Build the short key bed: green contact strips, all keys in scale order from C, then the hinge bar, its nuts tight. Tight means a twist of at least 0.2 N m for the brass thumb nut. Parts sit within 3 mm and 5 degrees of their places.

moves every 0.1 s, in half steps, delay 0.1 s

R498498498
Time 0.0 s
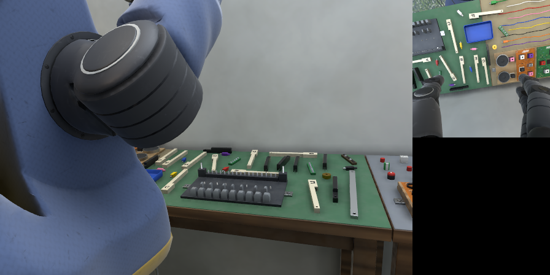C515 R449527539500600499417500555152t500408677i515590678m485590678e519420454

R502498498
R508498500 B499501502
R514498500500502500500 B498502505
R520498498500504500500 B497502507
R526498497500504500500 B496503509
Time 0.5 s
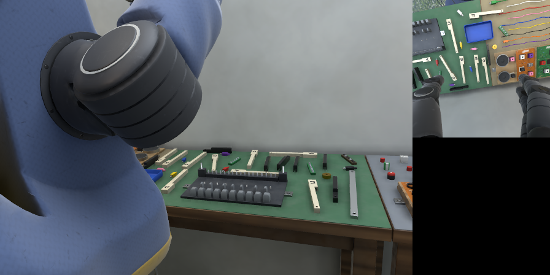C515 R450527539500600499417500555152t500408677i515590678m485590678e520421454

R534498497500504500500 B495504511
R542498499500506498500 B494504513
R548498499500506498500 B493505514
R554498497500506500500e532500485 B492506516
R560498497500508500500 B491506518
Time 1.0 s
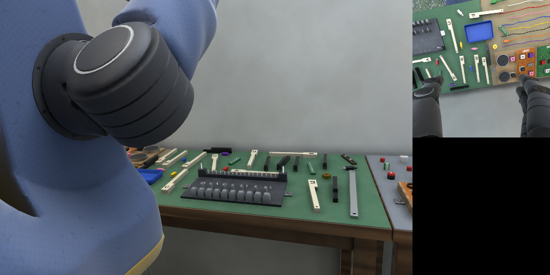C515 R450527539500600500417500555152t500408677i515590678m485590678e520421454

R562498497500508500500 B491506520
R568498495500508498500 B490507521
R572500497500508498500 B490507521
R574500497500508498500e544504479 B489507522
R576498496500510500500e544502477 B489508523
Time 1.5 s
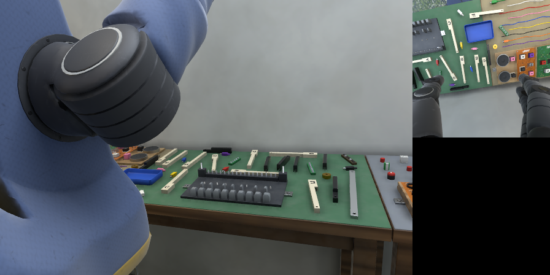C515 R450527539500600500417500555152t500408677i515590678m485590678e520421454

R576496496500510500500e546504477 B489508523
R578498498500510498500e546506479 B489508523
R578498496500510498500e546506479 B489508524
R576498496500510500500e546506479 B489508524
R576498496500508500500e544506479 B489508523
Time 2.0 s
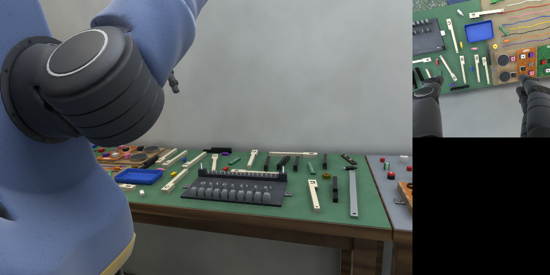C515 R450527539500600500417500556152t500408677i515590678m485590678e520422453

R574498495500508498500e540506479 B489507522
R570498497500508498500e538508481 B490507521
R566496497500508500500e536508483 B490507520
R562498497500508500500e536506483 B491506519
R558498495500508498500 B492506518
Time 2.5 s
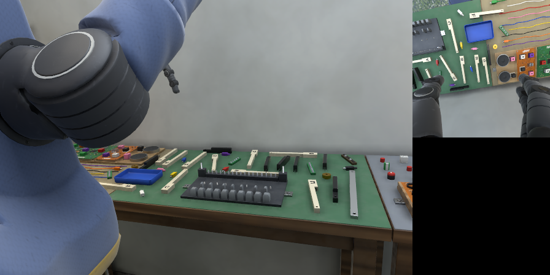C515 R450527539499600500417500555152t500408677i515590678m485590678e519423452

R554496497500506498500 B492506516
R544498499500506498500 B493505515
R538498497500506500500 B494504513
R534498499500504500500 B495503511
R528498499 B496503508
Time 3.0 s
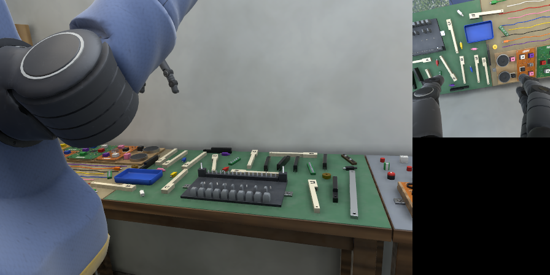C515 R450527539500600500417500555152t500408677i515590678m485590678e518425452

R518498496500502498500 B497502506
R508498496 B498502504
R502496498500502500500
hold
hold
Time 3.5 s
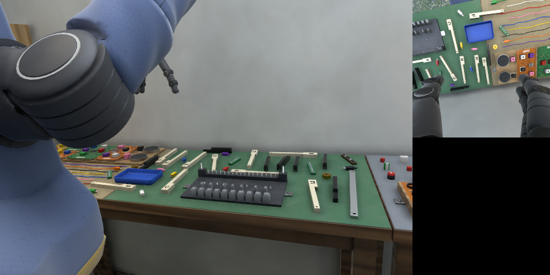C515 R450527539500600499417500556152t500408677i515590678m485590678e517425452

hold
R496494498
R496488498e500494504
R496478498e500486504
R496470498e502478504
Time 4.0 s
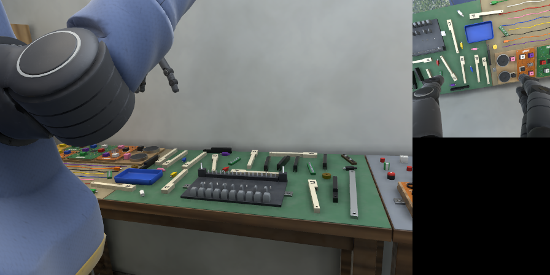C515 R450525539500600499417500556152t500408677i515590678m485590678e517423452

R498466498e502472504
R498458498e500464504
R498450498e500460502
R496446498e498458502
R496448498e498460502
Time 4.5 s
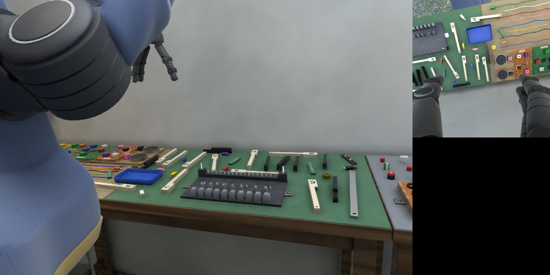C515 R450513539500600499417500556152t500408677i515590678m485590678e517412451

R496454498e500464504
R498458498e500466504
R498462498e500466504
R498460498e500466504
R496458498e500466504
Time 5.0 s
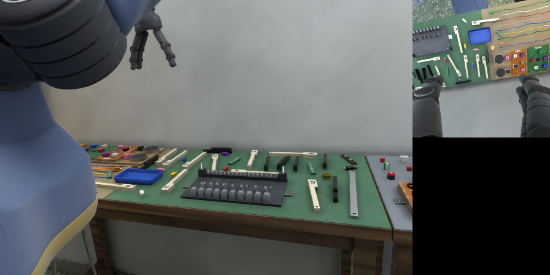C515 R450502539500600499417500556152t500408677i515590678m485590678e517401451

R496460498e500466504
R496460498e500466506
R496456498e500464504
R498456498e500464504
R498460498e502466504
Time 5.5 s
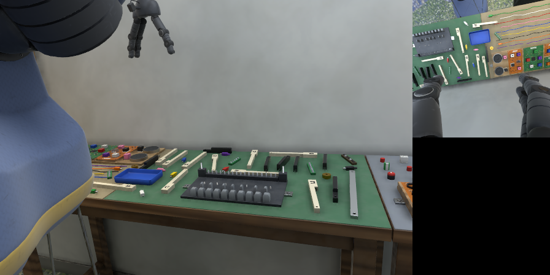C515 R450492539500600499417500556152t500408677i515590678m485590678e517392451

R496460498e502466506
R496458498e500464506
R496454498e500462504
R496456498e500464504
R498456498e500464504
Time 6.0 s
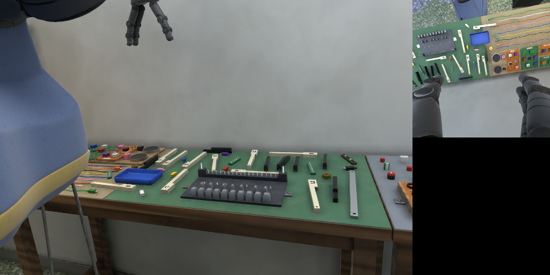C515 R450481539500600499417500556152t500408677i515590678m485590678e517381451

R498456498e500464504
R496456498e500464504
R496458498e500464504
R496460498e500464504
R496460498e502466504
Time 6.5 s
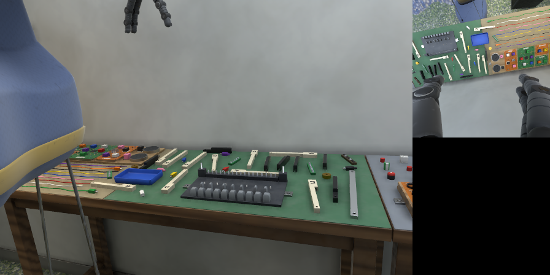C515 R450470539500600499417500556152t500408677i515590678m485590678e517369451

R496456496e502466504
R498456496e500464504
R498458498e500464504
R496462498e500466506
R496466498e502468506
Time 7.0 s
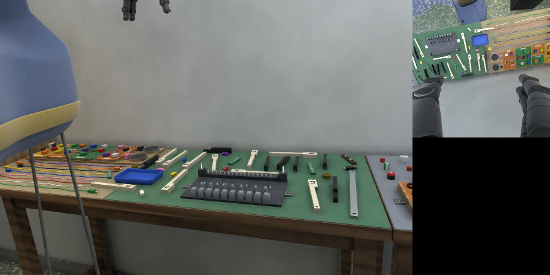C515 R450459539500600499417500556152t500408677i515590678m485590678e517358451

R496472498e502474508
R496482498e502486506
R496490498
hold
hold
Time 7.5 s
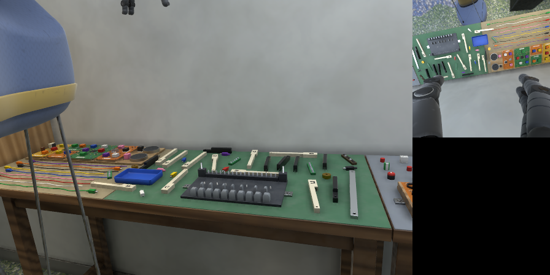C515 R450454539500600499417500556152t500408677i515590678m485590678e517352452

hold
hold
R494500496e496498502
R492506496e492494500
R490512494e492494502
R488518494e492498504
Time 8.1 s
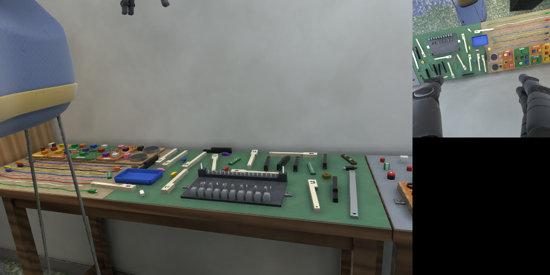C515 R450456539500600499417500556152t500408677i515590678m485590678e516350451

R484524492500498500500e496506508
R480530492t500504500i500496500m500496500e502516514
R478538490500496500500t500512500i500488500m500488500e504522518
R476544488500494500500e504524520
R476544488502492500500t500510499i500490499m500490499e502526520
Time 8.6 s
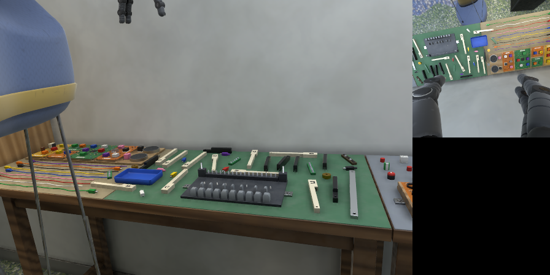C515 R445465537500600499415501553143t500416677i515582679m485582679e515353455

R474544487502492500500t500508499i500490499m500490499e502524520
R472548487500490500500t500507500i500489500m500489500e500526522
R474546487500490500500t500506500i500488500m500488500e498526522
R474546487500488500500t500506500i500487500m500487500e498526522
R474546487500488502500t500507500i500488500m500488500e498526522
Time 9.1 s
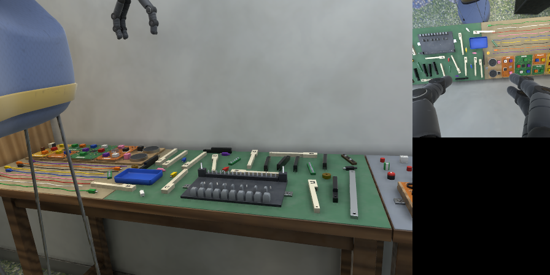C515 R440477534500600500412501547118t500427677i515567678m485567678e514358459

R474546487500488502500t500508500i500488500m500488500
R474548487500488500500t500508500i500488500m500488500
R474548487502490500500t500509500i500488500m500488500
R474546487502490500500t500509500i500488500m500488500
R474546487500488500500t500510500i500488500m500488500e490524522
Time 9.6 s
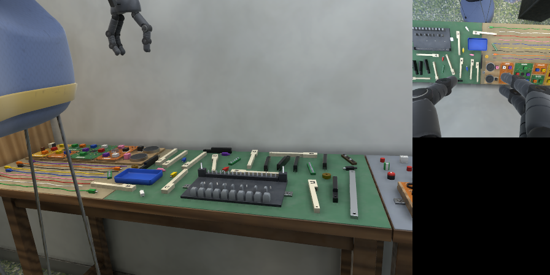C515 R433492531500600500407500536085t500440677i515547678m485547678e512366466

R474546487500488500500t500510500i500488500m500488500e486522522
R474548487500488500500t500511500i500488500m500488500
R472548487500488502500t500512500i500488500m500488500
R474546489502490502500t500512500i500488500m500488500
R476546488502490500500t500512500i500488500m500488500
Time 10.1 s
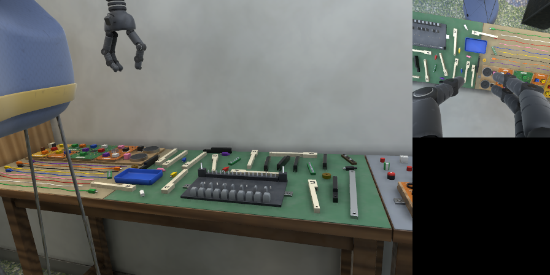C515 R427505529500600499403500526055t500454677i515531678m485531678e509371471

R474546487500488500500t500512500i500488500m500488500e482526524
R472546487500488500500t500512500i500489500m500489500e480526524
R474546487500488500500t500512500i500495500m500495500e484532524
R476548488500488500500t500512500i500496500m500496500e486532522
R476548488502490500500t500512500e484532522
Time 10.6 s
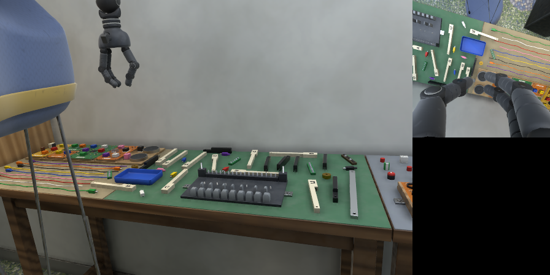C515 R421518526500600499401500515020t500473677i515516678m485516678e504378477

R474546487502490500500t500506498i500493498m500493498e484534522
R474546487500488500500t500503500i500499500m500499500e484534522
R474548487500488500500t500506498i500496498m500496498e482534522
R474546489500488502500t500513495i500491496m500491496e482534522
R474548487500488502500t500501500i500501500m500501500e482538522
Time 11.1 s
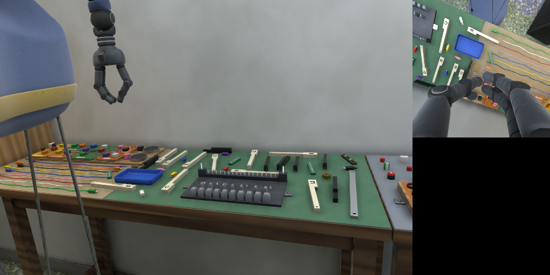C515 R414533523499600500400499503003t500486676i515511677m485511677e497388484

R476548488502490500500t500497502i500504502m500504502e480536520
R476548488502490500500e478538520
R476546490500488500500e478538520
R478548490500488500500e478540520
R480550490502488500500i500501500m500501500e480538518
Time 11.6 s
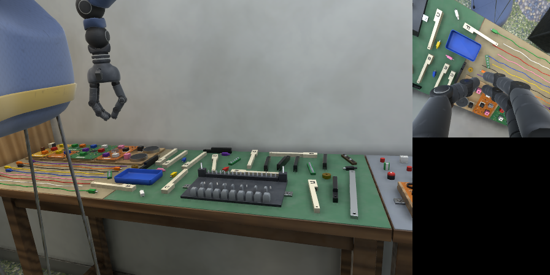C515 R408546521499600499400499493005t500485676i515513678m485513678e491395489

R480550490502490500500e482536516
R480550490500490500500e480540516
R480550492500488500500e480542516
R482550492500488502500e482540514
R484550492502490502500
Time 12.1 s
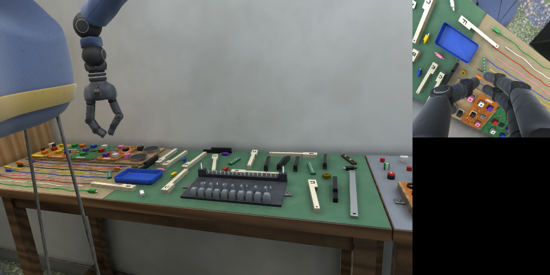C515 R403562518499600499402499481006t500485676i515513678m485513678e484407494

R486552492502490500500
R486552494500492500500e498562512
R488550494500494500500e508576510
R492550496502496500500e502568508
R492544496502496500500e496550506
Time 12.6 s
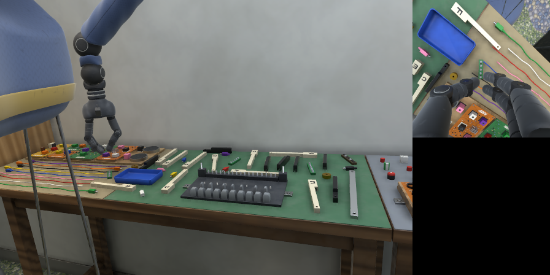C515 R400575517499600499403498474006t500485676i515513678m485513678e483419496

R494538496e506552502
R496530496e514554500
R498524496e516546502
R498516500e508530502
R498514500
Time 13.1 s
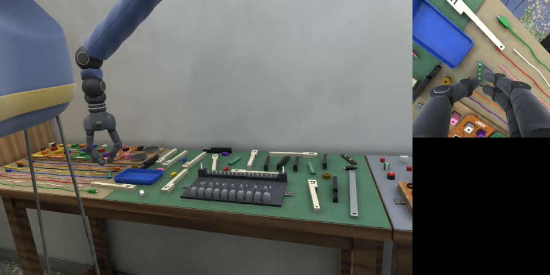C515 R399586516498600500404498473006t500485676i515513678m485513678e484433497

hold
hold
hold
hold
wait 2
R498498498
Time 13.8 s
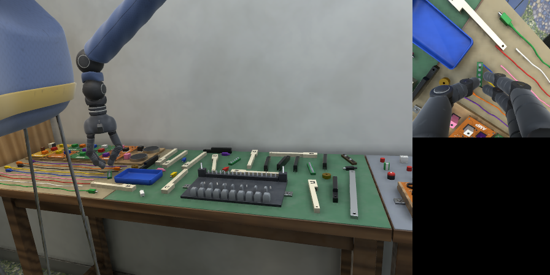C515 R399587517498600500404498473006t500485676i515513678m485513678e484434497

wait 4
R496496498
hold
R496496496
hold
hold
R498500500
R498504500
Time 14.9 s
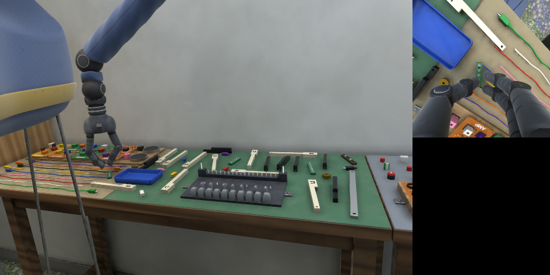C515 R399587516498600500404498473006t500485676i515513678m485513678e484434497

R500506500
R500508500500498500500e506518500
R500508500e510528498
R500510500e514534496
R500510500e508532498
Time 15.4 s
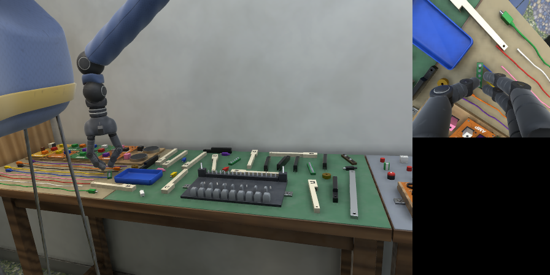C515 R399589517498600499404498472006t500485676i515513678m485513678e486439497

R498510500500498500500e504522498
R500508500e498518500
R500510500
R498510498
R500506500
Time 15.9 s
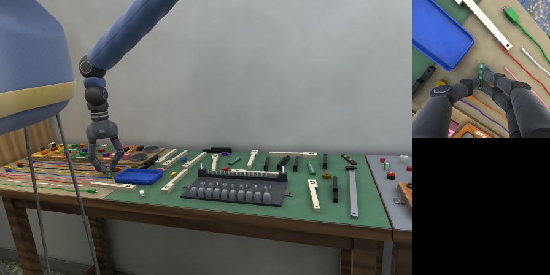C515 R400593517498600499404498471006t500485676i515513678m485513678e487443496

R500508498
R498510498
R496510500
R498510500
R498498498
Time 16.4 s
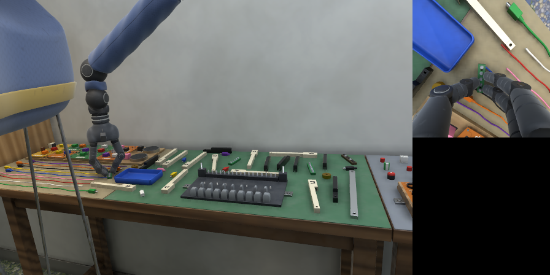C515 R400596517498600499404498471005t500485676i515513678m485513678e486445496

hold
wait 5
Rt500503499i500497499m500497499
Rt500505498
Rm500497499
Ri500497499m500497499
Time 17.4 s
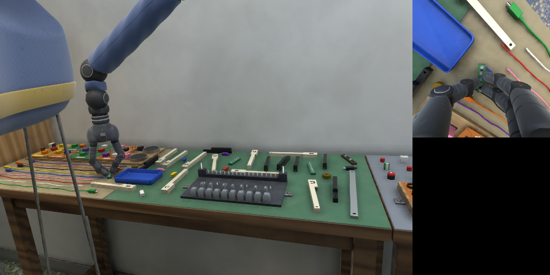C515 R400595517498600499404498471003t500487676i515513678m485513678e487444496

hold
hold
R498482498t500502499i500497499m500498499
R500462498500498498500t500503499m500497499
R512436492500496498500t500503499i500497499m500497499
R530420483500492500500t500503499m500497499
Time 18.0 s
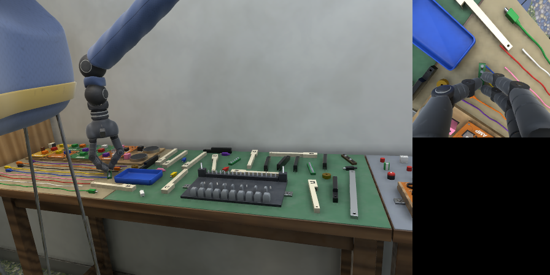C515 R401588517499600500405499470000t500491674i515509676m485509676e489439496

R542436477500488500500t500499503i500499502m500499502e550448485
R528472483t500499503i500499502e522474492
Rt500500503i500498502m500499502e506496498
R494498502498500500500t500502499i500498499m500498499
Rt500506497i500495498m500495498
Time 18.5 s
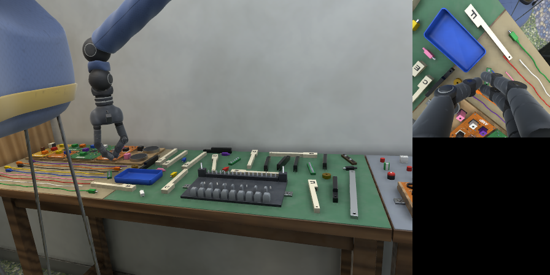C515 R407580514499600500407499465000t500491677i515507678m485508678e496431494

R498494502t500506497i500495498m500495498
Rt500508497i500494498m500494498
R498496498t500505499i500496499m500496499
Rt500500499i500500499m500500499
Rt500494500i500506500m500506500
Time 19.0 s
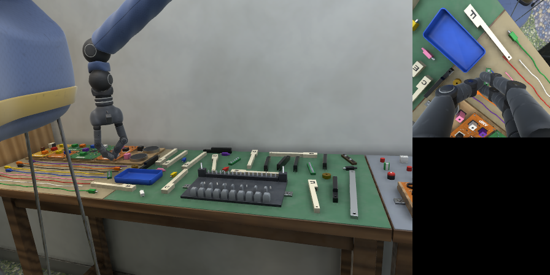C515 R407580514499600499407498465000t500493676i515506678m485506677e496432494

Rt500491500i500508500m500508500
Rt500492501i500508501m500508501
hold
R498494498
R498480498
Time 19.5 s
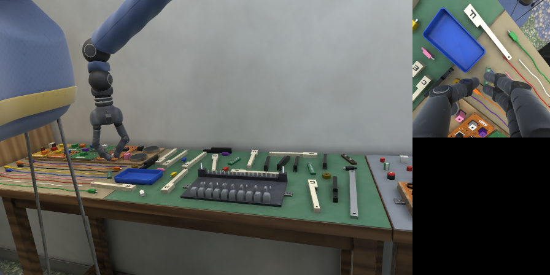C515 R407579514499600499407498465007t500485676i515514678m485514678e496431494

R498468498
R498464498
R496470496
R496482498
hold
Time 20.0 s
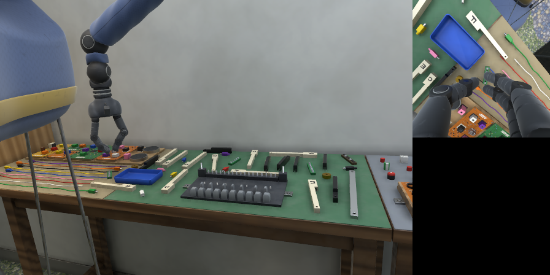C515 R407572514499600499407498465008t500484676i515514678m485515678e497427493

hold
hold
hold
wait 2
R498484498
R498466498
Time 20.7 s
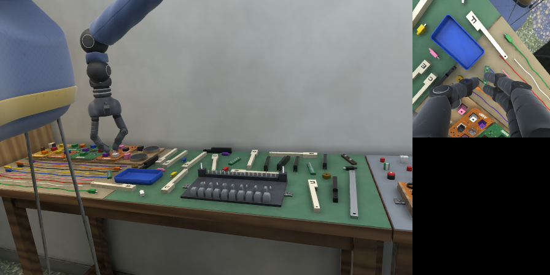C515 R407572514499600499407498465008t500484676i515514678m485515678e497427493

R498444498e506460494
R498426496e508446490
R496416498e510444488
R496420498e514448486
R496438500
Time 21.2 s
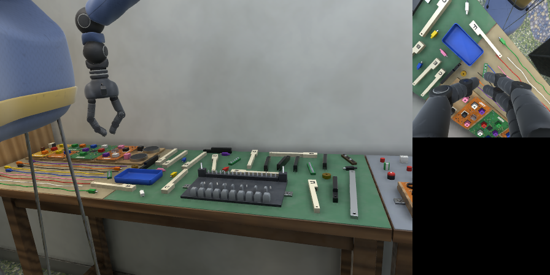C515 R407552514498600500407498465008t500484676i515514678m485515678e500412490

R498462500
R498480498
hold
hold
R496498498
hold
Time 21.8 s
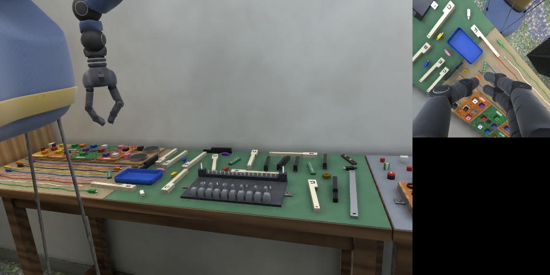C515 R407547514499600499407498465008t500484676i515514678m485515678e500409489

hold
hold
R494514502
R488532504
R480558508500502500500
R474580511502506500500e468564521
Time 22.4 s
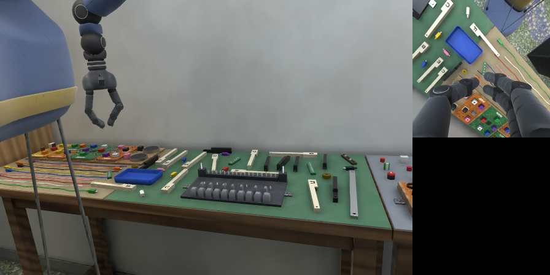C515 R406552514499600499406498465008t500484676i515514678m485515678e497415491

R474596509502506500500e464570521
R478602508502506500500i500499500e472580517
R484602504502506500500t500503499i500497499m500498499e476584514
R492592502502506500500t500499500i500499500m500501500
R494568500t500503499i500498499m500498499
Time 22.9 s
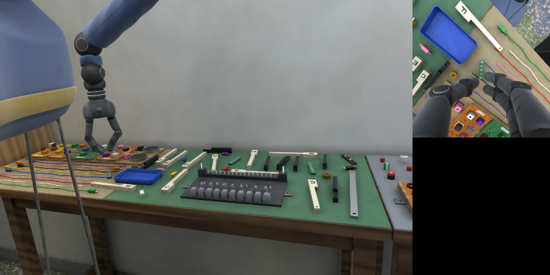C515 R400579517499600499405499470006t500485676i515513678m485514678e489435496

R498544498t500505498i500496499m500496499
R500520498t500508497i500494498m500494498
hold
Rt500495502i500503501m500502501
Ri500505502m500504502
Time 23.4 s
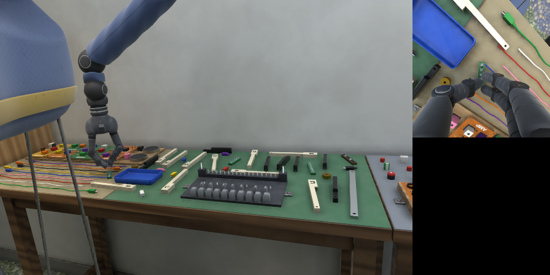C515 R400588517498600500404498471000t500492674i515508676m485509676e488440496

Rt500494503
hold
hold
R496500498
R496504498
R498508498e496504504
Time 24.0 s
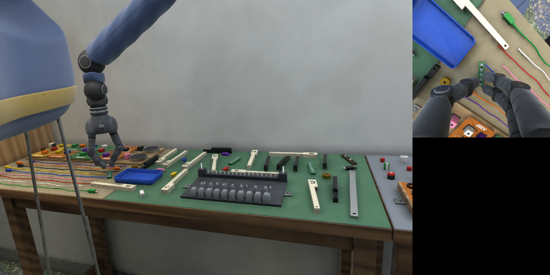C515 R400588517498600500404498471005t500485677i515513678m485513678e488440496

R498508500
R496506500
R498506500
R498508500
R498508500
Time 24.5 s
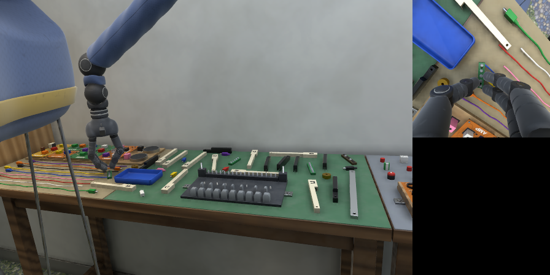C515 R400591518498600500404498471005t500485677i515513678m485513678e487441496

R496508498
R496508498
R498508498
R498510498
R498510498
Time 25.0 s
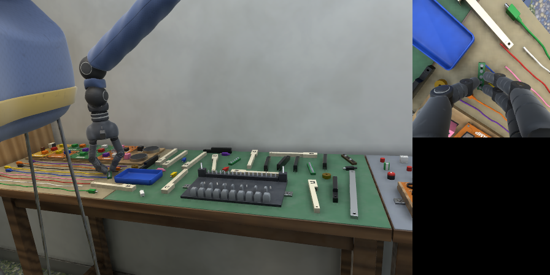C515 R400594518498600500404498471005t500485677i515513678m485513678e487443496

R498510498
R498508498
R498508498
R498496498i500501500
hold
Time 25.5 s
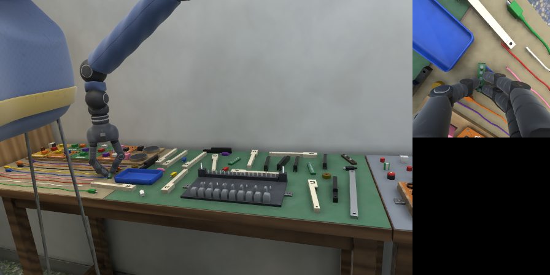C515 R400595517498600500404498471006t500485677i515513678m485513678e487445496

R498500500
hold
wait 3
Ri500495500
hold
Rt500502500i500500499m500499500
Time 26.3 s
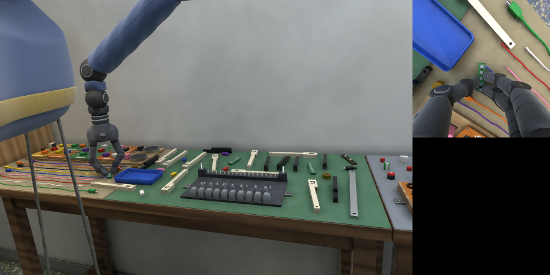C515 R400595518498600500404498471005t500485677i515512678m485513678e487445496

Rt500505498i500499499m500497499
Rt500506498
Rt500506498i500497499m500496499
Rt500503499
Rt500502499i500497499m500497499
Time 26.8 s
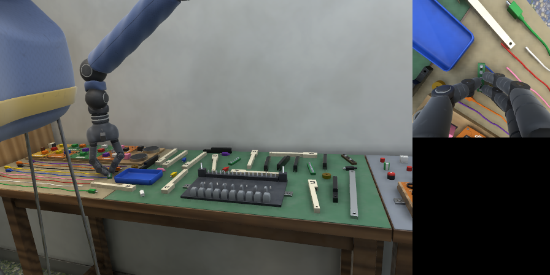C515 R400595518498600500404498471000t500490675i515511677m485511677e487445496

Rt500503499i500497499m500497499
R498492498i500497499
R498478498t500504499i500497499m500497499
R504456496500498500500t500505498i500496499m500496499
R516428488500496500500
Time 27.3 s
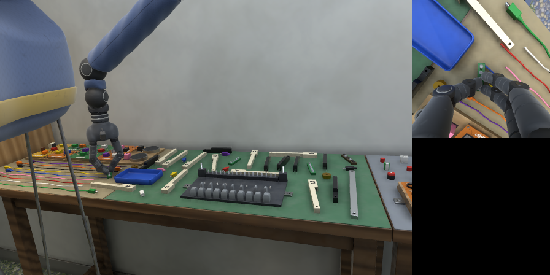C515 R400592518498600500404498471000t500491675i515509677m485509677e488442496

R538418479500490500500e546434487
R571432463498480500500e566432477
R593456454498472500500
R603476446498468500500
R607482448500468498500e595466456
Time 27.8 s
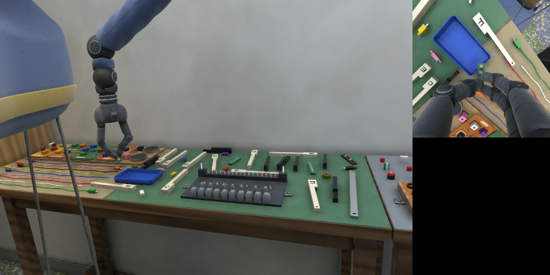C515 R417576509498600500411498455000t500491675i515509677m485509677e509426488

R609494446498468498500e589472454
R607498444498466498500e589478450
R605498446498466500500e591480444
R607498446498466500500e591484438
R607496446500468500500e587480434
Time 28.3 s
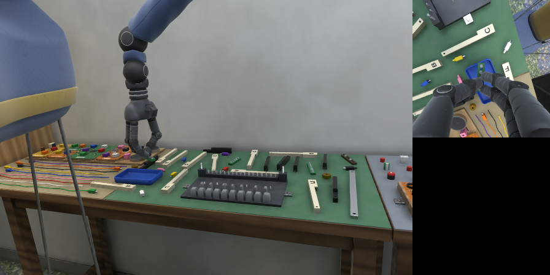C515 R445575496499600499427498431000t500491675i515509677m485509677e528420477

R607500444500468498500
R607502446500468498500
R605506446498468498500e586494420
R605510448498470498500e578496420
R593518454500476498500e572514421
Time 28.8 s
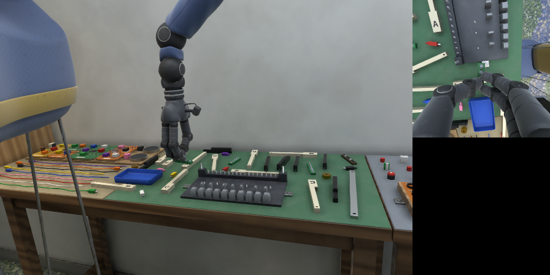C515 R478576480499600499455498411000t500491675i515509677m485509677e556416452

R567530463500486500500e572548423
R540536477500494500500e557568439
R518532490e533560465
R502524498e514542484
Re506520494
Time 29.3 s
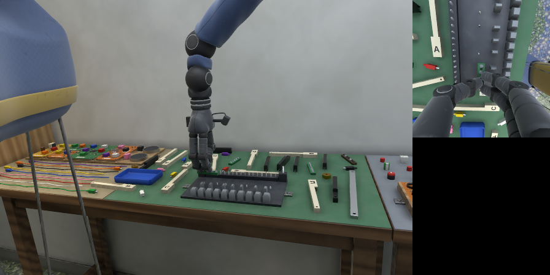C515 R492584473499600498463498407000t500491675i515509677m485509677e568427440

R496498500500500498500
R498496498
hold
hold
hold
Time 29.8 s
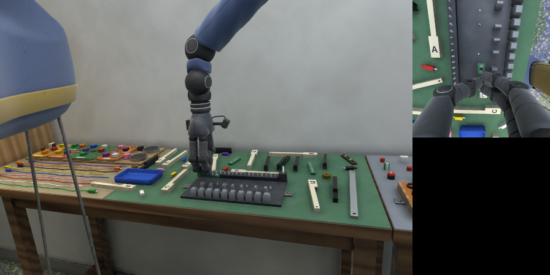C515 R492585474499600498463498407000t500491675i515509677m485509677e568429439

hold
hold
hold
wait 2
R498500498
R500504500e506518492
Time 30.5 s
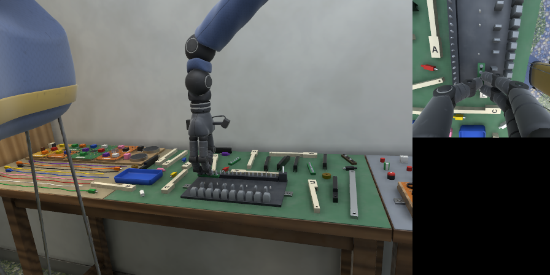C515 R492585474499600498463498407000t500491675i515509677m485509677e568429440

R500506502e510528486
R500508502500498498500e508532490
R500508500e506528494
R500506502500498498500e506524494
R500508500
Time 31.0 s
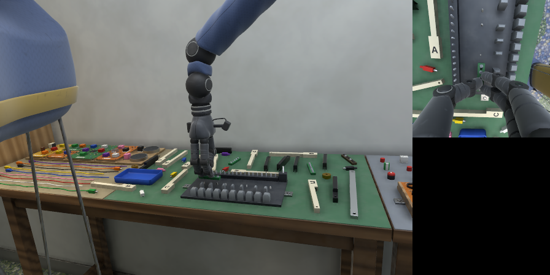C515 R493588474501600498464498407000t500491675i515509677m485509677e569436438

R500508502502500498500
R500508500
R498508498500500498500e514538480
R498508498e515550474
R500508498e508536482
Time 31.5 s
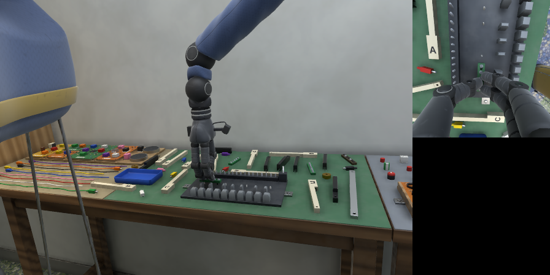C515 R493591475502600498465499407000t500491675i515509677m485509677e571443435

R498508500e506524488
R498508500e506526486
R498506498e504522488
R498496498e504500494
hold
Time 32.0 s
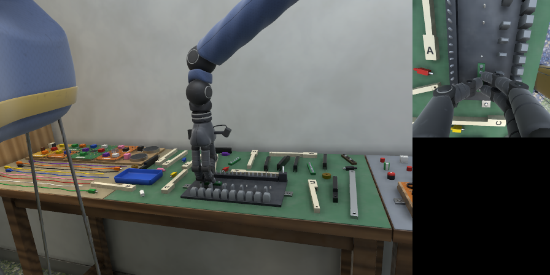C515 R493593475502600498464499407000t500491675i515509677m485509677e572447434

hold
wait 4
Rt500503499i500498499m500497499
R496494500t500498500i500501500m500501500
R496490500t500494501i500505500m500505500
R498478498t500492502i500505501m500505501
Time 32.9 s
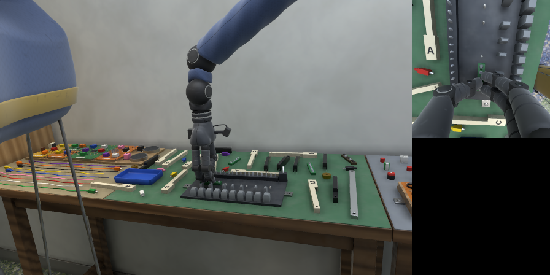C515 R493592475502600498465499407000t500490675i515510677m485510677e572446434

R502462498t500495501
R526444505500506500500i500501501m500501501
R558436511500518500500
R588452516500536500500e541468427
R608472522500552500500e537480425
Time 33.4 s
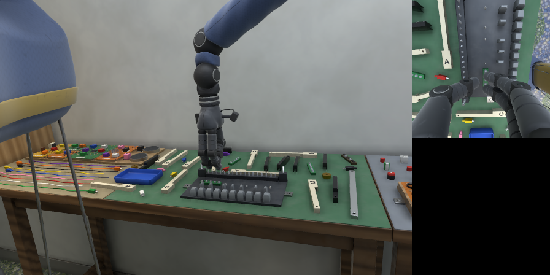C515 R505580477501600499451499413006t500485676i515514678m485514678e579438422

R616486524500560500500e535496425
R618492524500562500500e531504429
R616496524500562500500e525502438
R616496522500562500500e521502450
R616498522502562500500e517506454
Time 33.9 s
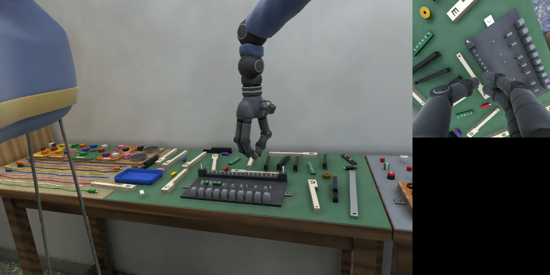C515 R535578484499600498414498449006t500485676i515513678m485514678e585437407

R616498524502560498500e511508464
R618500522502560498500e509508474
R616506522502560498500
R610516520502552498500
R596526520502538498500
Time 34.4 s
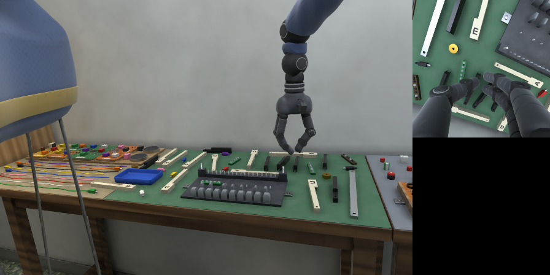C515 R567580490498600499400498504006t500485676i515513678m485513678e588439397

R560532513502520498500
R524534504
R504520500500500498500
R498504498500500498500
hold
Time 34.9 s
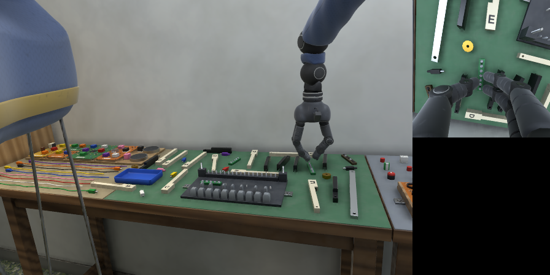C515 R579587493498600500402498518006t500485676i515513678m485513678e587443399

hold
hold
hold
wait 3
R496494498
hold
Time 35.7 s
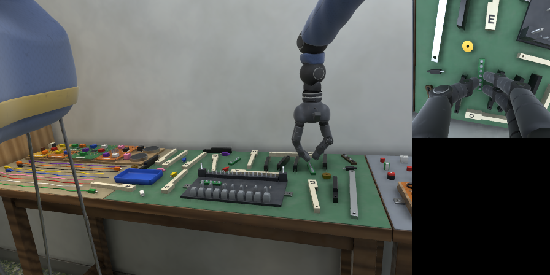C515 R579587493498600500402498518006t500485676i515513678m485513678e587443399

Re498500508
hold
hold
hold
R498500500
R498506502
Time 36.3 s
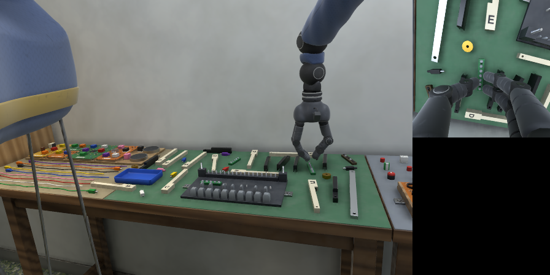C515 R579587493498600500402498518006t500485676i515513678m485513678e587443399

R498508502
R498506500
R498506500
R498506500
R498508500
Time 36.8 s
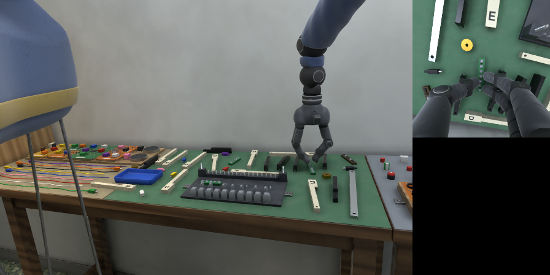C515 R579590493498600500402498518006t500485676i515513678m485513678e587444401

R498508500
R498508500
R498506500
R498506500
R498506500
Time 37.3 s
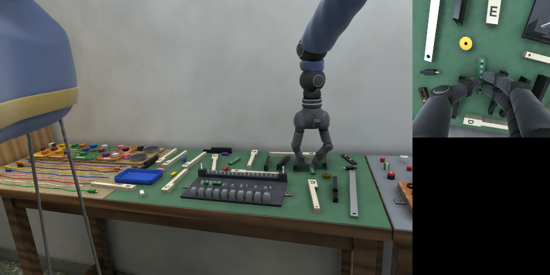C515 R579593494498600500402498518006t500485676i515513678m485513678e586446402

R498508498
R498508498
R498508498
R498496498
hold
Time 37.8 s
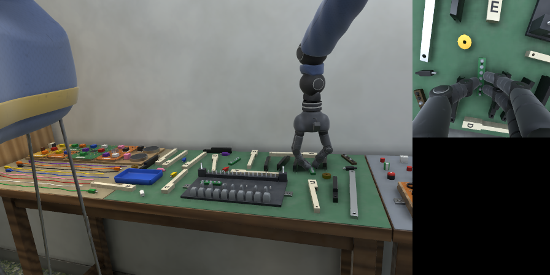C515 R579596494498600500402498518006t500485676i515513678m485513678e586447403

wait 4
Rm500499500
Rt500503499i500497499m500497499
Rt500504498i500496498m500496498
Ri500496498
Rt500503499m500497499
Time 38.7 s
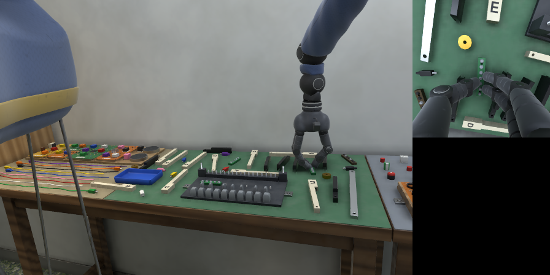C515 R579595494498600500402498518000t500488675i515510677m485510677e586447403

Ri500498500
Rt500502500i500498500m500498500
Rt500502499m500498499
R498486498t500503499i500497499m500497499
R496468498t500503499i500497499m500497499
R486442494502496500500t500504499i500497499m500497499
R472418487500488500500
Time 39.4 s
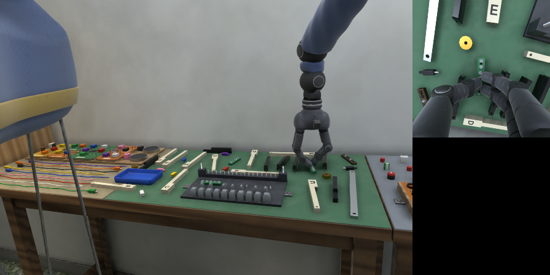C515 R579591494498600500402498517000t500490674i515508677m485508676e587444399

R444422477500468500500
R413442468498448500500e504474488
R395466460498436500500e502478498
R389480460498430500500
R389490458498430500500
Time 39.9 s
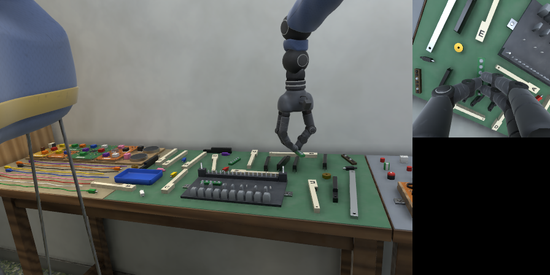C515 R562576487499600500402499482000t500490675i515508677m485508676e589438394

R389496456498430502500
R389500454498430502500e496500524
R391502456498432500500e491500534
R391506458498434500500e489502544
R393512458498436500500e487508546
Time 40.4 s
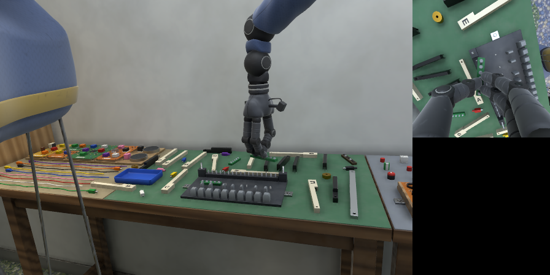C515 R530576474500600499438499421000t500490675i515508677m485508676e587437402

R411522466498452502500e487512544
R437534473498474502500
R464534483500488502500
R486528492
R496516496
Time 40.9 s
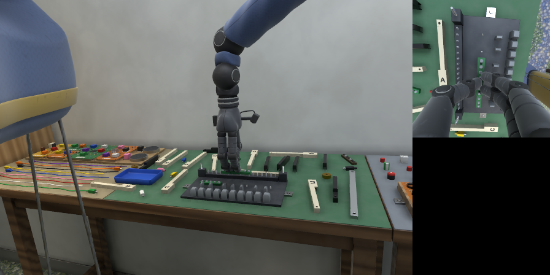C515 R512583468501600498466498406000t500490675i515508677m485508676e583441411

R498504498
R498498500
hold
hold
hold
hold
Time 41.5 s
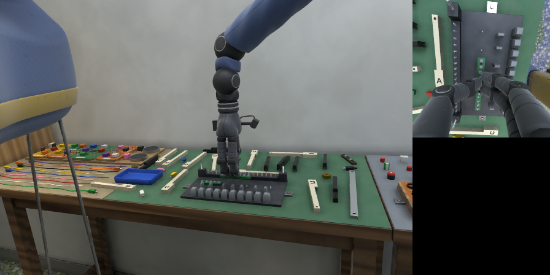C515 R512586467500600498466498406000t500490675i515508677m485508676e583442411

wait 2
R498500500
R498504500
R498506498
R498506498
R498506498502500498500
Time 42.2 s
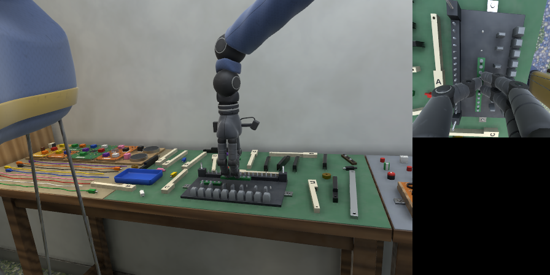C515 R512588468500600498466498406000t500490675i515508677m485508676e583443411

R498506498e504514490
R496506498e506524484
R498508498e506524484
R498508496
R498506498502500500500
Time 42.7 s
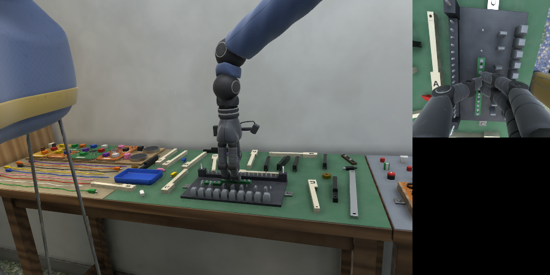C515 R512590467501600499466499406000t500490675i515508677m485508676e584448410

R496508498
R498508498
R498506500
R498508498
hold
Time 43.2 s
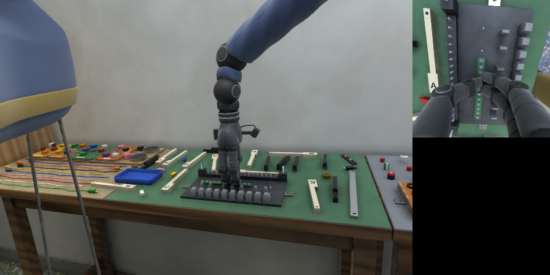C515 R512593467501600499466500406000t500490675i515508677m485508676e583449410

R498496498
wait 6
R498496498t500502499i500498499m500498499
R498494498t500498500i500502500m500502500
R498492498t500495501i500505501m500505501
R498478500t500494502i500506502m500506502
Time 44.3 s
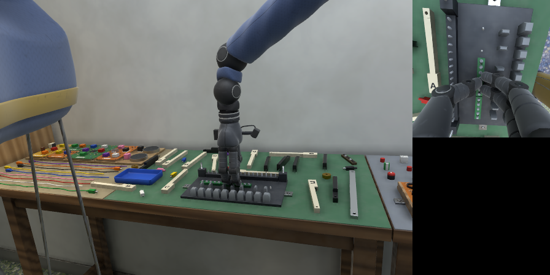C515 R512593467500600499466500406000t500490675i515509677m485509676e584449409

R496460504500498500500t500496502i500504502m500504502
R497442526500486500500i500502501
R501436554498468500500
R504450584498446500500e481466550
R506472602498428500500e473474565
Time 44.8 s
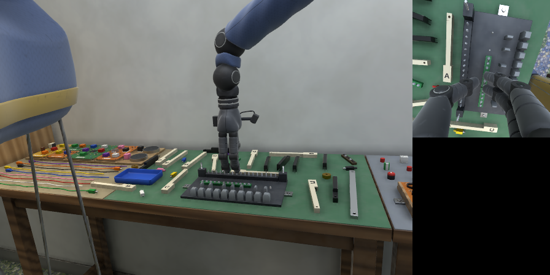C515 R513580476500600499483499402007t500485677i515514678m485514678e582442414

R506488610500420498500e465482575
R506494608500420498500
R506498606500420500500
R506502606500420500500e457490575
R506516602502428500500e453494575
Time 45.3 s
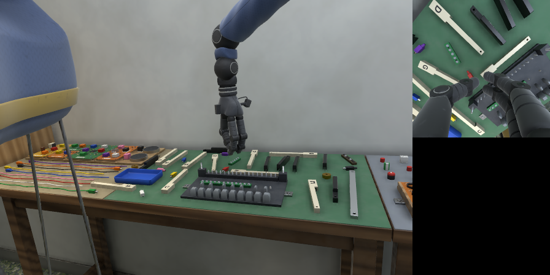C515 R515579506501600498554498416007t500485677i515514678m485514678e571437435

R506526592502438500500
R503534556502462498500
R502536522502486498500
R500522502
R498506496
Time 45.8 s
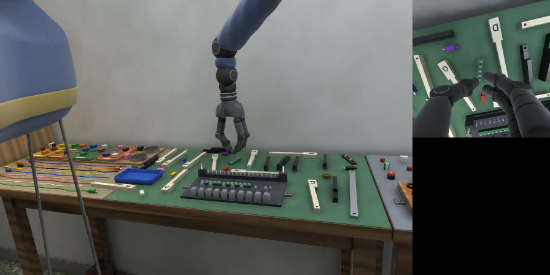C515 R517587523501600498582498442007t500485677i515514678m485514678e563439446

hold
hold
hold
hold
hold
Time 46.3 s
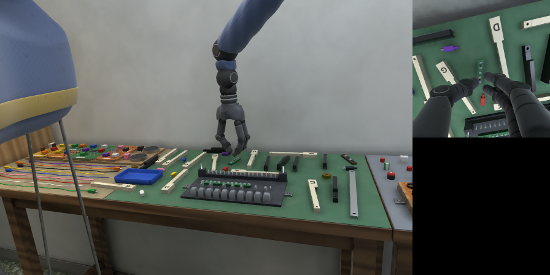C515 R517588523501600499582498442007t500485677i515514678m485514678e563440446

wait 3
R498496498
hold
hold
R498500498
R498504500
R498506500
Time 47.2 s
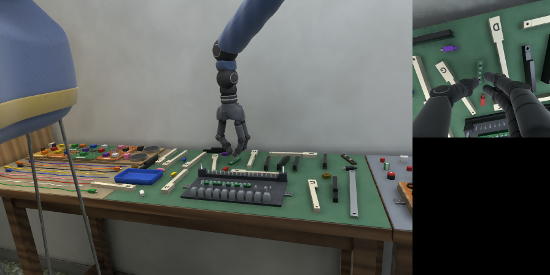C515 R517588523501600499582498442007t500485677i515514678m485514678e563440446

R498506500
R498506500
R498506502
R498506502502498500500
R496506500
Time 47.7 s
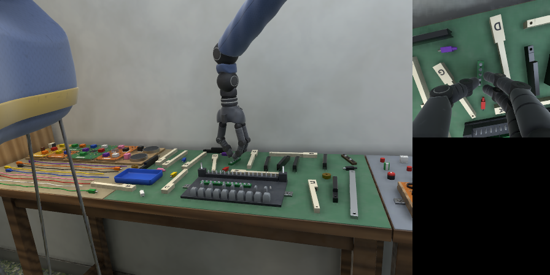C515 R517591523501600499582499443007t500485677i515514678m485514678e563442447

R496508500
R498508500
R498508500
R498506498
R498506498
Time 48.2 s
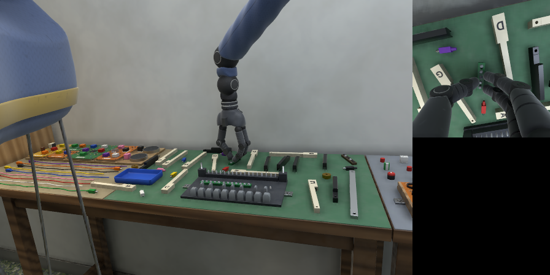C515 R517594524501600499582499443007t500485677i515514678m485514678e562444448

R498508498
R498508498
R498508498
R498496498
hold
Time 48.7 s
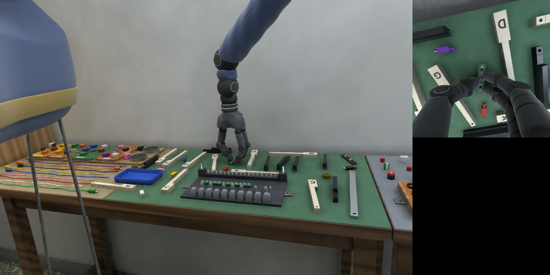C515 R517595524501600500582499443007t500485677i515514678m485514679e562445448

Rm500499499
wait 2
Rt500501500i500499500
Rt500503499i500497499m500498500
Rt500505498i500495498m500497499
hold
Rm500497499
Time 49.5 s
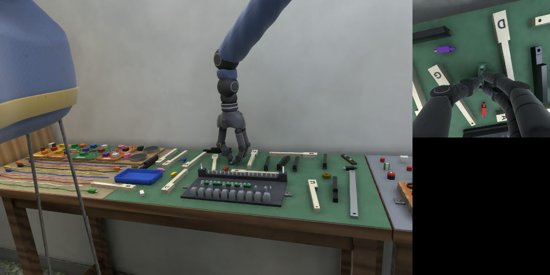C515 R517595524501600500582499443002t500487676i515512677m485512677e562445448

Rt500503499
hold
Rt500503499i500497499m500498499
R498490498t500503499i500497499m500497499
R498476498t500504499i500496499
R498454494500504498500t500503499i500497499m500497499
R500430482500510500500t500503499i500497499m500497499
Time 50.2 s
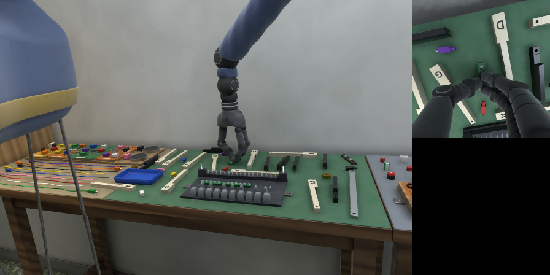C515 R517592523501600500582499442000t500492674i515508676m485509676e563442446

R503434474500516500500t500499503i500499502m500499502
R502466480
Rt500497502i500502502m500502502
R498500502498500500500t500503499i500498499m500498499
Rt500507497i500495498m500495498
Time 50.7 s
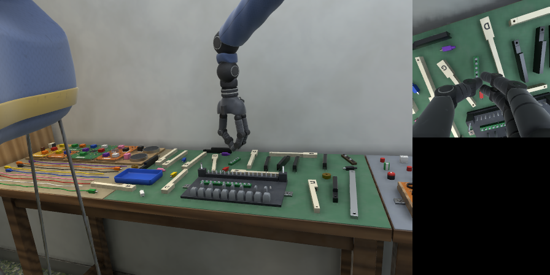C515 R518582520502600500577499436000t500491677i515508678m485508678e566438442

Rt500509496i500493497m500493497
Rt500507497
Rt500504498i500497499m500497499
Rt500500499i500501500m500501500
Rt500494501i500506501m500506501
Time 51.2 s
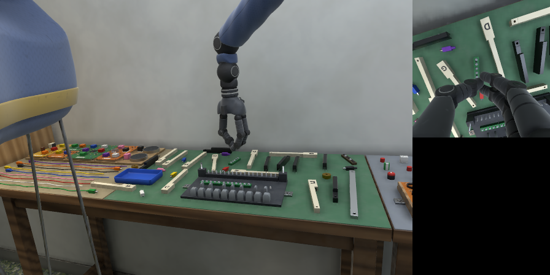C515 R518582520501600499577498436000t500494675i515506677m485506677e567438442

Rt500491501i500508501m500508501
hold
hold
Rt500498500i500502500
hold
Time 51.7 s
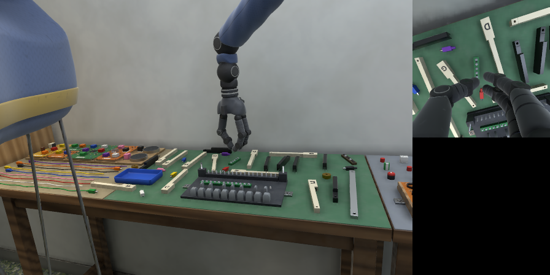C515 R518582520501600499577498436007t500485677i515514678m485514678e566438442

R498492498
R498480498
R498468500
R498462500
R496466498
R496480496
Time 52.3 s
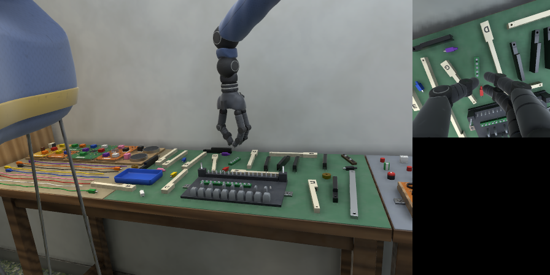C515 R518576520501600499577499436008t500484676i515514678m485514678e568435440

hold
R498498500
hold
hold
hold
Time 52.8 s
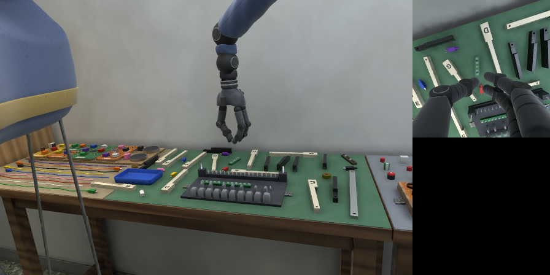C515 R518575520501600499577498436008t500484676i515514678m485514678e568435440

hold
R496494508500498500500
R494498518500494500500
R492528518500490500500e481516526
R494560510500488500500i500499500m500499500
R498560502500490500500t500501500
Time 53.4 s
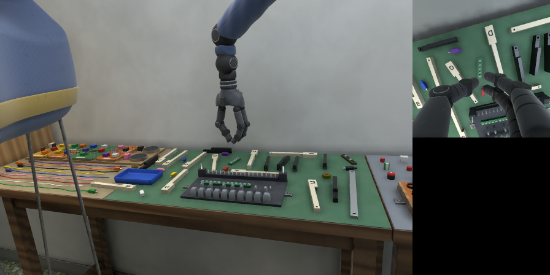C515 R517579523501600499580498441008t500484676i515514678m485514678e564437445

R500542498
R498516498
hold
R496496498
hold
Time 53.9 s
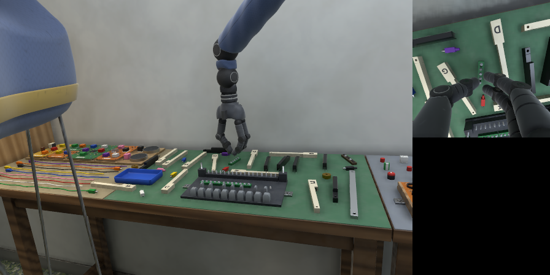C515 R517587524501600499582498443006t500485676i515514678m485513678e563441446

hold
R498498498
hold
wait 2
R498498498
R498504500
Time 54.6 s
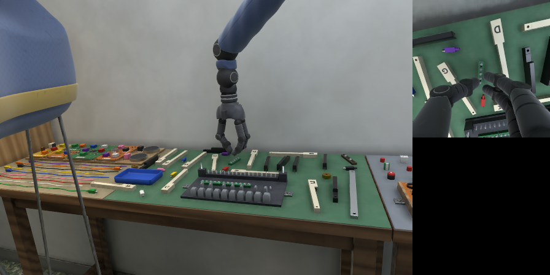C515 R517587524501600499582499443006t500485676i515514678m485513678e564441446

R498508500
R496508498
R496506498
R498506498
R498506498
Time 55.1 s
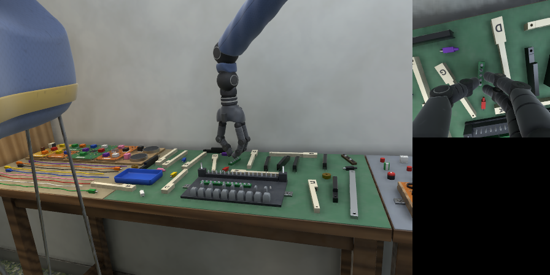C515 R517590524501600499582499443006t500485676i515514678m485513678e563443447

R496508498
R496508500502500498500
R498508500
R498506498
R498508498
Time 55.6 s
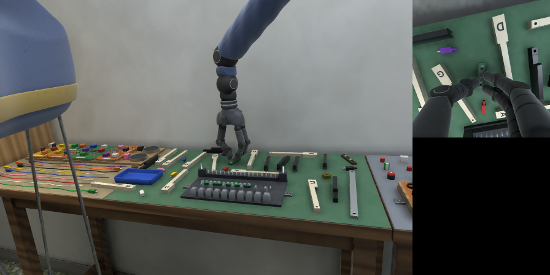C515 R517593524502600500582498443006t500485676i515514678m485513678e562444447

R498508498
R498508498
R498508500e492504510
R498508500e492504510
R498494498e500510500
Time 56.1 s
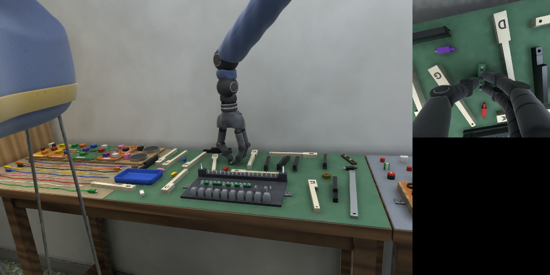C515 R517596524502600500582498443006t500486676i515514678m485514678e561445448

hold
hold
hold
hold
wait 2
Ri500495500m500494500
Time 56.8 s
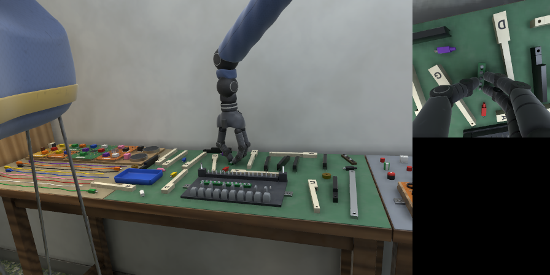C515 R517595524502600500582498443006t500485676i515514678m485514678e562446448

Rt500499500
Ri500494500m500499500
Rt500503499i500498498m500498498
Rt500506498i500498498m500497498
hold
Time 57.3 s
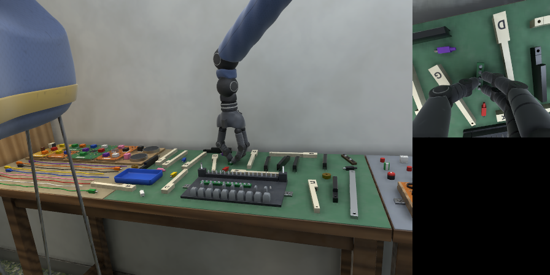C515 R517595524502600500582498443003t500485676i515509678m485510678e562446448

Rt500505498i500498499m500497499
Rt500503499
Rt500503499i500498499m500497499
Rt500504499i500497499
Rm500497499
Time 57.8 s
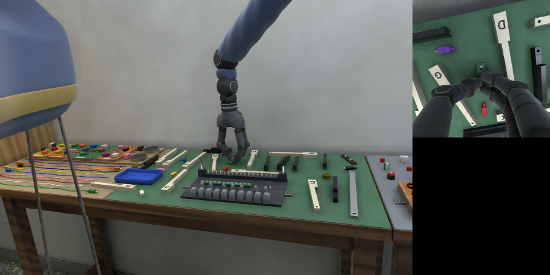C515 R517595524502600500582498443000t500490675i515508677m485508677e562446448

R498494498i500497499
R498482498t500504498
R498462496500502500500
R500436484500508500500
R505422464500520500500
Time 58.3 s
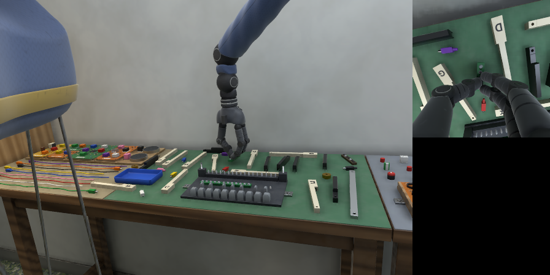C515 R517590523502600500581499442000t500490675i515508677m485508677e563444446

R513430436500540500500
R518450410498556500500
R520468398498562502500e550496419
R522482394498564502500
R522492392498564500500
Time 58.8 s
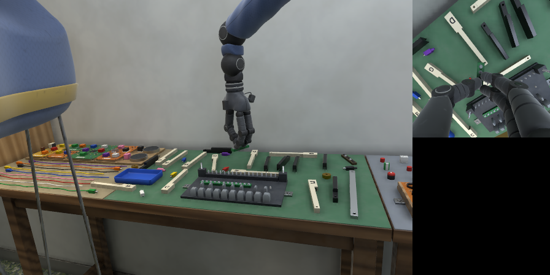C515 R522576502501600500548499412000t500490675i515508677m485508677e576438428

R522498390498564500500
R522500392498564502500e540508401
R522504392498562502500e534508403
R520512396498560500500e530512405
R518518406500552500500e522516412
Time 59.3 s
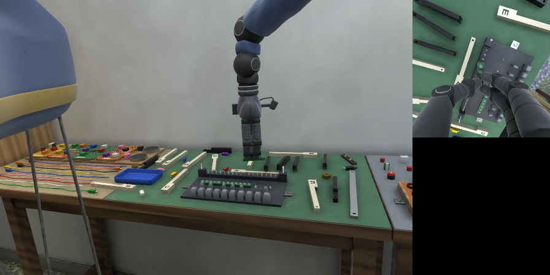C515 R528577473500600499490499401000t500490675i515508677m485508677e587440401

R513528432500532500500
R507536458498514500500
R502532482
R498522496
R498508500
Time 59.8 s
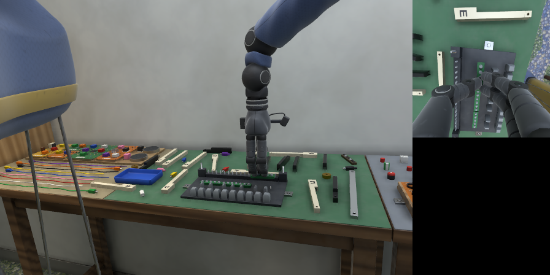C515 R531586460499600498469498405000t500490675i515508677m485508677e590444388

hold
hold
hold
hold
hold
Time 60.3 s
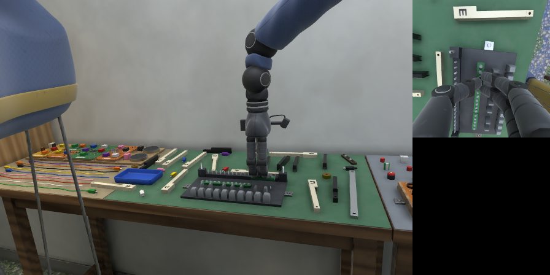C515 R532586460499600498469498405000t500490675i515508677m485508677e590444388

hold
hold
hold
R496500498
R496504498
R498506500500502500500
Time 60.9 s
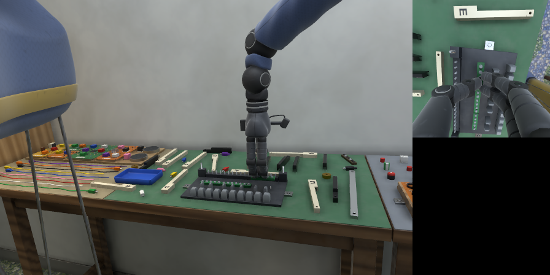C515 R531586460499600498469498405000t500490675i515508677m485508677e590445389

R498506500
R498506500502502500500
R498506498502502500500
R498506498
R498506498500502500500
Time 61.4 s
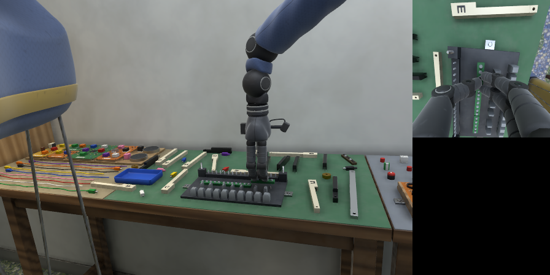C515 R531589460499600499467498405000t500490675i515508677m485508677e590446389

R498508500
R498508500
R498508498
R498508498
R498506498
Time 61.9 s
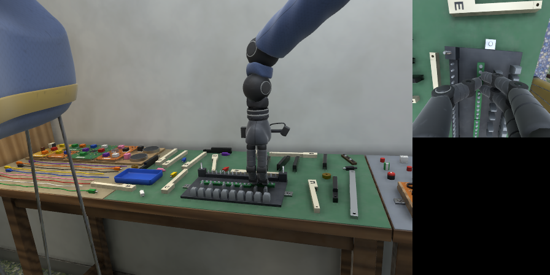C515 R531592460499600499467498406000t500490675i515508677m485508677e589447390

R496506498
R496504498
R498496498
hold
hold
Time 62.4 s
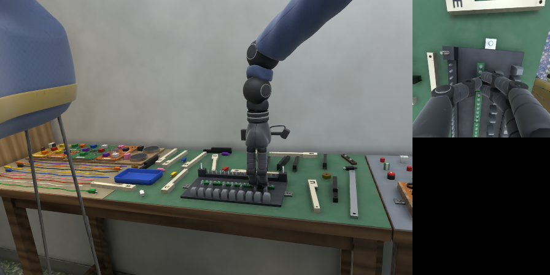C515 R531593460499600499467498406000t500490675i515508677m485508677e589448390

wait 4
Rt500503499i500498499m500498499
R498494498t500499500i500502500m500502500
R498490498t500495502i500506501m500506501
R496476500t500494502i500507501m500507501
R496458500i500505501
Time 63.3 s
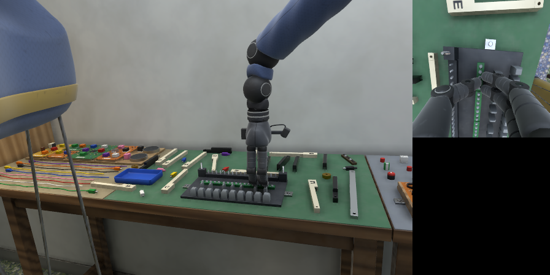C515 R531591460499600499467498406003t500486676i515512677m485512678e590447389

R498448498
R498452498
R498470500
R496488500
hold
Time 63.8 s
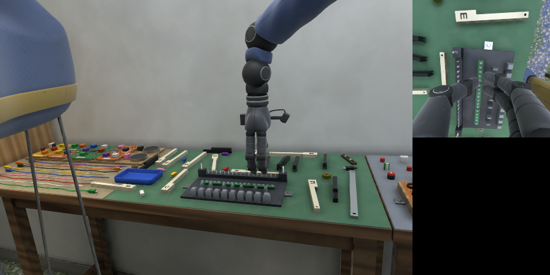C515 R531582460499600499467499406008t500484677i515514678m485515678e590444386

hold
Rt500499500i500501500
Rt500484504i500516504m500516504
Rt500450506i500551505m500549505
Rt500418492i500577496m500577496
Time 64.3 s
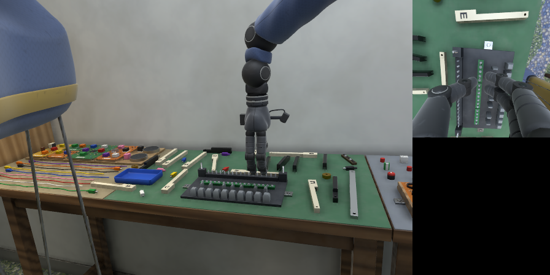C515 R531582460499600499467498406042t500467681i515531682m485531682e590444386

Rt500421481i500581482m500581482
Rt500447478i500553482m500554482
Rt500472483i500534482m500534482
Rt500487491
Rt500496496
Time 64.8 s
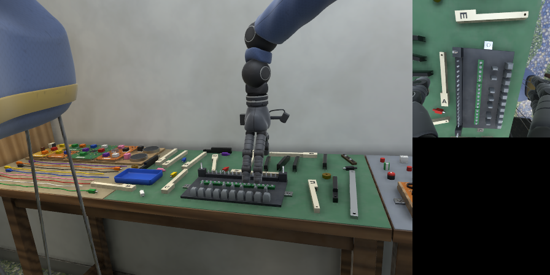C515 R531582460499600499467498406152t500385661i515613664m485613664e590444386

Rt500498497m500503497
R496494498
R488482502
R474472507
R446468521496500498500e489490556
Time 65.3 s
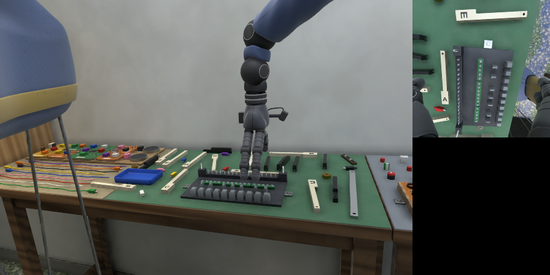C515 R529579461499600499467498406152t500382657i515619660m485618660e590443387

R419470532494500494500e474494602
R401478540492500492500e457498633
R393488540490500490500t500504504i500495502m500495503e447504645
R395492540490502490500t500511510i500487508m500487508e437504645
R397494536490502492500t500511510m500487509e429504637
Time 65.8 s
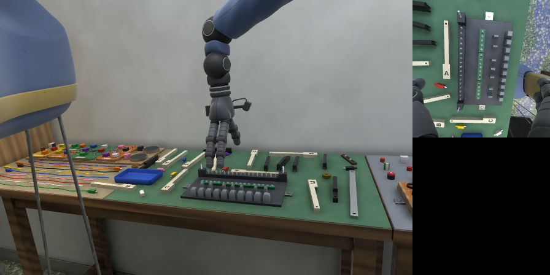C515 R504575471506599491466494406152t500385661i515613663m485613663e578443423

R399496536490500492500t500501501i500501499m500500499
R397502536490500492500t500505503i500496502m500497502
R397508538490500492500t500503502
R397514538490500490500t500507504i500493504m500493504e398524614
R403528536492500492500t500508504i500493504m500493504e392508608
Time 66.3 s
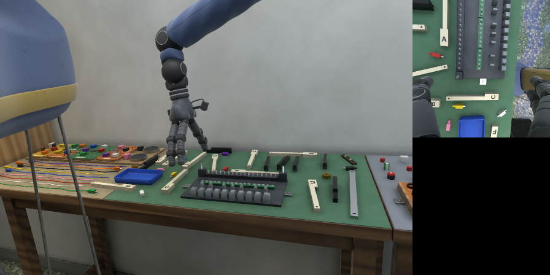C515 R479576481513598483464489407152t500393667i515606667m485606668e559445451

R415546530494500494500t500507504i500494503m500494503e386484602
R444550521496500496500t500505503e413482572
R474542509e455504533
R496530498t500493497i500505498m500504498e490516506
Rt500496498i500503499m500502499
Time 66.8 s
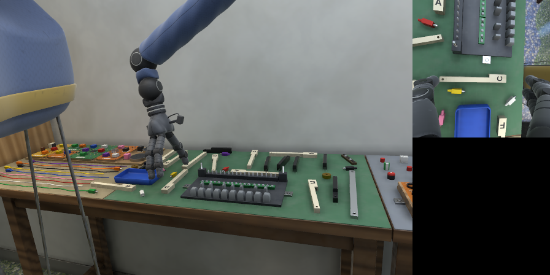C515 R464588487518596478464486408152t500400671i515601670m485601671e533446475

Rt500495498i500505498m500504498
Ri500501500m500502500
Rm500501500
R496498500
hold
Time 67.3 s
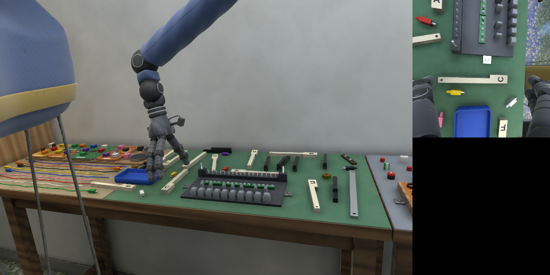C515 R464589487517596479464486408152t500395669i515604669m485604670e533446475

hold
hold
R498500498
R498504500
R498508500500500498500
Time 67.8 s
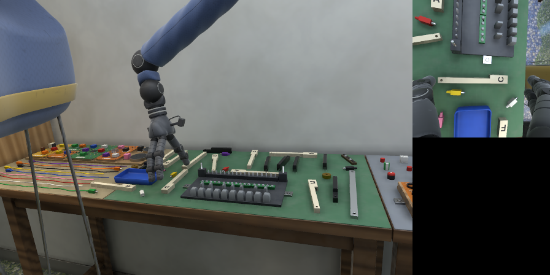C515 R464589487517596479464486408152t500395669i515604669m485604670e534446474

R498508500
R498508500
R500508500
R500508500
R498508498
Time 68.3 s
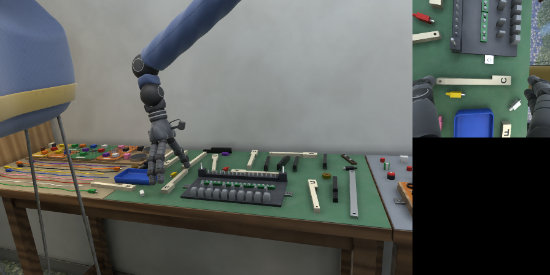C515 R464592487518596479464486408152t500395669i515604669m485604670e533448475

R496506496
R494502492
R494498488
R494496488
R494496488
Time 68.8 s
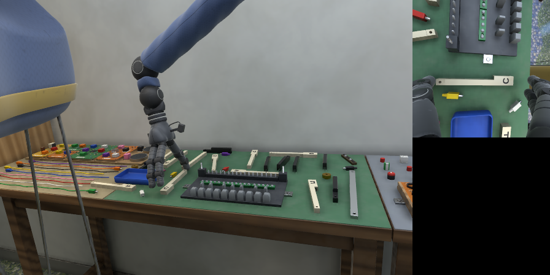C515 R464594486518596479464486408152t500395669i515604669m485604670e532449475

R494498488
R494496490
R496492496
R498488500
R498486500
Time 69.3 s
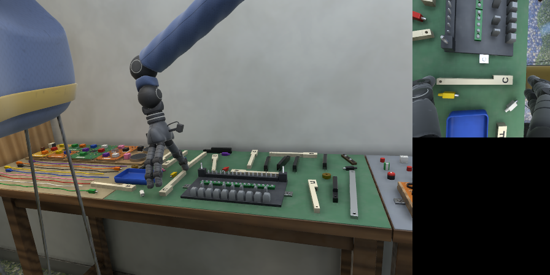C515 R463592484518596479464486408152t500395669i515604669m485604670e533449475

R498486498
R498486498
R498486500
R498490500
hold
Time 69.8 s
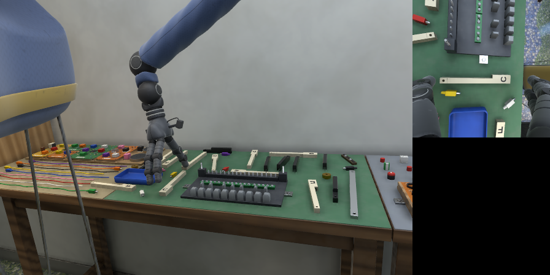C515 R463590484518596479464486408152t500395669i515604669m485604670e533448474

hold
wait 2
R498486498502496496500
R498476498506492490500
R504472496508486484500e465470525
R510474496510480480500e449456535
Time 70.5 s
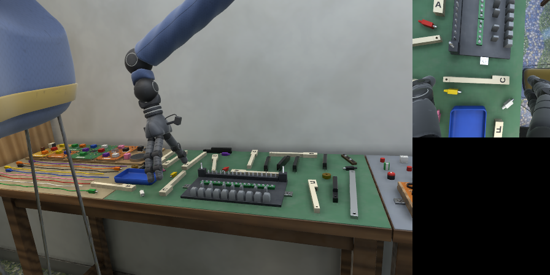C515 R464587484523596482467491406152t500395669i515604670m485604670e531445476

R508490498508484486500e453466529
R502510498502494494500e470488517
R502512498e490500506
R500504498e496500502
hold
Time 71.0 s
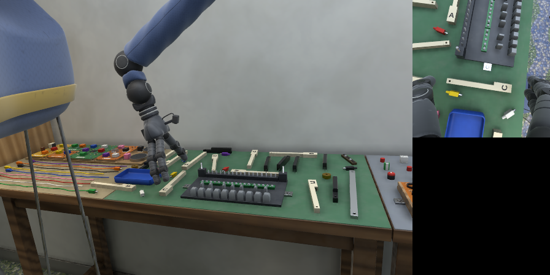C515 R466587484532594489475497403152t500395669i515604670m485604670e522438482

hold
hold
hold
hold
hold
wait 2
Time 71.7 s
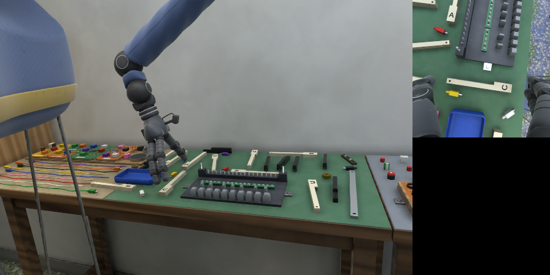C515 R466587484532594489475497403152t500395669i515604670m485604670e522438482

R498498500
hold
R498498498
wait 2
R498516498
R498536498500500498500
R498544498
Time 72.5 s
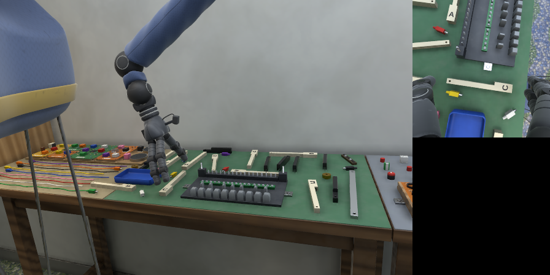C515 R466588484532594489475497403152t500395669i515604670m485604670e521440482

R498538500502500498500
R498522498
R498506498
R498498498
Rt500506504i500496503m500497503
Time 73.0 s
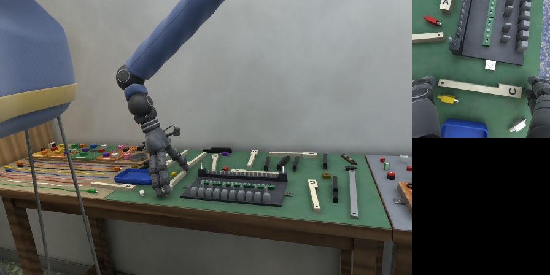C515 R466597484533594489475498403152t500395669i515604670m485604670e519446483

Rt500514508i500488508m500489507
Ri500488508m500488508
Rt500505503i500494504m500493504
Rt500498499i500498501m500497501
Rt500501500i500498500m500494502
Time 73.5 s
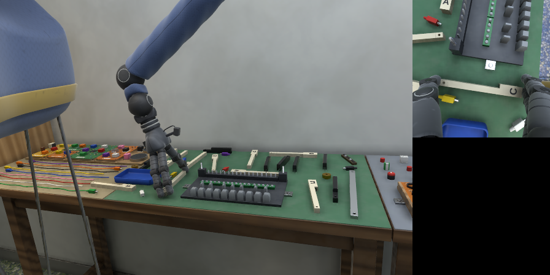C515 R466596484533594489475498403152t500403674i515594677m485599674e519446483

Rt500506502i500495501m500493503
Rt500508504i500495502
Rt500509504i500495502m500492504
Ri500496502m500490504
Rm500489505
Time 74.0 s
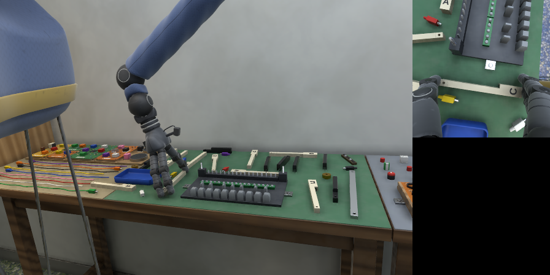C515 R466596484533594489475498403152t500404674i515587679m485599674e519446483

hold
hold
R498484498
R498466498
R502438496
R512418490
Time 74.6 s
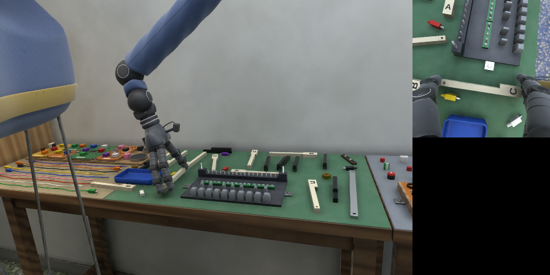C515 R466589484533594489475498403152t500405674i515586679m485599674e521441482

R540422477
R569440461e573446453
R587472452e581468444
R587502452e579496442
R559528465e549518463
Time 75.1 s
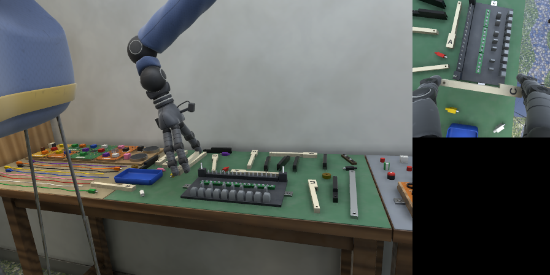C515 R483578475533594490475498403152t500405674i515586679m485599674e536430473

R526540485
R504536496
R498524498
R498512498t500506503m500490505
hold
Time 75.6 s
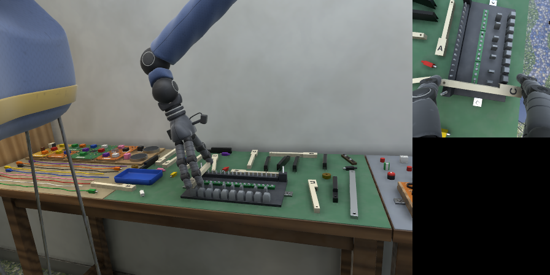C515 R489587472533594489475498403152t500404674i515586679m485599674e542436469

hold
Rm500489504
Rt500507503
hold
Rm500490504
hold
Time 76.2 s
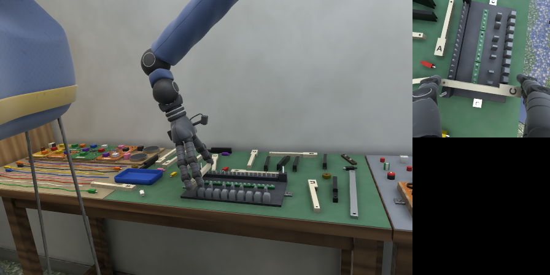C515 R489587472533594489475498403152t500404675i515586679m485598674e542436469

hold
R496498498
R496500498
R496504498
R496506498
R498506498502500500500
R498508498
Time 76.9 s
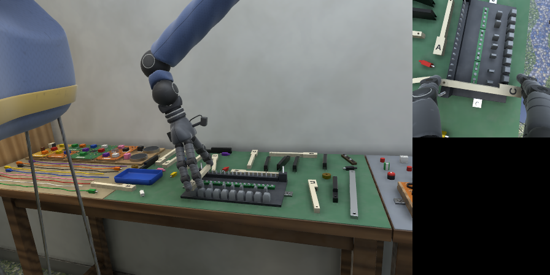C515 R488588472533594489475498403152t500404675i515586679m485598674e541438469

R498508498
R498508500
R498506498
R498506498
R498506498
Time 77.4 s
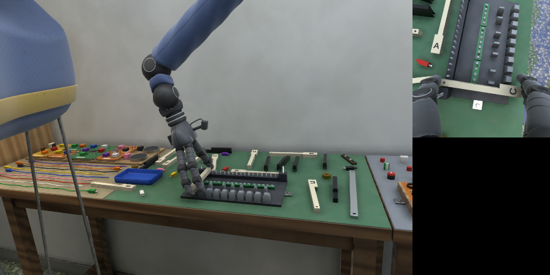C515 R489591472533594490475498403152t500404675i515586679m485598674e541440469

hold
R498496498
hold
hold
hold
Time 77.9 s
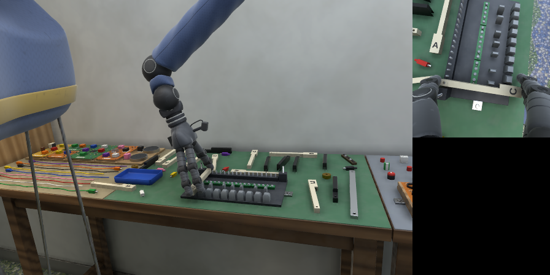C515 R489591472533594490475498403152t500404675i515586679m485598674e541440469

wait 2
Rt500506502m500491504
R496496500t500502501m500497502
Rt500499500i500501500m500501500
R498492498t500498499i500502500m500502499
R498480498t500497498i500504499m500503498
R498464502500498498500t500505502i500498498m500494502
R500444518498494498500i500490499m500495502
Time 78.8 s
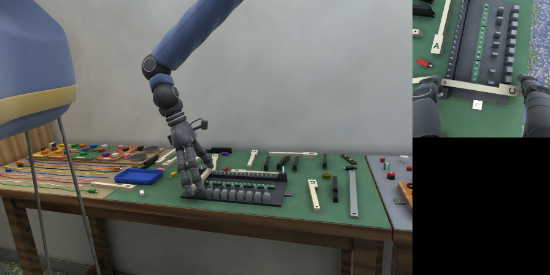C515 R489588472533594490475498403152t500402673i515589679m485601673e542437469

R503430540498486496500t500504502i500490499m500496501
R507442570496468492500t500504502i500502500m500497501e472448519
R510464592494450486500t500507503i500503501m500495502e451460535
R512480602494442482500t500506501i500498500m500495504e441476541
R512488602496440482500t500511500i500496500m500492503e447484535
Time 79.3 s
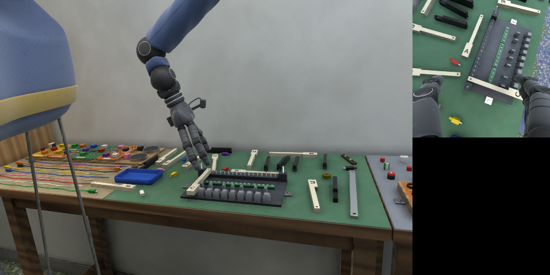C515 R491575490542591498504496400152t500411677i515584679m485593676e532425475

R514494602500438482500t500509499i500497499m500488502e453488529
R514496600504438482500t500502499i500498499m500488500e468492519
R516496598506438482500t500500499m500496500e480494512
R516498598506438482500t500500499i500499500m500496500e508512496
R514500596508440484500t500503500m500498500e553544471
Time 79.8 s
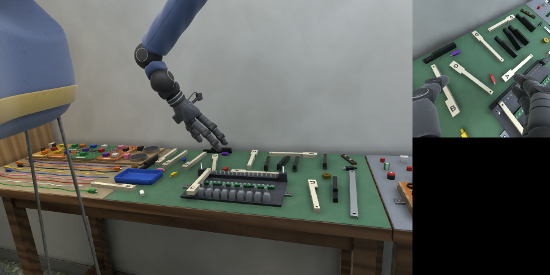C515 R496574519550583525557490419138t500418677i515577678m485581678e525423480

R514504590510442488500t500501501i500498501e579552454
R518504584512444488500i500499500m500501500
R516506578514448490500t500503501i500497501m500498501
R512508578514452492500t500501500i500501500m500499500e555504461
R510518580512460494500t500504500i500498500m500496500e563534447
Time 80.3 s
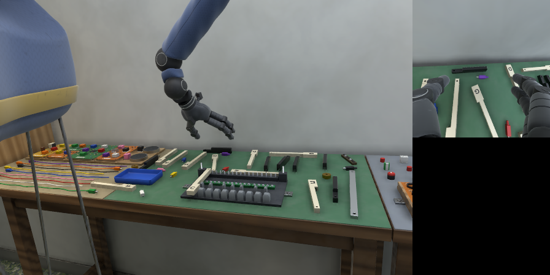C515 R500576542540575552587486452135t500420677i515576678m485579678e537429472

R513528574510468498500t500499499i500502499m500500499e569560445
R513534544508482500500e553566455
R506530516e533558471
R498518500i500501500e520534484
Re508512492
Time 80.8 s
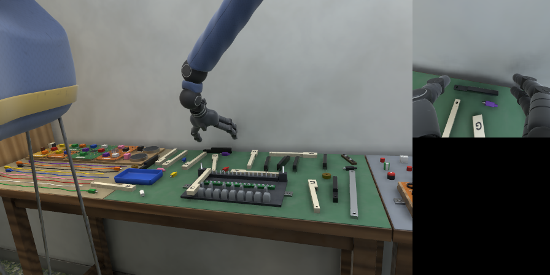C515 R502583558530571564595485472133t500421677i515577678m485577678e549441462

hold
hold
hold
hold
hold
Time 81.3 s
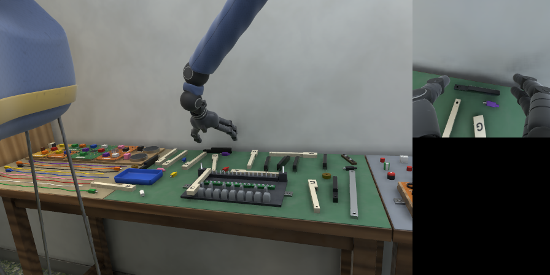C515 R502584558529570565595486472134t500421676i515578678m485577678e550442461

hold
hold
hold
R498514500e506526494
R498534500500498500500e508554484
R498544500e514566478
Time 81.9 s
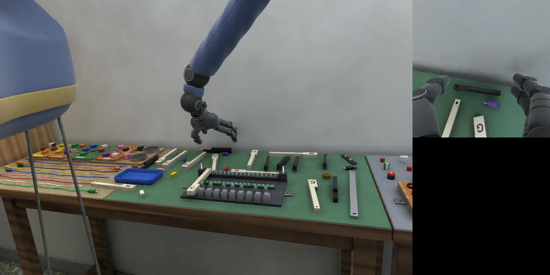C515 R502588558529571565595486473134t500421676i515578678m485577678e551447460

R496538502e506564482
R496522500500500498500e504540490
Re500514498
Rt500505500i500496500m500495500
Rt500513500i500488500m500487500e504506496
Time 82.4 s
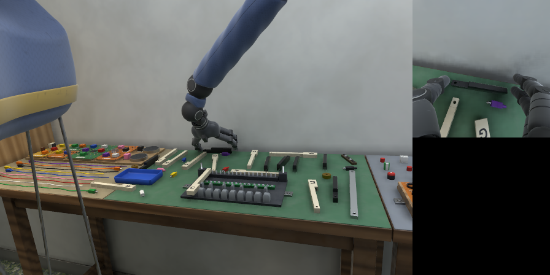C515 R502594559529570565595486473134t500421676i515578678m485577678e552456457

Ri500488500e506516490
R498498498i500495500m500495500
Rt500495500m500498500
Rt500498501i500499500m500494501
Rt500502502i500496501m500492502
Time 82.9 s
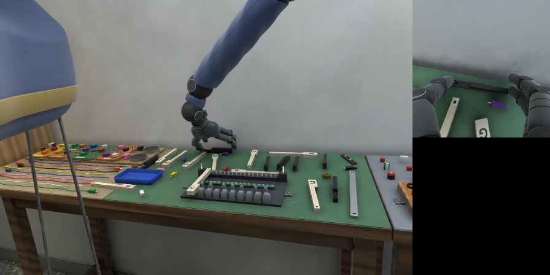C515 R502594558529570565595486473120t500427676i515568678m485571677e553457456

Rt500506502i500495501
Rt500509501i500493501m500491501
hold
Rt500507500
Rm500489500
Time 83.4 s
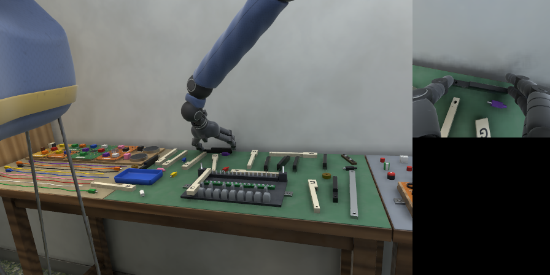C515 R502594559529570565595485473114t500428677i515560679m485569678e553457456

Rm500489501
R498494500
R498480500
R496462496
R494436482500508500500
R493422466500518500500
R491434456500526500500
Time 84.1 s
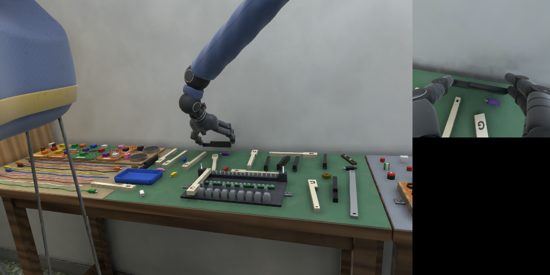C515 R501582555533570563593486467114t500428677i515560679m485569678e556454454

R489460450500532500500
R487474448500534500500
R489478452500532498500
R491484462500528496500
R489492470500522498500e455508541
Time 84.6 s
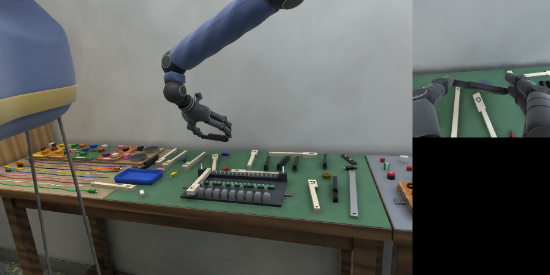C515 R500575542547571553582488443114t500428677i515560679m485569678e549463458

R485496472500518498500e443454563
R493492472500518498500e428410577
R495490474498518498500e429408571
R497492472498518498500e431430557
R495494470498518498500e437446549
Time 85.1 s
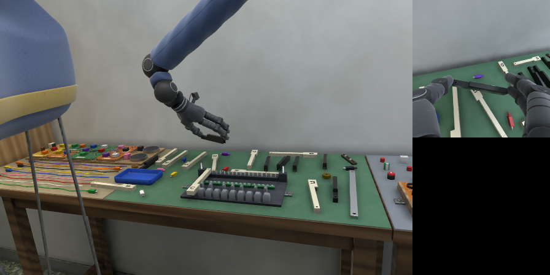C515 R498574535555570545572488432114t500428677i515560679m485569678e533445475

R495492468498520500500e433446543
R491494452498530500500e407440554
R489496436498540500500e391440558
R487496426498546498500e397456548
R486490416500554498500e401458540
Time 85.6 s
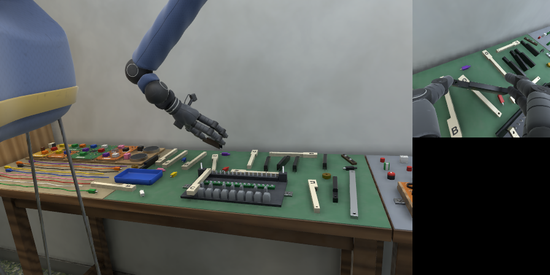C515 R497573520565570528549488414114t500428677i515560679m485569678e509429489

R484498398500562500500e403466534
R484498392498566500500e413466526
R484502390498568500500e448484515
R486510392498566498500e476504508
R486518396498558500500e504520500
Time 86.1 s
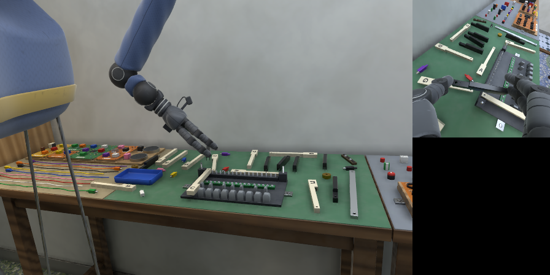C515 R494574491570570488493490401114t500428677i515560679m485569678e491423494

R490528418498540500500e516534498
R493536442498522500500e510542500
R495534470e504536502
R494526490
R496512498
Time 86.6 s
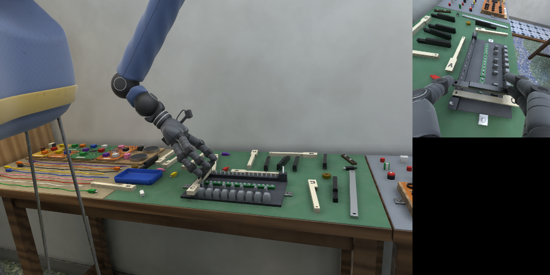C515 R492583478567570474474489404114t500428677i515560679m485569678e492431495

hold
hold
hold
hold
hold
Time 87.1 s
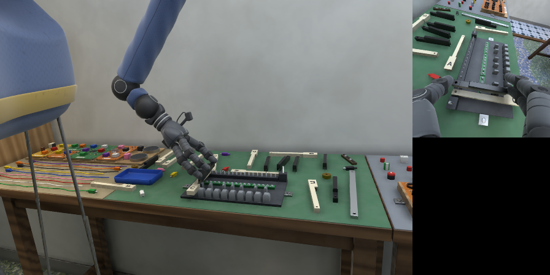C515 R492583477566570474474489404114t500428677i515560679m485569678e493432495

hold
R496500498
R498502498
R498506498
R498508500
R496508500498500500500
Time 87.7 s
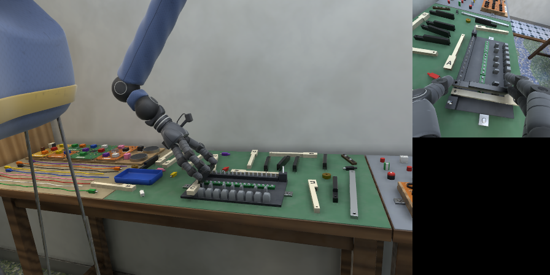C515 R492585477566570474474489404114t500428677i515560679m485569678e492433495

R496508500
R498508500496502502500
R498508498
R498508498498500502500
R498508498
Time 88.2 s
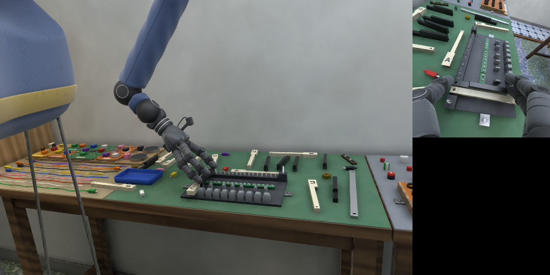C515 R492588477565570472474486405113t500428677i515560679m485569678e492436495

R498506500
hold
R498496498
hold
hold
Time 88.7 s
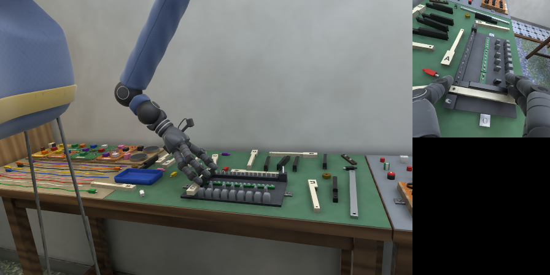C515 R492589478565570471474485405113t500428677i515560679m485569678e493437495

hold
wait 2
Rt500504501m500494501
R498496498t500501500m500499500
R498494498t500499500i500501500m500501500
R498492500
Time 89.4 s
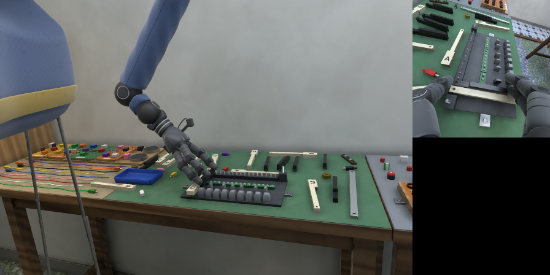C515 R492589477565570471474485405115t500428677i515560679m485570678e493436495

R498480500t500498500i500503500m500502500
R500464500500504500500t500497500i500504500m500503500
R518454508502528502500t500491500i500515500m500510500
R538452521506554504500t500484500i500519500m500512501
R548464525510572506500t500482498i500523498m500522497
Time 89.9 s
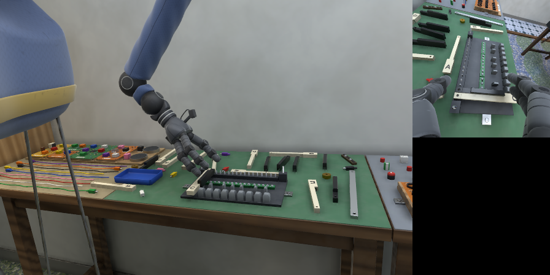C515 R496580480557572461455487412136t500418677i515573680m485580678e504428490

R548480523512582506500t500479493i500529491m500525491
R546488519514588502500t500484493i500524491m500518492
R544490515514588500500t500489494e619510428
R542492513514588498500t500494496e614516422
R542494513514586496500t500497498e616522412
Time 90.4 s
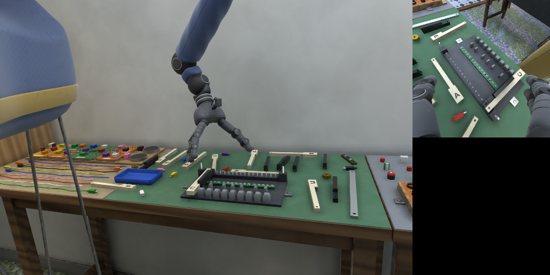C515 R506577485518579441407493463152t500396670i515603671m485603670e532428476

R544496513512586496500t500500499e612524406
R546496517512588494500e602528400
R546498521510588490500e594532400
R546500521508586488500e582532402
R546502525506586488500e574534403
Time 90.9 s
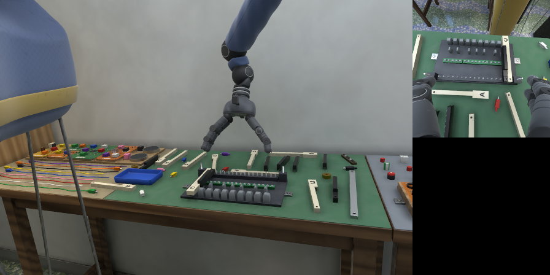C515 R518577490478585453410501543152t500395668i515604670m485604670e561434449

R545502529504588486500e564534407
R545506533502588486500e554536415
R547510539502586486500e543532425
R549522545498580488500
R547530547498570490500
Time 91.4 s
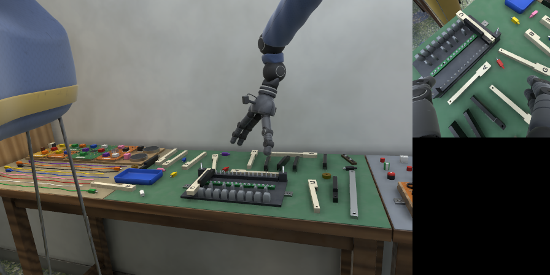C515 R533580502461590482478509597152t500395668i515604670m485604670e578443423

R529538535498546492500
R512538514500520496500
R500522504
hold
hold
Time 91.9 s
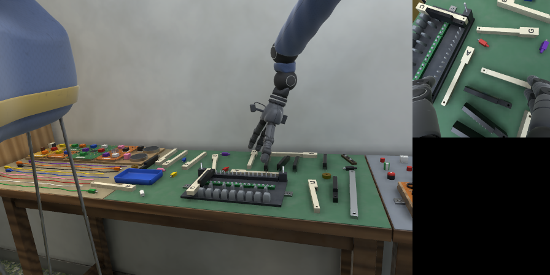C515 R538588507460591490500511599152t500395668i515604670m485604670e579449421

hold
R496498498
hold
hold
hold
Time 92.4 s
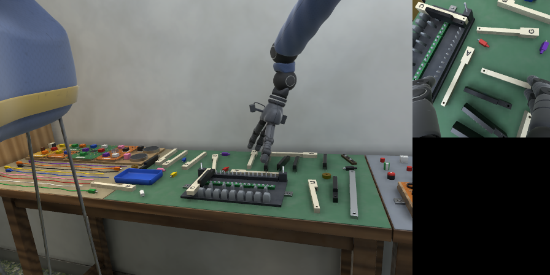C515 R538588507460591490499511599152t500395668i515604670m485604670e579449421

hold
hold
hold
R496496498
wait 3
R498498498
R498504500
R496508500
R496508500
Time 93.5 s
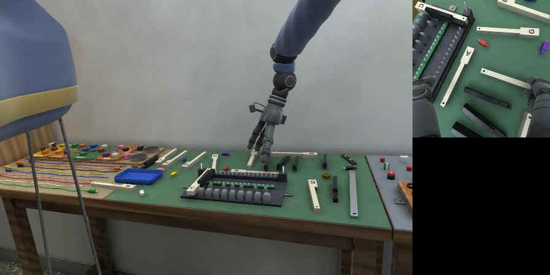C515 R537589507460591490499511599152t500395668i515604670m485604670e578450421

R498506500
R498506500
R498508500
R498508498e494506510
R496504498e494502508
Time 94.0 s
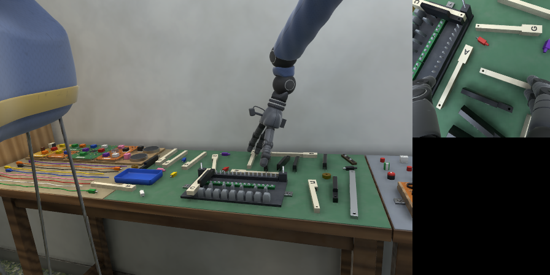C515 R537591507460591490499511599152t500395668i515604670m485604670e578451422

R498496498e496506506
R498496498m500498501e496512508
Re496510506
hold
hold
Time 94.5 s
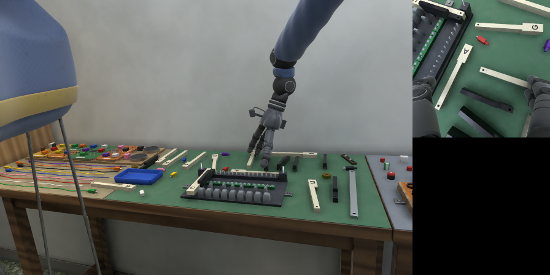C515 R537592507460591490499510599152t500395668i515604670m485604670e578452422

hold
R484500502
R470500507
R462498509
R464496507500500500500m500499501
R478492504
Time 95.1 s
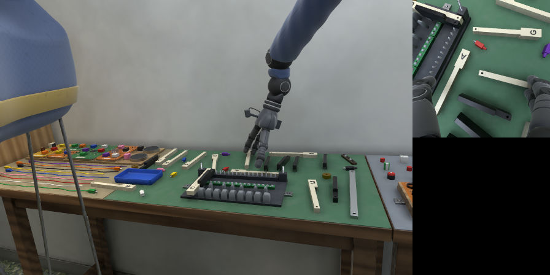C515 R532592509461591490500510599152t500395668i515604670m485604669e577453423

R492488500
R500480498
R500476496
R500482498
R498492498
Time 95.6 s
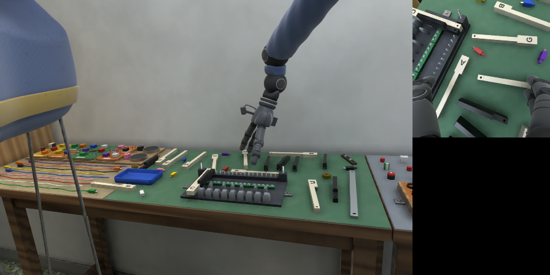C515 R530589509460591491500510599152t500395668i515604670m485604670e577452423

hold
hold
R498482502502500498500e500492504
R496468510504500498500e500482502
R489464534508502496500
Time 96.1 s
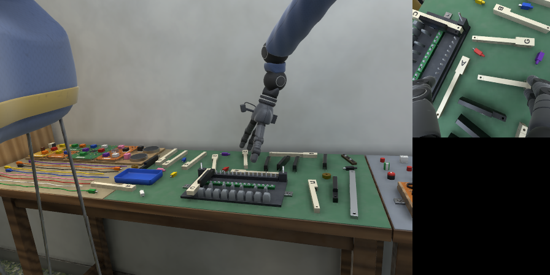C515 R530586510461592491500509600152t500395668i515604670m485604670e578450423

R485470560512504494500
R483488574514504492500
R483506576516504492500t500501501i500498501m500498501
R487520548t500499500i500496502m500497501
R494524518t500502501i500494503m500495502
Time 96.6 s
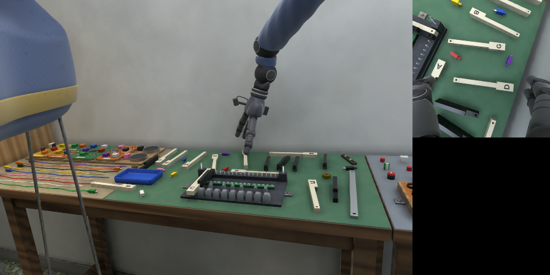C515 R527585528466594503503498600152t500395669i515602671m485602671e574451429

R498514502t500499500i500498501m500499500e494510506
Rt500503501i500498501m500499501e496502506
Rt500505503i500497502m500497502
Rt500501501i500501500m500503499
Rt500502501i500499500m500501499
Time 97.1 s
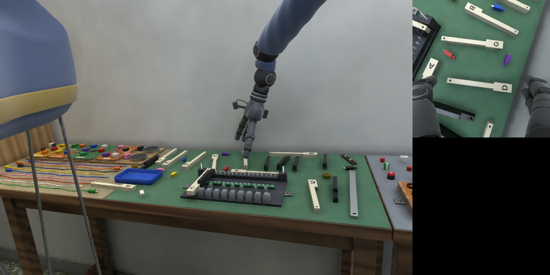C515 R527587528466594503503498600152t500399671i515598673m485599672e574451430

Rt500498499i500503498m500502499
Rt500499500
hold
hold
hold
R496516498
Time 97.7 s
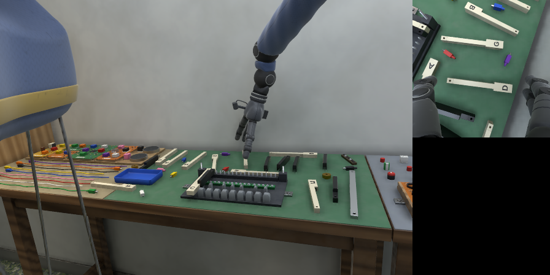C515 R527587528466594503503497600152t500397670i515601672m485601671e574451430

R496534498502500500500
R498542498
R500536498
R496522496
hold
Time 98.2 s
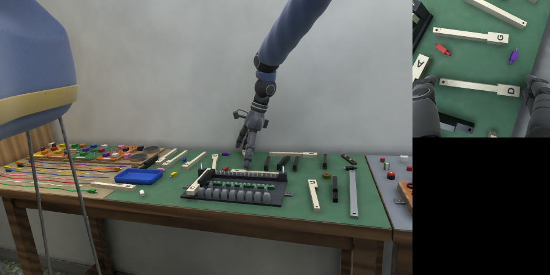C515 R527597528466594504503497600152t500397670i515601672m485601671e572457431

hold
Rt500506503i500497502m500497502
Rt500507504i500489506m500489506
Rm500489506
Rt500499500i500497502m500496503
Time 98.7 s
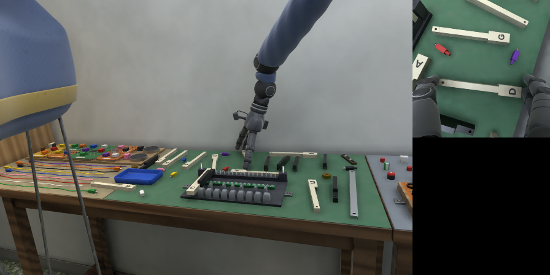C515 R526596528466594504503497600152t500402673i515595675m485597674e572457431

Rt500498499i500498501m500503498
R498498498t500502501i500495502m500499500
Rt500506503i500492503m500497501
Rt500509504i500490503m500493503
Rt500507503
Rm500492504
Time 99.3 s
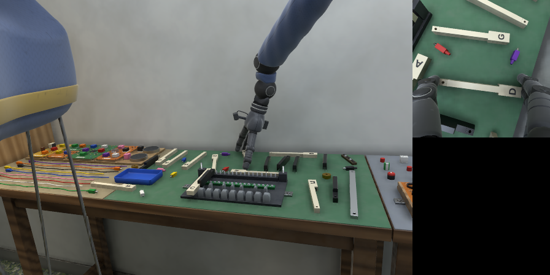C515 R527596528466594504503497600152t500403674i515585679m485598674e572457431

Rm500491504
Rt500506503i500498500m500490505
Rt500507503i500497500m500489505
R498496498t500506503i500498500m500490505
R498482498t500505503i500501500m500492504
R496464496500498500500t500503501i500503499e502480502
R490436486500486500500t500503501m500493503
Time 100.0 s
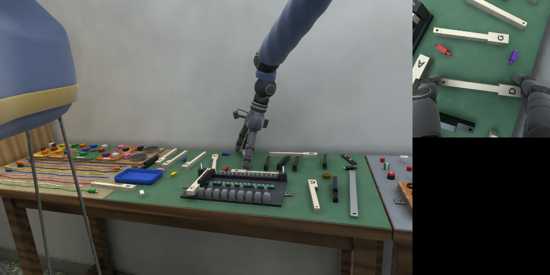C515 R527594528466594504503497600152t500403674i515580680m485598675e573456430

R483420472500468500500t500502501i500503499m500494503
R475426457500442500500
R467444445498420500500m500495502e477446546
R463462441496412498500e465446561
R461470441496410498500t500503501e461452563
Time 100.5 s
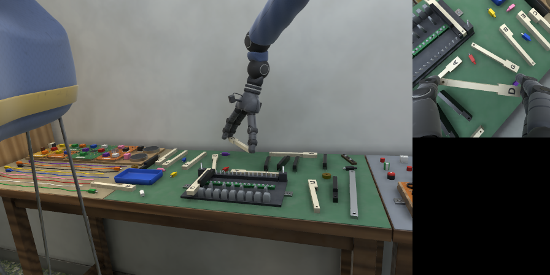C515 R521578517468594488455496589152t500402674i515583679m485597675e573443432

R461478441496410498500i500501499e455454565
R463484441496410498500e453456565
R463488443496410498500t500505502i500499500m500494502
R463494443496410498500m500494503
R463494445498410498500e451466555
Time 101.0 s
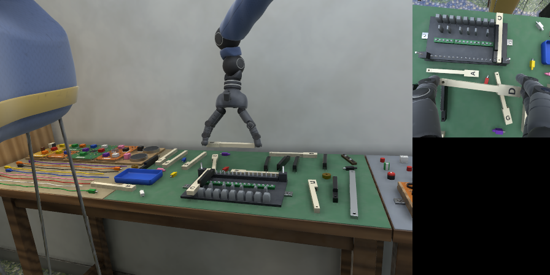C515 R512574500492594467402498518152t500403673i515583678m485597675e561428449

R463496445498410498500t500503502m500495503e447466555
R463498443498410496500i500501500
R461500441498410496500m500495502e473502529
R461502439500412498500t500503501e480512522
R463506435500414498500
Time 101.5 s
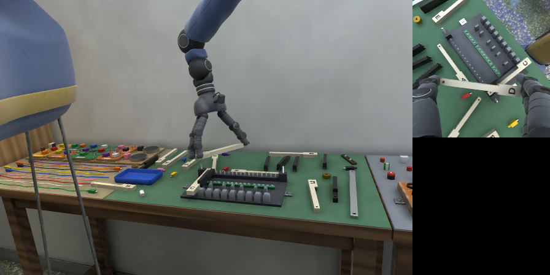C515 R503574485521594473422500437152t500402674i515584679m485597675e551423459

R463508435500416498500
R463512435500422498500
R467524445498444500500e480518522
R475532459498468500500
R486534478500488500500e498538506
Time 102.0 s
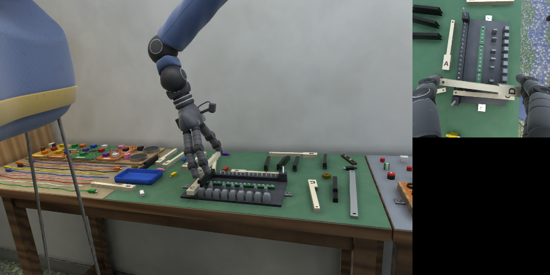C515 R495579471534594490470500404152t500402673i515584679m485597675e545424465

R496526490e512542492
R500512496
R498502498500500500500i500501500m500496502
hold
Rt500502501
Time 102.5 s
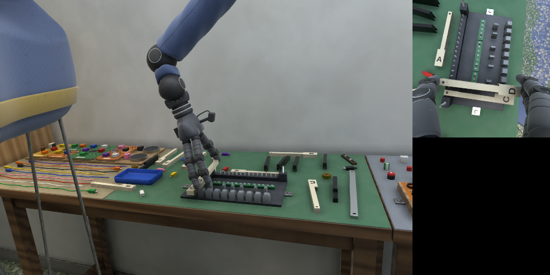C515 R495584469534594491474500404152t500402673i515584678m485597675e545431466

hold
hold
Rt500503502i500499500m500495502
Rt500506503i500497501m500493503
hold
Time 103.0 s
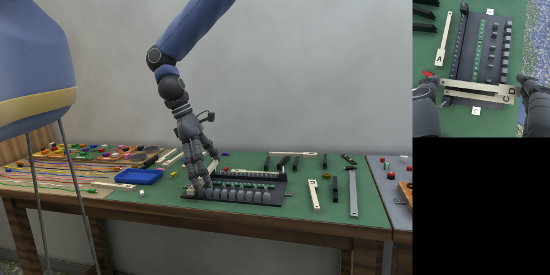C515 R495584469534594491473500404152t500402674i515583679m485597675e544431466

Rt500507503i500496500m500493503
hold
R498502498
R498506498t500504502i500501500
R498508498500500502500i500502500m500493503
R498508498t500503502
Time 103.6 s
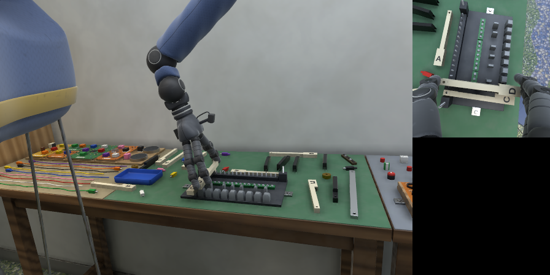C515 R495585469534594491473500404152t500403674i515581679m485597675e544432466

R498508496i500501500
R496508498i500501500m500494503
R496508500
R498508500t500504501
R498508500498500502500
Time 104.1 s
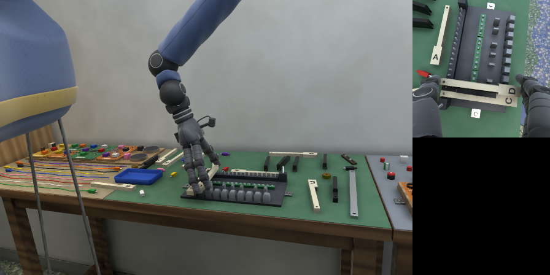C515 R494589469533594491473500404152t500403674i515583679m485597675e545435466

R498508500496500502500
R498508500496500502500
R498508500e526538477
R498506498t500503502e529540475
hold
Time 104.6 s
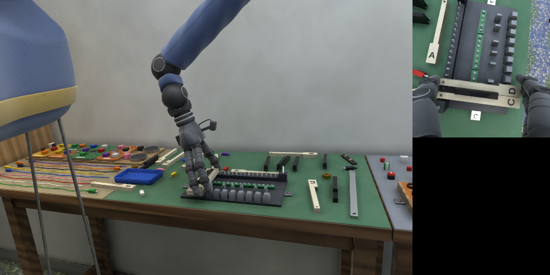C515 R495591470531594488473497404152t500402673i515583679m485598675e548440463

R498498498
hold
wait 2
R498498498
hold
Rt500503501m500495502
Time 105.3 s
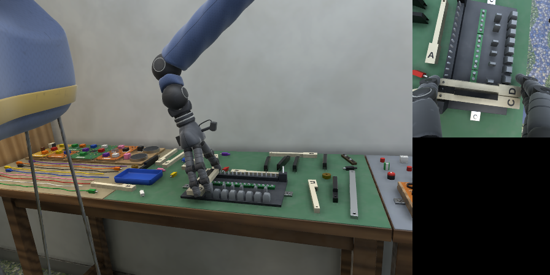C515 R494591470531594488473497404152t500402674i515583679m485598675e548440463

Rt500501501m500498501
R498496498t500499500i500501500m500501500
Rt500498499i500502500m500502499
R498494500t500497498i500504500m500503498
R498482498t500496497i500505500m500504497
R500464500t500507502i500497499m500490504
R516444506t500520505i500489500m500483505
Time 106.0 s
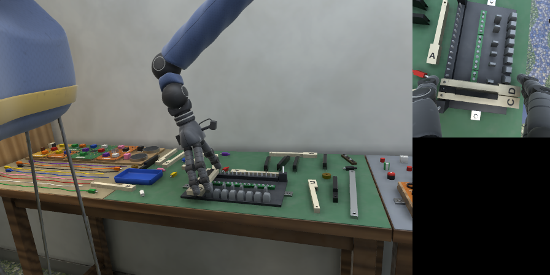C515 R495589470531594488473497404152t500398672i515588678m485601673e549438462

R538430517498502500500t500518505m500485505e537444463
R567440529t500510502i500496500m500491502e549446447
R593462544498500500500t500509500i500497499m500489500e553462439
R607480548496500500500t500498501i500499500m500498501e549478441
R609486550496500500500t500497500m500499500e541482449
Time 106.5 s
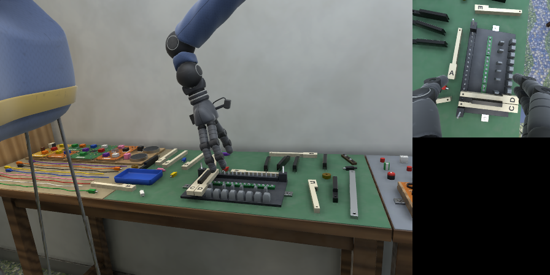C515 R509576476531594487473496404138t500418677i515577678m485582678e559427452

R607492548t500501500m500496500e533492457
R607494550498500498500t500504499i500499500m500496500e527496465
R607498548498500500500t500505500m500496500e523500468
R607498550t500501500m500501500e529526463
R607502548498498498500t500504501i500497501m500498501e523538472
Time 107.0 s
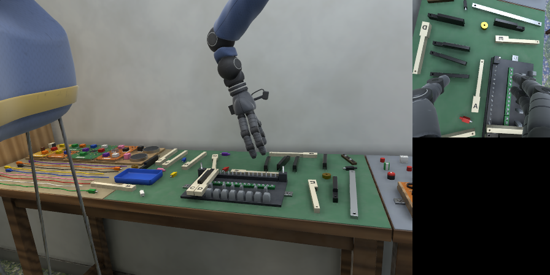C515 R543575492529594483473491404132t500421677i515575678m485577679e569426438

R607508546t500499500i500501500m500501500e510526488
R599516544500500498500t500503500i500498500m500498500
R587524540t500501499i500501499m500500499e504546498
R556532525t500502500i500500499m500501500e502554500
R522536508t500505500i500497500m500498500
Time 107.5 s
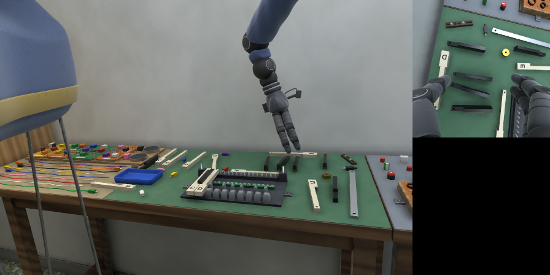C515 R568578503529594481473489404129t500423677i515573678m485576679e570432436

R500522502t500499500i500501500m500499500
R496502500t500499499
R496498498500500500500
Rt500499500
hold
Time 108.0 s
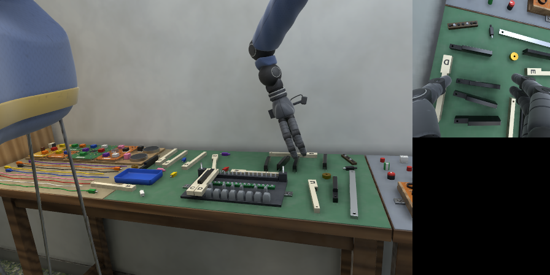C515 R571584504529594482473490404128t500424676i515574678m485575679e570437437

hold
hold
hold
R498514498
R498534498
R498544500500498498500e492550510
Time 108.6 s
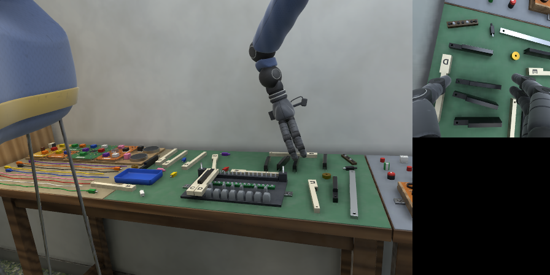C515 R571588504529594481473489404129t500423677i515574678m485575679e569439438

R498538502e494546504
R498524498e496528502
hold
hold
Rt500509500i500492500m500493500
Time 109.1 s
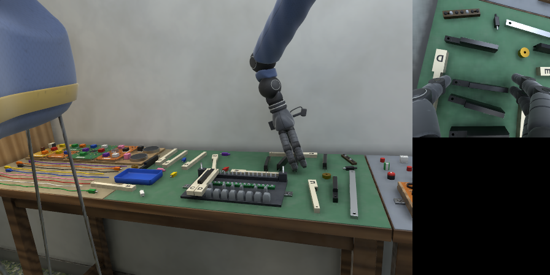C515 R571594505530594482474490404129t500423677i515574678m485575679e569445438

Rt500511500i500490500m500489500
Rt500502500i500499500m500501500
Rt500502501i500500501m500499501
Rt500504501i500500501m500496501
Rt500507501i500496501
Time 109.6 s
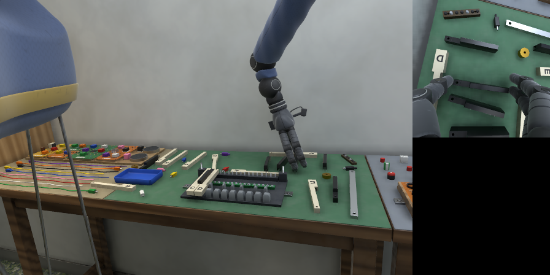C515 R571594505530594482474490404119t500429677i515569679m485572679e569445438

Ri500496500m500494500
Rt500506500
Ri500498500m500493501
Rt500506500i500498500m500492501
Rm500491501
R498486498i500498500
R498470498
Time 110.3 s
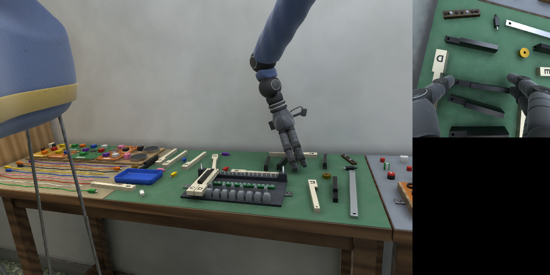C515 R572593505530594482474490404115t500431677i515564679m485573678e569444438

R490448496
R474424489t500507501i500499500m500490501
R446418479
R415432464500500500500
R393454454500500500500
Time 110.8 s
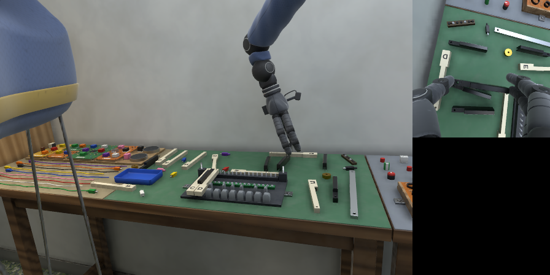C515 R564578501530594483474491404114t500431677i515563679m485572678e572437433

R383472452500498500500
R379486452500498500500
R379496452
R379500450500500500500
R379502448
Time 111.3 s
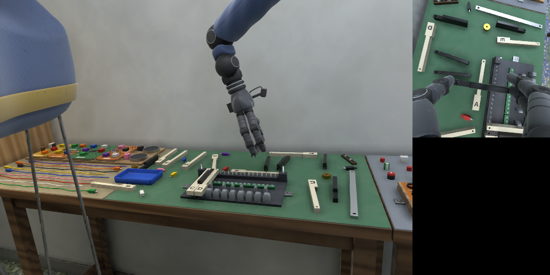C515 R530573487532594485475493403114t500431677i515563679m485572678e570437437

R379506450500498500500
R383514450
R399524456
R427532469
R456536481500500500500
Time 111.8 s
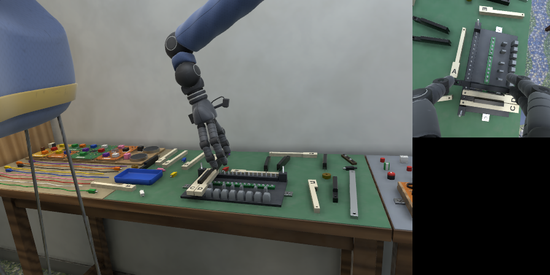C515 R504577476532594486476494403114t500431677i515563679m485572678e561442449

R482532490e447432561
R496520496
R500504502
hold
hold
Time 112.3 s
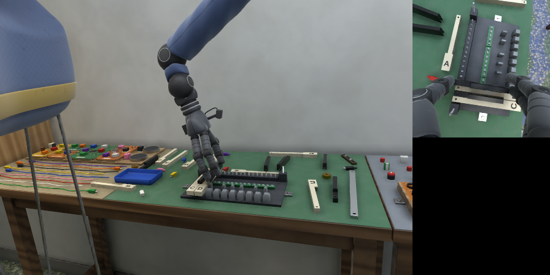C515 R500584475533594486476494403114t500431677i515563679m485572678e552436459

hold
hold
hold
hold
R496498500
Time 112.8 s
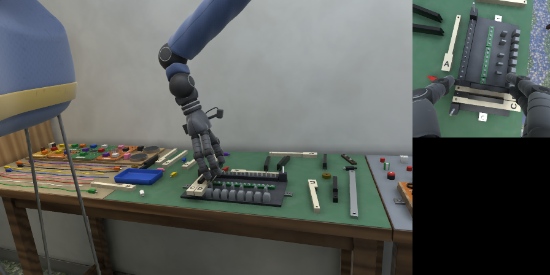C515 R500583475532594486476494403114t500431677i515563679m485572678e552436459

R496502500
R498506498
R498508498
R498508500498500500500
R496508500496500500500
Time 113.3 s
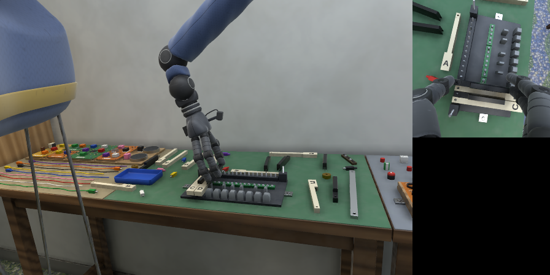C515 R500586475532594485476493403114t500431677i515563679m485572678e552438460

R496508500496500500500
R496508498496500502500
R498508500
R500508500
R498506498
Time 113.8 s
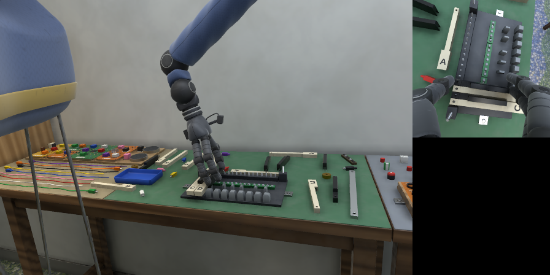C515 R500589475531593483476490403114t500431677i515563679m485572678e551440460

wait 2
Rt500505500m500492501
R498496498t500502500m500497500
Rt500499500i500501500m500501500
R498492500
R498480500t500498500i500502500m500501500
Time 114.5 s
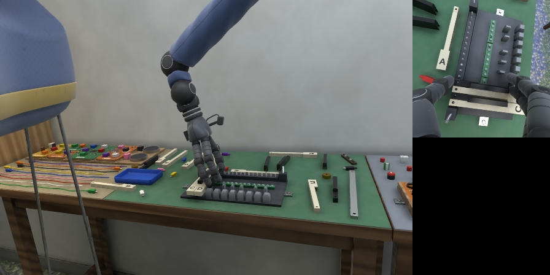C515 R500589475531593483476490403115t500430677i515563679m485573678e551440460

R496466502t500497500i500504500m500502500
R484452524t500492500i500512500m500507500
R471446547500502498500t500487500i500520499m500511501
R457458575502506496500t500481499i500526497m500521496e451472545
R448474593502508496500t500478495i500527492m500525491
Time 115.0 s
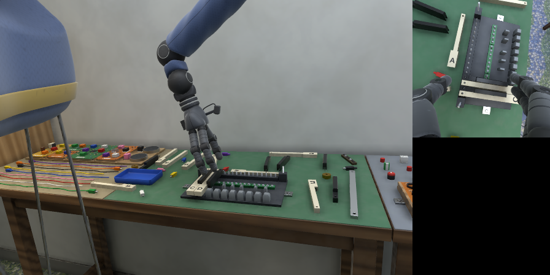C515 R497580481531593483476491403134t500422677i515575679m485581678e549435462

R442486601502506496500t500482493i500520492m500519491
R444492603504506494500t500486493m500509495
R444496599504508494500t500491495
R444498599506508496500t500495497i500502498e421510550
R444500601506506496500t500500499i500501499e415510550
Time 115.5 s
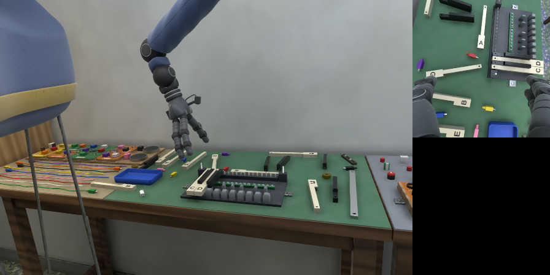C515 R481576511534592482467494406152t500394669i515603671m485604670e524434481

R444502601506506494500t500501500
R444510599506506494500
R446524593504506496500e399532544
R456538579504504496500e395524540
R467550561504502496500e409532528
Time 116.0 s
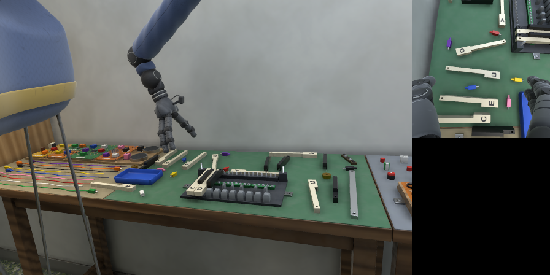C515 R468580536536592483462498408152t500395668i515603670m485604670e503439491

R481548534e446536513
R494540508504500500500e480536504
R502522496e496520500
hold
hold
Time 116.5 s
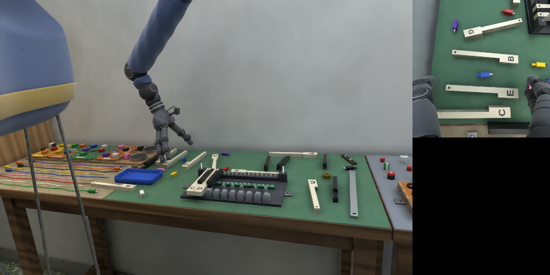C515 R464591544537591484460500408152t500395668i515603670m485604670e490445495

hold
hold
hold
hold
hold
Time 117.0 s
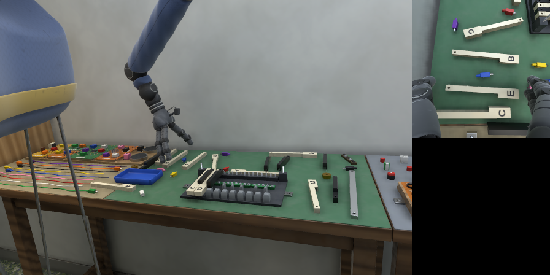C515 R464591544537591484460500408152t500395668i515603670m485604670e490445495

hold
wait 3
R500500498
R500504498
R498508500
R496508500
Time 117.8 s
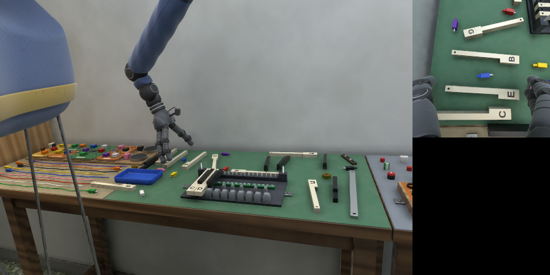C515 R464592544537591484460500408152t500395668i515603670m485604670e490446495

R496508500
R498508498
R498508498
R498506498
R500504500
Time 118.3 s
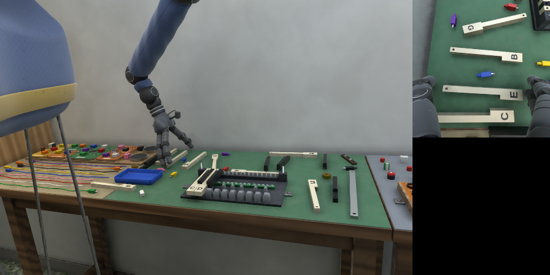C515 R464595545537591484460500408152t500395668i515603670m485604670e489448495

R502500506
R504498508
R504496508
R502496508
R500492504
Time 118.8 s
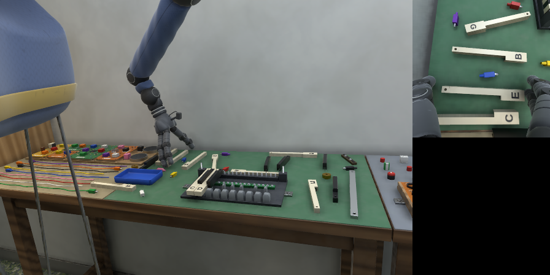C515 R465596547537591484460500408152t500395668i515603670m485604670e488449495

R498488498
R496484496
R496484496
R498486496
R498486498
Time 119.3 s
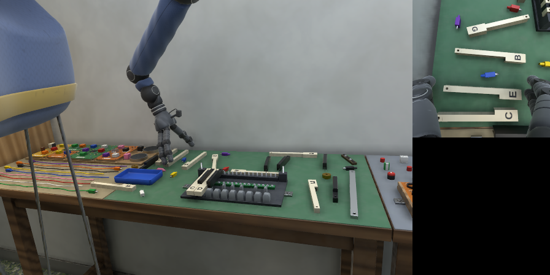C515 R465593547537591484460500408152t500395668i515603670m485604670e489447495

hold
R496494498
hold
hold
R498486498
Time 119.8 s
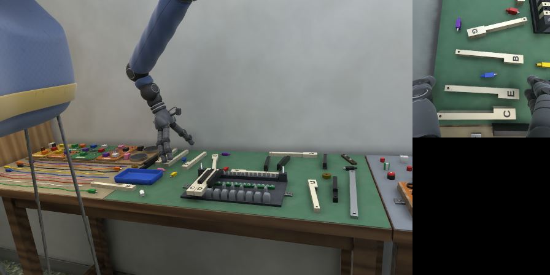C515 R465592547537591484460500408152t500395668i515603670m485604670e489446495

R498472498
R490458498500494508500
R482458498500490514500
R488480498500494510500
R492510496500498504500
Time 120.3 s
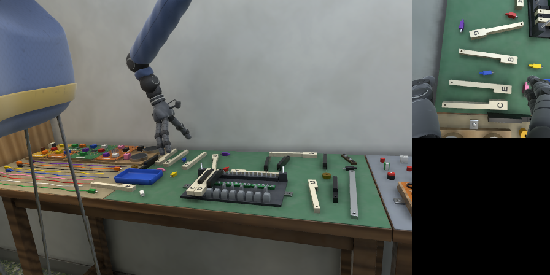C515 R463584547532594486465498406152t500395668i515603670m485604670e495440494

R494514498
R496504500
hold
hold
hold
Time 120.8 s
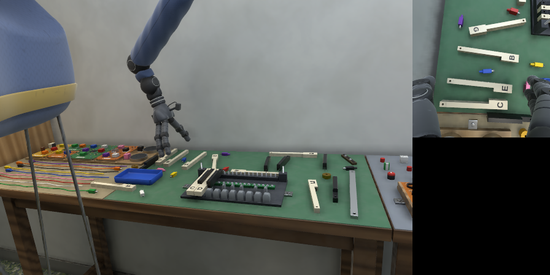C515 R462587547532594486465498406152t500395668i515603670m485604670e495441494

hold
hold
R498516498
R498536498498500502500
R498544498
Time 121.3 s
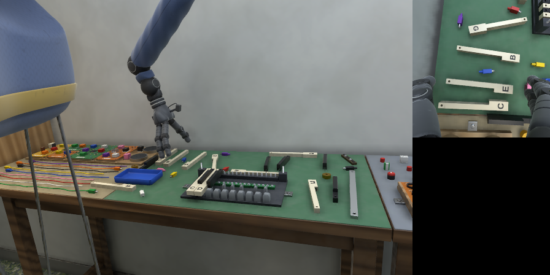C515 R462591547531594485465497406152t500395668i515603670m485604670e494445494

R500538500e482532504
R500522498
hold
hold
Rt500505503i500496503m500496503
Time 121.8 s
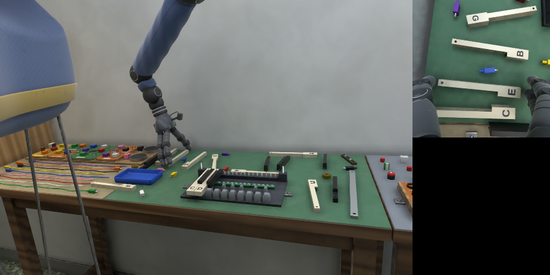C515 R462596547531594485465496406152t500395668i515603670m485604670e493448494

Rt500512508i500489508m500488508
Rt500512507i500488507
Rt500501500i500498501m500498501
Rt500502500i500498500m500496501
Rt500505502i500498500m500494502
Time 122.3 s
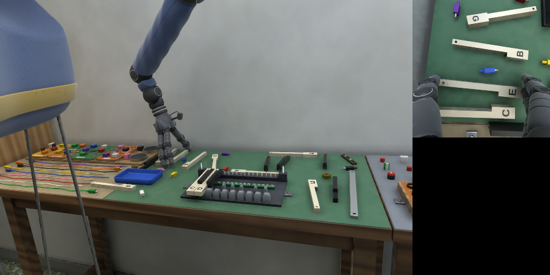C515 R462596547530594485465496406152t500402672i515595675m485598674e493448494

hold
Rt500506503
Rt500508504i500495502m500491504
Rt500508504i500496503
Ri500496502m500490505
R498496498m500489505
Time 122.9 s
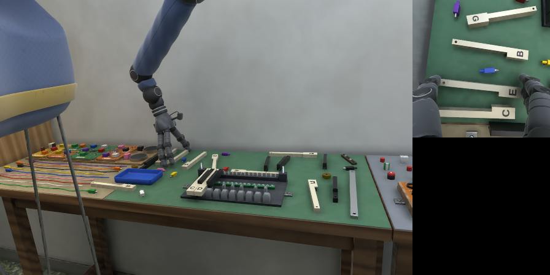C515 R462596547531594485465497406152t500404674i515589678m485598674e493448494

R498482498
R498462496
R502432490
R509412474
R523416442500498498500
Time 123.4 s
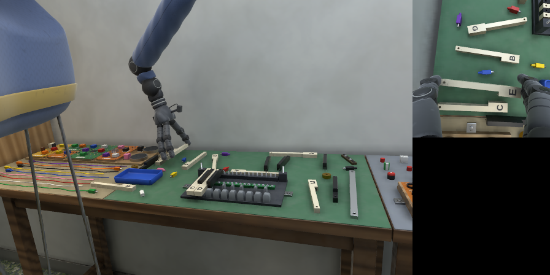C515 R463583544531594486465497406152t500404675i515587679m485598674e499438493

R540438411e579444470
R550462393500498500500e585458462
R552478387500498500500
R552490385
R552494387498498500500
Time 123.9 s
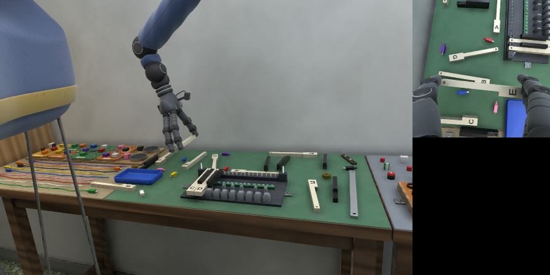C515 R477574517531594488468499405152t500404675i515587679m485598674e523427481

R552498387498498498500
R552498385500498498500e571494451
R552500383e571498447
R550504385500498500500e569502445
R550512387
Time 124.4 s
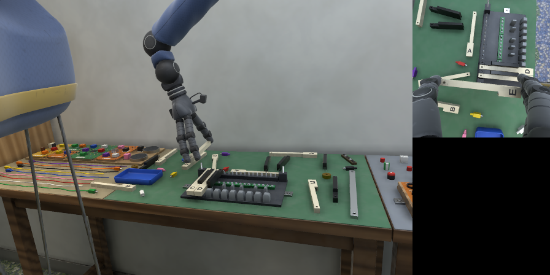C515 R492574486532594490470500405152t500404675i515587679m485598674e543425467

R548514395500498500500
R538526417
R523536442t500506502m500488505
R511534470498500498500
R500526492e498520504
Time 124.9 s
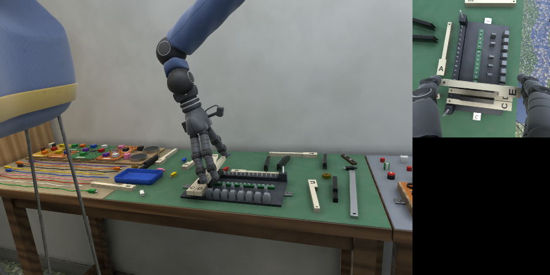C515 R501582467533594491471501404152t500404674i515587679m485598674e554432457

R496514500e496508504
hold
Rt500504502i500502500m500490504
Rm500491504
Rt500503502i500502500m500492504
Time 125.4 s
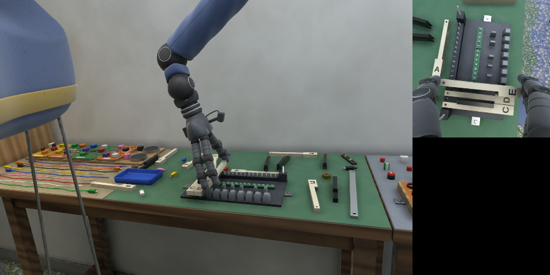C515 R501584467533594491471500404152t500403674i515589678m485597675e553433458

Rt500506503m500491504
Rt500508503i500498500m500490504
hold
Rt500510504i500496501m500488505
Rm500487505
Rt500509504
R498500498
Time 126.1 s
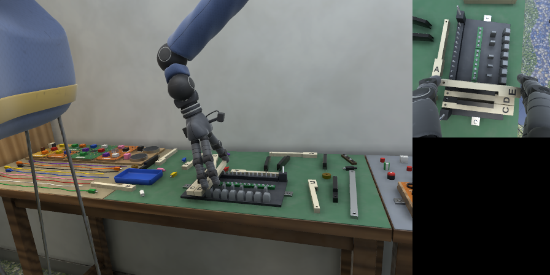C515 R501584467533594490471500404152t500404674i515586679m485597675e553433458

R498504498
R496508498
R496508498
R498506498t500507504i500501500m500489505
R498506498t500506503i500502500
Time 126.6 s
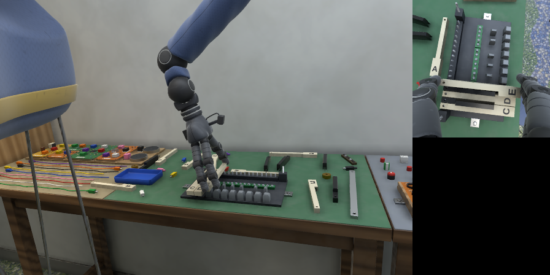C515 R501586467533594490471500404152t500404674i515585679m485597675e552434459

R498508500
R496510500t500508503i500499500m500487505
R496508500498500502500t500509504i500498501
R498508500494500504500
R498508500
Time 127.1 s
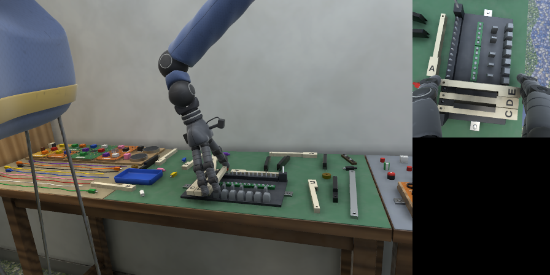C515 R501589467532594489471499404152t500403674i515586680m485596675e552437459

R498508500498502500500
R498504498
R498496498
hold
R498498498
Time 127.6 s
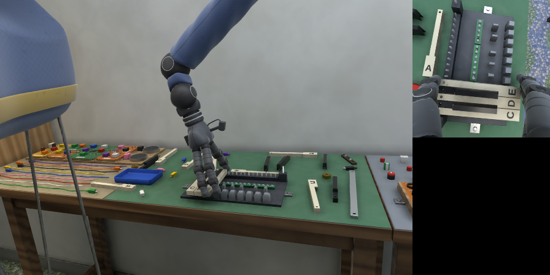C515 R501591467531594487470497405152t500403674i515586680m485597675e552438459

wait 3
Rt500508503m500488505
Rt500504502m500494503
R498496498t500499500m500501500
Rt500498499i500502499m500502499
R498492498t500501500i500501500m500499500
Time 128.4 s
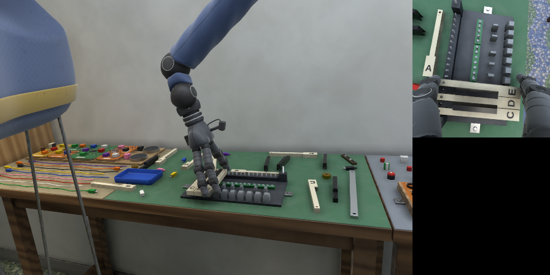C515 R501591467531594487470497405152t500402674i515586680m485598675e552438459

R498480498t500500499i500502499m500501499
R492466500t500497498i500504498m500503498
R468452505498510498500t500490493i500514492m500510493
R438444511498522496500t500492494i500515491m500506495
R412454520496540494500t500495496m500503497e437486557
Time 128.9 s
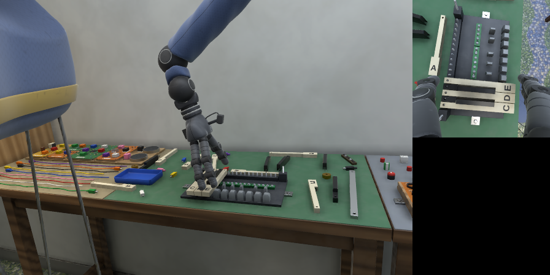C515 R499584468531594486468497405152t500399671i515591678m485601672e551434460

R398470524494554492500i500506496
R391484526492558492500i500503498e415502566
R392490524492560492500t500501501e413496562
R392494524492560494500e435510547
R394498522492560496500e455534529
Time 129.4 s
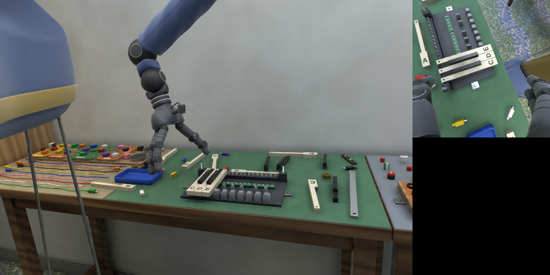C515 R472577474527591467427497432152t500394668i515603670m485604669e530432477

R396500522490560498500e468546521
R396500524490560498500e474548513
R394500524490560498500e482550506
R394504522490562500500e494562500
R394506522492562502500e502564494
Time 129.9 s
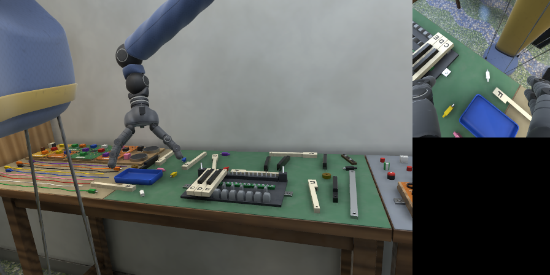C515 R439577480503586449401497488152t500395668i515603670m485604669e519446483

R398512520492558504500e506566490
R404522520494546504500
R416532516496534504500
R444536511498518504500
R476536504500506502500
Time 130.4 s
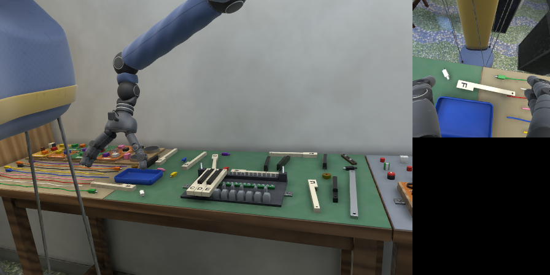C515 R413582486479582446405496531152t500395668i515603670m485604669e515462483

R494522500
R500506498
hold
hold
hold
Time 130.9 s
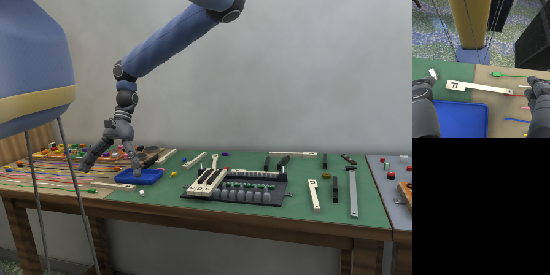C515 R412586486478582447405496532152t500395668i515603670m485604669e515464483

hold
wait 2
R498516498
R498536498
R496544498
R496540500502500500500e488520500
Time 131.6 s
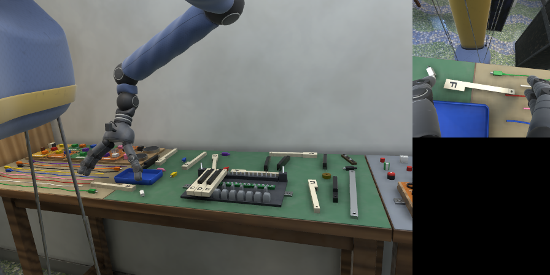C515 R412592486478582446405496532152t500395668i515603670m485604669e513468483

R496522500
R498506498
hold
Rt500504503i500497503m500496503
Rt500512507i500489507m500489507
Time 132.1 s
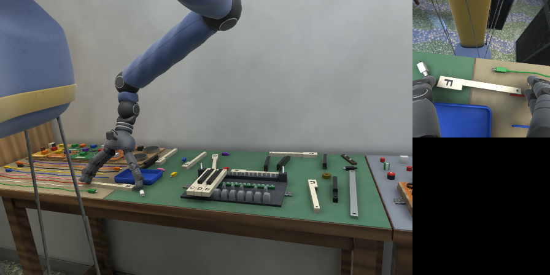C515 R412596486478582447405495532152t500395668i515603670m485604669e512469483

Rt500512507i500488507m500488507
Rt500502501i500498501m500499500
Rt500501500i500499500m500499500
Rt500504501i500499500m500496501
Rt500505502m500495502
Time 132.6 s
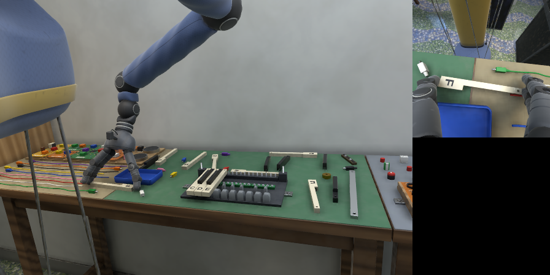C515 R412596486478582447405495532152t500402673i515596675m485599673e512469483

Ri500497501
Rm500494503
hold
Rt500506503i500497502m500492504
Ri500497502
Ri500497502m500491505
Rt500507504
R498500500i500498501m500490505
Ri500498501
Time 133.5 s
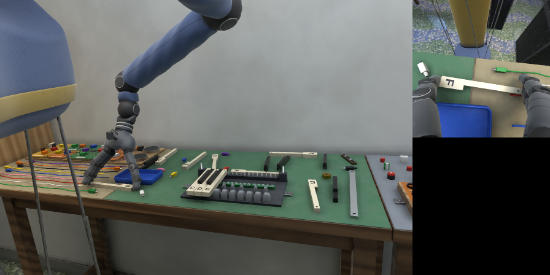C515 R412596486478582447405495532152t500404674i515589678m485598674e512469483

hold
hold
R498486498
R500466498
R508440496500506500500
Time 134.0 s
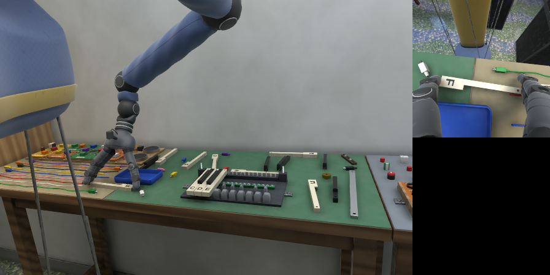C515 R412595486478582447405495532152t500404674i515588679m485598674e513469483

R522422492500512500500e556454481
R548430487500522502500e587450462
R566448481500532502500e613470434
R578462478500538502500e626490412
R580474478500542502500e622500402
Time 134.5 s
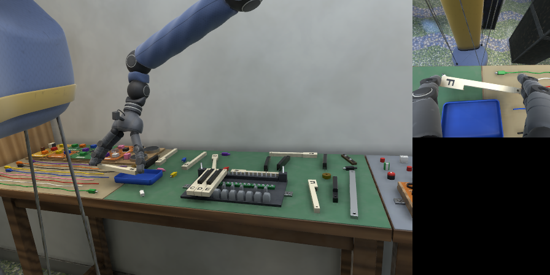C515 R422579484470582452412495547152t500404675i515588679m485598674e532458474

R580484480500542502500
R580490478500542502500
R582494478500542500500
R584496478500542500500e592500376
R584496476500544500500m500489505e587494370
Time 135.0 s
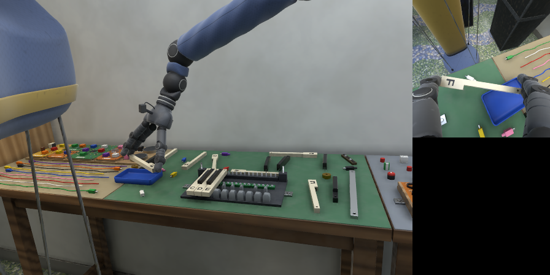C515 R444575479453582468437494577152t500404675i515588679m485598674e563459443

R586498476500544500500e579492366
R590498476502546502500e571494357
R593498474502548500500e563490353
R597500472502548500500e553488351
R599500472502550500500e545482347
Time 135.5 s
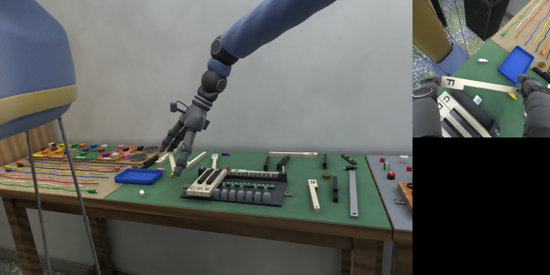C515 R472575472444582495480493598152t500404675i515588679m485598674e586456398

R601504470502552500500e535480349
R603512472502548500500e525478362
R595520474502540500500
R570528481502524500500
R542536489500512498500
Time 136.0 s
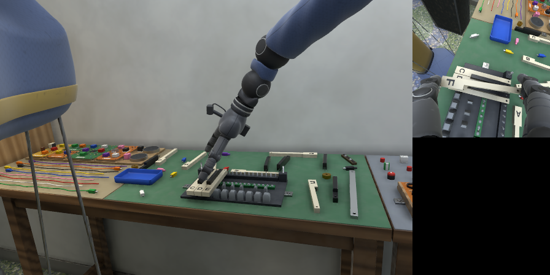C515 R499579466446582520522492597152t500404675i515588679m485598674e592452366

R516532496
R502524498
hold
hold
hold
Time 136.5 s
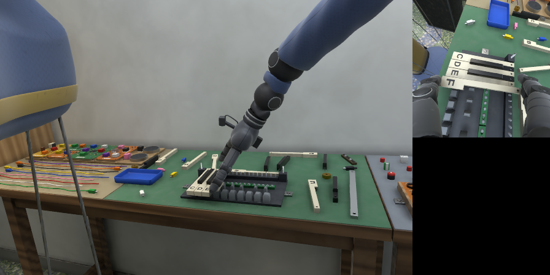C515 R504585465448583521525492596152t500404675i515588679m485598674e592453366

hold
hold
Rt500505502m500488505
hold
hold
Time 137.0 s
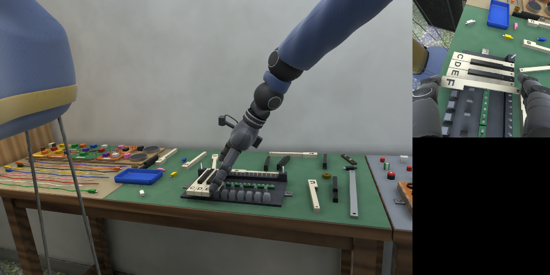C515 R503585465448583521525491596152t500404675i515588679m485598675e592453366

hold
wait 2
R496498498500500502500
R496502498502500504500
R496504498502498504500
R496506498
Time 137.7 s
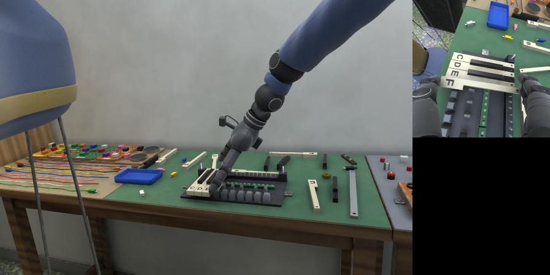C515 R503586465446581521525491596152t500403674i515588679m485597675e592453366

R496508498
R498508498500502500500
R498508500
R498508502498502502500
R498508502494500502500
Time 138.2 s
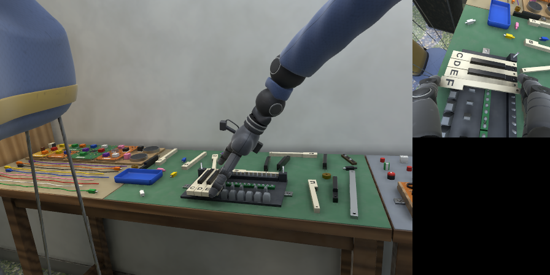C515 R503589465445581521526492596152t500403674i515588679m485597675e592455368

R498508500
R496508498
R498504498
hold
R498496498
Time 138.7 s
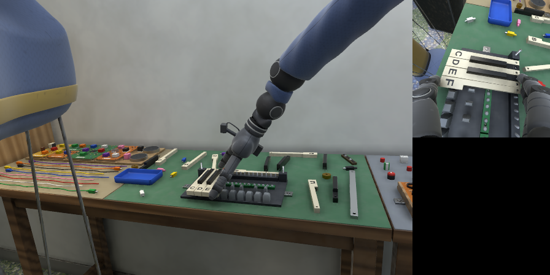C515 R503591466444581519525495597152t500403674i515588679m485597675e591456370

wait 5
Rt500504502m500495502
R498496498t500499500m500499500
Rt500498499i500502500m500502499
R498492498t500497498i500503499m500503498
R496480498t500497497i500504498m500504498
R500464500t500510504i500497500m500492504
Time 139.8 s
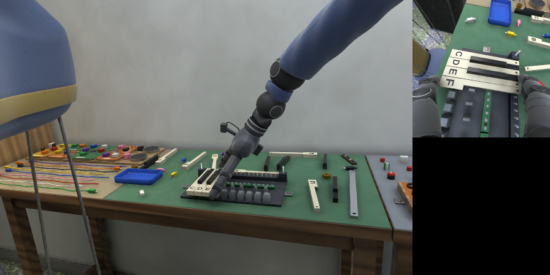C515 R503590466445581519525495597152t500400673i515590678m485600673e592455369

R518446508500490500500t500518504i500488500m500485505
R540434517500476498500t500515504m500484504
R561446527500452494500t500507501i500496499m500489502
R573468535500430492500i500498499m500494500e490490596
R575482539500420492500t500501500i500499500m500494500e483492636
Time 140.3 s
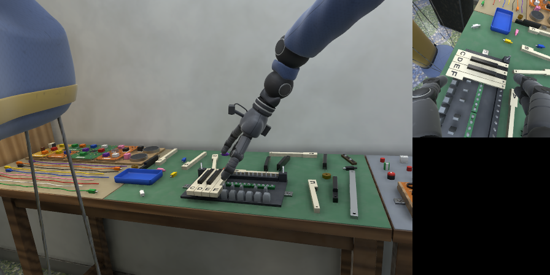C515 R514577469444582506500493600143t500416676i515579678m485583678e591451376

R573486535500416492500m500495500e475486648
R571488531502416492500t500503500e467482647
R569488527502416492500i500499500
R570492523504414492500t500503501i500496501m500497501
R570496523506414492500t500502500i500499500m500499500
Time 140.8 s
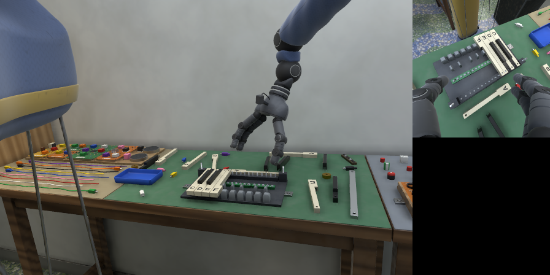C515 R533575477456585472436491576137t500419677i515578678m485578678e585447404

R570496523506414492500t500503500i500498500m500498500e452470611
R568496523506414494500t500501500i500502500m500501500e454468599
R570494525506414496500
R572496525506414496500i500502500e465474563
R573496529508416498500
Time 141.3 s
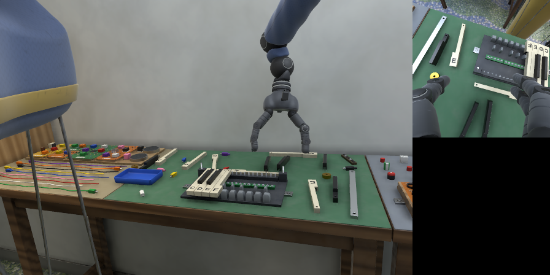C515 R553575483488589456401490507134t500421677i515577678m485577678e575439428

R575496533508416500500e471452545
R577496538506414502500e479460532
R577498544506414502500
R579506540506416502500
R581502542506420504500
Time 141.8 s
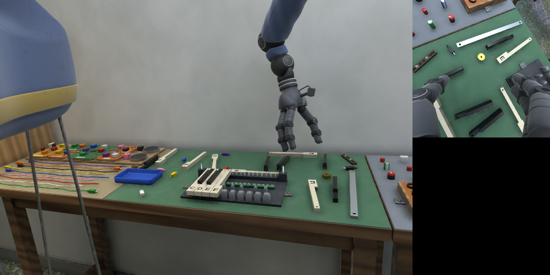C515 R575576492518592465426489434135t500421677i515578678m485578678e571430436

R583514542504432504500e512522482
R579526542504448502500e516558478
R555534527504472500500e512568484
R526532513502490498500e502558496
R504518504e498538502
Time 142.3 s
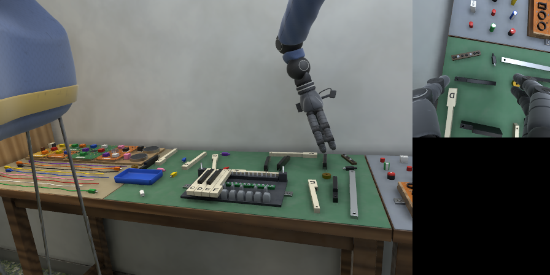C515 R596582504528594480471489405135t500421677i515578678m485578678e574439431

R498502502502498498500e498518504
hold
hold
hold
R498498498
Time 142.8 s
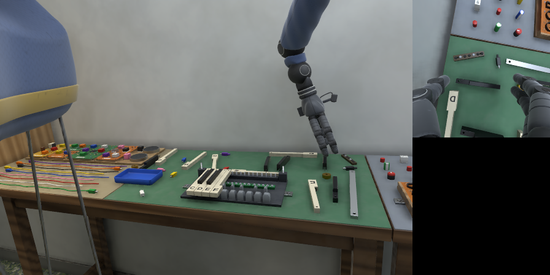C515 R596584504529594481472490404135t500421677i515578678m485578678e574440431

hold
hold
hold
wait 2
R498494498
hold
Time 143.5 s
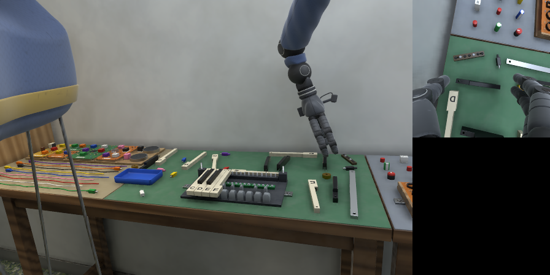C515 R597584504530594481472490404135t500421677i515578678m485578678e574440431

hold
hold
R498514498
R498532498
R498540500e490544512
R496538500e492550508
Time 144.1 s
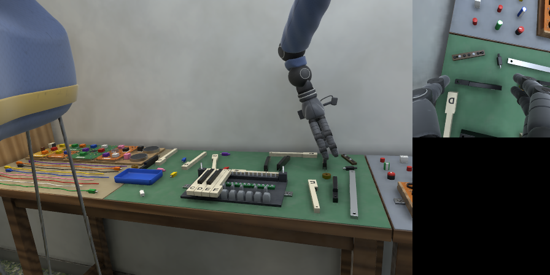C515 R597589504529594481472489405135t500421677i515578678m485578678e573445432

R498522498e494536506
hold
hold
Rt500505500i500497500m500496500
Rt500513500i500489500m500489500
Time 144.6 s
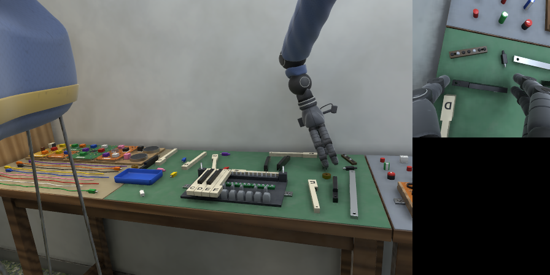C515 R597594505529594481472490404135t500421677i515578678m485578678e573448432

Rm500489500
Ri500490500m500491500
Rt500493500i500496500m500501500
Rt500495500i500501500m500499500
Rt500500501i500499500m500497501
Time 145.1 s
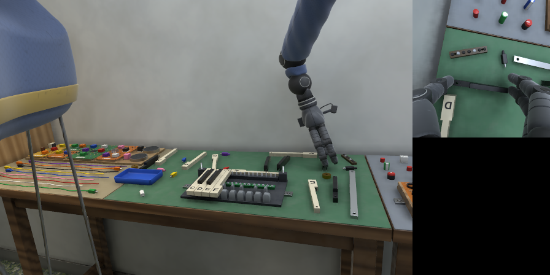C515 R597594505529594481472490404119t500427677i515566678m485571678e573448432

Rt500508501i500495500m500491501
Rt500509501i500494500
Rt500508500i500494500m500492500
Rm500491500
Rt500507500i500497500m500490500
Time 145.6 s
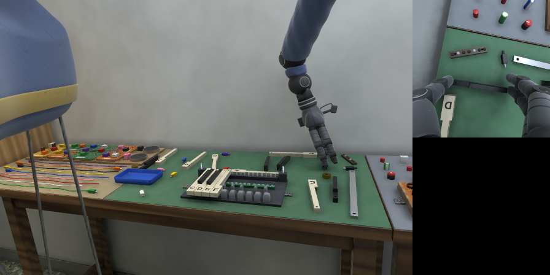C515 R597594505529594481472490404113t500429677i515560678m485570678e573448432

Rt500508501i500497500m500488501
Ri500497500m500488501
hold
R498494498
R498480498
R494460498
R480432492t500507500i500501500m500490501
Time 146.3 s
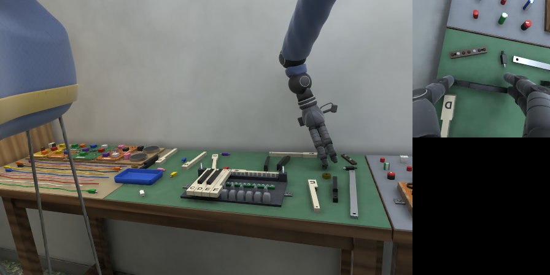C515 R597591505530594481472490404111t500429677i515557678m485569678e574446430

R460416483
R427424471500500500500t500506500
R399446460500500500500t500505501i500501500m500491501
R383466454500498500500i500502500e506484490
R379482452t500504501m500492501e500492502
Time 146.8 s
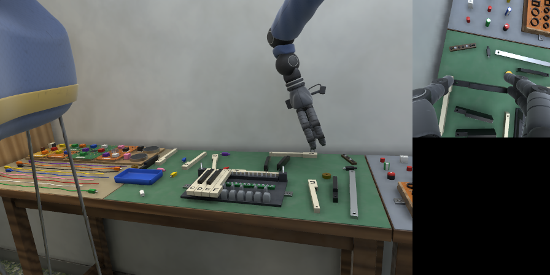C515 R579574498530594483473492404112t500429676i515558678m485569678e579437422

R377492454500500500500i500502500
R377498452t500506501i500500499m500490501
R377500450498498502500t500508501i500498500m500489501
R377500450498498502500t500509501
R377500452500500502500t500510501i500497501m500488501
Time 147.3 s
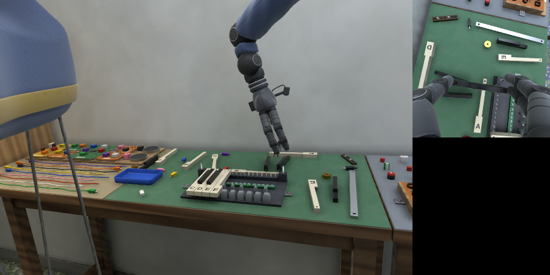C515 R550573486531594485475493404113t500428677i515558678m485569678e578437424

R377502452500500500500t500509500i500498500
R377510452500498500500t500508500i500499500m500489501
R383518454t500507501i500501500m500490501
R409528462t500501500i500508500m500502500
R438536475e446450581
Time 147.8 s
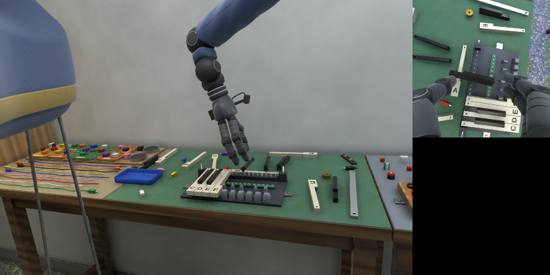C515 R515576473532594486476494403099t500436677i515556678m485559679e569445439

R468530485
R488510496
Rt500499500
hold
R498498498500500500500t500496500i500504500m500503500
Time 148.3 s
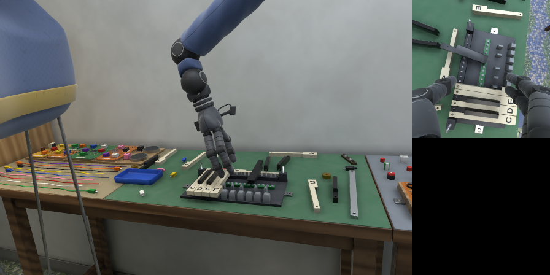C515 R510581471532594486476493403106t500435677i515563678m485564678e563438447

Rt500488500i500512500m500512500
Rt500487500i500513500m500513500
hold
hold
hold
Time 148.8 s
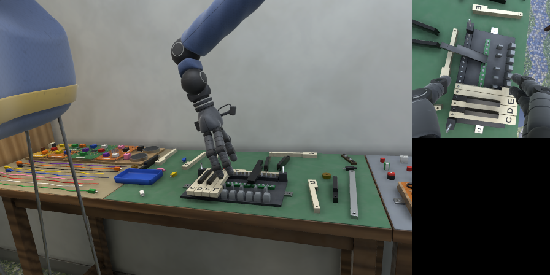C515 R510581471532594486476493403132t500422677i515576679m485577678e562438448

hold
hold
R498494498
R498482498
R496470498
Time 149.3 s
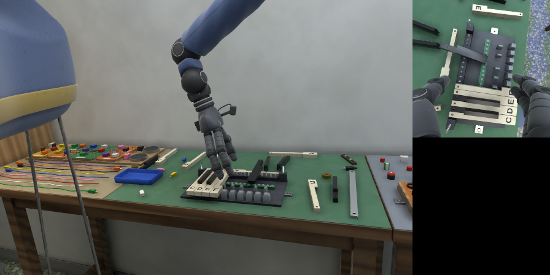C515 R510581470532594486476493403134t500421677i515577679m485577678e563437447

R496464498e498462502
R498466498e492448508
R496476500e492468506
Re500496498
R500494500
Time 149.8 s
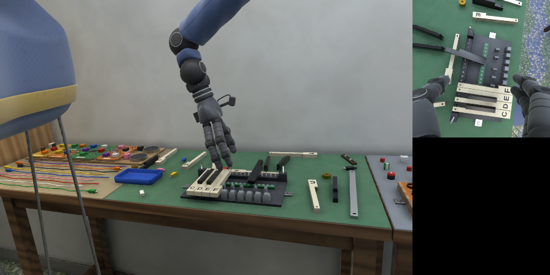C515 R509574470532594486476494403134t500421677i515577679m485577678e561428448

hold
hold
hold
hold
R496484498
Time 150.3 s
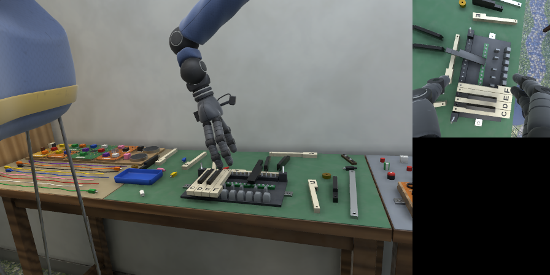C515 R510574471532594486476493403134t500421677i515577679m485577678e561428448

R496466498
R498444498
R498426498e510448480
R496416498e494420490
R496418500e492418490
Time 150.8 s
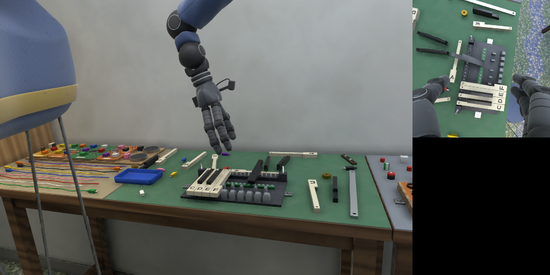C515 R510558470531594486476494403134t500421677i515577679m485577678e562416445

R496436500e498448486
R496458500e502474488
R498482498
hold
R498498498
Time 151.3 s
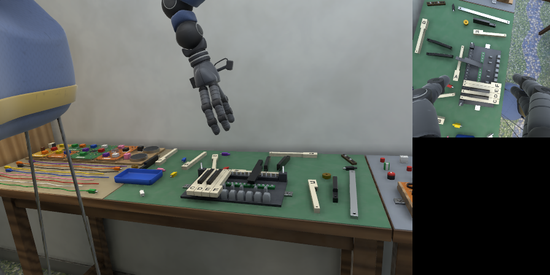C515 R510549470532594486476493403134t500421677i515577679m485577678e562407443

hold
hold
hold
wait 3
R498498500
hold
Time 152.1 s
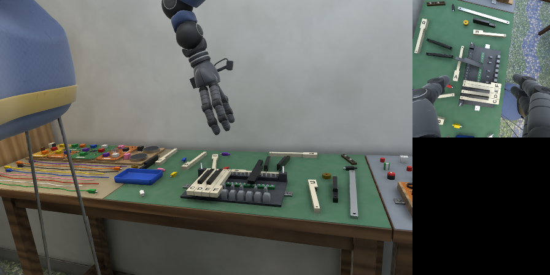C515 R510549470532594486476493403134t500421677i515577679m485577678e562407443

R498498498
hold
hold
R510504500500512498500
R522510504500528498500
R528514507498552496500
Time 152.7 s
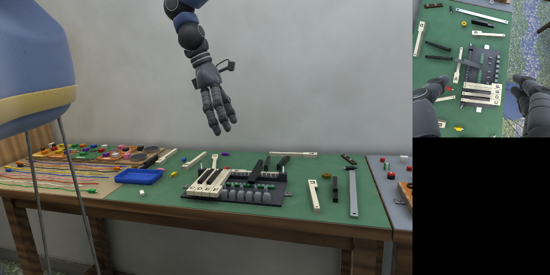C515 R513550471531593482466493406134t500421677i515577679m485577678e563409442

R530516507494574496500e514526490
R530516507494588496500e518532484
R530514507494596496500e527538473
R532516505492596496500e533540463
R534516503492596498500e535542455
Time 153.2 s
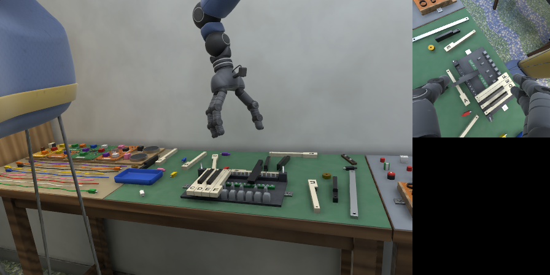C515 R520555473512591460412492454134t500421677i515577679m485577678e567415439

R530516503492596500500
R530516503492596502500
R530520501492596504500
R526522499494596506500e552552397
R524526496496596506500e550548383
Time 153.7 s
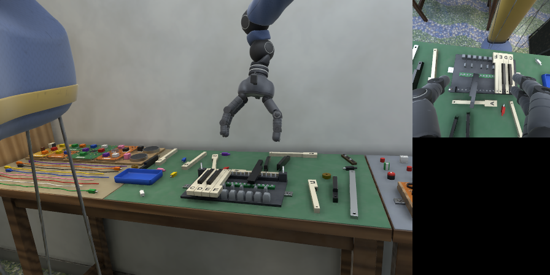C515 R528560474471587459410491543134t500421677i515577679m485577678e579428420

R520526496498596506500e551550367
R516528494498598508500e545550355
R512528492500598510500e535546343
R510530492504598510500e527538337
R506530492506596508500
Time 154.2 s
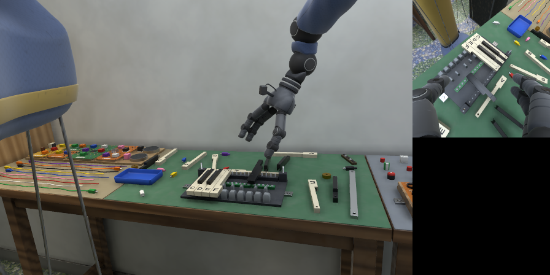C515 R533569474444583497481491598134t500421677i515577679m485577678e591440384

R500532494506594508500
R498534494506586506500
R496536496506558504500
R496534498506528502500
R494522500504510500500
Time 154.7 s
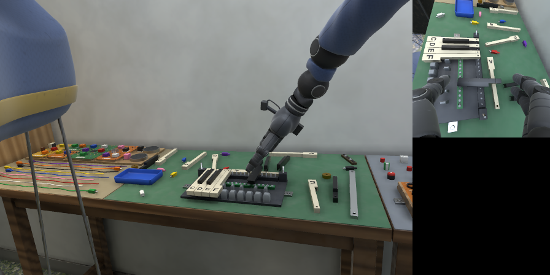C515 R535580474452579538550489586134t500421677i515577679m485577678e593445353

hold
hold
R496496496
hold
hold
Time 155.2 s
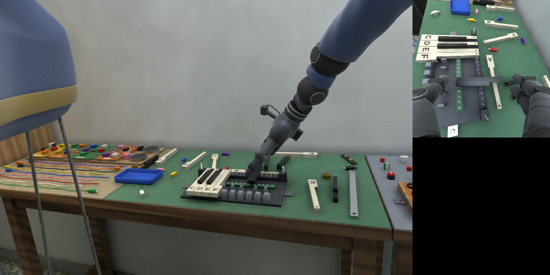C515 R534581474453579539551488585134t500421677i515577679m485577678e593446353

hold
hold
R498516500498500498500
R498534502
R496542504496500496500
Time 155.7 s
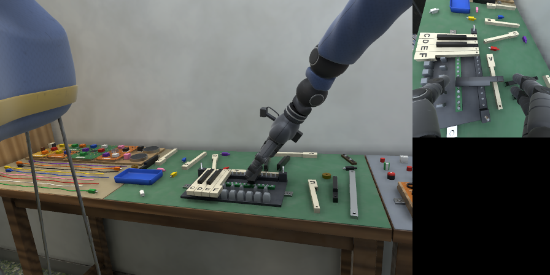C515 R534584474454580539551489585134t500421677i515577679m485577678e593446354

R496538502e499510536
R498522500
R498504498500502498500
hold
Rt500505500i500497500m500497500
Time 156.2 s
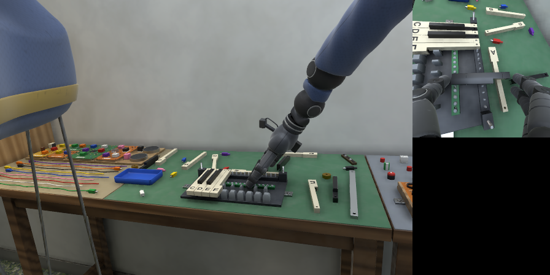C515 R534591475455581537551489585134t500421677i515577679m485577678e593448360

Rt500513500i500489500m500489500
Rm500489500
Ri500491500m500490500
Rt500496500i500499500m500502500
Rt500499501i500497501m500502501
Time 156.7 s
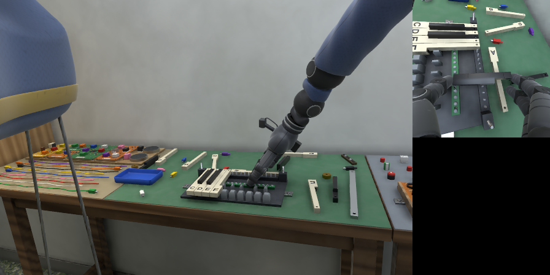C515 R534591475455581537551489585118t500429677i515571678m485566678e593448360

Rt500503501i500496501m500501500
Rt500505501m500498500
Rt500508500i500493500m500495500
Ri500492500m500495500
hold
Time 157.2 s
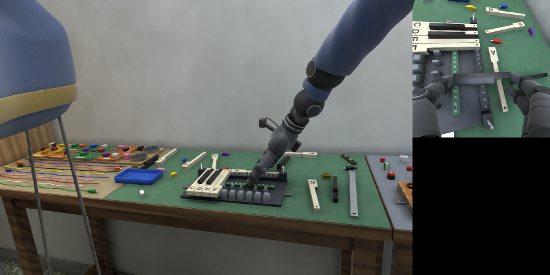C515 R534591475455581538551489585116t500430677i515571678m485565679e592448360

R496494498t500507501i500490501m500497500
R496480498i500489501m500498500
R500462500498500498500m500498500
R514446508494498488500
R528438519488498476500
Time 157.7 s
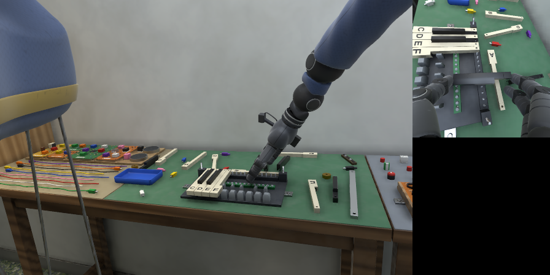C515 R535586475457582537551489585114t500429677i515571677m485562679e593447358

R536452525481498464500
R543472529475498455500e498484588
R545484531473496449500
R547488533473496447500
R545492529473498447500
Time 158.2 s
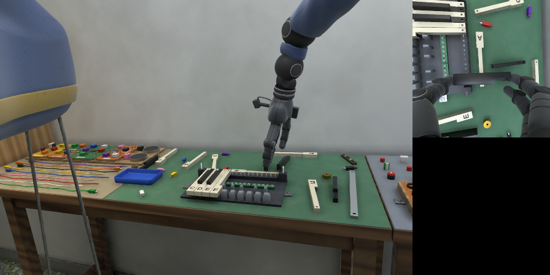C515 R549577483494598517544488589114t500429677i515571677m485561679e592442379

R545494529475498447500
R547498529475496445500e455492661
R547502531475496445500
R545506531475498447500
R541514527475498449500
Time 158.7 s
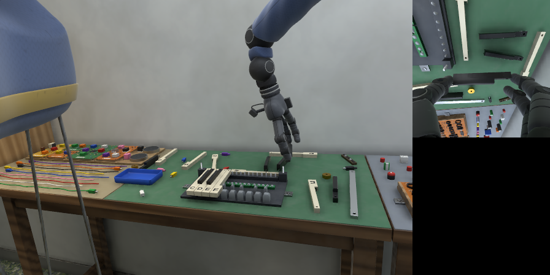C515 R562578489535594498537489592114t500429677i515571677m485561679e584440410

R534518523479498454500e423524641
R524520516483498460500e419510630
R522520512487498464500e411500626
R520528512489498468500e412512612
R516542510489498474500e416542592
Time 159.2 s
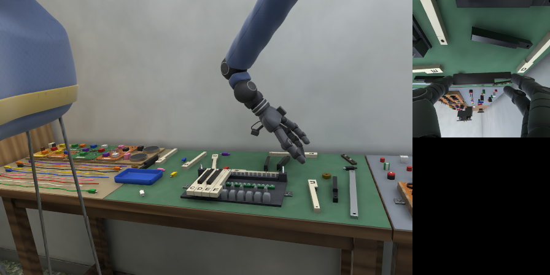C515 R572585495567572484531492595114t500429677i515571677m485561679e560443451

R508542506492498482500e439548561
R502532500e467538529
R500518496500500498500e488524510
hold
hold
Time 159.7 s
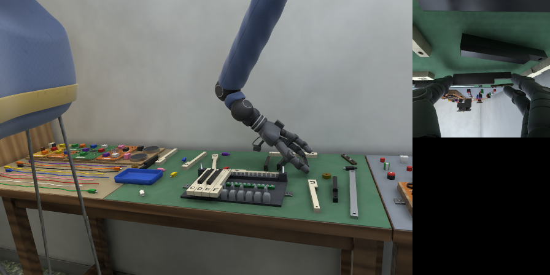C515 R574592496573566482530493595114t500429677i515571677m485561679e552450459

hold
hold
hold
hold
hold
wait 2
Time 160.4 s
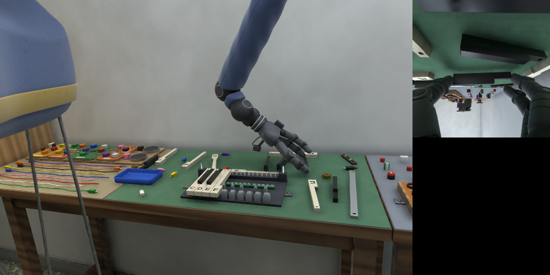C515 R574592496573566482530493595114t500429677i515571677m485561679e552450459

hold
R498496498
R498500498
R498504498
R498506498
R498506498
R498506498
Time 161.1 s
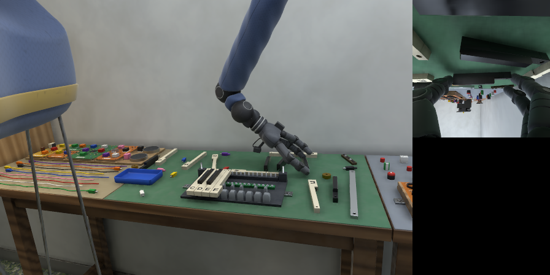C515 R574594496573566482530493595114t500429677i515571677m485561679e551452459

R498506498
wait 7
Rt500507500i500488502
Rt500505500i500492501
Rt500501500i500498500
R498496498t500499500i500501500m500501500
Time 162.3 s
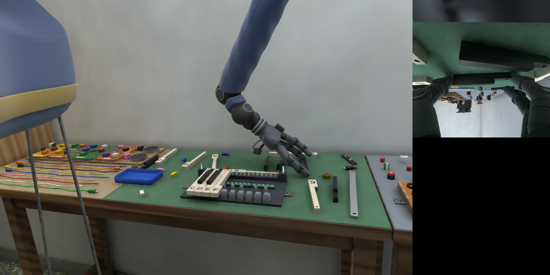C515 R574595496573566482530493595116t500428677i515572677m485561679e551452459

Rt500498500i500502500m500503500
Rt500496500i500503500m500504500
Rt500495500i500504500m500506500
Rt500492500i500508500m500514500
Rt500494500i500505500m500513499
Rm500510499
hold
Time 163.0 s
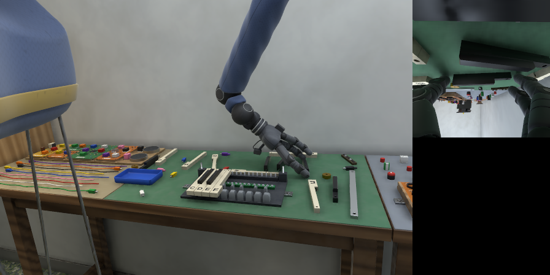C515 R574595496573566482530493595134t500420677i515579677m485574679e551452459

Ri500499501
hold
hold
hold
Rt500501500
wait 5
R496496500
hold
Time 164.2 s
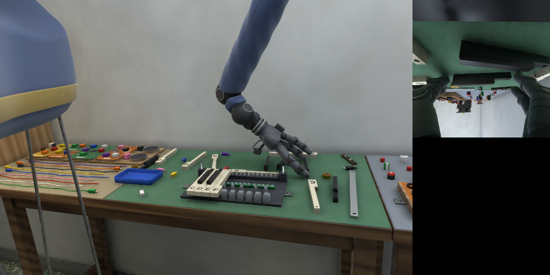C515 R574595496573566482530493595136t500420677i515579678m485578678e551452459

hold
R498494498
R498480498
R498464498502500502500m500499500
R500456498506498518500i500499500e545444459
R500456494507494536500e580422418
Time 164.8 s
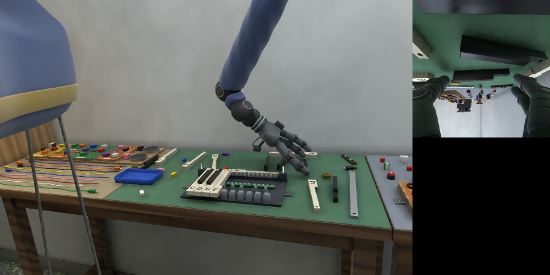C515 R574592496572567482530492595135t500420677i515579678m485578678e553450458

R502462494511492544500e596434386
R502476494511492548500e595460372
R504482498511492550500e585476370
R504484498511490554500e575484365
R504484498511488562500e567498363
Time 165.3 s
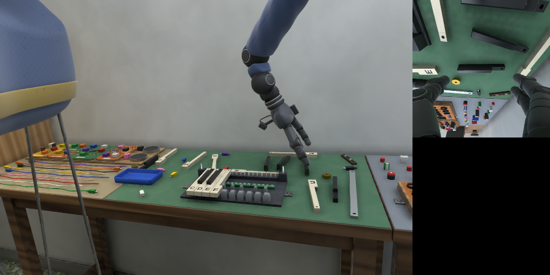C515 R574585495538592494525496597135t500420677i515578678m485577678e578433422

R504480500511488570500e557512369
R508480500511488572500e540526397
R510486500509488570500e519532438
R508496502507490558500
R504508502503494538500
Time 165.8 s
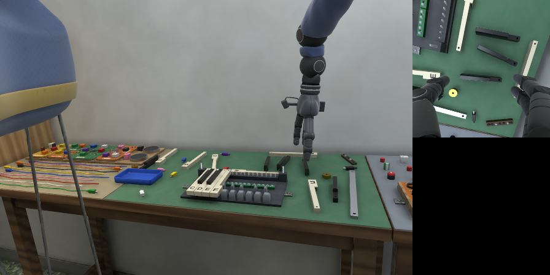C515 R574581496483599502516501599135t500420677i515578678m485577678e587436401

R500512500502498520500
R496506500
hold
R498496496
hold
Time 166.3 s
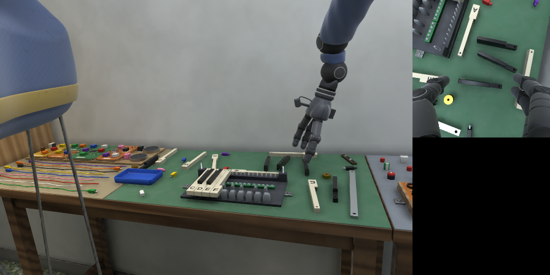C515 R574584496465594503513502599135t500420677i515578678m485577678e587440401

hold
hold
hold
hold
hold
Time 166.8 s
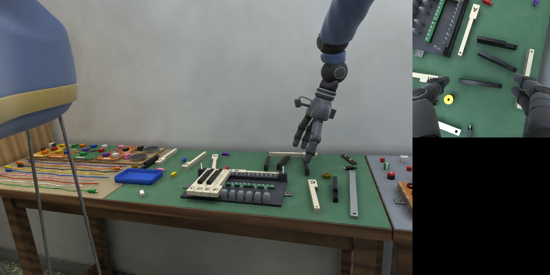C515 R574584496465594503513502599135t500420677i515578678m485577678e587440401

R498516498
R498534500500498500500
R496542500
R496540500502498498500
R496522498
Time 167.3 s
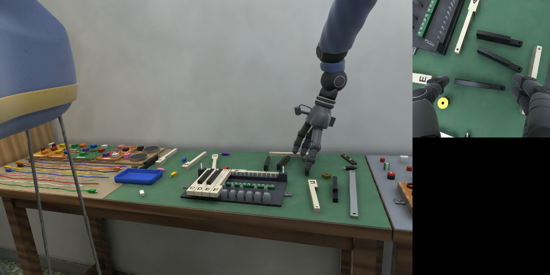C515 R574593497465594502512502599135t500420677i515578678m485577678e585445405

hold
R498496496500500500500
Rt500504500i500497500m500496500
Rt500512500i500489500m500488500
Ri500489500m500488500
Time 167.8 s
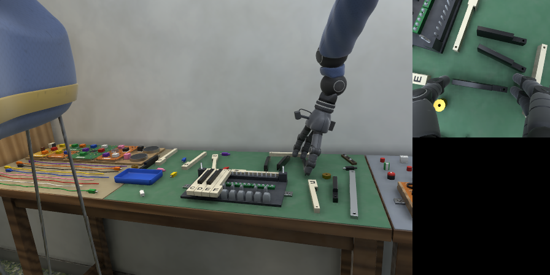C515 R574594496465594503512502599130t500423677i515576678m485575678e585445405

R498496498t500509500i500490500m500495500
Rt500494500i500496500m500501500
Rt500496501i500501500m500496501
Rt500500501i500499500m500493501
Rt500509501i500495500m500490501
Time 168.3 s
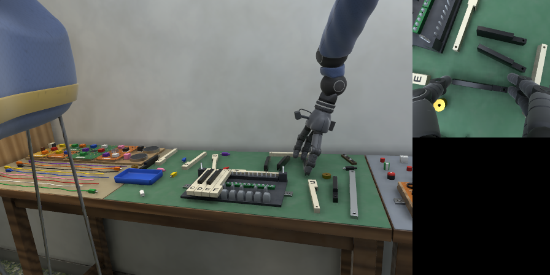C515 R574594496465594503512502599120t500425677i515566678m485569678e585445405

hold
Rt500509500i500495500m500491500
Ri500496500m500489500
Rm500489501
Rt500507501
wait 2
R496480498
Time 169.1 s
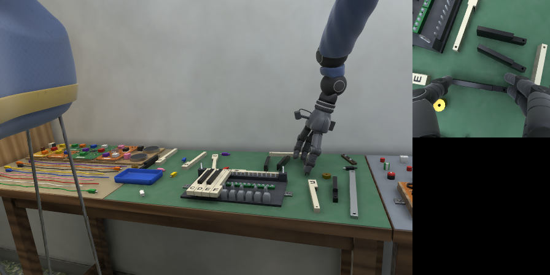C515 R574594496465594503512502599113t500428677i515559678m485569678e585445405

R494462498
R484436494
R468420487500502500500
R436426477502504500500
R409442464500506500500e515486450
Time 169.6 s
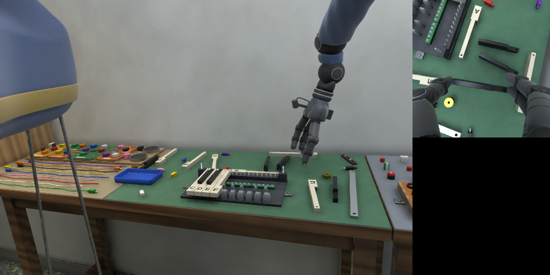C515 R571582495466594503512501599113t500428677i515559678m485569678e588440398

R393462460500506502500e511492458
R387478460502506502500e509498464
R385490458
R385496458500504502500
R387500458500506502500
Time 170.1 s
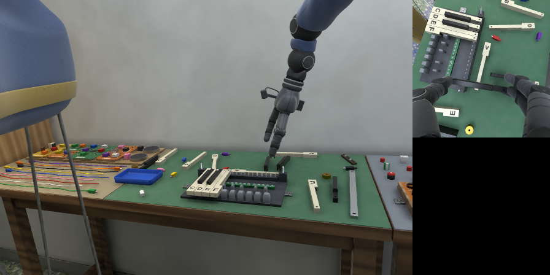C515 R543573485467594507517499598113t500428677i515559678m485569678e591438385

R387502458502506502500e502510492
R389508458502506502500e500510502
R397516460502506502500e498512512
R421526470e496516520
R450534481
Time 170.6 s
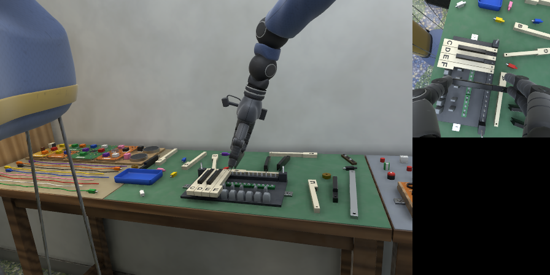C515 R514575474467594509523498597113t500428677i515559678m485569678e591441384

R476532490
R492524496
R498512498
hold
hold
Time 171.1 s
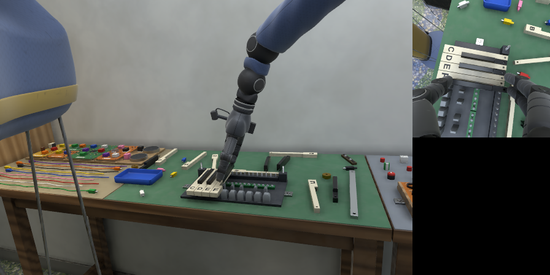C515 R507583472466594510524499597113t500428677i515559678m485569678e590444388

hold
R498498500
hold
hold
hold
R498498498500500498500
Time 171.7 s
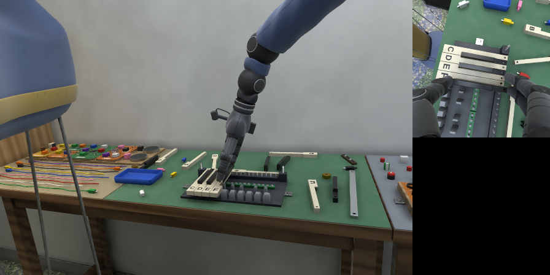C515 R507583472466594510524498597113t500428677i515559678m485569678e590444388

R498504498
R498508498498500496500
R500508498
R498508500
R498508498498502502500
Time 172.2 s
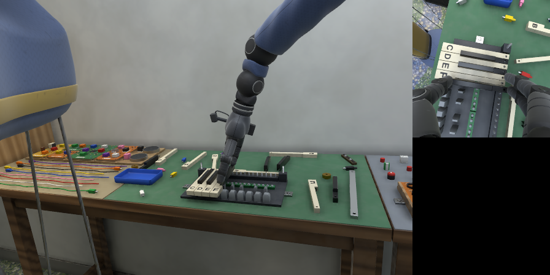C515 R507586472468594509524499597113t500428677i515559678m485569678e589445390

R496508498
R498508500496500500500
R498508500496500500500
R498508500
R498506498
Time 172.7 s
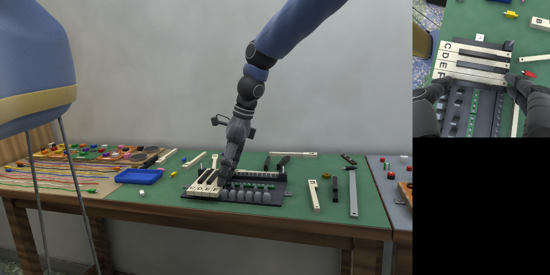C515 R507589472467594506524502597113t500428677i515558678m485569678e589446392

R498496498
hold
hold
hold
hold
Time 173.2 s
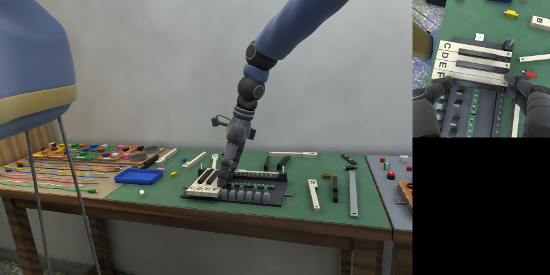C515 R507588472467594506524502597113t500428677i515558678m485569678e589446392

hold
hold
hold
Rt500503500m500495500
R496496498t500499500m500501500
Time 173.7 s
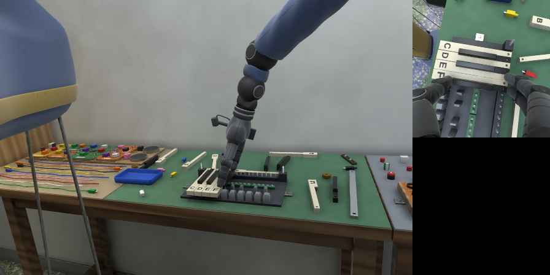C515 R507588472467594506524502597113t500428677i515558678m485569678e589446392

R496494498t500498500i500502500m500502500
R498490500t500500501i500501500m500500501
R498478500t500499500i500502500m500501500
R496464506t500495500i500512500m500505500
R489454538502494502500t500487500i500521500m500514500
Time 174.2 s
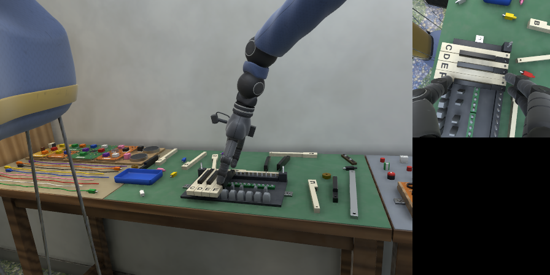C515 R507585472467594507524502597117t500426677i515560678m485570678e589446391

R481452576502490504500t500482499i500527500m500515501e487482554
R476466608504486504500t500479495i500524496m500523494e474488592
R474484622504482504500t500481491i500525491m500523490e466496603
R472496623504480506500t500487493m500516492e460506603
R472502621506482506500e456512601
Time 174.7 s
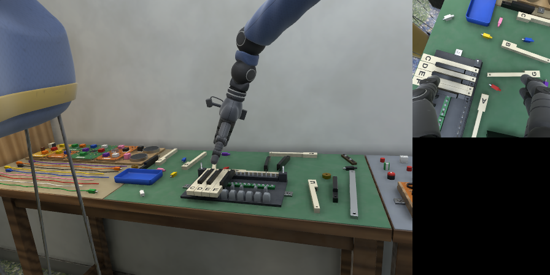C515 R501578501462592504510500599152t500397670i515600672m485602671e582443415

R476514614506484506500t500496498e452516597
R478528598506486504500t500500499e450522591
R485536562504492502500t500501500e463526559
R492536524e479524530
R498524500
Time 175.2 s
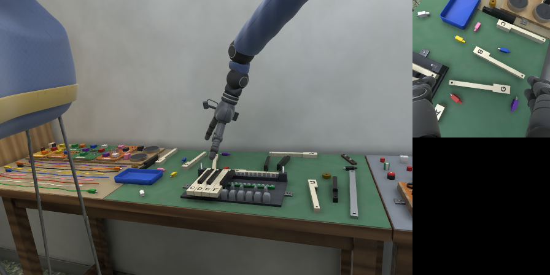C515 R496586523458591502500498600152t500395668i515604670m485603670e571447434

hold
R500496498502500500500
hold
hold
hold
hold
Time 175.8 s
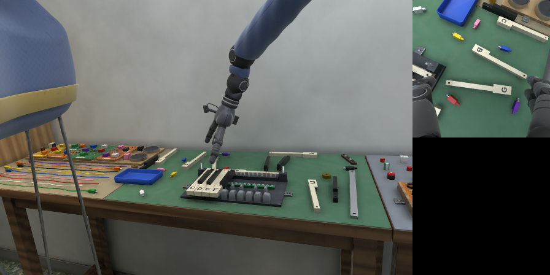C515 R497587523457590503500497600152t500395668i515604670m485603670e571448434

hold
hold
R498516498
R498534500
R498542500
R498538498t500502502i500497502m500497502
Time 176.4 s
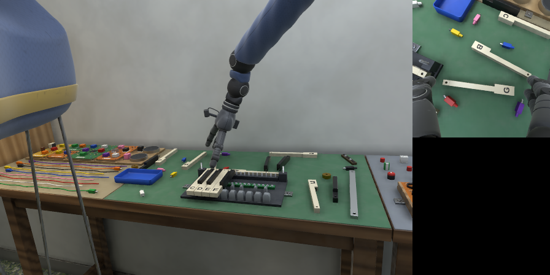C515 R497593523457590502500497600152t500395668i515604670m485603670e570452436

R498522498502500498500t500501500i500497501m500499500
R496506496t500503502i500495503m500497502
R496498494t500504503i500495503m500497503
R498496494t500502502i500497502m500498502
Rt500503502i500497502m500496502
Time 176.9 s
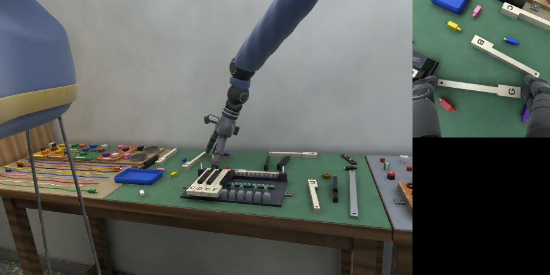C515 R497596522458591503499496600152t500399671i515598673m485600672e570454436

Rt500501501i500500501m500498501
Rt500504502i500498501m500497502
Rt500502501i500498501m500499501
Rt500505503i500494503m500496503
Rt500499500i500496503m500501500
hold
Rt500501501i500501500m500496502
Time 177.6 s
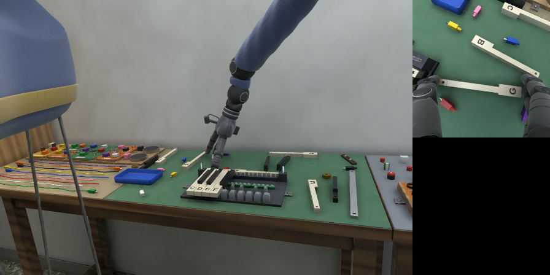C515 R497596522458591503500496600152t500402673i515593676m485599674e570454436

Rt500506503i500498501m500492504
Rt500510504i500495501m500490504
Ri500494502m500491504
Rt500509504m500490504
Rt500507503i500498501m500489505
Rm500488505
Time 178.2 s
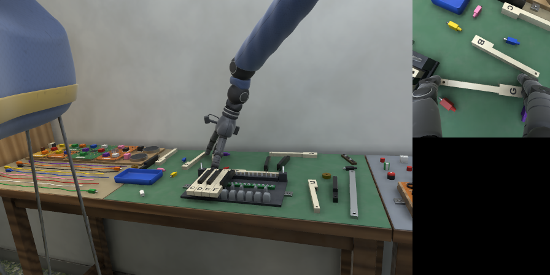C515 R497596522458591503499496600152t500404674i515587679m485598674e570454436

hold
R496490498
R496474498e502486500
R498448498500498500500e506472496
R500420494500494500500e512458486
R502414482500474500500e504446502
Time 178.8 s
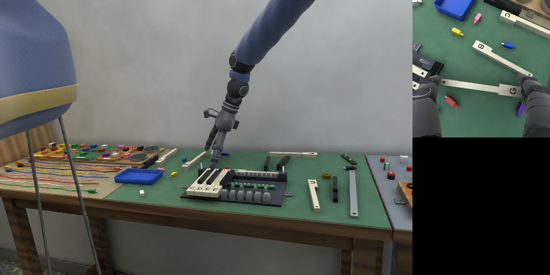C515 R497586522458591503498496600152t500404674i515587679m485598674e572447434

R507432462498442500500e485444530
R507454450498420500500e467442553
R509472446496410500500e451444569
R509480444496408498500e442448577
R511488440496408496500e453486561
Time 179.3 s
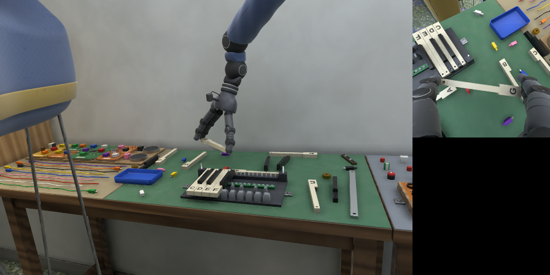C515 R500575508467591475433496575152t500404674i515587679m485598674e564432445

R509486440496408498500e459498553
R507496436496406498500e447484561
R507496436498406498500e441466561
R507496438498408496500e447460553
R507498436498408496500e449464547
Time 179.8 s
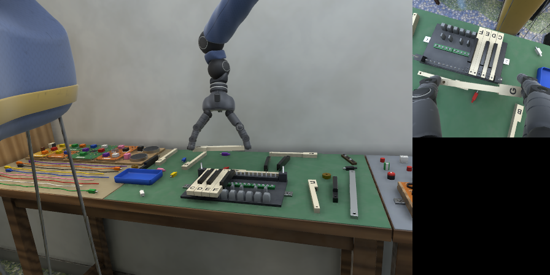C515 R504574491499591459400497498152t500404674i515587679m485598674e554425457

R507498436498408496500e453466541
R507502434498408496500e478492522
R509504434500408496500e494506508
R509508432500410498500
R509510432500412498500
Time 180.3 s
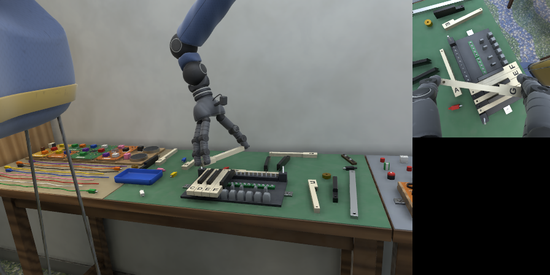C515 R508575474532591473438499422152t500404674i515587679m485598674e548420462

R507518438500426498500t500506503m500487506
R505528448500452498500e516542490
R505534466500476498500e528560481
R502530486500492500500
R500520496m500489504
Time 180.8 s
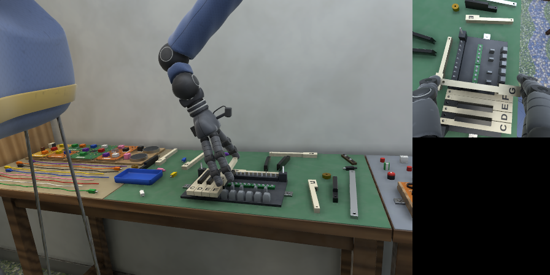C515 R510583464541591489474500403152t500403674i515587679m485597675e550429460

hold
R496498498
hold
hold
hold
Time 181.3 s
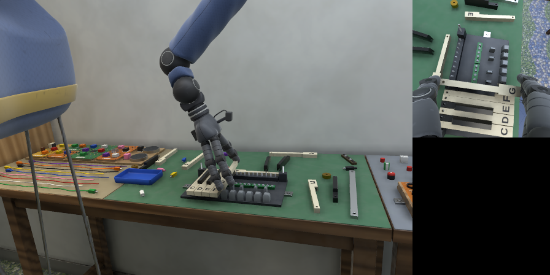C515 R510584464541591489474500403152t500403674i515587679m485597675e550430461

hold
hold
hold
R496500496498500498500
R498504494
R498508496
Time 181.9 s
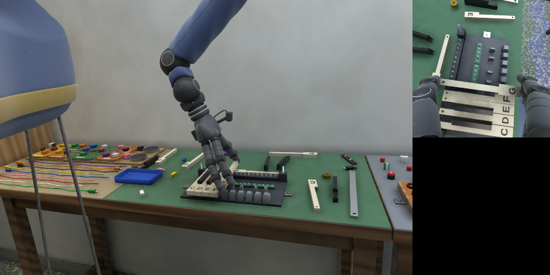C515 R510584463541590488474499403152t500403674i515587679m485597675e550431461

R498508498
R498508498
R496508498
R496508498
R498508500
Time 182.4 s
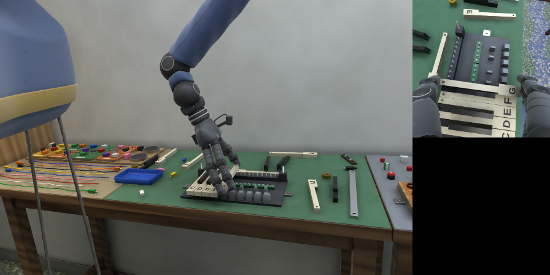C515 R510587463542590488474499404152t500403674i515587679m485597675e549433462

R498508500
R498508500498500500500
R498508502496500500500
R498508500494500502500
R496508498
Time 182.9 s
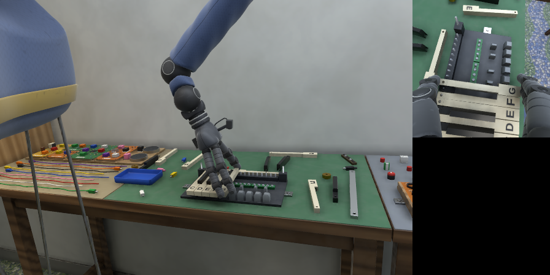C515 R510590464542590486474498404152t500402674i515587679m485597675e548435463

R498508498
R498496498
hold
hold
hold
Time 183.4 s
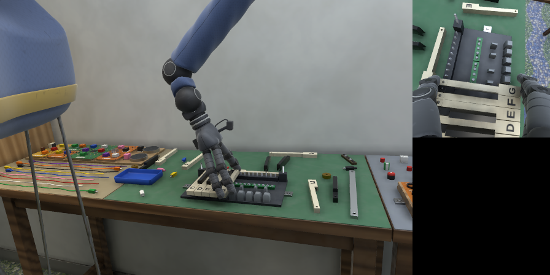C515 R511591464541590485474496404152t500402674i515587679m485597675e549436462

hold
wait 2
R496502498
R496504498
R498496498
R498496498
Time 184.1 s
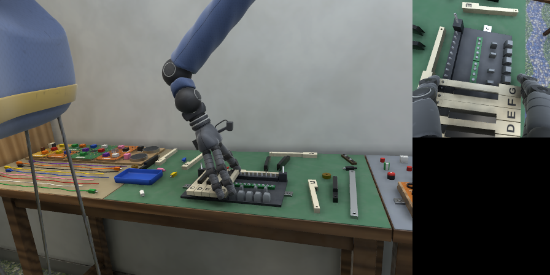C515 R510591464541590485474496404152t500402674i515587679m485597675e549436462

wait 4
Rm500491504
R498496498t500503502m500496502
Rt500499500m500501500
R498492498t500498499i500502500m500502499
R496480498t500497498i500504499m500503498
R500464498498504500500t500507503i500498499m500492504
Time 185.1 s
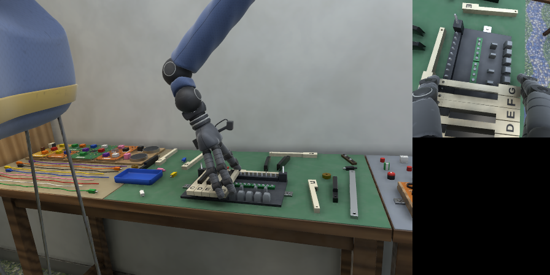C515 R511590464541590485474496404152t500401673i515588679m485598674e549435462

R516444496498518500500t500507503i500490499m500484504
R536432493500534500500t500506503i500490499m500485504
R552446489500558500500i500497499m500489501e565462427
R560468487498580502500t500499500i500498500e566484419
R564482489498590502500m500496500e570502409
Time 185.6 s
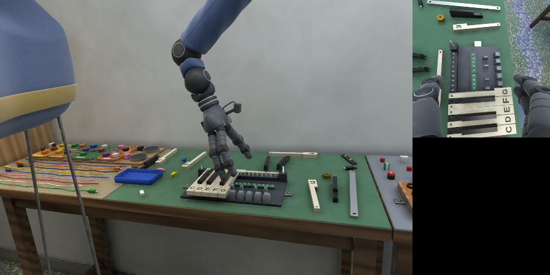C515 R518578462535590475449495414152t500406676i515579678m485583678e559426451

R564488489498590502500t500503501m500499500e570508403
R566488487498590502500t500507503i500495501m500497501e566510399
R564492483500590502500t500509501i500499500m500498500e562520391
R564494483500588500500t500512500e558522389
R566496483500588500500t500508499m500501499e554528383
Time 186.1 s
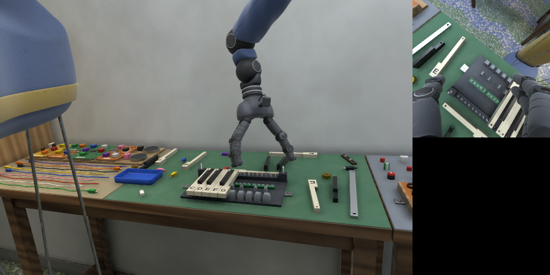C515 R537575458497590457401493491141t500414678i515576679m485578679e581429417

R566496483502588502500t500499500i500498500m500497500e546528377
R564498481502588502500t500499500i500501500m500499500e545524371
R562498481502588500500t500501500i500499500m500498500e537526369
R562498479502588500500t500507501i500497501m500497501e529528365
R562500479502590500500t500501499i500500499m500501500e519530360
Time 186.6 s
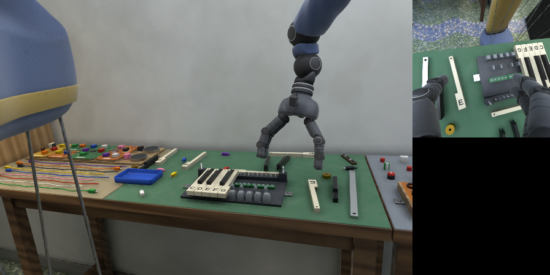C515 R555575454465590474428492569135t500419677i515577679m485576678e592435380

R562500479504590500500t500501499i500502500e513524358
R560506479504590500500
R560508479504588500500i500502500
R562516479504578498500
R560524481502566498500
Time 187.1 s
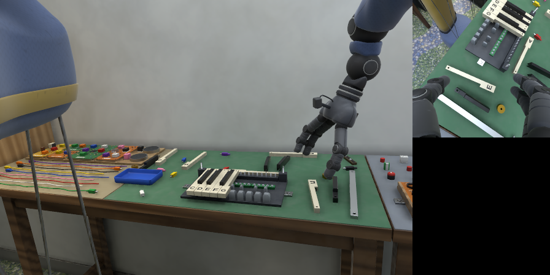C515 R572577450458590510503490599134t500421677i515578678m485577678e592441344

R540530489502540498500
R516532496502514498500
R500520500502502498500
R496506500
hold
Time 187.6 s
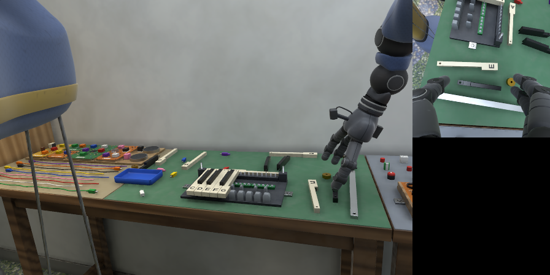C515 R580584448462590521528490595134t500421677i515578678m485577678e592442340

R496496496
hold
hold
hold
hold
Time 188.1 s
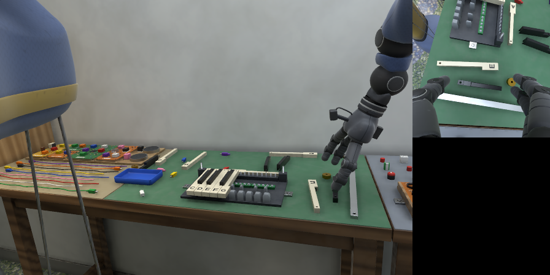C515 R580584448463590521528489595134t500421677i515578678m485577678e591442340

hold
R496496500
hold
hold
hold
R500516500
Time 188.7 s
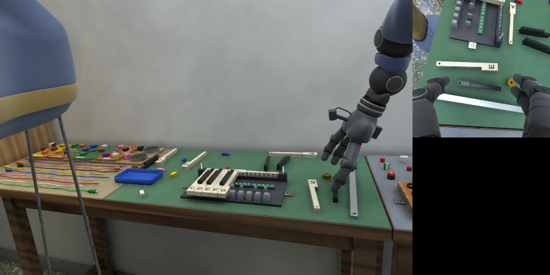C515 R580584448463590521528489596134t500421677i515578678m485577678e591442340

R500534500
R498542500
R498538500
R498522500
hold
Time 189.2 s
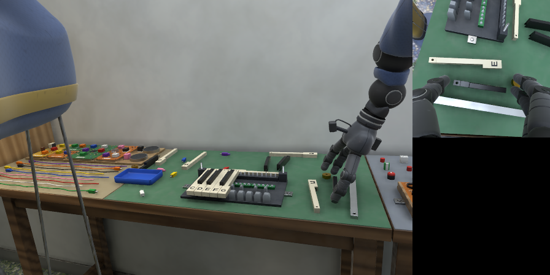C515 R580593449462590521527490596134t500421677i515578678m485577678e592443346

R498496498500502498500
Rt500505500i500497500m500496500
Rt500512500i500489500m500489500
Ri500489500m500489500
Rt500508500i500490500m500496500
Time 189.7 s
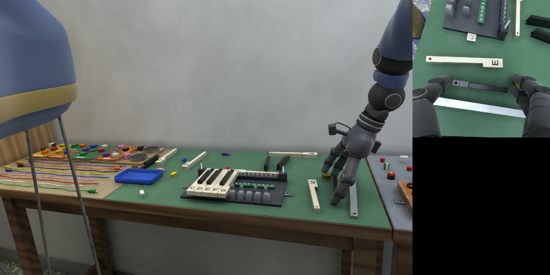C515 R580594449463591521528489595125t500426677i515574678m485573678e592443347

Rt500496500i500502500m500499500
Rt500499501i500502500m500496501
Rt500501501i500501500m500493501
Rt500505501m500495501
Rt500508501i500494501m500492501
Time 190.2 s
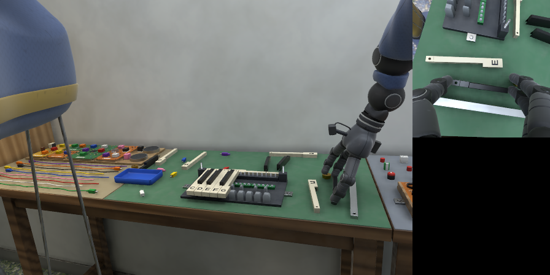C515 R580594449463591521528489595119t500427677i515568678m485570678e592443347

Ri500495500
hold
R496494498t500507501i500498500m500491501
R496480498t500508500i500498500
R496460498502496500500m500490500
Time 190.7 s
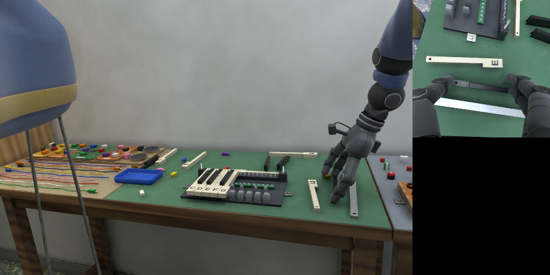C515 R580592449463591521528489595115t500429677i515563679m485570678e592443346

R486438504500478500500
R472426509498456500500
R456436519498430500500
R446454523498412502500
R437468525496406500500
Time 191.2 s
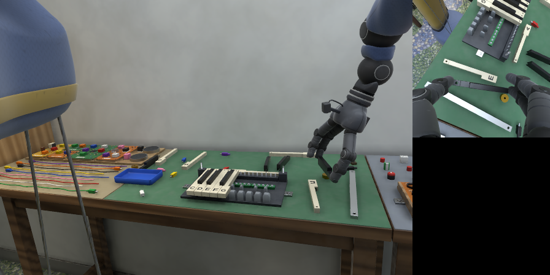C515 R572577451458591502480489597114t500430677i515562679m485571677e593441356

R433476525496404500500
R430482525496402500500
R428486523496404500500e477484654
R428488523498404498500e473480647
R428490523498404498500e467484641
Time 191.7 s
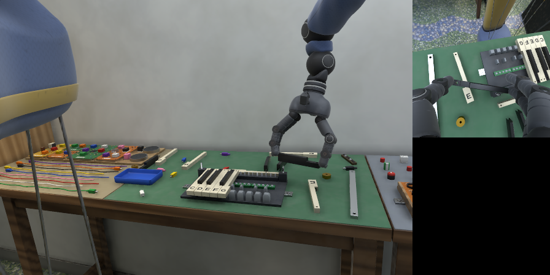C515 R556573456470591470416490553114t500430677i515562679m485571677e591438385

R426496521498404498500e459486635
R428498519498404498500e453488627
R428498519498406498500e450484621
R428498517498406498500
R428500519500406498500
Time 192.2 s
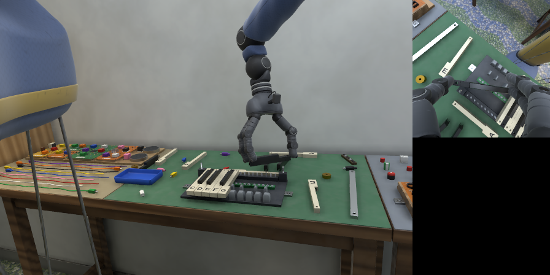C515 R536573463511591459410492457114t500430677i515562679m485571677e577432425

R428504515500406498500e448494591
R428506515502408500500e442498585
R430512515502414500500e447502575
R440524513500438500500
R452532511500464500500
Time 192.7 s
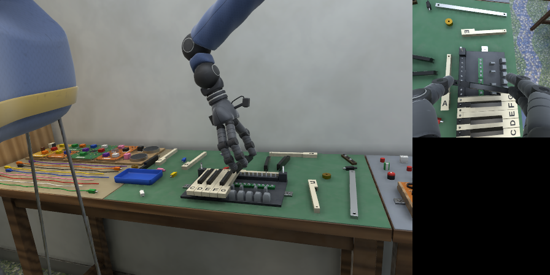C515 R519577468538590480468492406114t500430677i515562679m485571677e562432448

R472536503502484500500
R490526500
R498512496500500500500
R498502496500500500500
R498496500
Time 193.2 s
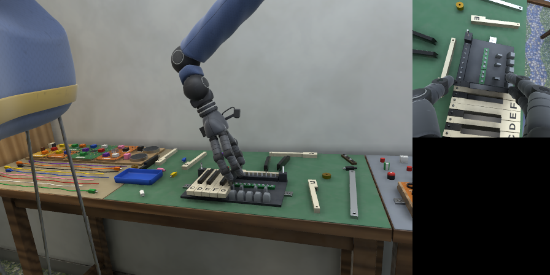C515 R516584469539590483475492403114t500430677i515562679m485571677e559437452

hold
hold
hold
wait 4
R498496496m500488502
hold
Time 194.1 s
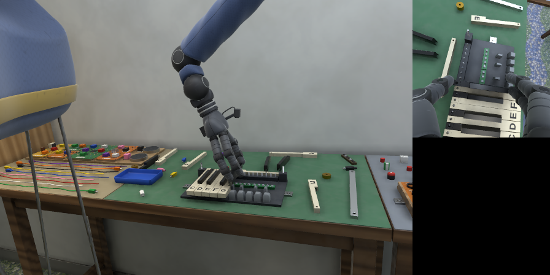C515 R516583469539591483475493403114t500430677i515562679m485570677e559437452

hold
hold
R498500500
R498504500
R498506500
R498506500500500498500
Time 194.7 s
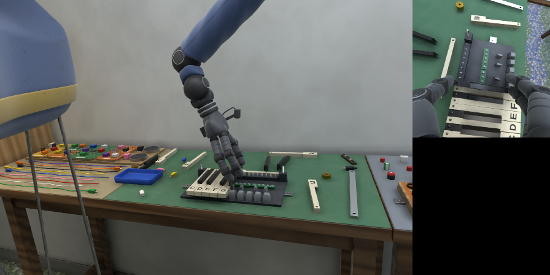C515 R516584469539591483475493403114t500429677i515562679m485570678e559437452

R498508500
R496508500498500500500
R496508500496500502500
R498508500496500502500
R498508498496500502500
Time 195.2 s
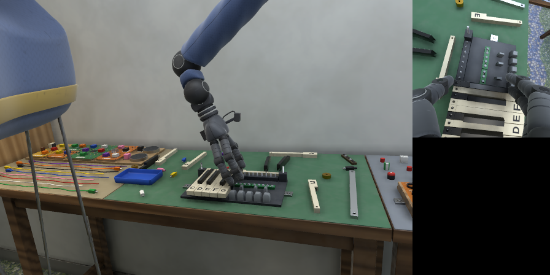C515 R516587469539590482475491404114t500429677i515562679m485570678e558440453

R498508498
R498506498
hold
R498496498
hold
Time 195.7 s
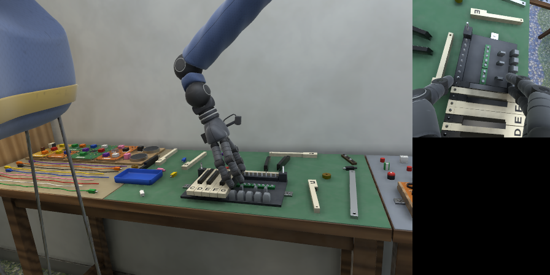C515 R516589469538590480475489404114t500429676i515562679m485570678e558441453

hold
hold
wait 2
Rt500505501m500492501
R496496500t500501500m500498500
R496494500t500499500i500501500m500501500
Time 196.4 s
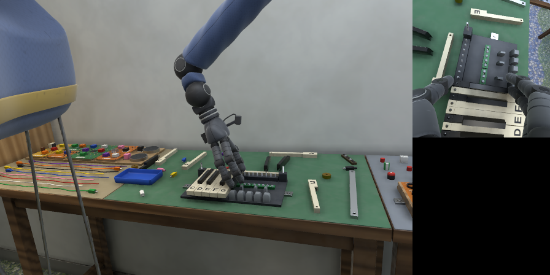C515 R516589469538590480475489404115t500429676i515562679m485570678e558441453

R498492498
R498482498t500498500i500503500m500502500
R498468500500496498500t500497500i500504500m500503500
R506454508502476498500t500492500i500513500m500508500
R514448516502450496500t500488501i500521500m500512501
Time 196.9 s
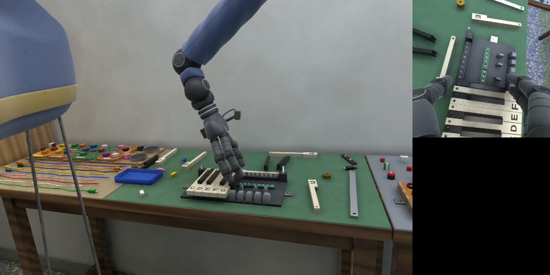C515 R517583470540590484483490402124t500424676i515567679m485575678e559437452

R521458526502430496500t500483500i500525498m500522497e514464482
R527476533504420496500t500480495i500527492m500525491e527472467
R529488531506424496500t500482492i500520491
R525494527506434496500t500486492m500509494
R524498524504440498500t500491495m500503498
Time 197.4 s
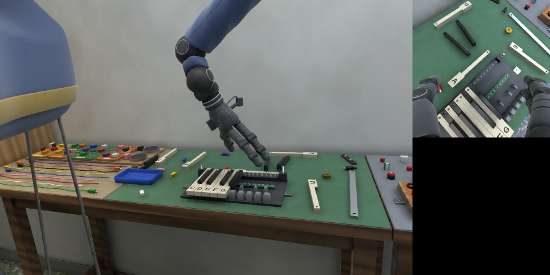C515 R524577479543589516548492412152t500398670i515602671m485603670e566430442

R522502522504448498500t500496498
R518502518506454500500e560504403
R516502518506456502500t500501500e560504393
R516502518506458502500e560512381
R516510514504458502500
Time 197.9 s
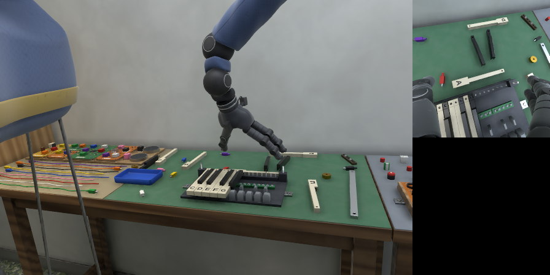C515 R529578485532588535581494442152t500395668i515604670m485604670e580431418

R516514516506458502500
R516520514506458502500
R512522512504466502500
R506528506504480502500e519534446
R500526502e513538462
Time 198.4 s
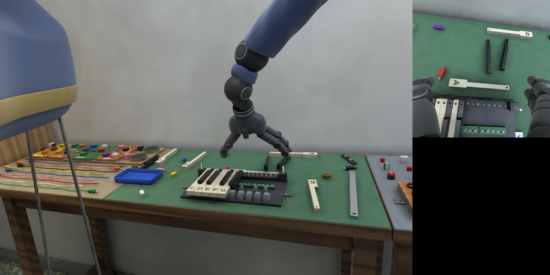C515 R533583490519587545595495470152t500395668i515604670m485604670e587435401

R498512498502498502500
R498500498
hold
hold
hold
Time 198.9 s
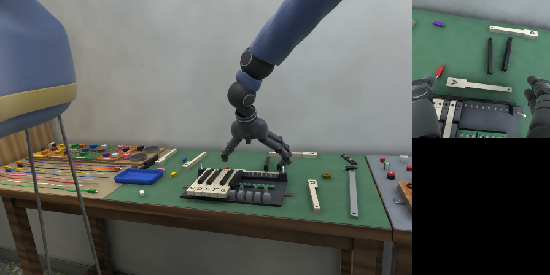C515 R533586490518587547596496471152t500395668i515604670m485604670e588439396

hold
hold
R498516500e502522494
R498536500e502542492
R500544500e498550492
R500538500e498542492
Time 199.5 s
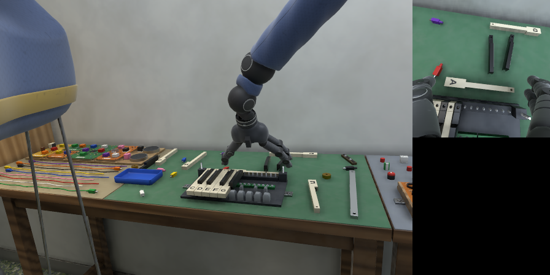C515 R533592490518587547596496471152t500395668i515604670m485604670e588446396

R500522498e500526490
hold
hold
Rt500504503i500496503m500497503
Rt500511507i500488507m500489507
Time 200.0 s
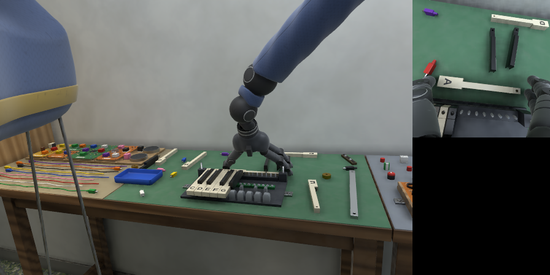C515 R533596490518587547596496471152t500395668i515604670m485604670e588449395

Rt500512507i500488507m500488507
Rt500501500i500499500m500498501
Rt500501501i500501500m500498501
Rt500504502i500499500m500495502
Rt500506503
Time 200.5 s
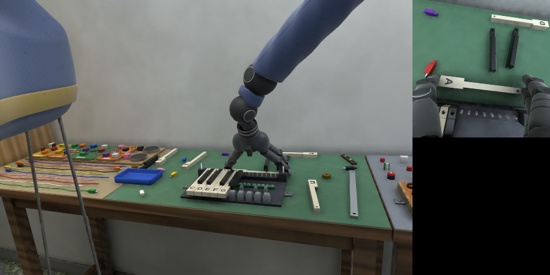C515 R533596490518587547596496471152t500401672i515596674m485598674e588449395

Rt500507503i500495502m500493503
hold
Rt500508504i500496503m500490505
hold
R496494500
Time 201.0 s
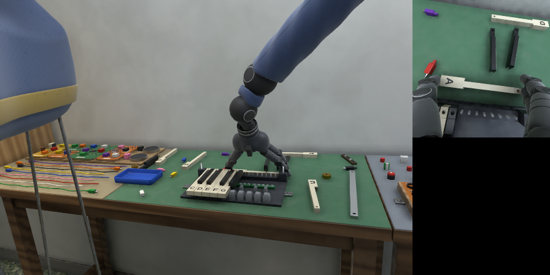C515 R533596490518587547596496471152t500403674i515591677m485598674e588449394

R498480500e504500484
R498462500500504500500e504498478
R496442498500518500500e502484498
R494426498500534498500e495478528
R492432500500542498500e485482554
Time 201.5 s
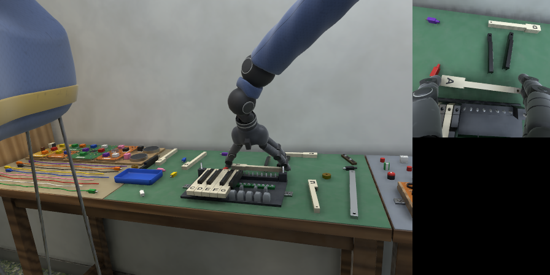C515 R533587490521587545593497463152t500404674i515589679m485598674e588446394

R494454502498546498500e476490580
R494468502498546498500e468494593
R494470502498546498500t500506503i500499500m500489505e464492597
R494470500498548498500e462492597
R494468498498552498500e456486599
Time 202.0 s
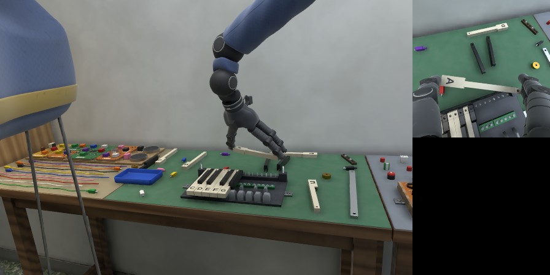C515 R533577490536587534573497431152t500404674i515589679m485598675e583444411

R494468498498554496500
R494468500498554496500e454482589
R492468500496556498500e446456591
R492466498496558498500
R492462498498560498500e438420583
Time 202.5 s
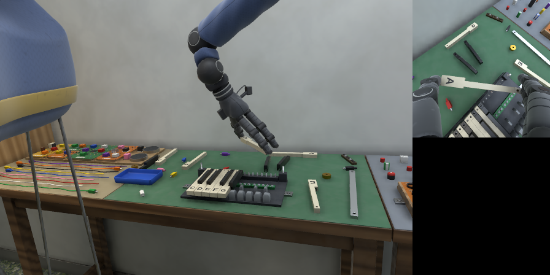C515 R532568489548587510527496404152t500404675i515588679m485597675e568434439

R490460492498570498500e432410579
R488454492498586500500e429400571
R486452486496596500500e437406553
R486448484496598500500e459426527
R484458476498598502500e488456500
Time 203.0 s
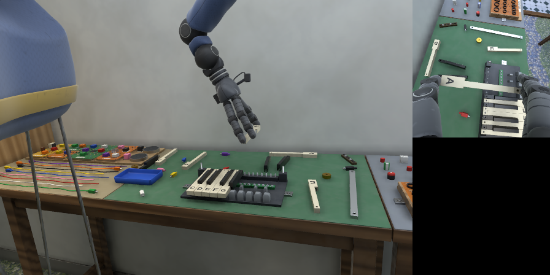C515 R529557485542587473453495412152t500404675i515588679m485597675e553409454

R483466468498598502500e521488474
R479474462498598502500e547520453
R477484460498598502500e565534431
R477496460498590502500e568540423
R479504466498576502500
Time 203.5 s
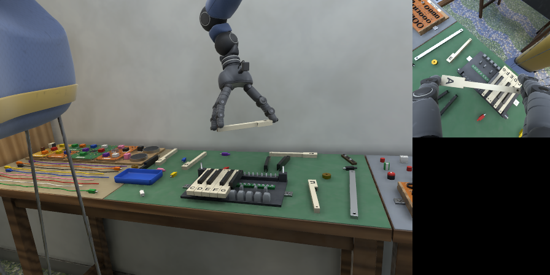C515 R524551476504587450402495483152t500404675i515588679m485597675e566412439

R481506470500566502500
R483510470500568502500t500506502m500488505e562556409
R485520468500576502500
R485528468500582502500
R487534468500586502500
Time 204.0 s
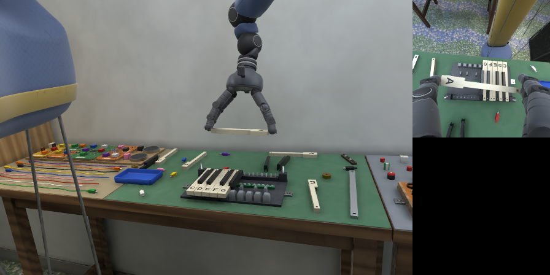C515 R518555468471586459413494549152t500403674i515588679m485597675e583426412

R489536472502588502500
R488542476502592502500e543550347
R488546478502596502500e529544345
R490552482504598500500e521544346
R494556484504594500500e513536368
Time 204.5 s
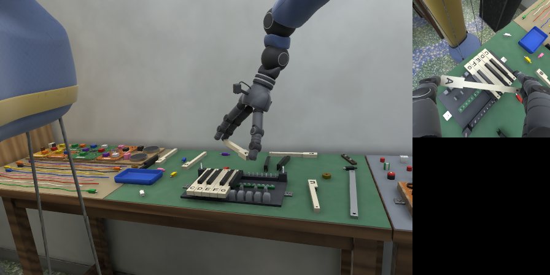C515 R515567462450586494479495598152t500403674i515588679m485597675e592439373

R494560488504572500500
R496560494504548500500
R498550498502526500500
R500534498
R498516498
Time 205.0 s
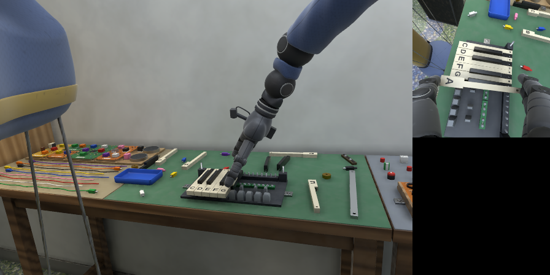C515 R514582461454587519528494596152t500403674i515588679m485597675e593444364

R498504498502500500500
hold
hold
hold
hold
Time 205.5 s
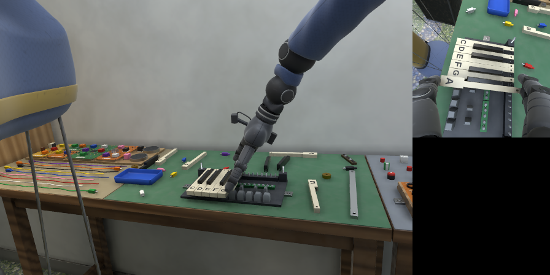C515 R515584461453586520528493596152t500403674i515588679m485597675e593445364

hold
hold
hold
R498500498
R498506498
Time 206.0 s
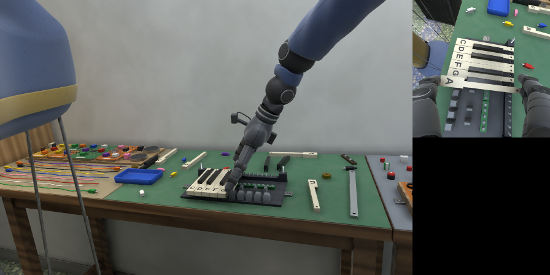C515 R515584461453586520528493596152t500403674i515588679m485597675e593445364

R498510498
R498508498
R498508498
R498508498
R498508500
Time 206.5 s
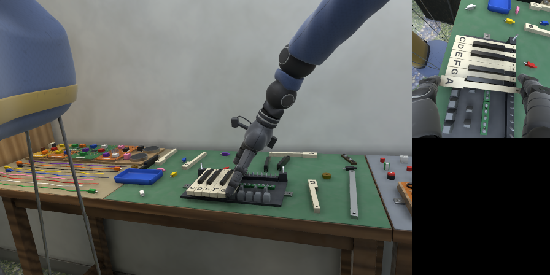C515 R515587461453586519528493596152t500403674i515588679m485597675e593445365

R498508500
R498508500498502502500
R498508500494502504500
R498508500
R498508500498500500500
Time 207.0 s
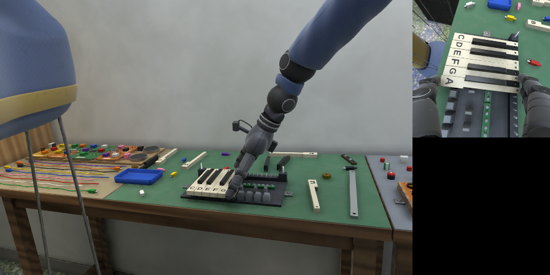C515 R515590462452586517529496596152t500403674i515588679m485597675e592447369

R498506498
hold
R498496498
hold
hold
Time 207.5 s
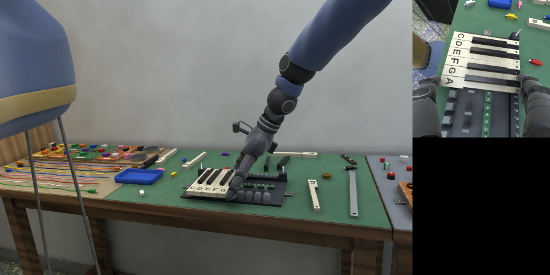C515 R515591462452586518528496596152t500403674i515588679m485597675e592447369

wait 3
R496496498t500503502m500495502
Rt500499500m500500501
Rt500498499i500502500m500501499
R498492500t500497498i500503499m500502498
R498478500t500496497i500504498m500503497
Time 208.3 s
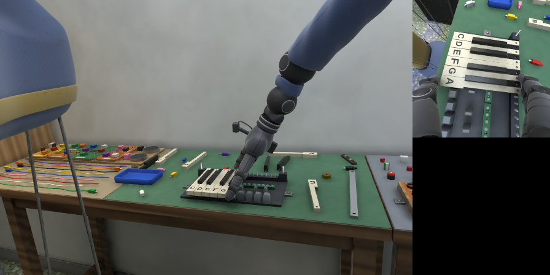C515 R515591461452586517529496596152t500402674i515589679m485599675e592447369

R498464500500496500500t500510504i500496500m500496502
R506444512500480498500t500518504i500488500m500498501
R515434528500460498500t500516505i500487501m500498501
R521448540500436496500t500507501i500496500e492476592
R525470549500416494500t500499500i500497499
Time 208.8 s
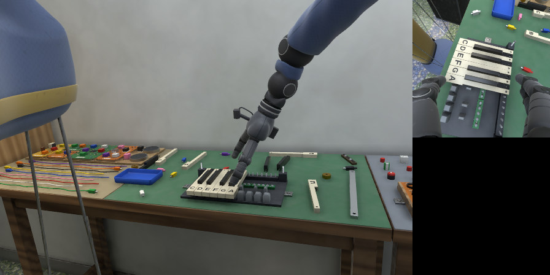C515 R517579465451587508508495600150t500416677i515579678m485597674e592442376

R527482553500408494500t500501500i500499500e469490655
R525486551502408494500e463506647
R523488546502408494500t500503500e455500647
R521490544504408496500t500503500e445482653
R523492546504408496500e435472649
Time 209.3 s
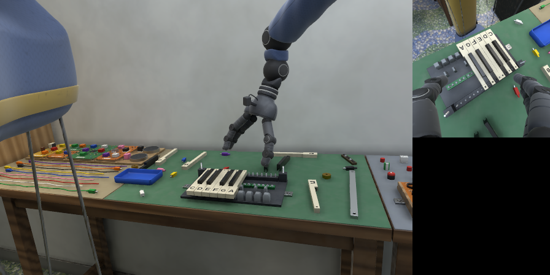C515 R525575477461589476437493577148t500417677i515578678m485598674e585441406

R523492546504408496500e431466641
R523498544504408496500t500501500e430470625
R523496544506408498500t500501500
R525498543506408498500
R525498543506408500500t500499500i500498500m500497501
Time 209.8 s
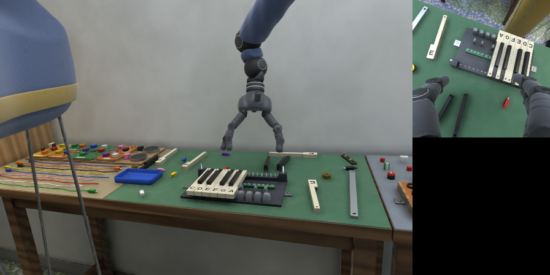C515 R532575489491591459400491503145t500420677i515578678m485598674e569432438

R525500543504408502500i500499500m500496503e449474563
R525502543504408502500t500501500m500488504e455470551
R523502542504408502500i500501500m500489503
R525506541504410502500m500488502e492502510
R527514543504416504500m500495500e510530492
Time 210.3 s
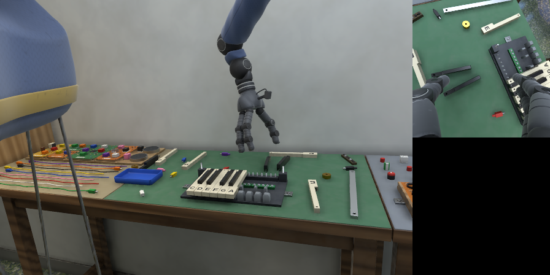C515 R541576501521593469434490426139t500421677i515577678m485587678e558424452

R529524541502428504500m500495500e522552478
R519532526502454500500t500496500m500496500e518558482
R510534512502480498500t500499500i500499500m500499500e508548494
R500518504t500503501i500496501m500498501
R496506500t500502500i500499500m500499500
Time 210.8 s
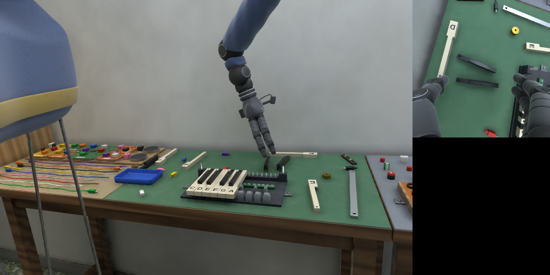C515 R547584510531594484481489402137t500419677i515577678m485579678e561435450

Rt500504501i500498501m500496501
Rt500506501i500496501m500494501
Rt500499500i500501500m500501500
Rt500501500i500499500m500500499
R498496498t500496499i500504499m500502499
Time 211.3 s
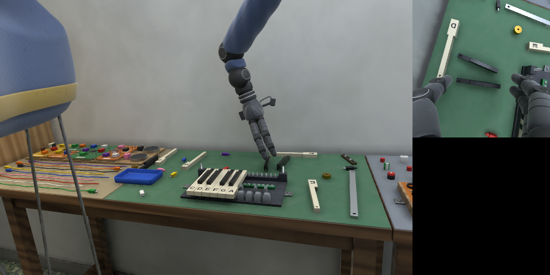C515 R547584510531594484481490402129t500424678i515574679m485576679e561435449

Ri500503499m500501499
hold
Rt500499499
R498500498
R498516498
R498532498
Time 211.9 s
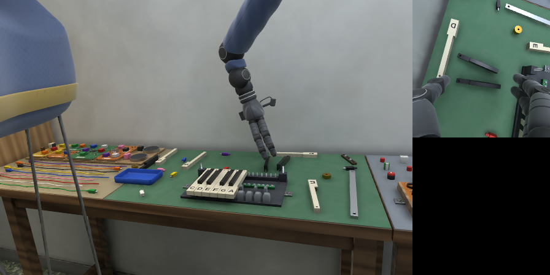C515 R547586510531594484481490402134t500421677i515578678m485577678e561436450

R498540500
R498538500500500500500e494542506
R498522498e500532498
hold
hold
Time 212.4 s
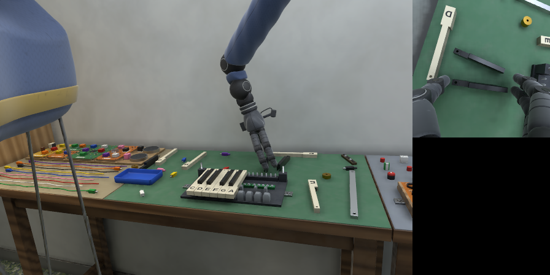C515 R547594510531594484481489402134t500421676i515578678m485577678e560443450

Rt500505500i500496500m500496500
Rt500513500i500489500m500488500
Ri500489500m500488500
Rt500504501i500501500m500501500
Rt500498501i500502500m500499501
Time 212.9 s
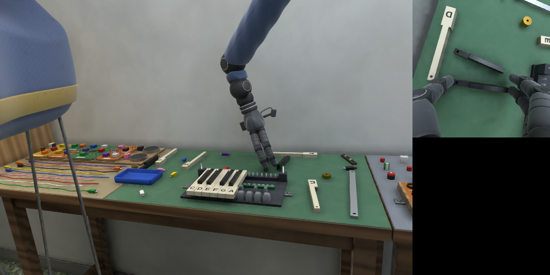C515 R547594510531594484481489402117t500430676i515568678m485571678e560443450

Rt500501502i500500501m500496502
R498498498t500503501m500494501
Rt500506500i500494500m500493500
hold
Rt500506500
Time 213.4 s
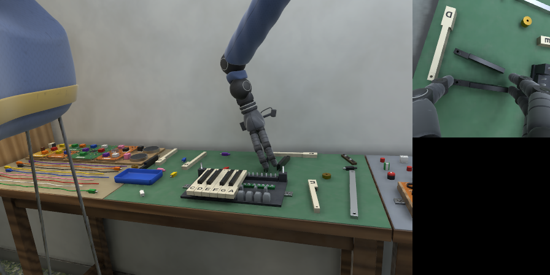C515 R547594510531594484481489402117t500429677i515567679m485571678e560443451

Rt500506500i500497500m500491501
R496494498t500507500
R496478498m500490501
R496458496t500507501i500498500m500489501
R490432484
R479414466500502500500
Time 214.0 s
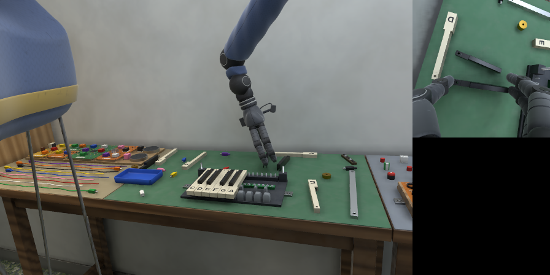C515 R546586509531594484481490402114t500430677i515563679m485571678e562438448

R461424435502504500500
R446446409e531470457
R438470393500504500500e523484466
R434488389500504500500e519500472
R434502389500504500500e514512478
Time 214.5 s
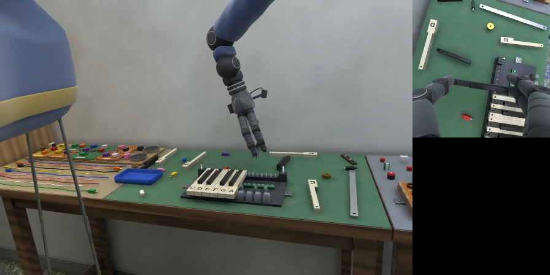C515 R533573485531594486478493403114t500430677i515562679m485571678e570430437

R438516393500504500500e510524484
R450528417e504532496
R465536445498502500500e500534504
R483536472e500526506
R494528490
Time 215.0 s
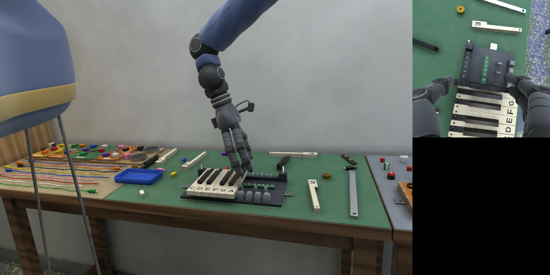C515 R522582467531594486476493403114t500430677i515562679m485571678e571437436

R498512498
hold
hold
R496496498
hold
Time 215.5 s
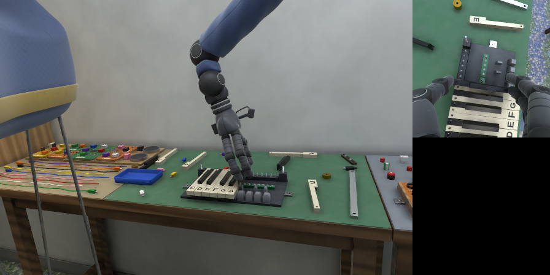C515 R522583466531594485476493403114t500430677i515562679m485571678e570438436

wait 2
R498500498
R498502500
R498506500502502500500
R498508498
R498508498500500500500
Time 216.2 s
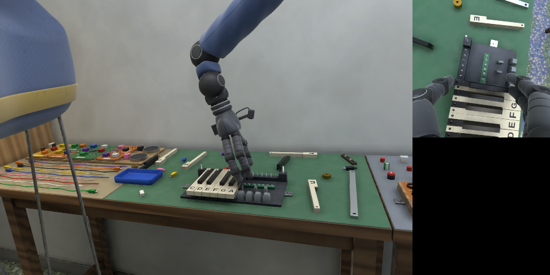C515 R522585467531594485475493403114t500430677i515562679m485571678e570439436

R498508500498500500500
R498508500496500502500
R498508500496500502500
R498506500
R498506498498500500500
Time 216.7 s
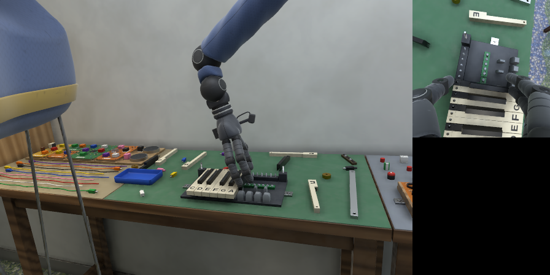C515 R522588467530594483475490404114t500430677i515562679m485571678e569441438

R498504498
hold
R498500498
hold
R498496498
hold
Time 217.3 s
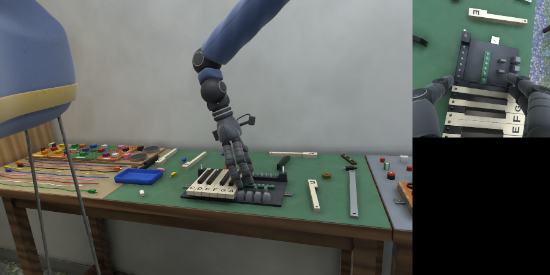C515 R522589467530594482476490404114t500430677i515562679m485571678e569442438

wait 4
Rt500506500m500491501
Rt500503500m500496500
R498496500t500499500i500501500m500501500
R498492500
R496476498t500498500i500502500m500501500
R494462504t500497500i500504500m500502500
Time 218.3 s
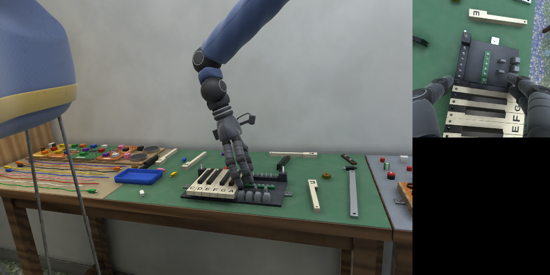C515 R522588467530594482475489404117t500429677i515563679m485573677e569441438

R475452534502502500500t500494500i500510500m500506500
R457450565502504500500t500487500i500519500m500513501
R442462589500504498500t500481499i500523499m500516499
R432478605502506498500t500479496i500527494m500524493e432490585
R430490609504506498500t500482493i500522491m500520491
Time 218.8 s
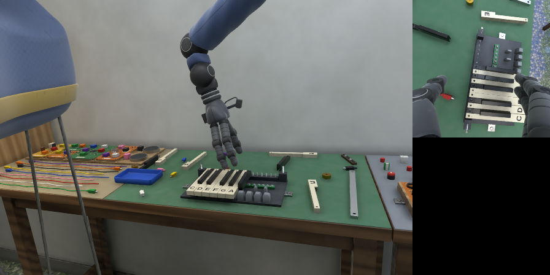C515 R511577486529594483472491404152t500408676i515590677m485591676e559436451

R432494607504506498500t500487493m500513493
R434496603504506498500t500491494m500505497
R434498605506506498500t500495497
R434502605506506498500t500499499e415516572
R432508605504506498500e405508570
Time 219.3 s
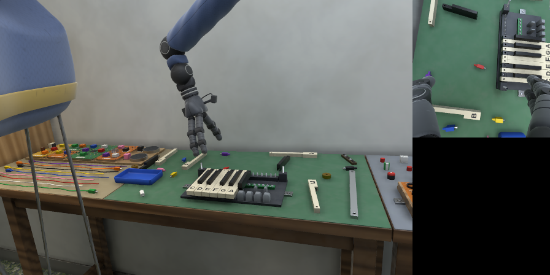C515 R495577512530594483466494406152t500394668i515604670m485604670e542438468

R436518599504506498500e395496572
R442528587504504498500
R465532553e421498544
R488536520504500500500e455502525
R498520504
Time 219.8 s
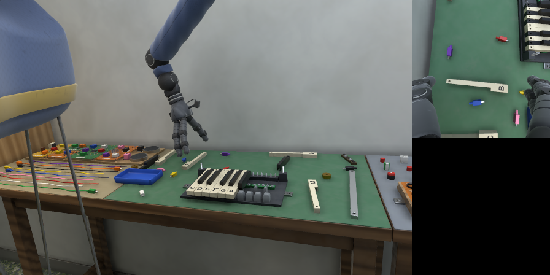C515 R481585535531594483462496408152t500395668i515604670m485604670e514437486

hold
hold
hold
hold
hold
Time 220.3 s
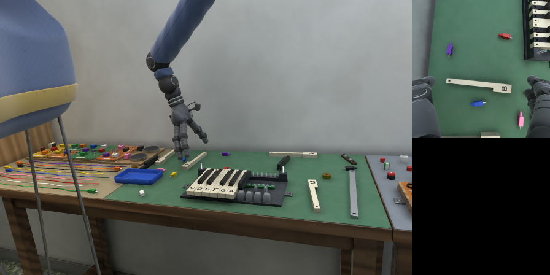C515 R481587535530594484462497407152t500395668i515604670m485604670e515438486

hold
hold
hold
hold
R498516498
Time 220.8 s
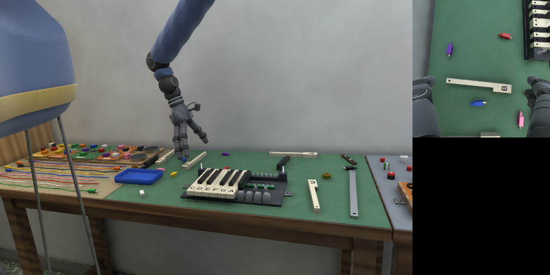C515 R481587535530594485462497407152t500395668i515604670m485604670e515438486

R498534500
R500544500
R500538500500500498500
R498522496
R496504498
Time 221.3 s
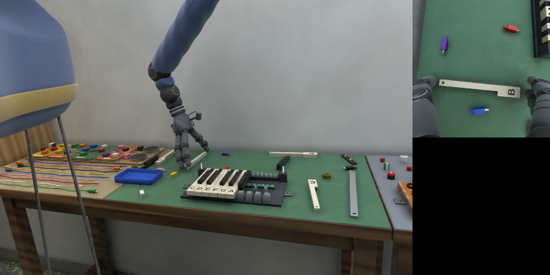C515 R481596535531594484462497407152t500395668i515604670m485604670e512445487

hold
Rt500503502i500495503m500495503
Rt500511507i500488508m500487508
Ri500488508
Rt500510506i500495503m500495503
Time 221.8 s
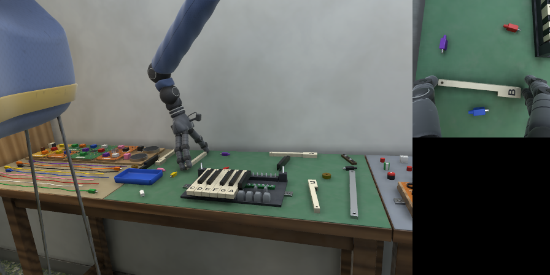C515 R481596535531594484462497407152t500402673i515595676m485597675e512446487

Rt500499499i500498500
Rt500501500i500498500m500495502
Rt500503501i500495502m500492503
Rt500506503
Rt500508504i500494503m500491504
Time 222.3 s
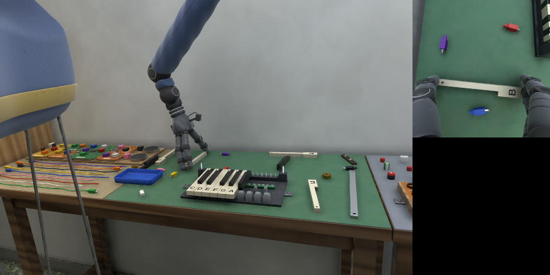C515 R481596535531594484462497407152t500401673i515591677m485596675e512446487

hold
hold
R498482498m500490504
R500462496
R504434486
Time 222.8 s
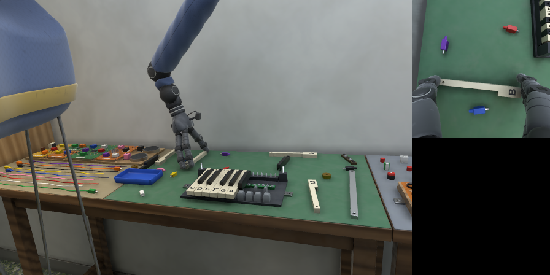C515 R481594535531594484462497407152t500403674i515586680m485597675e512445487

R511414472500498500500e536438485
R527418443e559436469
R544434415500498500500e575448455
R552458399500498500500
R554474393500496500500
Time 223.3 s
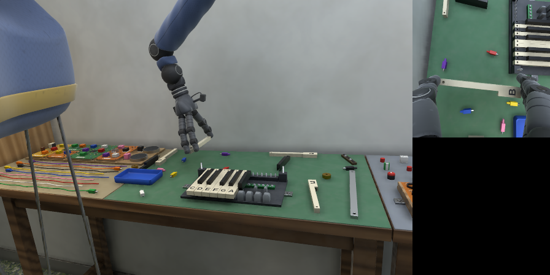C515 R489575521531594487464499407152t500403674i515586680m485597675e527429479

R556488391
R554494391500498498500e571492441
R554498391500496498500e571494437
R554498391e573496431
R556500389498498498500e571498429
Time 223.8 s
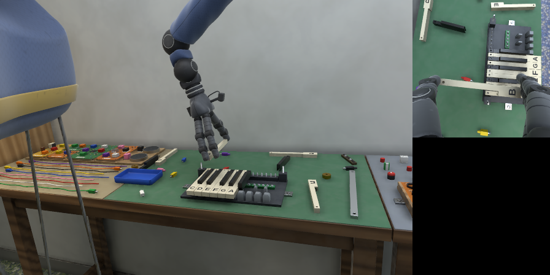C515 R507573488532594489468500405152t500403674i515586680m485597675e552424458

R556504389498496498500e569504425
R554510393500496498500e566510423
R550518401e562516423
R537526425e547524439
R523532450498498500500e533542457
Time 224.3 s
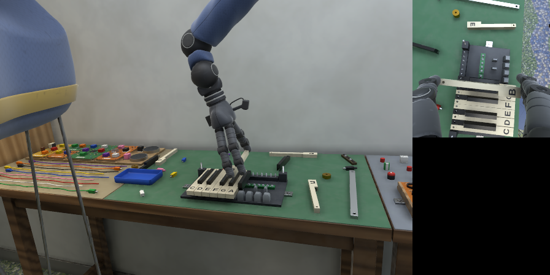C515 R520577463533594491470501405152t500403674i515586680m485597675e566426442

R508532476e523548470
R500526492t500506502m500489505e512540484
R498514498e506522492
Re506510494
hold
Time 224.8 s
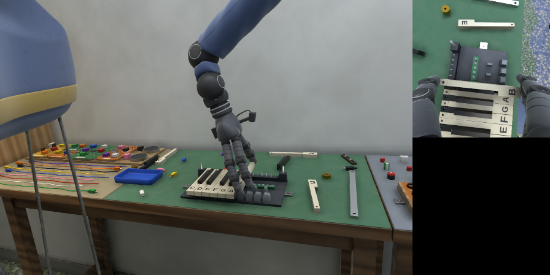C515 R523584459533594490471500404152t500403673i515586680m485596675e571435436

Rt500504503i500501500m500491504
Rt500503502i500502499m500492503
Rt500503502i500503499m500493503
Rt500505502i500501500
Rt500507503i500498500m500492503
Ri500497501m500491504
Rt500510504i500495501m500488505
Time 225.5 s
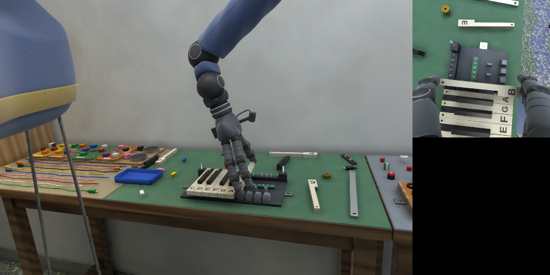C515 R523584459533594490471500404152t500402673i515586680m485596675e571435435

hold
R498502498
R498506498502502500500
R498506498t500506503i500501500m500489505
R498506498t500504502i500503499m500490504
R496506498t500503502
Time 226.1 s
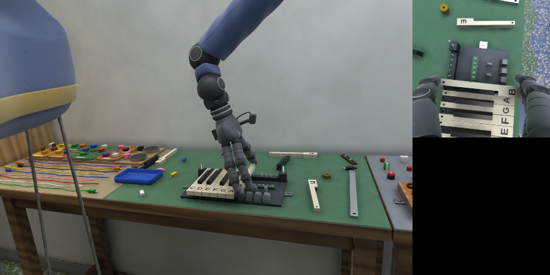C515 R523586458533594490470501404152t500403674i515584680m485596675e571436435

R496508500i500503499m500492504
R498508500t500504502m500493503
R498508500t500508503i500499500m500492503
R498508500498500500500
R498508500496500502500t500508504m500491504
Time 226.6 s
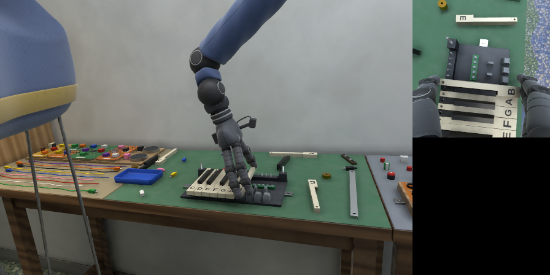C515 R523589459533594490470500404152t500402673i515585679m485596675e570438436

R498508500496500502500m500489505
R498508498m500490504
R498506498t500509503i500499500m500489504
Rt500507503i500500501m500490504
R498496498t500506503i500501500m500490504
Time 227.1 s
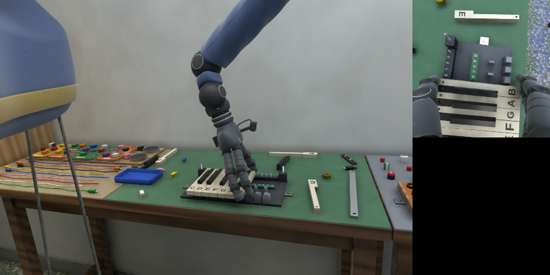C515 R523591459532594488470498404152t500402674i515584680m485596675e570439437

Rt500507503
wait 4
Rt500505502m500492503
R498496496t500502501m500498501
R498494496t500499500i500501500m500501500
R496492498
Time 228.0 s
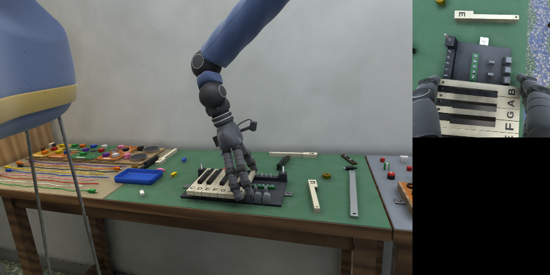C515 R523591459532594488470498405152t500402673i515585680m485596675e570439437

R496478500t500499500i500502500m500502499
R494462504t500498499i500503499m500503498
R475448530t500494495i500510494m500507494
R453444557t500492494i500515491m500508493
R434454581t500495496i500514492m500505496e445474575
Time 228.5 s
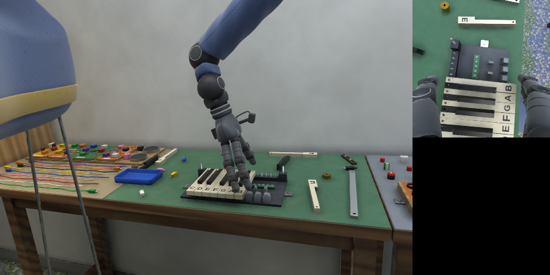C515 R521584461532594489471498404152t500399672i515589678m485600673e570435437

R426472595m500502499
R424486601498498500500t500501500
R424492599i500502499
R424496597e425506575
R422496596502498500500e423506570
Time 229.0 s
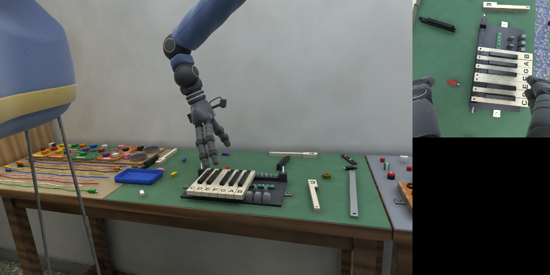C515 R500577490532594487471497404152t500394668i515603670m485604670e547432464

R422496598e417508568
R422496598
R424496599502498500500
R424498599
R424498599502498500500
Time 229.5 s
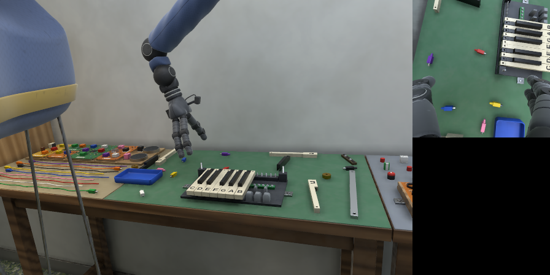C515 R479577517532594488472497404152t500395668i515603670m485604670e523435481

R422498596e405514550
R422500596502496500500e399516548
R424506597e391518546
R428518591e379510544
R438528579e389522534
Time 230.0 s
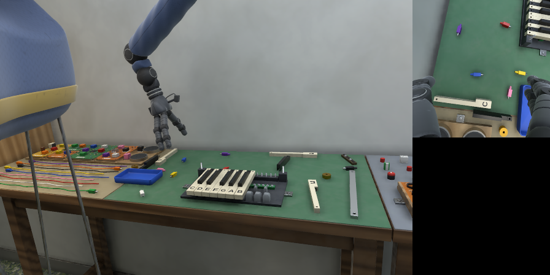C515 R458579544532594487474496404152t500395668i515604670m485604670e494438494

R461532551e426530519
R484534520
R498522502
hold
hold
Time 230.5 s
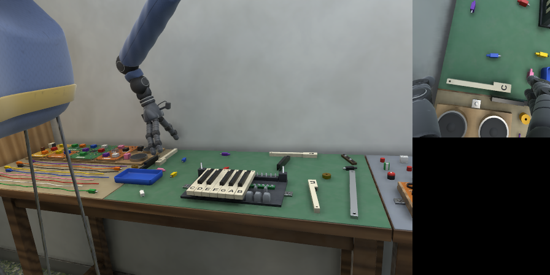C515 R451586554532594488474497404152t500395668i515604670m485604670e483443497

hold
hold
hold
hold
hold
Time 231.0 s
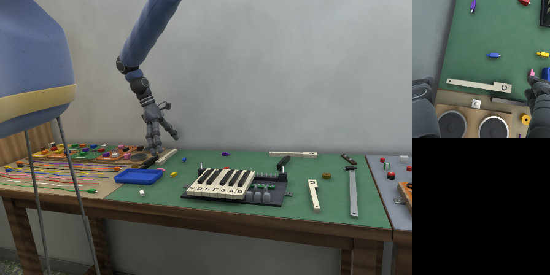C515 R451586554532594489474497403152t500395668i515604670m485604670e484443497

hold
R498516498
R498536500
R498546500
R498540500
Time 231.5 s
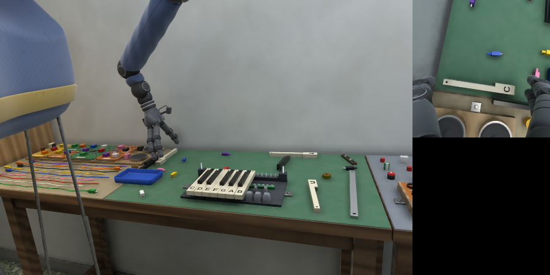C515 R451593554532594488474497404152t500395668i515604670m485604670e482448497

R498524498
R498504498500500500500
hold
Rt500502502i500495503m500494504
Rt500510507i500487508m500486508
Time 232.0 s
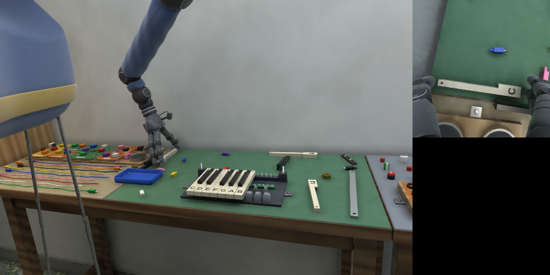C515 R451597554532594488474497404152t500395668i515603670m485604670e481451497

Rt500511507
Rt500511506i500495503m500494503
Rt500501500m500499500
Rt500502501i500499500m500496502
Rt500504502i500496502m500492504
Rt500506503i500495502m500492504
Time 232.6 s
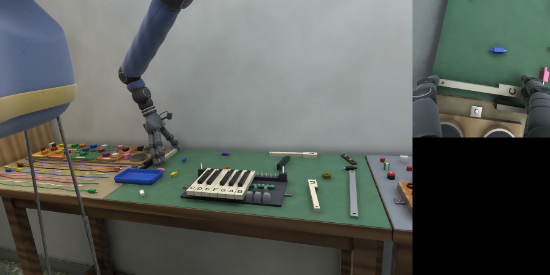C515 R451597554532594488474497404152t500401673i515593677m485597675e481451497

Rt500508504i500495502m500491504
Rt500509504i500495502m500489504
hold
hold
R498484498m500489505
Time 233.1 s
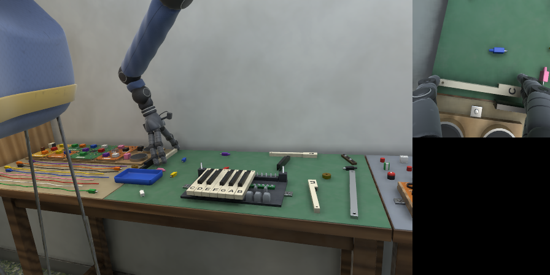C515 R451596554532594488474497403152t500402673i515586680m485596675e481450497

R500464498
R504436492
R512416480
R531422455
R553440427t500506503
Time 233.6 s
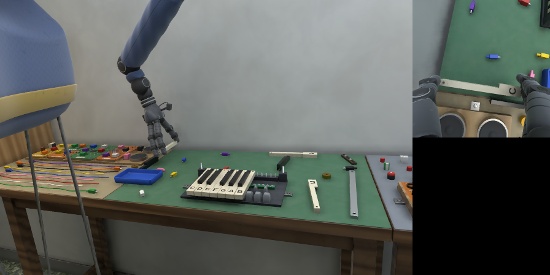C515 R453584552532594489474497403152t500403674i515585680m485597675e487441496

R568460411e595458468
R570476405500500500500m500487505e593466464
R570488403e587478462
R572494403
R572498403
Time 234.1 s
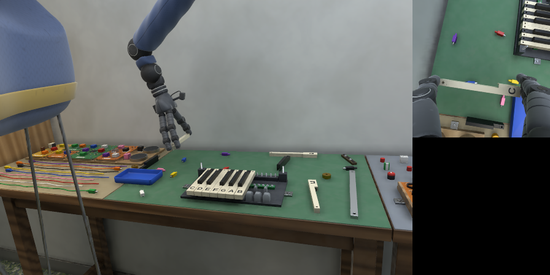C515 R473575527532594490475499403152t500402673i515585680m485596675e518428484

R570496405500500500500
R570498403
R572498403e579492444
R572498403e575492441
R570498403500500498500e575496437
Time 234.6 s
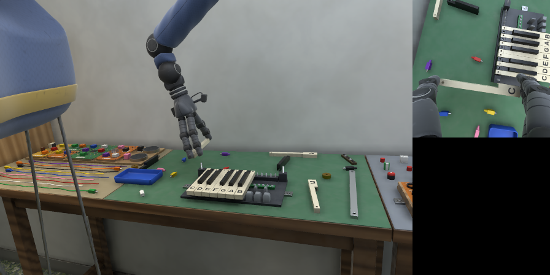C515 R491575504532594491475499403152t500402673i515585680m485596676e537426471

R570498405e579496430
R572498403e575500425
R570500405e574502421
R570504405e576504413
R568508407500500500500e572512409
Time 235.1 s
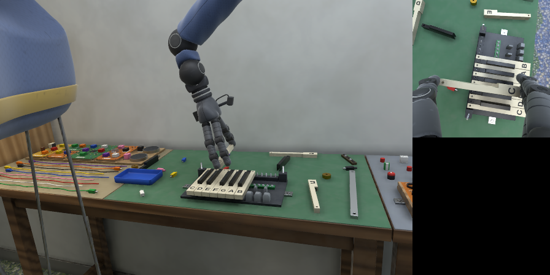C515 R513575475533594492475500403152t500402673i515585680m485596676e562424447

R564516413
R547528433500500498500e556544421
R529534457e539556443
R512532480e516542476
R502524494e504522494
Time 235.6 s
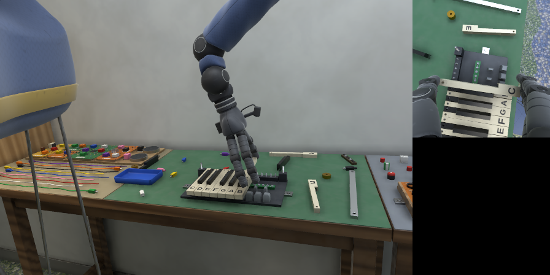C515 R527583457533594492475500403152t500402673i515585680m485596676e574434430

R496512498e502512500
R496500498
hold
hold
hold
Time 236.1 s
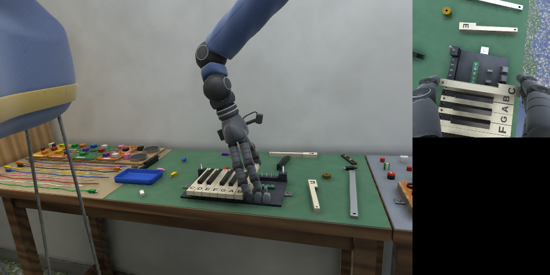C515 R527585457533594492475500403152t500402673i515585680m485596676e574435430

hold
hold
hold
hold
R498500498e508514486
R500504500502500500500e512520480
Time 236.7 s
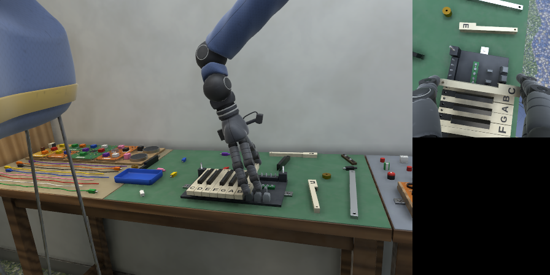C515 R527586457533594492475500403152t500402673i515585680m485596676e574436430

R500506500
R498506500e508522484
R496508500e510522486
R496508498e506516490
R496508500498500500500e502508500
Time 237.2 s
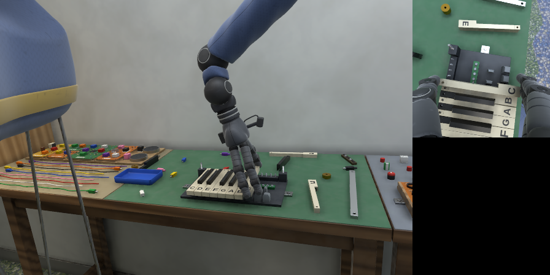C515 R527588457533594493475501403152t500402673i515585680m485596676e576440428

R496508500494500502500
R498508500
R498508500
R498504498
R498500498
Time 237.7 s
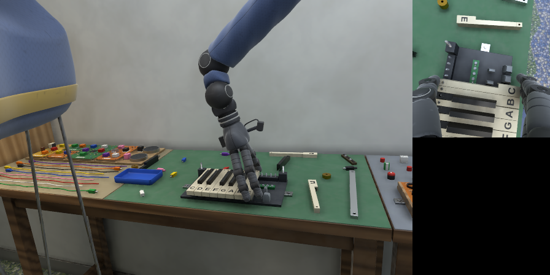C515 R527591457532594490475498403152t500402673i515585680m485596675e575442429

Rt500506503m500487505
hold
R498498498500500500500m500488505
Rt500503501m500495502
R498496500t500501500m500501500
Rt500499499i500502500m500502499
R498494498t500497498i500504499m500503498
R496484498t500496498i500505498m500503498
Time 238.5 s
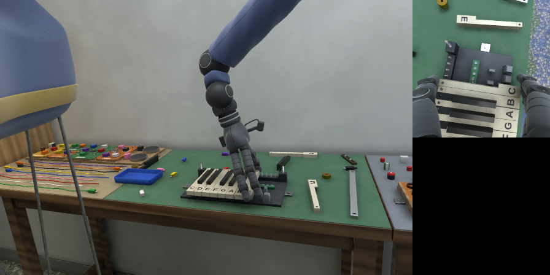C515 R527591458532594490475498403152t500400672i515587680m485598675e575442429

R496468498t500498498i500507496m500503497
R482452512t500517505i500493499m500487504
R459438533t500520506i500488500
R433446557498502498500t500514505i500488501m500491505
R415466574498504496500t500503502m500493502
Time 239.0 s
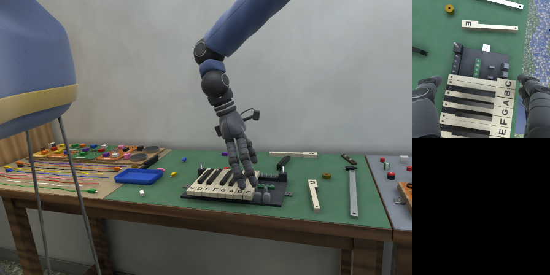C515 R522580462532594490475498403148t500414676i515581678m485589677e571436436

R404484582500504496500t500502500i500498500m500493501e418494610
R400490584500504498500t500502500m500495500e410496608
R402494582500504498500m500496500e410506598
R404496580500504498500t500503500m500496500e410514586
R404498582500504498500m500499500e406510582
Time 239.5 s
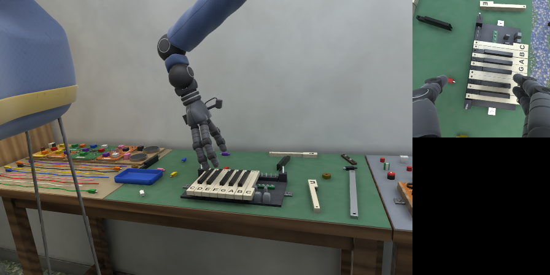C515 R498577483534593488471498404140t500417677i515578678m485582678e551435460

R402498584502504498500t500503501i500497501m500498501
R402496584502504496500t500502500i500501500m500499500
R402496582500504496500i500498500m500498500
R402498582500504498500t500505501i500496501m500496501
R402498582502504498500t500499500i500501500m500501500
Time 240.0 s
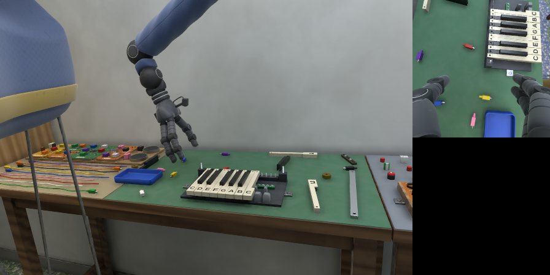C515 R469577509536592485467498406133t500421677i515576678m485578679e518440484

R404500582502504498500t500499499m500500499e391516550
R402504582502502496500t500498499i500503499m500501499e381514546
R406514576502502498500e373504544
R415526568502502498500e365490537
R439534553e381484528
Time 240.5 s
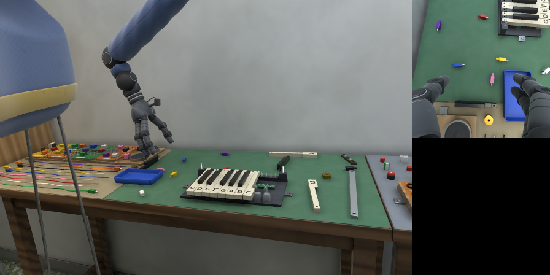C515 R446579529537591484463498407134t500421677i515577678m485577678e492441495

R467536527e420490516
R492528508e464502507
R502510500e490502502
Re498506502
hold
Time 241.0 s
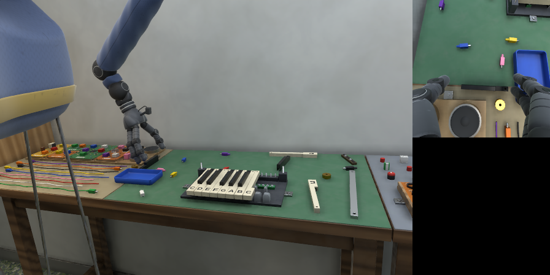C515 R438587537538591484463499407134t500421677i515578678m485577678e473439499

R496498498
hold
hold
hold
hold
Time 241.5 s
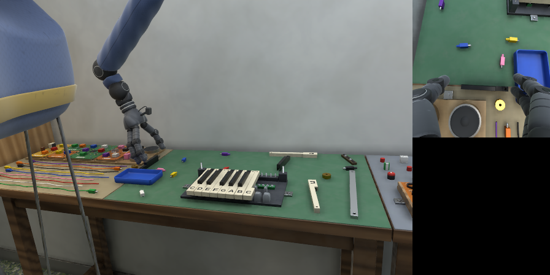C515 R437587537538591485463500407134t500421677i515578678m485577678e473439499

hold
hold
R498502498
R498508500
R498510500
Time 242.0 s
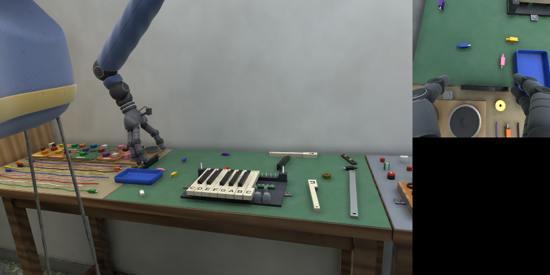C515 R438588537538591485463500407134t500421677i515578678m485577678e473439499

R498508500
R498508498
R498508498
R498508498
R498506498
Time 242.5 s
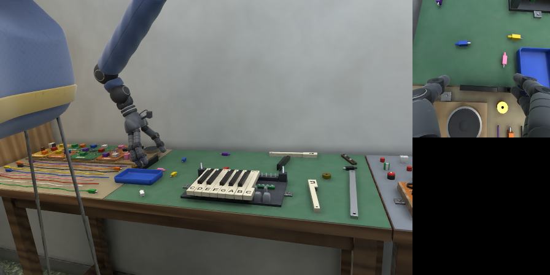C515 R438591537538591485463500407134t500421677i515578678m485577678e472442499

R500504502
R502500508
R502498510
R502498508
R502498508
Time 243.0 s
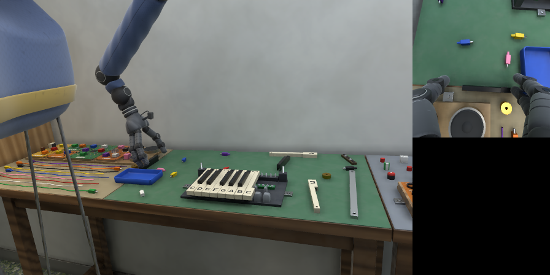C515 R438592539538591485463500407134t500421677i515578678m485578678e472443499

R504496508
R504496508
R502498510
R502498510
R502498508
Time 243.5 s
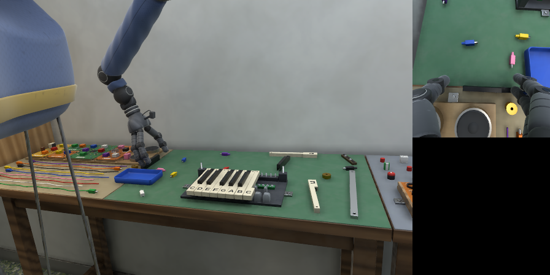C515 R440592542537591485463499407134t500421677i515578678m485578678e471444499

R502496508
R502496508
R502496510
R502498508
R502498508
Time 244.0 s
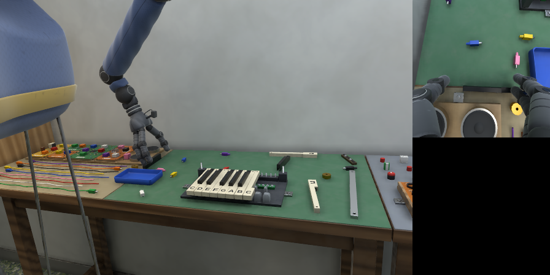C515 R441592545538591485463499407134t500421677i515578678m485578678e470444499

R502498510
R502496510
R502496508
R502498508
R502498508
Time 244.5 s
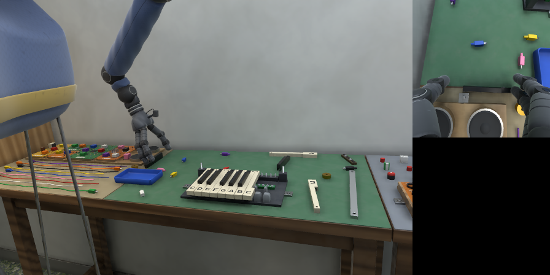C515 R442592548538591485463499407134t500421677i515578678m485578678e469445499

R502496508
R502496508
R502498508
R502496508
R500492504
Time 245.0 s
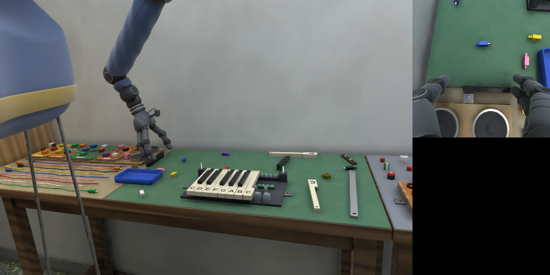C515 R443592550537591485463499407134t500421677i515578678m485578678e469445499

R498488498e490494502
R498486496e492492502
R498484498
R498486496
R498486496
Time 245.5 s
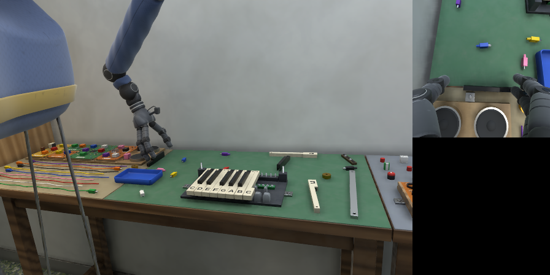C515 R443589550538591485463500407134t500421677i515578678m485578678e468442500

R498490496
hold
hold
R498496500
R496484498502498500500
R494470494504494502500
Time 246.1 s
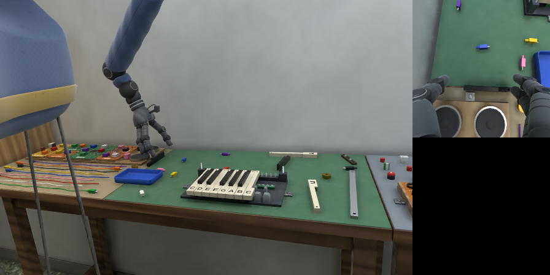C515 R443588550538591485463500407134t500421677i515578678m485578678e469441500

R486464484504488506500
R479468472504484510500
R482490476504488508500
R488512488
R494514496
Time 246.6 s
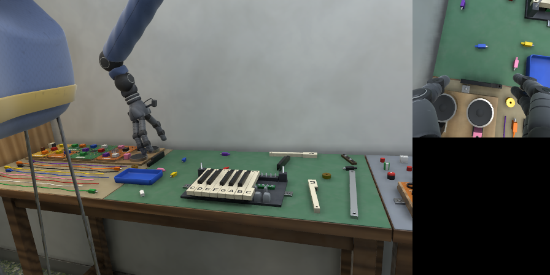C515 R440582546534594492473502404134t500421677i515578678m485578678e477434499

hold
R498498498
hold
hold
hold
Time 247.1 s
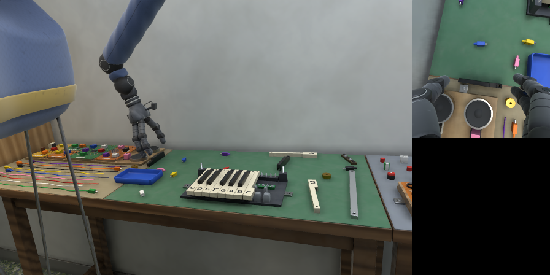C515 R439584546533594492473501404134t500421677i515578678m485578678e477434498

hold
R498518500
R498536500
R498544498500498498500
R500540498
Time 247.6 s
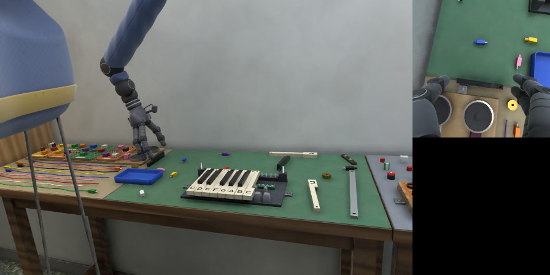C515 R439589546533594492473501404134t500421677i515578678m485578678e475440499

R500524496502500498500
R498504498
hold
Rt500505500i500496500m500496500
Rt500513500i500488500m500488500
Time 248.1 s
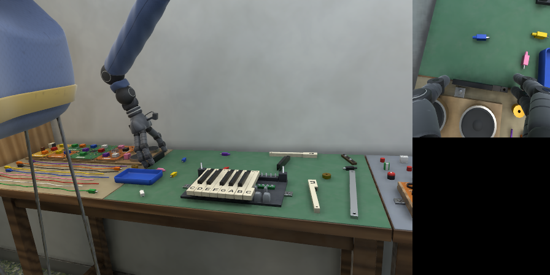C515 R440594546534594493473502404134t500421677i515578678m485578678e474442499

Ri500488500m500488500
Ri500495500m500495500
Rt500494500m500499500
Rt500497501i500499500m500495501
Rt500501501i500496500m500493501
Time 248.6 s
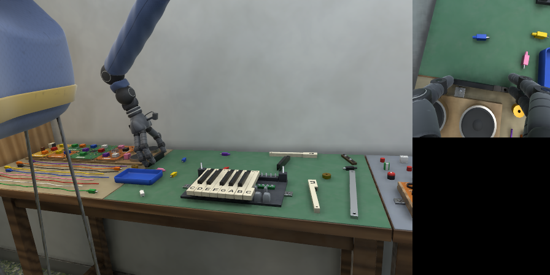C515 R440594546534594493473502404120t500427677i515568678m485571678e474442499

Rt500508501i500492501m500491501
Rt500509501
Ri500494500m500491500
hold
Rt500508501i500497500m500489501
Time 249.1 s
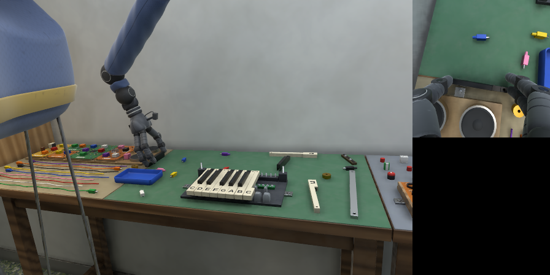C515 R440594546534594493473502404114t500428677i515560679m485569678e474442499

hold
R498494498
R498480498
R500462498
R506432492500502500500e518452498
R516412482500510500500e534438493
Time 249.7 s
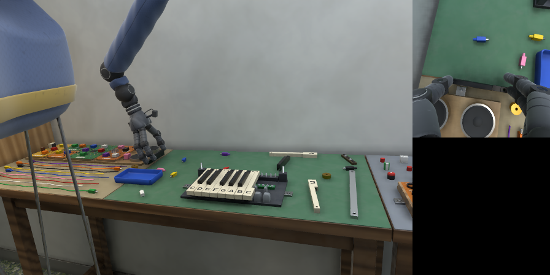C515 R440588546534594493473502404112t500428677i515557679m485569678e477436498

R541424461500530500500e564456487
R567450437498552500500e592482478
R579470432498570502500e609506470
R577490428496580502500e611528464
R577492432496584502500e609516458
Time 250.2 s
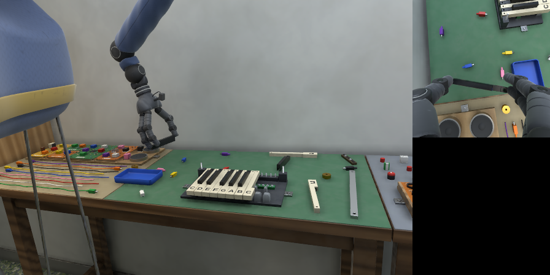C515 R453574534529594482442503419112t500428677i515557679m485569678e496429493

R575496431496584500500e617516450
R573496433498582500500e621524438
R571498433498580502500
R569498435498576502500
R565500437498572502500
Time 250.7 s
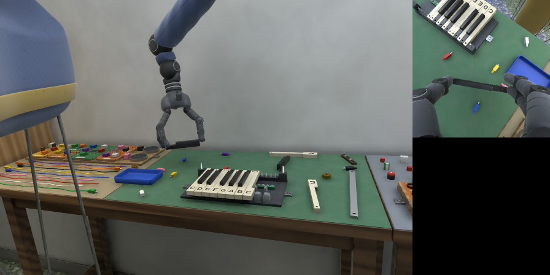C515 R473573516507594466401501483112t500428677i515557679m485569678e530433477

R561498441498568502500e610526406
R561498441498566502500e604522396
R559498441500566502500e602520390
R559496443500568500500
R559498441500568500500
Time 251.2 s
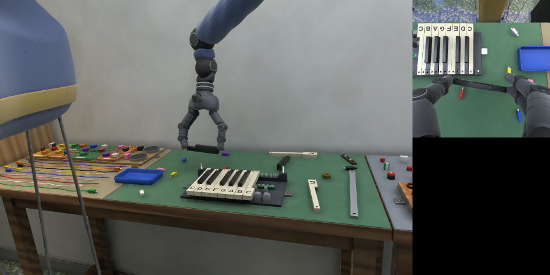C515 R492573498481594470415500553112t500428677i515557679m485569678e567440442

R559498441500566502500
R559498441500566502500
R559498441500566502500
R559500439500568502500e557510353
R559500439502568500500e547502355
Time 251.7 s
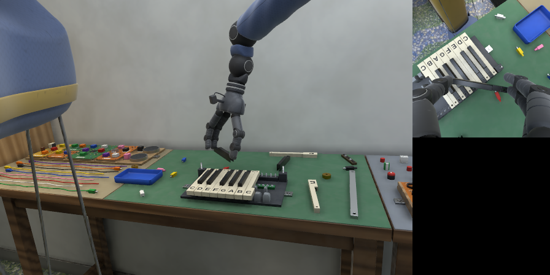C515 R509573483467593487464500593112t500428677i515557679m485569678e586444403

R561504435502568500500
R569508431502566500500
R565520431500554500500
R551530447500532500500
R533536469500514500500
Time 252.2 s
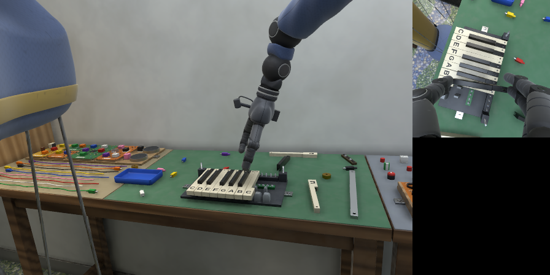C515 R525576467465594507517499598112t500428677i515557679m485569678e592445372

R512532488
R500522496
R496508498
hold
R498496496
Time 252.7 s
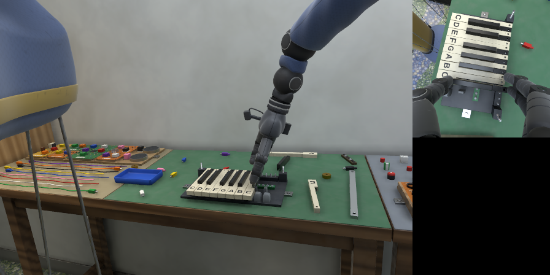C515 R530584463466593509524499597112t500428677i515557679m485569678e592447367

hold
hold
hold
hold
hold
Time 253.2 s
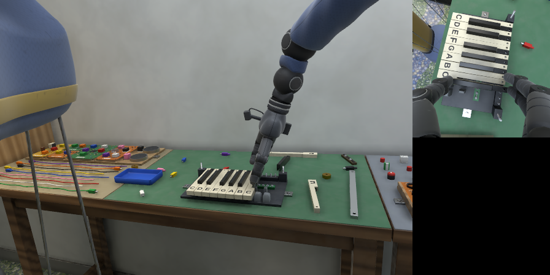C515 R530584463466594509524499597112t500428677i515557679m485569678e592447367

hold
R498500498
R498504500
R498506500500500498500
R498508500
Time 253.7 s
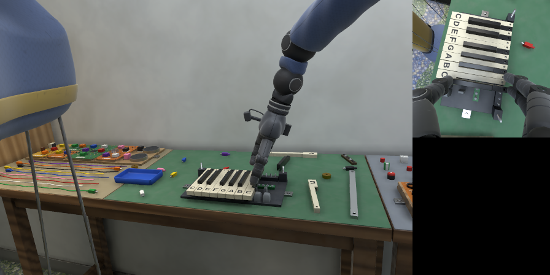C515 R530585463466594509523499597112t500428677i515557679m485569678e592447368

R498508500
R496508500498502502500
R496508500496502502500
R498508500496500500500e498502522
R498506500e498500520
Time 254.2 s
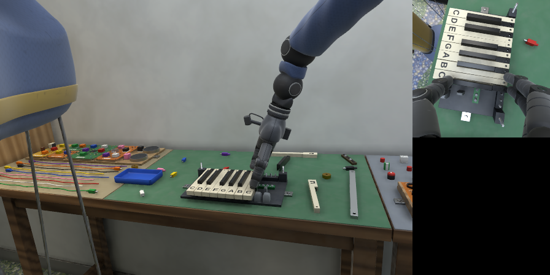C515 R530588464466594507524501597112t500428677i515557679m485569678e592448370

R498506500
R498496498
hold
hold
hold
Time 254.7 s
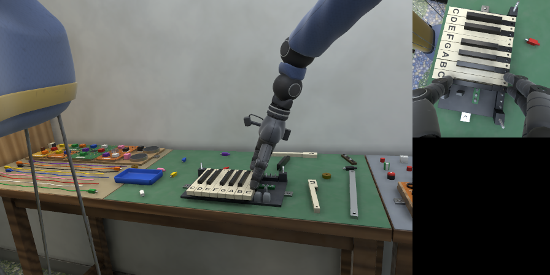C515 R530588464466594507524502597112t500428677i515557679m485569678e592448372

hold
hold
Rt500507500m500491501
R498496498t500503500m500496500
R498494498t500499500m500501500
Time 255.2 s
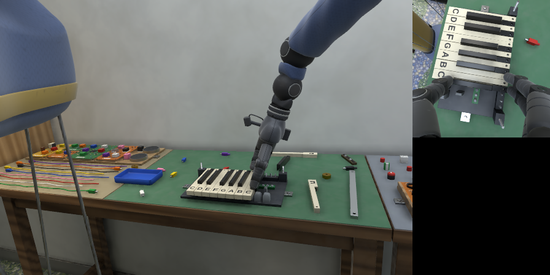C515 R530588464466594507524502597112t500428677i515557679m485569678e592448372

R498490500i500501500
R498478500t500498500i500502500m500501500
R500466502500496500500t500497500i500504500m500502500
R512458520500474502500t500494500i500509500m500506500
R525456543500450502500t500491500i500522499m500514500
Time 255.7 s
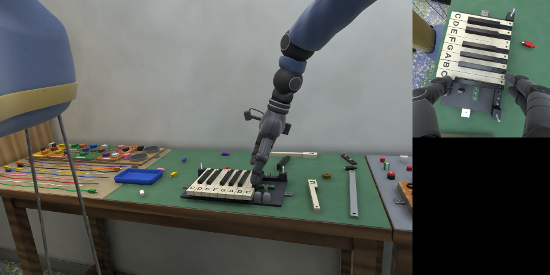C515 R531582465465593504516501599120t500424677i515561679m485572678e592446372

R529468555500428500500t500486500i500528499m500516500
R527482551500414500500t500482496i500527496m500523494e479488630
R523490546498410500500t500477491i500526491m500522491
R523488544500408500500t500485493m500515493
R521490542500406500500t500493496
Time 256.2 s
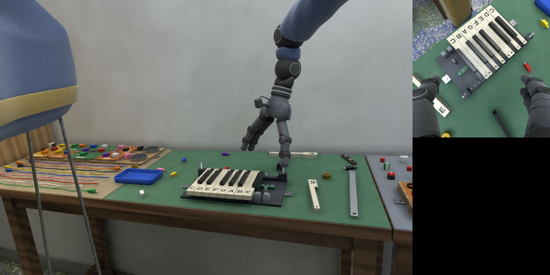C515 R539577478470593479443500582152t500397670i515600672m485602671e586443402

R523494540498406500500t500497498e445478639
R521494542498408498500t500499499e441476629
R521494542498408498500e442480619
R521498538498408498500e442480603
R521496540500408498500e446476587
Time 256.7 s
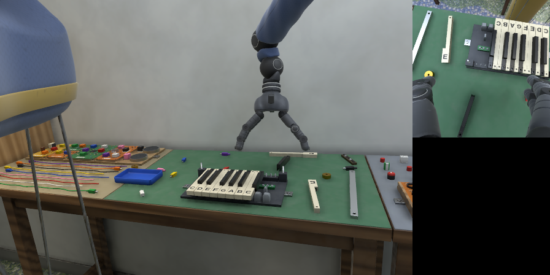C515 R546577489495593463400498509152t500395668i515604670m485603670e573436432

R521496538500406498500e451476573
R521496538498406498500
R521498536498408496500
R521494536500408498500
R521498534500408498500
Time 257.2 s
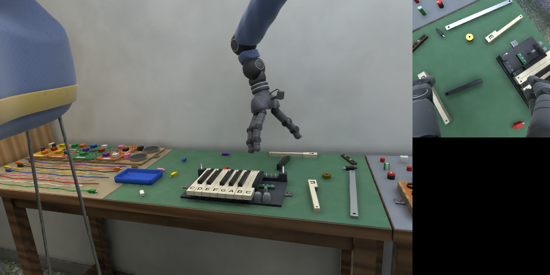C515 R554577500526592471429498429152t500395668i515604670m485603670e564429445

R523498534500408498500e502498498
R521498534500408498500e527518467
R523498534500408498500e535520455
R525500531502412496500e533502453
R523500530502416496500e531488451
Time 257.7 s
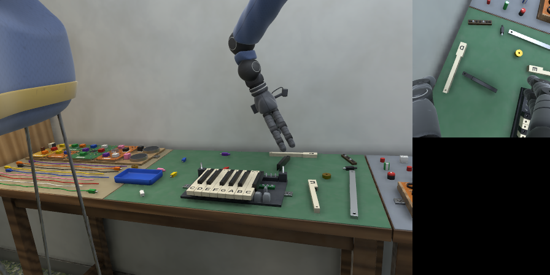C515 R560577510539592497499497400152t500395668i515604670m485603670e568429440

R519500530502420498500
R519500530502424498500
R521502526502426500500
R523502526504426500500e533496439
R523502530504426500500
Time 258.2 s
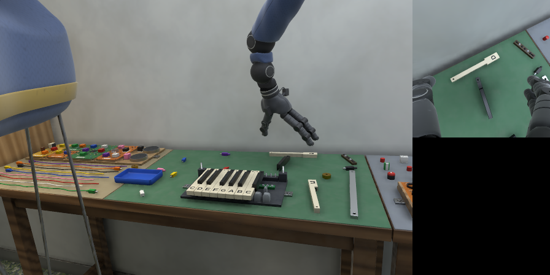C515 R567578519532592524566496425152t500395668i515604670m485604670e576426426

R527510537504428500500
R533520545504432500500
R527530537504450500500e510542484
R514532520504476500500e510556484
R506524504e508548490
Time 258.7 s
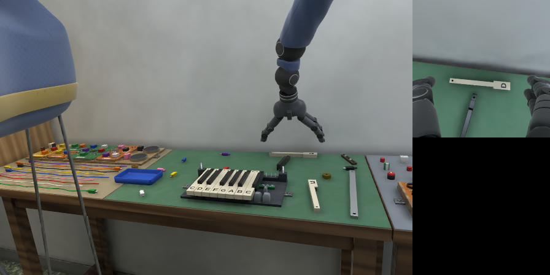C515 R574585530514591539596496473152t500395668i515604670m485604670e581431416

hold
R496498498
hold
R498496498500500500500
hold
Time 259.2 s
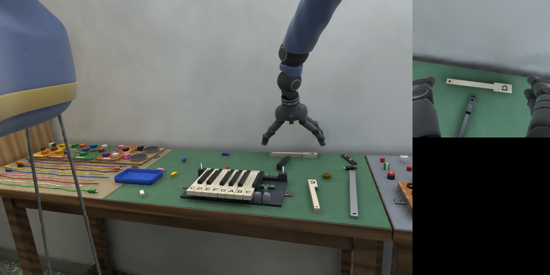C515 R574587530514591540596497473152t500395668i515604670m485604670e582434415

hold
hold
hold
R496514500e500526504
R498534502e498548504
R498544500e498556502
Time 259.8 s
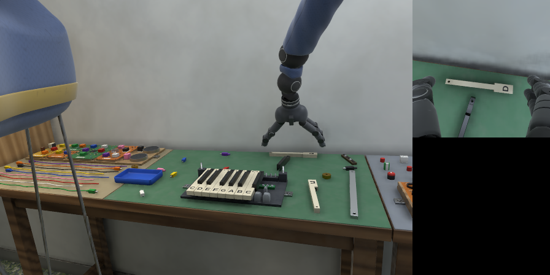C515 R574589530514591540596497473152t500395668i515604670m485604670e582435415

R500538502502498498500e498552500
R498522500e498536500
Re498518502
hold
Rt500505503i500495503m500496503
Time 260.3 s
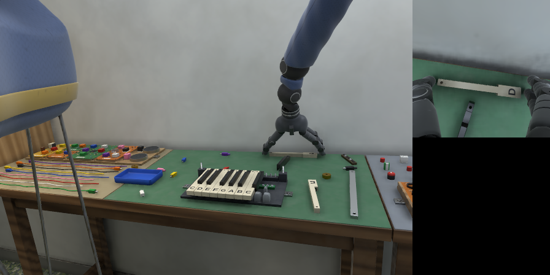C515 R574597530514590540597496474152t500395668i515604670m485604670e582445415

Rt500513508i500487508m500488508
Rm500488508
Rt500501501i500499501m500498501
Rt500502500i500500499m500496501
Rt500504501i500500499m500494501
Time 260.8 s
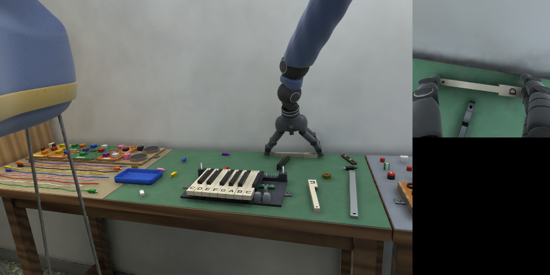C515 R574597530514590540597496474152t500401673i515595675m485598674e582445415

Rt500506502
Rt500507503i500497501m500493503
Rt500506503
Rt500507504i500497502m500491505
Ri500497502m500490505
R498494498i500497502m500489505
R498480498
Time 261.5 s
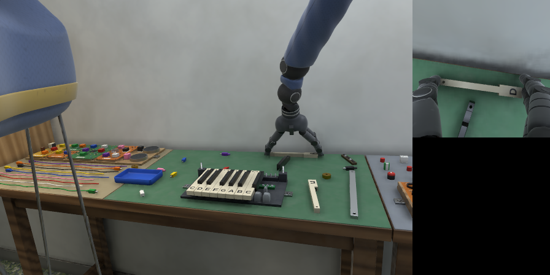C515 R574596530514590540597497474152t500404674i515591677m485598674e582445415

R496460496500502500500
R488432486500510500500
R479412470500518500500e519484452
R463420441498536500500e521494450
R452440417498554502500e511496470
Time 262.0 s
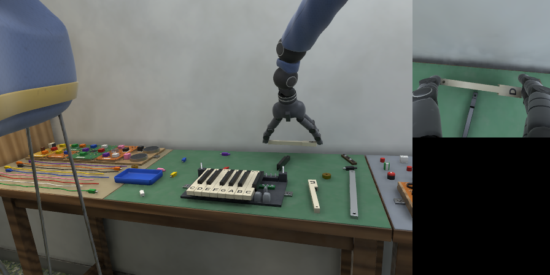C515 R570580523520590538591497460152t500403674i515589678m485598674e586440404

R446462411500560502500e504496490
R448478415500558500500e496492514
R448490415498556500500e487492532
R446494413498556500500e487496540
R446498409498558500500e485508542
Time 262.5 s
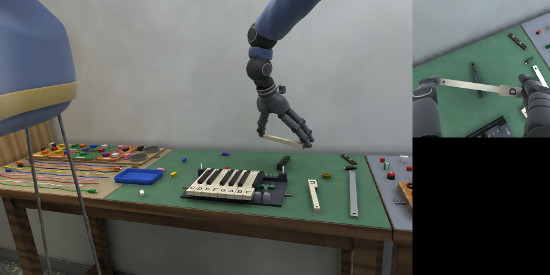C515 R557574499535590524558499418152t500403674i515589678m485598674e585438406

R446496407498558500500e485506546
R448498407498558500500i500499500m500488505
R446500409498560500500
R446504407498560500500e479510548
R442508403498560500500e471484561
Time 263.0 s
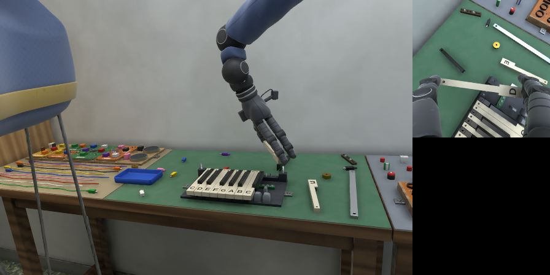C515 R543574474542591503506501400152t500403674i515588678m485598674e581439416

R442514401496558500500e469470569
R452522417496542498500
R465534437496524498500
R481536462498512500500e487506526
R494530486
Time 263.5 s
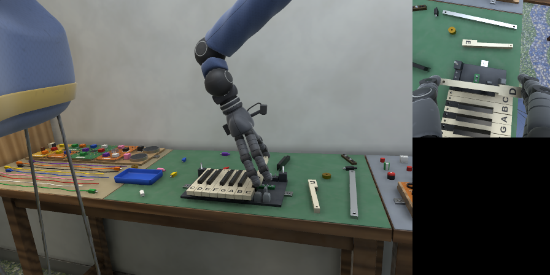C515 R533581455541591489474500403152t500403674i515588678m485598674e576439427

R496516498
hold
hold
R498496498
hold
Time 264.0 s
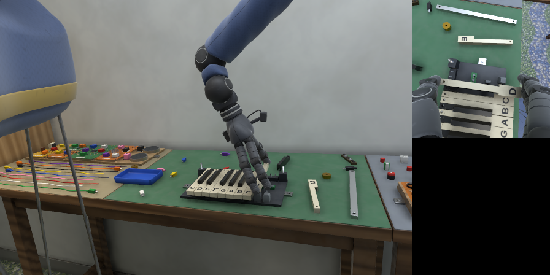C515 R533584455541591489474500404152t500403674i515588678m485598674e574438430

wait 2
R496498498
R496504500
R498508500498498500500
R498508500
R496508500
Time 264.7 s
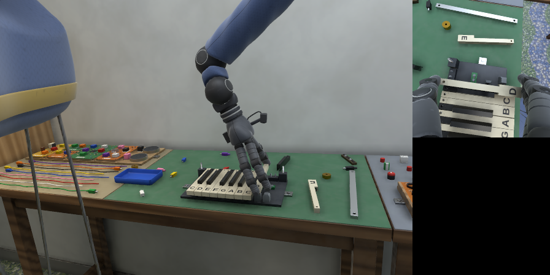C515 R533586455541591488474499403152t500403674i515588678m485598674e574440431

R496508500m500487505
R498508498
R498506500
R498506500
R498508500496500500500
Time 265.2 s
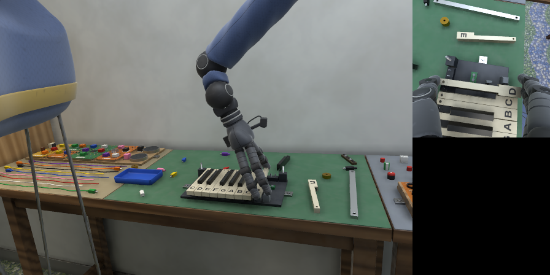C515 R533589455541591488474499403152t500403674i515588678m485597675e573442432

R498508500494502502500
R496508500
R498508498
R498504498
R498496498
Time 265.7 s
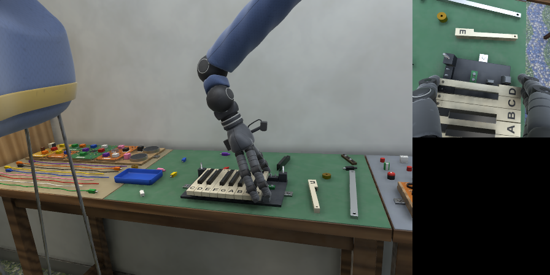C515 R533592456540591485473496404152t500402673i515588678m485597675e572443433

hold
hold
hold
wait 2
R498496498t500505502m500493503
Rt500501501m500498501
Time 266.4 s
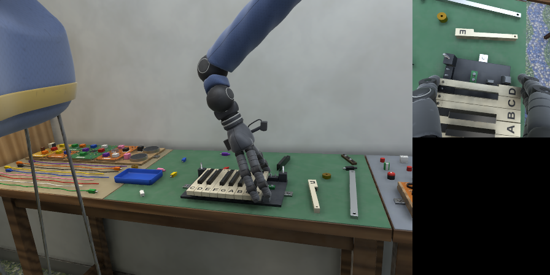C515 R533591456540591486473496404152t500402674i515588678m485596675e572443433

R498494498t500499499i500501500m500501499
R498492498t500498499i500503500m500502499
R498478498t500497498i500504499m500504498
R498462502t500506503i500495500m500499500
R508440520498502500500i500488500m500499500
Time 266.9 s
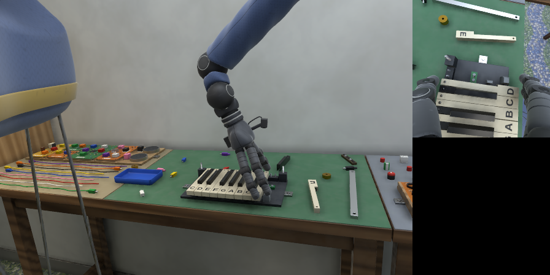C515 R533587456540591485474496404152t500400672i515590678m485600673e573440431

R521426544498504502500t500506503i500490501m500498501
R539440575498506504500t500505503i500502501m500497502e510460482
R552464597498510506500t500502501i500498499m500498501e502472496
R556482611498510506500t500510501i500497499m500490504e492486514
R558492611500510506500t500511500i500497499m500489503e486498524
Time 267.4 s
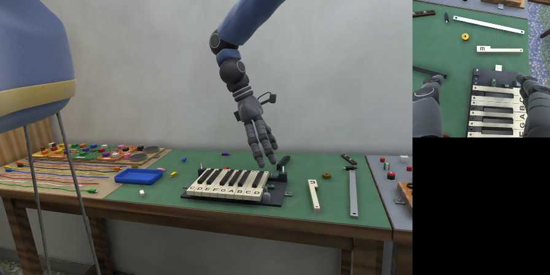C515 R543575474535592481468493406152t500408677i515581679m485596675e575432429

R558496609500510506500t500511500i500498500m500491503e479502534
R558502607500510506500t500502499m500492501
R552516599502510506500t500501500m500494501
R546528587502508504500i500499500m500495500
R529536553t500502500m500495500
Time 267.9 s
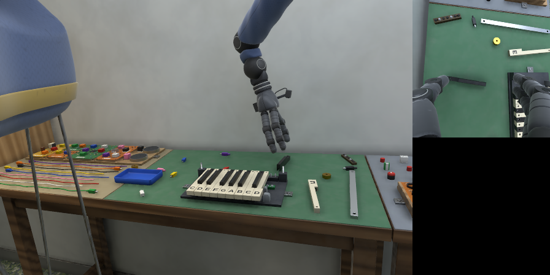C515 R559578503526594476459489409139t500419677i515578678m485582678e569433439

R510536520t500501500i500498500m500498500
R500520502t500501500i500500499m500498500
R498504496t500502500i500498500m500498500
Rt500501500i500501500m500499500
hold
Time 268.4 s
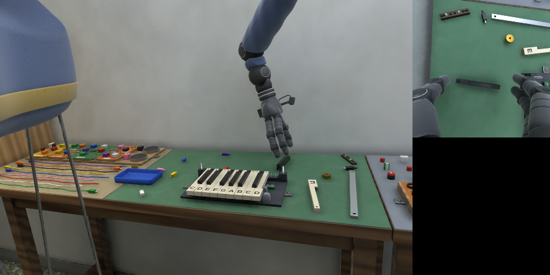C515 R562584508526594477459489410133t500422677i515576678m485577678e565438444

hold
hold
hold
hold
R496516498
R496536498e486524518
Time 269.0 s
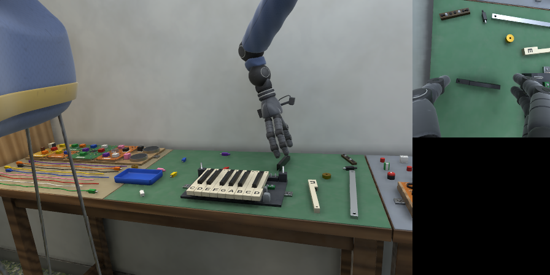C515 R562584509526594477459489409134t500421677i515578678m485577678e565440444

R498544500
R498538500
R498522498
R498502498502500498500
hold
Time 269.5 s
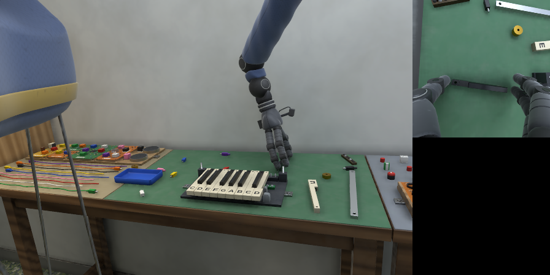C515 R561594509526594477459489410133t500421677i515577678m485577678e563444447

Rt500504500i500496500m500496500
Rt500511500i500488500m500489500
R498498500t500511500i500488500m500489500
Rt500508500i500495500m500496500
Rt500495500m500499500
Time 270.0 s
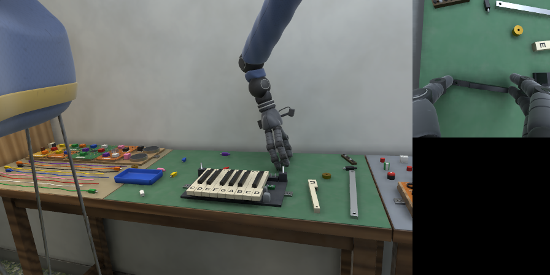C515 R561594509527594477459490409118t500429677i515568678m485571678e563444447

Rt500497501i500499501m500496501
R498496498t500501501i500496500m500493501
Rt500508501i500492500m500491501
hold
Rt500508500i500495500m500491500
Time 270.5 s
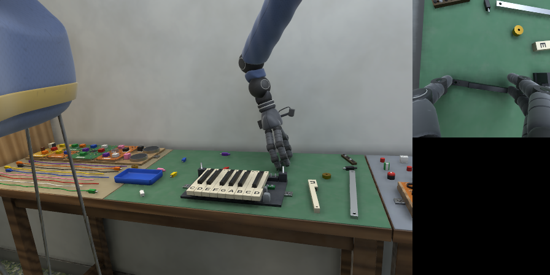C515 R561594509527594477459490409116t500427677i515562678m485569678e563444447

Rt500508500i500497500
Ri500497500m500489500
Rm500489501
R498494498
R498482498
R496464498
R492440490
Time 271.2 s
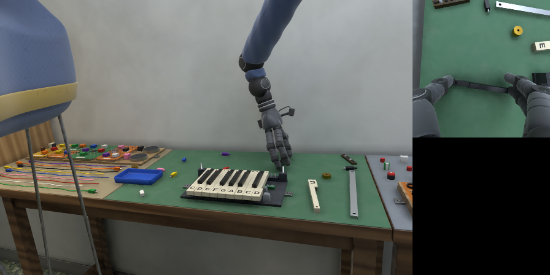C515 R561592509527594478459490409113t500428677i515558678m485570677e564442446

R486422478500498500500
R475422449500494500500e533454457
R462436421502490500500
R454458403502490500500
R450478395500490500500e535488441
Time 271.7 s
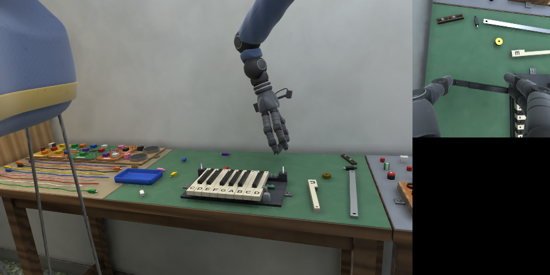C515 R556574496529594481464492407113t500428676i515557678m485570677e574431431

R448492393498490500500e529496449
R448502395498490500500e525502454
R450512397500490500500t500506501i500501500m500490501e521512458
R452520403500490500500e517520466
R465530427e510528480
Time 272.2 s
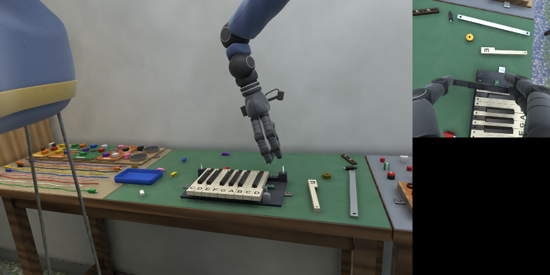C515 R544574471531594485473494404113t500428677i515558678m485570677e579430421

R479532460500498502500e504520496
R490534482m500491501
R496524494
R498512498t500506501
R498500498500500500500
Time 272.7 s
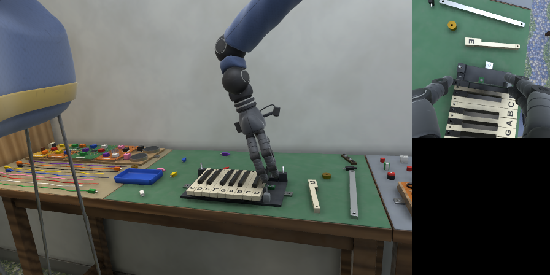C515 R539583460530594486476494403113t500428677i515558678m485570677e580436419

hold
R496496498m500490501
hold
Rt500507501
hold
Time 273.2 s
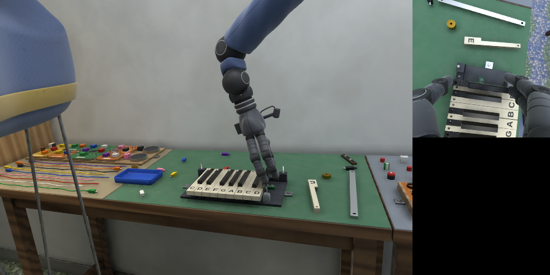C515 R539583460530594486476493403113t500428677i515558678m485570677e580436419

hold
R498500500
R498504500500498498500
R498506500
R498506500
R498508500498500500500
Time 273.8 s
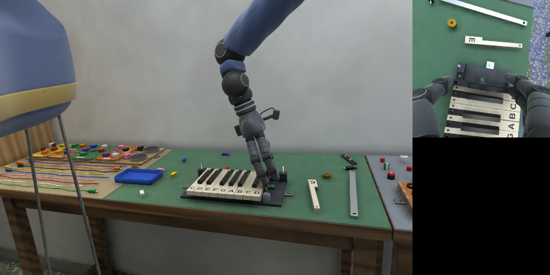C515 R539585460531594486476493403113t500428677i515558678m485570677e579437421

R498508500
R498508500496502500500
R498508500
R498508500496500502500
R498506498
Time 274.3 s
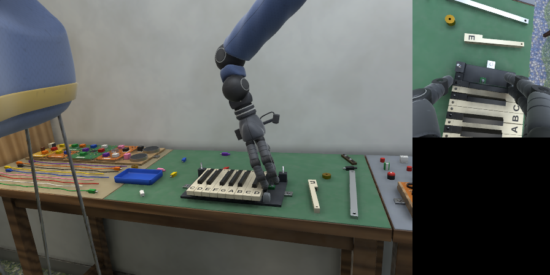C515 R539588461531594483476491403113t500428677i515558678m485570677e578439423

R498504498500500500500
hold
hold
hold
Rt500503501m500495501
R498496498t500500499m500500501
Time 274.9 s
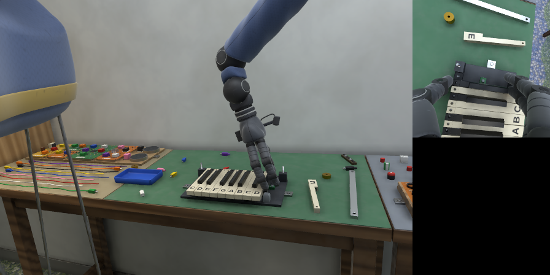C515 R539589461530594483476490403113t500428677i515558678m485570677e578439423

Rt500499500i500502500m500502500
R496492498i500501500m500501500
R496478498t500498501i500503500m500501500
R498464498500504500500t500497500i500504500m500502500
R506456494500530500500t500490500i500518500m500510500
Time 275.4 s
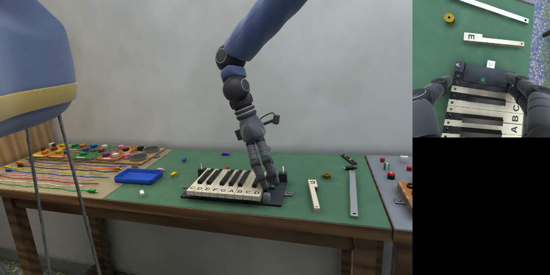C515 R539586460530594482476490404118t500426677i515560678m485572678e579438422

R514452492502558498500t500487500i500523500m500516500e515482472
R520462488502578498500t500479496i500525498m500519497
R524478484500588498500t500479492i500529491m500525490
R526488483500590500500t500484493m500517492
R526490483500590500500t500490495m500510495e523504442
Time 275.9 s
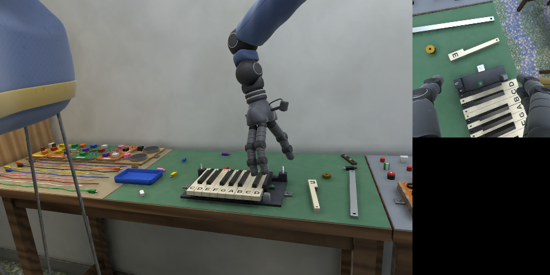C515 R543578458518594470428492431152t500404674i515590676m485593675e582435413

R528492481500592498500t500495498e523506438
R526492483500592498500t500498499i500502499e525512430
R528494481500590498500e524512422
R528496477500590498500t500501500e524514414
R526498477500592498500e522516408
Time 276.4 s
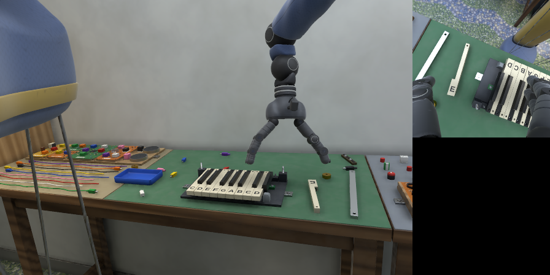C515 R551577453487594468402493519152t500394668i515603670m485603670e590438389

R526500477498592498500e516514406
R528502479498590498500e512512404
R526502479500590498500e510508398
R524504478500592500500
R522508478500590500500
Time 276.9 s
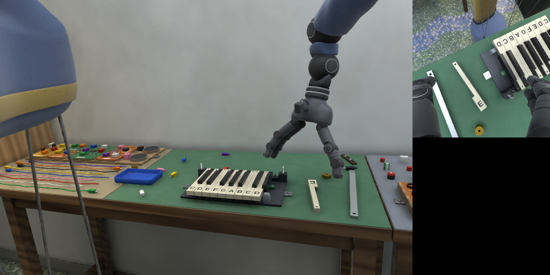C515 R559578447468594487452496588152t500395668i515603670m485604670e593440361

R520518478500586500500
R516522484500578500500
R508530488500550500500
R502532494500524498500
R498520498
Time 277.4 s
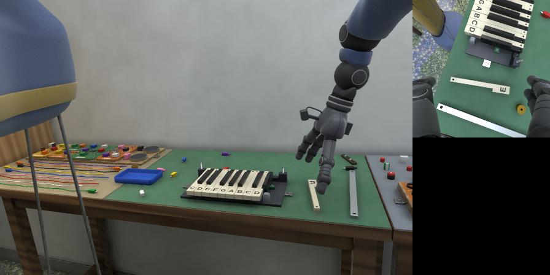C515 R564584444466594507515498599152t500395668i515603670m485604670e592442346

R496504498502502500500
hold
hold
hold
hold
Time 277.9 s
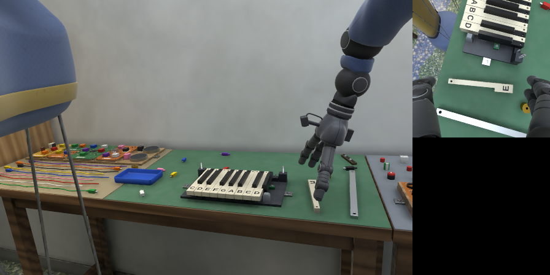C515 R564586444466594509518497598152t500395668i515603670m485604670e592442345

R498498500
hold
hold
hold
R498516500
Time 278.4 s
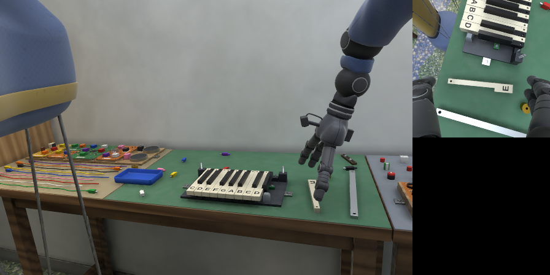C515 R564586444466594509518497598152t500395668i515603670m485604670e592442345

R498536500500498498500
R498544502
R498540502
R498522498
R498504498
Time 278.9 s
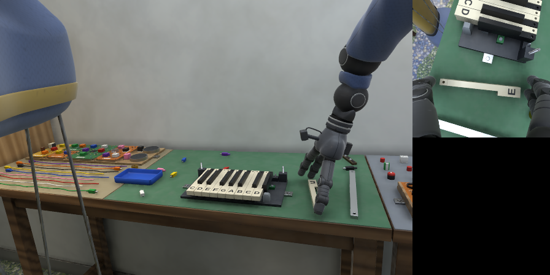C515 R564597444467594508517498599152t500395668i515603670m485604670e593444352

hold
Rt500504503i500496503m500497503
Rt500512507i500489507m500489507
Rt500512507i500488507m500488507
Rt500502501i500499501m500498501
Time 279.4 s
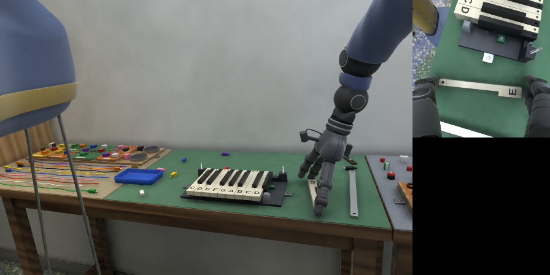C515 R564597444467594508517497599152t500402673i515595675m485598674e593444352

Rt500502501i500500499m500498501
Rt500505502i500499500m500495502
hold
Rt500506502i500497501m500493503
Rt500505502i500498501m500492503
Rt500507504i500496502m500489505
hold
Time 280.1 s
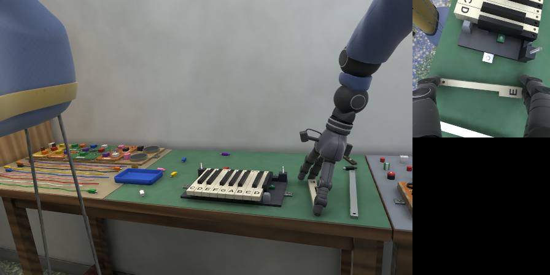C515 R564597444467594508517497599152t500404674i515592676m485598674e593444352

R498494498
R498482500
R496466500502496500500
R496444500502480500500
R496432500500460500500
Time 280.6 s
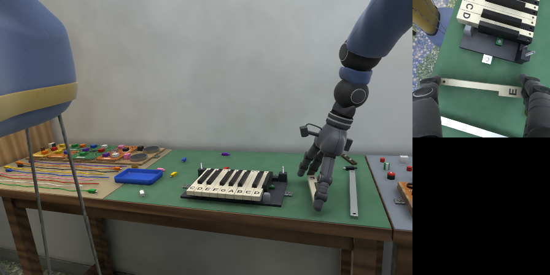C515 R564592444467594508514497599152t500404675i515589678m485598674e592443350

R494436504498436500500e505488550
R490446508496418500500
R488450510496408498500
R484454510498408498500
R478454508498408500500e496482590
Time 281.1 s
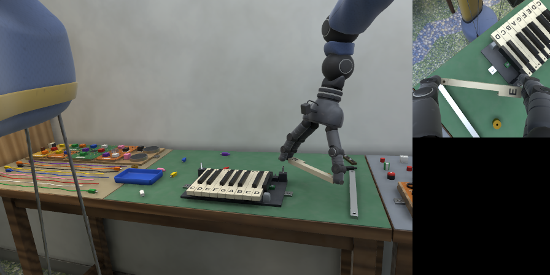C515 R562577445470594485449497586152t500404675i515589678m485598674e593440361

R472456507496408498500
R466462511498410496500
R460472511498410498500
R456480513498408498500
R452490515498410498500t500506502m500488505
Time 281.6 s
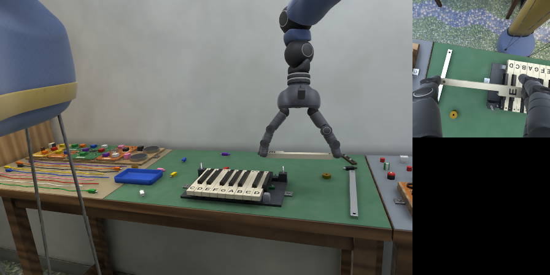C515 R554567448496595468400498508152t500404675i515589678m485598674e591436386

R452498513498412498500e480482584
R454504511500410498500e481486574
R456512509502410498500e483496558
R460522505502412498500
R468530503502414498500
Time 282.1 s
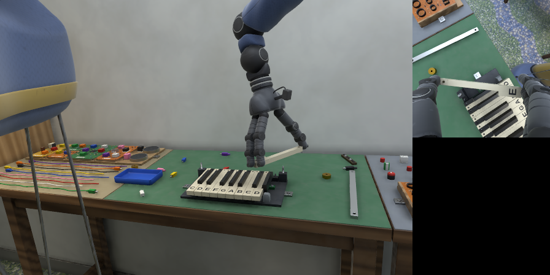C515 R544570452521594475423500436152t500403674i515589678m485597674e587433402

R476536502502420500500
R484542500500440500500e500520508
R490542500502460500500e498516504
R494536498502480500500
R498526498
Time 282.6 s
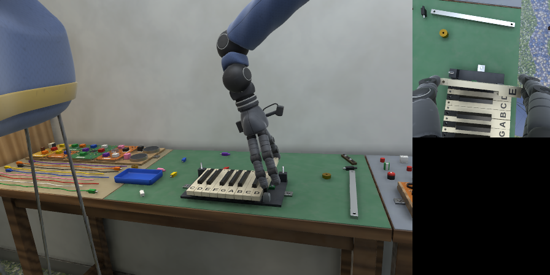C515 R540581453532594491471500404152t500403674i515589678m485597674e584438409

R498512498
hold
hold
hold
hold
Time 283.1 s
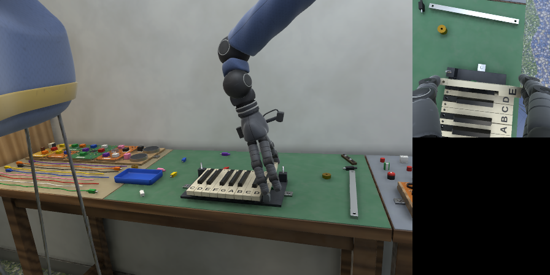C515 R540584453532595492471501404152t500403674i515589678m485597674e584440409

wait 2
R498500500
R498504500
R496506500
R496508500
R498508498
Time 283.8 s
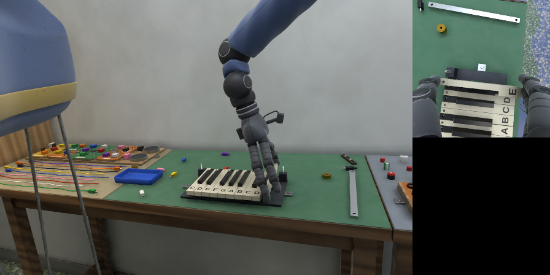C515 R539585453531595491471501404152t500403674i515589678m485597674e584441410

R498508498
R498508498
R498508500
R498508500498500502500
R498506502496500502500
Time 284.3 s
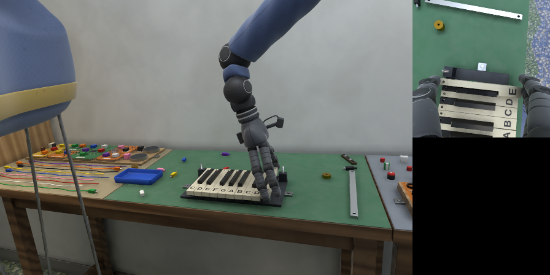C515 R539589453531595491471501404152t500403674i515589678m485597674e583443411

R498506502496500502500
R498508500496500502500
R498508498
hold
R498496498
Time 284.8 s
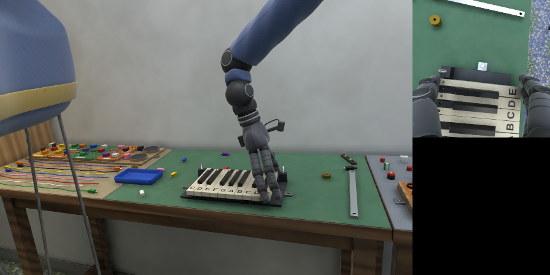C515 R540591454530595488471497404152t500403674i515589678m485597674e583444412

hold
hold
hold
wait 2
R496498498
Rt500503501m500495502
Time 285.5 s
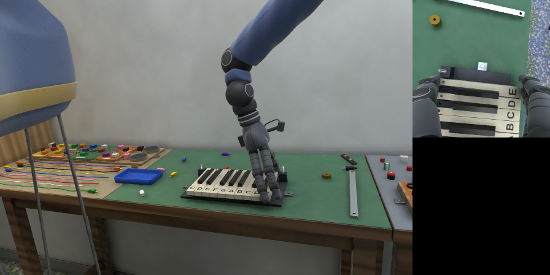C515 R540591454530595488471497404152t500403674i515589678m485597674e583444412

R498496498t500499500m500501500
R498494498t500498499i500502500m500502499
Rt500497498i500504499m500503498
R496492500t500497497i500505498m500504497
R496490500t500493495i500512493m500508494
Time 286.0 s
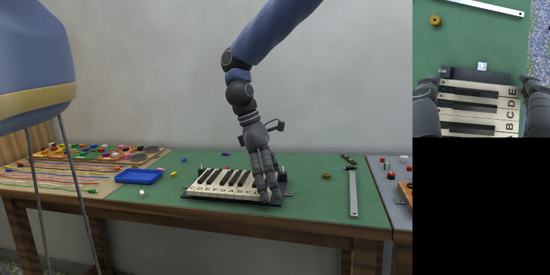C515 R540591453530595488471497404152t500400672i515592677m485600673e583443412

R498484498i500511493m500505496
R498478498t500496498m500501499
R498470498t500499500
R498464498t500505503i500495503m500495503
R498458498t500513508i500488507m500488507
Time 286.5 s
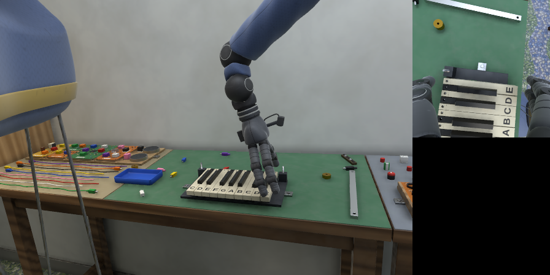C515 R540587454530595488471497404152t500394668i515603670m485604670e583442410

R500454496500502500500t500513508i500488507m500488507
R510456492500510500500t500511506i500489505m500489506
R522464484500518502500t500509502i500490502m500491503
R530474483502526504500t500507501i500488501m500490502e519486444
R530482481502532506500i500487501m500487501
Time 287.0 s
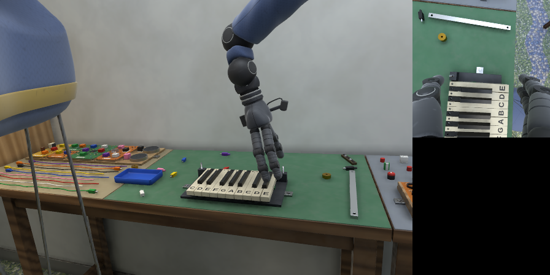C515 R543575451527595486462497407152t500412677i515586678m485588678e587436399

R530486483504536506500t500504500i500488500m500488500
R530490483504536506500t500509500i500489500m500489500
R530492481504536504500t500509499i500489499m500489499
R530494481504536504500t500509500i500489500m500489500
R530494481504536504500t500508499i500488500m500489500
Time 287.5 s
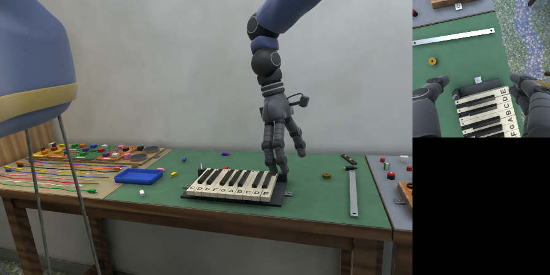C515 R552573446516597482434497425123t500423677i515567678m485569678e591436383

R530494481506536504500t500508500i500487500m500488500
R530496479506536504500t500509500i500488500m500488500e509500436
R530496479506536504500t500509500i500488500m500488500
R530496481506534502500t500510500i500488500m500488500
R530498479506534502500t500510500i500488500m500488500
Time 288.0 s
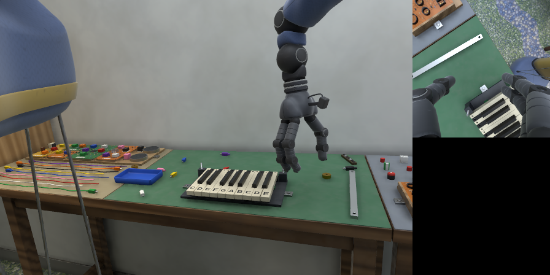C515 R561573441506598483412497452093t500436677i515550678m485552678e593437366

R530498479506536502500t500510500i500488500m500488500
R530498481508536502500t500510500i500488500m500488500
R528498481508536500500t500510500i500488500m500488500
R528500479506536500500t500511500i500495500m500489500
R528502481506536500500t500512500i500495500m500495500
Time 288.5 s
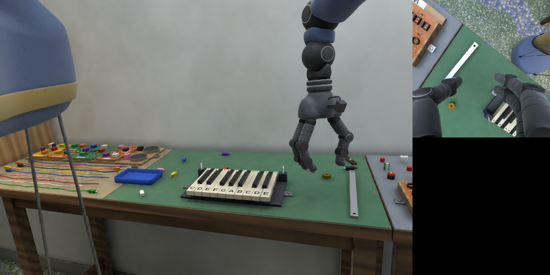C515 R570573436500599488401498484060t500451677i515532678m485535678e593439351

R530502481508536500500t500512500m500496500
R528504479508534498500t500512500
R528506479508534498500t500502500i500498500m500497500
R526508481506536498500t500503499i500496499m500495499
R526512481506536498500i500499500m500499500
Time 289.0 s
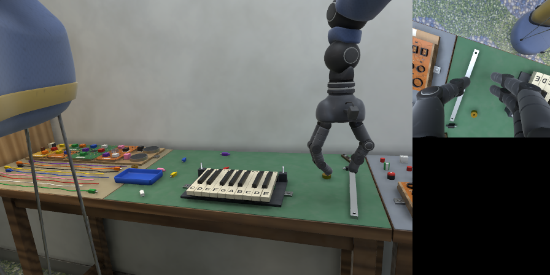C515 R578575432497600495401498514041t500465677i515529678m485529678e591440339

R524520482506530498500t500506499i500498499m500498499
R520526484506524498500t500503500i500502500m500502500
R512528488504516498500t500501500i500500501m500501500
R506528494502508498500t500502500i500498500m500498500
R500524498t500501500i500499500m500500501
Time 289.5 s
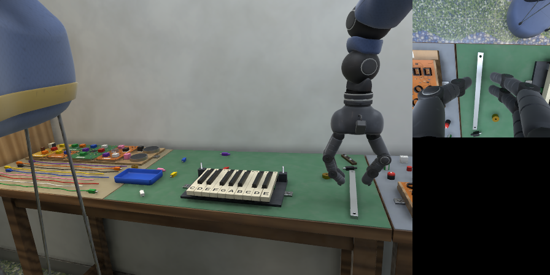C515 R584582428498600500408498540037t500468676i515528678m485528678e590441334

R498520498t500504499i500498499m500498499
R498512498t500501500i500502500m500502500
R496508498m500502500
Rt500499501
R498498498
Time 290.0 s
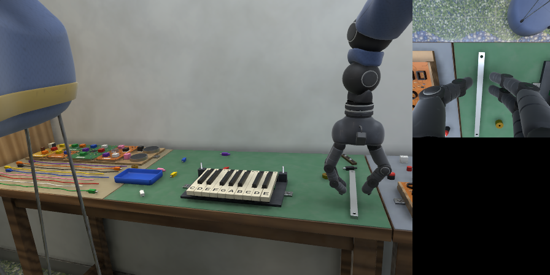C515 R584587428498600500409498540034t500471676i515527678m485527677e591441336

hold
hold
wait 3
R504496512t500508500i500492500m500492500
R511496530t500512500i500489500m500489500
R519498546t500512500i500489500m500488500
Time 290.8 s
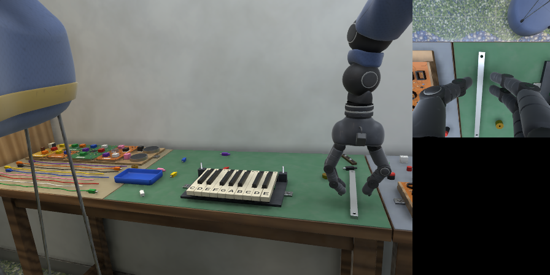C515 R585587429498600501408498540033t500471677i515527678m485527678e591441337

R521498554t500501500i500499500m500499500
R523502558t500504498i500497499m500497499
R523506554t500501500i500500501m500499500
R515516536t500505499i500497499m500496499
R508522518t500506499i500496499m500495499
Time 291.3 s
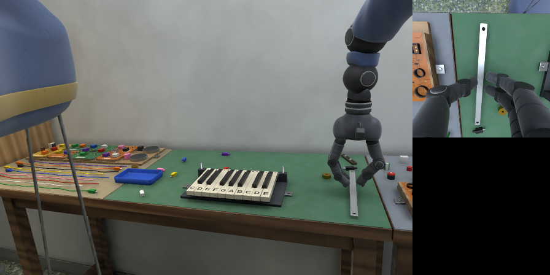C515 R592589444498600500409498540013t500482676i515518678m485517678e593442354

R502514506502500498500t500502500i500497500m500498500
Rt500499500i500500501m500501500
Rt500502500i500498500m500499500
Rt500499501i500501500m500501501
Rt500503499i500497499m500498500
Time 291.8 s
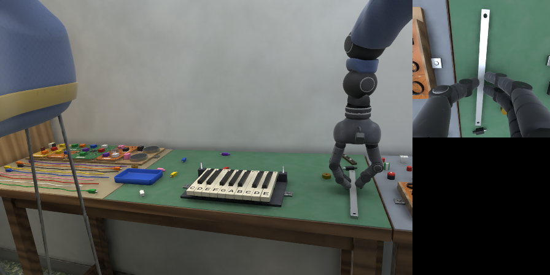C515 R593592446498600501408498540006t500486676i515515678m485515677e593442356

Rt500499501i500499501m500499501
R496500498t500504499i500497499m500497499
R496502498t500509497i500493498m500493498
R496506498t500499500i500500501m500500501
R498508498t500496502i500502501m500502501
R498508498m500503501
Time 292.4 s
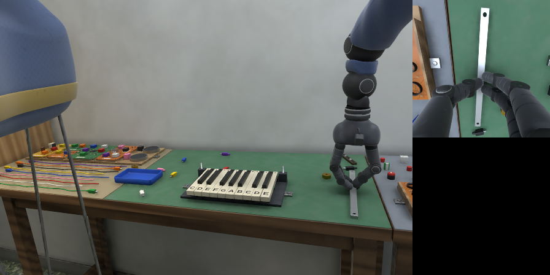C515 R592594446498600501408498540000t500490675i515511677m485511677e593442357

R498506500t500497501
R498496498
hold
hold
hold
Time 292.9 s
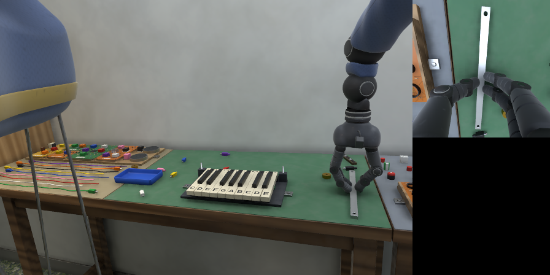C515 R593595446498600501409498540005t500485676i515513678m485513678e593443357

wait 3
Rt500505500i500495500m500496500
hold
Rt500499500i500499500m500501500
R498498500t500505498i500495498m500495498
Rt500506498i500494498
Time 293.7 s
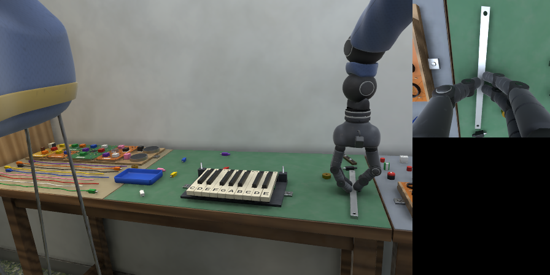C515 R593595446498600501408498540001t500488676i515511678m485512678e593443357

Rt500507498i500494498m500494499
Rt500505498i500495498m500495499
Ri500495498
Rt500506497m500495498
Rt500507497i500494498m500494498
Rm500494497
Rt500508496i500493497m500493497
hold
Rt500510495i500492496m500492496
hold
Rt500511495i500491496m500491496
Rt500512494i500490496
hold
Rt500514493i500489495m500489495
hold
R496488498
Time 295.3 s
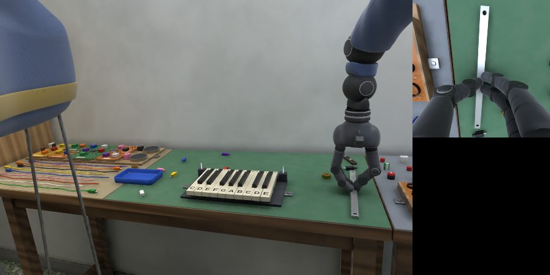C515 R593595446498600501408498540000t500491675i515508677m485508677e593443357

R496472498t500516492i500487494m500488494
R492442500500504498500
R484414506500514500500
R462404515500530500500
R435412531498548500500
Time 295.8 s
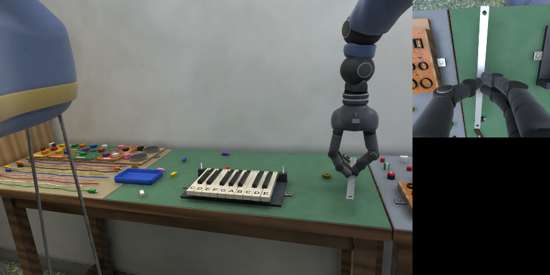C515 R589579448499600502414498550000t500491675i515508677m485508677e593440350

R415432540498558502500
R401454550498562502500
R395474550498564502500e503494568
R393484550500564502500e498496578
R391490550500562502500e496498582
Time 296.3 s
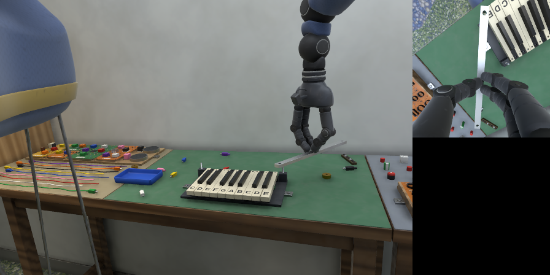C515 R563568461499600501456499590000t500491675i515508677m485508677e593439364

R391494548500562502500e492502590
R391496550500564500500e490504592
R391500550500564502500e486510592
R393506550500560502500e482514594
R395510550500556500500e478514598
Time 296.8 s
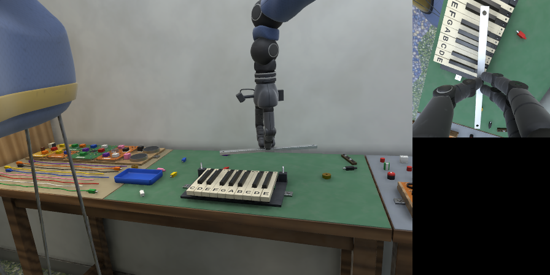C515 R534568475499600501513499599000t500491675i515508677m485508677e589440391

R411520540502544500500e476518584
R435530529502524502500e479520562
R464534513500510502500
R486528502
R496516498502500500500
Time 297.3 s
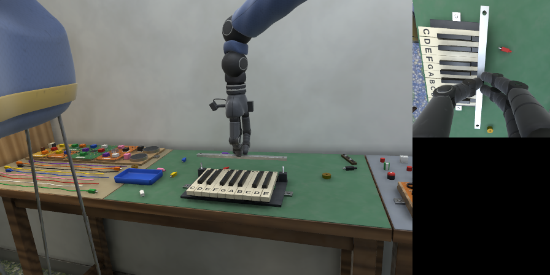C515 R519576482500600501535499594000t500491675i515508677m485508677e585444407

hold
R498498498
hold
hold
hold
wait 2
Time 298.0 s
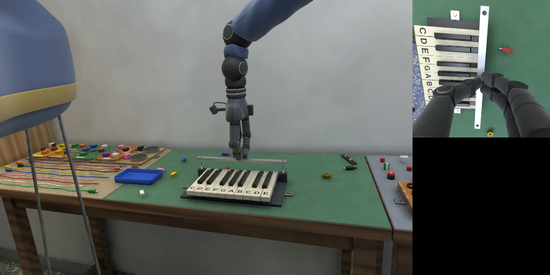C515 R519578482500600502535499594000t500491675i515508677m485508677e584445407

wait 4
R496498500
R496502498500500498500
R496504498
R496504498502500498500
R498504498
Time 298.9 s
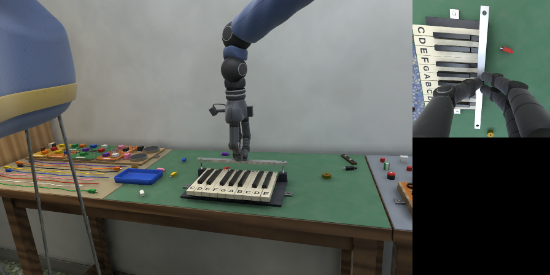C515 R519579482500600502535498594000t500491675i515508677m485508677e584446408

R498506498
R496508498
R496508498
R498506500
R498506500
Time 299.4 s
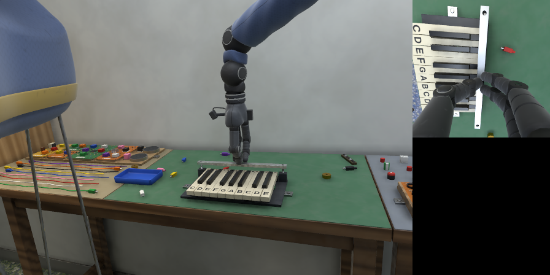C515 R519582482501600502534498594000t500491675i515508677m485508677e584447408

R496506498
R496508498
R498508500
R498506498
R498506498
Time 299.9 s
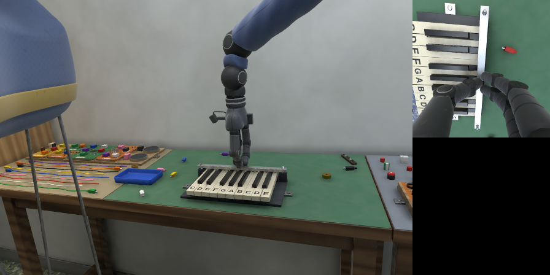C515 R519585482501600502535498594000t500491675i515508677m485508677e584449409

R498506498
hold
R498496498
hold
hold
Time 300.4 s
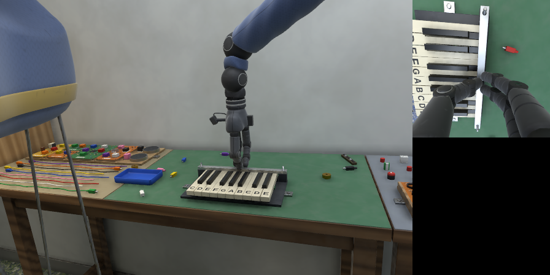C515 R519586482501600502535498594000t500491675i515508677m485508677e583449409

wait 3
R496496498
Rt500510495i500492496m500493496
R496494498t500500499i500501499m500501499
R498490498t500494501i500506501m500505501
R498478500t500483501i500516501m500515501
R490466502500496500500t500481501i500518501m500518501
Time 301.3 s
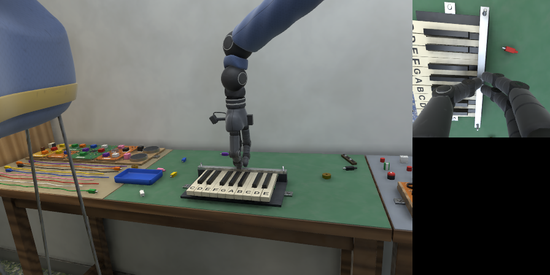C515 R519584482501600502535497594006t500485676i515514678m485513678e584449409

R464460513500480500500t500487501i500512501m500513501
R437460529500458498500t500495500i500505500m500506500
R427468535500436498500e473486565
R429482533500420500500e471486563
R435490529500412500500e471494557
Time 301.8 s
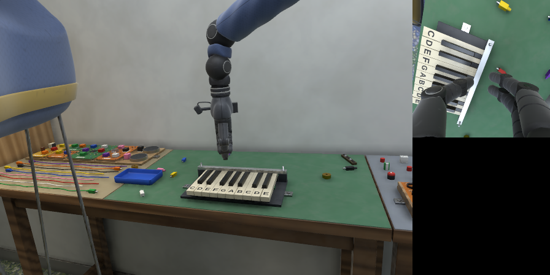C515 R506576488500600503497497600030t500473676i515525678m485526678e580446418

R437492525500412500500e471494555
R437492527500412500500
R437494527500410500500
R437496527500410500500e465494555
R437496527500412502500e463488555
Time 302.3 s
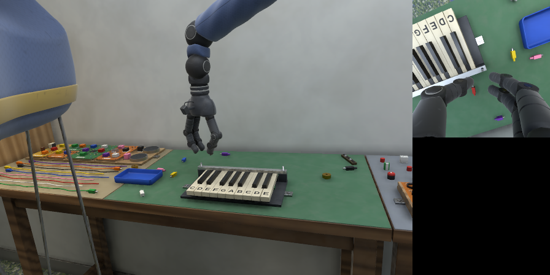C515 R489575496498600502423497564030t500473676i515525678m485526678e571444435

R437496529500412502500e461488555
R437498529500412500500e457492557
R437496527502410500500e453490557
R437498527502410500500
R437496527500412500500
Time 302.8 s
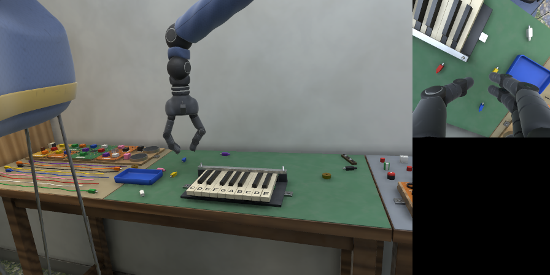C515 R473575504497600500401497484030t500473676i515525678m485526678e559440452

R437496527500412500500
R437496527500412500500
R437496527502410500500e435474557
R437496529502410500500
R435496529500412500500
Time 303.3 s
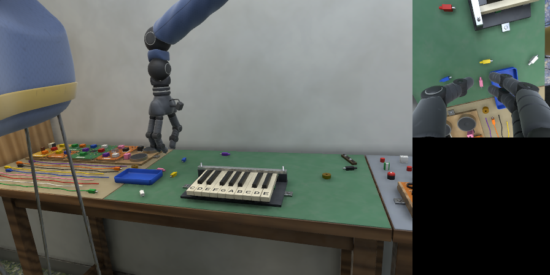C515 R456575512498600497447497415030t500473676i515525678m485526678e542436468

R437500527500412500500e431482549
R437498527502412500500e427478547
R437500527500412500500e425482545
R437500527500410500500e421482542
R435504527502410500500e423482538
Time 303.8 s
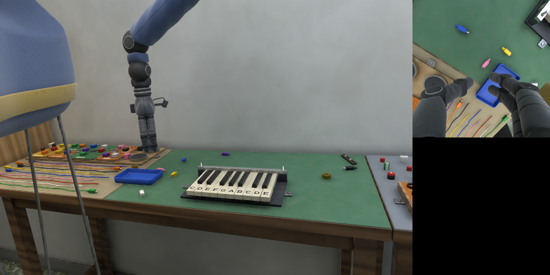C515 R438576521501600496537496407030t500473676i515525678m485526678e517428484

R433508529502414500500e421486536
R429518533500426500500e415498536
R429530531500442500500e413514534
R454536519502468500500
R480534506502490500500
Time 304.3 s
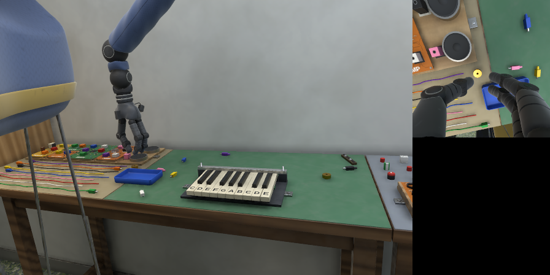C515 R421582529503600497583496444030t500473676i515525678m485526678e496428494

R496522496
R500504498
hold
hold
hold
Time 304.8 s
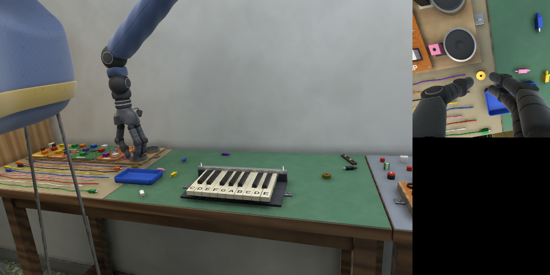C515 R421585529503600498583496445030t500473676i515525678m485526678e495430494

hold
hold
hold
R498508498500496500500
R498520500500492500500
R496532500500490500500
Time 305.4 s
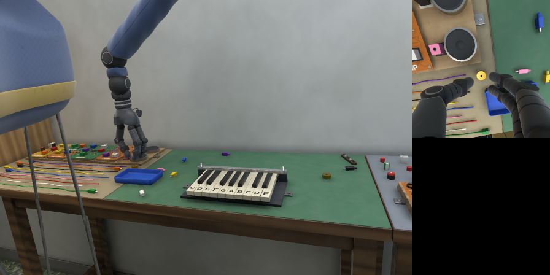C515 R421586529503600498584496446030t500473676i515525678m485526678e495431494

R496536500502488500500e498540502
R496532500502490500500e506548498
R500524500500492500500e506542498
R500512498e504526498
hold
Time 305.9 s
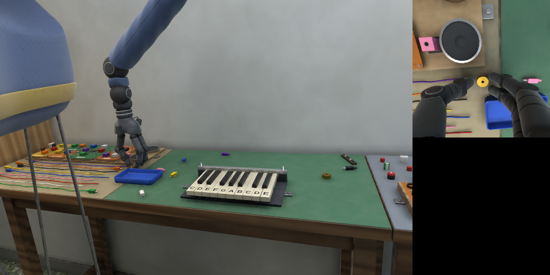C515 R421596530503600498589497454030t500473676i515525678m485526678e495441494

R496496498
Rt500503500i500496500m500496500
Rt500504500i500495500
Rt500504500m500496500
Rt500504500i500495500m500496500
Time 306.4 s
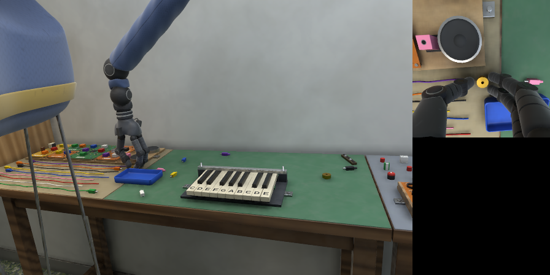C515 R420596529503600498589497454026t500475676i515523678m485523678e495441494

Rt500504500i500495500m500496500
Rt500504500i500495500m500496500
Rt500504500i500495500m500496500
Rt500499500i500499500m500495500
Rt500501500i500499500m500499500
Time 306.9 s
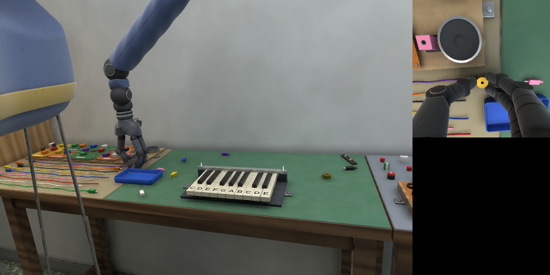C515 R420596529503600498589497454015t500480677i515517679m485518678e495441494

Rt500504498i500497498m500498499
Rt500507498i500495498
Rt500505498i500496499
Rt500505499m500497499
Ri500496499
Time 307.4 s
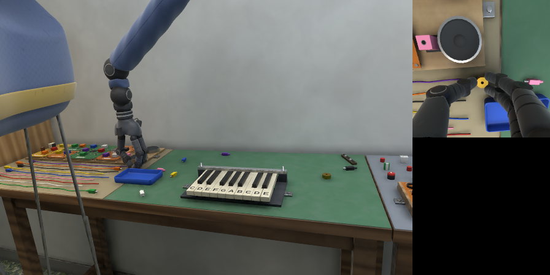C515 R420596529503600498589497454014t500480676i515517678m485518678e495441494

hold
hold
R498484498t500505498i500495498e512512496
R498464498e524512492
R502438498500498500500e526484493
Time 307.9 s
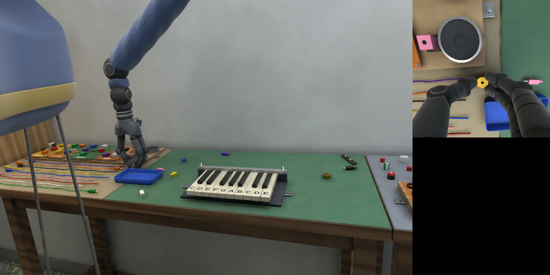C515 R420594529503600498589497454014t500481676i515516678m485518678e498442493

R510416494500494500500m500496498
R530410479500478500500t500506498i500494498
R559420465500464500500
R579440454500454500500m500496499
R593462448498450500500
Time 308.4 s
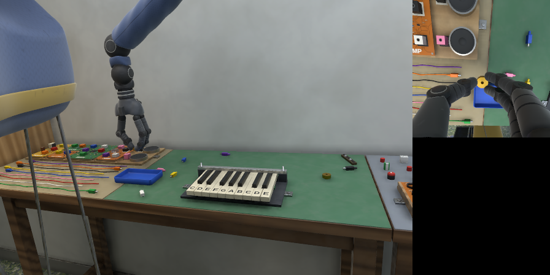C515 R428575525503600500595497468013t500481676i515516678m485517677e509428489

R597478446498450500500
R599488444498450498500e577466452
R597494442498448498500e573468449
R597498444500448500500e575474443
R597502442498450500500
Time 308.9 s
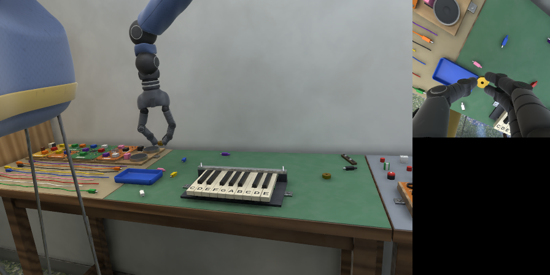C515 R457569509503600501598497521013t500481676i515516678m485517678e535414472

R599502442498450500500
R597510444500454500500
R587518450500460498500
R563528461498474498500e553528453
R538534477498488498500e543552465
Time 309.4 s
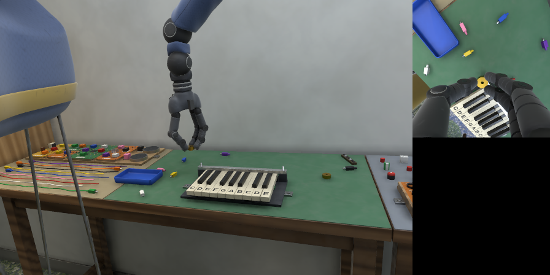C515 R482572496502600502582497558013t500481676i515516678m485517678e551413457

R516532490e532552477
R502524496e520540486
R496512498e506524496
hold
hold
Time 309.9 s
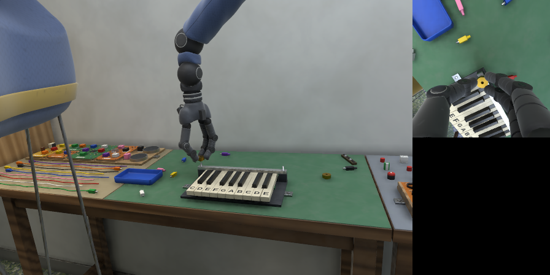C515 R487580493503600501578497562013t500481676i515516678m485517678e558424452

hold
hold
hold
hold
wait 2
R498498500502498500500
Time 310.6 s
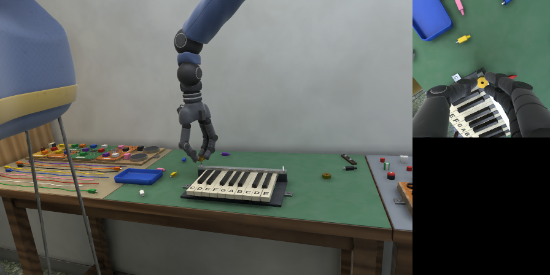C515 R487580493503600501579497562013t500481676i515516678m485517678e558423452

R498502500e508522492
R496506498e512528490
R498508498e510532492
R498508498e512532488
R498510498e514534490
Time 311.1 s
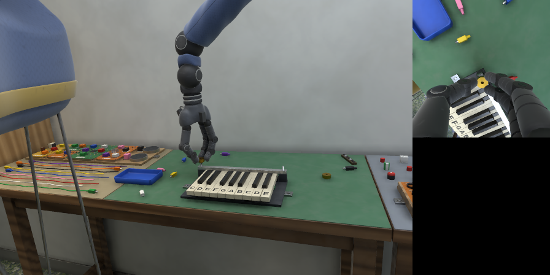C515 R487582493503600502578497562013t500481676i515516678m485517678e560429450

R498508498e510534490
R496506500e510530490
R498508496e510526490
R498496498e502500498
hold
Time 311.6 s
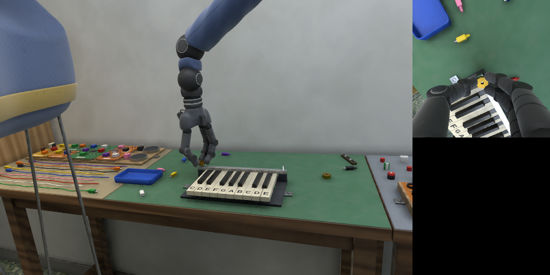C515 R487584493502600502578497562013t500481676i515516678m485517678e562435448

hold
hold
hold
hold
R498498500500526498500t500508497
R498498500500552498500t500509496i500493497m500495498
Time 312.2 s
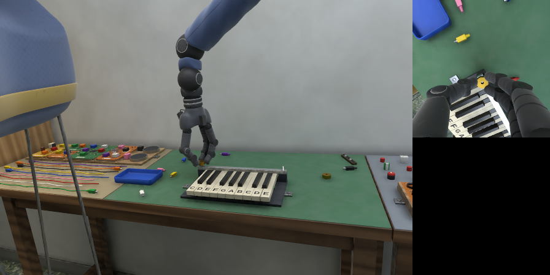C515 R487584493503600502580497560013t500481676i515516678m485517678e562433448

R498498500500574500500m500494498
R498498500502590500500
R498496500502596500500e506518492
R498498500500596500500
R498498500500596500500
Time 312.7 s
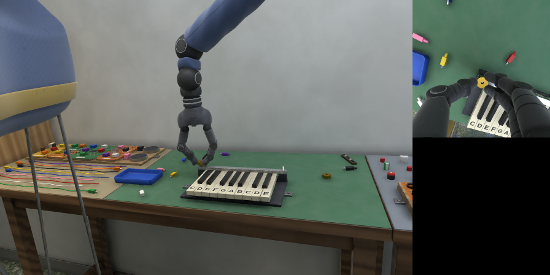C515 R487584493503600499597497478012t500481676i515515678m485517677e563439447

R498496498500596500500e506520490
R498498498500596500500
R498498498500598500500
R498496498502598500500
R498498498502596498500e510516486
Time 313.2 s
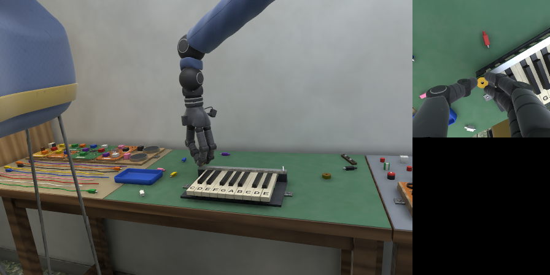C515 R487584494501600497541497409012t500481676i515515677m485516677e565445443

R498498498500596500500
R498496498500596500500
R498498496500596500500
R498498496500598500500e510518482
R498498496500598500500
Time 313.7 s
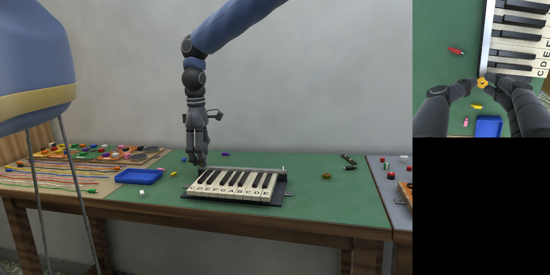C515 R488584494499600497461497408012t500481676i515515677m485516677e567449440

R496498496502596500500
R496496496502596500500e510518480
R496498496500596500500
R496498498500596500500
R496496498502596500500e508518482
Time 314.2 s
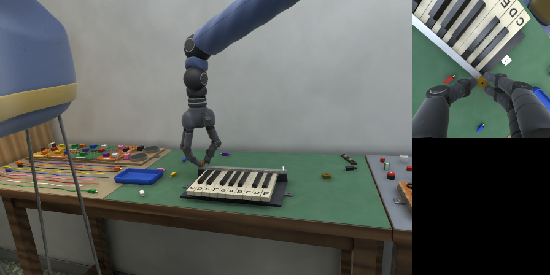C515 R488584493498600499403497475012t500481676i515515677m485516677e570454436

R496498496502596500500
R496498498500594500500e506512488
R496498498500592500500
R496498498502592500500
R496496498502592500500e504516488
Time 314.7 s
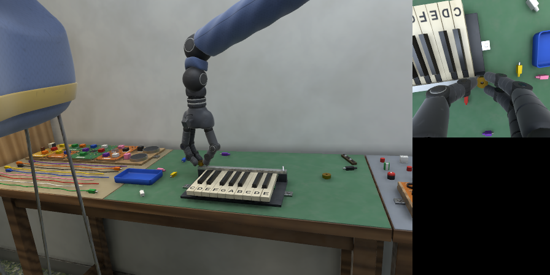C515 R488584493498600502420498560012t500481676i515515677m485516677e571458433

R496498498500592500500
R496498498500592500500e500512496
R496496498502592500500
R496498500502590500500t500507498i500496499m500496499
R496498500500580500500t500502500i500499500m500499500e498512500
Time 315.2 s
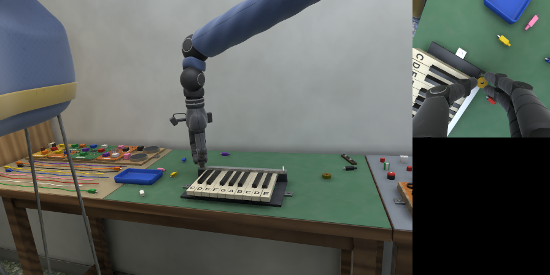C515 R487584493500600503495497600012t500481676i515515677m485516677e571462432

R498498498500558500500t500499500i500501500m500501500
R498496498500510500500t500498500i500502500m500502500
R498496498500462500500t500497500i500503500m500503500
R500496498500430498500t500496500i500504500m500504500e506486496
R500494498500412498500t500495500i500506500m500506500
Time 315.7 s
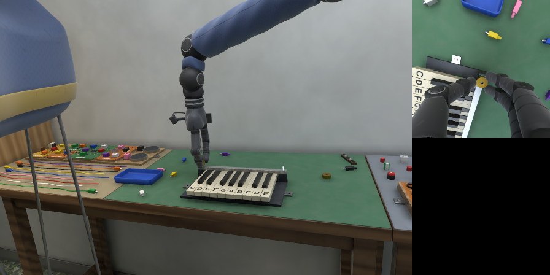C515 R488584493501600503499497600020t500477676i515519678m485520678e570462432

R498494500500406500500t500497500i500506500
R498498498498406500500t500499500e506488496
R500498498498408500500i500502500
R498496502500408500500e502484502
R498496502500406500500
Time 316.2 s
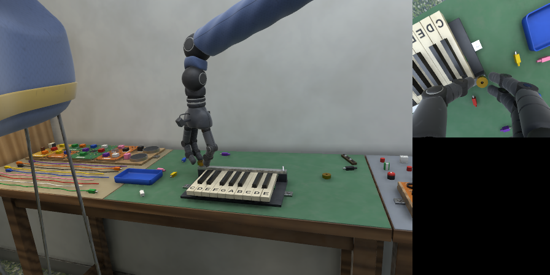C515 R488584493498600502422497562028t500474676i515524678m485524678e571458432

R500496500500406500500
R498496500498406500500e500486506
R498498498498406500500
R496498500500408500500e496486510
R496496502500406500500
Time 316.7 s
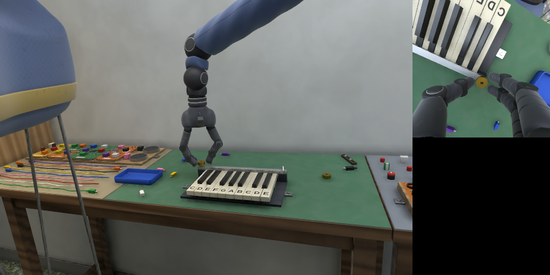C515 R488584493497600499402497478028t500474676i515524678m485524678e570454435

R498496500500404500500e492482516
R498496500500404500500
R496496500500402500500
R496498500498402498500e488482522
R496498500500402498500
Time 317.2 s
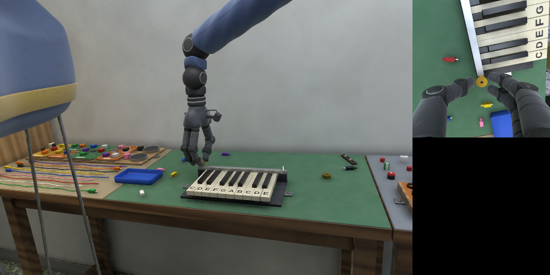C515 R488584493499600497450497413028t500474676i515524678m485524678e568451438

R494496500500402500500
R494496498500402500500e490482516
R496496500500404500500
R496496498500404500500
R496496496500402500500e492480512
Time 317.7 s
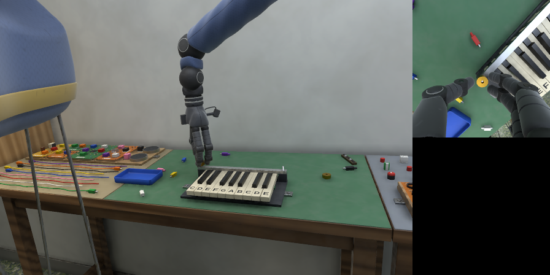C515 R487584494502600497548497412028t500474676i515524678m485524678e565444444

R496496498500402498500
R496498496500402498500
R496498496498402500500
R496498494498402500500e498480506
R496498496500404500500
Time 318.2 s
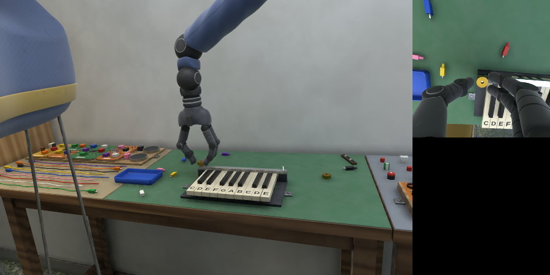C515 R487584493504600499597496478028t500474676i515524678m485524678e563440447

R496498498500406500500t500503499i500498499m500498499
R498500496500406500500t500504500i500496500m500496500e500482500
R498498496500418500500t500504500
R500496496500434500500t500504501i500497501m500497501
R498498496500460500500t500504500i500496500m500496500
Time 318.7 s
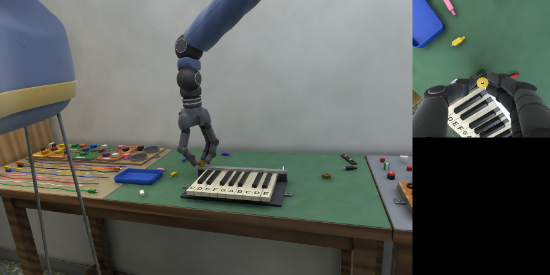C515 R487584493503600502582496558021t500478676i515521678m485521678e562434449

R498496498500486500500t500505500i500495500m500495500
R498496498500498500500t500501500i500495500m500499500
Ri500499500
R498498498500502500500t500505498i500498499m500497499
R498498498500520500500t500508497i500496498m500494498
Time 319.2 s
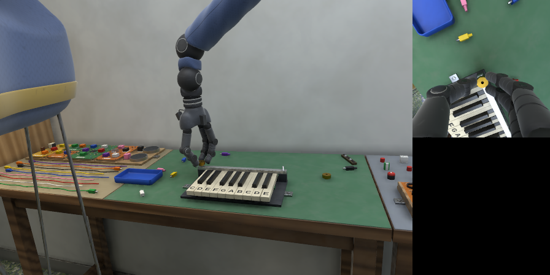C515 R487584493503600503574496567016t500480677i515518678m485520678e562434448

R496498498500546500500
R496498500500568500500t500508497i500495498m500494498
R498498502500584500500t500508497i500494498e502516498
R498498500500592500500t500508497m500494498
R498496500500596498500t500509497i500494498m500494498
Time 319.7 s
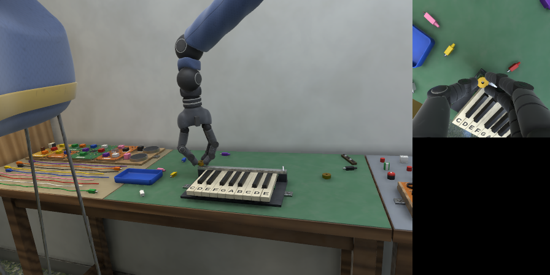C515 R487584493503600500600497507013t500482676i515517678m485518678e562438448

R500498500500598498500
R500498500500598500500e506522490
R500498500500598500500
R500498498500598500500e508518488
R500498498500598500500
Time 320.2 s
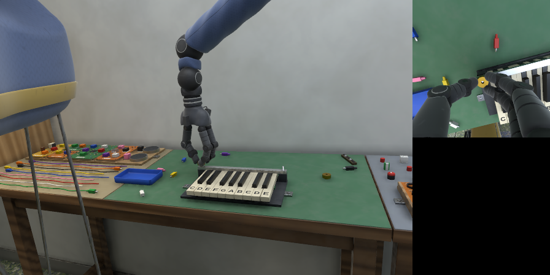C515 R487584494502600497565496424012t500482676i515516677m485517677e564443445

R500498498500598500500
R500498496500598500500
R500498496500598500500e510520482
R500498496500598500500
R498498496500598500500
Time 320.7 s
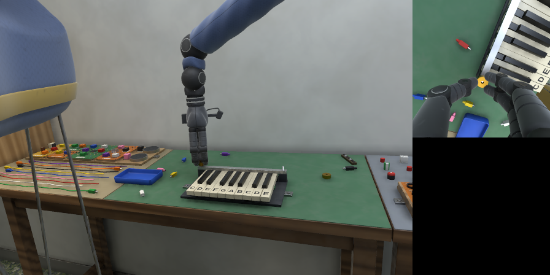C515 R488584494499600496487496401012t500482676i515516677m485516677e566448442

R498498496500598500500e510522480
R498498494500596500500
R498500494500596500500e510518480
R496500494500598500500
R496498494500596500500
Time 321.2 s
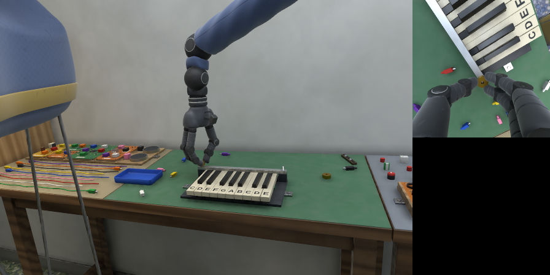C515 R488584493497600499409496459012t500482677i515516677m485516677e570453435

R496498496500594500500e508518482
R496500496500594500500
R494498496500594500500e506516486
R494498496500594500500
R494500496500592500500e506512488
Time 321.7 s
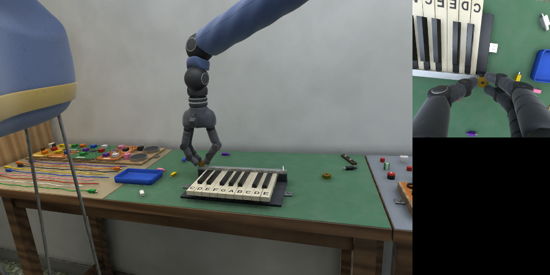C515 R488584493497600501407497538012t500482676i515516677m485516677e571457432

R494498496502592500500
R494498498502594500500
R494500498500594500500
R494498498500592500500e500510498
R494498500500590500500
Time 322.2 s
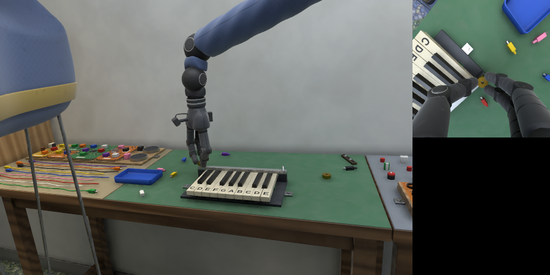C515 R488584492499600503479496598012t500482676i515516677m485517677e571462430

R494500500500582500500t500505498i500497499m500498499
R496498500502570500500t500499500i500499500m500499500
Rt500498500i500501500m500501500
R498498500500484500500t500497500i500503500m500503500e502496498
R498496498500444500500t500497500i500505500m500504500
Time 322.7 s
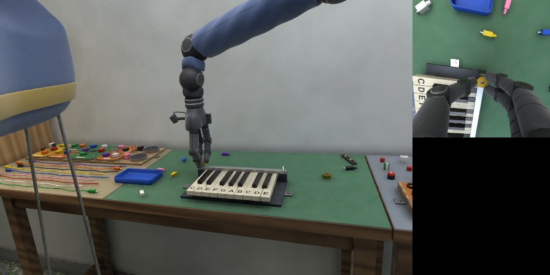C515 R487584492501600504524496597015t500480677i515517678m485517677e571464430

R500496498500422500500t500494500i500507500m500507500
R500496498500412500500m500507501e506482496
R500496500500410500500t500497500m500504501
R498496500500408500500
R498496500500406500500
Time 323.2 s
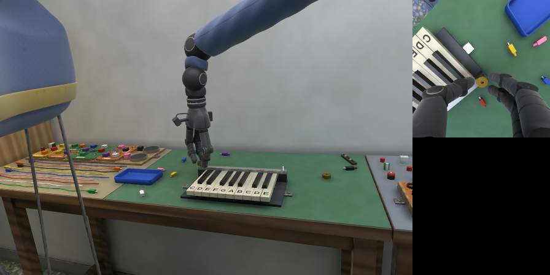C515 R488584493498600503450496586028t500474677i515524678m485525678e572460430

R500496500500406500500e500484504
R500496500500406500500
R498498500500406500500
R498498502500406500500e494484514
R498496502500406498500
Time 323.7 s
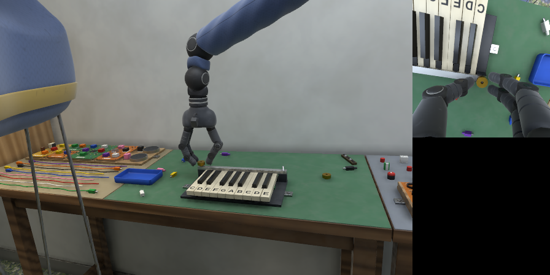C515 R488584493496600500400496506028t500474677i515524678m485525678e571456433

R498496500500404498500
R498498500500402500500
R496498500500402500500e490486518
R494496500500402500500
R494496500500402498500e488482522
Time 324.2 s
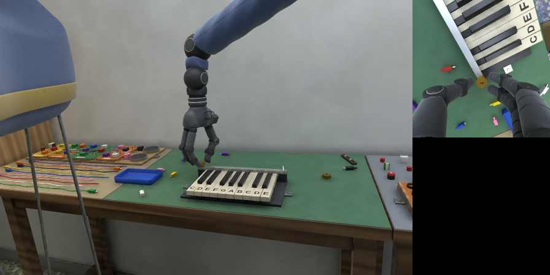C515 R488584493498600497436496424028t500474677i515524678m485525678e568451438

R496498500500404498500
R496496500500404500500e488480520
R494496500500402500500
R494496498500402500500
R496498496500402498500e494484512
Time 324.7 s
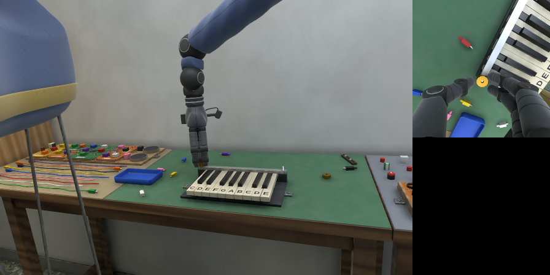C515 R487584494501600496523496403028t500474677i515524678m485525678e565446443

R496498496500402498500
R496496498500402500500e494480510
R496496498500404500500
R496498496500404500500
R496498496500404500500e500484502
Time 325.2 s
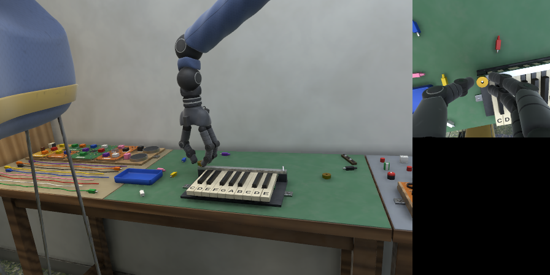C515 R487584493504600499591496460028t500474677i515524678m485525678e563441446

R496498496500404500500
R498498496500406500500t500502499m500498499e502482500
R498498496500408500500t500505499i500498500m500496499
R498498494500412500500t500505500i500496501m500495500
R498498496500424500500
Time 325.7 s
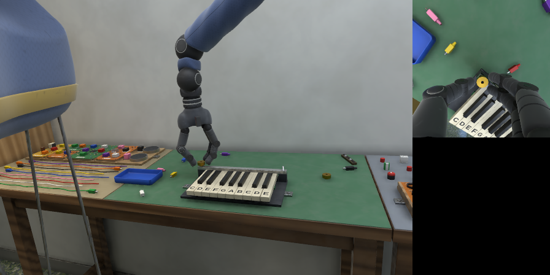C515 R487584493503600502593496538024t500477676i515524678m485523678e563437447

R500498498500442500500t500504500i500496500m500496500
R498498498500470500500t500504500i500494500m500495500e502492500
Rt500500501i500494500m500495500
Rt500499500i500495500m500501500
Rt500504499i500498499m500498499
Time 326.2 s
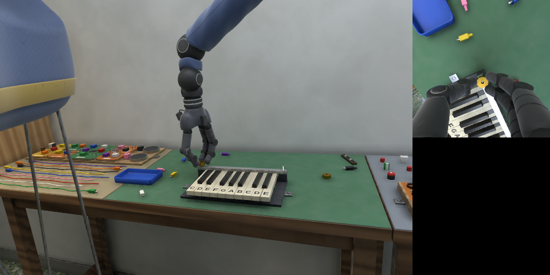C515 R487584493502600503574496567016t500479677i515518679m485518679e563435447

R496496498500508502500t500508497i500496498m500496498
R496496498500530500500t500511496i500494497m500493498
R496496500500554500500t500507497i500495497m500495498
R496496500500576500500m500495498
R498498500500588500500t500507497i500494498m500494498e506518494
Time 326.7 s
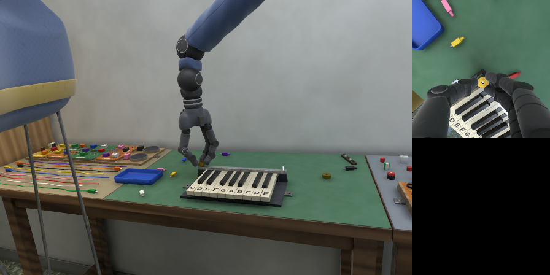C515 R487584493502600502594497535013t500482676i515518678m485518678e563438446

R498496500500592500500t500508497i500493498m500493498
R498496500500594500500
R498498500500596500500e502522494
R498498500500598500500
R498498498500598500500
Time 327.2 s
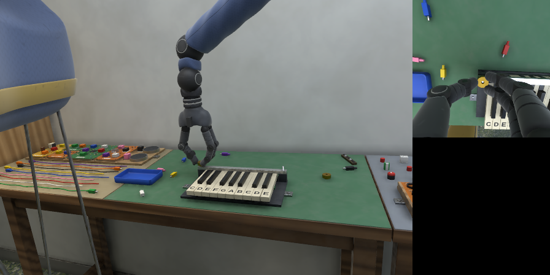C515 R487584493503600499590497456012t500482676i515517678m485517678e564441446

R500498498500598500500e504522490
R500498498500598500500
R498498498500598500500
R498498496498598500500e508520486
R498498496498598500500
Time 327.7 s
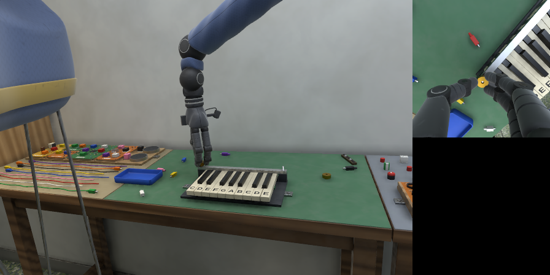C515 R487584494500600497509497400012t500481676i515517678m485516678e566448442

R498498496500598500500
R498498496500598500500e512516480
R498498496500598500500
R498498496500598502500
R496498496500598502500
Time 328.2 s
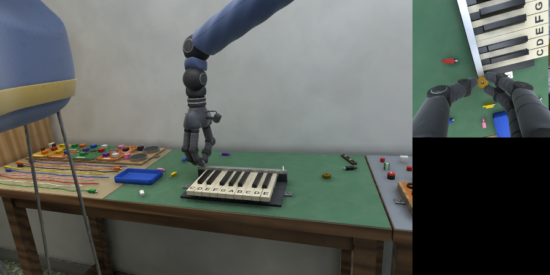C515 R488584494498600497432497427012t500481676i515516678m485516678e568452438

R496498494500598500500e510516480
R496498496500596500500
R496498496500596500500
R496498496500596502500e508518480
R496498496500594502500
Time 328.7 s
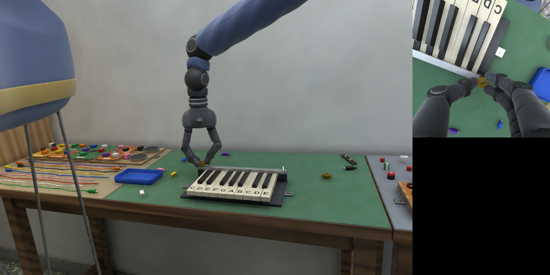C515 R488584493496600500402496519012t500481676i515516678m485516678e571457432

R494498496500594500500
R494498496500594500500e504514488
R494498498500594502500
R494498498500594502500
R494498498500592500500e502512494
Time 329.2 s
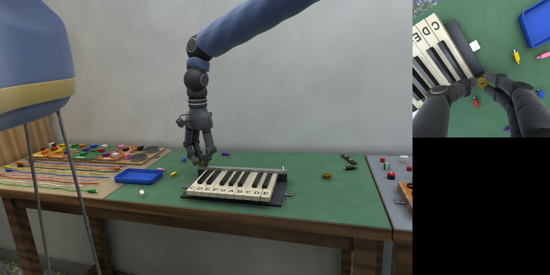C515 R488585492497600503446496584012t500481676i515516678m485516678e572461429

R494498498500592500500
R494498498500590500500t500507497i500496498m500496498
R496498498500578500500t500503499i500499499m500499499
R496498500500560500500t500499500i500501500m500501500e498504502
R496496500500516500500t500498500i500502500m500502500
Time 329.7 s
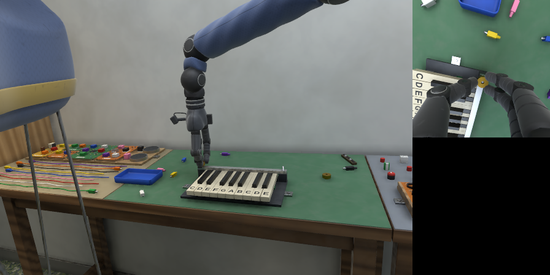C515 R487585492500600504523496597013t500481676i515517678m485517677e571465429

R498494500500466500500t500496500i500503500m500503500
R500494498502432500500t500496500i500504500m500504500
R500494498502416500500t500494500i500505500m500506500
R500496498500410498500t500497500e506484498
R500498500500408498500i500503500
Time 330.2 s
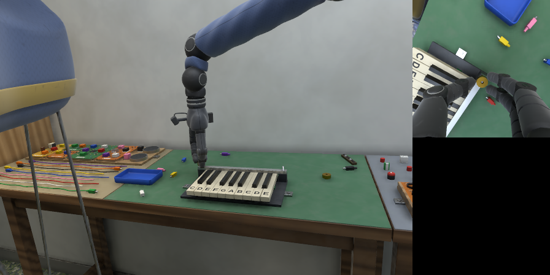C515 R488584492498600504468496595026t500474676i515523678m485523678e572462429

R498498502500408500500
R498496500500408500500e502486502
R500496500500406500500
R500496500500406500500
R498496500500406500500e496484512
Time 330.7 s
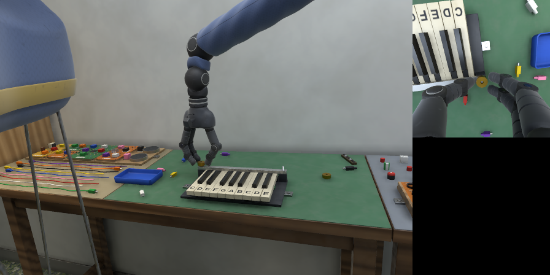C515 R488584493495600501407495535028t500474676i515524678m485525678e572458430

R496496502500406498500
R496498502500404498500
R498496502500404500500e492486516
R498496500500402500500
R496496500502402500500e490484518
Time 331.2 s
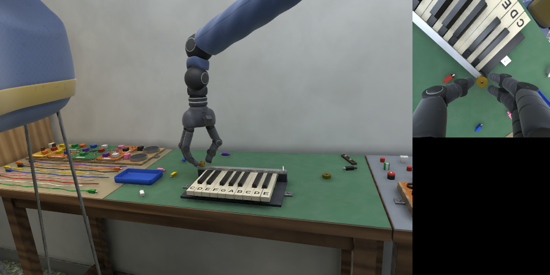C515 R488584494496600497410496456028t500474676i515524678m485525678e570455435

R494498498500402498500
R494496498500402498500e488482522
R496498500500404500500
R496496500500404500500
R494498498500402500500e492480516
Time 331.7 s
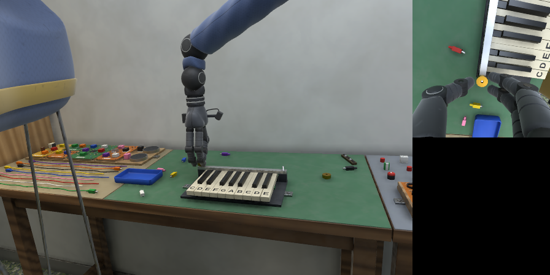C515 R487584494500600496491496400028t500474676i515524678m485525678e566449441

R494496498502402500500
R494496498502402498500
R496496496500402498500e494482512
R496496498500402500500
R496498496500404500500
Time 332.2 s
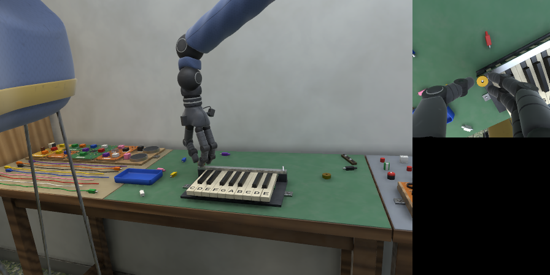C515 R487584493503600499575497434028t500474676i515524678m485525678e564444445

R498496496502404498500e498480504
R498498496502404500500
R496500496500406500500t500503500i500498500m500498500
R498500496500408500500t500502500i500499500m500499500
R498498496500408500500i500498500m500499500e502482498
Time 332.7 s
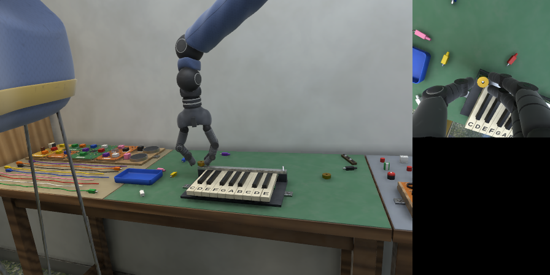C515 R487584493503600502599497509026t500476676i515524678m485524678e564440446

R498498496502416500500t500504500i500496500m500496500
R498496496502430498500
R498496496500454500500t500504500i500496500m500496500
R498498498500480500500t500504500i500496500m500496500
Rt500504500i500496500m500501500
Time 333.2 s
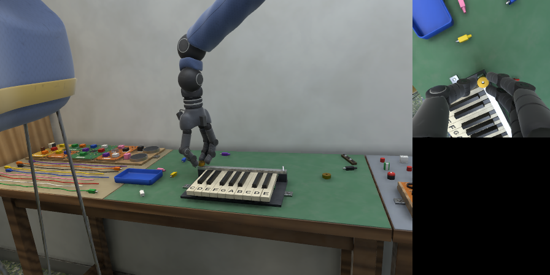C515 R487584493501600504575496566016t500480676i515519678m485520678e564436446

Rt500501500i500499500m500499500
Rt500504498i500497499m500497499
R498498498500516500500t500507497i500495498m500493498
R498498500500540500500m500494498e500506500
R496498500500564500500t500505498m500495498
R496498500500582500500t500506498
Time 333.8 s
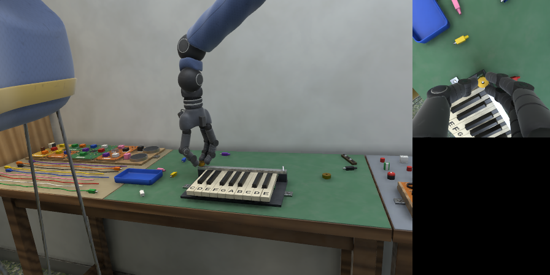C515 R487584493502600504587496549013t500482676i515517677m485518677e564437446

R496498502500592500500t500507497i500496498m500495498
R498498502500594500500e496520502
R498498500500594498500i500494498
R498498500500594498500t500507498m500495499
R500498500500594500500i500495499e500520496
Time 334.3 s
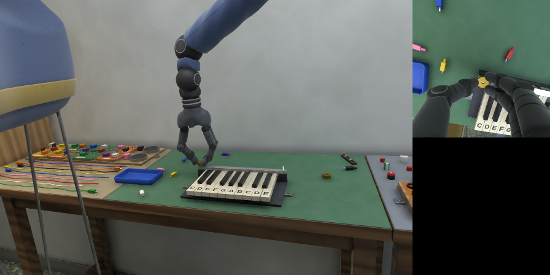C515 R487584493504600501596496474011t500483675i515517677m485517677e563441446

R500498500500594500500
R500500500500596500500
R500500498500598500500t500505498i500497499m500497499e506524488
R500500498500598500500t500504499i500498500m500498500
R500500498500598500500e508518486
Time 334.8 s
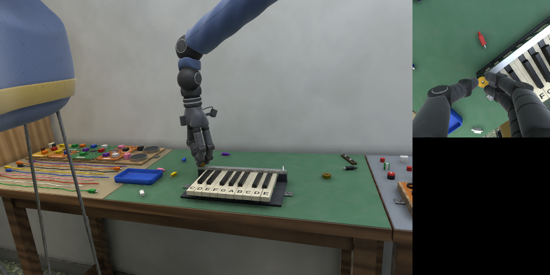C515 R487584494503600497539496408011t500483676i515516677m485517677e564446444

R500500496500598500500
R500500496500598500500
R500500496498598500500
R498500496498598500500e510516482
R498500496500598500500
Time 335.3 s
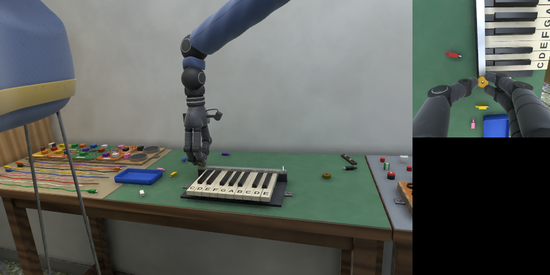C515 R488584494500600495449496414011t500482676i515516678m485517677e567452440

R498500494500598500500
R498500494500598500500
R498500494500598500500e510518478
R496500494500598500500
R496500496500596500500
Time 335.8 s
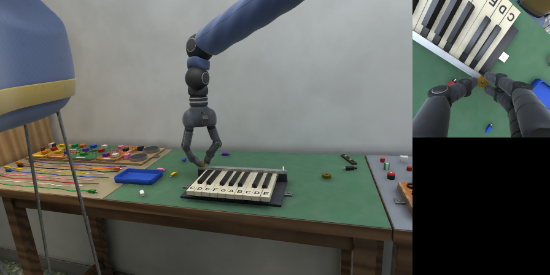C515 R488584493496600497400496499011t500482676i515516678m485517678e571457433

R496500496500594500500e508516480
R494500496500592500500
R494500496500592498500
R494500496500594498500e504516488
R494500498502594500500
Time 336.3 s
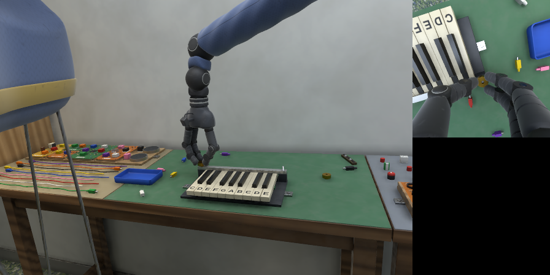C515 R488584492496600501437497577011t500483676i515516678m485517678e572461429

R494500498502592500500
R494500498500592500500e500514494
R494500500500588500500t500503499m500499500
R494500500500574498500t500501500i500499500
R496500500500548498500t500499500i500501500m500501500
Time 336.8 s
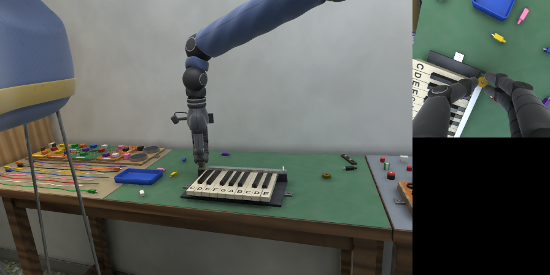C515 R487584492498600504517497599012t500482676i515516678m485517678e571465428

R496500500502500500500t500498500i500503500m500503500
R498498498502454500500t500496500i500504500m500504500e506490494
R500496498500426500500t500494500i500506500m500506500
R500494500500414500500t500494500i500507500m500506500
R500496500500410500500i500505500m500504500e504484500
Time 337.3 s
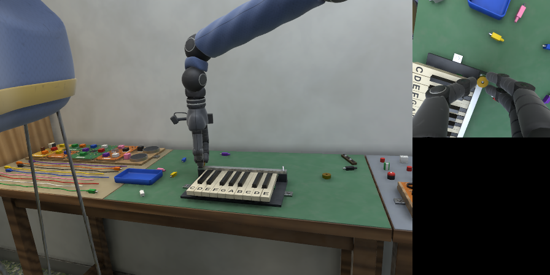C515 R488584492497600503490496599022t500477677i515521678m485522678e572463428

R500496500500408500500
R498496500500406500500
R500498500500406500500e498486508
R500498502500406500500
R498496502500406500500
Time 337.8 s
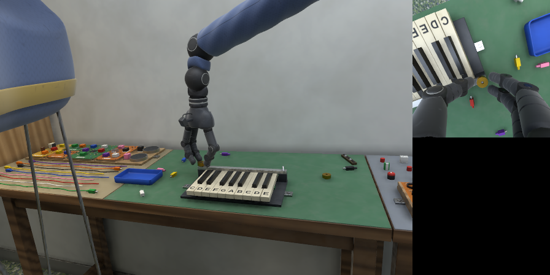C515 R488584493495600501422496563028t500474677i515525678m485525678e572460430

R498496502500406500500e494484516
R498496502500406500500
R496498500500404500500
R496498502500402500500e490486520
R496498500500402498500
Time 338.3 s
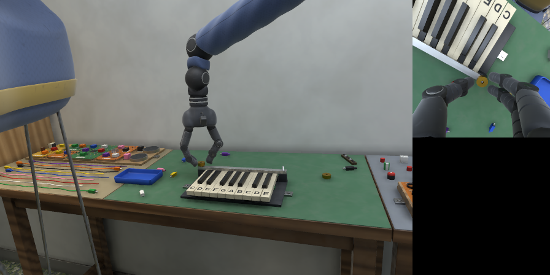C515 R488584493496600496405495469028t500474677i515525678m485525678e569455436

R494496500502404500500
R496496500500404500500e492480518
R496496500500402500500
R494498500500402500500
R494498498500402500500e490486516
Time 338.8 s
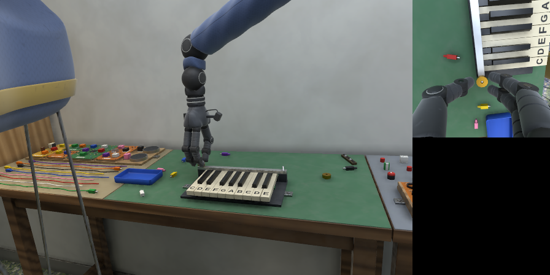C515 R488584494500600495460496409028t500474677i515525678m485525678e567451440

R496498498500402500500
R496496498500402500500e494482512
R494496496500402500500
R494496496500404500500e496484508
R496496498502404500500
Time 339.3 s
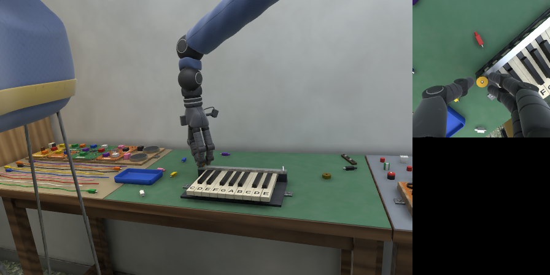C515 R487584494503600497550496413028t500474677i515525678m485525678e564446445

R498498496500402500500e502478502
R496498496500402502500
R496498496500406500500
R498500494500408500500e502486498
R498498496500406500500t500504499i500498500m500498500
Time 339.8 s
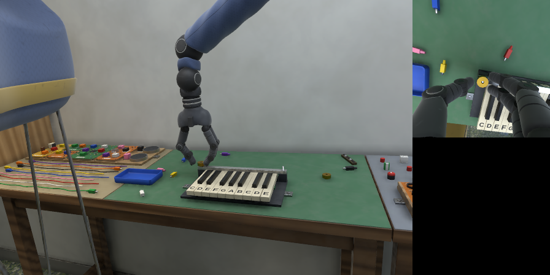C515 R487584493504600501600496495028t500474677i515525678m485525678e563440446

R498498498500408500500t500505500i500496500m500496500
R498498496500420500500e504484498
R498498496500436500500t500504500i500496500m500496500
R498496498500462500500t500505500i500496500m500496500
Rt500505500i500496500m500496500
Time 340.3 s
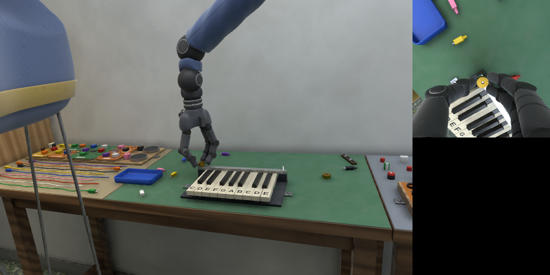C515 R487585493502600503577496563018t500480676i515521678m485521678e563436446

Rt500499500i500496500m500501500
Rt500501500i500501500m500499500
R498498500500502500500t500505498i500498499m500497499
R498498500500522500500t500510497i500495498m500493498
R496498500500548500500t500513495i500492497m500491497
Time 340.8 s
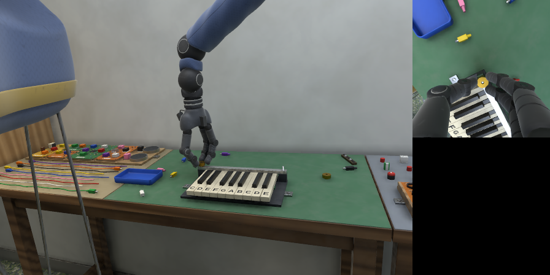C515 R487584493502600503578497563015t500481677i515518678m485519678e563436446

R496498500500570500500t500513495i500492497
R498498502500586500500t500513495i500492497m500491497e500518498
R498498502500592500500
R498498502500594500500t500513495i500491497
R500498502500594498500e502522496
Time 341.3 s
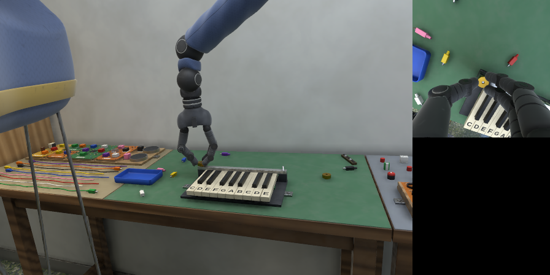C515 R487584493503600500599497485011t500483676i515517677m485517677e564442446

R500498502500596498500
R500498500500598500500e502516494
R500498500500598500500
R500500500500598500500
R500498498500598500500
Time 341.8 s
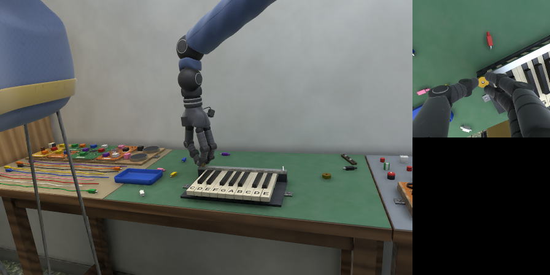C515 R487584494502600497548497412011t500484676i515517677m485517677e565446444

R500498498500596500500e506522486
R500500498500596498500
R500500498500598500500
R500500496500598500500e512516480
R500500496500598500500
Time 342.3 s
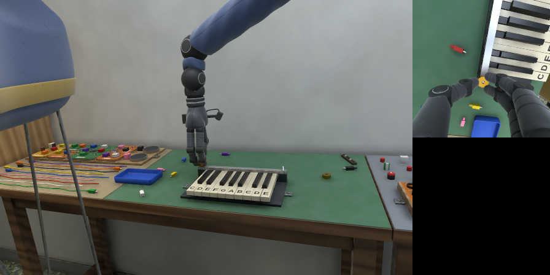C515 R488584494500600496467496406010t500484676i515516677m485517677e567451440

R498500496500598500500
R498500496500598500500
R498500496500598500500e510516480
R496500496500598500500
R496500496500596500500
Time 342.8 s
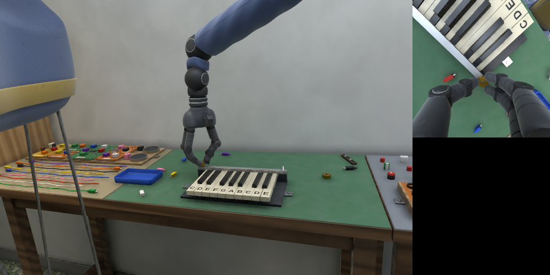C515 R489584494497600498405496470010t500484676i515516677m485517677e569455435

R496500496500596500500
R496500496500594500500e508516482
R494500496500594500500
R494500498500594500500
R494500498502594500500t500512495i500495498e502516488
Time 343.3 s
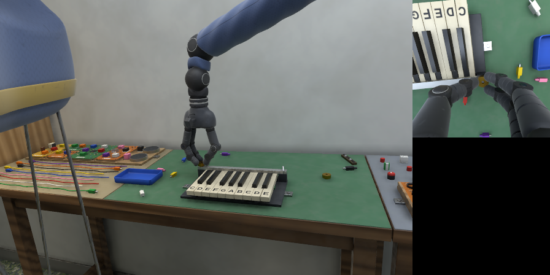C515 R488584493496600500423497563009t500484676i515515676m485517677e572461430

R494502498502594500500
R494502500500590500500
R498498500500476500500t500509497i500498500m500493498e502496498
R502498502t500504498i500502501m500494498
Rt500502499i500503501m500496499
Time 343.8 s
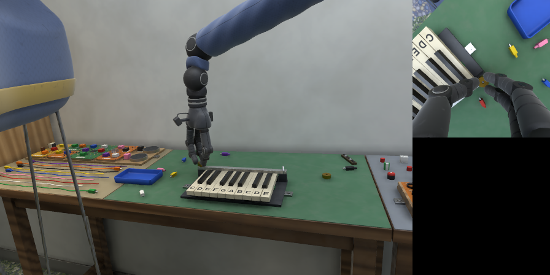C515 R488584492497600502448497586007t500486675i515515677m485517677e572462429

Rt500501500i500500499m500499500
Ri500499500
R498496498500500500500i500499500
hold
Rt500502500m500498500
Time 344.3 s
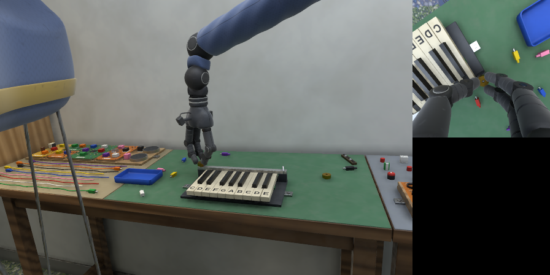C515 R488583492496600501441497581007t500486675i515516677m485516678e572461429

Ri500498500
R498496498500500500500
Rt500502499i500497499m500497499
hold
Rt500502499i500497499
Rt500502499m500497499
R496500498t500499500i500499499m500499499
R496502500502498498500t500493501i500504500m500504500
Rt500487502i500508501m500508501
Rt500487502i500509501m500510501
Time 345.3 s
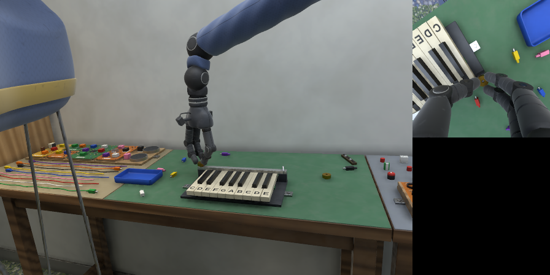C515 R488584492497600502441497580014t500482676i515518677m485518677e572461429

Rt500491501i500508501m500507501
Rt500496500i500503500
Rt500499500m500501500
R496498498500498500500
R498496498500482500500
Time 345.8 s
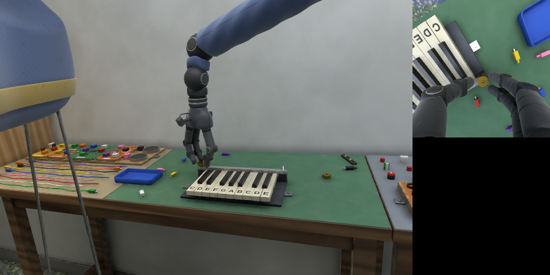C515 R488584492497600502440497580029t500473676i515525678m485525678e572461429

R498496500500460500500
R500496502500436500500
R498496502500416498500e496486512
R498498502500408498500
R496500502500406500500
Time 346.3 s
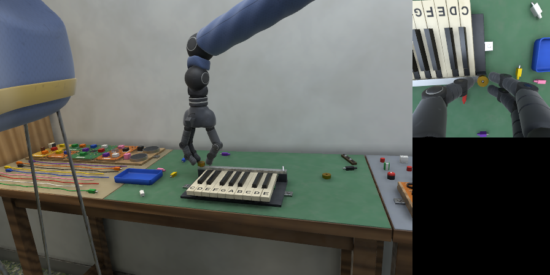C515 R488584493497600500407497537028t500474676i515525678m485525678e571459431

R498498502500406500500e490488518
R498498502500404498500
R496500500500402498500e488486522
R494500500500402500500
R494502500500402500500
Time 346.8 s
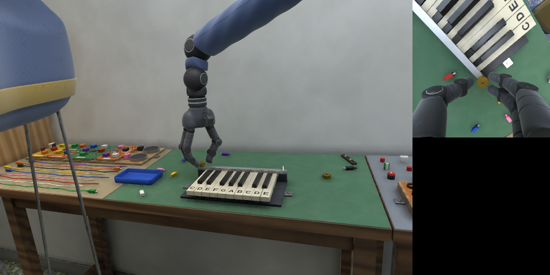C515 R488584494498600497414497449028t500474676i515525678m485525678e569455436

R494502500500402498500e488484522
R496500500500414498500
R496498500500432500500
R496500498500458500500t500503499i500498499m500498499
R498502498500484500500t500510497i500492498m500493498
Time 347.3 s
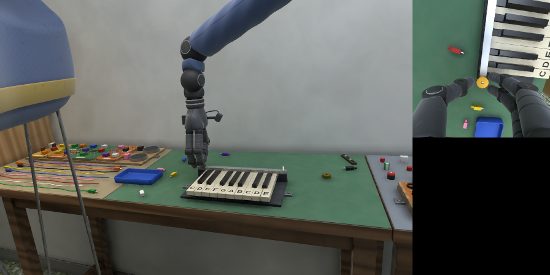C515 R488585494501600497474497403028t500474676i515525678m485525678e566452440

Rt500504500i500496500m500496500
Rt500502501i500497501m500497501
Rt500496501i500503501m500498501
Rt500497501m500496501
Rm500495500
Rm500495500
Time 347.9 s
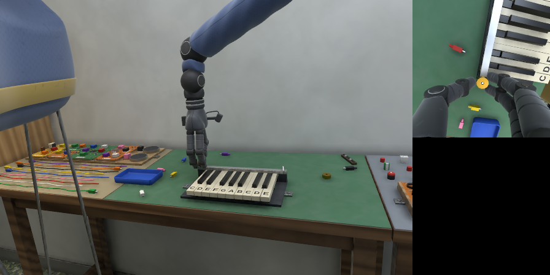C515 R488586494501600497477497403022t500476676i515522678m485519678e566452441

Rt500506498i500495499m500496498
Rt500515494i500488496m500490495
Rt500522490i500482493m500484492
Rt500517493i500487495m500486494
Rt500513495i500490497m500488495
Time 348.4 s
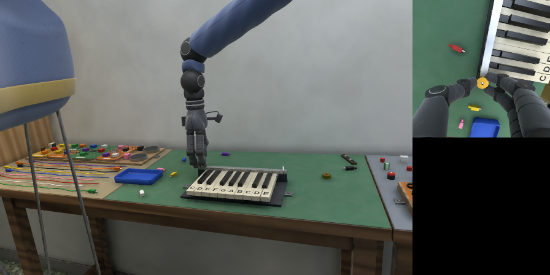C515 R487586494501600497478497403013t500481675i515518677m485516677e566452441

Rt500515494i500488496m500486495
Rt500518493i500486496m500484494
Rt500519492i500486495
hold
R498496498500508498500
R498496498500522498500m500483493
R498496498500532500500
R500496498500536500500
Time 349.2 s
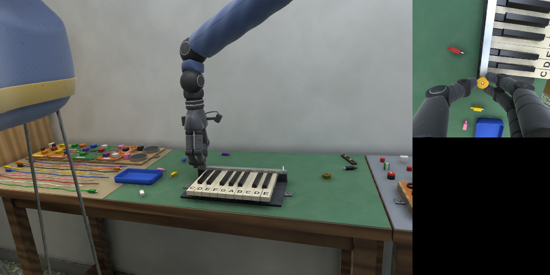C515 R487586494501600497467497406013t500481675i515518677m485515677e566452441

R500496498500536500500i500485494m500486494e506502492
R498496496502536500500
R498496498502536500500
R498496498500534500500t500516493i500490496m500486494
R496496498500534500500t500513495i500493497m500487495
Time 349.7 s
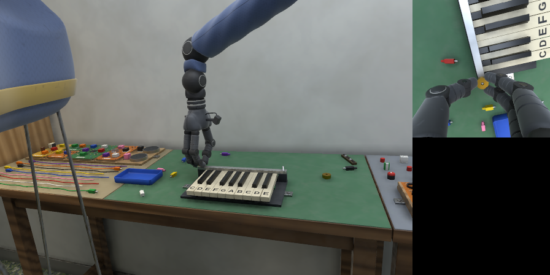C515 R488586494499600497436497423011t500482675i515515676m485516677e568454438

R496496500500534500500t500515494i500493497m500485494
R496496500500534500500t500517492i500491496m500483493
R496496498500536500500t500518492i500490496m500482493
R496496498500536500500e504500494
R496498500500536500500i500491496
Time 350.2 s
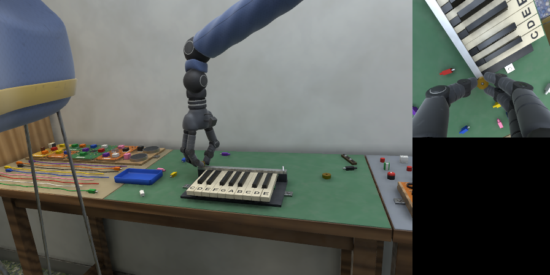C515 R488586493498600497416497445011t500481675i515514676m485517678e568456437

R498498498500492500500
hold
hold
hold
hold
R498496498t500513495i500493498m500487495
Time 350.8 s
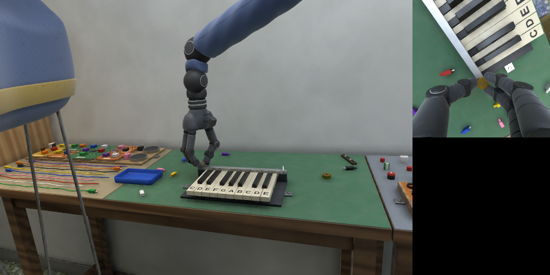C515 R488586493498600497417497444011t500482675i515515676m485516678e568455437

Rt500504499i500498500m500496499
R496494498t500499500i500501500m500501500
R496490498
R498478500t500499499i500502499m500501499
R502462498t500498499i500502499m500502499
R526446493500498500500t500495500i500506500m500507500
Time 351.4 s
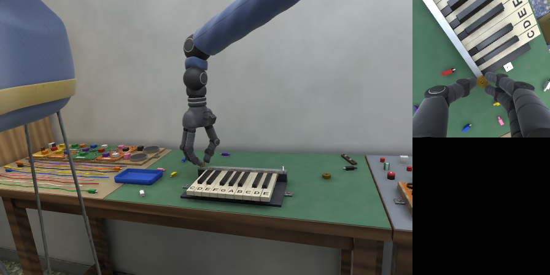C515 R489582493498600497417497445016t500479675i515517676m485518677e569453436

R554438485500494500500t500495501i500507501
R586452478500488500500i500506502
R609472474500482500500t500498501
R617488472500478500500i500502501m500501500e546478409
R617492472500476500500e540476413
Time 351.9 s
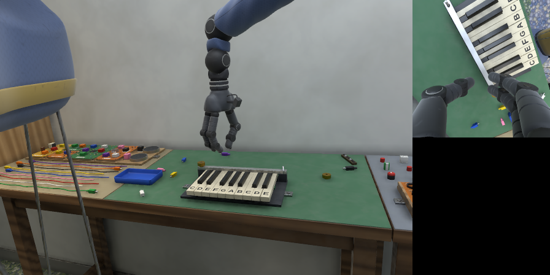C515 R510572489498600497423497436028t500474676i515524678m485525678e579447420

R617494474500476498500i500501500
R617496472500476498500t500499500
R617496472500474500500
R619496472500474500500
R619498472500476498500e517488432
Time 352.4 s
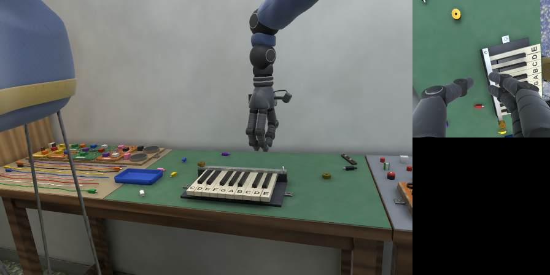C515 R543571482498600497441496419029t500473676i515525678m485525678e588442397

R619502472502476498500e513490442
R617506472500476500500e511494446
R613516472500478500500e507502460
R600532478500482498500e502510478
R582548480500486498500e500514494
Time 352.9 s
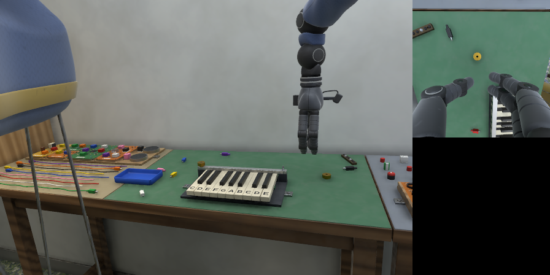C515 R576575474498600497460496409030t500473676i515525678m485525678e591441381

R546552487e498520506
R514540496502498498500e498514512
R498520498
hold
hold
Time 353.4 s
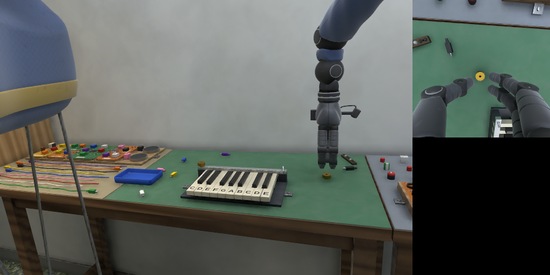C515 R585586472498600497464496407030t500473676i515525678m485525678e591443381

hold
hold
hold
hold
hold
hold
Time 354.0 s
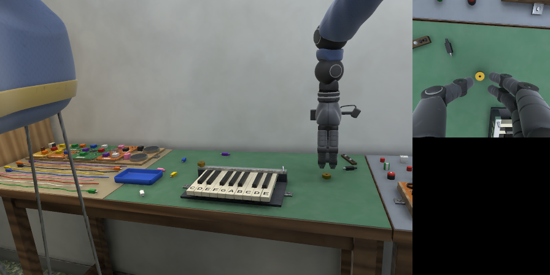C515 R585586472499600497464497407030t500473676i515525678m485525678e591443381

hold
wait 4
R498508500500496498500e500514508
R498520502500494498500
R498528502500490500500
R500532502500486500500
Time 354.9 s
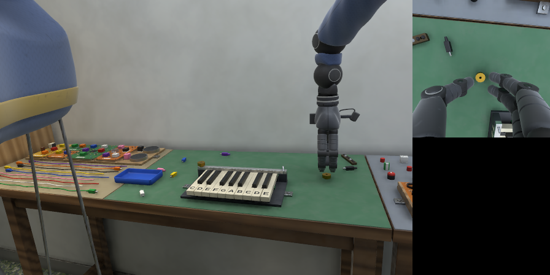C515 R585589473499600497467497406030t500473676i515525678m485525678e591445382

R498532502500488500500
R496524502500492498500
R498510500500496498500
hold
hold
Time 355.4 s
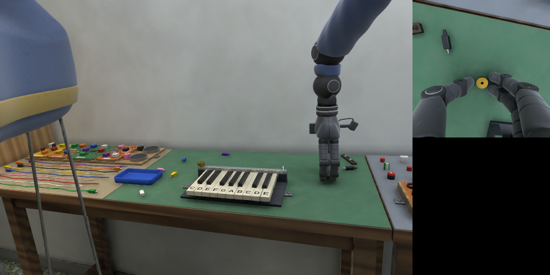C515 R585596473500600496475496403029t500473676i515525678m485525678e590448386

Rt500503500i500496500m500496500
Rt500504500m500495500
Ri500496500
Rt500504500i500496500m500495500
Rt500504500i500496500m500495500
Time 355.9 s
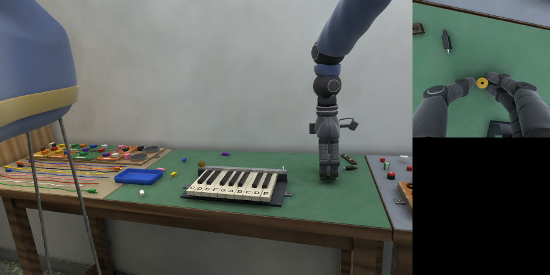C515 R585596473500600496475496403021t500477676i515521678m485520678e590448386

Ri500496500m500495500
Rt500499500i500496500m500501500
Ri500495500m500501500
Rt500502500i500499500m500497499
Rt500506498i500499499m500494498
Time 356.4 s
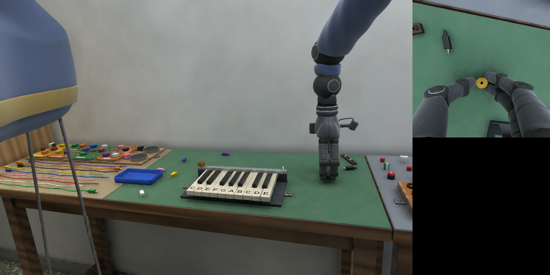C515 R585596473500600496475497403018t500477677i515516678m485519678e590448386

Rt500506499m500495499
Rt500504499m500497499
Rm500496499
Rt500504499
Rt500505498i500498499m500495498
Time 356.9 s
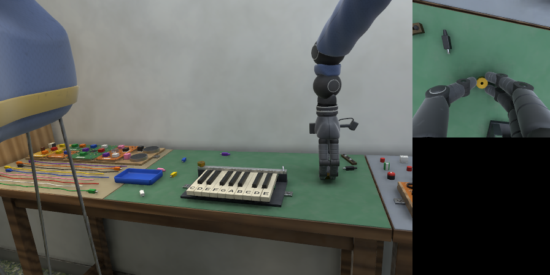C515 R585596473500600496475497403016t500479677i515517678m485519678e590448386

R498494498
R498480498m500494498
R496460500500496500500
R492436498500474500500
R484422498500446500500
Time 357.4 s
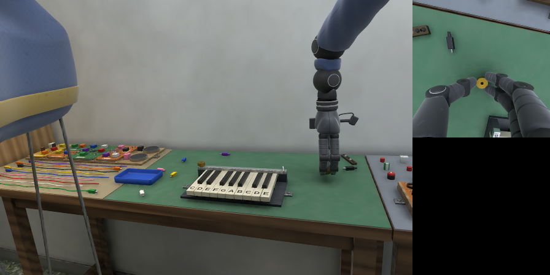C515 R585590474500600497479497402016t500479676i515517677m485519678e591446384

R472424495498422500500e502472490
R458434495498406500500t500506498i500497499m500493498e502474498
R442452497498398500500e500480500
R432468493498398500500e500492504
R428480493498398500500e500490504
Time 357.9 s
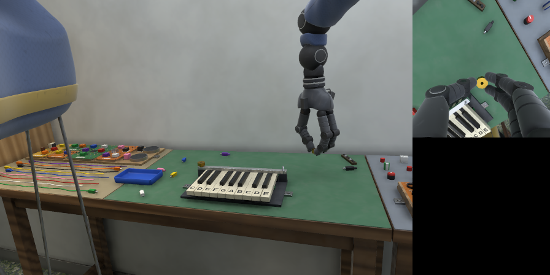C515 R573573472503600498564496424015t500479676i515516677m485518678e592438379

R424494493498398500500e498498510
R422500492498398502500e498500516
R426506491500404502500e498498514
R438516493500426500500
R452526493500452500500
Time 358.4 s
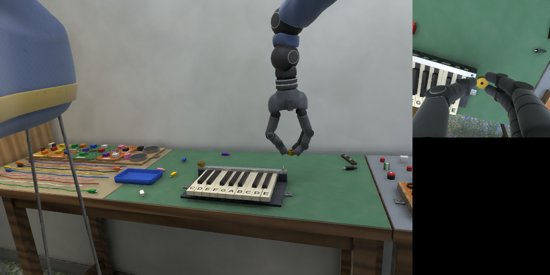C515 R555574471504600500600496496015t500479676i515516677m485518678e591438382

R472530495500476502500
R490526498
R498512498
hold
R498496498
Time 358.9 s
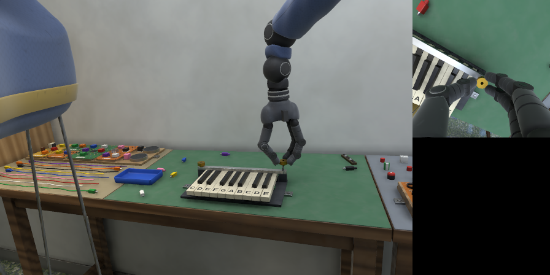C515 R550581471504600501599496512015t500479676i515516677m485518678e591440386

hold
hold
hold
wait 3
R496496498498500498500
R494498500
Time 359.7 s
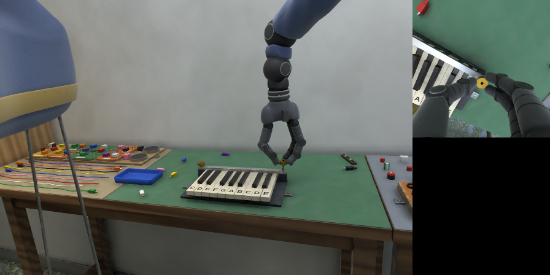C515 R550581470504600501599496512015t500479676i515516677m485518678e590440386

R494502502498500498500
R496506500
R498506498
R498508498
R498508498
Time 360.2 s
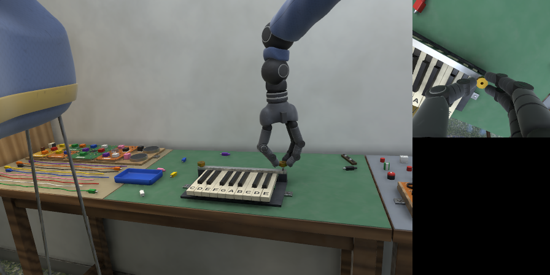C515 R550583471505600499599495512015t500479676i515516677m485518678e590441389

R496508498
R496504498
R498496498
hold
hold
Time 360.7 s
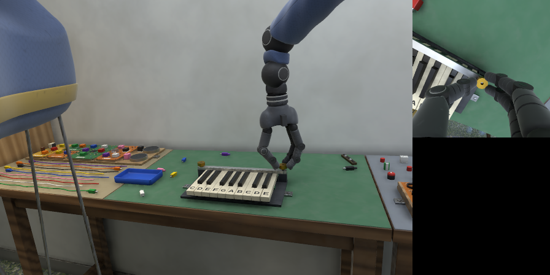C515 R550584471505600499599495512015t500480676i515516677m485518678e590441389

hold
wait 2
R498498498500504500500
R498498498500524500500t500507498i500498500m500491497
R498496500500548500500t500506498i500499500m500492497
R498498500500572500500
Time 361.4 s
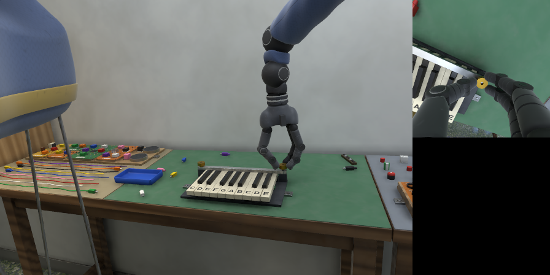C515 R550584471505600499600495499015t500480676i515516677m485518678e590441389

R500498500500590500500t500508498i500498500m500491497
R500496500500596500500t500509497i500497499m500490496e498506506
R500498500500596498500i500496499
R500498498500596498500i500497499
R500496498500596500500
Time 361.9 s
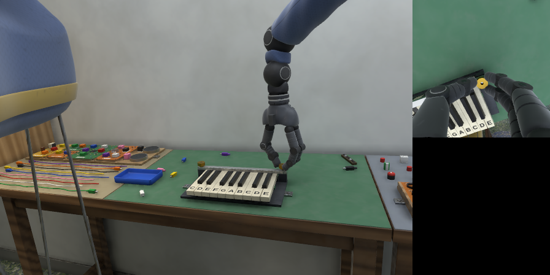C515 R551584471502600495558495419014t500480676i515516677m485518678e590444390

R500498498500596500500e502506492
R500498498500596500500
R500496498500596500500
R498496498500596498500e502504488
R498498496500596498500
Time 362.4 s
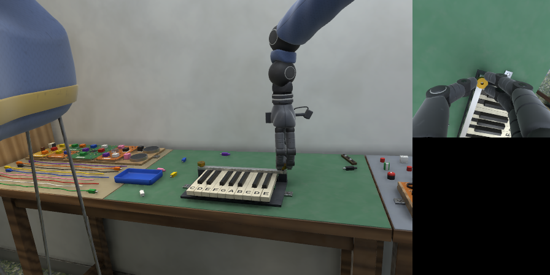C515 R551584471498600495480495402014t500480676i515515677m485518678e590446387

R498498496500596500500
R498496496500596500500
R498496496500596500500e502506484
R498498498500598500500
R496496498502598500500
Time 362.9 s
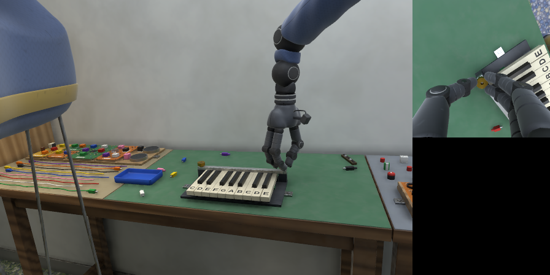C515 R551584470495600498410495456014t500480676i515516677m485518678e591447383

R496496496502596498500
R496498498500594500500e502502486
R496498498500594500500
R496496498500594500500
R496496498500592500500
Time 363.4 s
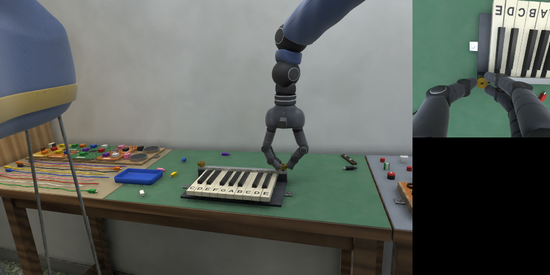C515 R551584470496600503415496552014t500480676i515516677m485518678e591449378

R496496498500592500500e500502496
R496498500500592498500
R496498500500592498500
R496496500502592500500
R494496500502592500500e498504506
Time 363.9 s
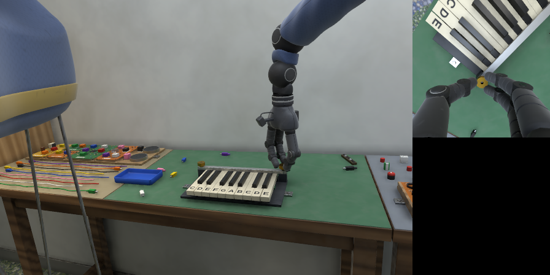C515 R551584470500600504477496597013t500480676i515516677m485516677e591450378

R494496500500592500500i500496499m500494499
R496498502500592500500
R496498502500592498500t500507497i500497499m500495499
R496496502500580498500t500503499i500499500m500498499
R496498500500560500500t500499500i500501500m500501499e498504510
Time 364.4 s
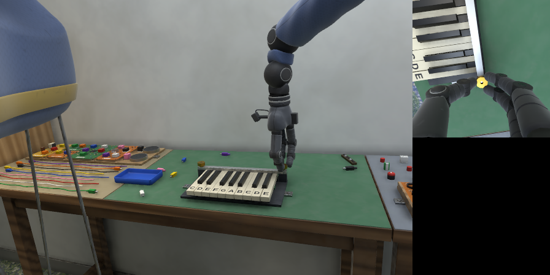C515 R550584470504600502564496577014t500479676i515516678m485516678e591452380

R498496500500514500500t500498500i500503500m500502499
R498494498500466500500t500497500i500504500m500503500
R498494496500434500500t500496500i500505500m500504500
R498496496500418500500t500496500i500506500m500506501e502492490
R498496496500410500500t500498500m500506501
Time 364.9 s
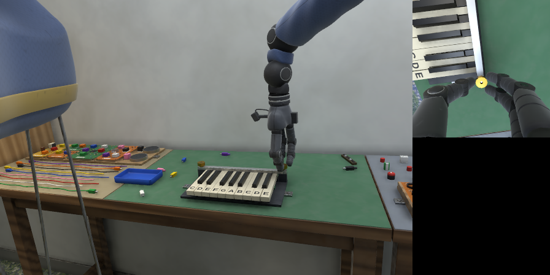C515 R550584470503600503536496593024t500475677i515521678m485520677e591451379

R500496496500410500500m500504501
R500496498500410500500i500502500
R500496498500410500500e502492494
R500496498500410500500
R500496498500410500500
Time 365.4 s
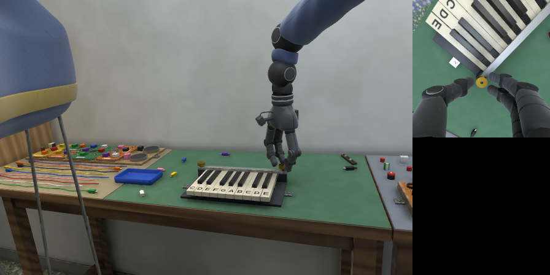C515 R551584470499600504453496588028t500474677i515524678m485524678e591449377

R500498498500408500500
R500498500500408500500e500494506
R500496500500408500500
R498496502500406500500
R498498500500406500500
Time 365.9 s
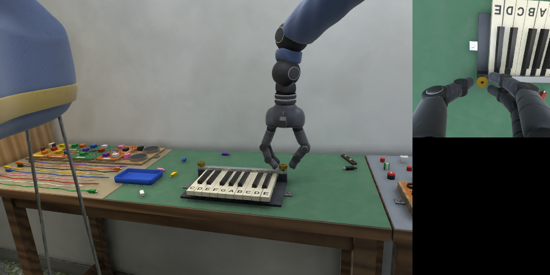C515 R551584470496600502402495520028t500474677i515524678m485524678e591448378

R498496500500406500500e498496516
R498496500500406500500
R498496502502408500500
R498496502502406500500e498492518
R496496500500404500500
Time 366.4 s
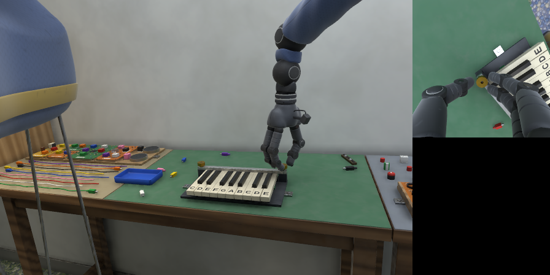C515 R551584471495600499423495436028t500474677i515525678m485524678e591446382

R496496500500404500500
R494498500500402500500
R494496502500402500500
R494496500500402500500e498490518
R496496498500402500500
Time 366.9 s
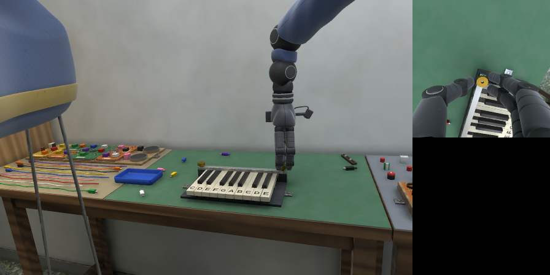C515 R551584471497600495506495400028t500474677i515525678m485524678e590445387

R494496498500402500500
R494496498500404500500
R496498498500404500500e498492512
R496498498500402502500
R496498496500402502500t500501500m500499500
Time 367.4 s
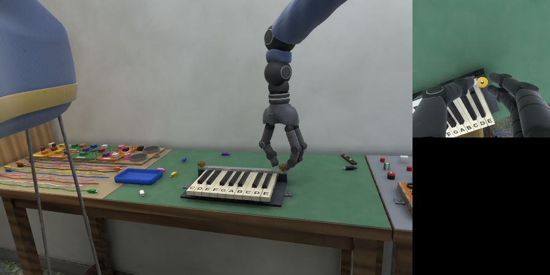C515 R550584471502600495583496445028t500474677i515525678m485524678e589443390

R496498496500402500500t500504499i500498500m500496499e500496502
R496498496500408500500t500505500i500496500m500495500
R496498498500424500500m500495500
R496498496500446500500t500504500i500496500m500496500e500496500
R498496496500474500500t500504500i500496500m500495500
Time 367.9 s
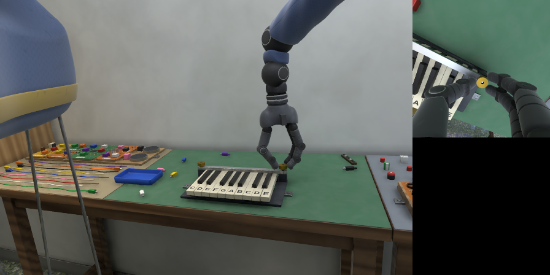C515 R550584470504600497598496518019t500479676i515521678m485519678e590442390

Rt500501500i500496500m500501500
R498498498500500500500t500499500i500496500m500501500
Rt500502499i500499500m500498499
R498496498500510500500t500506498i500498499m500494498
R496496500500532500500t500507498i500498499m500493498
R498498500500558500500t500507498i500497499
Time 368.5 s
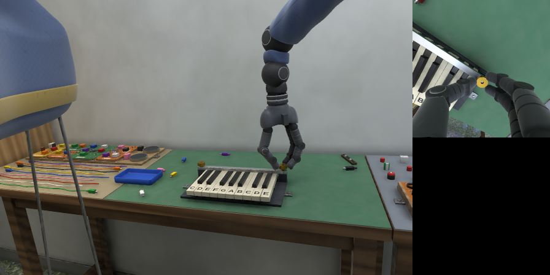C515 R550584470504600497599496515015t500480676i515518678m485518678e590442390

R498496500500580500500t500507498i500496499
R500496500500592500500t500507497i500495498m500494498e500504500
R500498502500596500500t500508497i500494498
R500498500500598500500t500509497
R500496500500598500500m500494498
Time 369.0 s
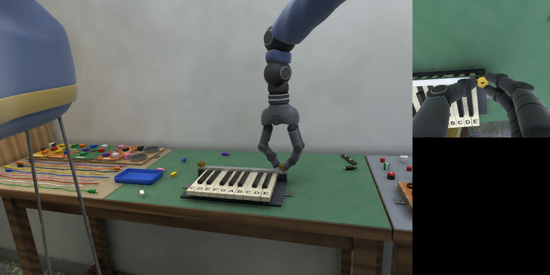C515 R550584471501600495585496447013t500481676i515517677m485516677e590443390

R500496500500598498500e502504490
R500498498500598498500
R500498498500598500500
R500496498500598500500
R500496496500598500500e502508482
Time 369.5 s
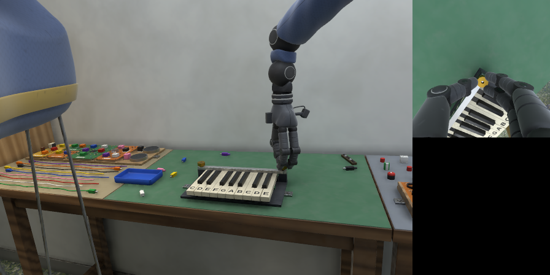C515 R551584471496600496498496400012t500482676i515517677m485516677e590446385

R500498496500598500500
R498498496500598500500
R498496496500596500500e504504478
R498496496500596500500
R496496496500594498500
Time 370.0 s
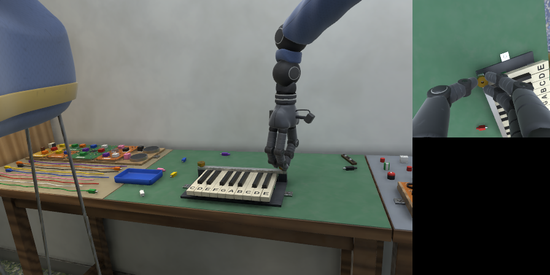C515 R551584471494600500419496441012t500482676i515517677m485516677e591447380

R496498496500594498500
R496498496502594500500e500502490
R496496496502592500500m500496499
R496496496500592500500
R496498496500594500500
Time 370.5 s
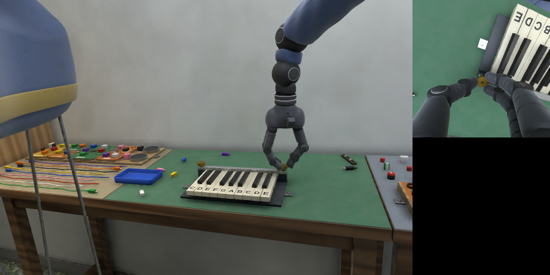C515 R551584470498600505404496526012t500481676i515517677m485516677e591448377

R494496498500592500500
R494496498500590500500e500504502
R494498498500590500500
R494496500500590500500
R494496500502590500500e498502510
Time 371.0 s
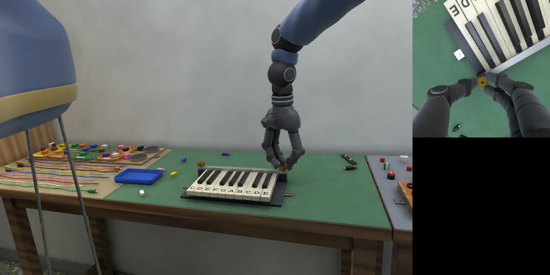C515 R551584470501600505450497587012t500482676i515517677m485516677e591450377

R494498500502588500500
R496496500500588500500
R496496502500590500500
R496498502500590500500i500495498
R496498502500582500500t500504498i500498499m500498499e498504514
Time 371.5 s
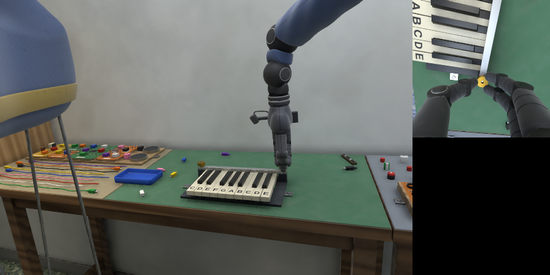C515 R550584470505600502540496592012t500482676i515516677m485516677e591452381

R498496502500568500500t500499500i500501500m500501500
R498496500500530500500t500498500i500502500m500502500
R498496498500480500500t500498500i500503500m500503500
R498494498500442500500t500497500i500505500m500504500
R498494498500420500500t500495499i500505500m500506500
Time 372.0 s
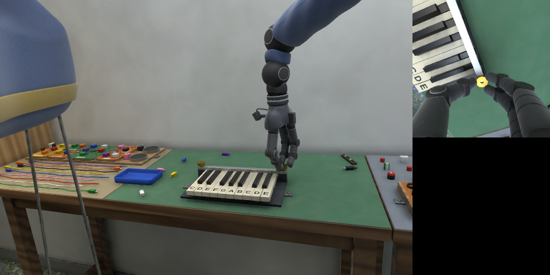C515 R550584470505600500565497576016t500479677i515518677m485517677e590452382

R500496496500412500500t500495500i500505501m500506501e504490484
R500496496500410500500t500497500
R500496498502410500500
R500498498500412500500m500501500
R500498498500412500500e502494490
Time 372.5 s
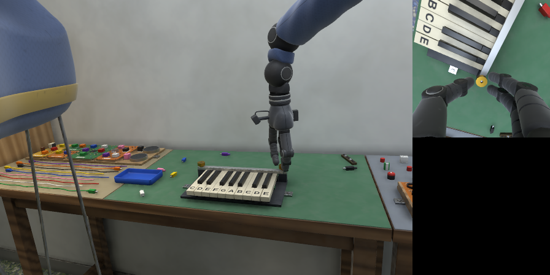C515 R551584470503600504482496598028t500474676i515524678m485524678e591450377

R500496500500410500500
R500496500500410500500
R500496500500410500500e502492496
R500496500500410500500
R498496500500408500500
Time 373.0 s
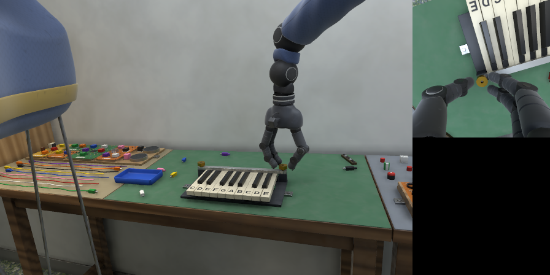C515 R551584470499600505419496558028t500474676i515524678m485524678e591448377

R498496500500406500500
R498496500500406500500e500494508
R498498502500406500500
R498498502500406500500
R496496502500406500500e498496518
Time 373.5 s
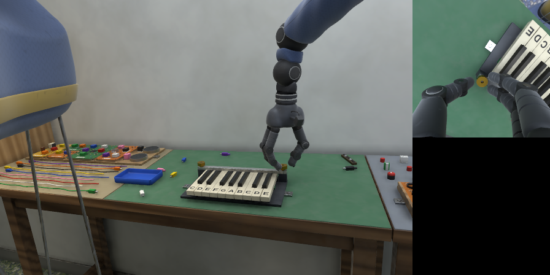C515 R551584470495600502404496473028t500474676i515524678m485524678e591447379

R496496502500406500500
R496496500500404498500
R496498498500402498500e498492520
R496496500500402500500
R494496502500404500500
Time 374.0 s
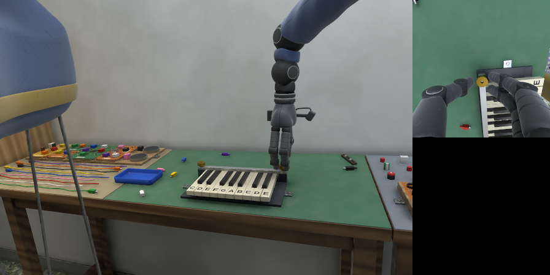C515 R551584471495600497462496407028t500474676i515524678m485524678e591446384

R494496500500404500500
R494496498500402500500e496494522
R496498496500402498500
R496498498500402498500
R494498496500402500500e498496510
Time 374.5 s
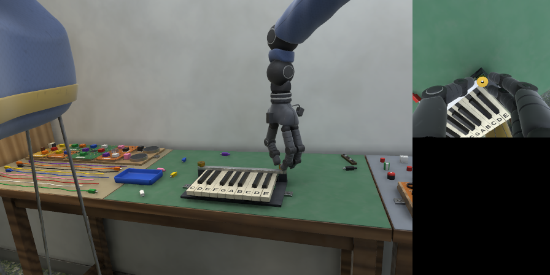C515 R550584471500600495559496420028t500474676i515524678m485524678e590444389

R494498496500402500500t500503500i500498500m500497500
R496498496500404500500t500503499i500497499m500498499e500490504
R496498496500404500500t500503500i500496500m500496500
R496498496500416500500t500504500i500495500m500495500
R498498496500436500500
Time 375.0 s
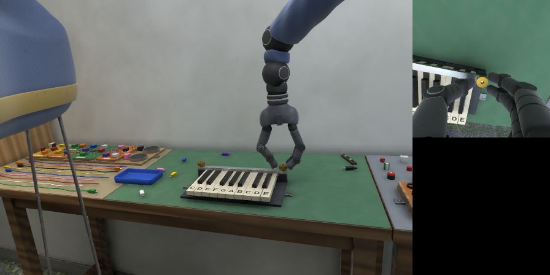C515 R550584471504600496599496490023t500476676i515522678m485522678e590442390

R498496498500464500500t500504500i500495500m500495500
Rt500504500i500495500m500495500
R498496500500498498500t500501500i500499500m500499500
Rt500504498i500497498m500497498
Rt500508496i500494497m500495497
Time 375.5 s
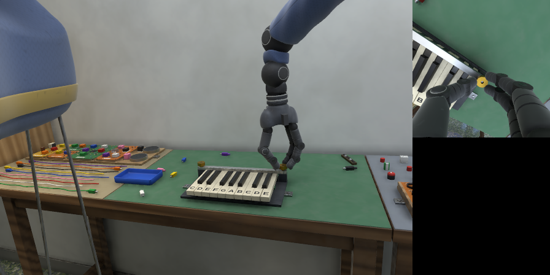C515 R550584470505600498598496521015t500479677i515518679m485517679e590442390

R498498498500504500500t500509496i500493497m500493497
R498496498500522500500m500494498
R498496500502546500500t500508497
R498498500500572500500t500507498m500496499e500500504
R498498500500590500500t500507498m500495499
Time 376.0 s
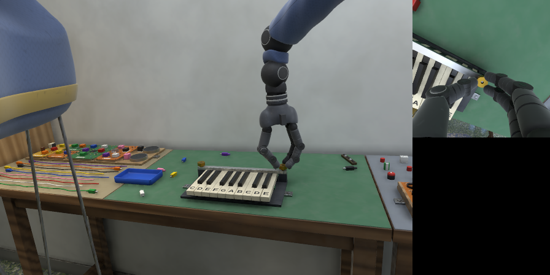C515 R550584470504600497600496496011t500482675i515516677m485516677e589442391

R500498500500596500500
R500498500500598500500t500507497m500494498
R500498500500598500500e500510496
R500498498500598500500
R500498498500598500500
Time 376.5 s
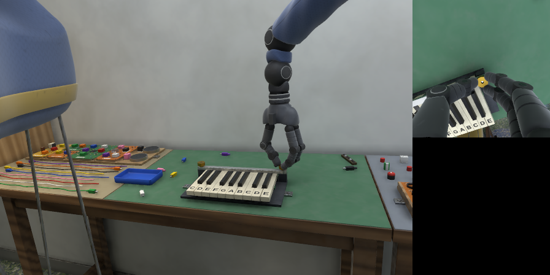C515 R550584471500600494565496424011t500482675i515516677m485515677e590444390

R500498498500598500500e502510486
R500498498500596500500t500505499i500497499m500497499
R500498498500596500500
R498498496500598500500t500503500i500498500m500499500e504506476
R498498496502598500500
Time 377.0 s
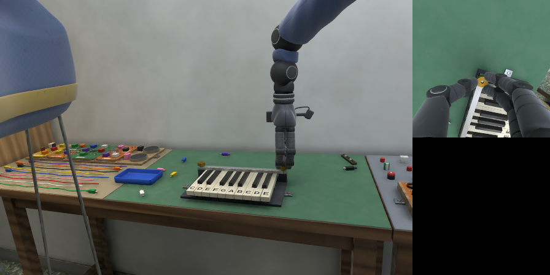C515 R551584471495600496479495402011t500482676i515515677m485515677e590446385

R498498496500598500500
R498498496500596500500e502502484
R498500496500594500500
R496500496500594500500
R496500496500594500500
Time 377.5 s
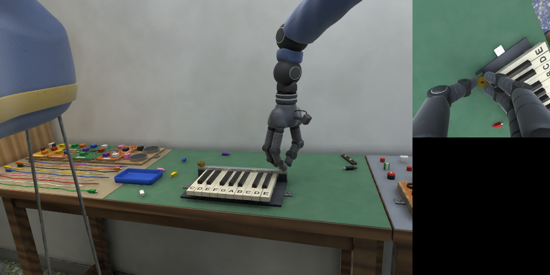C515 R551584470494600501409495458012t500482676i515516678m485516678e591447379

R496498498502594500500
R496498498502594500500e500504492
R496498498500592502500
R496498498500592502500
R496500498500590500500
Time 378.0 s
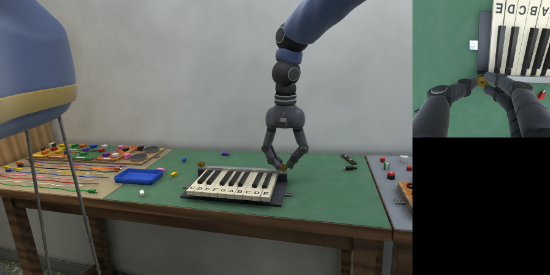C515 R551584470497600505415495552012t500482676i515516678m485516678e592449375

R494500498500590500500e500502502
R494498500500590500500
R496498500500590500500
R496498500500590500500
R496500500500588498500
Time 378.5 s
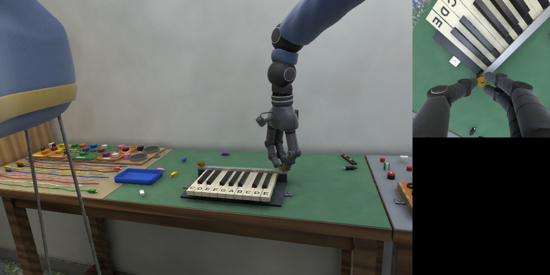C515 R551584470502600505484495599011t500482676i515516678m485516678e591450377

R496498502500588498500e498504518
R496498502500590500500
R496498502500586500500t500502499i500499500
R496498502500574500500t500501500i500499500m500499500
R498498500500550500500t500499500i500501500m500501500
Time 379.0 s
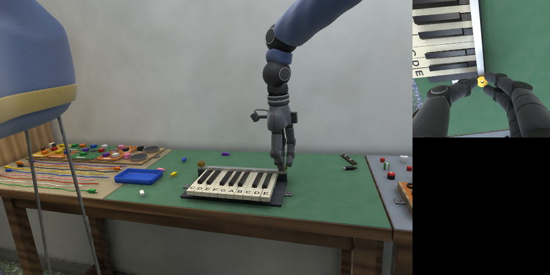C515 R550584470505600502561496579012t500481676i515515678m485515678e591452381

R498498500500500498500t500498500i500503500m500503500
R498496498500454498500t500497500i500505500m500505500e502490496
R498496498500426500500t500495500i500507500m500507500
R500494498500414500500t500494500i500506500m500506500
R500496498502410500500t500496500i500505500
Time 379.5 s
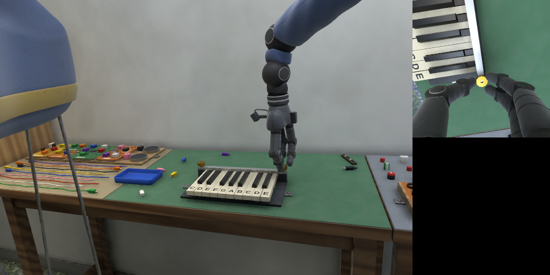C515 R550584470505600503538496592022t500476677i515521678m485521678e591451379

R500496498502410500500t500499500m500503501
R498496498500410500500e502492490
R498496500500412500500
R500496500500412500500
R500498498500410500500
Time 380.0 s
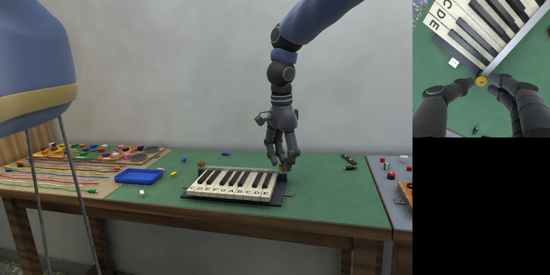C515 R551583470501600506464495593028t500474677i515525678m485525678e591449376

R500498498500410500500e500496500
R500498500500410500500
R500496502502408500500
R498496500500406498500e500496508
R498496500500406498500
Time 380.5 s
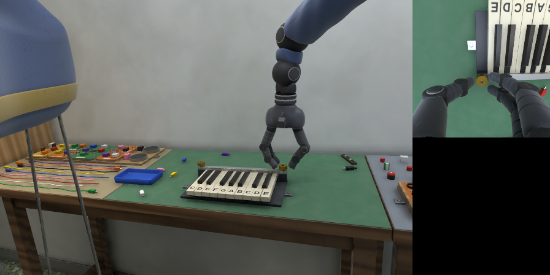C515 R551584470495600504403494524028t500474677i515525678m485525678e591448377

R498498502500408500500
R498498500500408500500e498494520
R496496502500406500500
R496496502500404498500
R496498500500404498500
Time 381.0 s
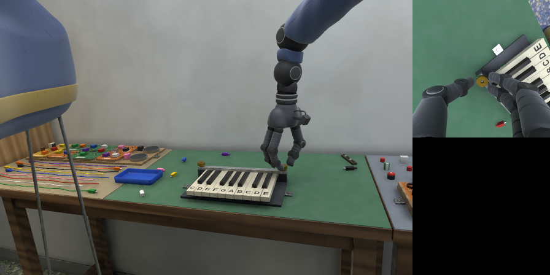C515 R551584471494600500415495447028t500474677i515525678m485525678e591447380

R496496500500404500500e496496524
R494496500500402500500
R494496500502402498500
R494498498500402498500e498496518
R496496498500402500500
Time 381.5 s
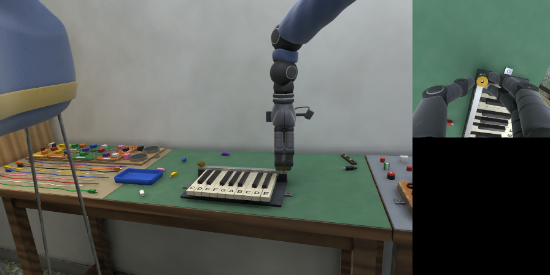C515 R551584471497600496501496400028t500474677i515525678m485525678e590445387

R496496500500404500500e498490516
R494498498500404498500
R494498498500402498500
R496500496500402500500t500502500i500499501m500497500
R496500496500404500500i500499500m500498499e500490504
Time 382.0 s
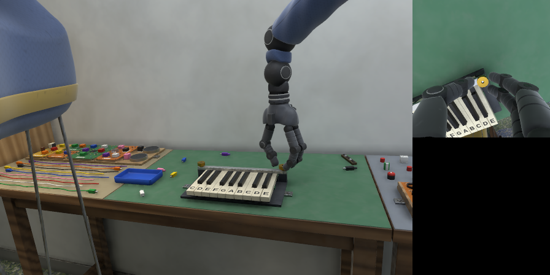C515 R550584471502600495575496434028t500474677i515525678m485525678e590444390

R496498494502406498500t500501500m500498500
R496496496502414500500t500505500i500495500m500494500
R498498496500428500500t500505500m500495500
R498498498500448500500t500505500i500495500m500494500
R496498498500474500500t500502500i500495500m500494500
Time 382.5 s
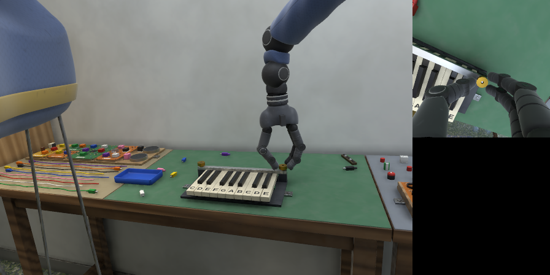C515 R550584470505600499599496515018t500479677i515520678m485519678e590442389

Rt500500499i500495500m500500499
Ri500495500
Rt500503499i500499499m500496499
R496496498500512500500t500507498i500497498m500493499
R496496500500536500500t500509498i500496498m500492499
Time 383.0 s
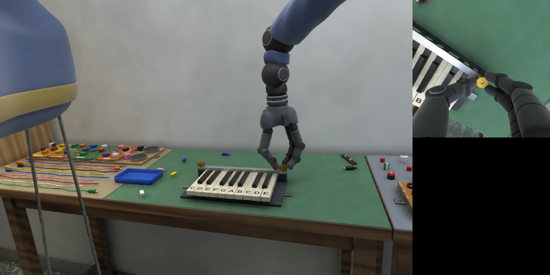C515 R550584470505600499598496520015t500480676i515517678m485518678e590442389

R498496500500560500500i500495498m500493498e498502508
R498496500500578500500m500492497
R500498502500590500500t500507497i500494498
R500498500500596500500t500508497i500493498m500491497
R500496500500598498500t500509497m500491497e500506500
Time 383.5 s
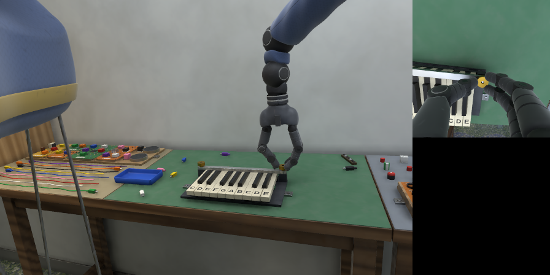C515 R550584471503600496589496455012t500482676i515516678m485516678e590444389

R500498500500598498500
R500498500500598500500
R500498498502598500500e502506488
R500498498502598500500
R500498498500598500500
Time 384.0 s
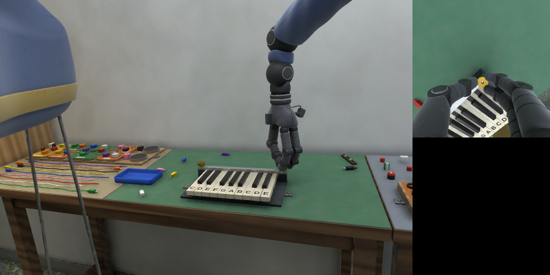C515 R550584471499600496517496402012t500482677i515516678m485516678e590445387

R500498498500598500500
R500498498500598500500
R498498498500598500500e502504486
R498498496500598500500
R498498496500596500500
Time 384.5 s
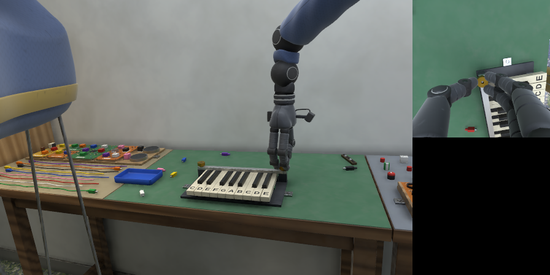C515 R551584471496600498431496428012t500482677i515516678m485516678e591447383

R498498496502594500500
R498498496502594500500e502504482
R496498496500594500500
R496498498500594500500
R496498498500594500500
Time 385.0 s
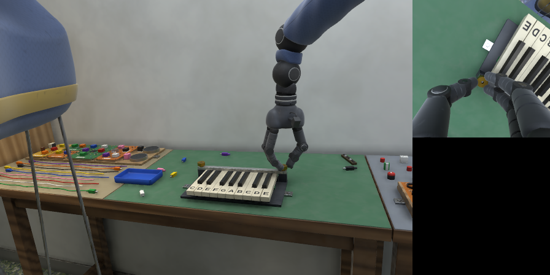C515 R551584470496600502400496500012t500482677i515516678m485516678e591448379

R496498498500592500500e500504496
R496498498502592500500
R496498498502590500500
R496498498500590500500
R496498500500590500500e500502504
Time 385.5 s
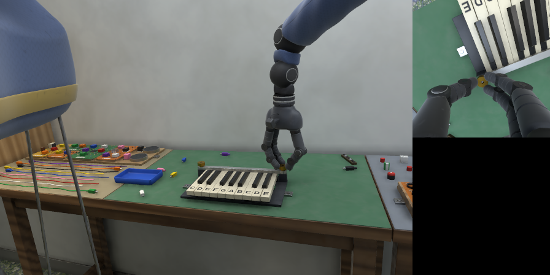C515 R551584470499600505443496582012t500482677i515516678m485515678e591450377

R496498500500590500500
R496498500500590500500
R496498500502590500500
R496498500502590498500e498506510
R496498500500590500500i500495498m500494498
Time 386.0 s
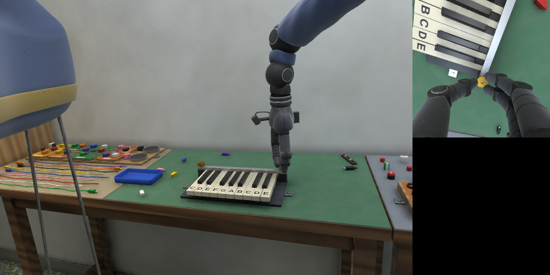C515 R550584470503600504517496599011t500481677i515516678m485515678e591451378

R496498502500582500500t500504498i500497499m500497499
R496498502500568500500t500499500i500501500m500501500
R498498500500530500500t500498500i500502500m500502500
R498496498500480500500t500498500i500503500m500503500e500494500
R498494498500442500500t500497500i500504500m500504500
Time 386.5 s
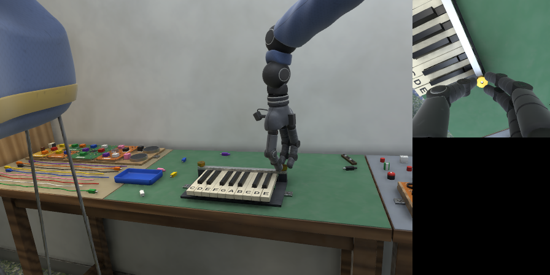C515 R550584470504600501572496570014t500479677i515516678m485516678e591453380

R500494498500420500500t500494500i500507500m500508500
R500496496500412500500t500494500
R500496496500410500500t500497500
R500498498500410500500m500501500e502492492
R500498500500412500500t500501500
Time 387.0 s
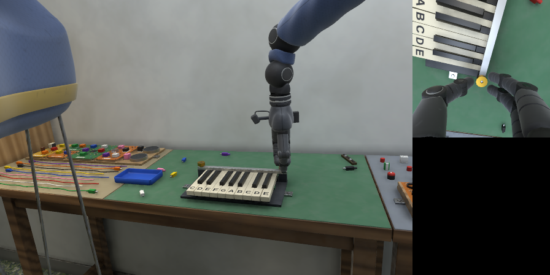C515 R550584470502600504500496600029t500473677i515524678m485525678e591450378

R500496500502412500500
R500496498500410500500
R500496498500408498500e500494502
R500496500500406500500
R498496502500406500500
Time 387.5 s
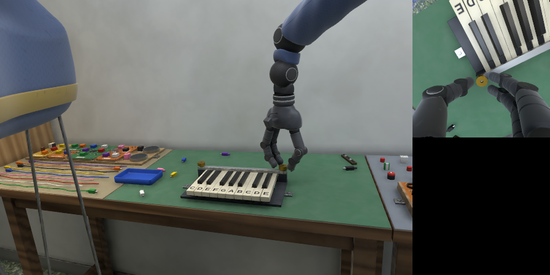C515 R551584470498600504424496565028t500474677i515524678m485524678e591449377

R498498500500408500500
R498498500500408500500e498494516
R498496502500406500500
R498496504500404500500
R496498500500404498500
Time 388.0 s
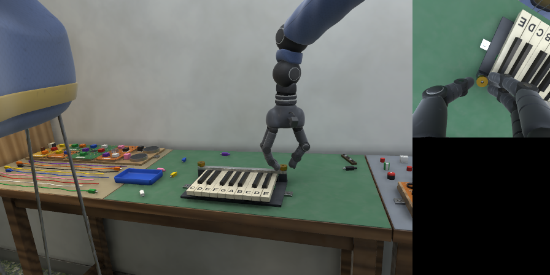C515 R551584471495600502401495491028t500474677i515524678m485524678e591448379

R496496500500404498500e498494520
R496496500500402500500
R496496502500402500500
R496498500500402498500
R496496500500402498500e495490526
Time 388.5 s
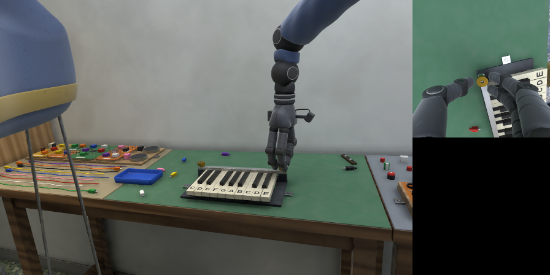C515 R551584471496600497456496410028t500474677i515524678m485524678e590447385

R494496498498404500500
R494496500500404500500
R494496498500402500500
R494496496500402498500
R494498496500402498500e498492512
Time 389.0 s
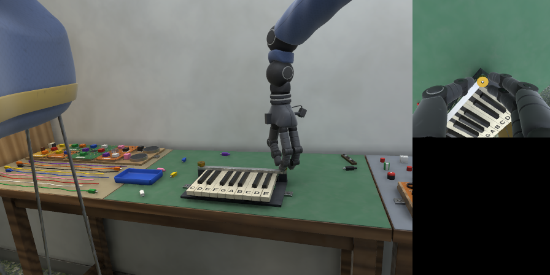C515 R550584471500600495537496407028t500474677i515524678m485524678e590445388

R496500496500402500500
R496498498500404500500t500502500m500499500
R496498496500406500500t500505498i500497499m500497499
R496498496500408500500t500506500i500495500m500495500e500492500
R498498496500422498500t500505500m500495500
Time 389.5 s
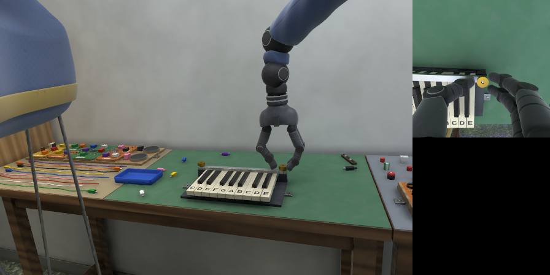C515 R550584471504600498598495482024t500477676i515523678m485523678e590443390

R498496498500438498500t500504501m500496501
R496498496500464500500t500505500i500496500m500495500
Rt500500499i500496500m500499500
Rt500499499i500495500
Rt500504498i500499499m500496498
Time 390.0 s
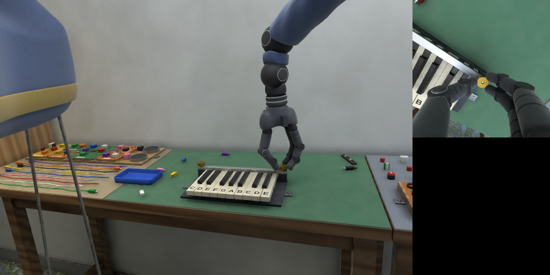C515 R550585470505600499598495520016t500480677i515518678m485519679e590442389

R498496500500504500500t500510498i500497499m500493498
R496496500500526500500t500514496i500494497m500490497
R498496500500550500500t500511497i500494498m500492498
R500498502500572500500t500511495i500493497m500491497
R500498502500588500500t500513495i500492497m500490497e498502510
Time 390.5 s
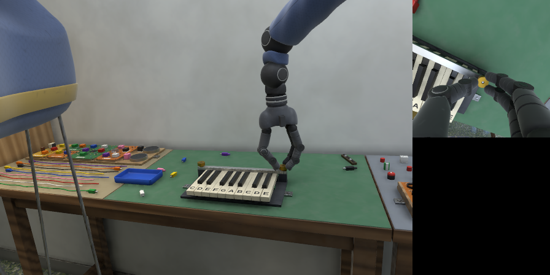C515 R550585470505600498600495494012t500482677i515517678m485517678e590443390

R500496502500594500500t500514494m500490496
R500496502500596500500i500491497
R500498500500598500500
R502496498500598498500
R502496498500598498500e500508496
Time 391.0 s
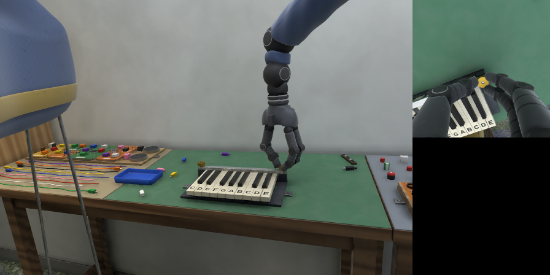C515 R550585471502600495564495424012t500483676i515517677m485517678e589445390

R502498498500598500500
R500498498500598500500
R500498496500598500500e502508486
R500498496500598500500
R500496496500596500500
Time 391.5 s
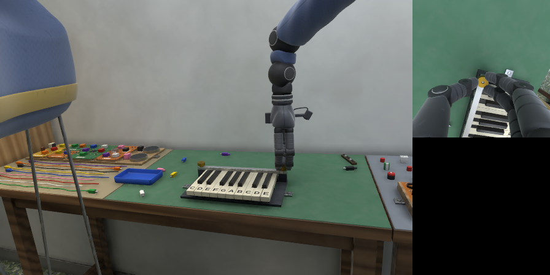C515 R551585471497600495477495403011t500483676i515517677m485516678e590447387

R498498494500596500500
R498498494500598500500e502504482
R498496494500598500500
R496498496500596500500
R496498496500594500500
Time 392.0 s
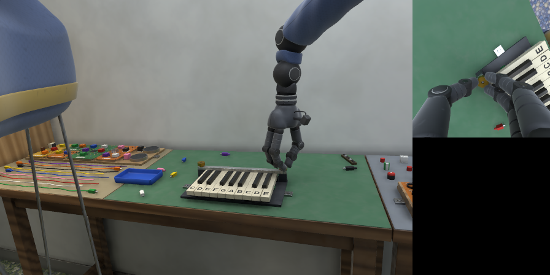C515 R551585471494600499408494460011t500483676i515517677m485516678e591448381

R496496496500594500500e502504484
R494498496500594500500
R494498496500594500500
R494498498500594500500e500504494
R494496498500592500500
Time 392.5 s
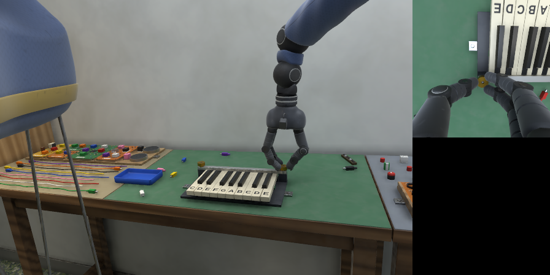C515 R551585470496600504416495555011t500483676i515517677m485516677e591449376

R494496498502592500500
R494498500502590498500
R494498500500590500500e498504510
R494498502500590500500
R494498502500590500500
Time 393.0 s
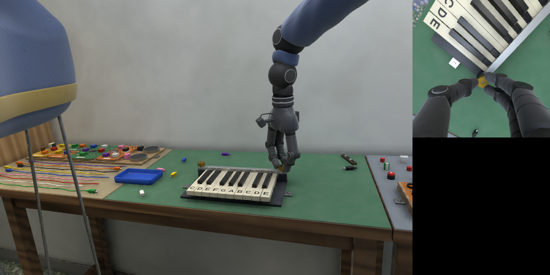C515 R551585469501600505487495599011t500483676i515515677m485517678e591450377

R496498502500590500500
R496500502500590500500
R500498498500470500500t500511496i500497499m500491498
Rt500506498i500501500m500494498
Rt500502500i500503501m500497500
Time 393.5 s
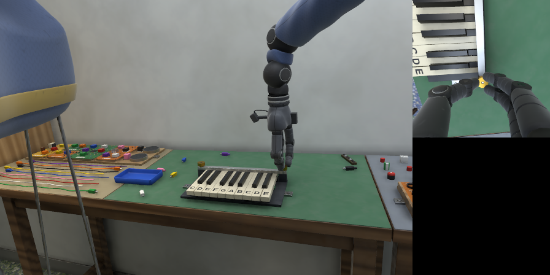C515 R550584469503600504528495596007t500485675i515513676m485516677e591452377

hold
Rt500501500i500501500m500497499
R498498500500500500500t500503499i500500499
Ri500499500m500496499
Rt500504498i500498499
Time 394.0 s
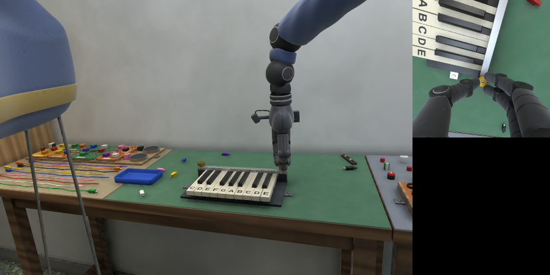C515 R550583469502600504517495598006t500486675i515515676m485515677e591452376

R498498498t500505498m500495498
R498496498500500500500t500505498i500498499
Rt500505499i500497499m500494498
Rt500504499
Rt500504498i500496498m500493497
R498496498t500504498
Rt500505498i500495498m500492497
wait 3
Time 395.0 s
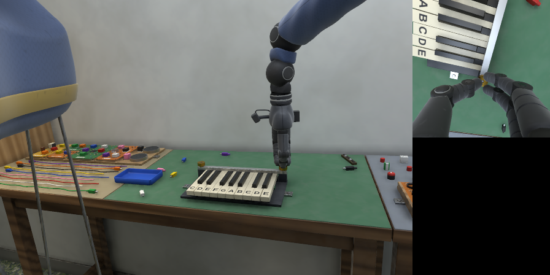C515 R550583469501600504517496598001t500491673i515514676m485515678e591451376

R498500498t500501499i500498499m500495497
R498504498500498498500t500492501i500504500m500503499
Rt500485503i500510501m500509500
R498504498t500483504i500511502m500510501
Rt500483505
Rt500493502i500503501
Rt500499500
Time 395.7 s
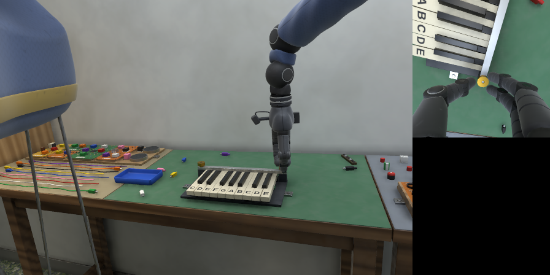C515 R550584469502600504516496599028t500473677i515524678m485524678e591452377

R498496498502498500500
R498494498500480500500
R500494498500458500500
R500496500500436500500
R502496500500420498500
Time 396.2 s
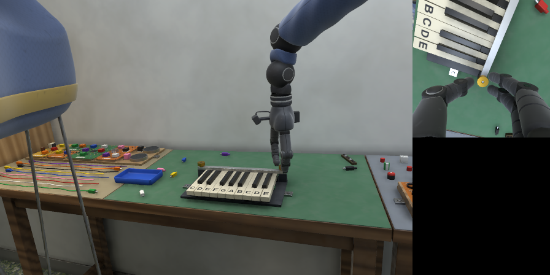C515 R551584469501600505494495600028t500474677i515524678m485524678e591452375

R502496500500412498500e500496500
R500498500500410500500
R500498500500408500500
R500498500500410500500e500494506
R500498502500410500500
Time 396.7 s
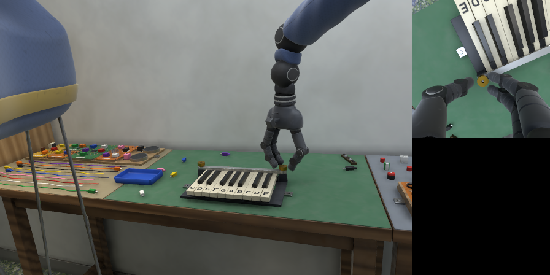C515 R551584470498600505427495568028t500474677i515524678m485524678e591451375

R500498504500408498500
R498498502498406498500
R496498502498404500500
R496498502500404500500e498496518
R496498502500406500500
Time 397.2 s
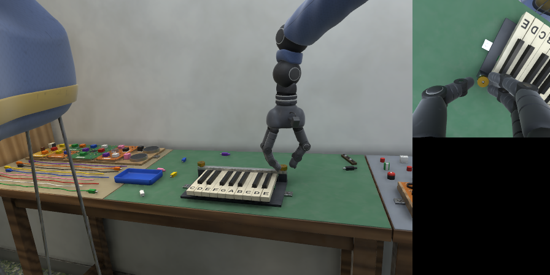C515 R552584470495600501401495487028t500474677i515524678m485524678e591450379

R496496502500406498500
R496498500500404498500e498496518
R496498500500402500500
R494498502500400500500
R492502498500400500500e496496524
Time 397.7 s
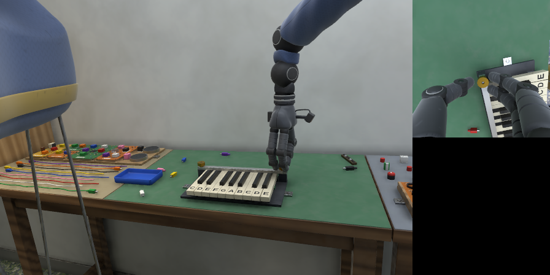C515 R551585471497600497459496409028t500474677i515524678m485524678e590449385

R494500498500402500500
R496498500500404498500
R494500498500418498500
R494498498500438500500t500503500i500498500m500498500
R496500498500464500500t500505499i500497499m500497499
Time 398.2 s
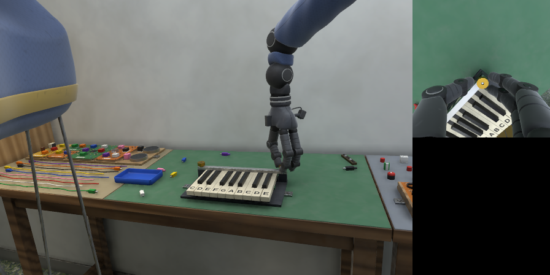C515 R550586471501600495541496409028t500474677i515524678m485524678e590448388

R498502498t500502500i500498500m500498500
Rt500504500i500496500m500496500
Rt500504501
Ri500496500m500496500
Rt500499500i500496500m500496500
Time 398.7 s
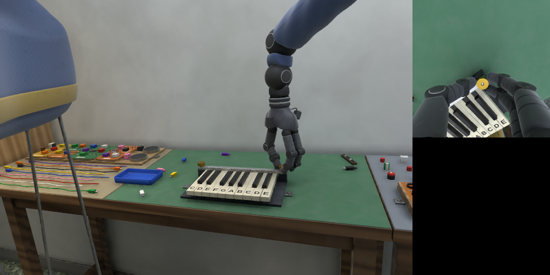C515 R550586471501600496551496414018t500479677i515520678m485520678e590448388

Ri500495500m500501500
Rt500509496i500496498m500495498
Rt500519493i500490496m500489496
Rt500521492i500489495m500487495
Rt500518493
Rt500519492i500487495m500486495
Rt500520491i500486494m500485494
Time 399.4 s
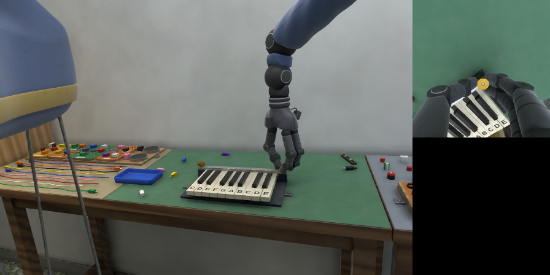C515 R550586471501600496550496414013t500482676i515517677m485518677e590448388

Rt500522490i500485494m500483494
hold
R498496498500512500500
R498496498500528500500e500496502
R498496498500534500500
R498496498500534500500
R498496496500534500500
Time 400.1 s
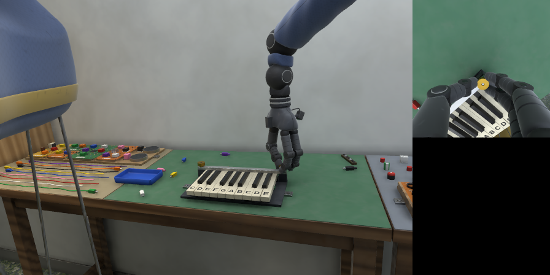C515 R551586471500600495533496406012t500483676i515516677m485519678e590448388

R498496496500536498500
R496496496500536498500
R496496496500534500500i500489495m500482492
R496496496500534500500
R496496496500534500500
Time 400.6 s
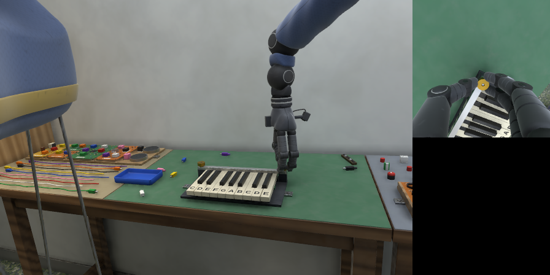C515 R551587471499600496504496400011t500483676i515514676m485519678e590448387

R496496496500526500500
R496496496500518500500
R494496496498514500500
R494496496498514500500
R498496498502496500500
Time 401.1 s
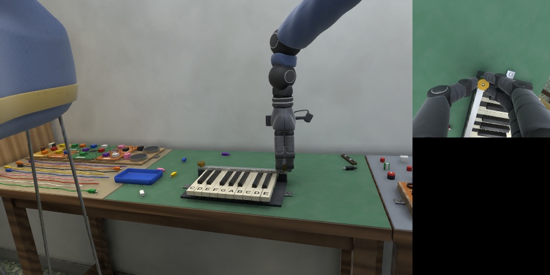C515 R551587471498600495482495402011t500483676i515514676m485518677e590449386

R498496498502490500500
hold
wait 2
Rt500510496i500495498m500490497
R498494498t500499500i500499500m500499500
Rt500498500i500501500m500501500
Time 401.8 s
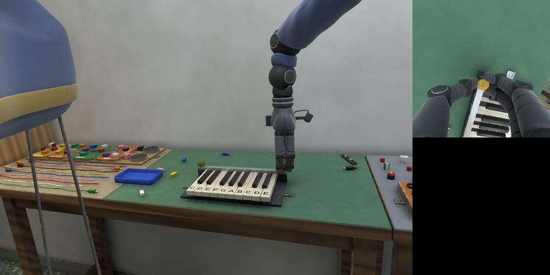C515 R551587471498600496486496401011t500483676i515514676m485519678e590449386

R498492498t500500499
R496480500t500500499i500502500m500501500
R496466500t500499500i500503500m500502500
R496442500t500488500i500513500m500512499
R498418498t500488501i500513501m500510500
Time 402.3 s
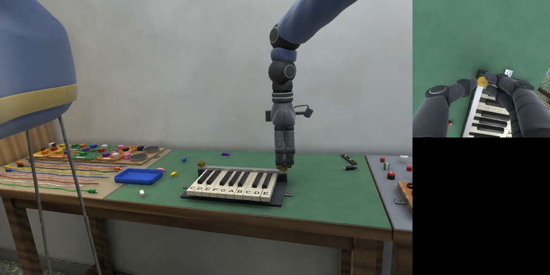C515 R551581471498600496485496401017t500480676i515517677m485522678e590448385

R496402494m500507500
R492396490i500505501e507468472
R486408476e505472472
R483430464e505484466
R483462460e505488468
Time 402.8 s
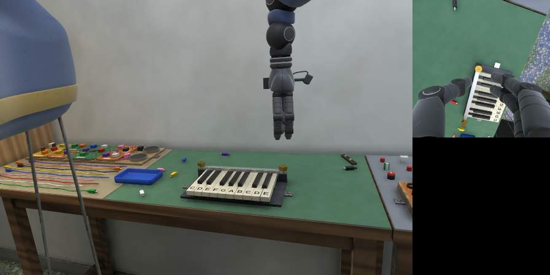C515 R549555466499600497485497401039t500469676i515530678m485530678e592440374

R485488466i500501500e502496478
R492496480e500504486
hold
R496498498
hold
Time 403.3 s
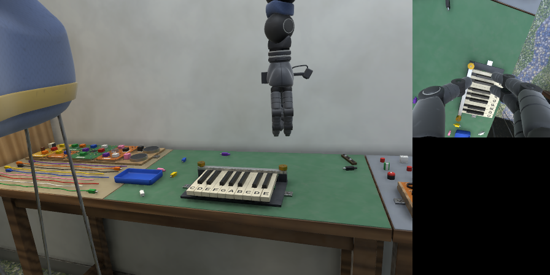C515 R548554462498600496485496401039t500469676i515530678m485530678e593439371

hold
hold
hold
hold
hold
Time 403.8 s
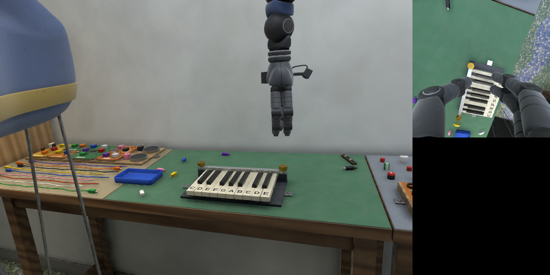C515 R548554462498600496485496401039t500469676i515531678m485530678e593439371

hold
hold
hold
hold
hold
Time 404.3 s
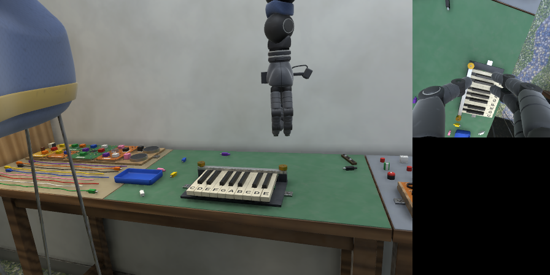C515 R548554462498600496485496401039t500469676i515531678m485530678e593439371

done
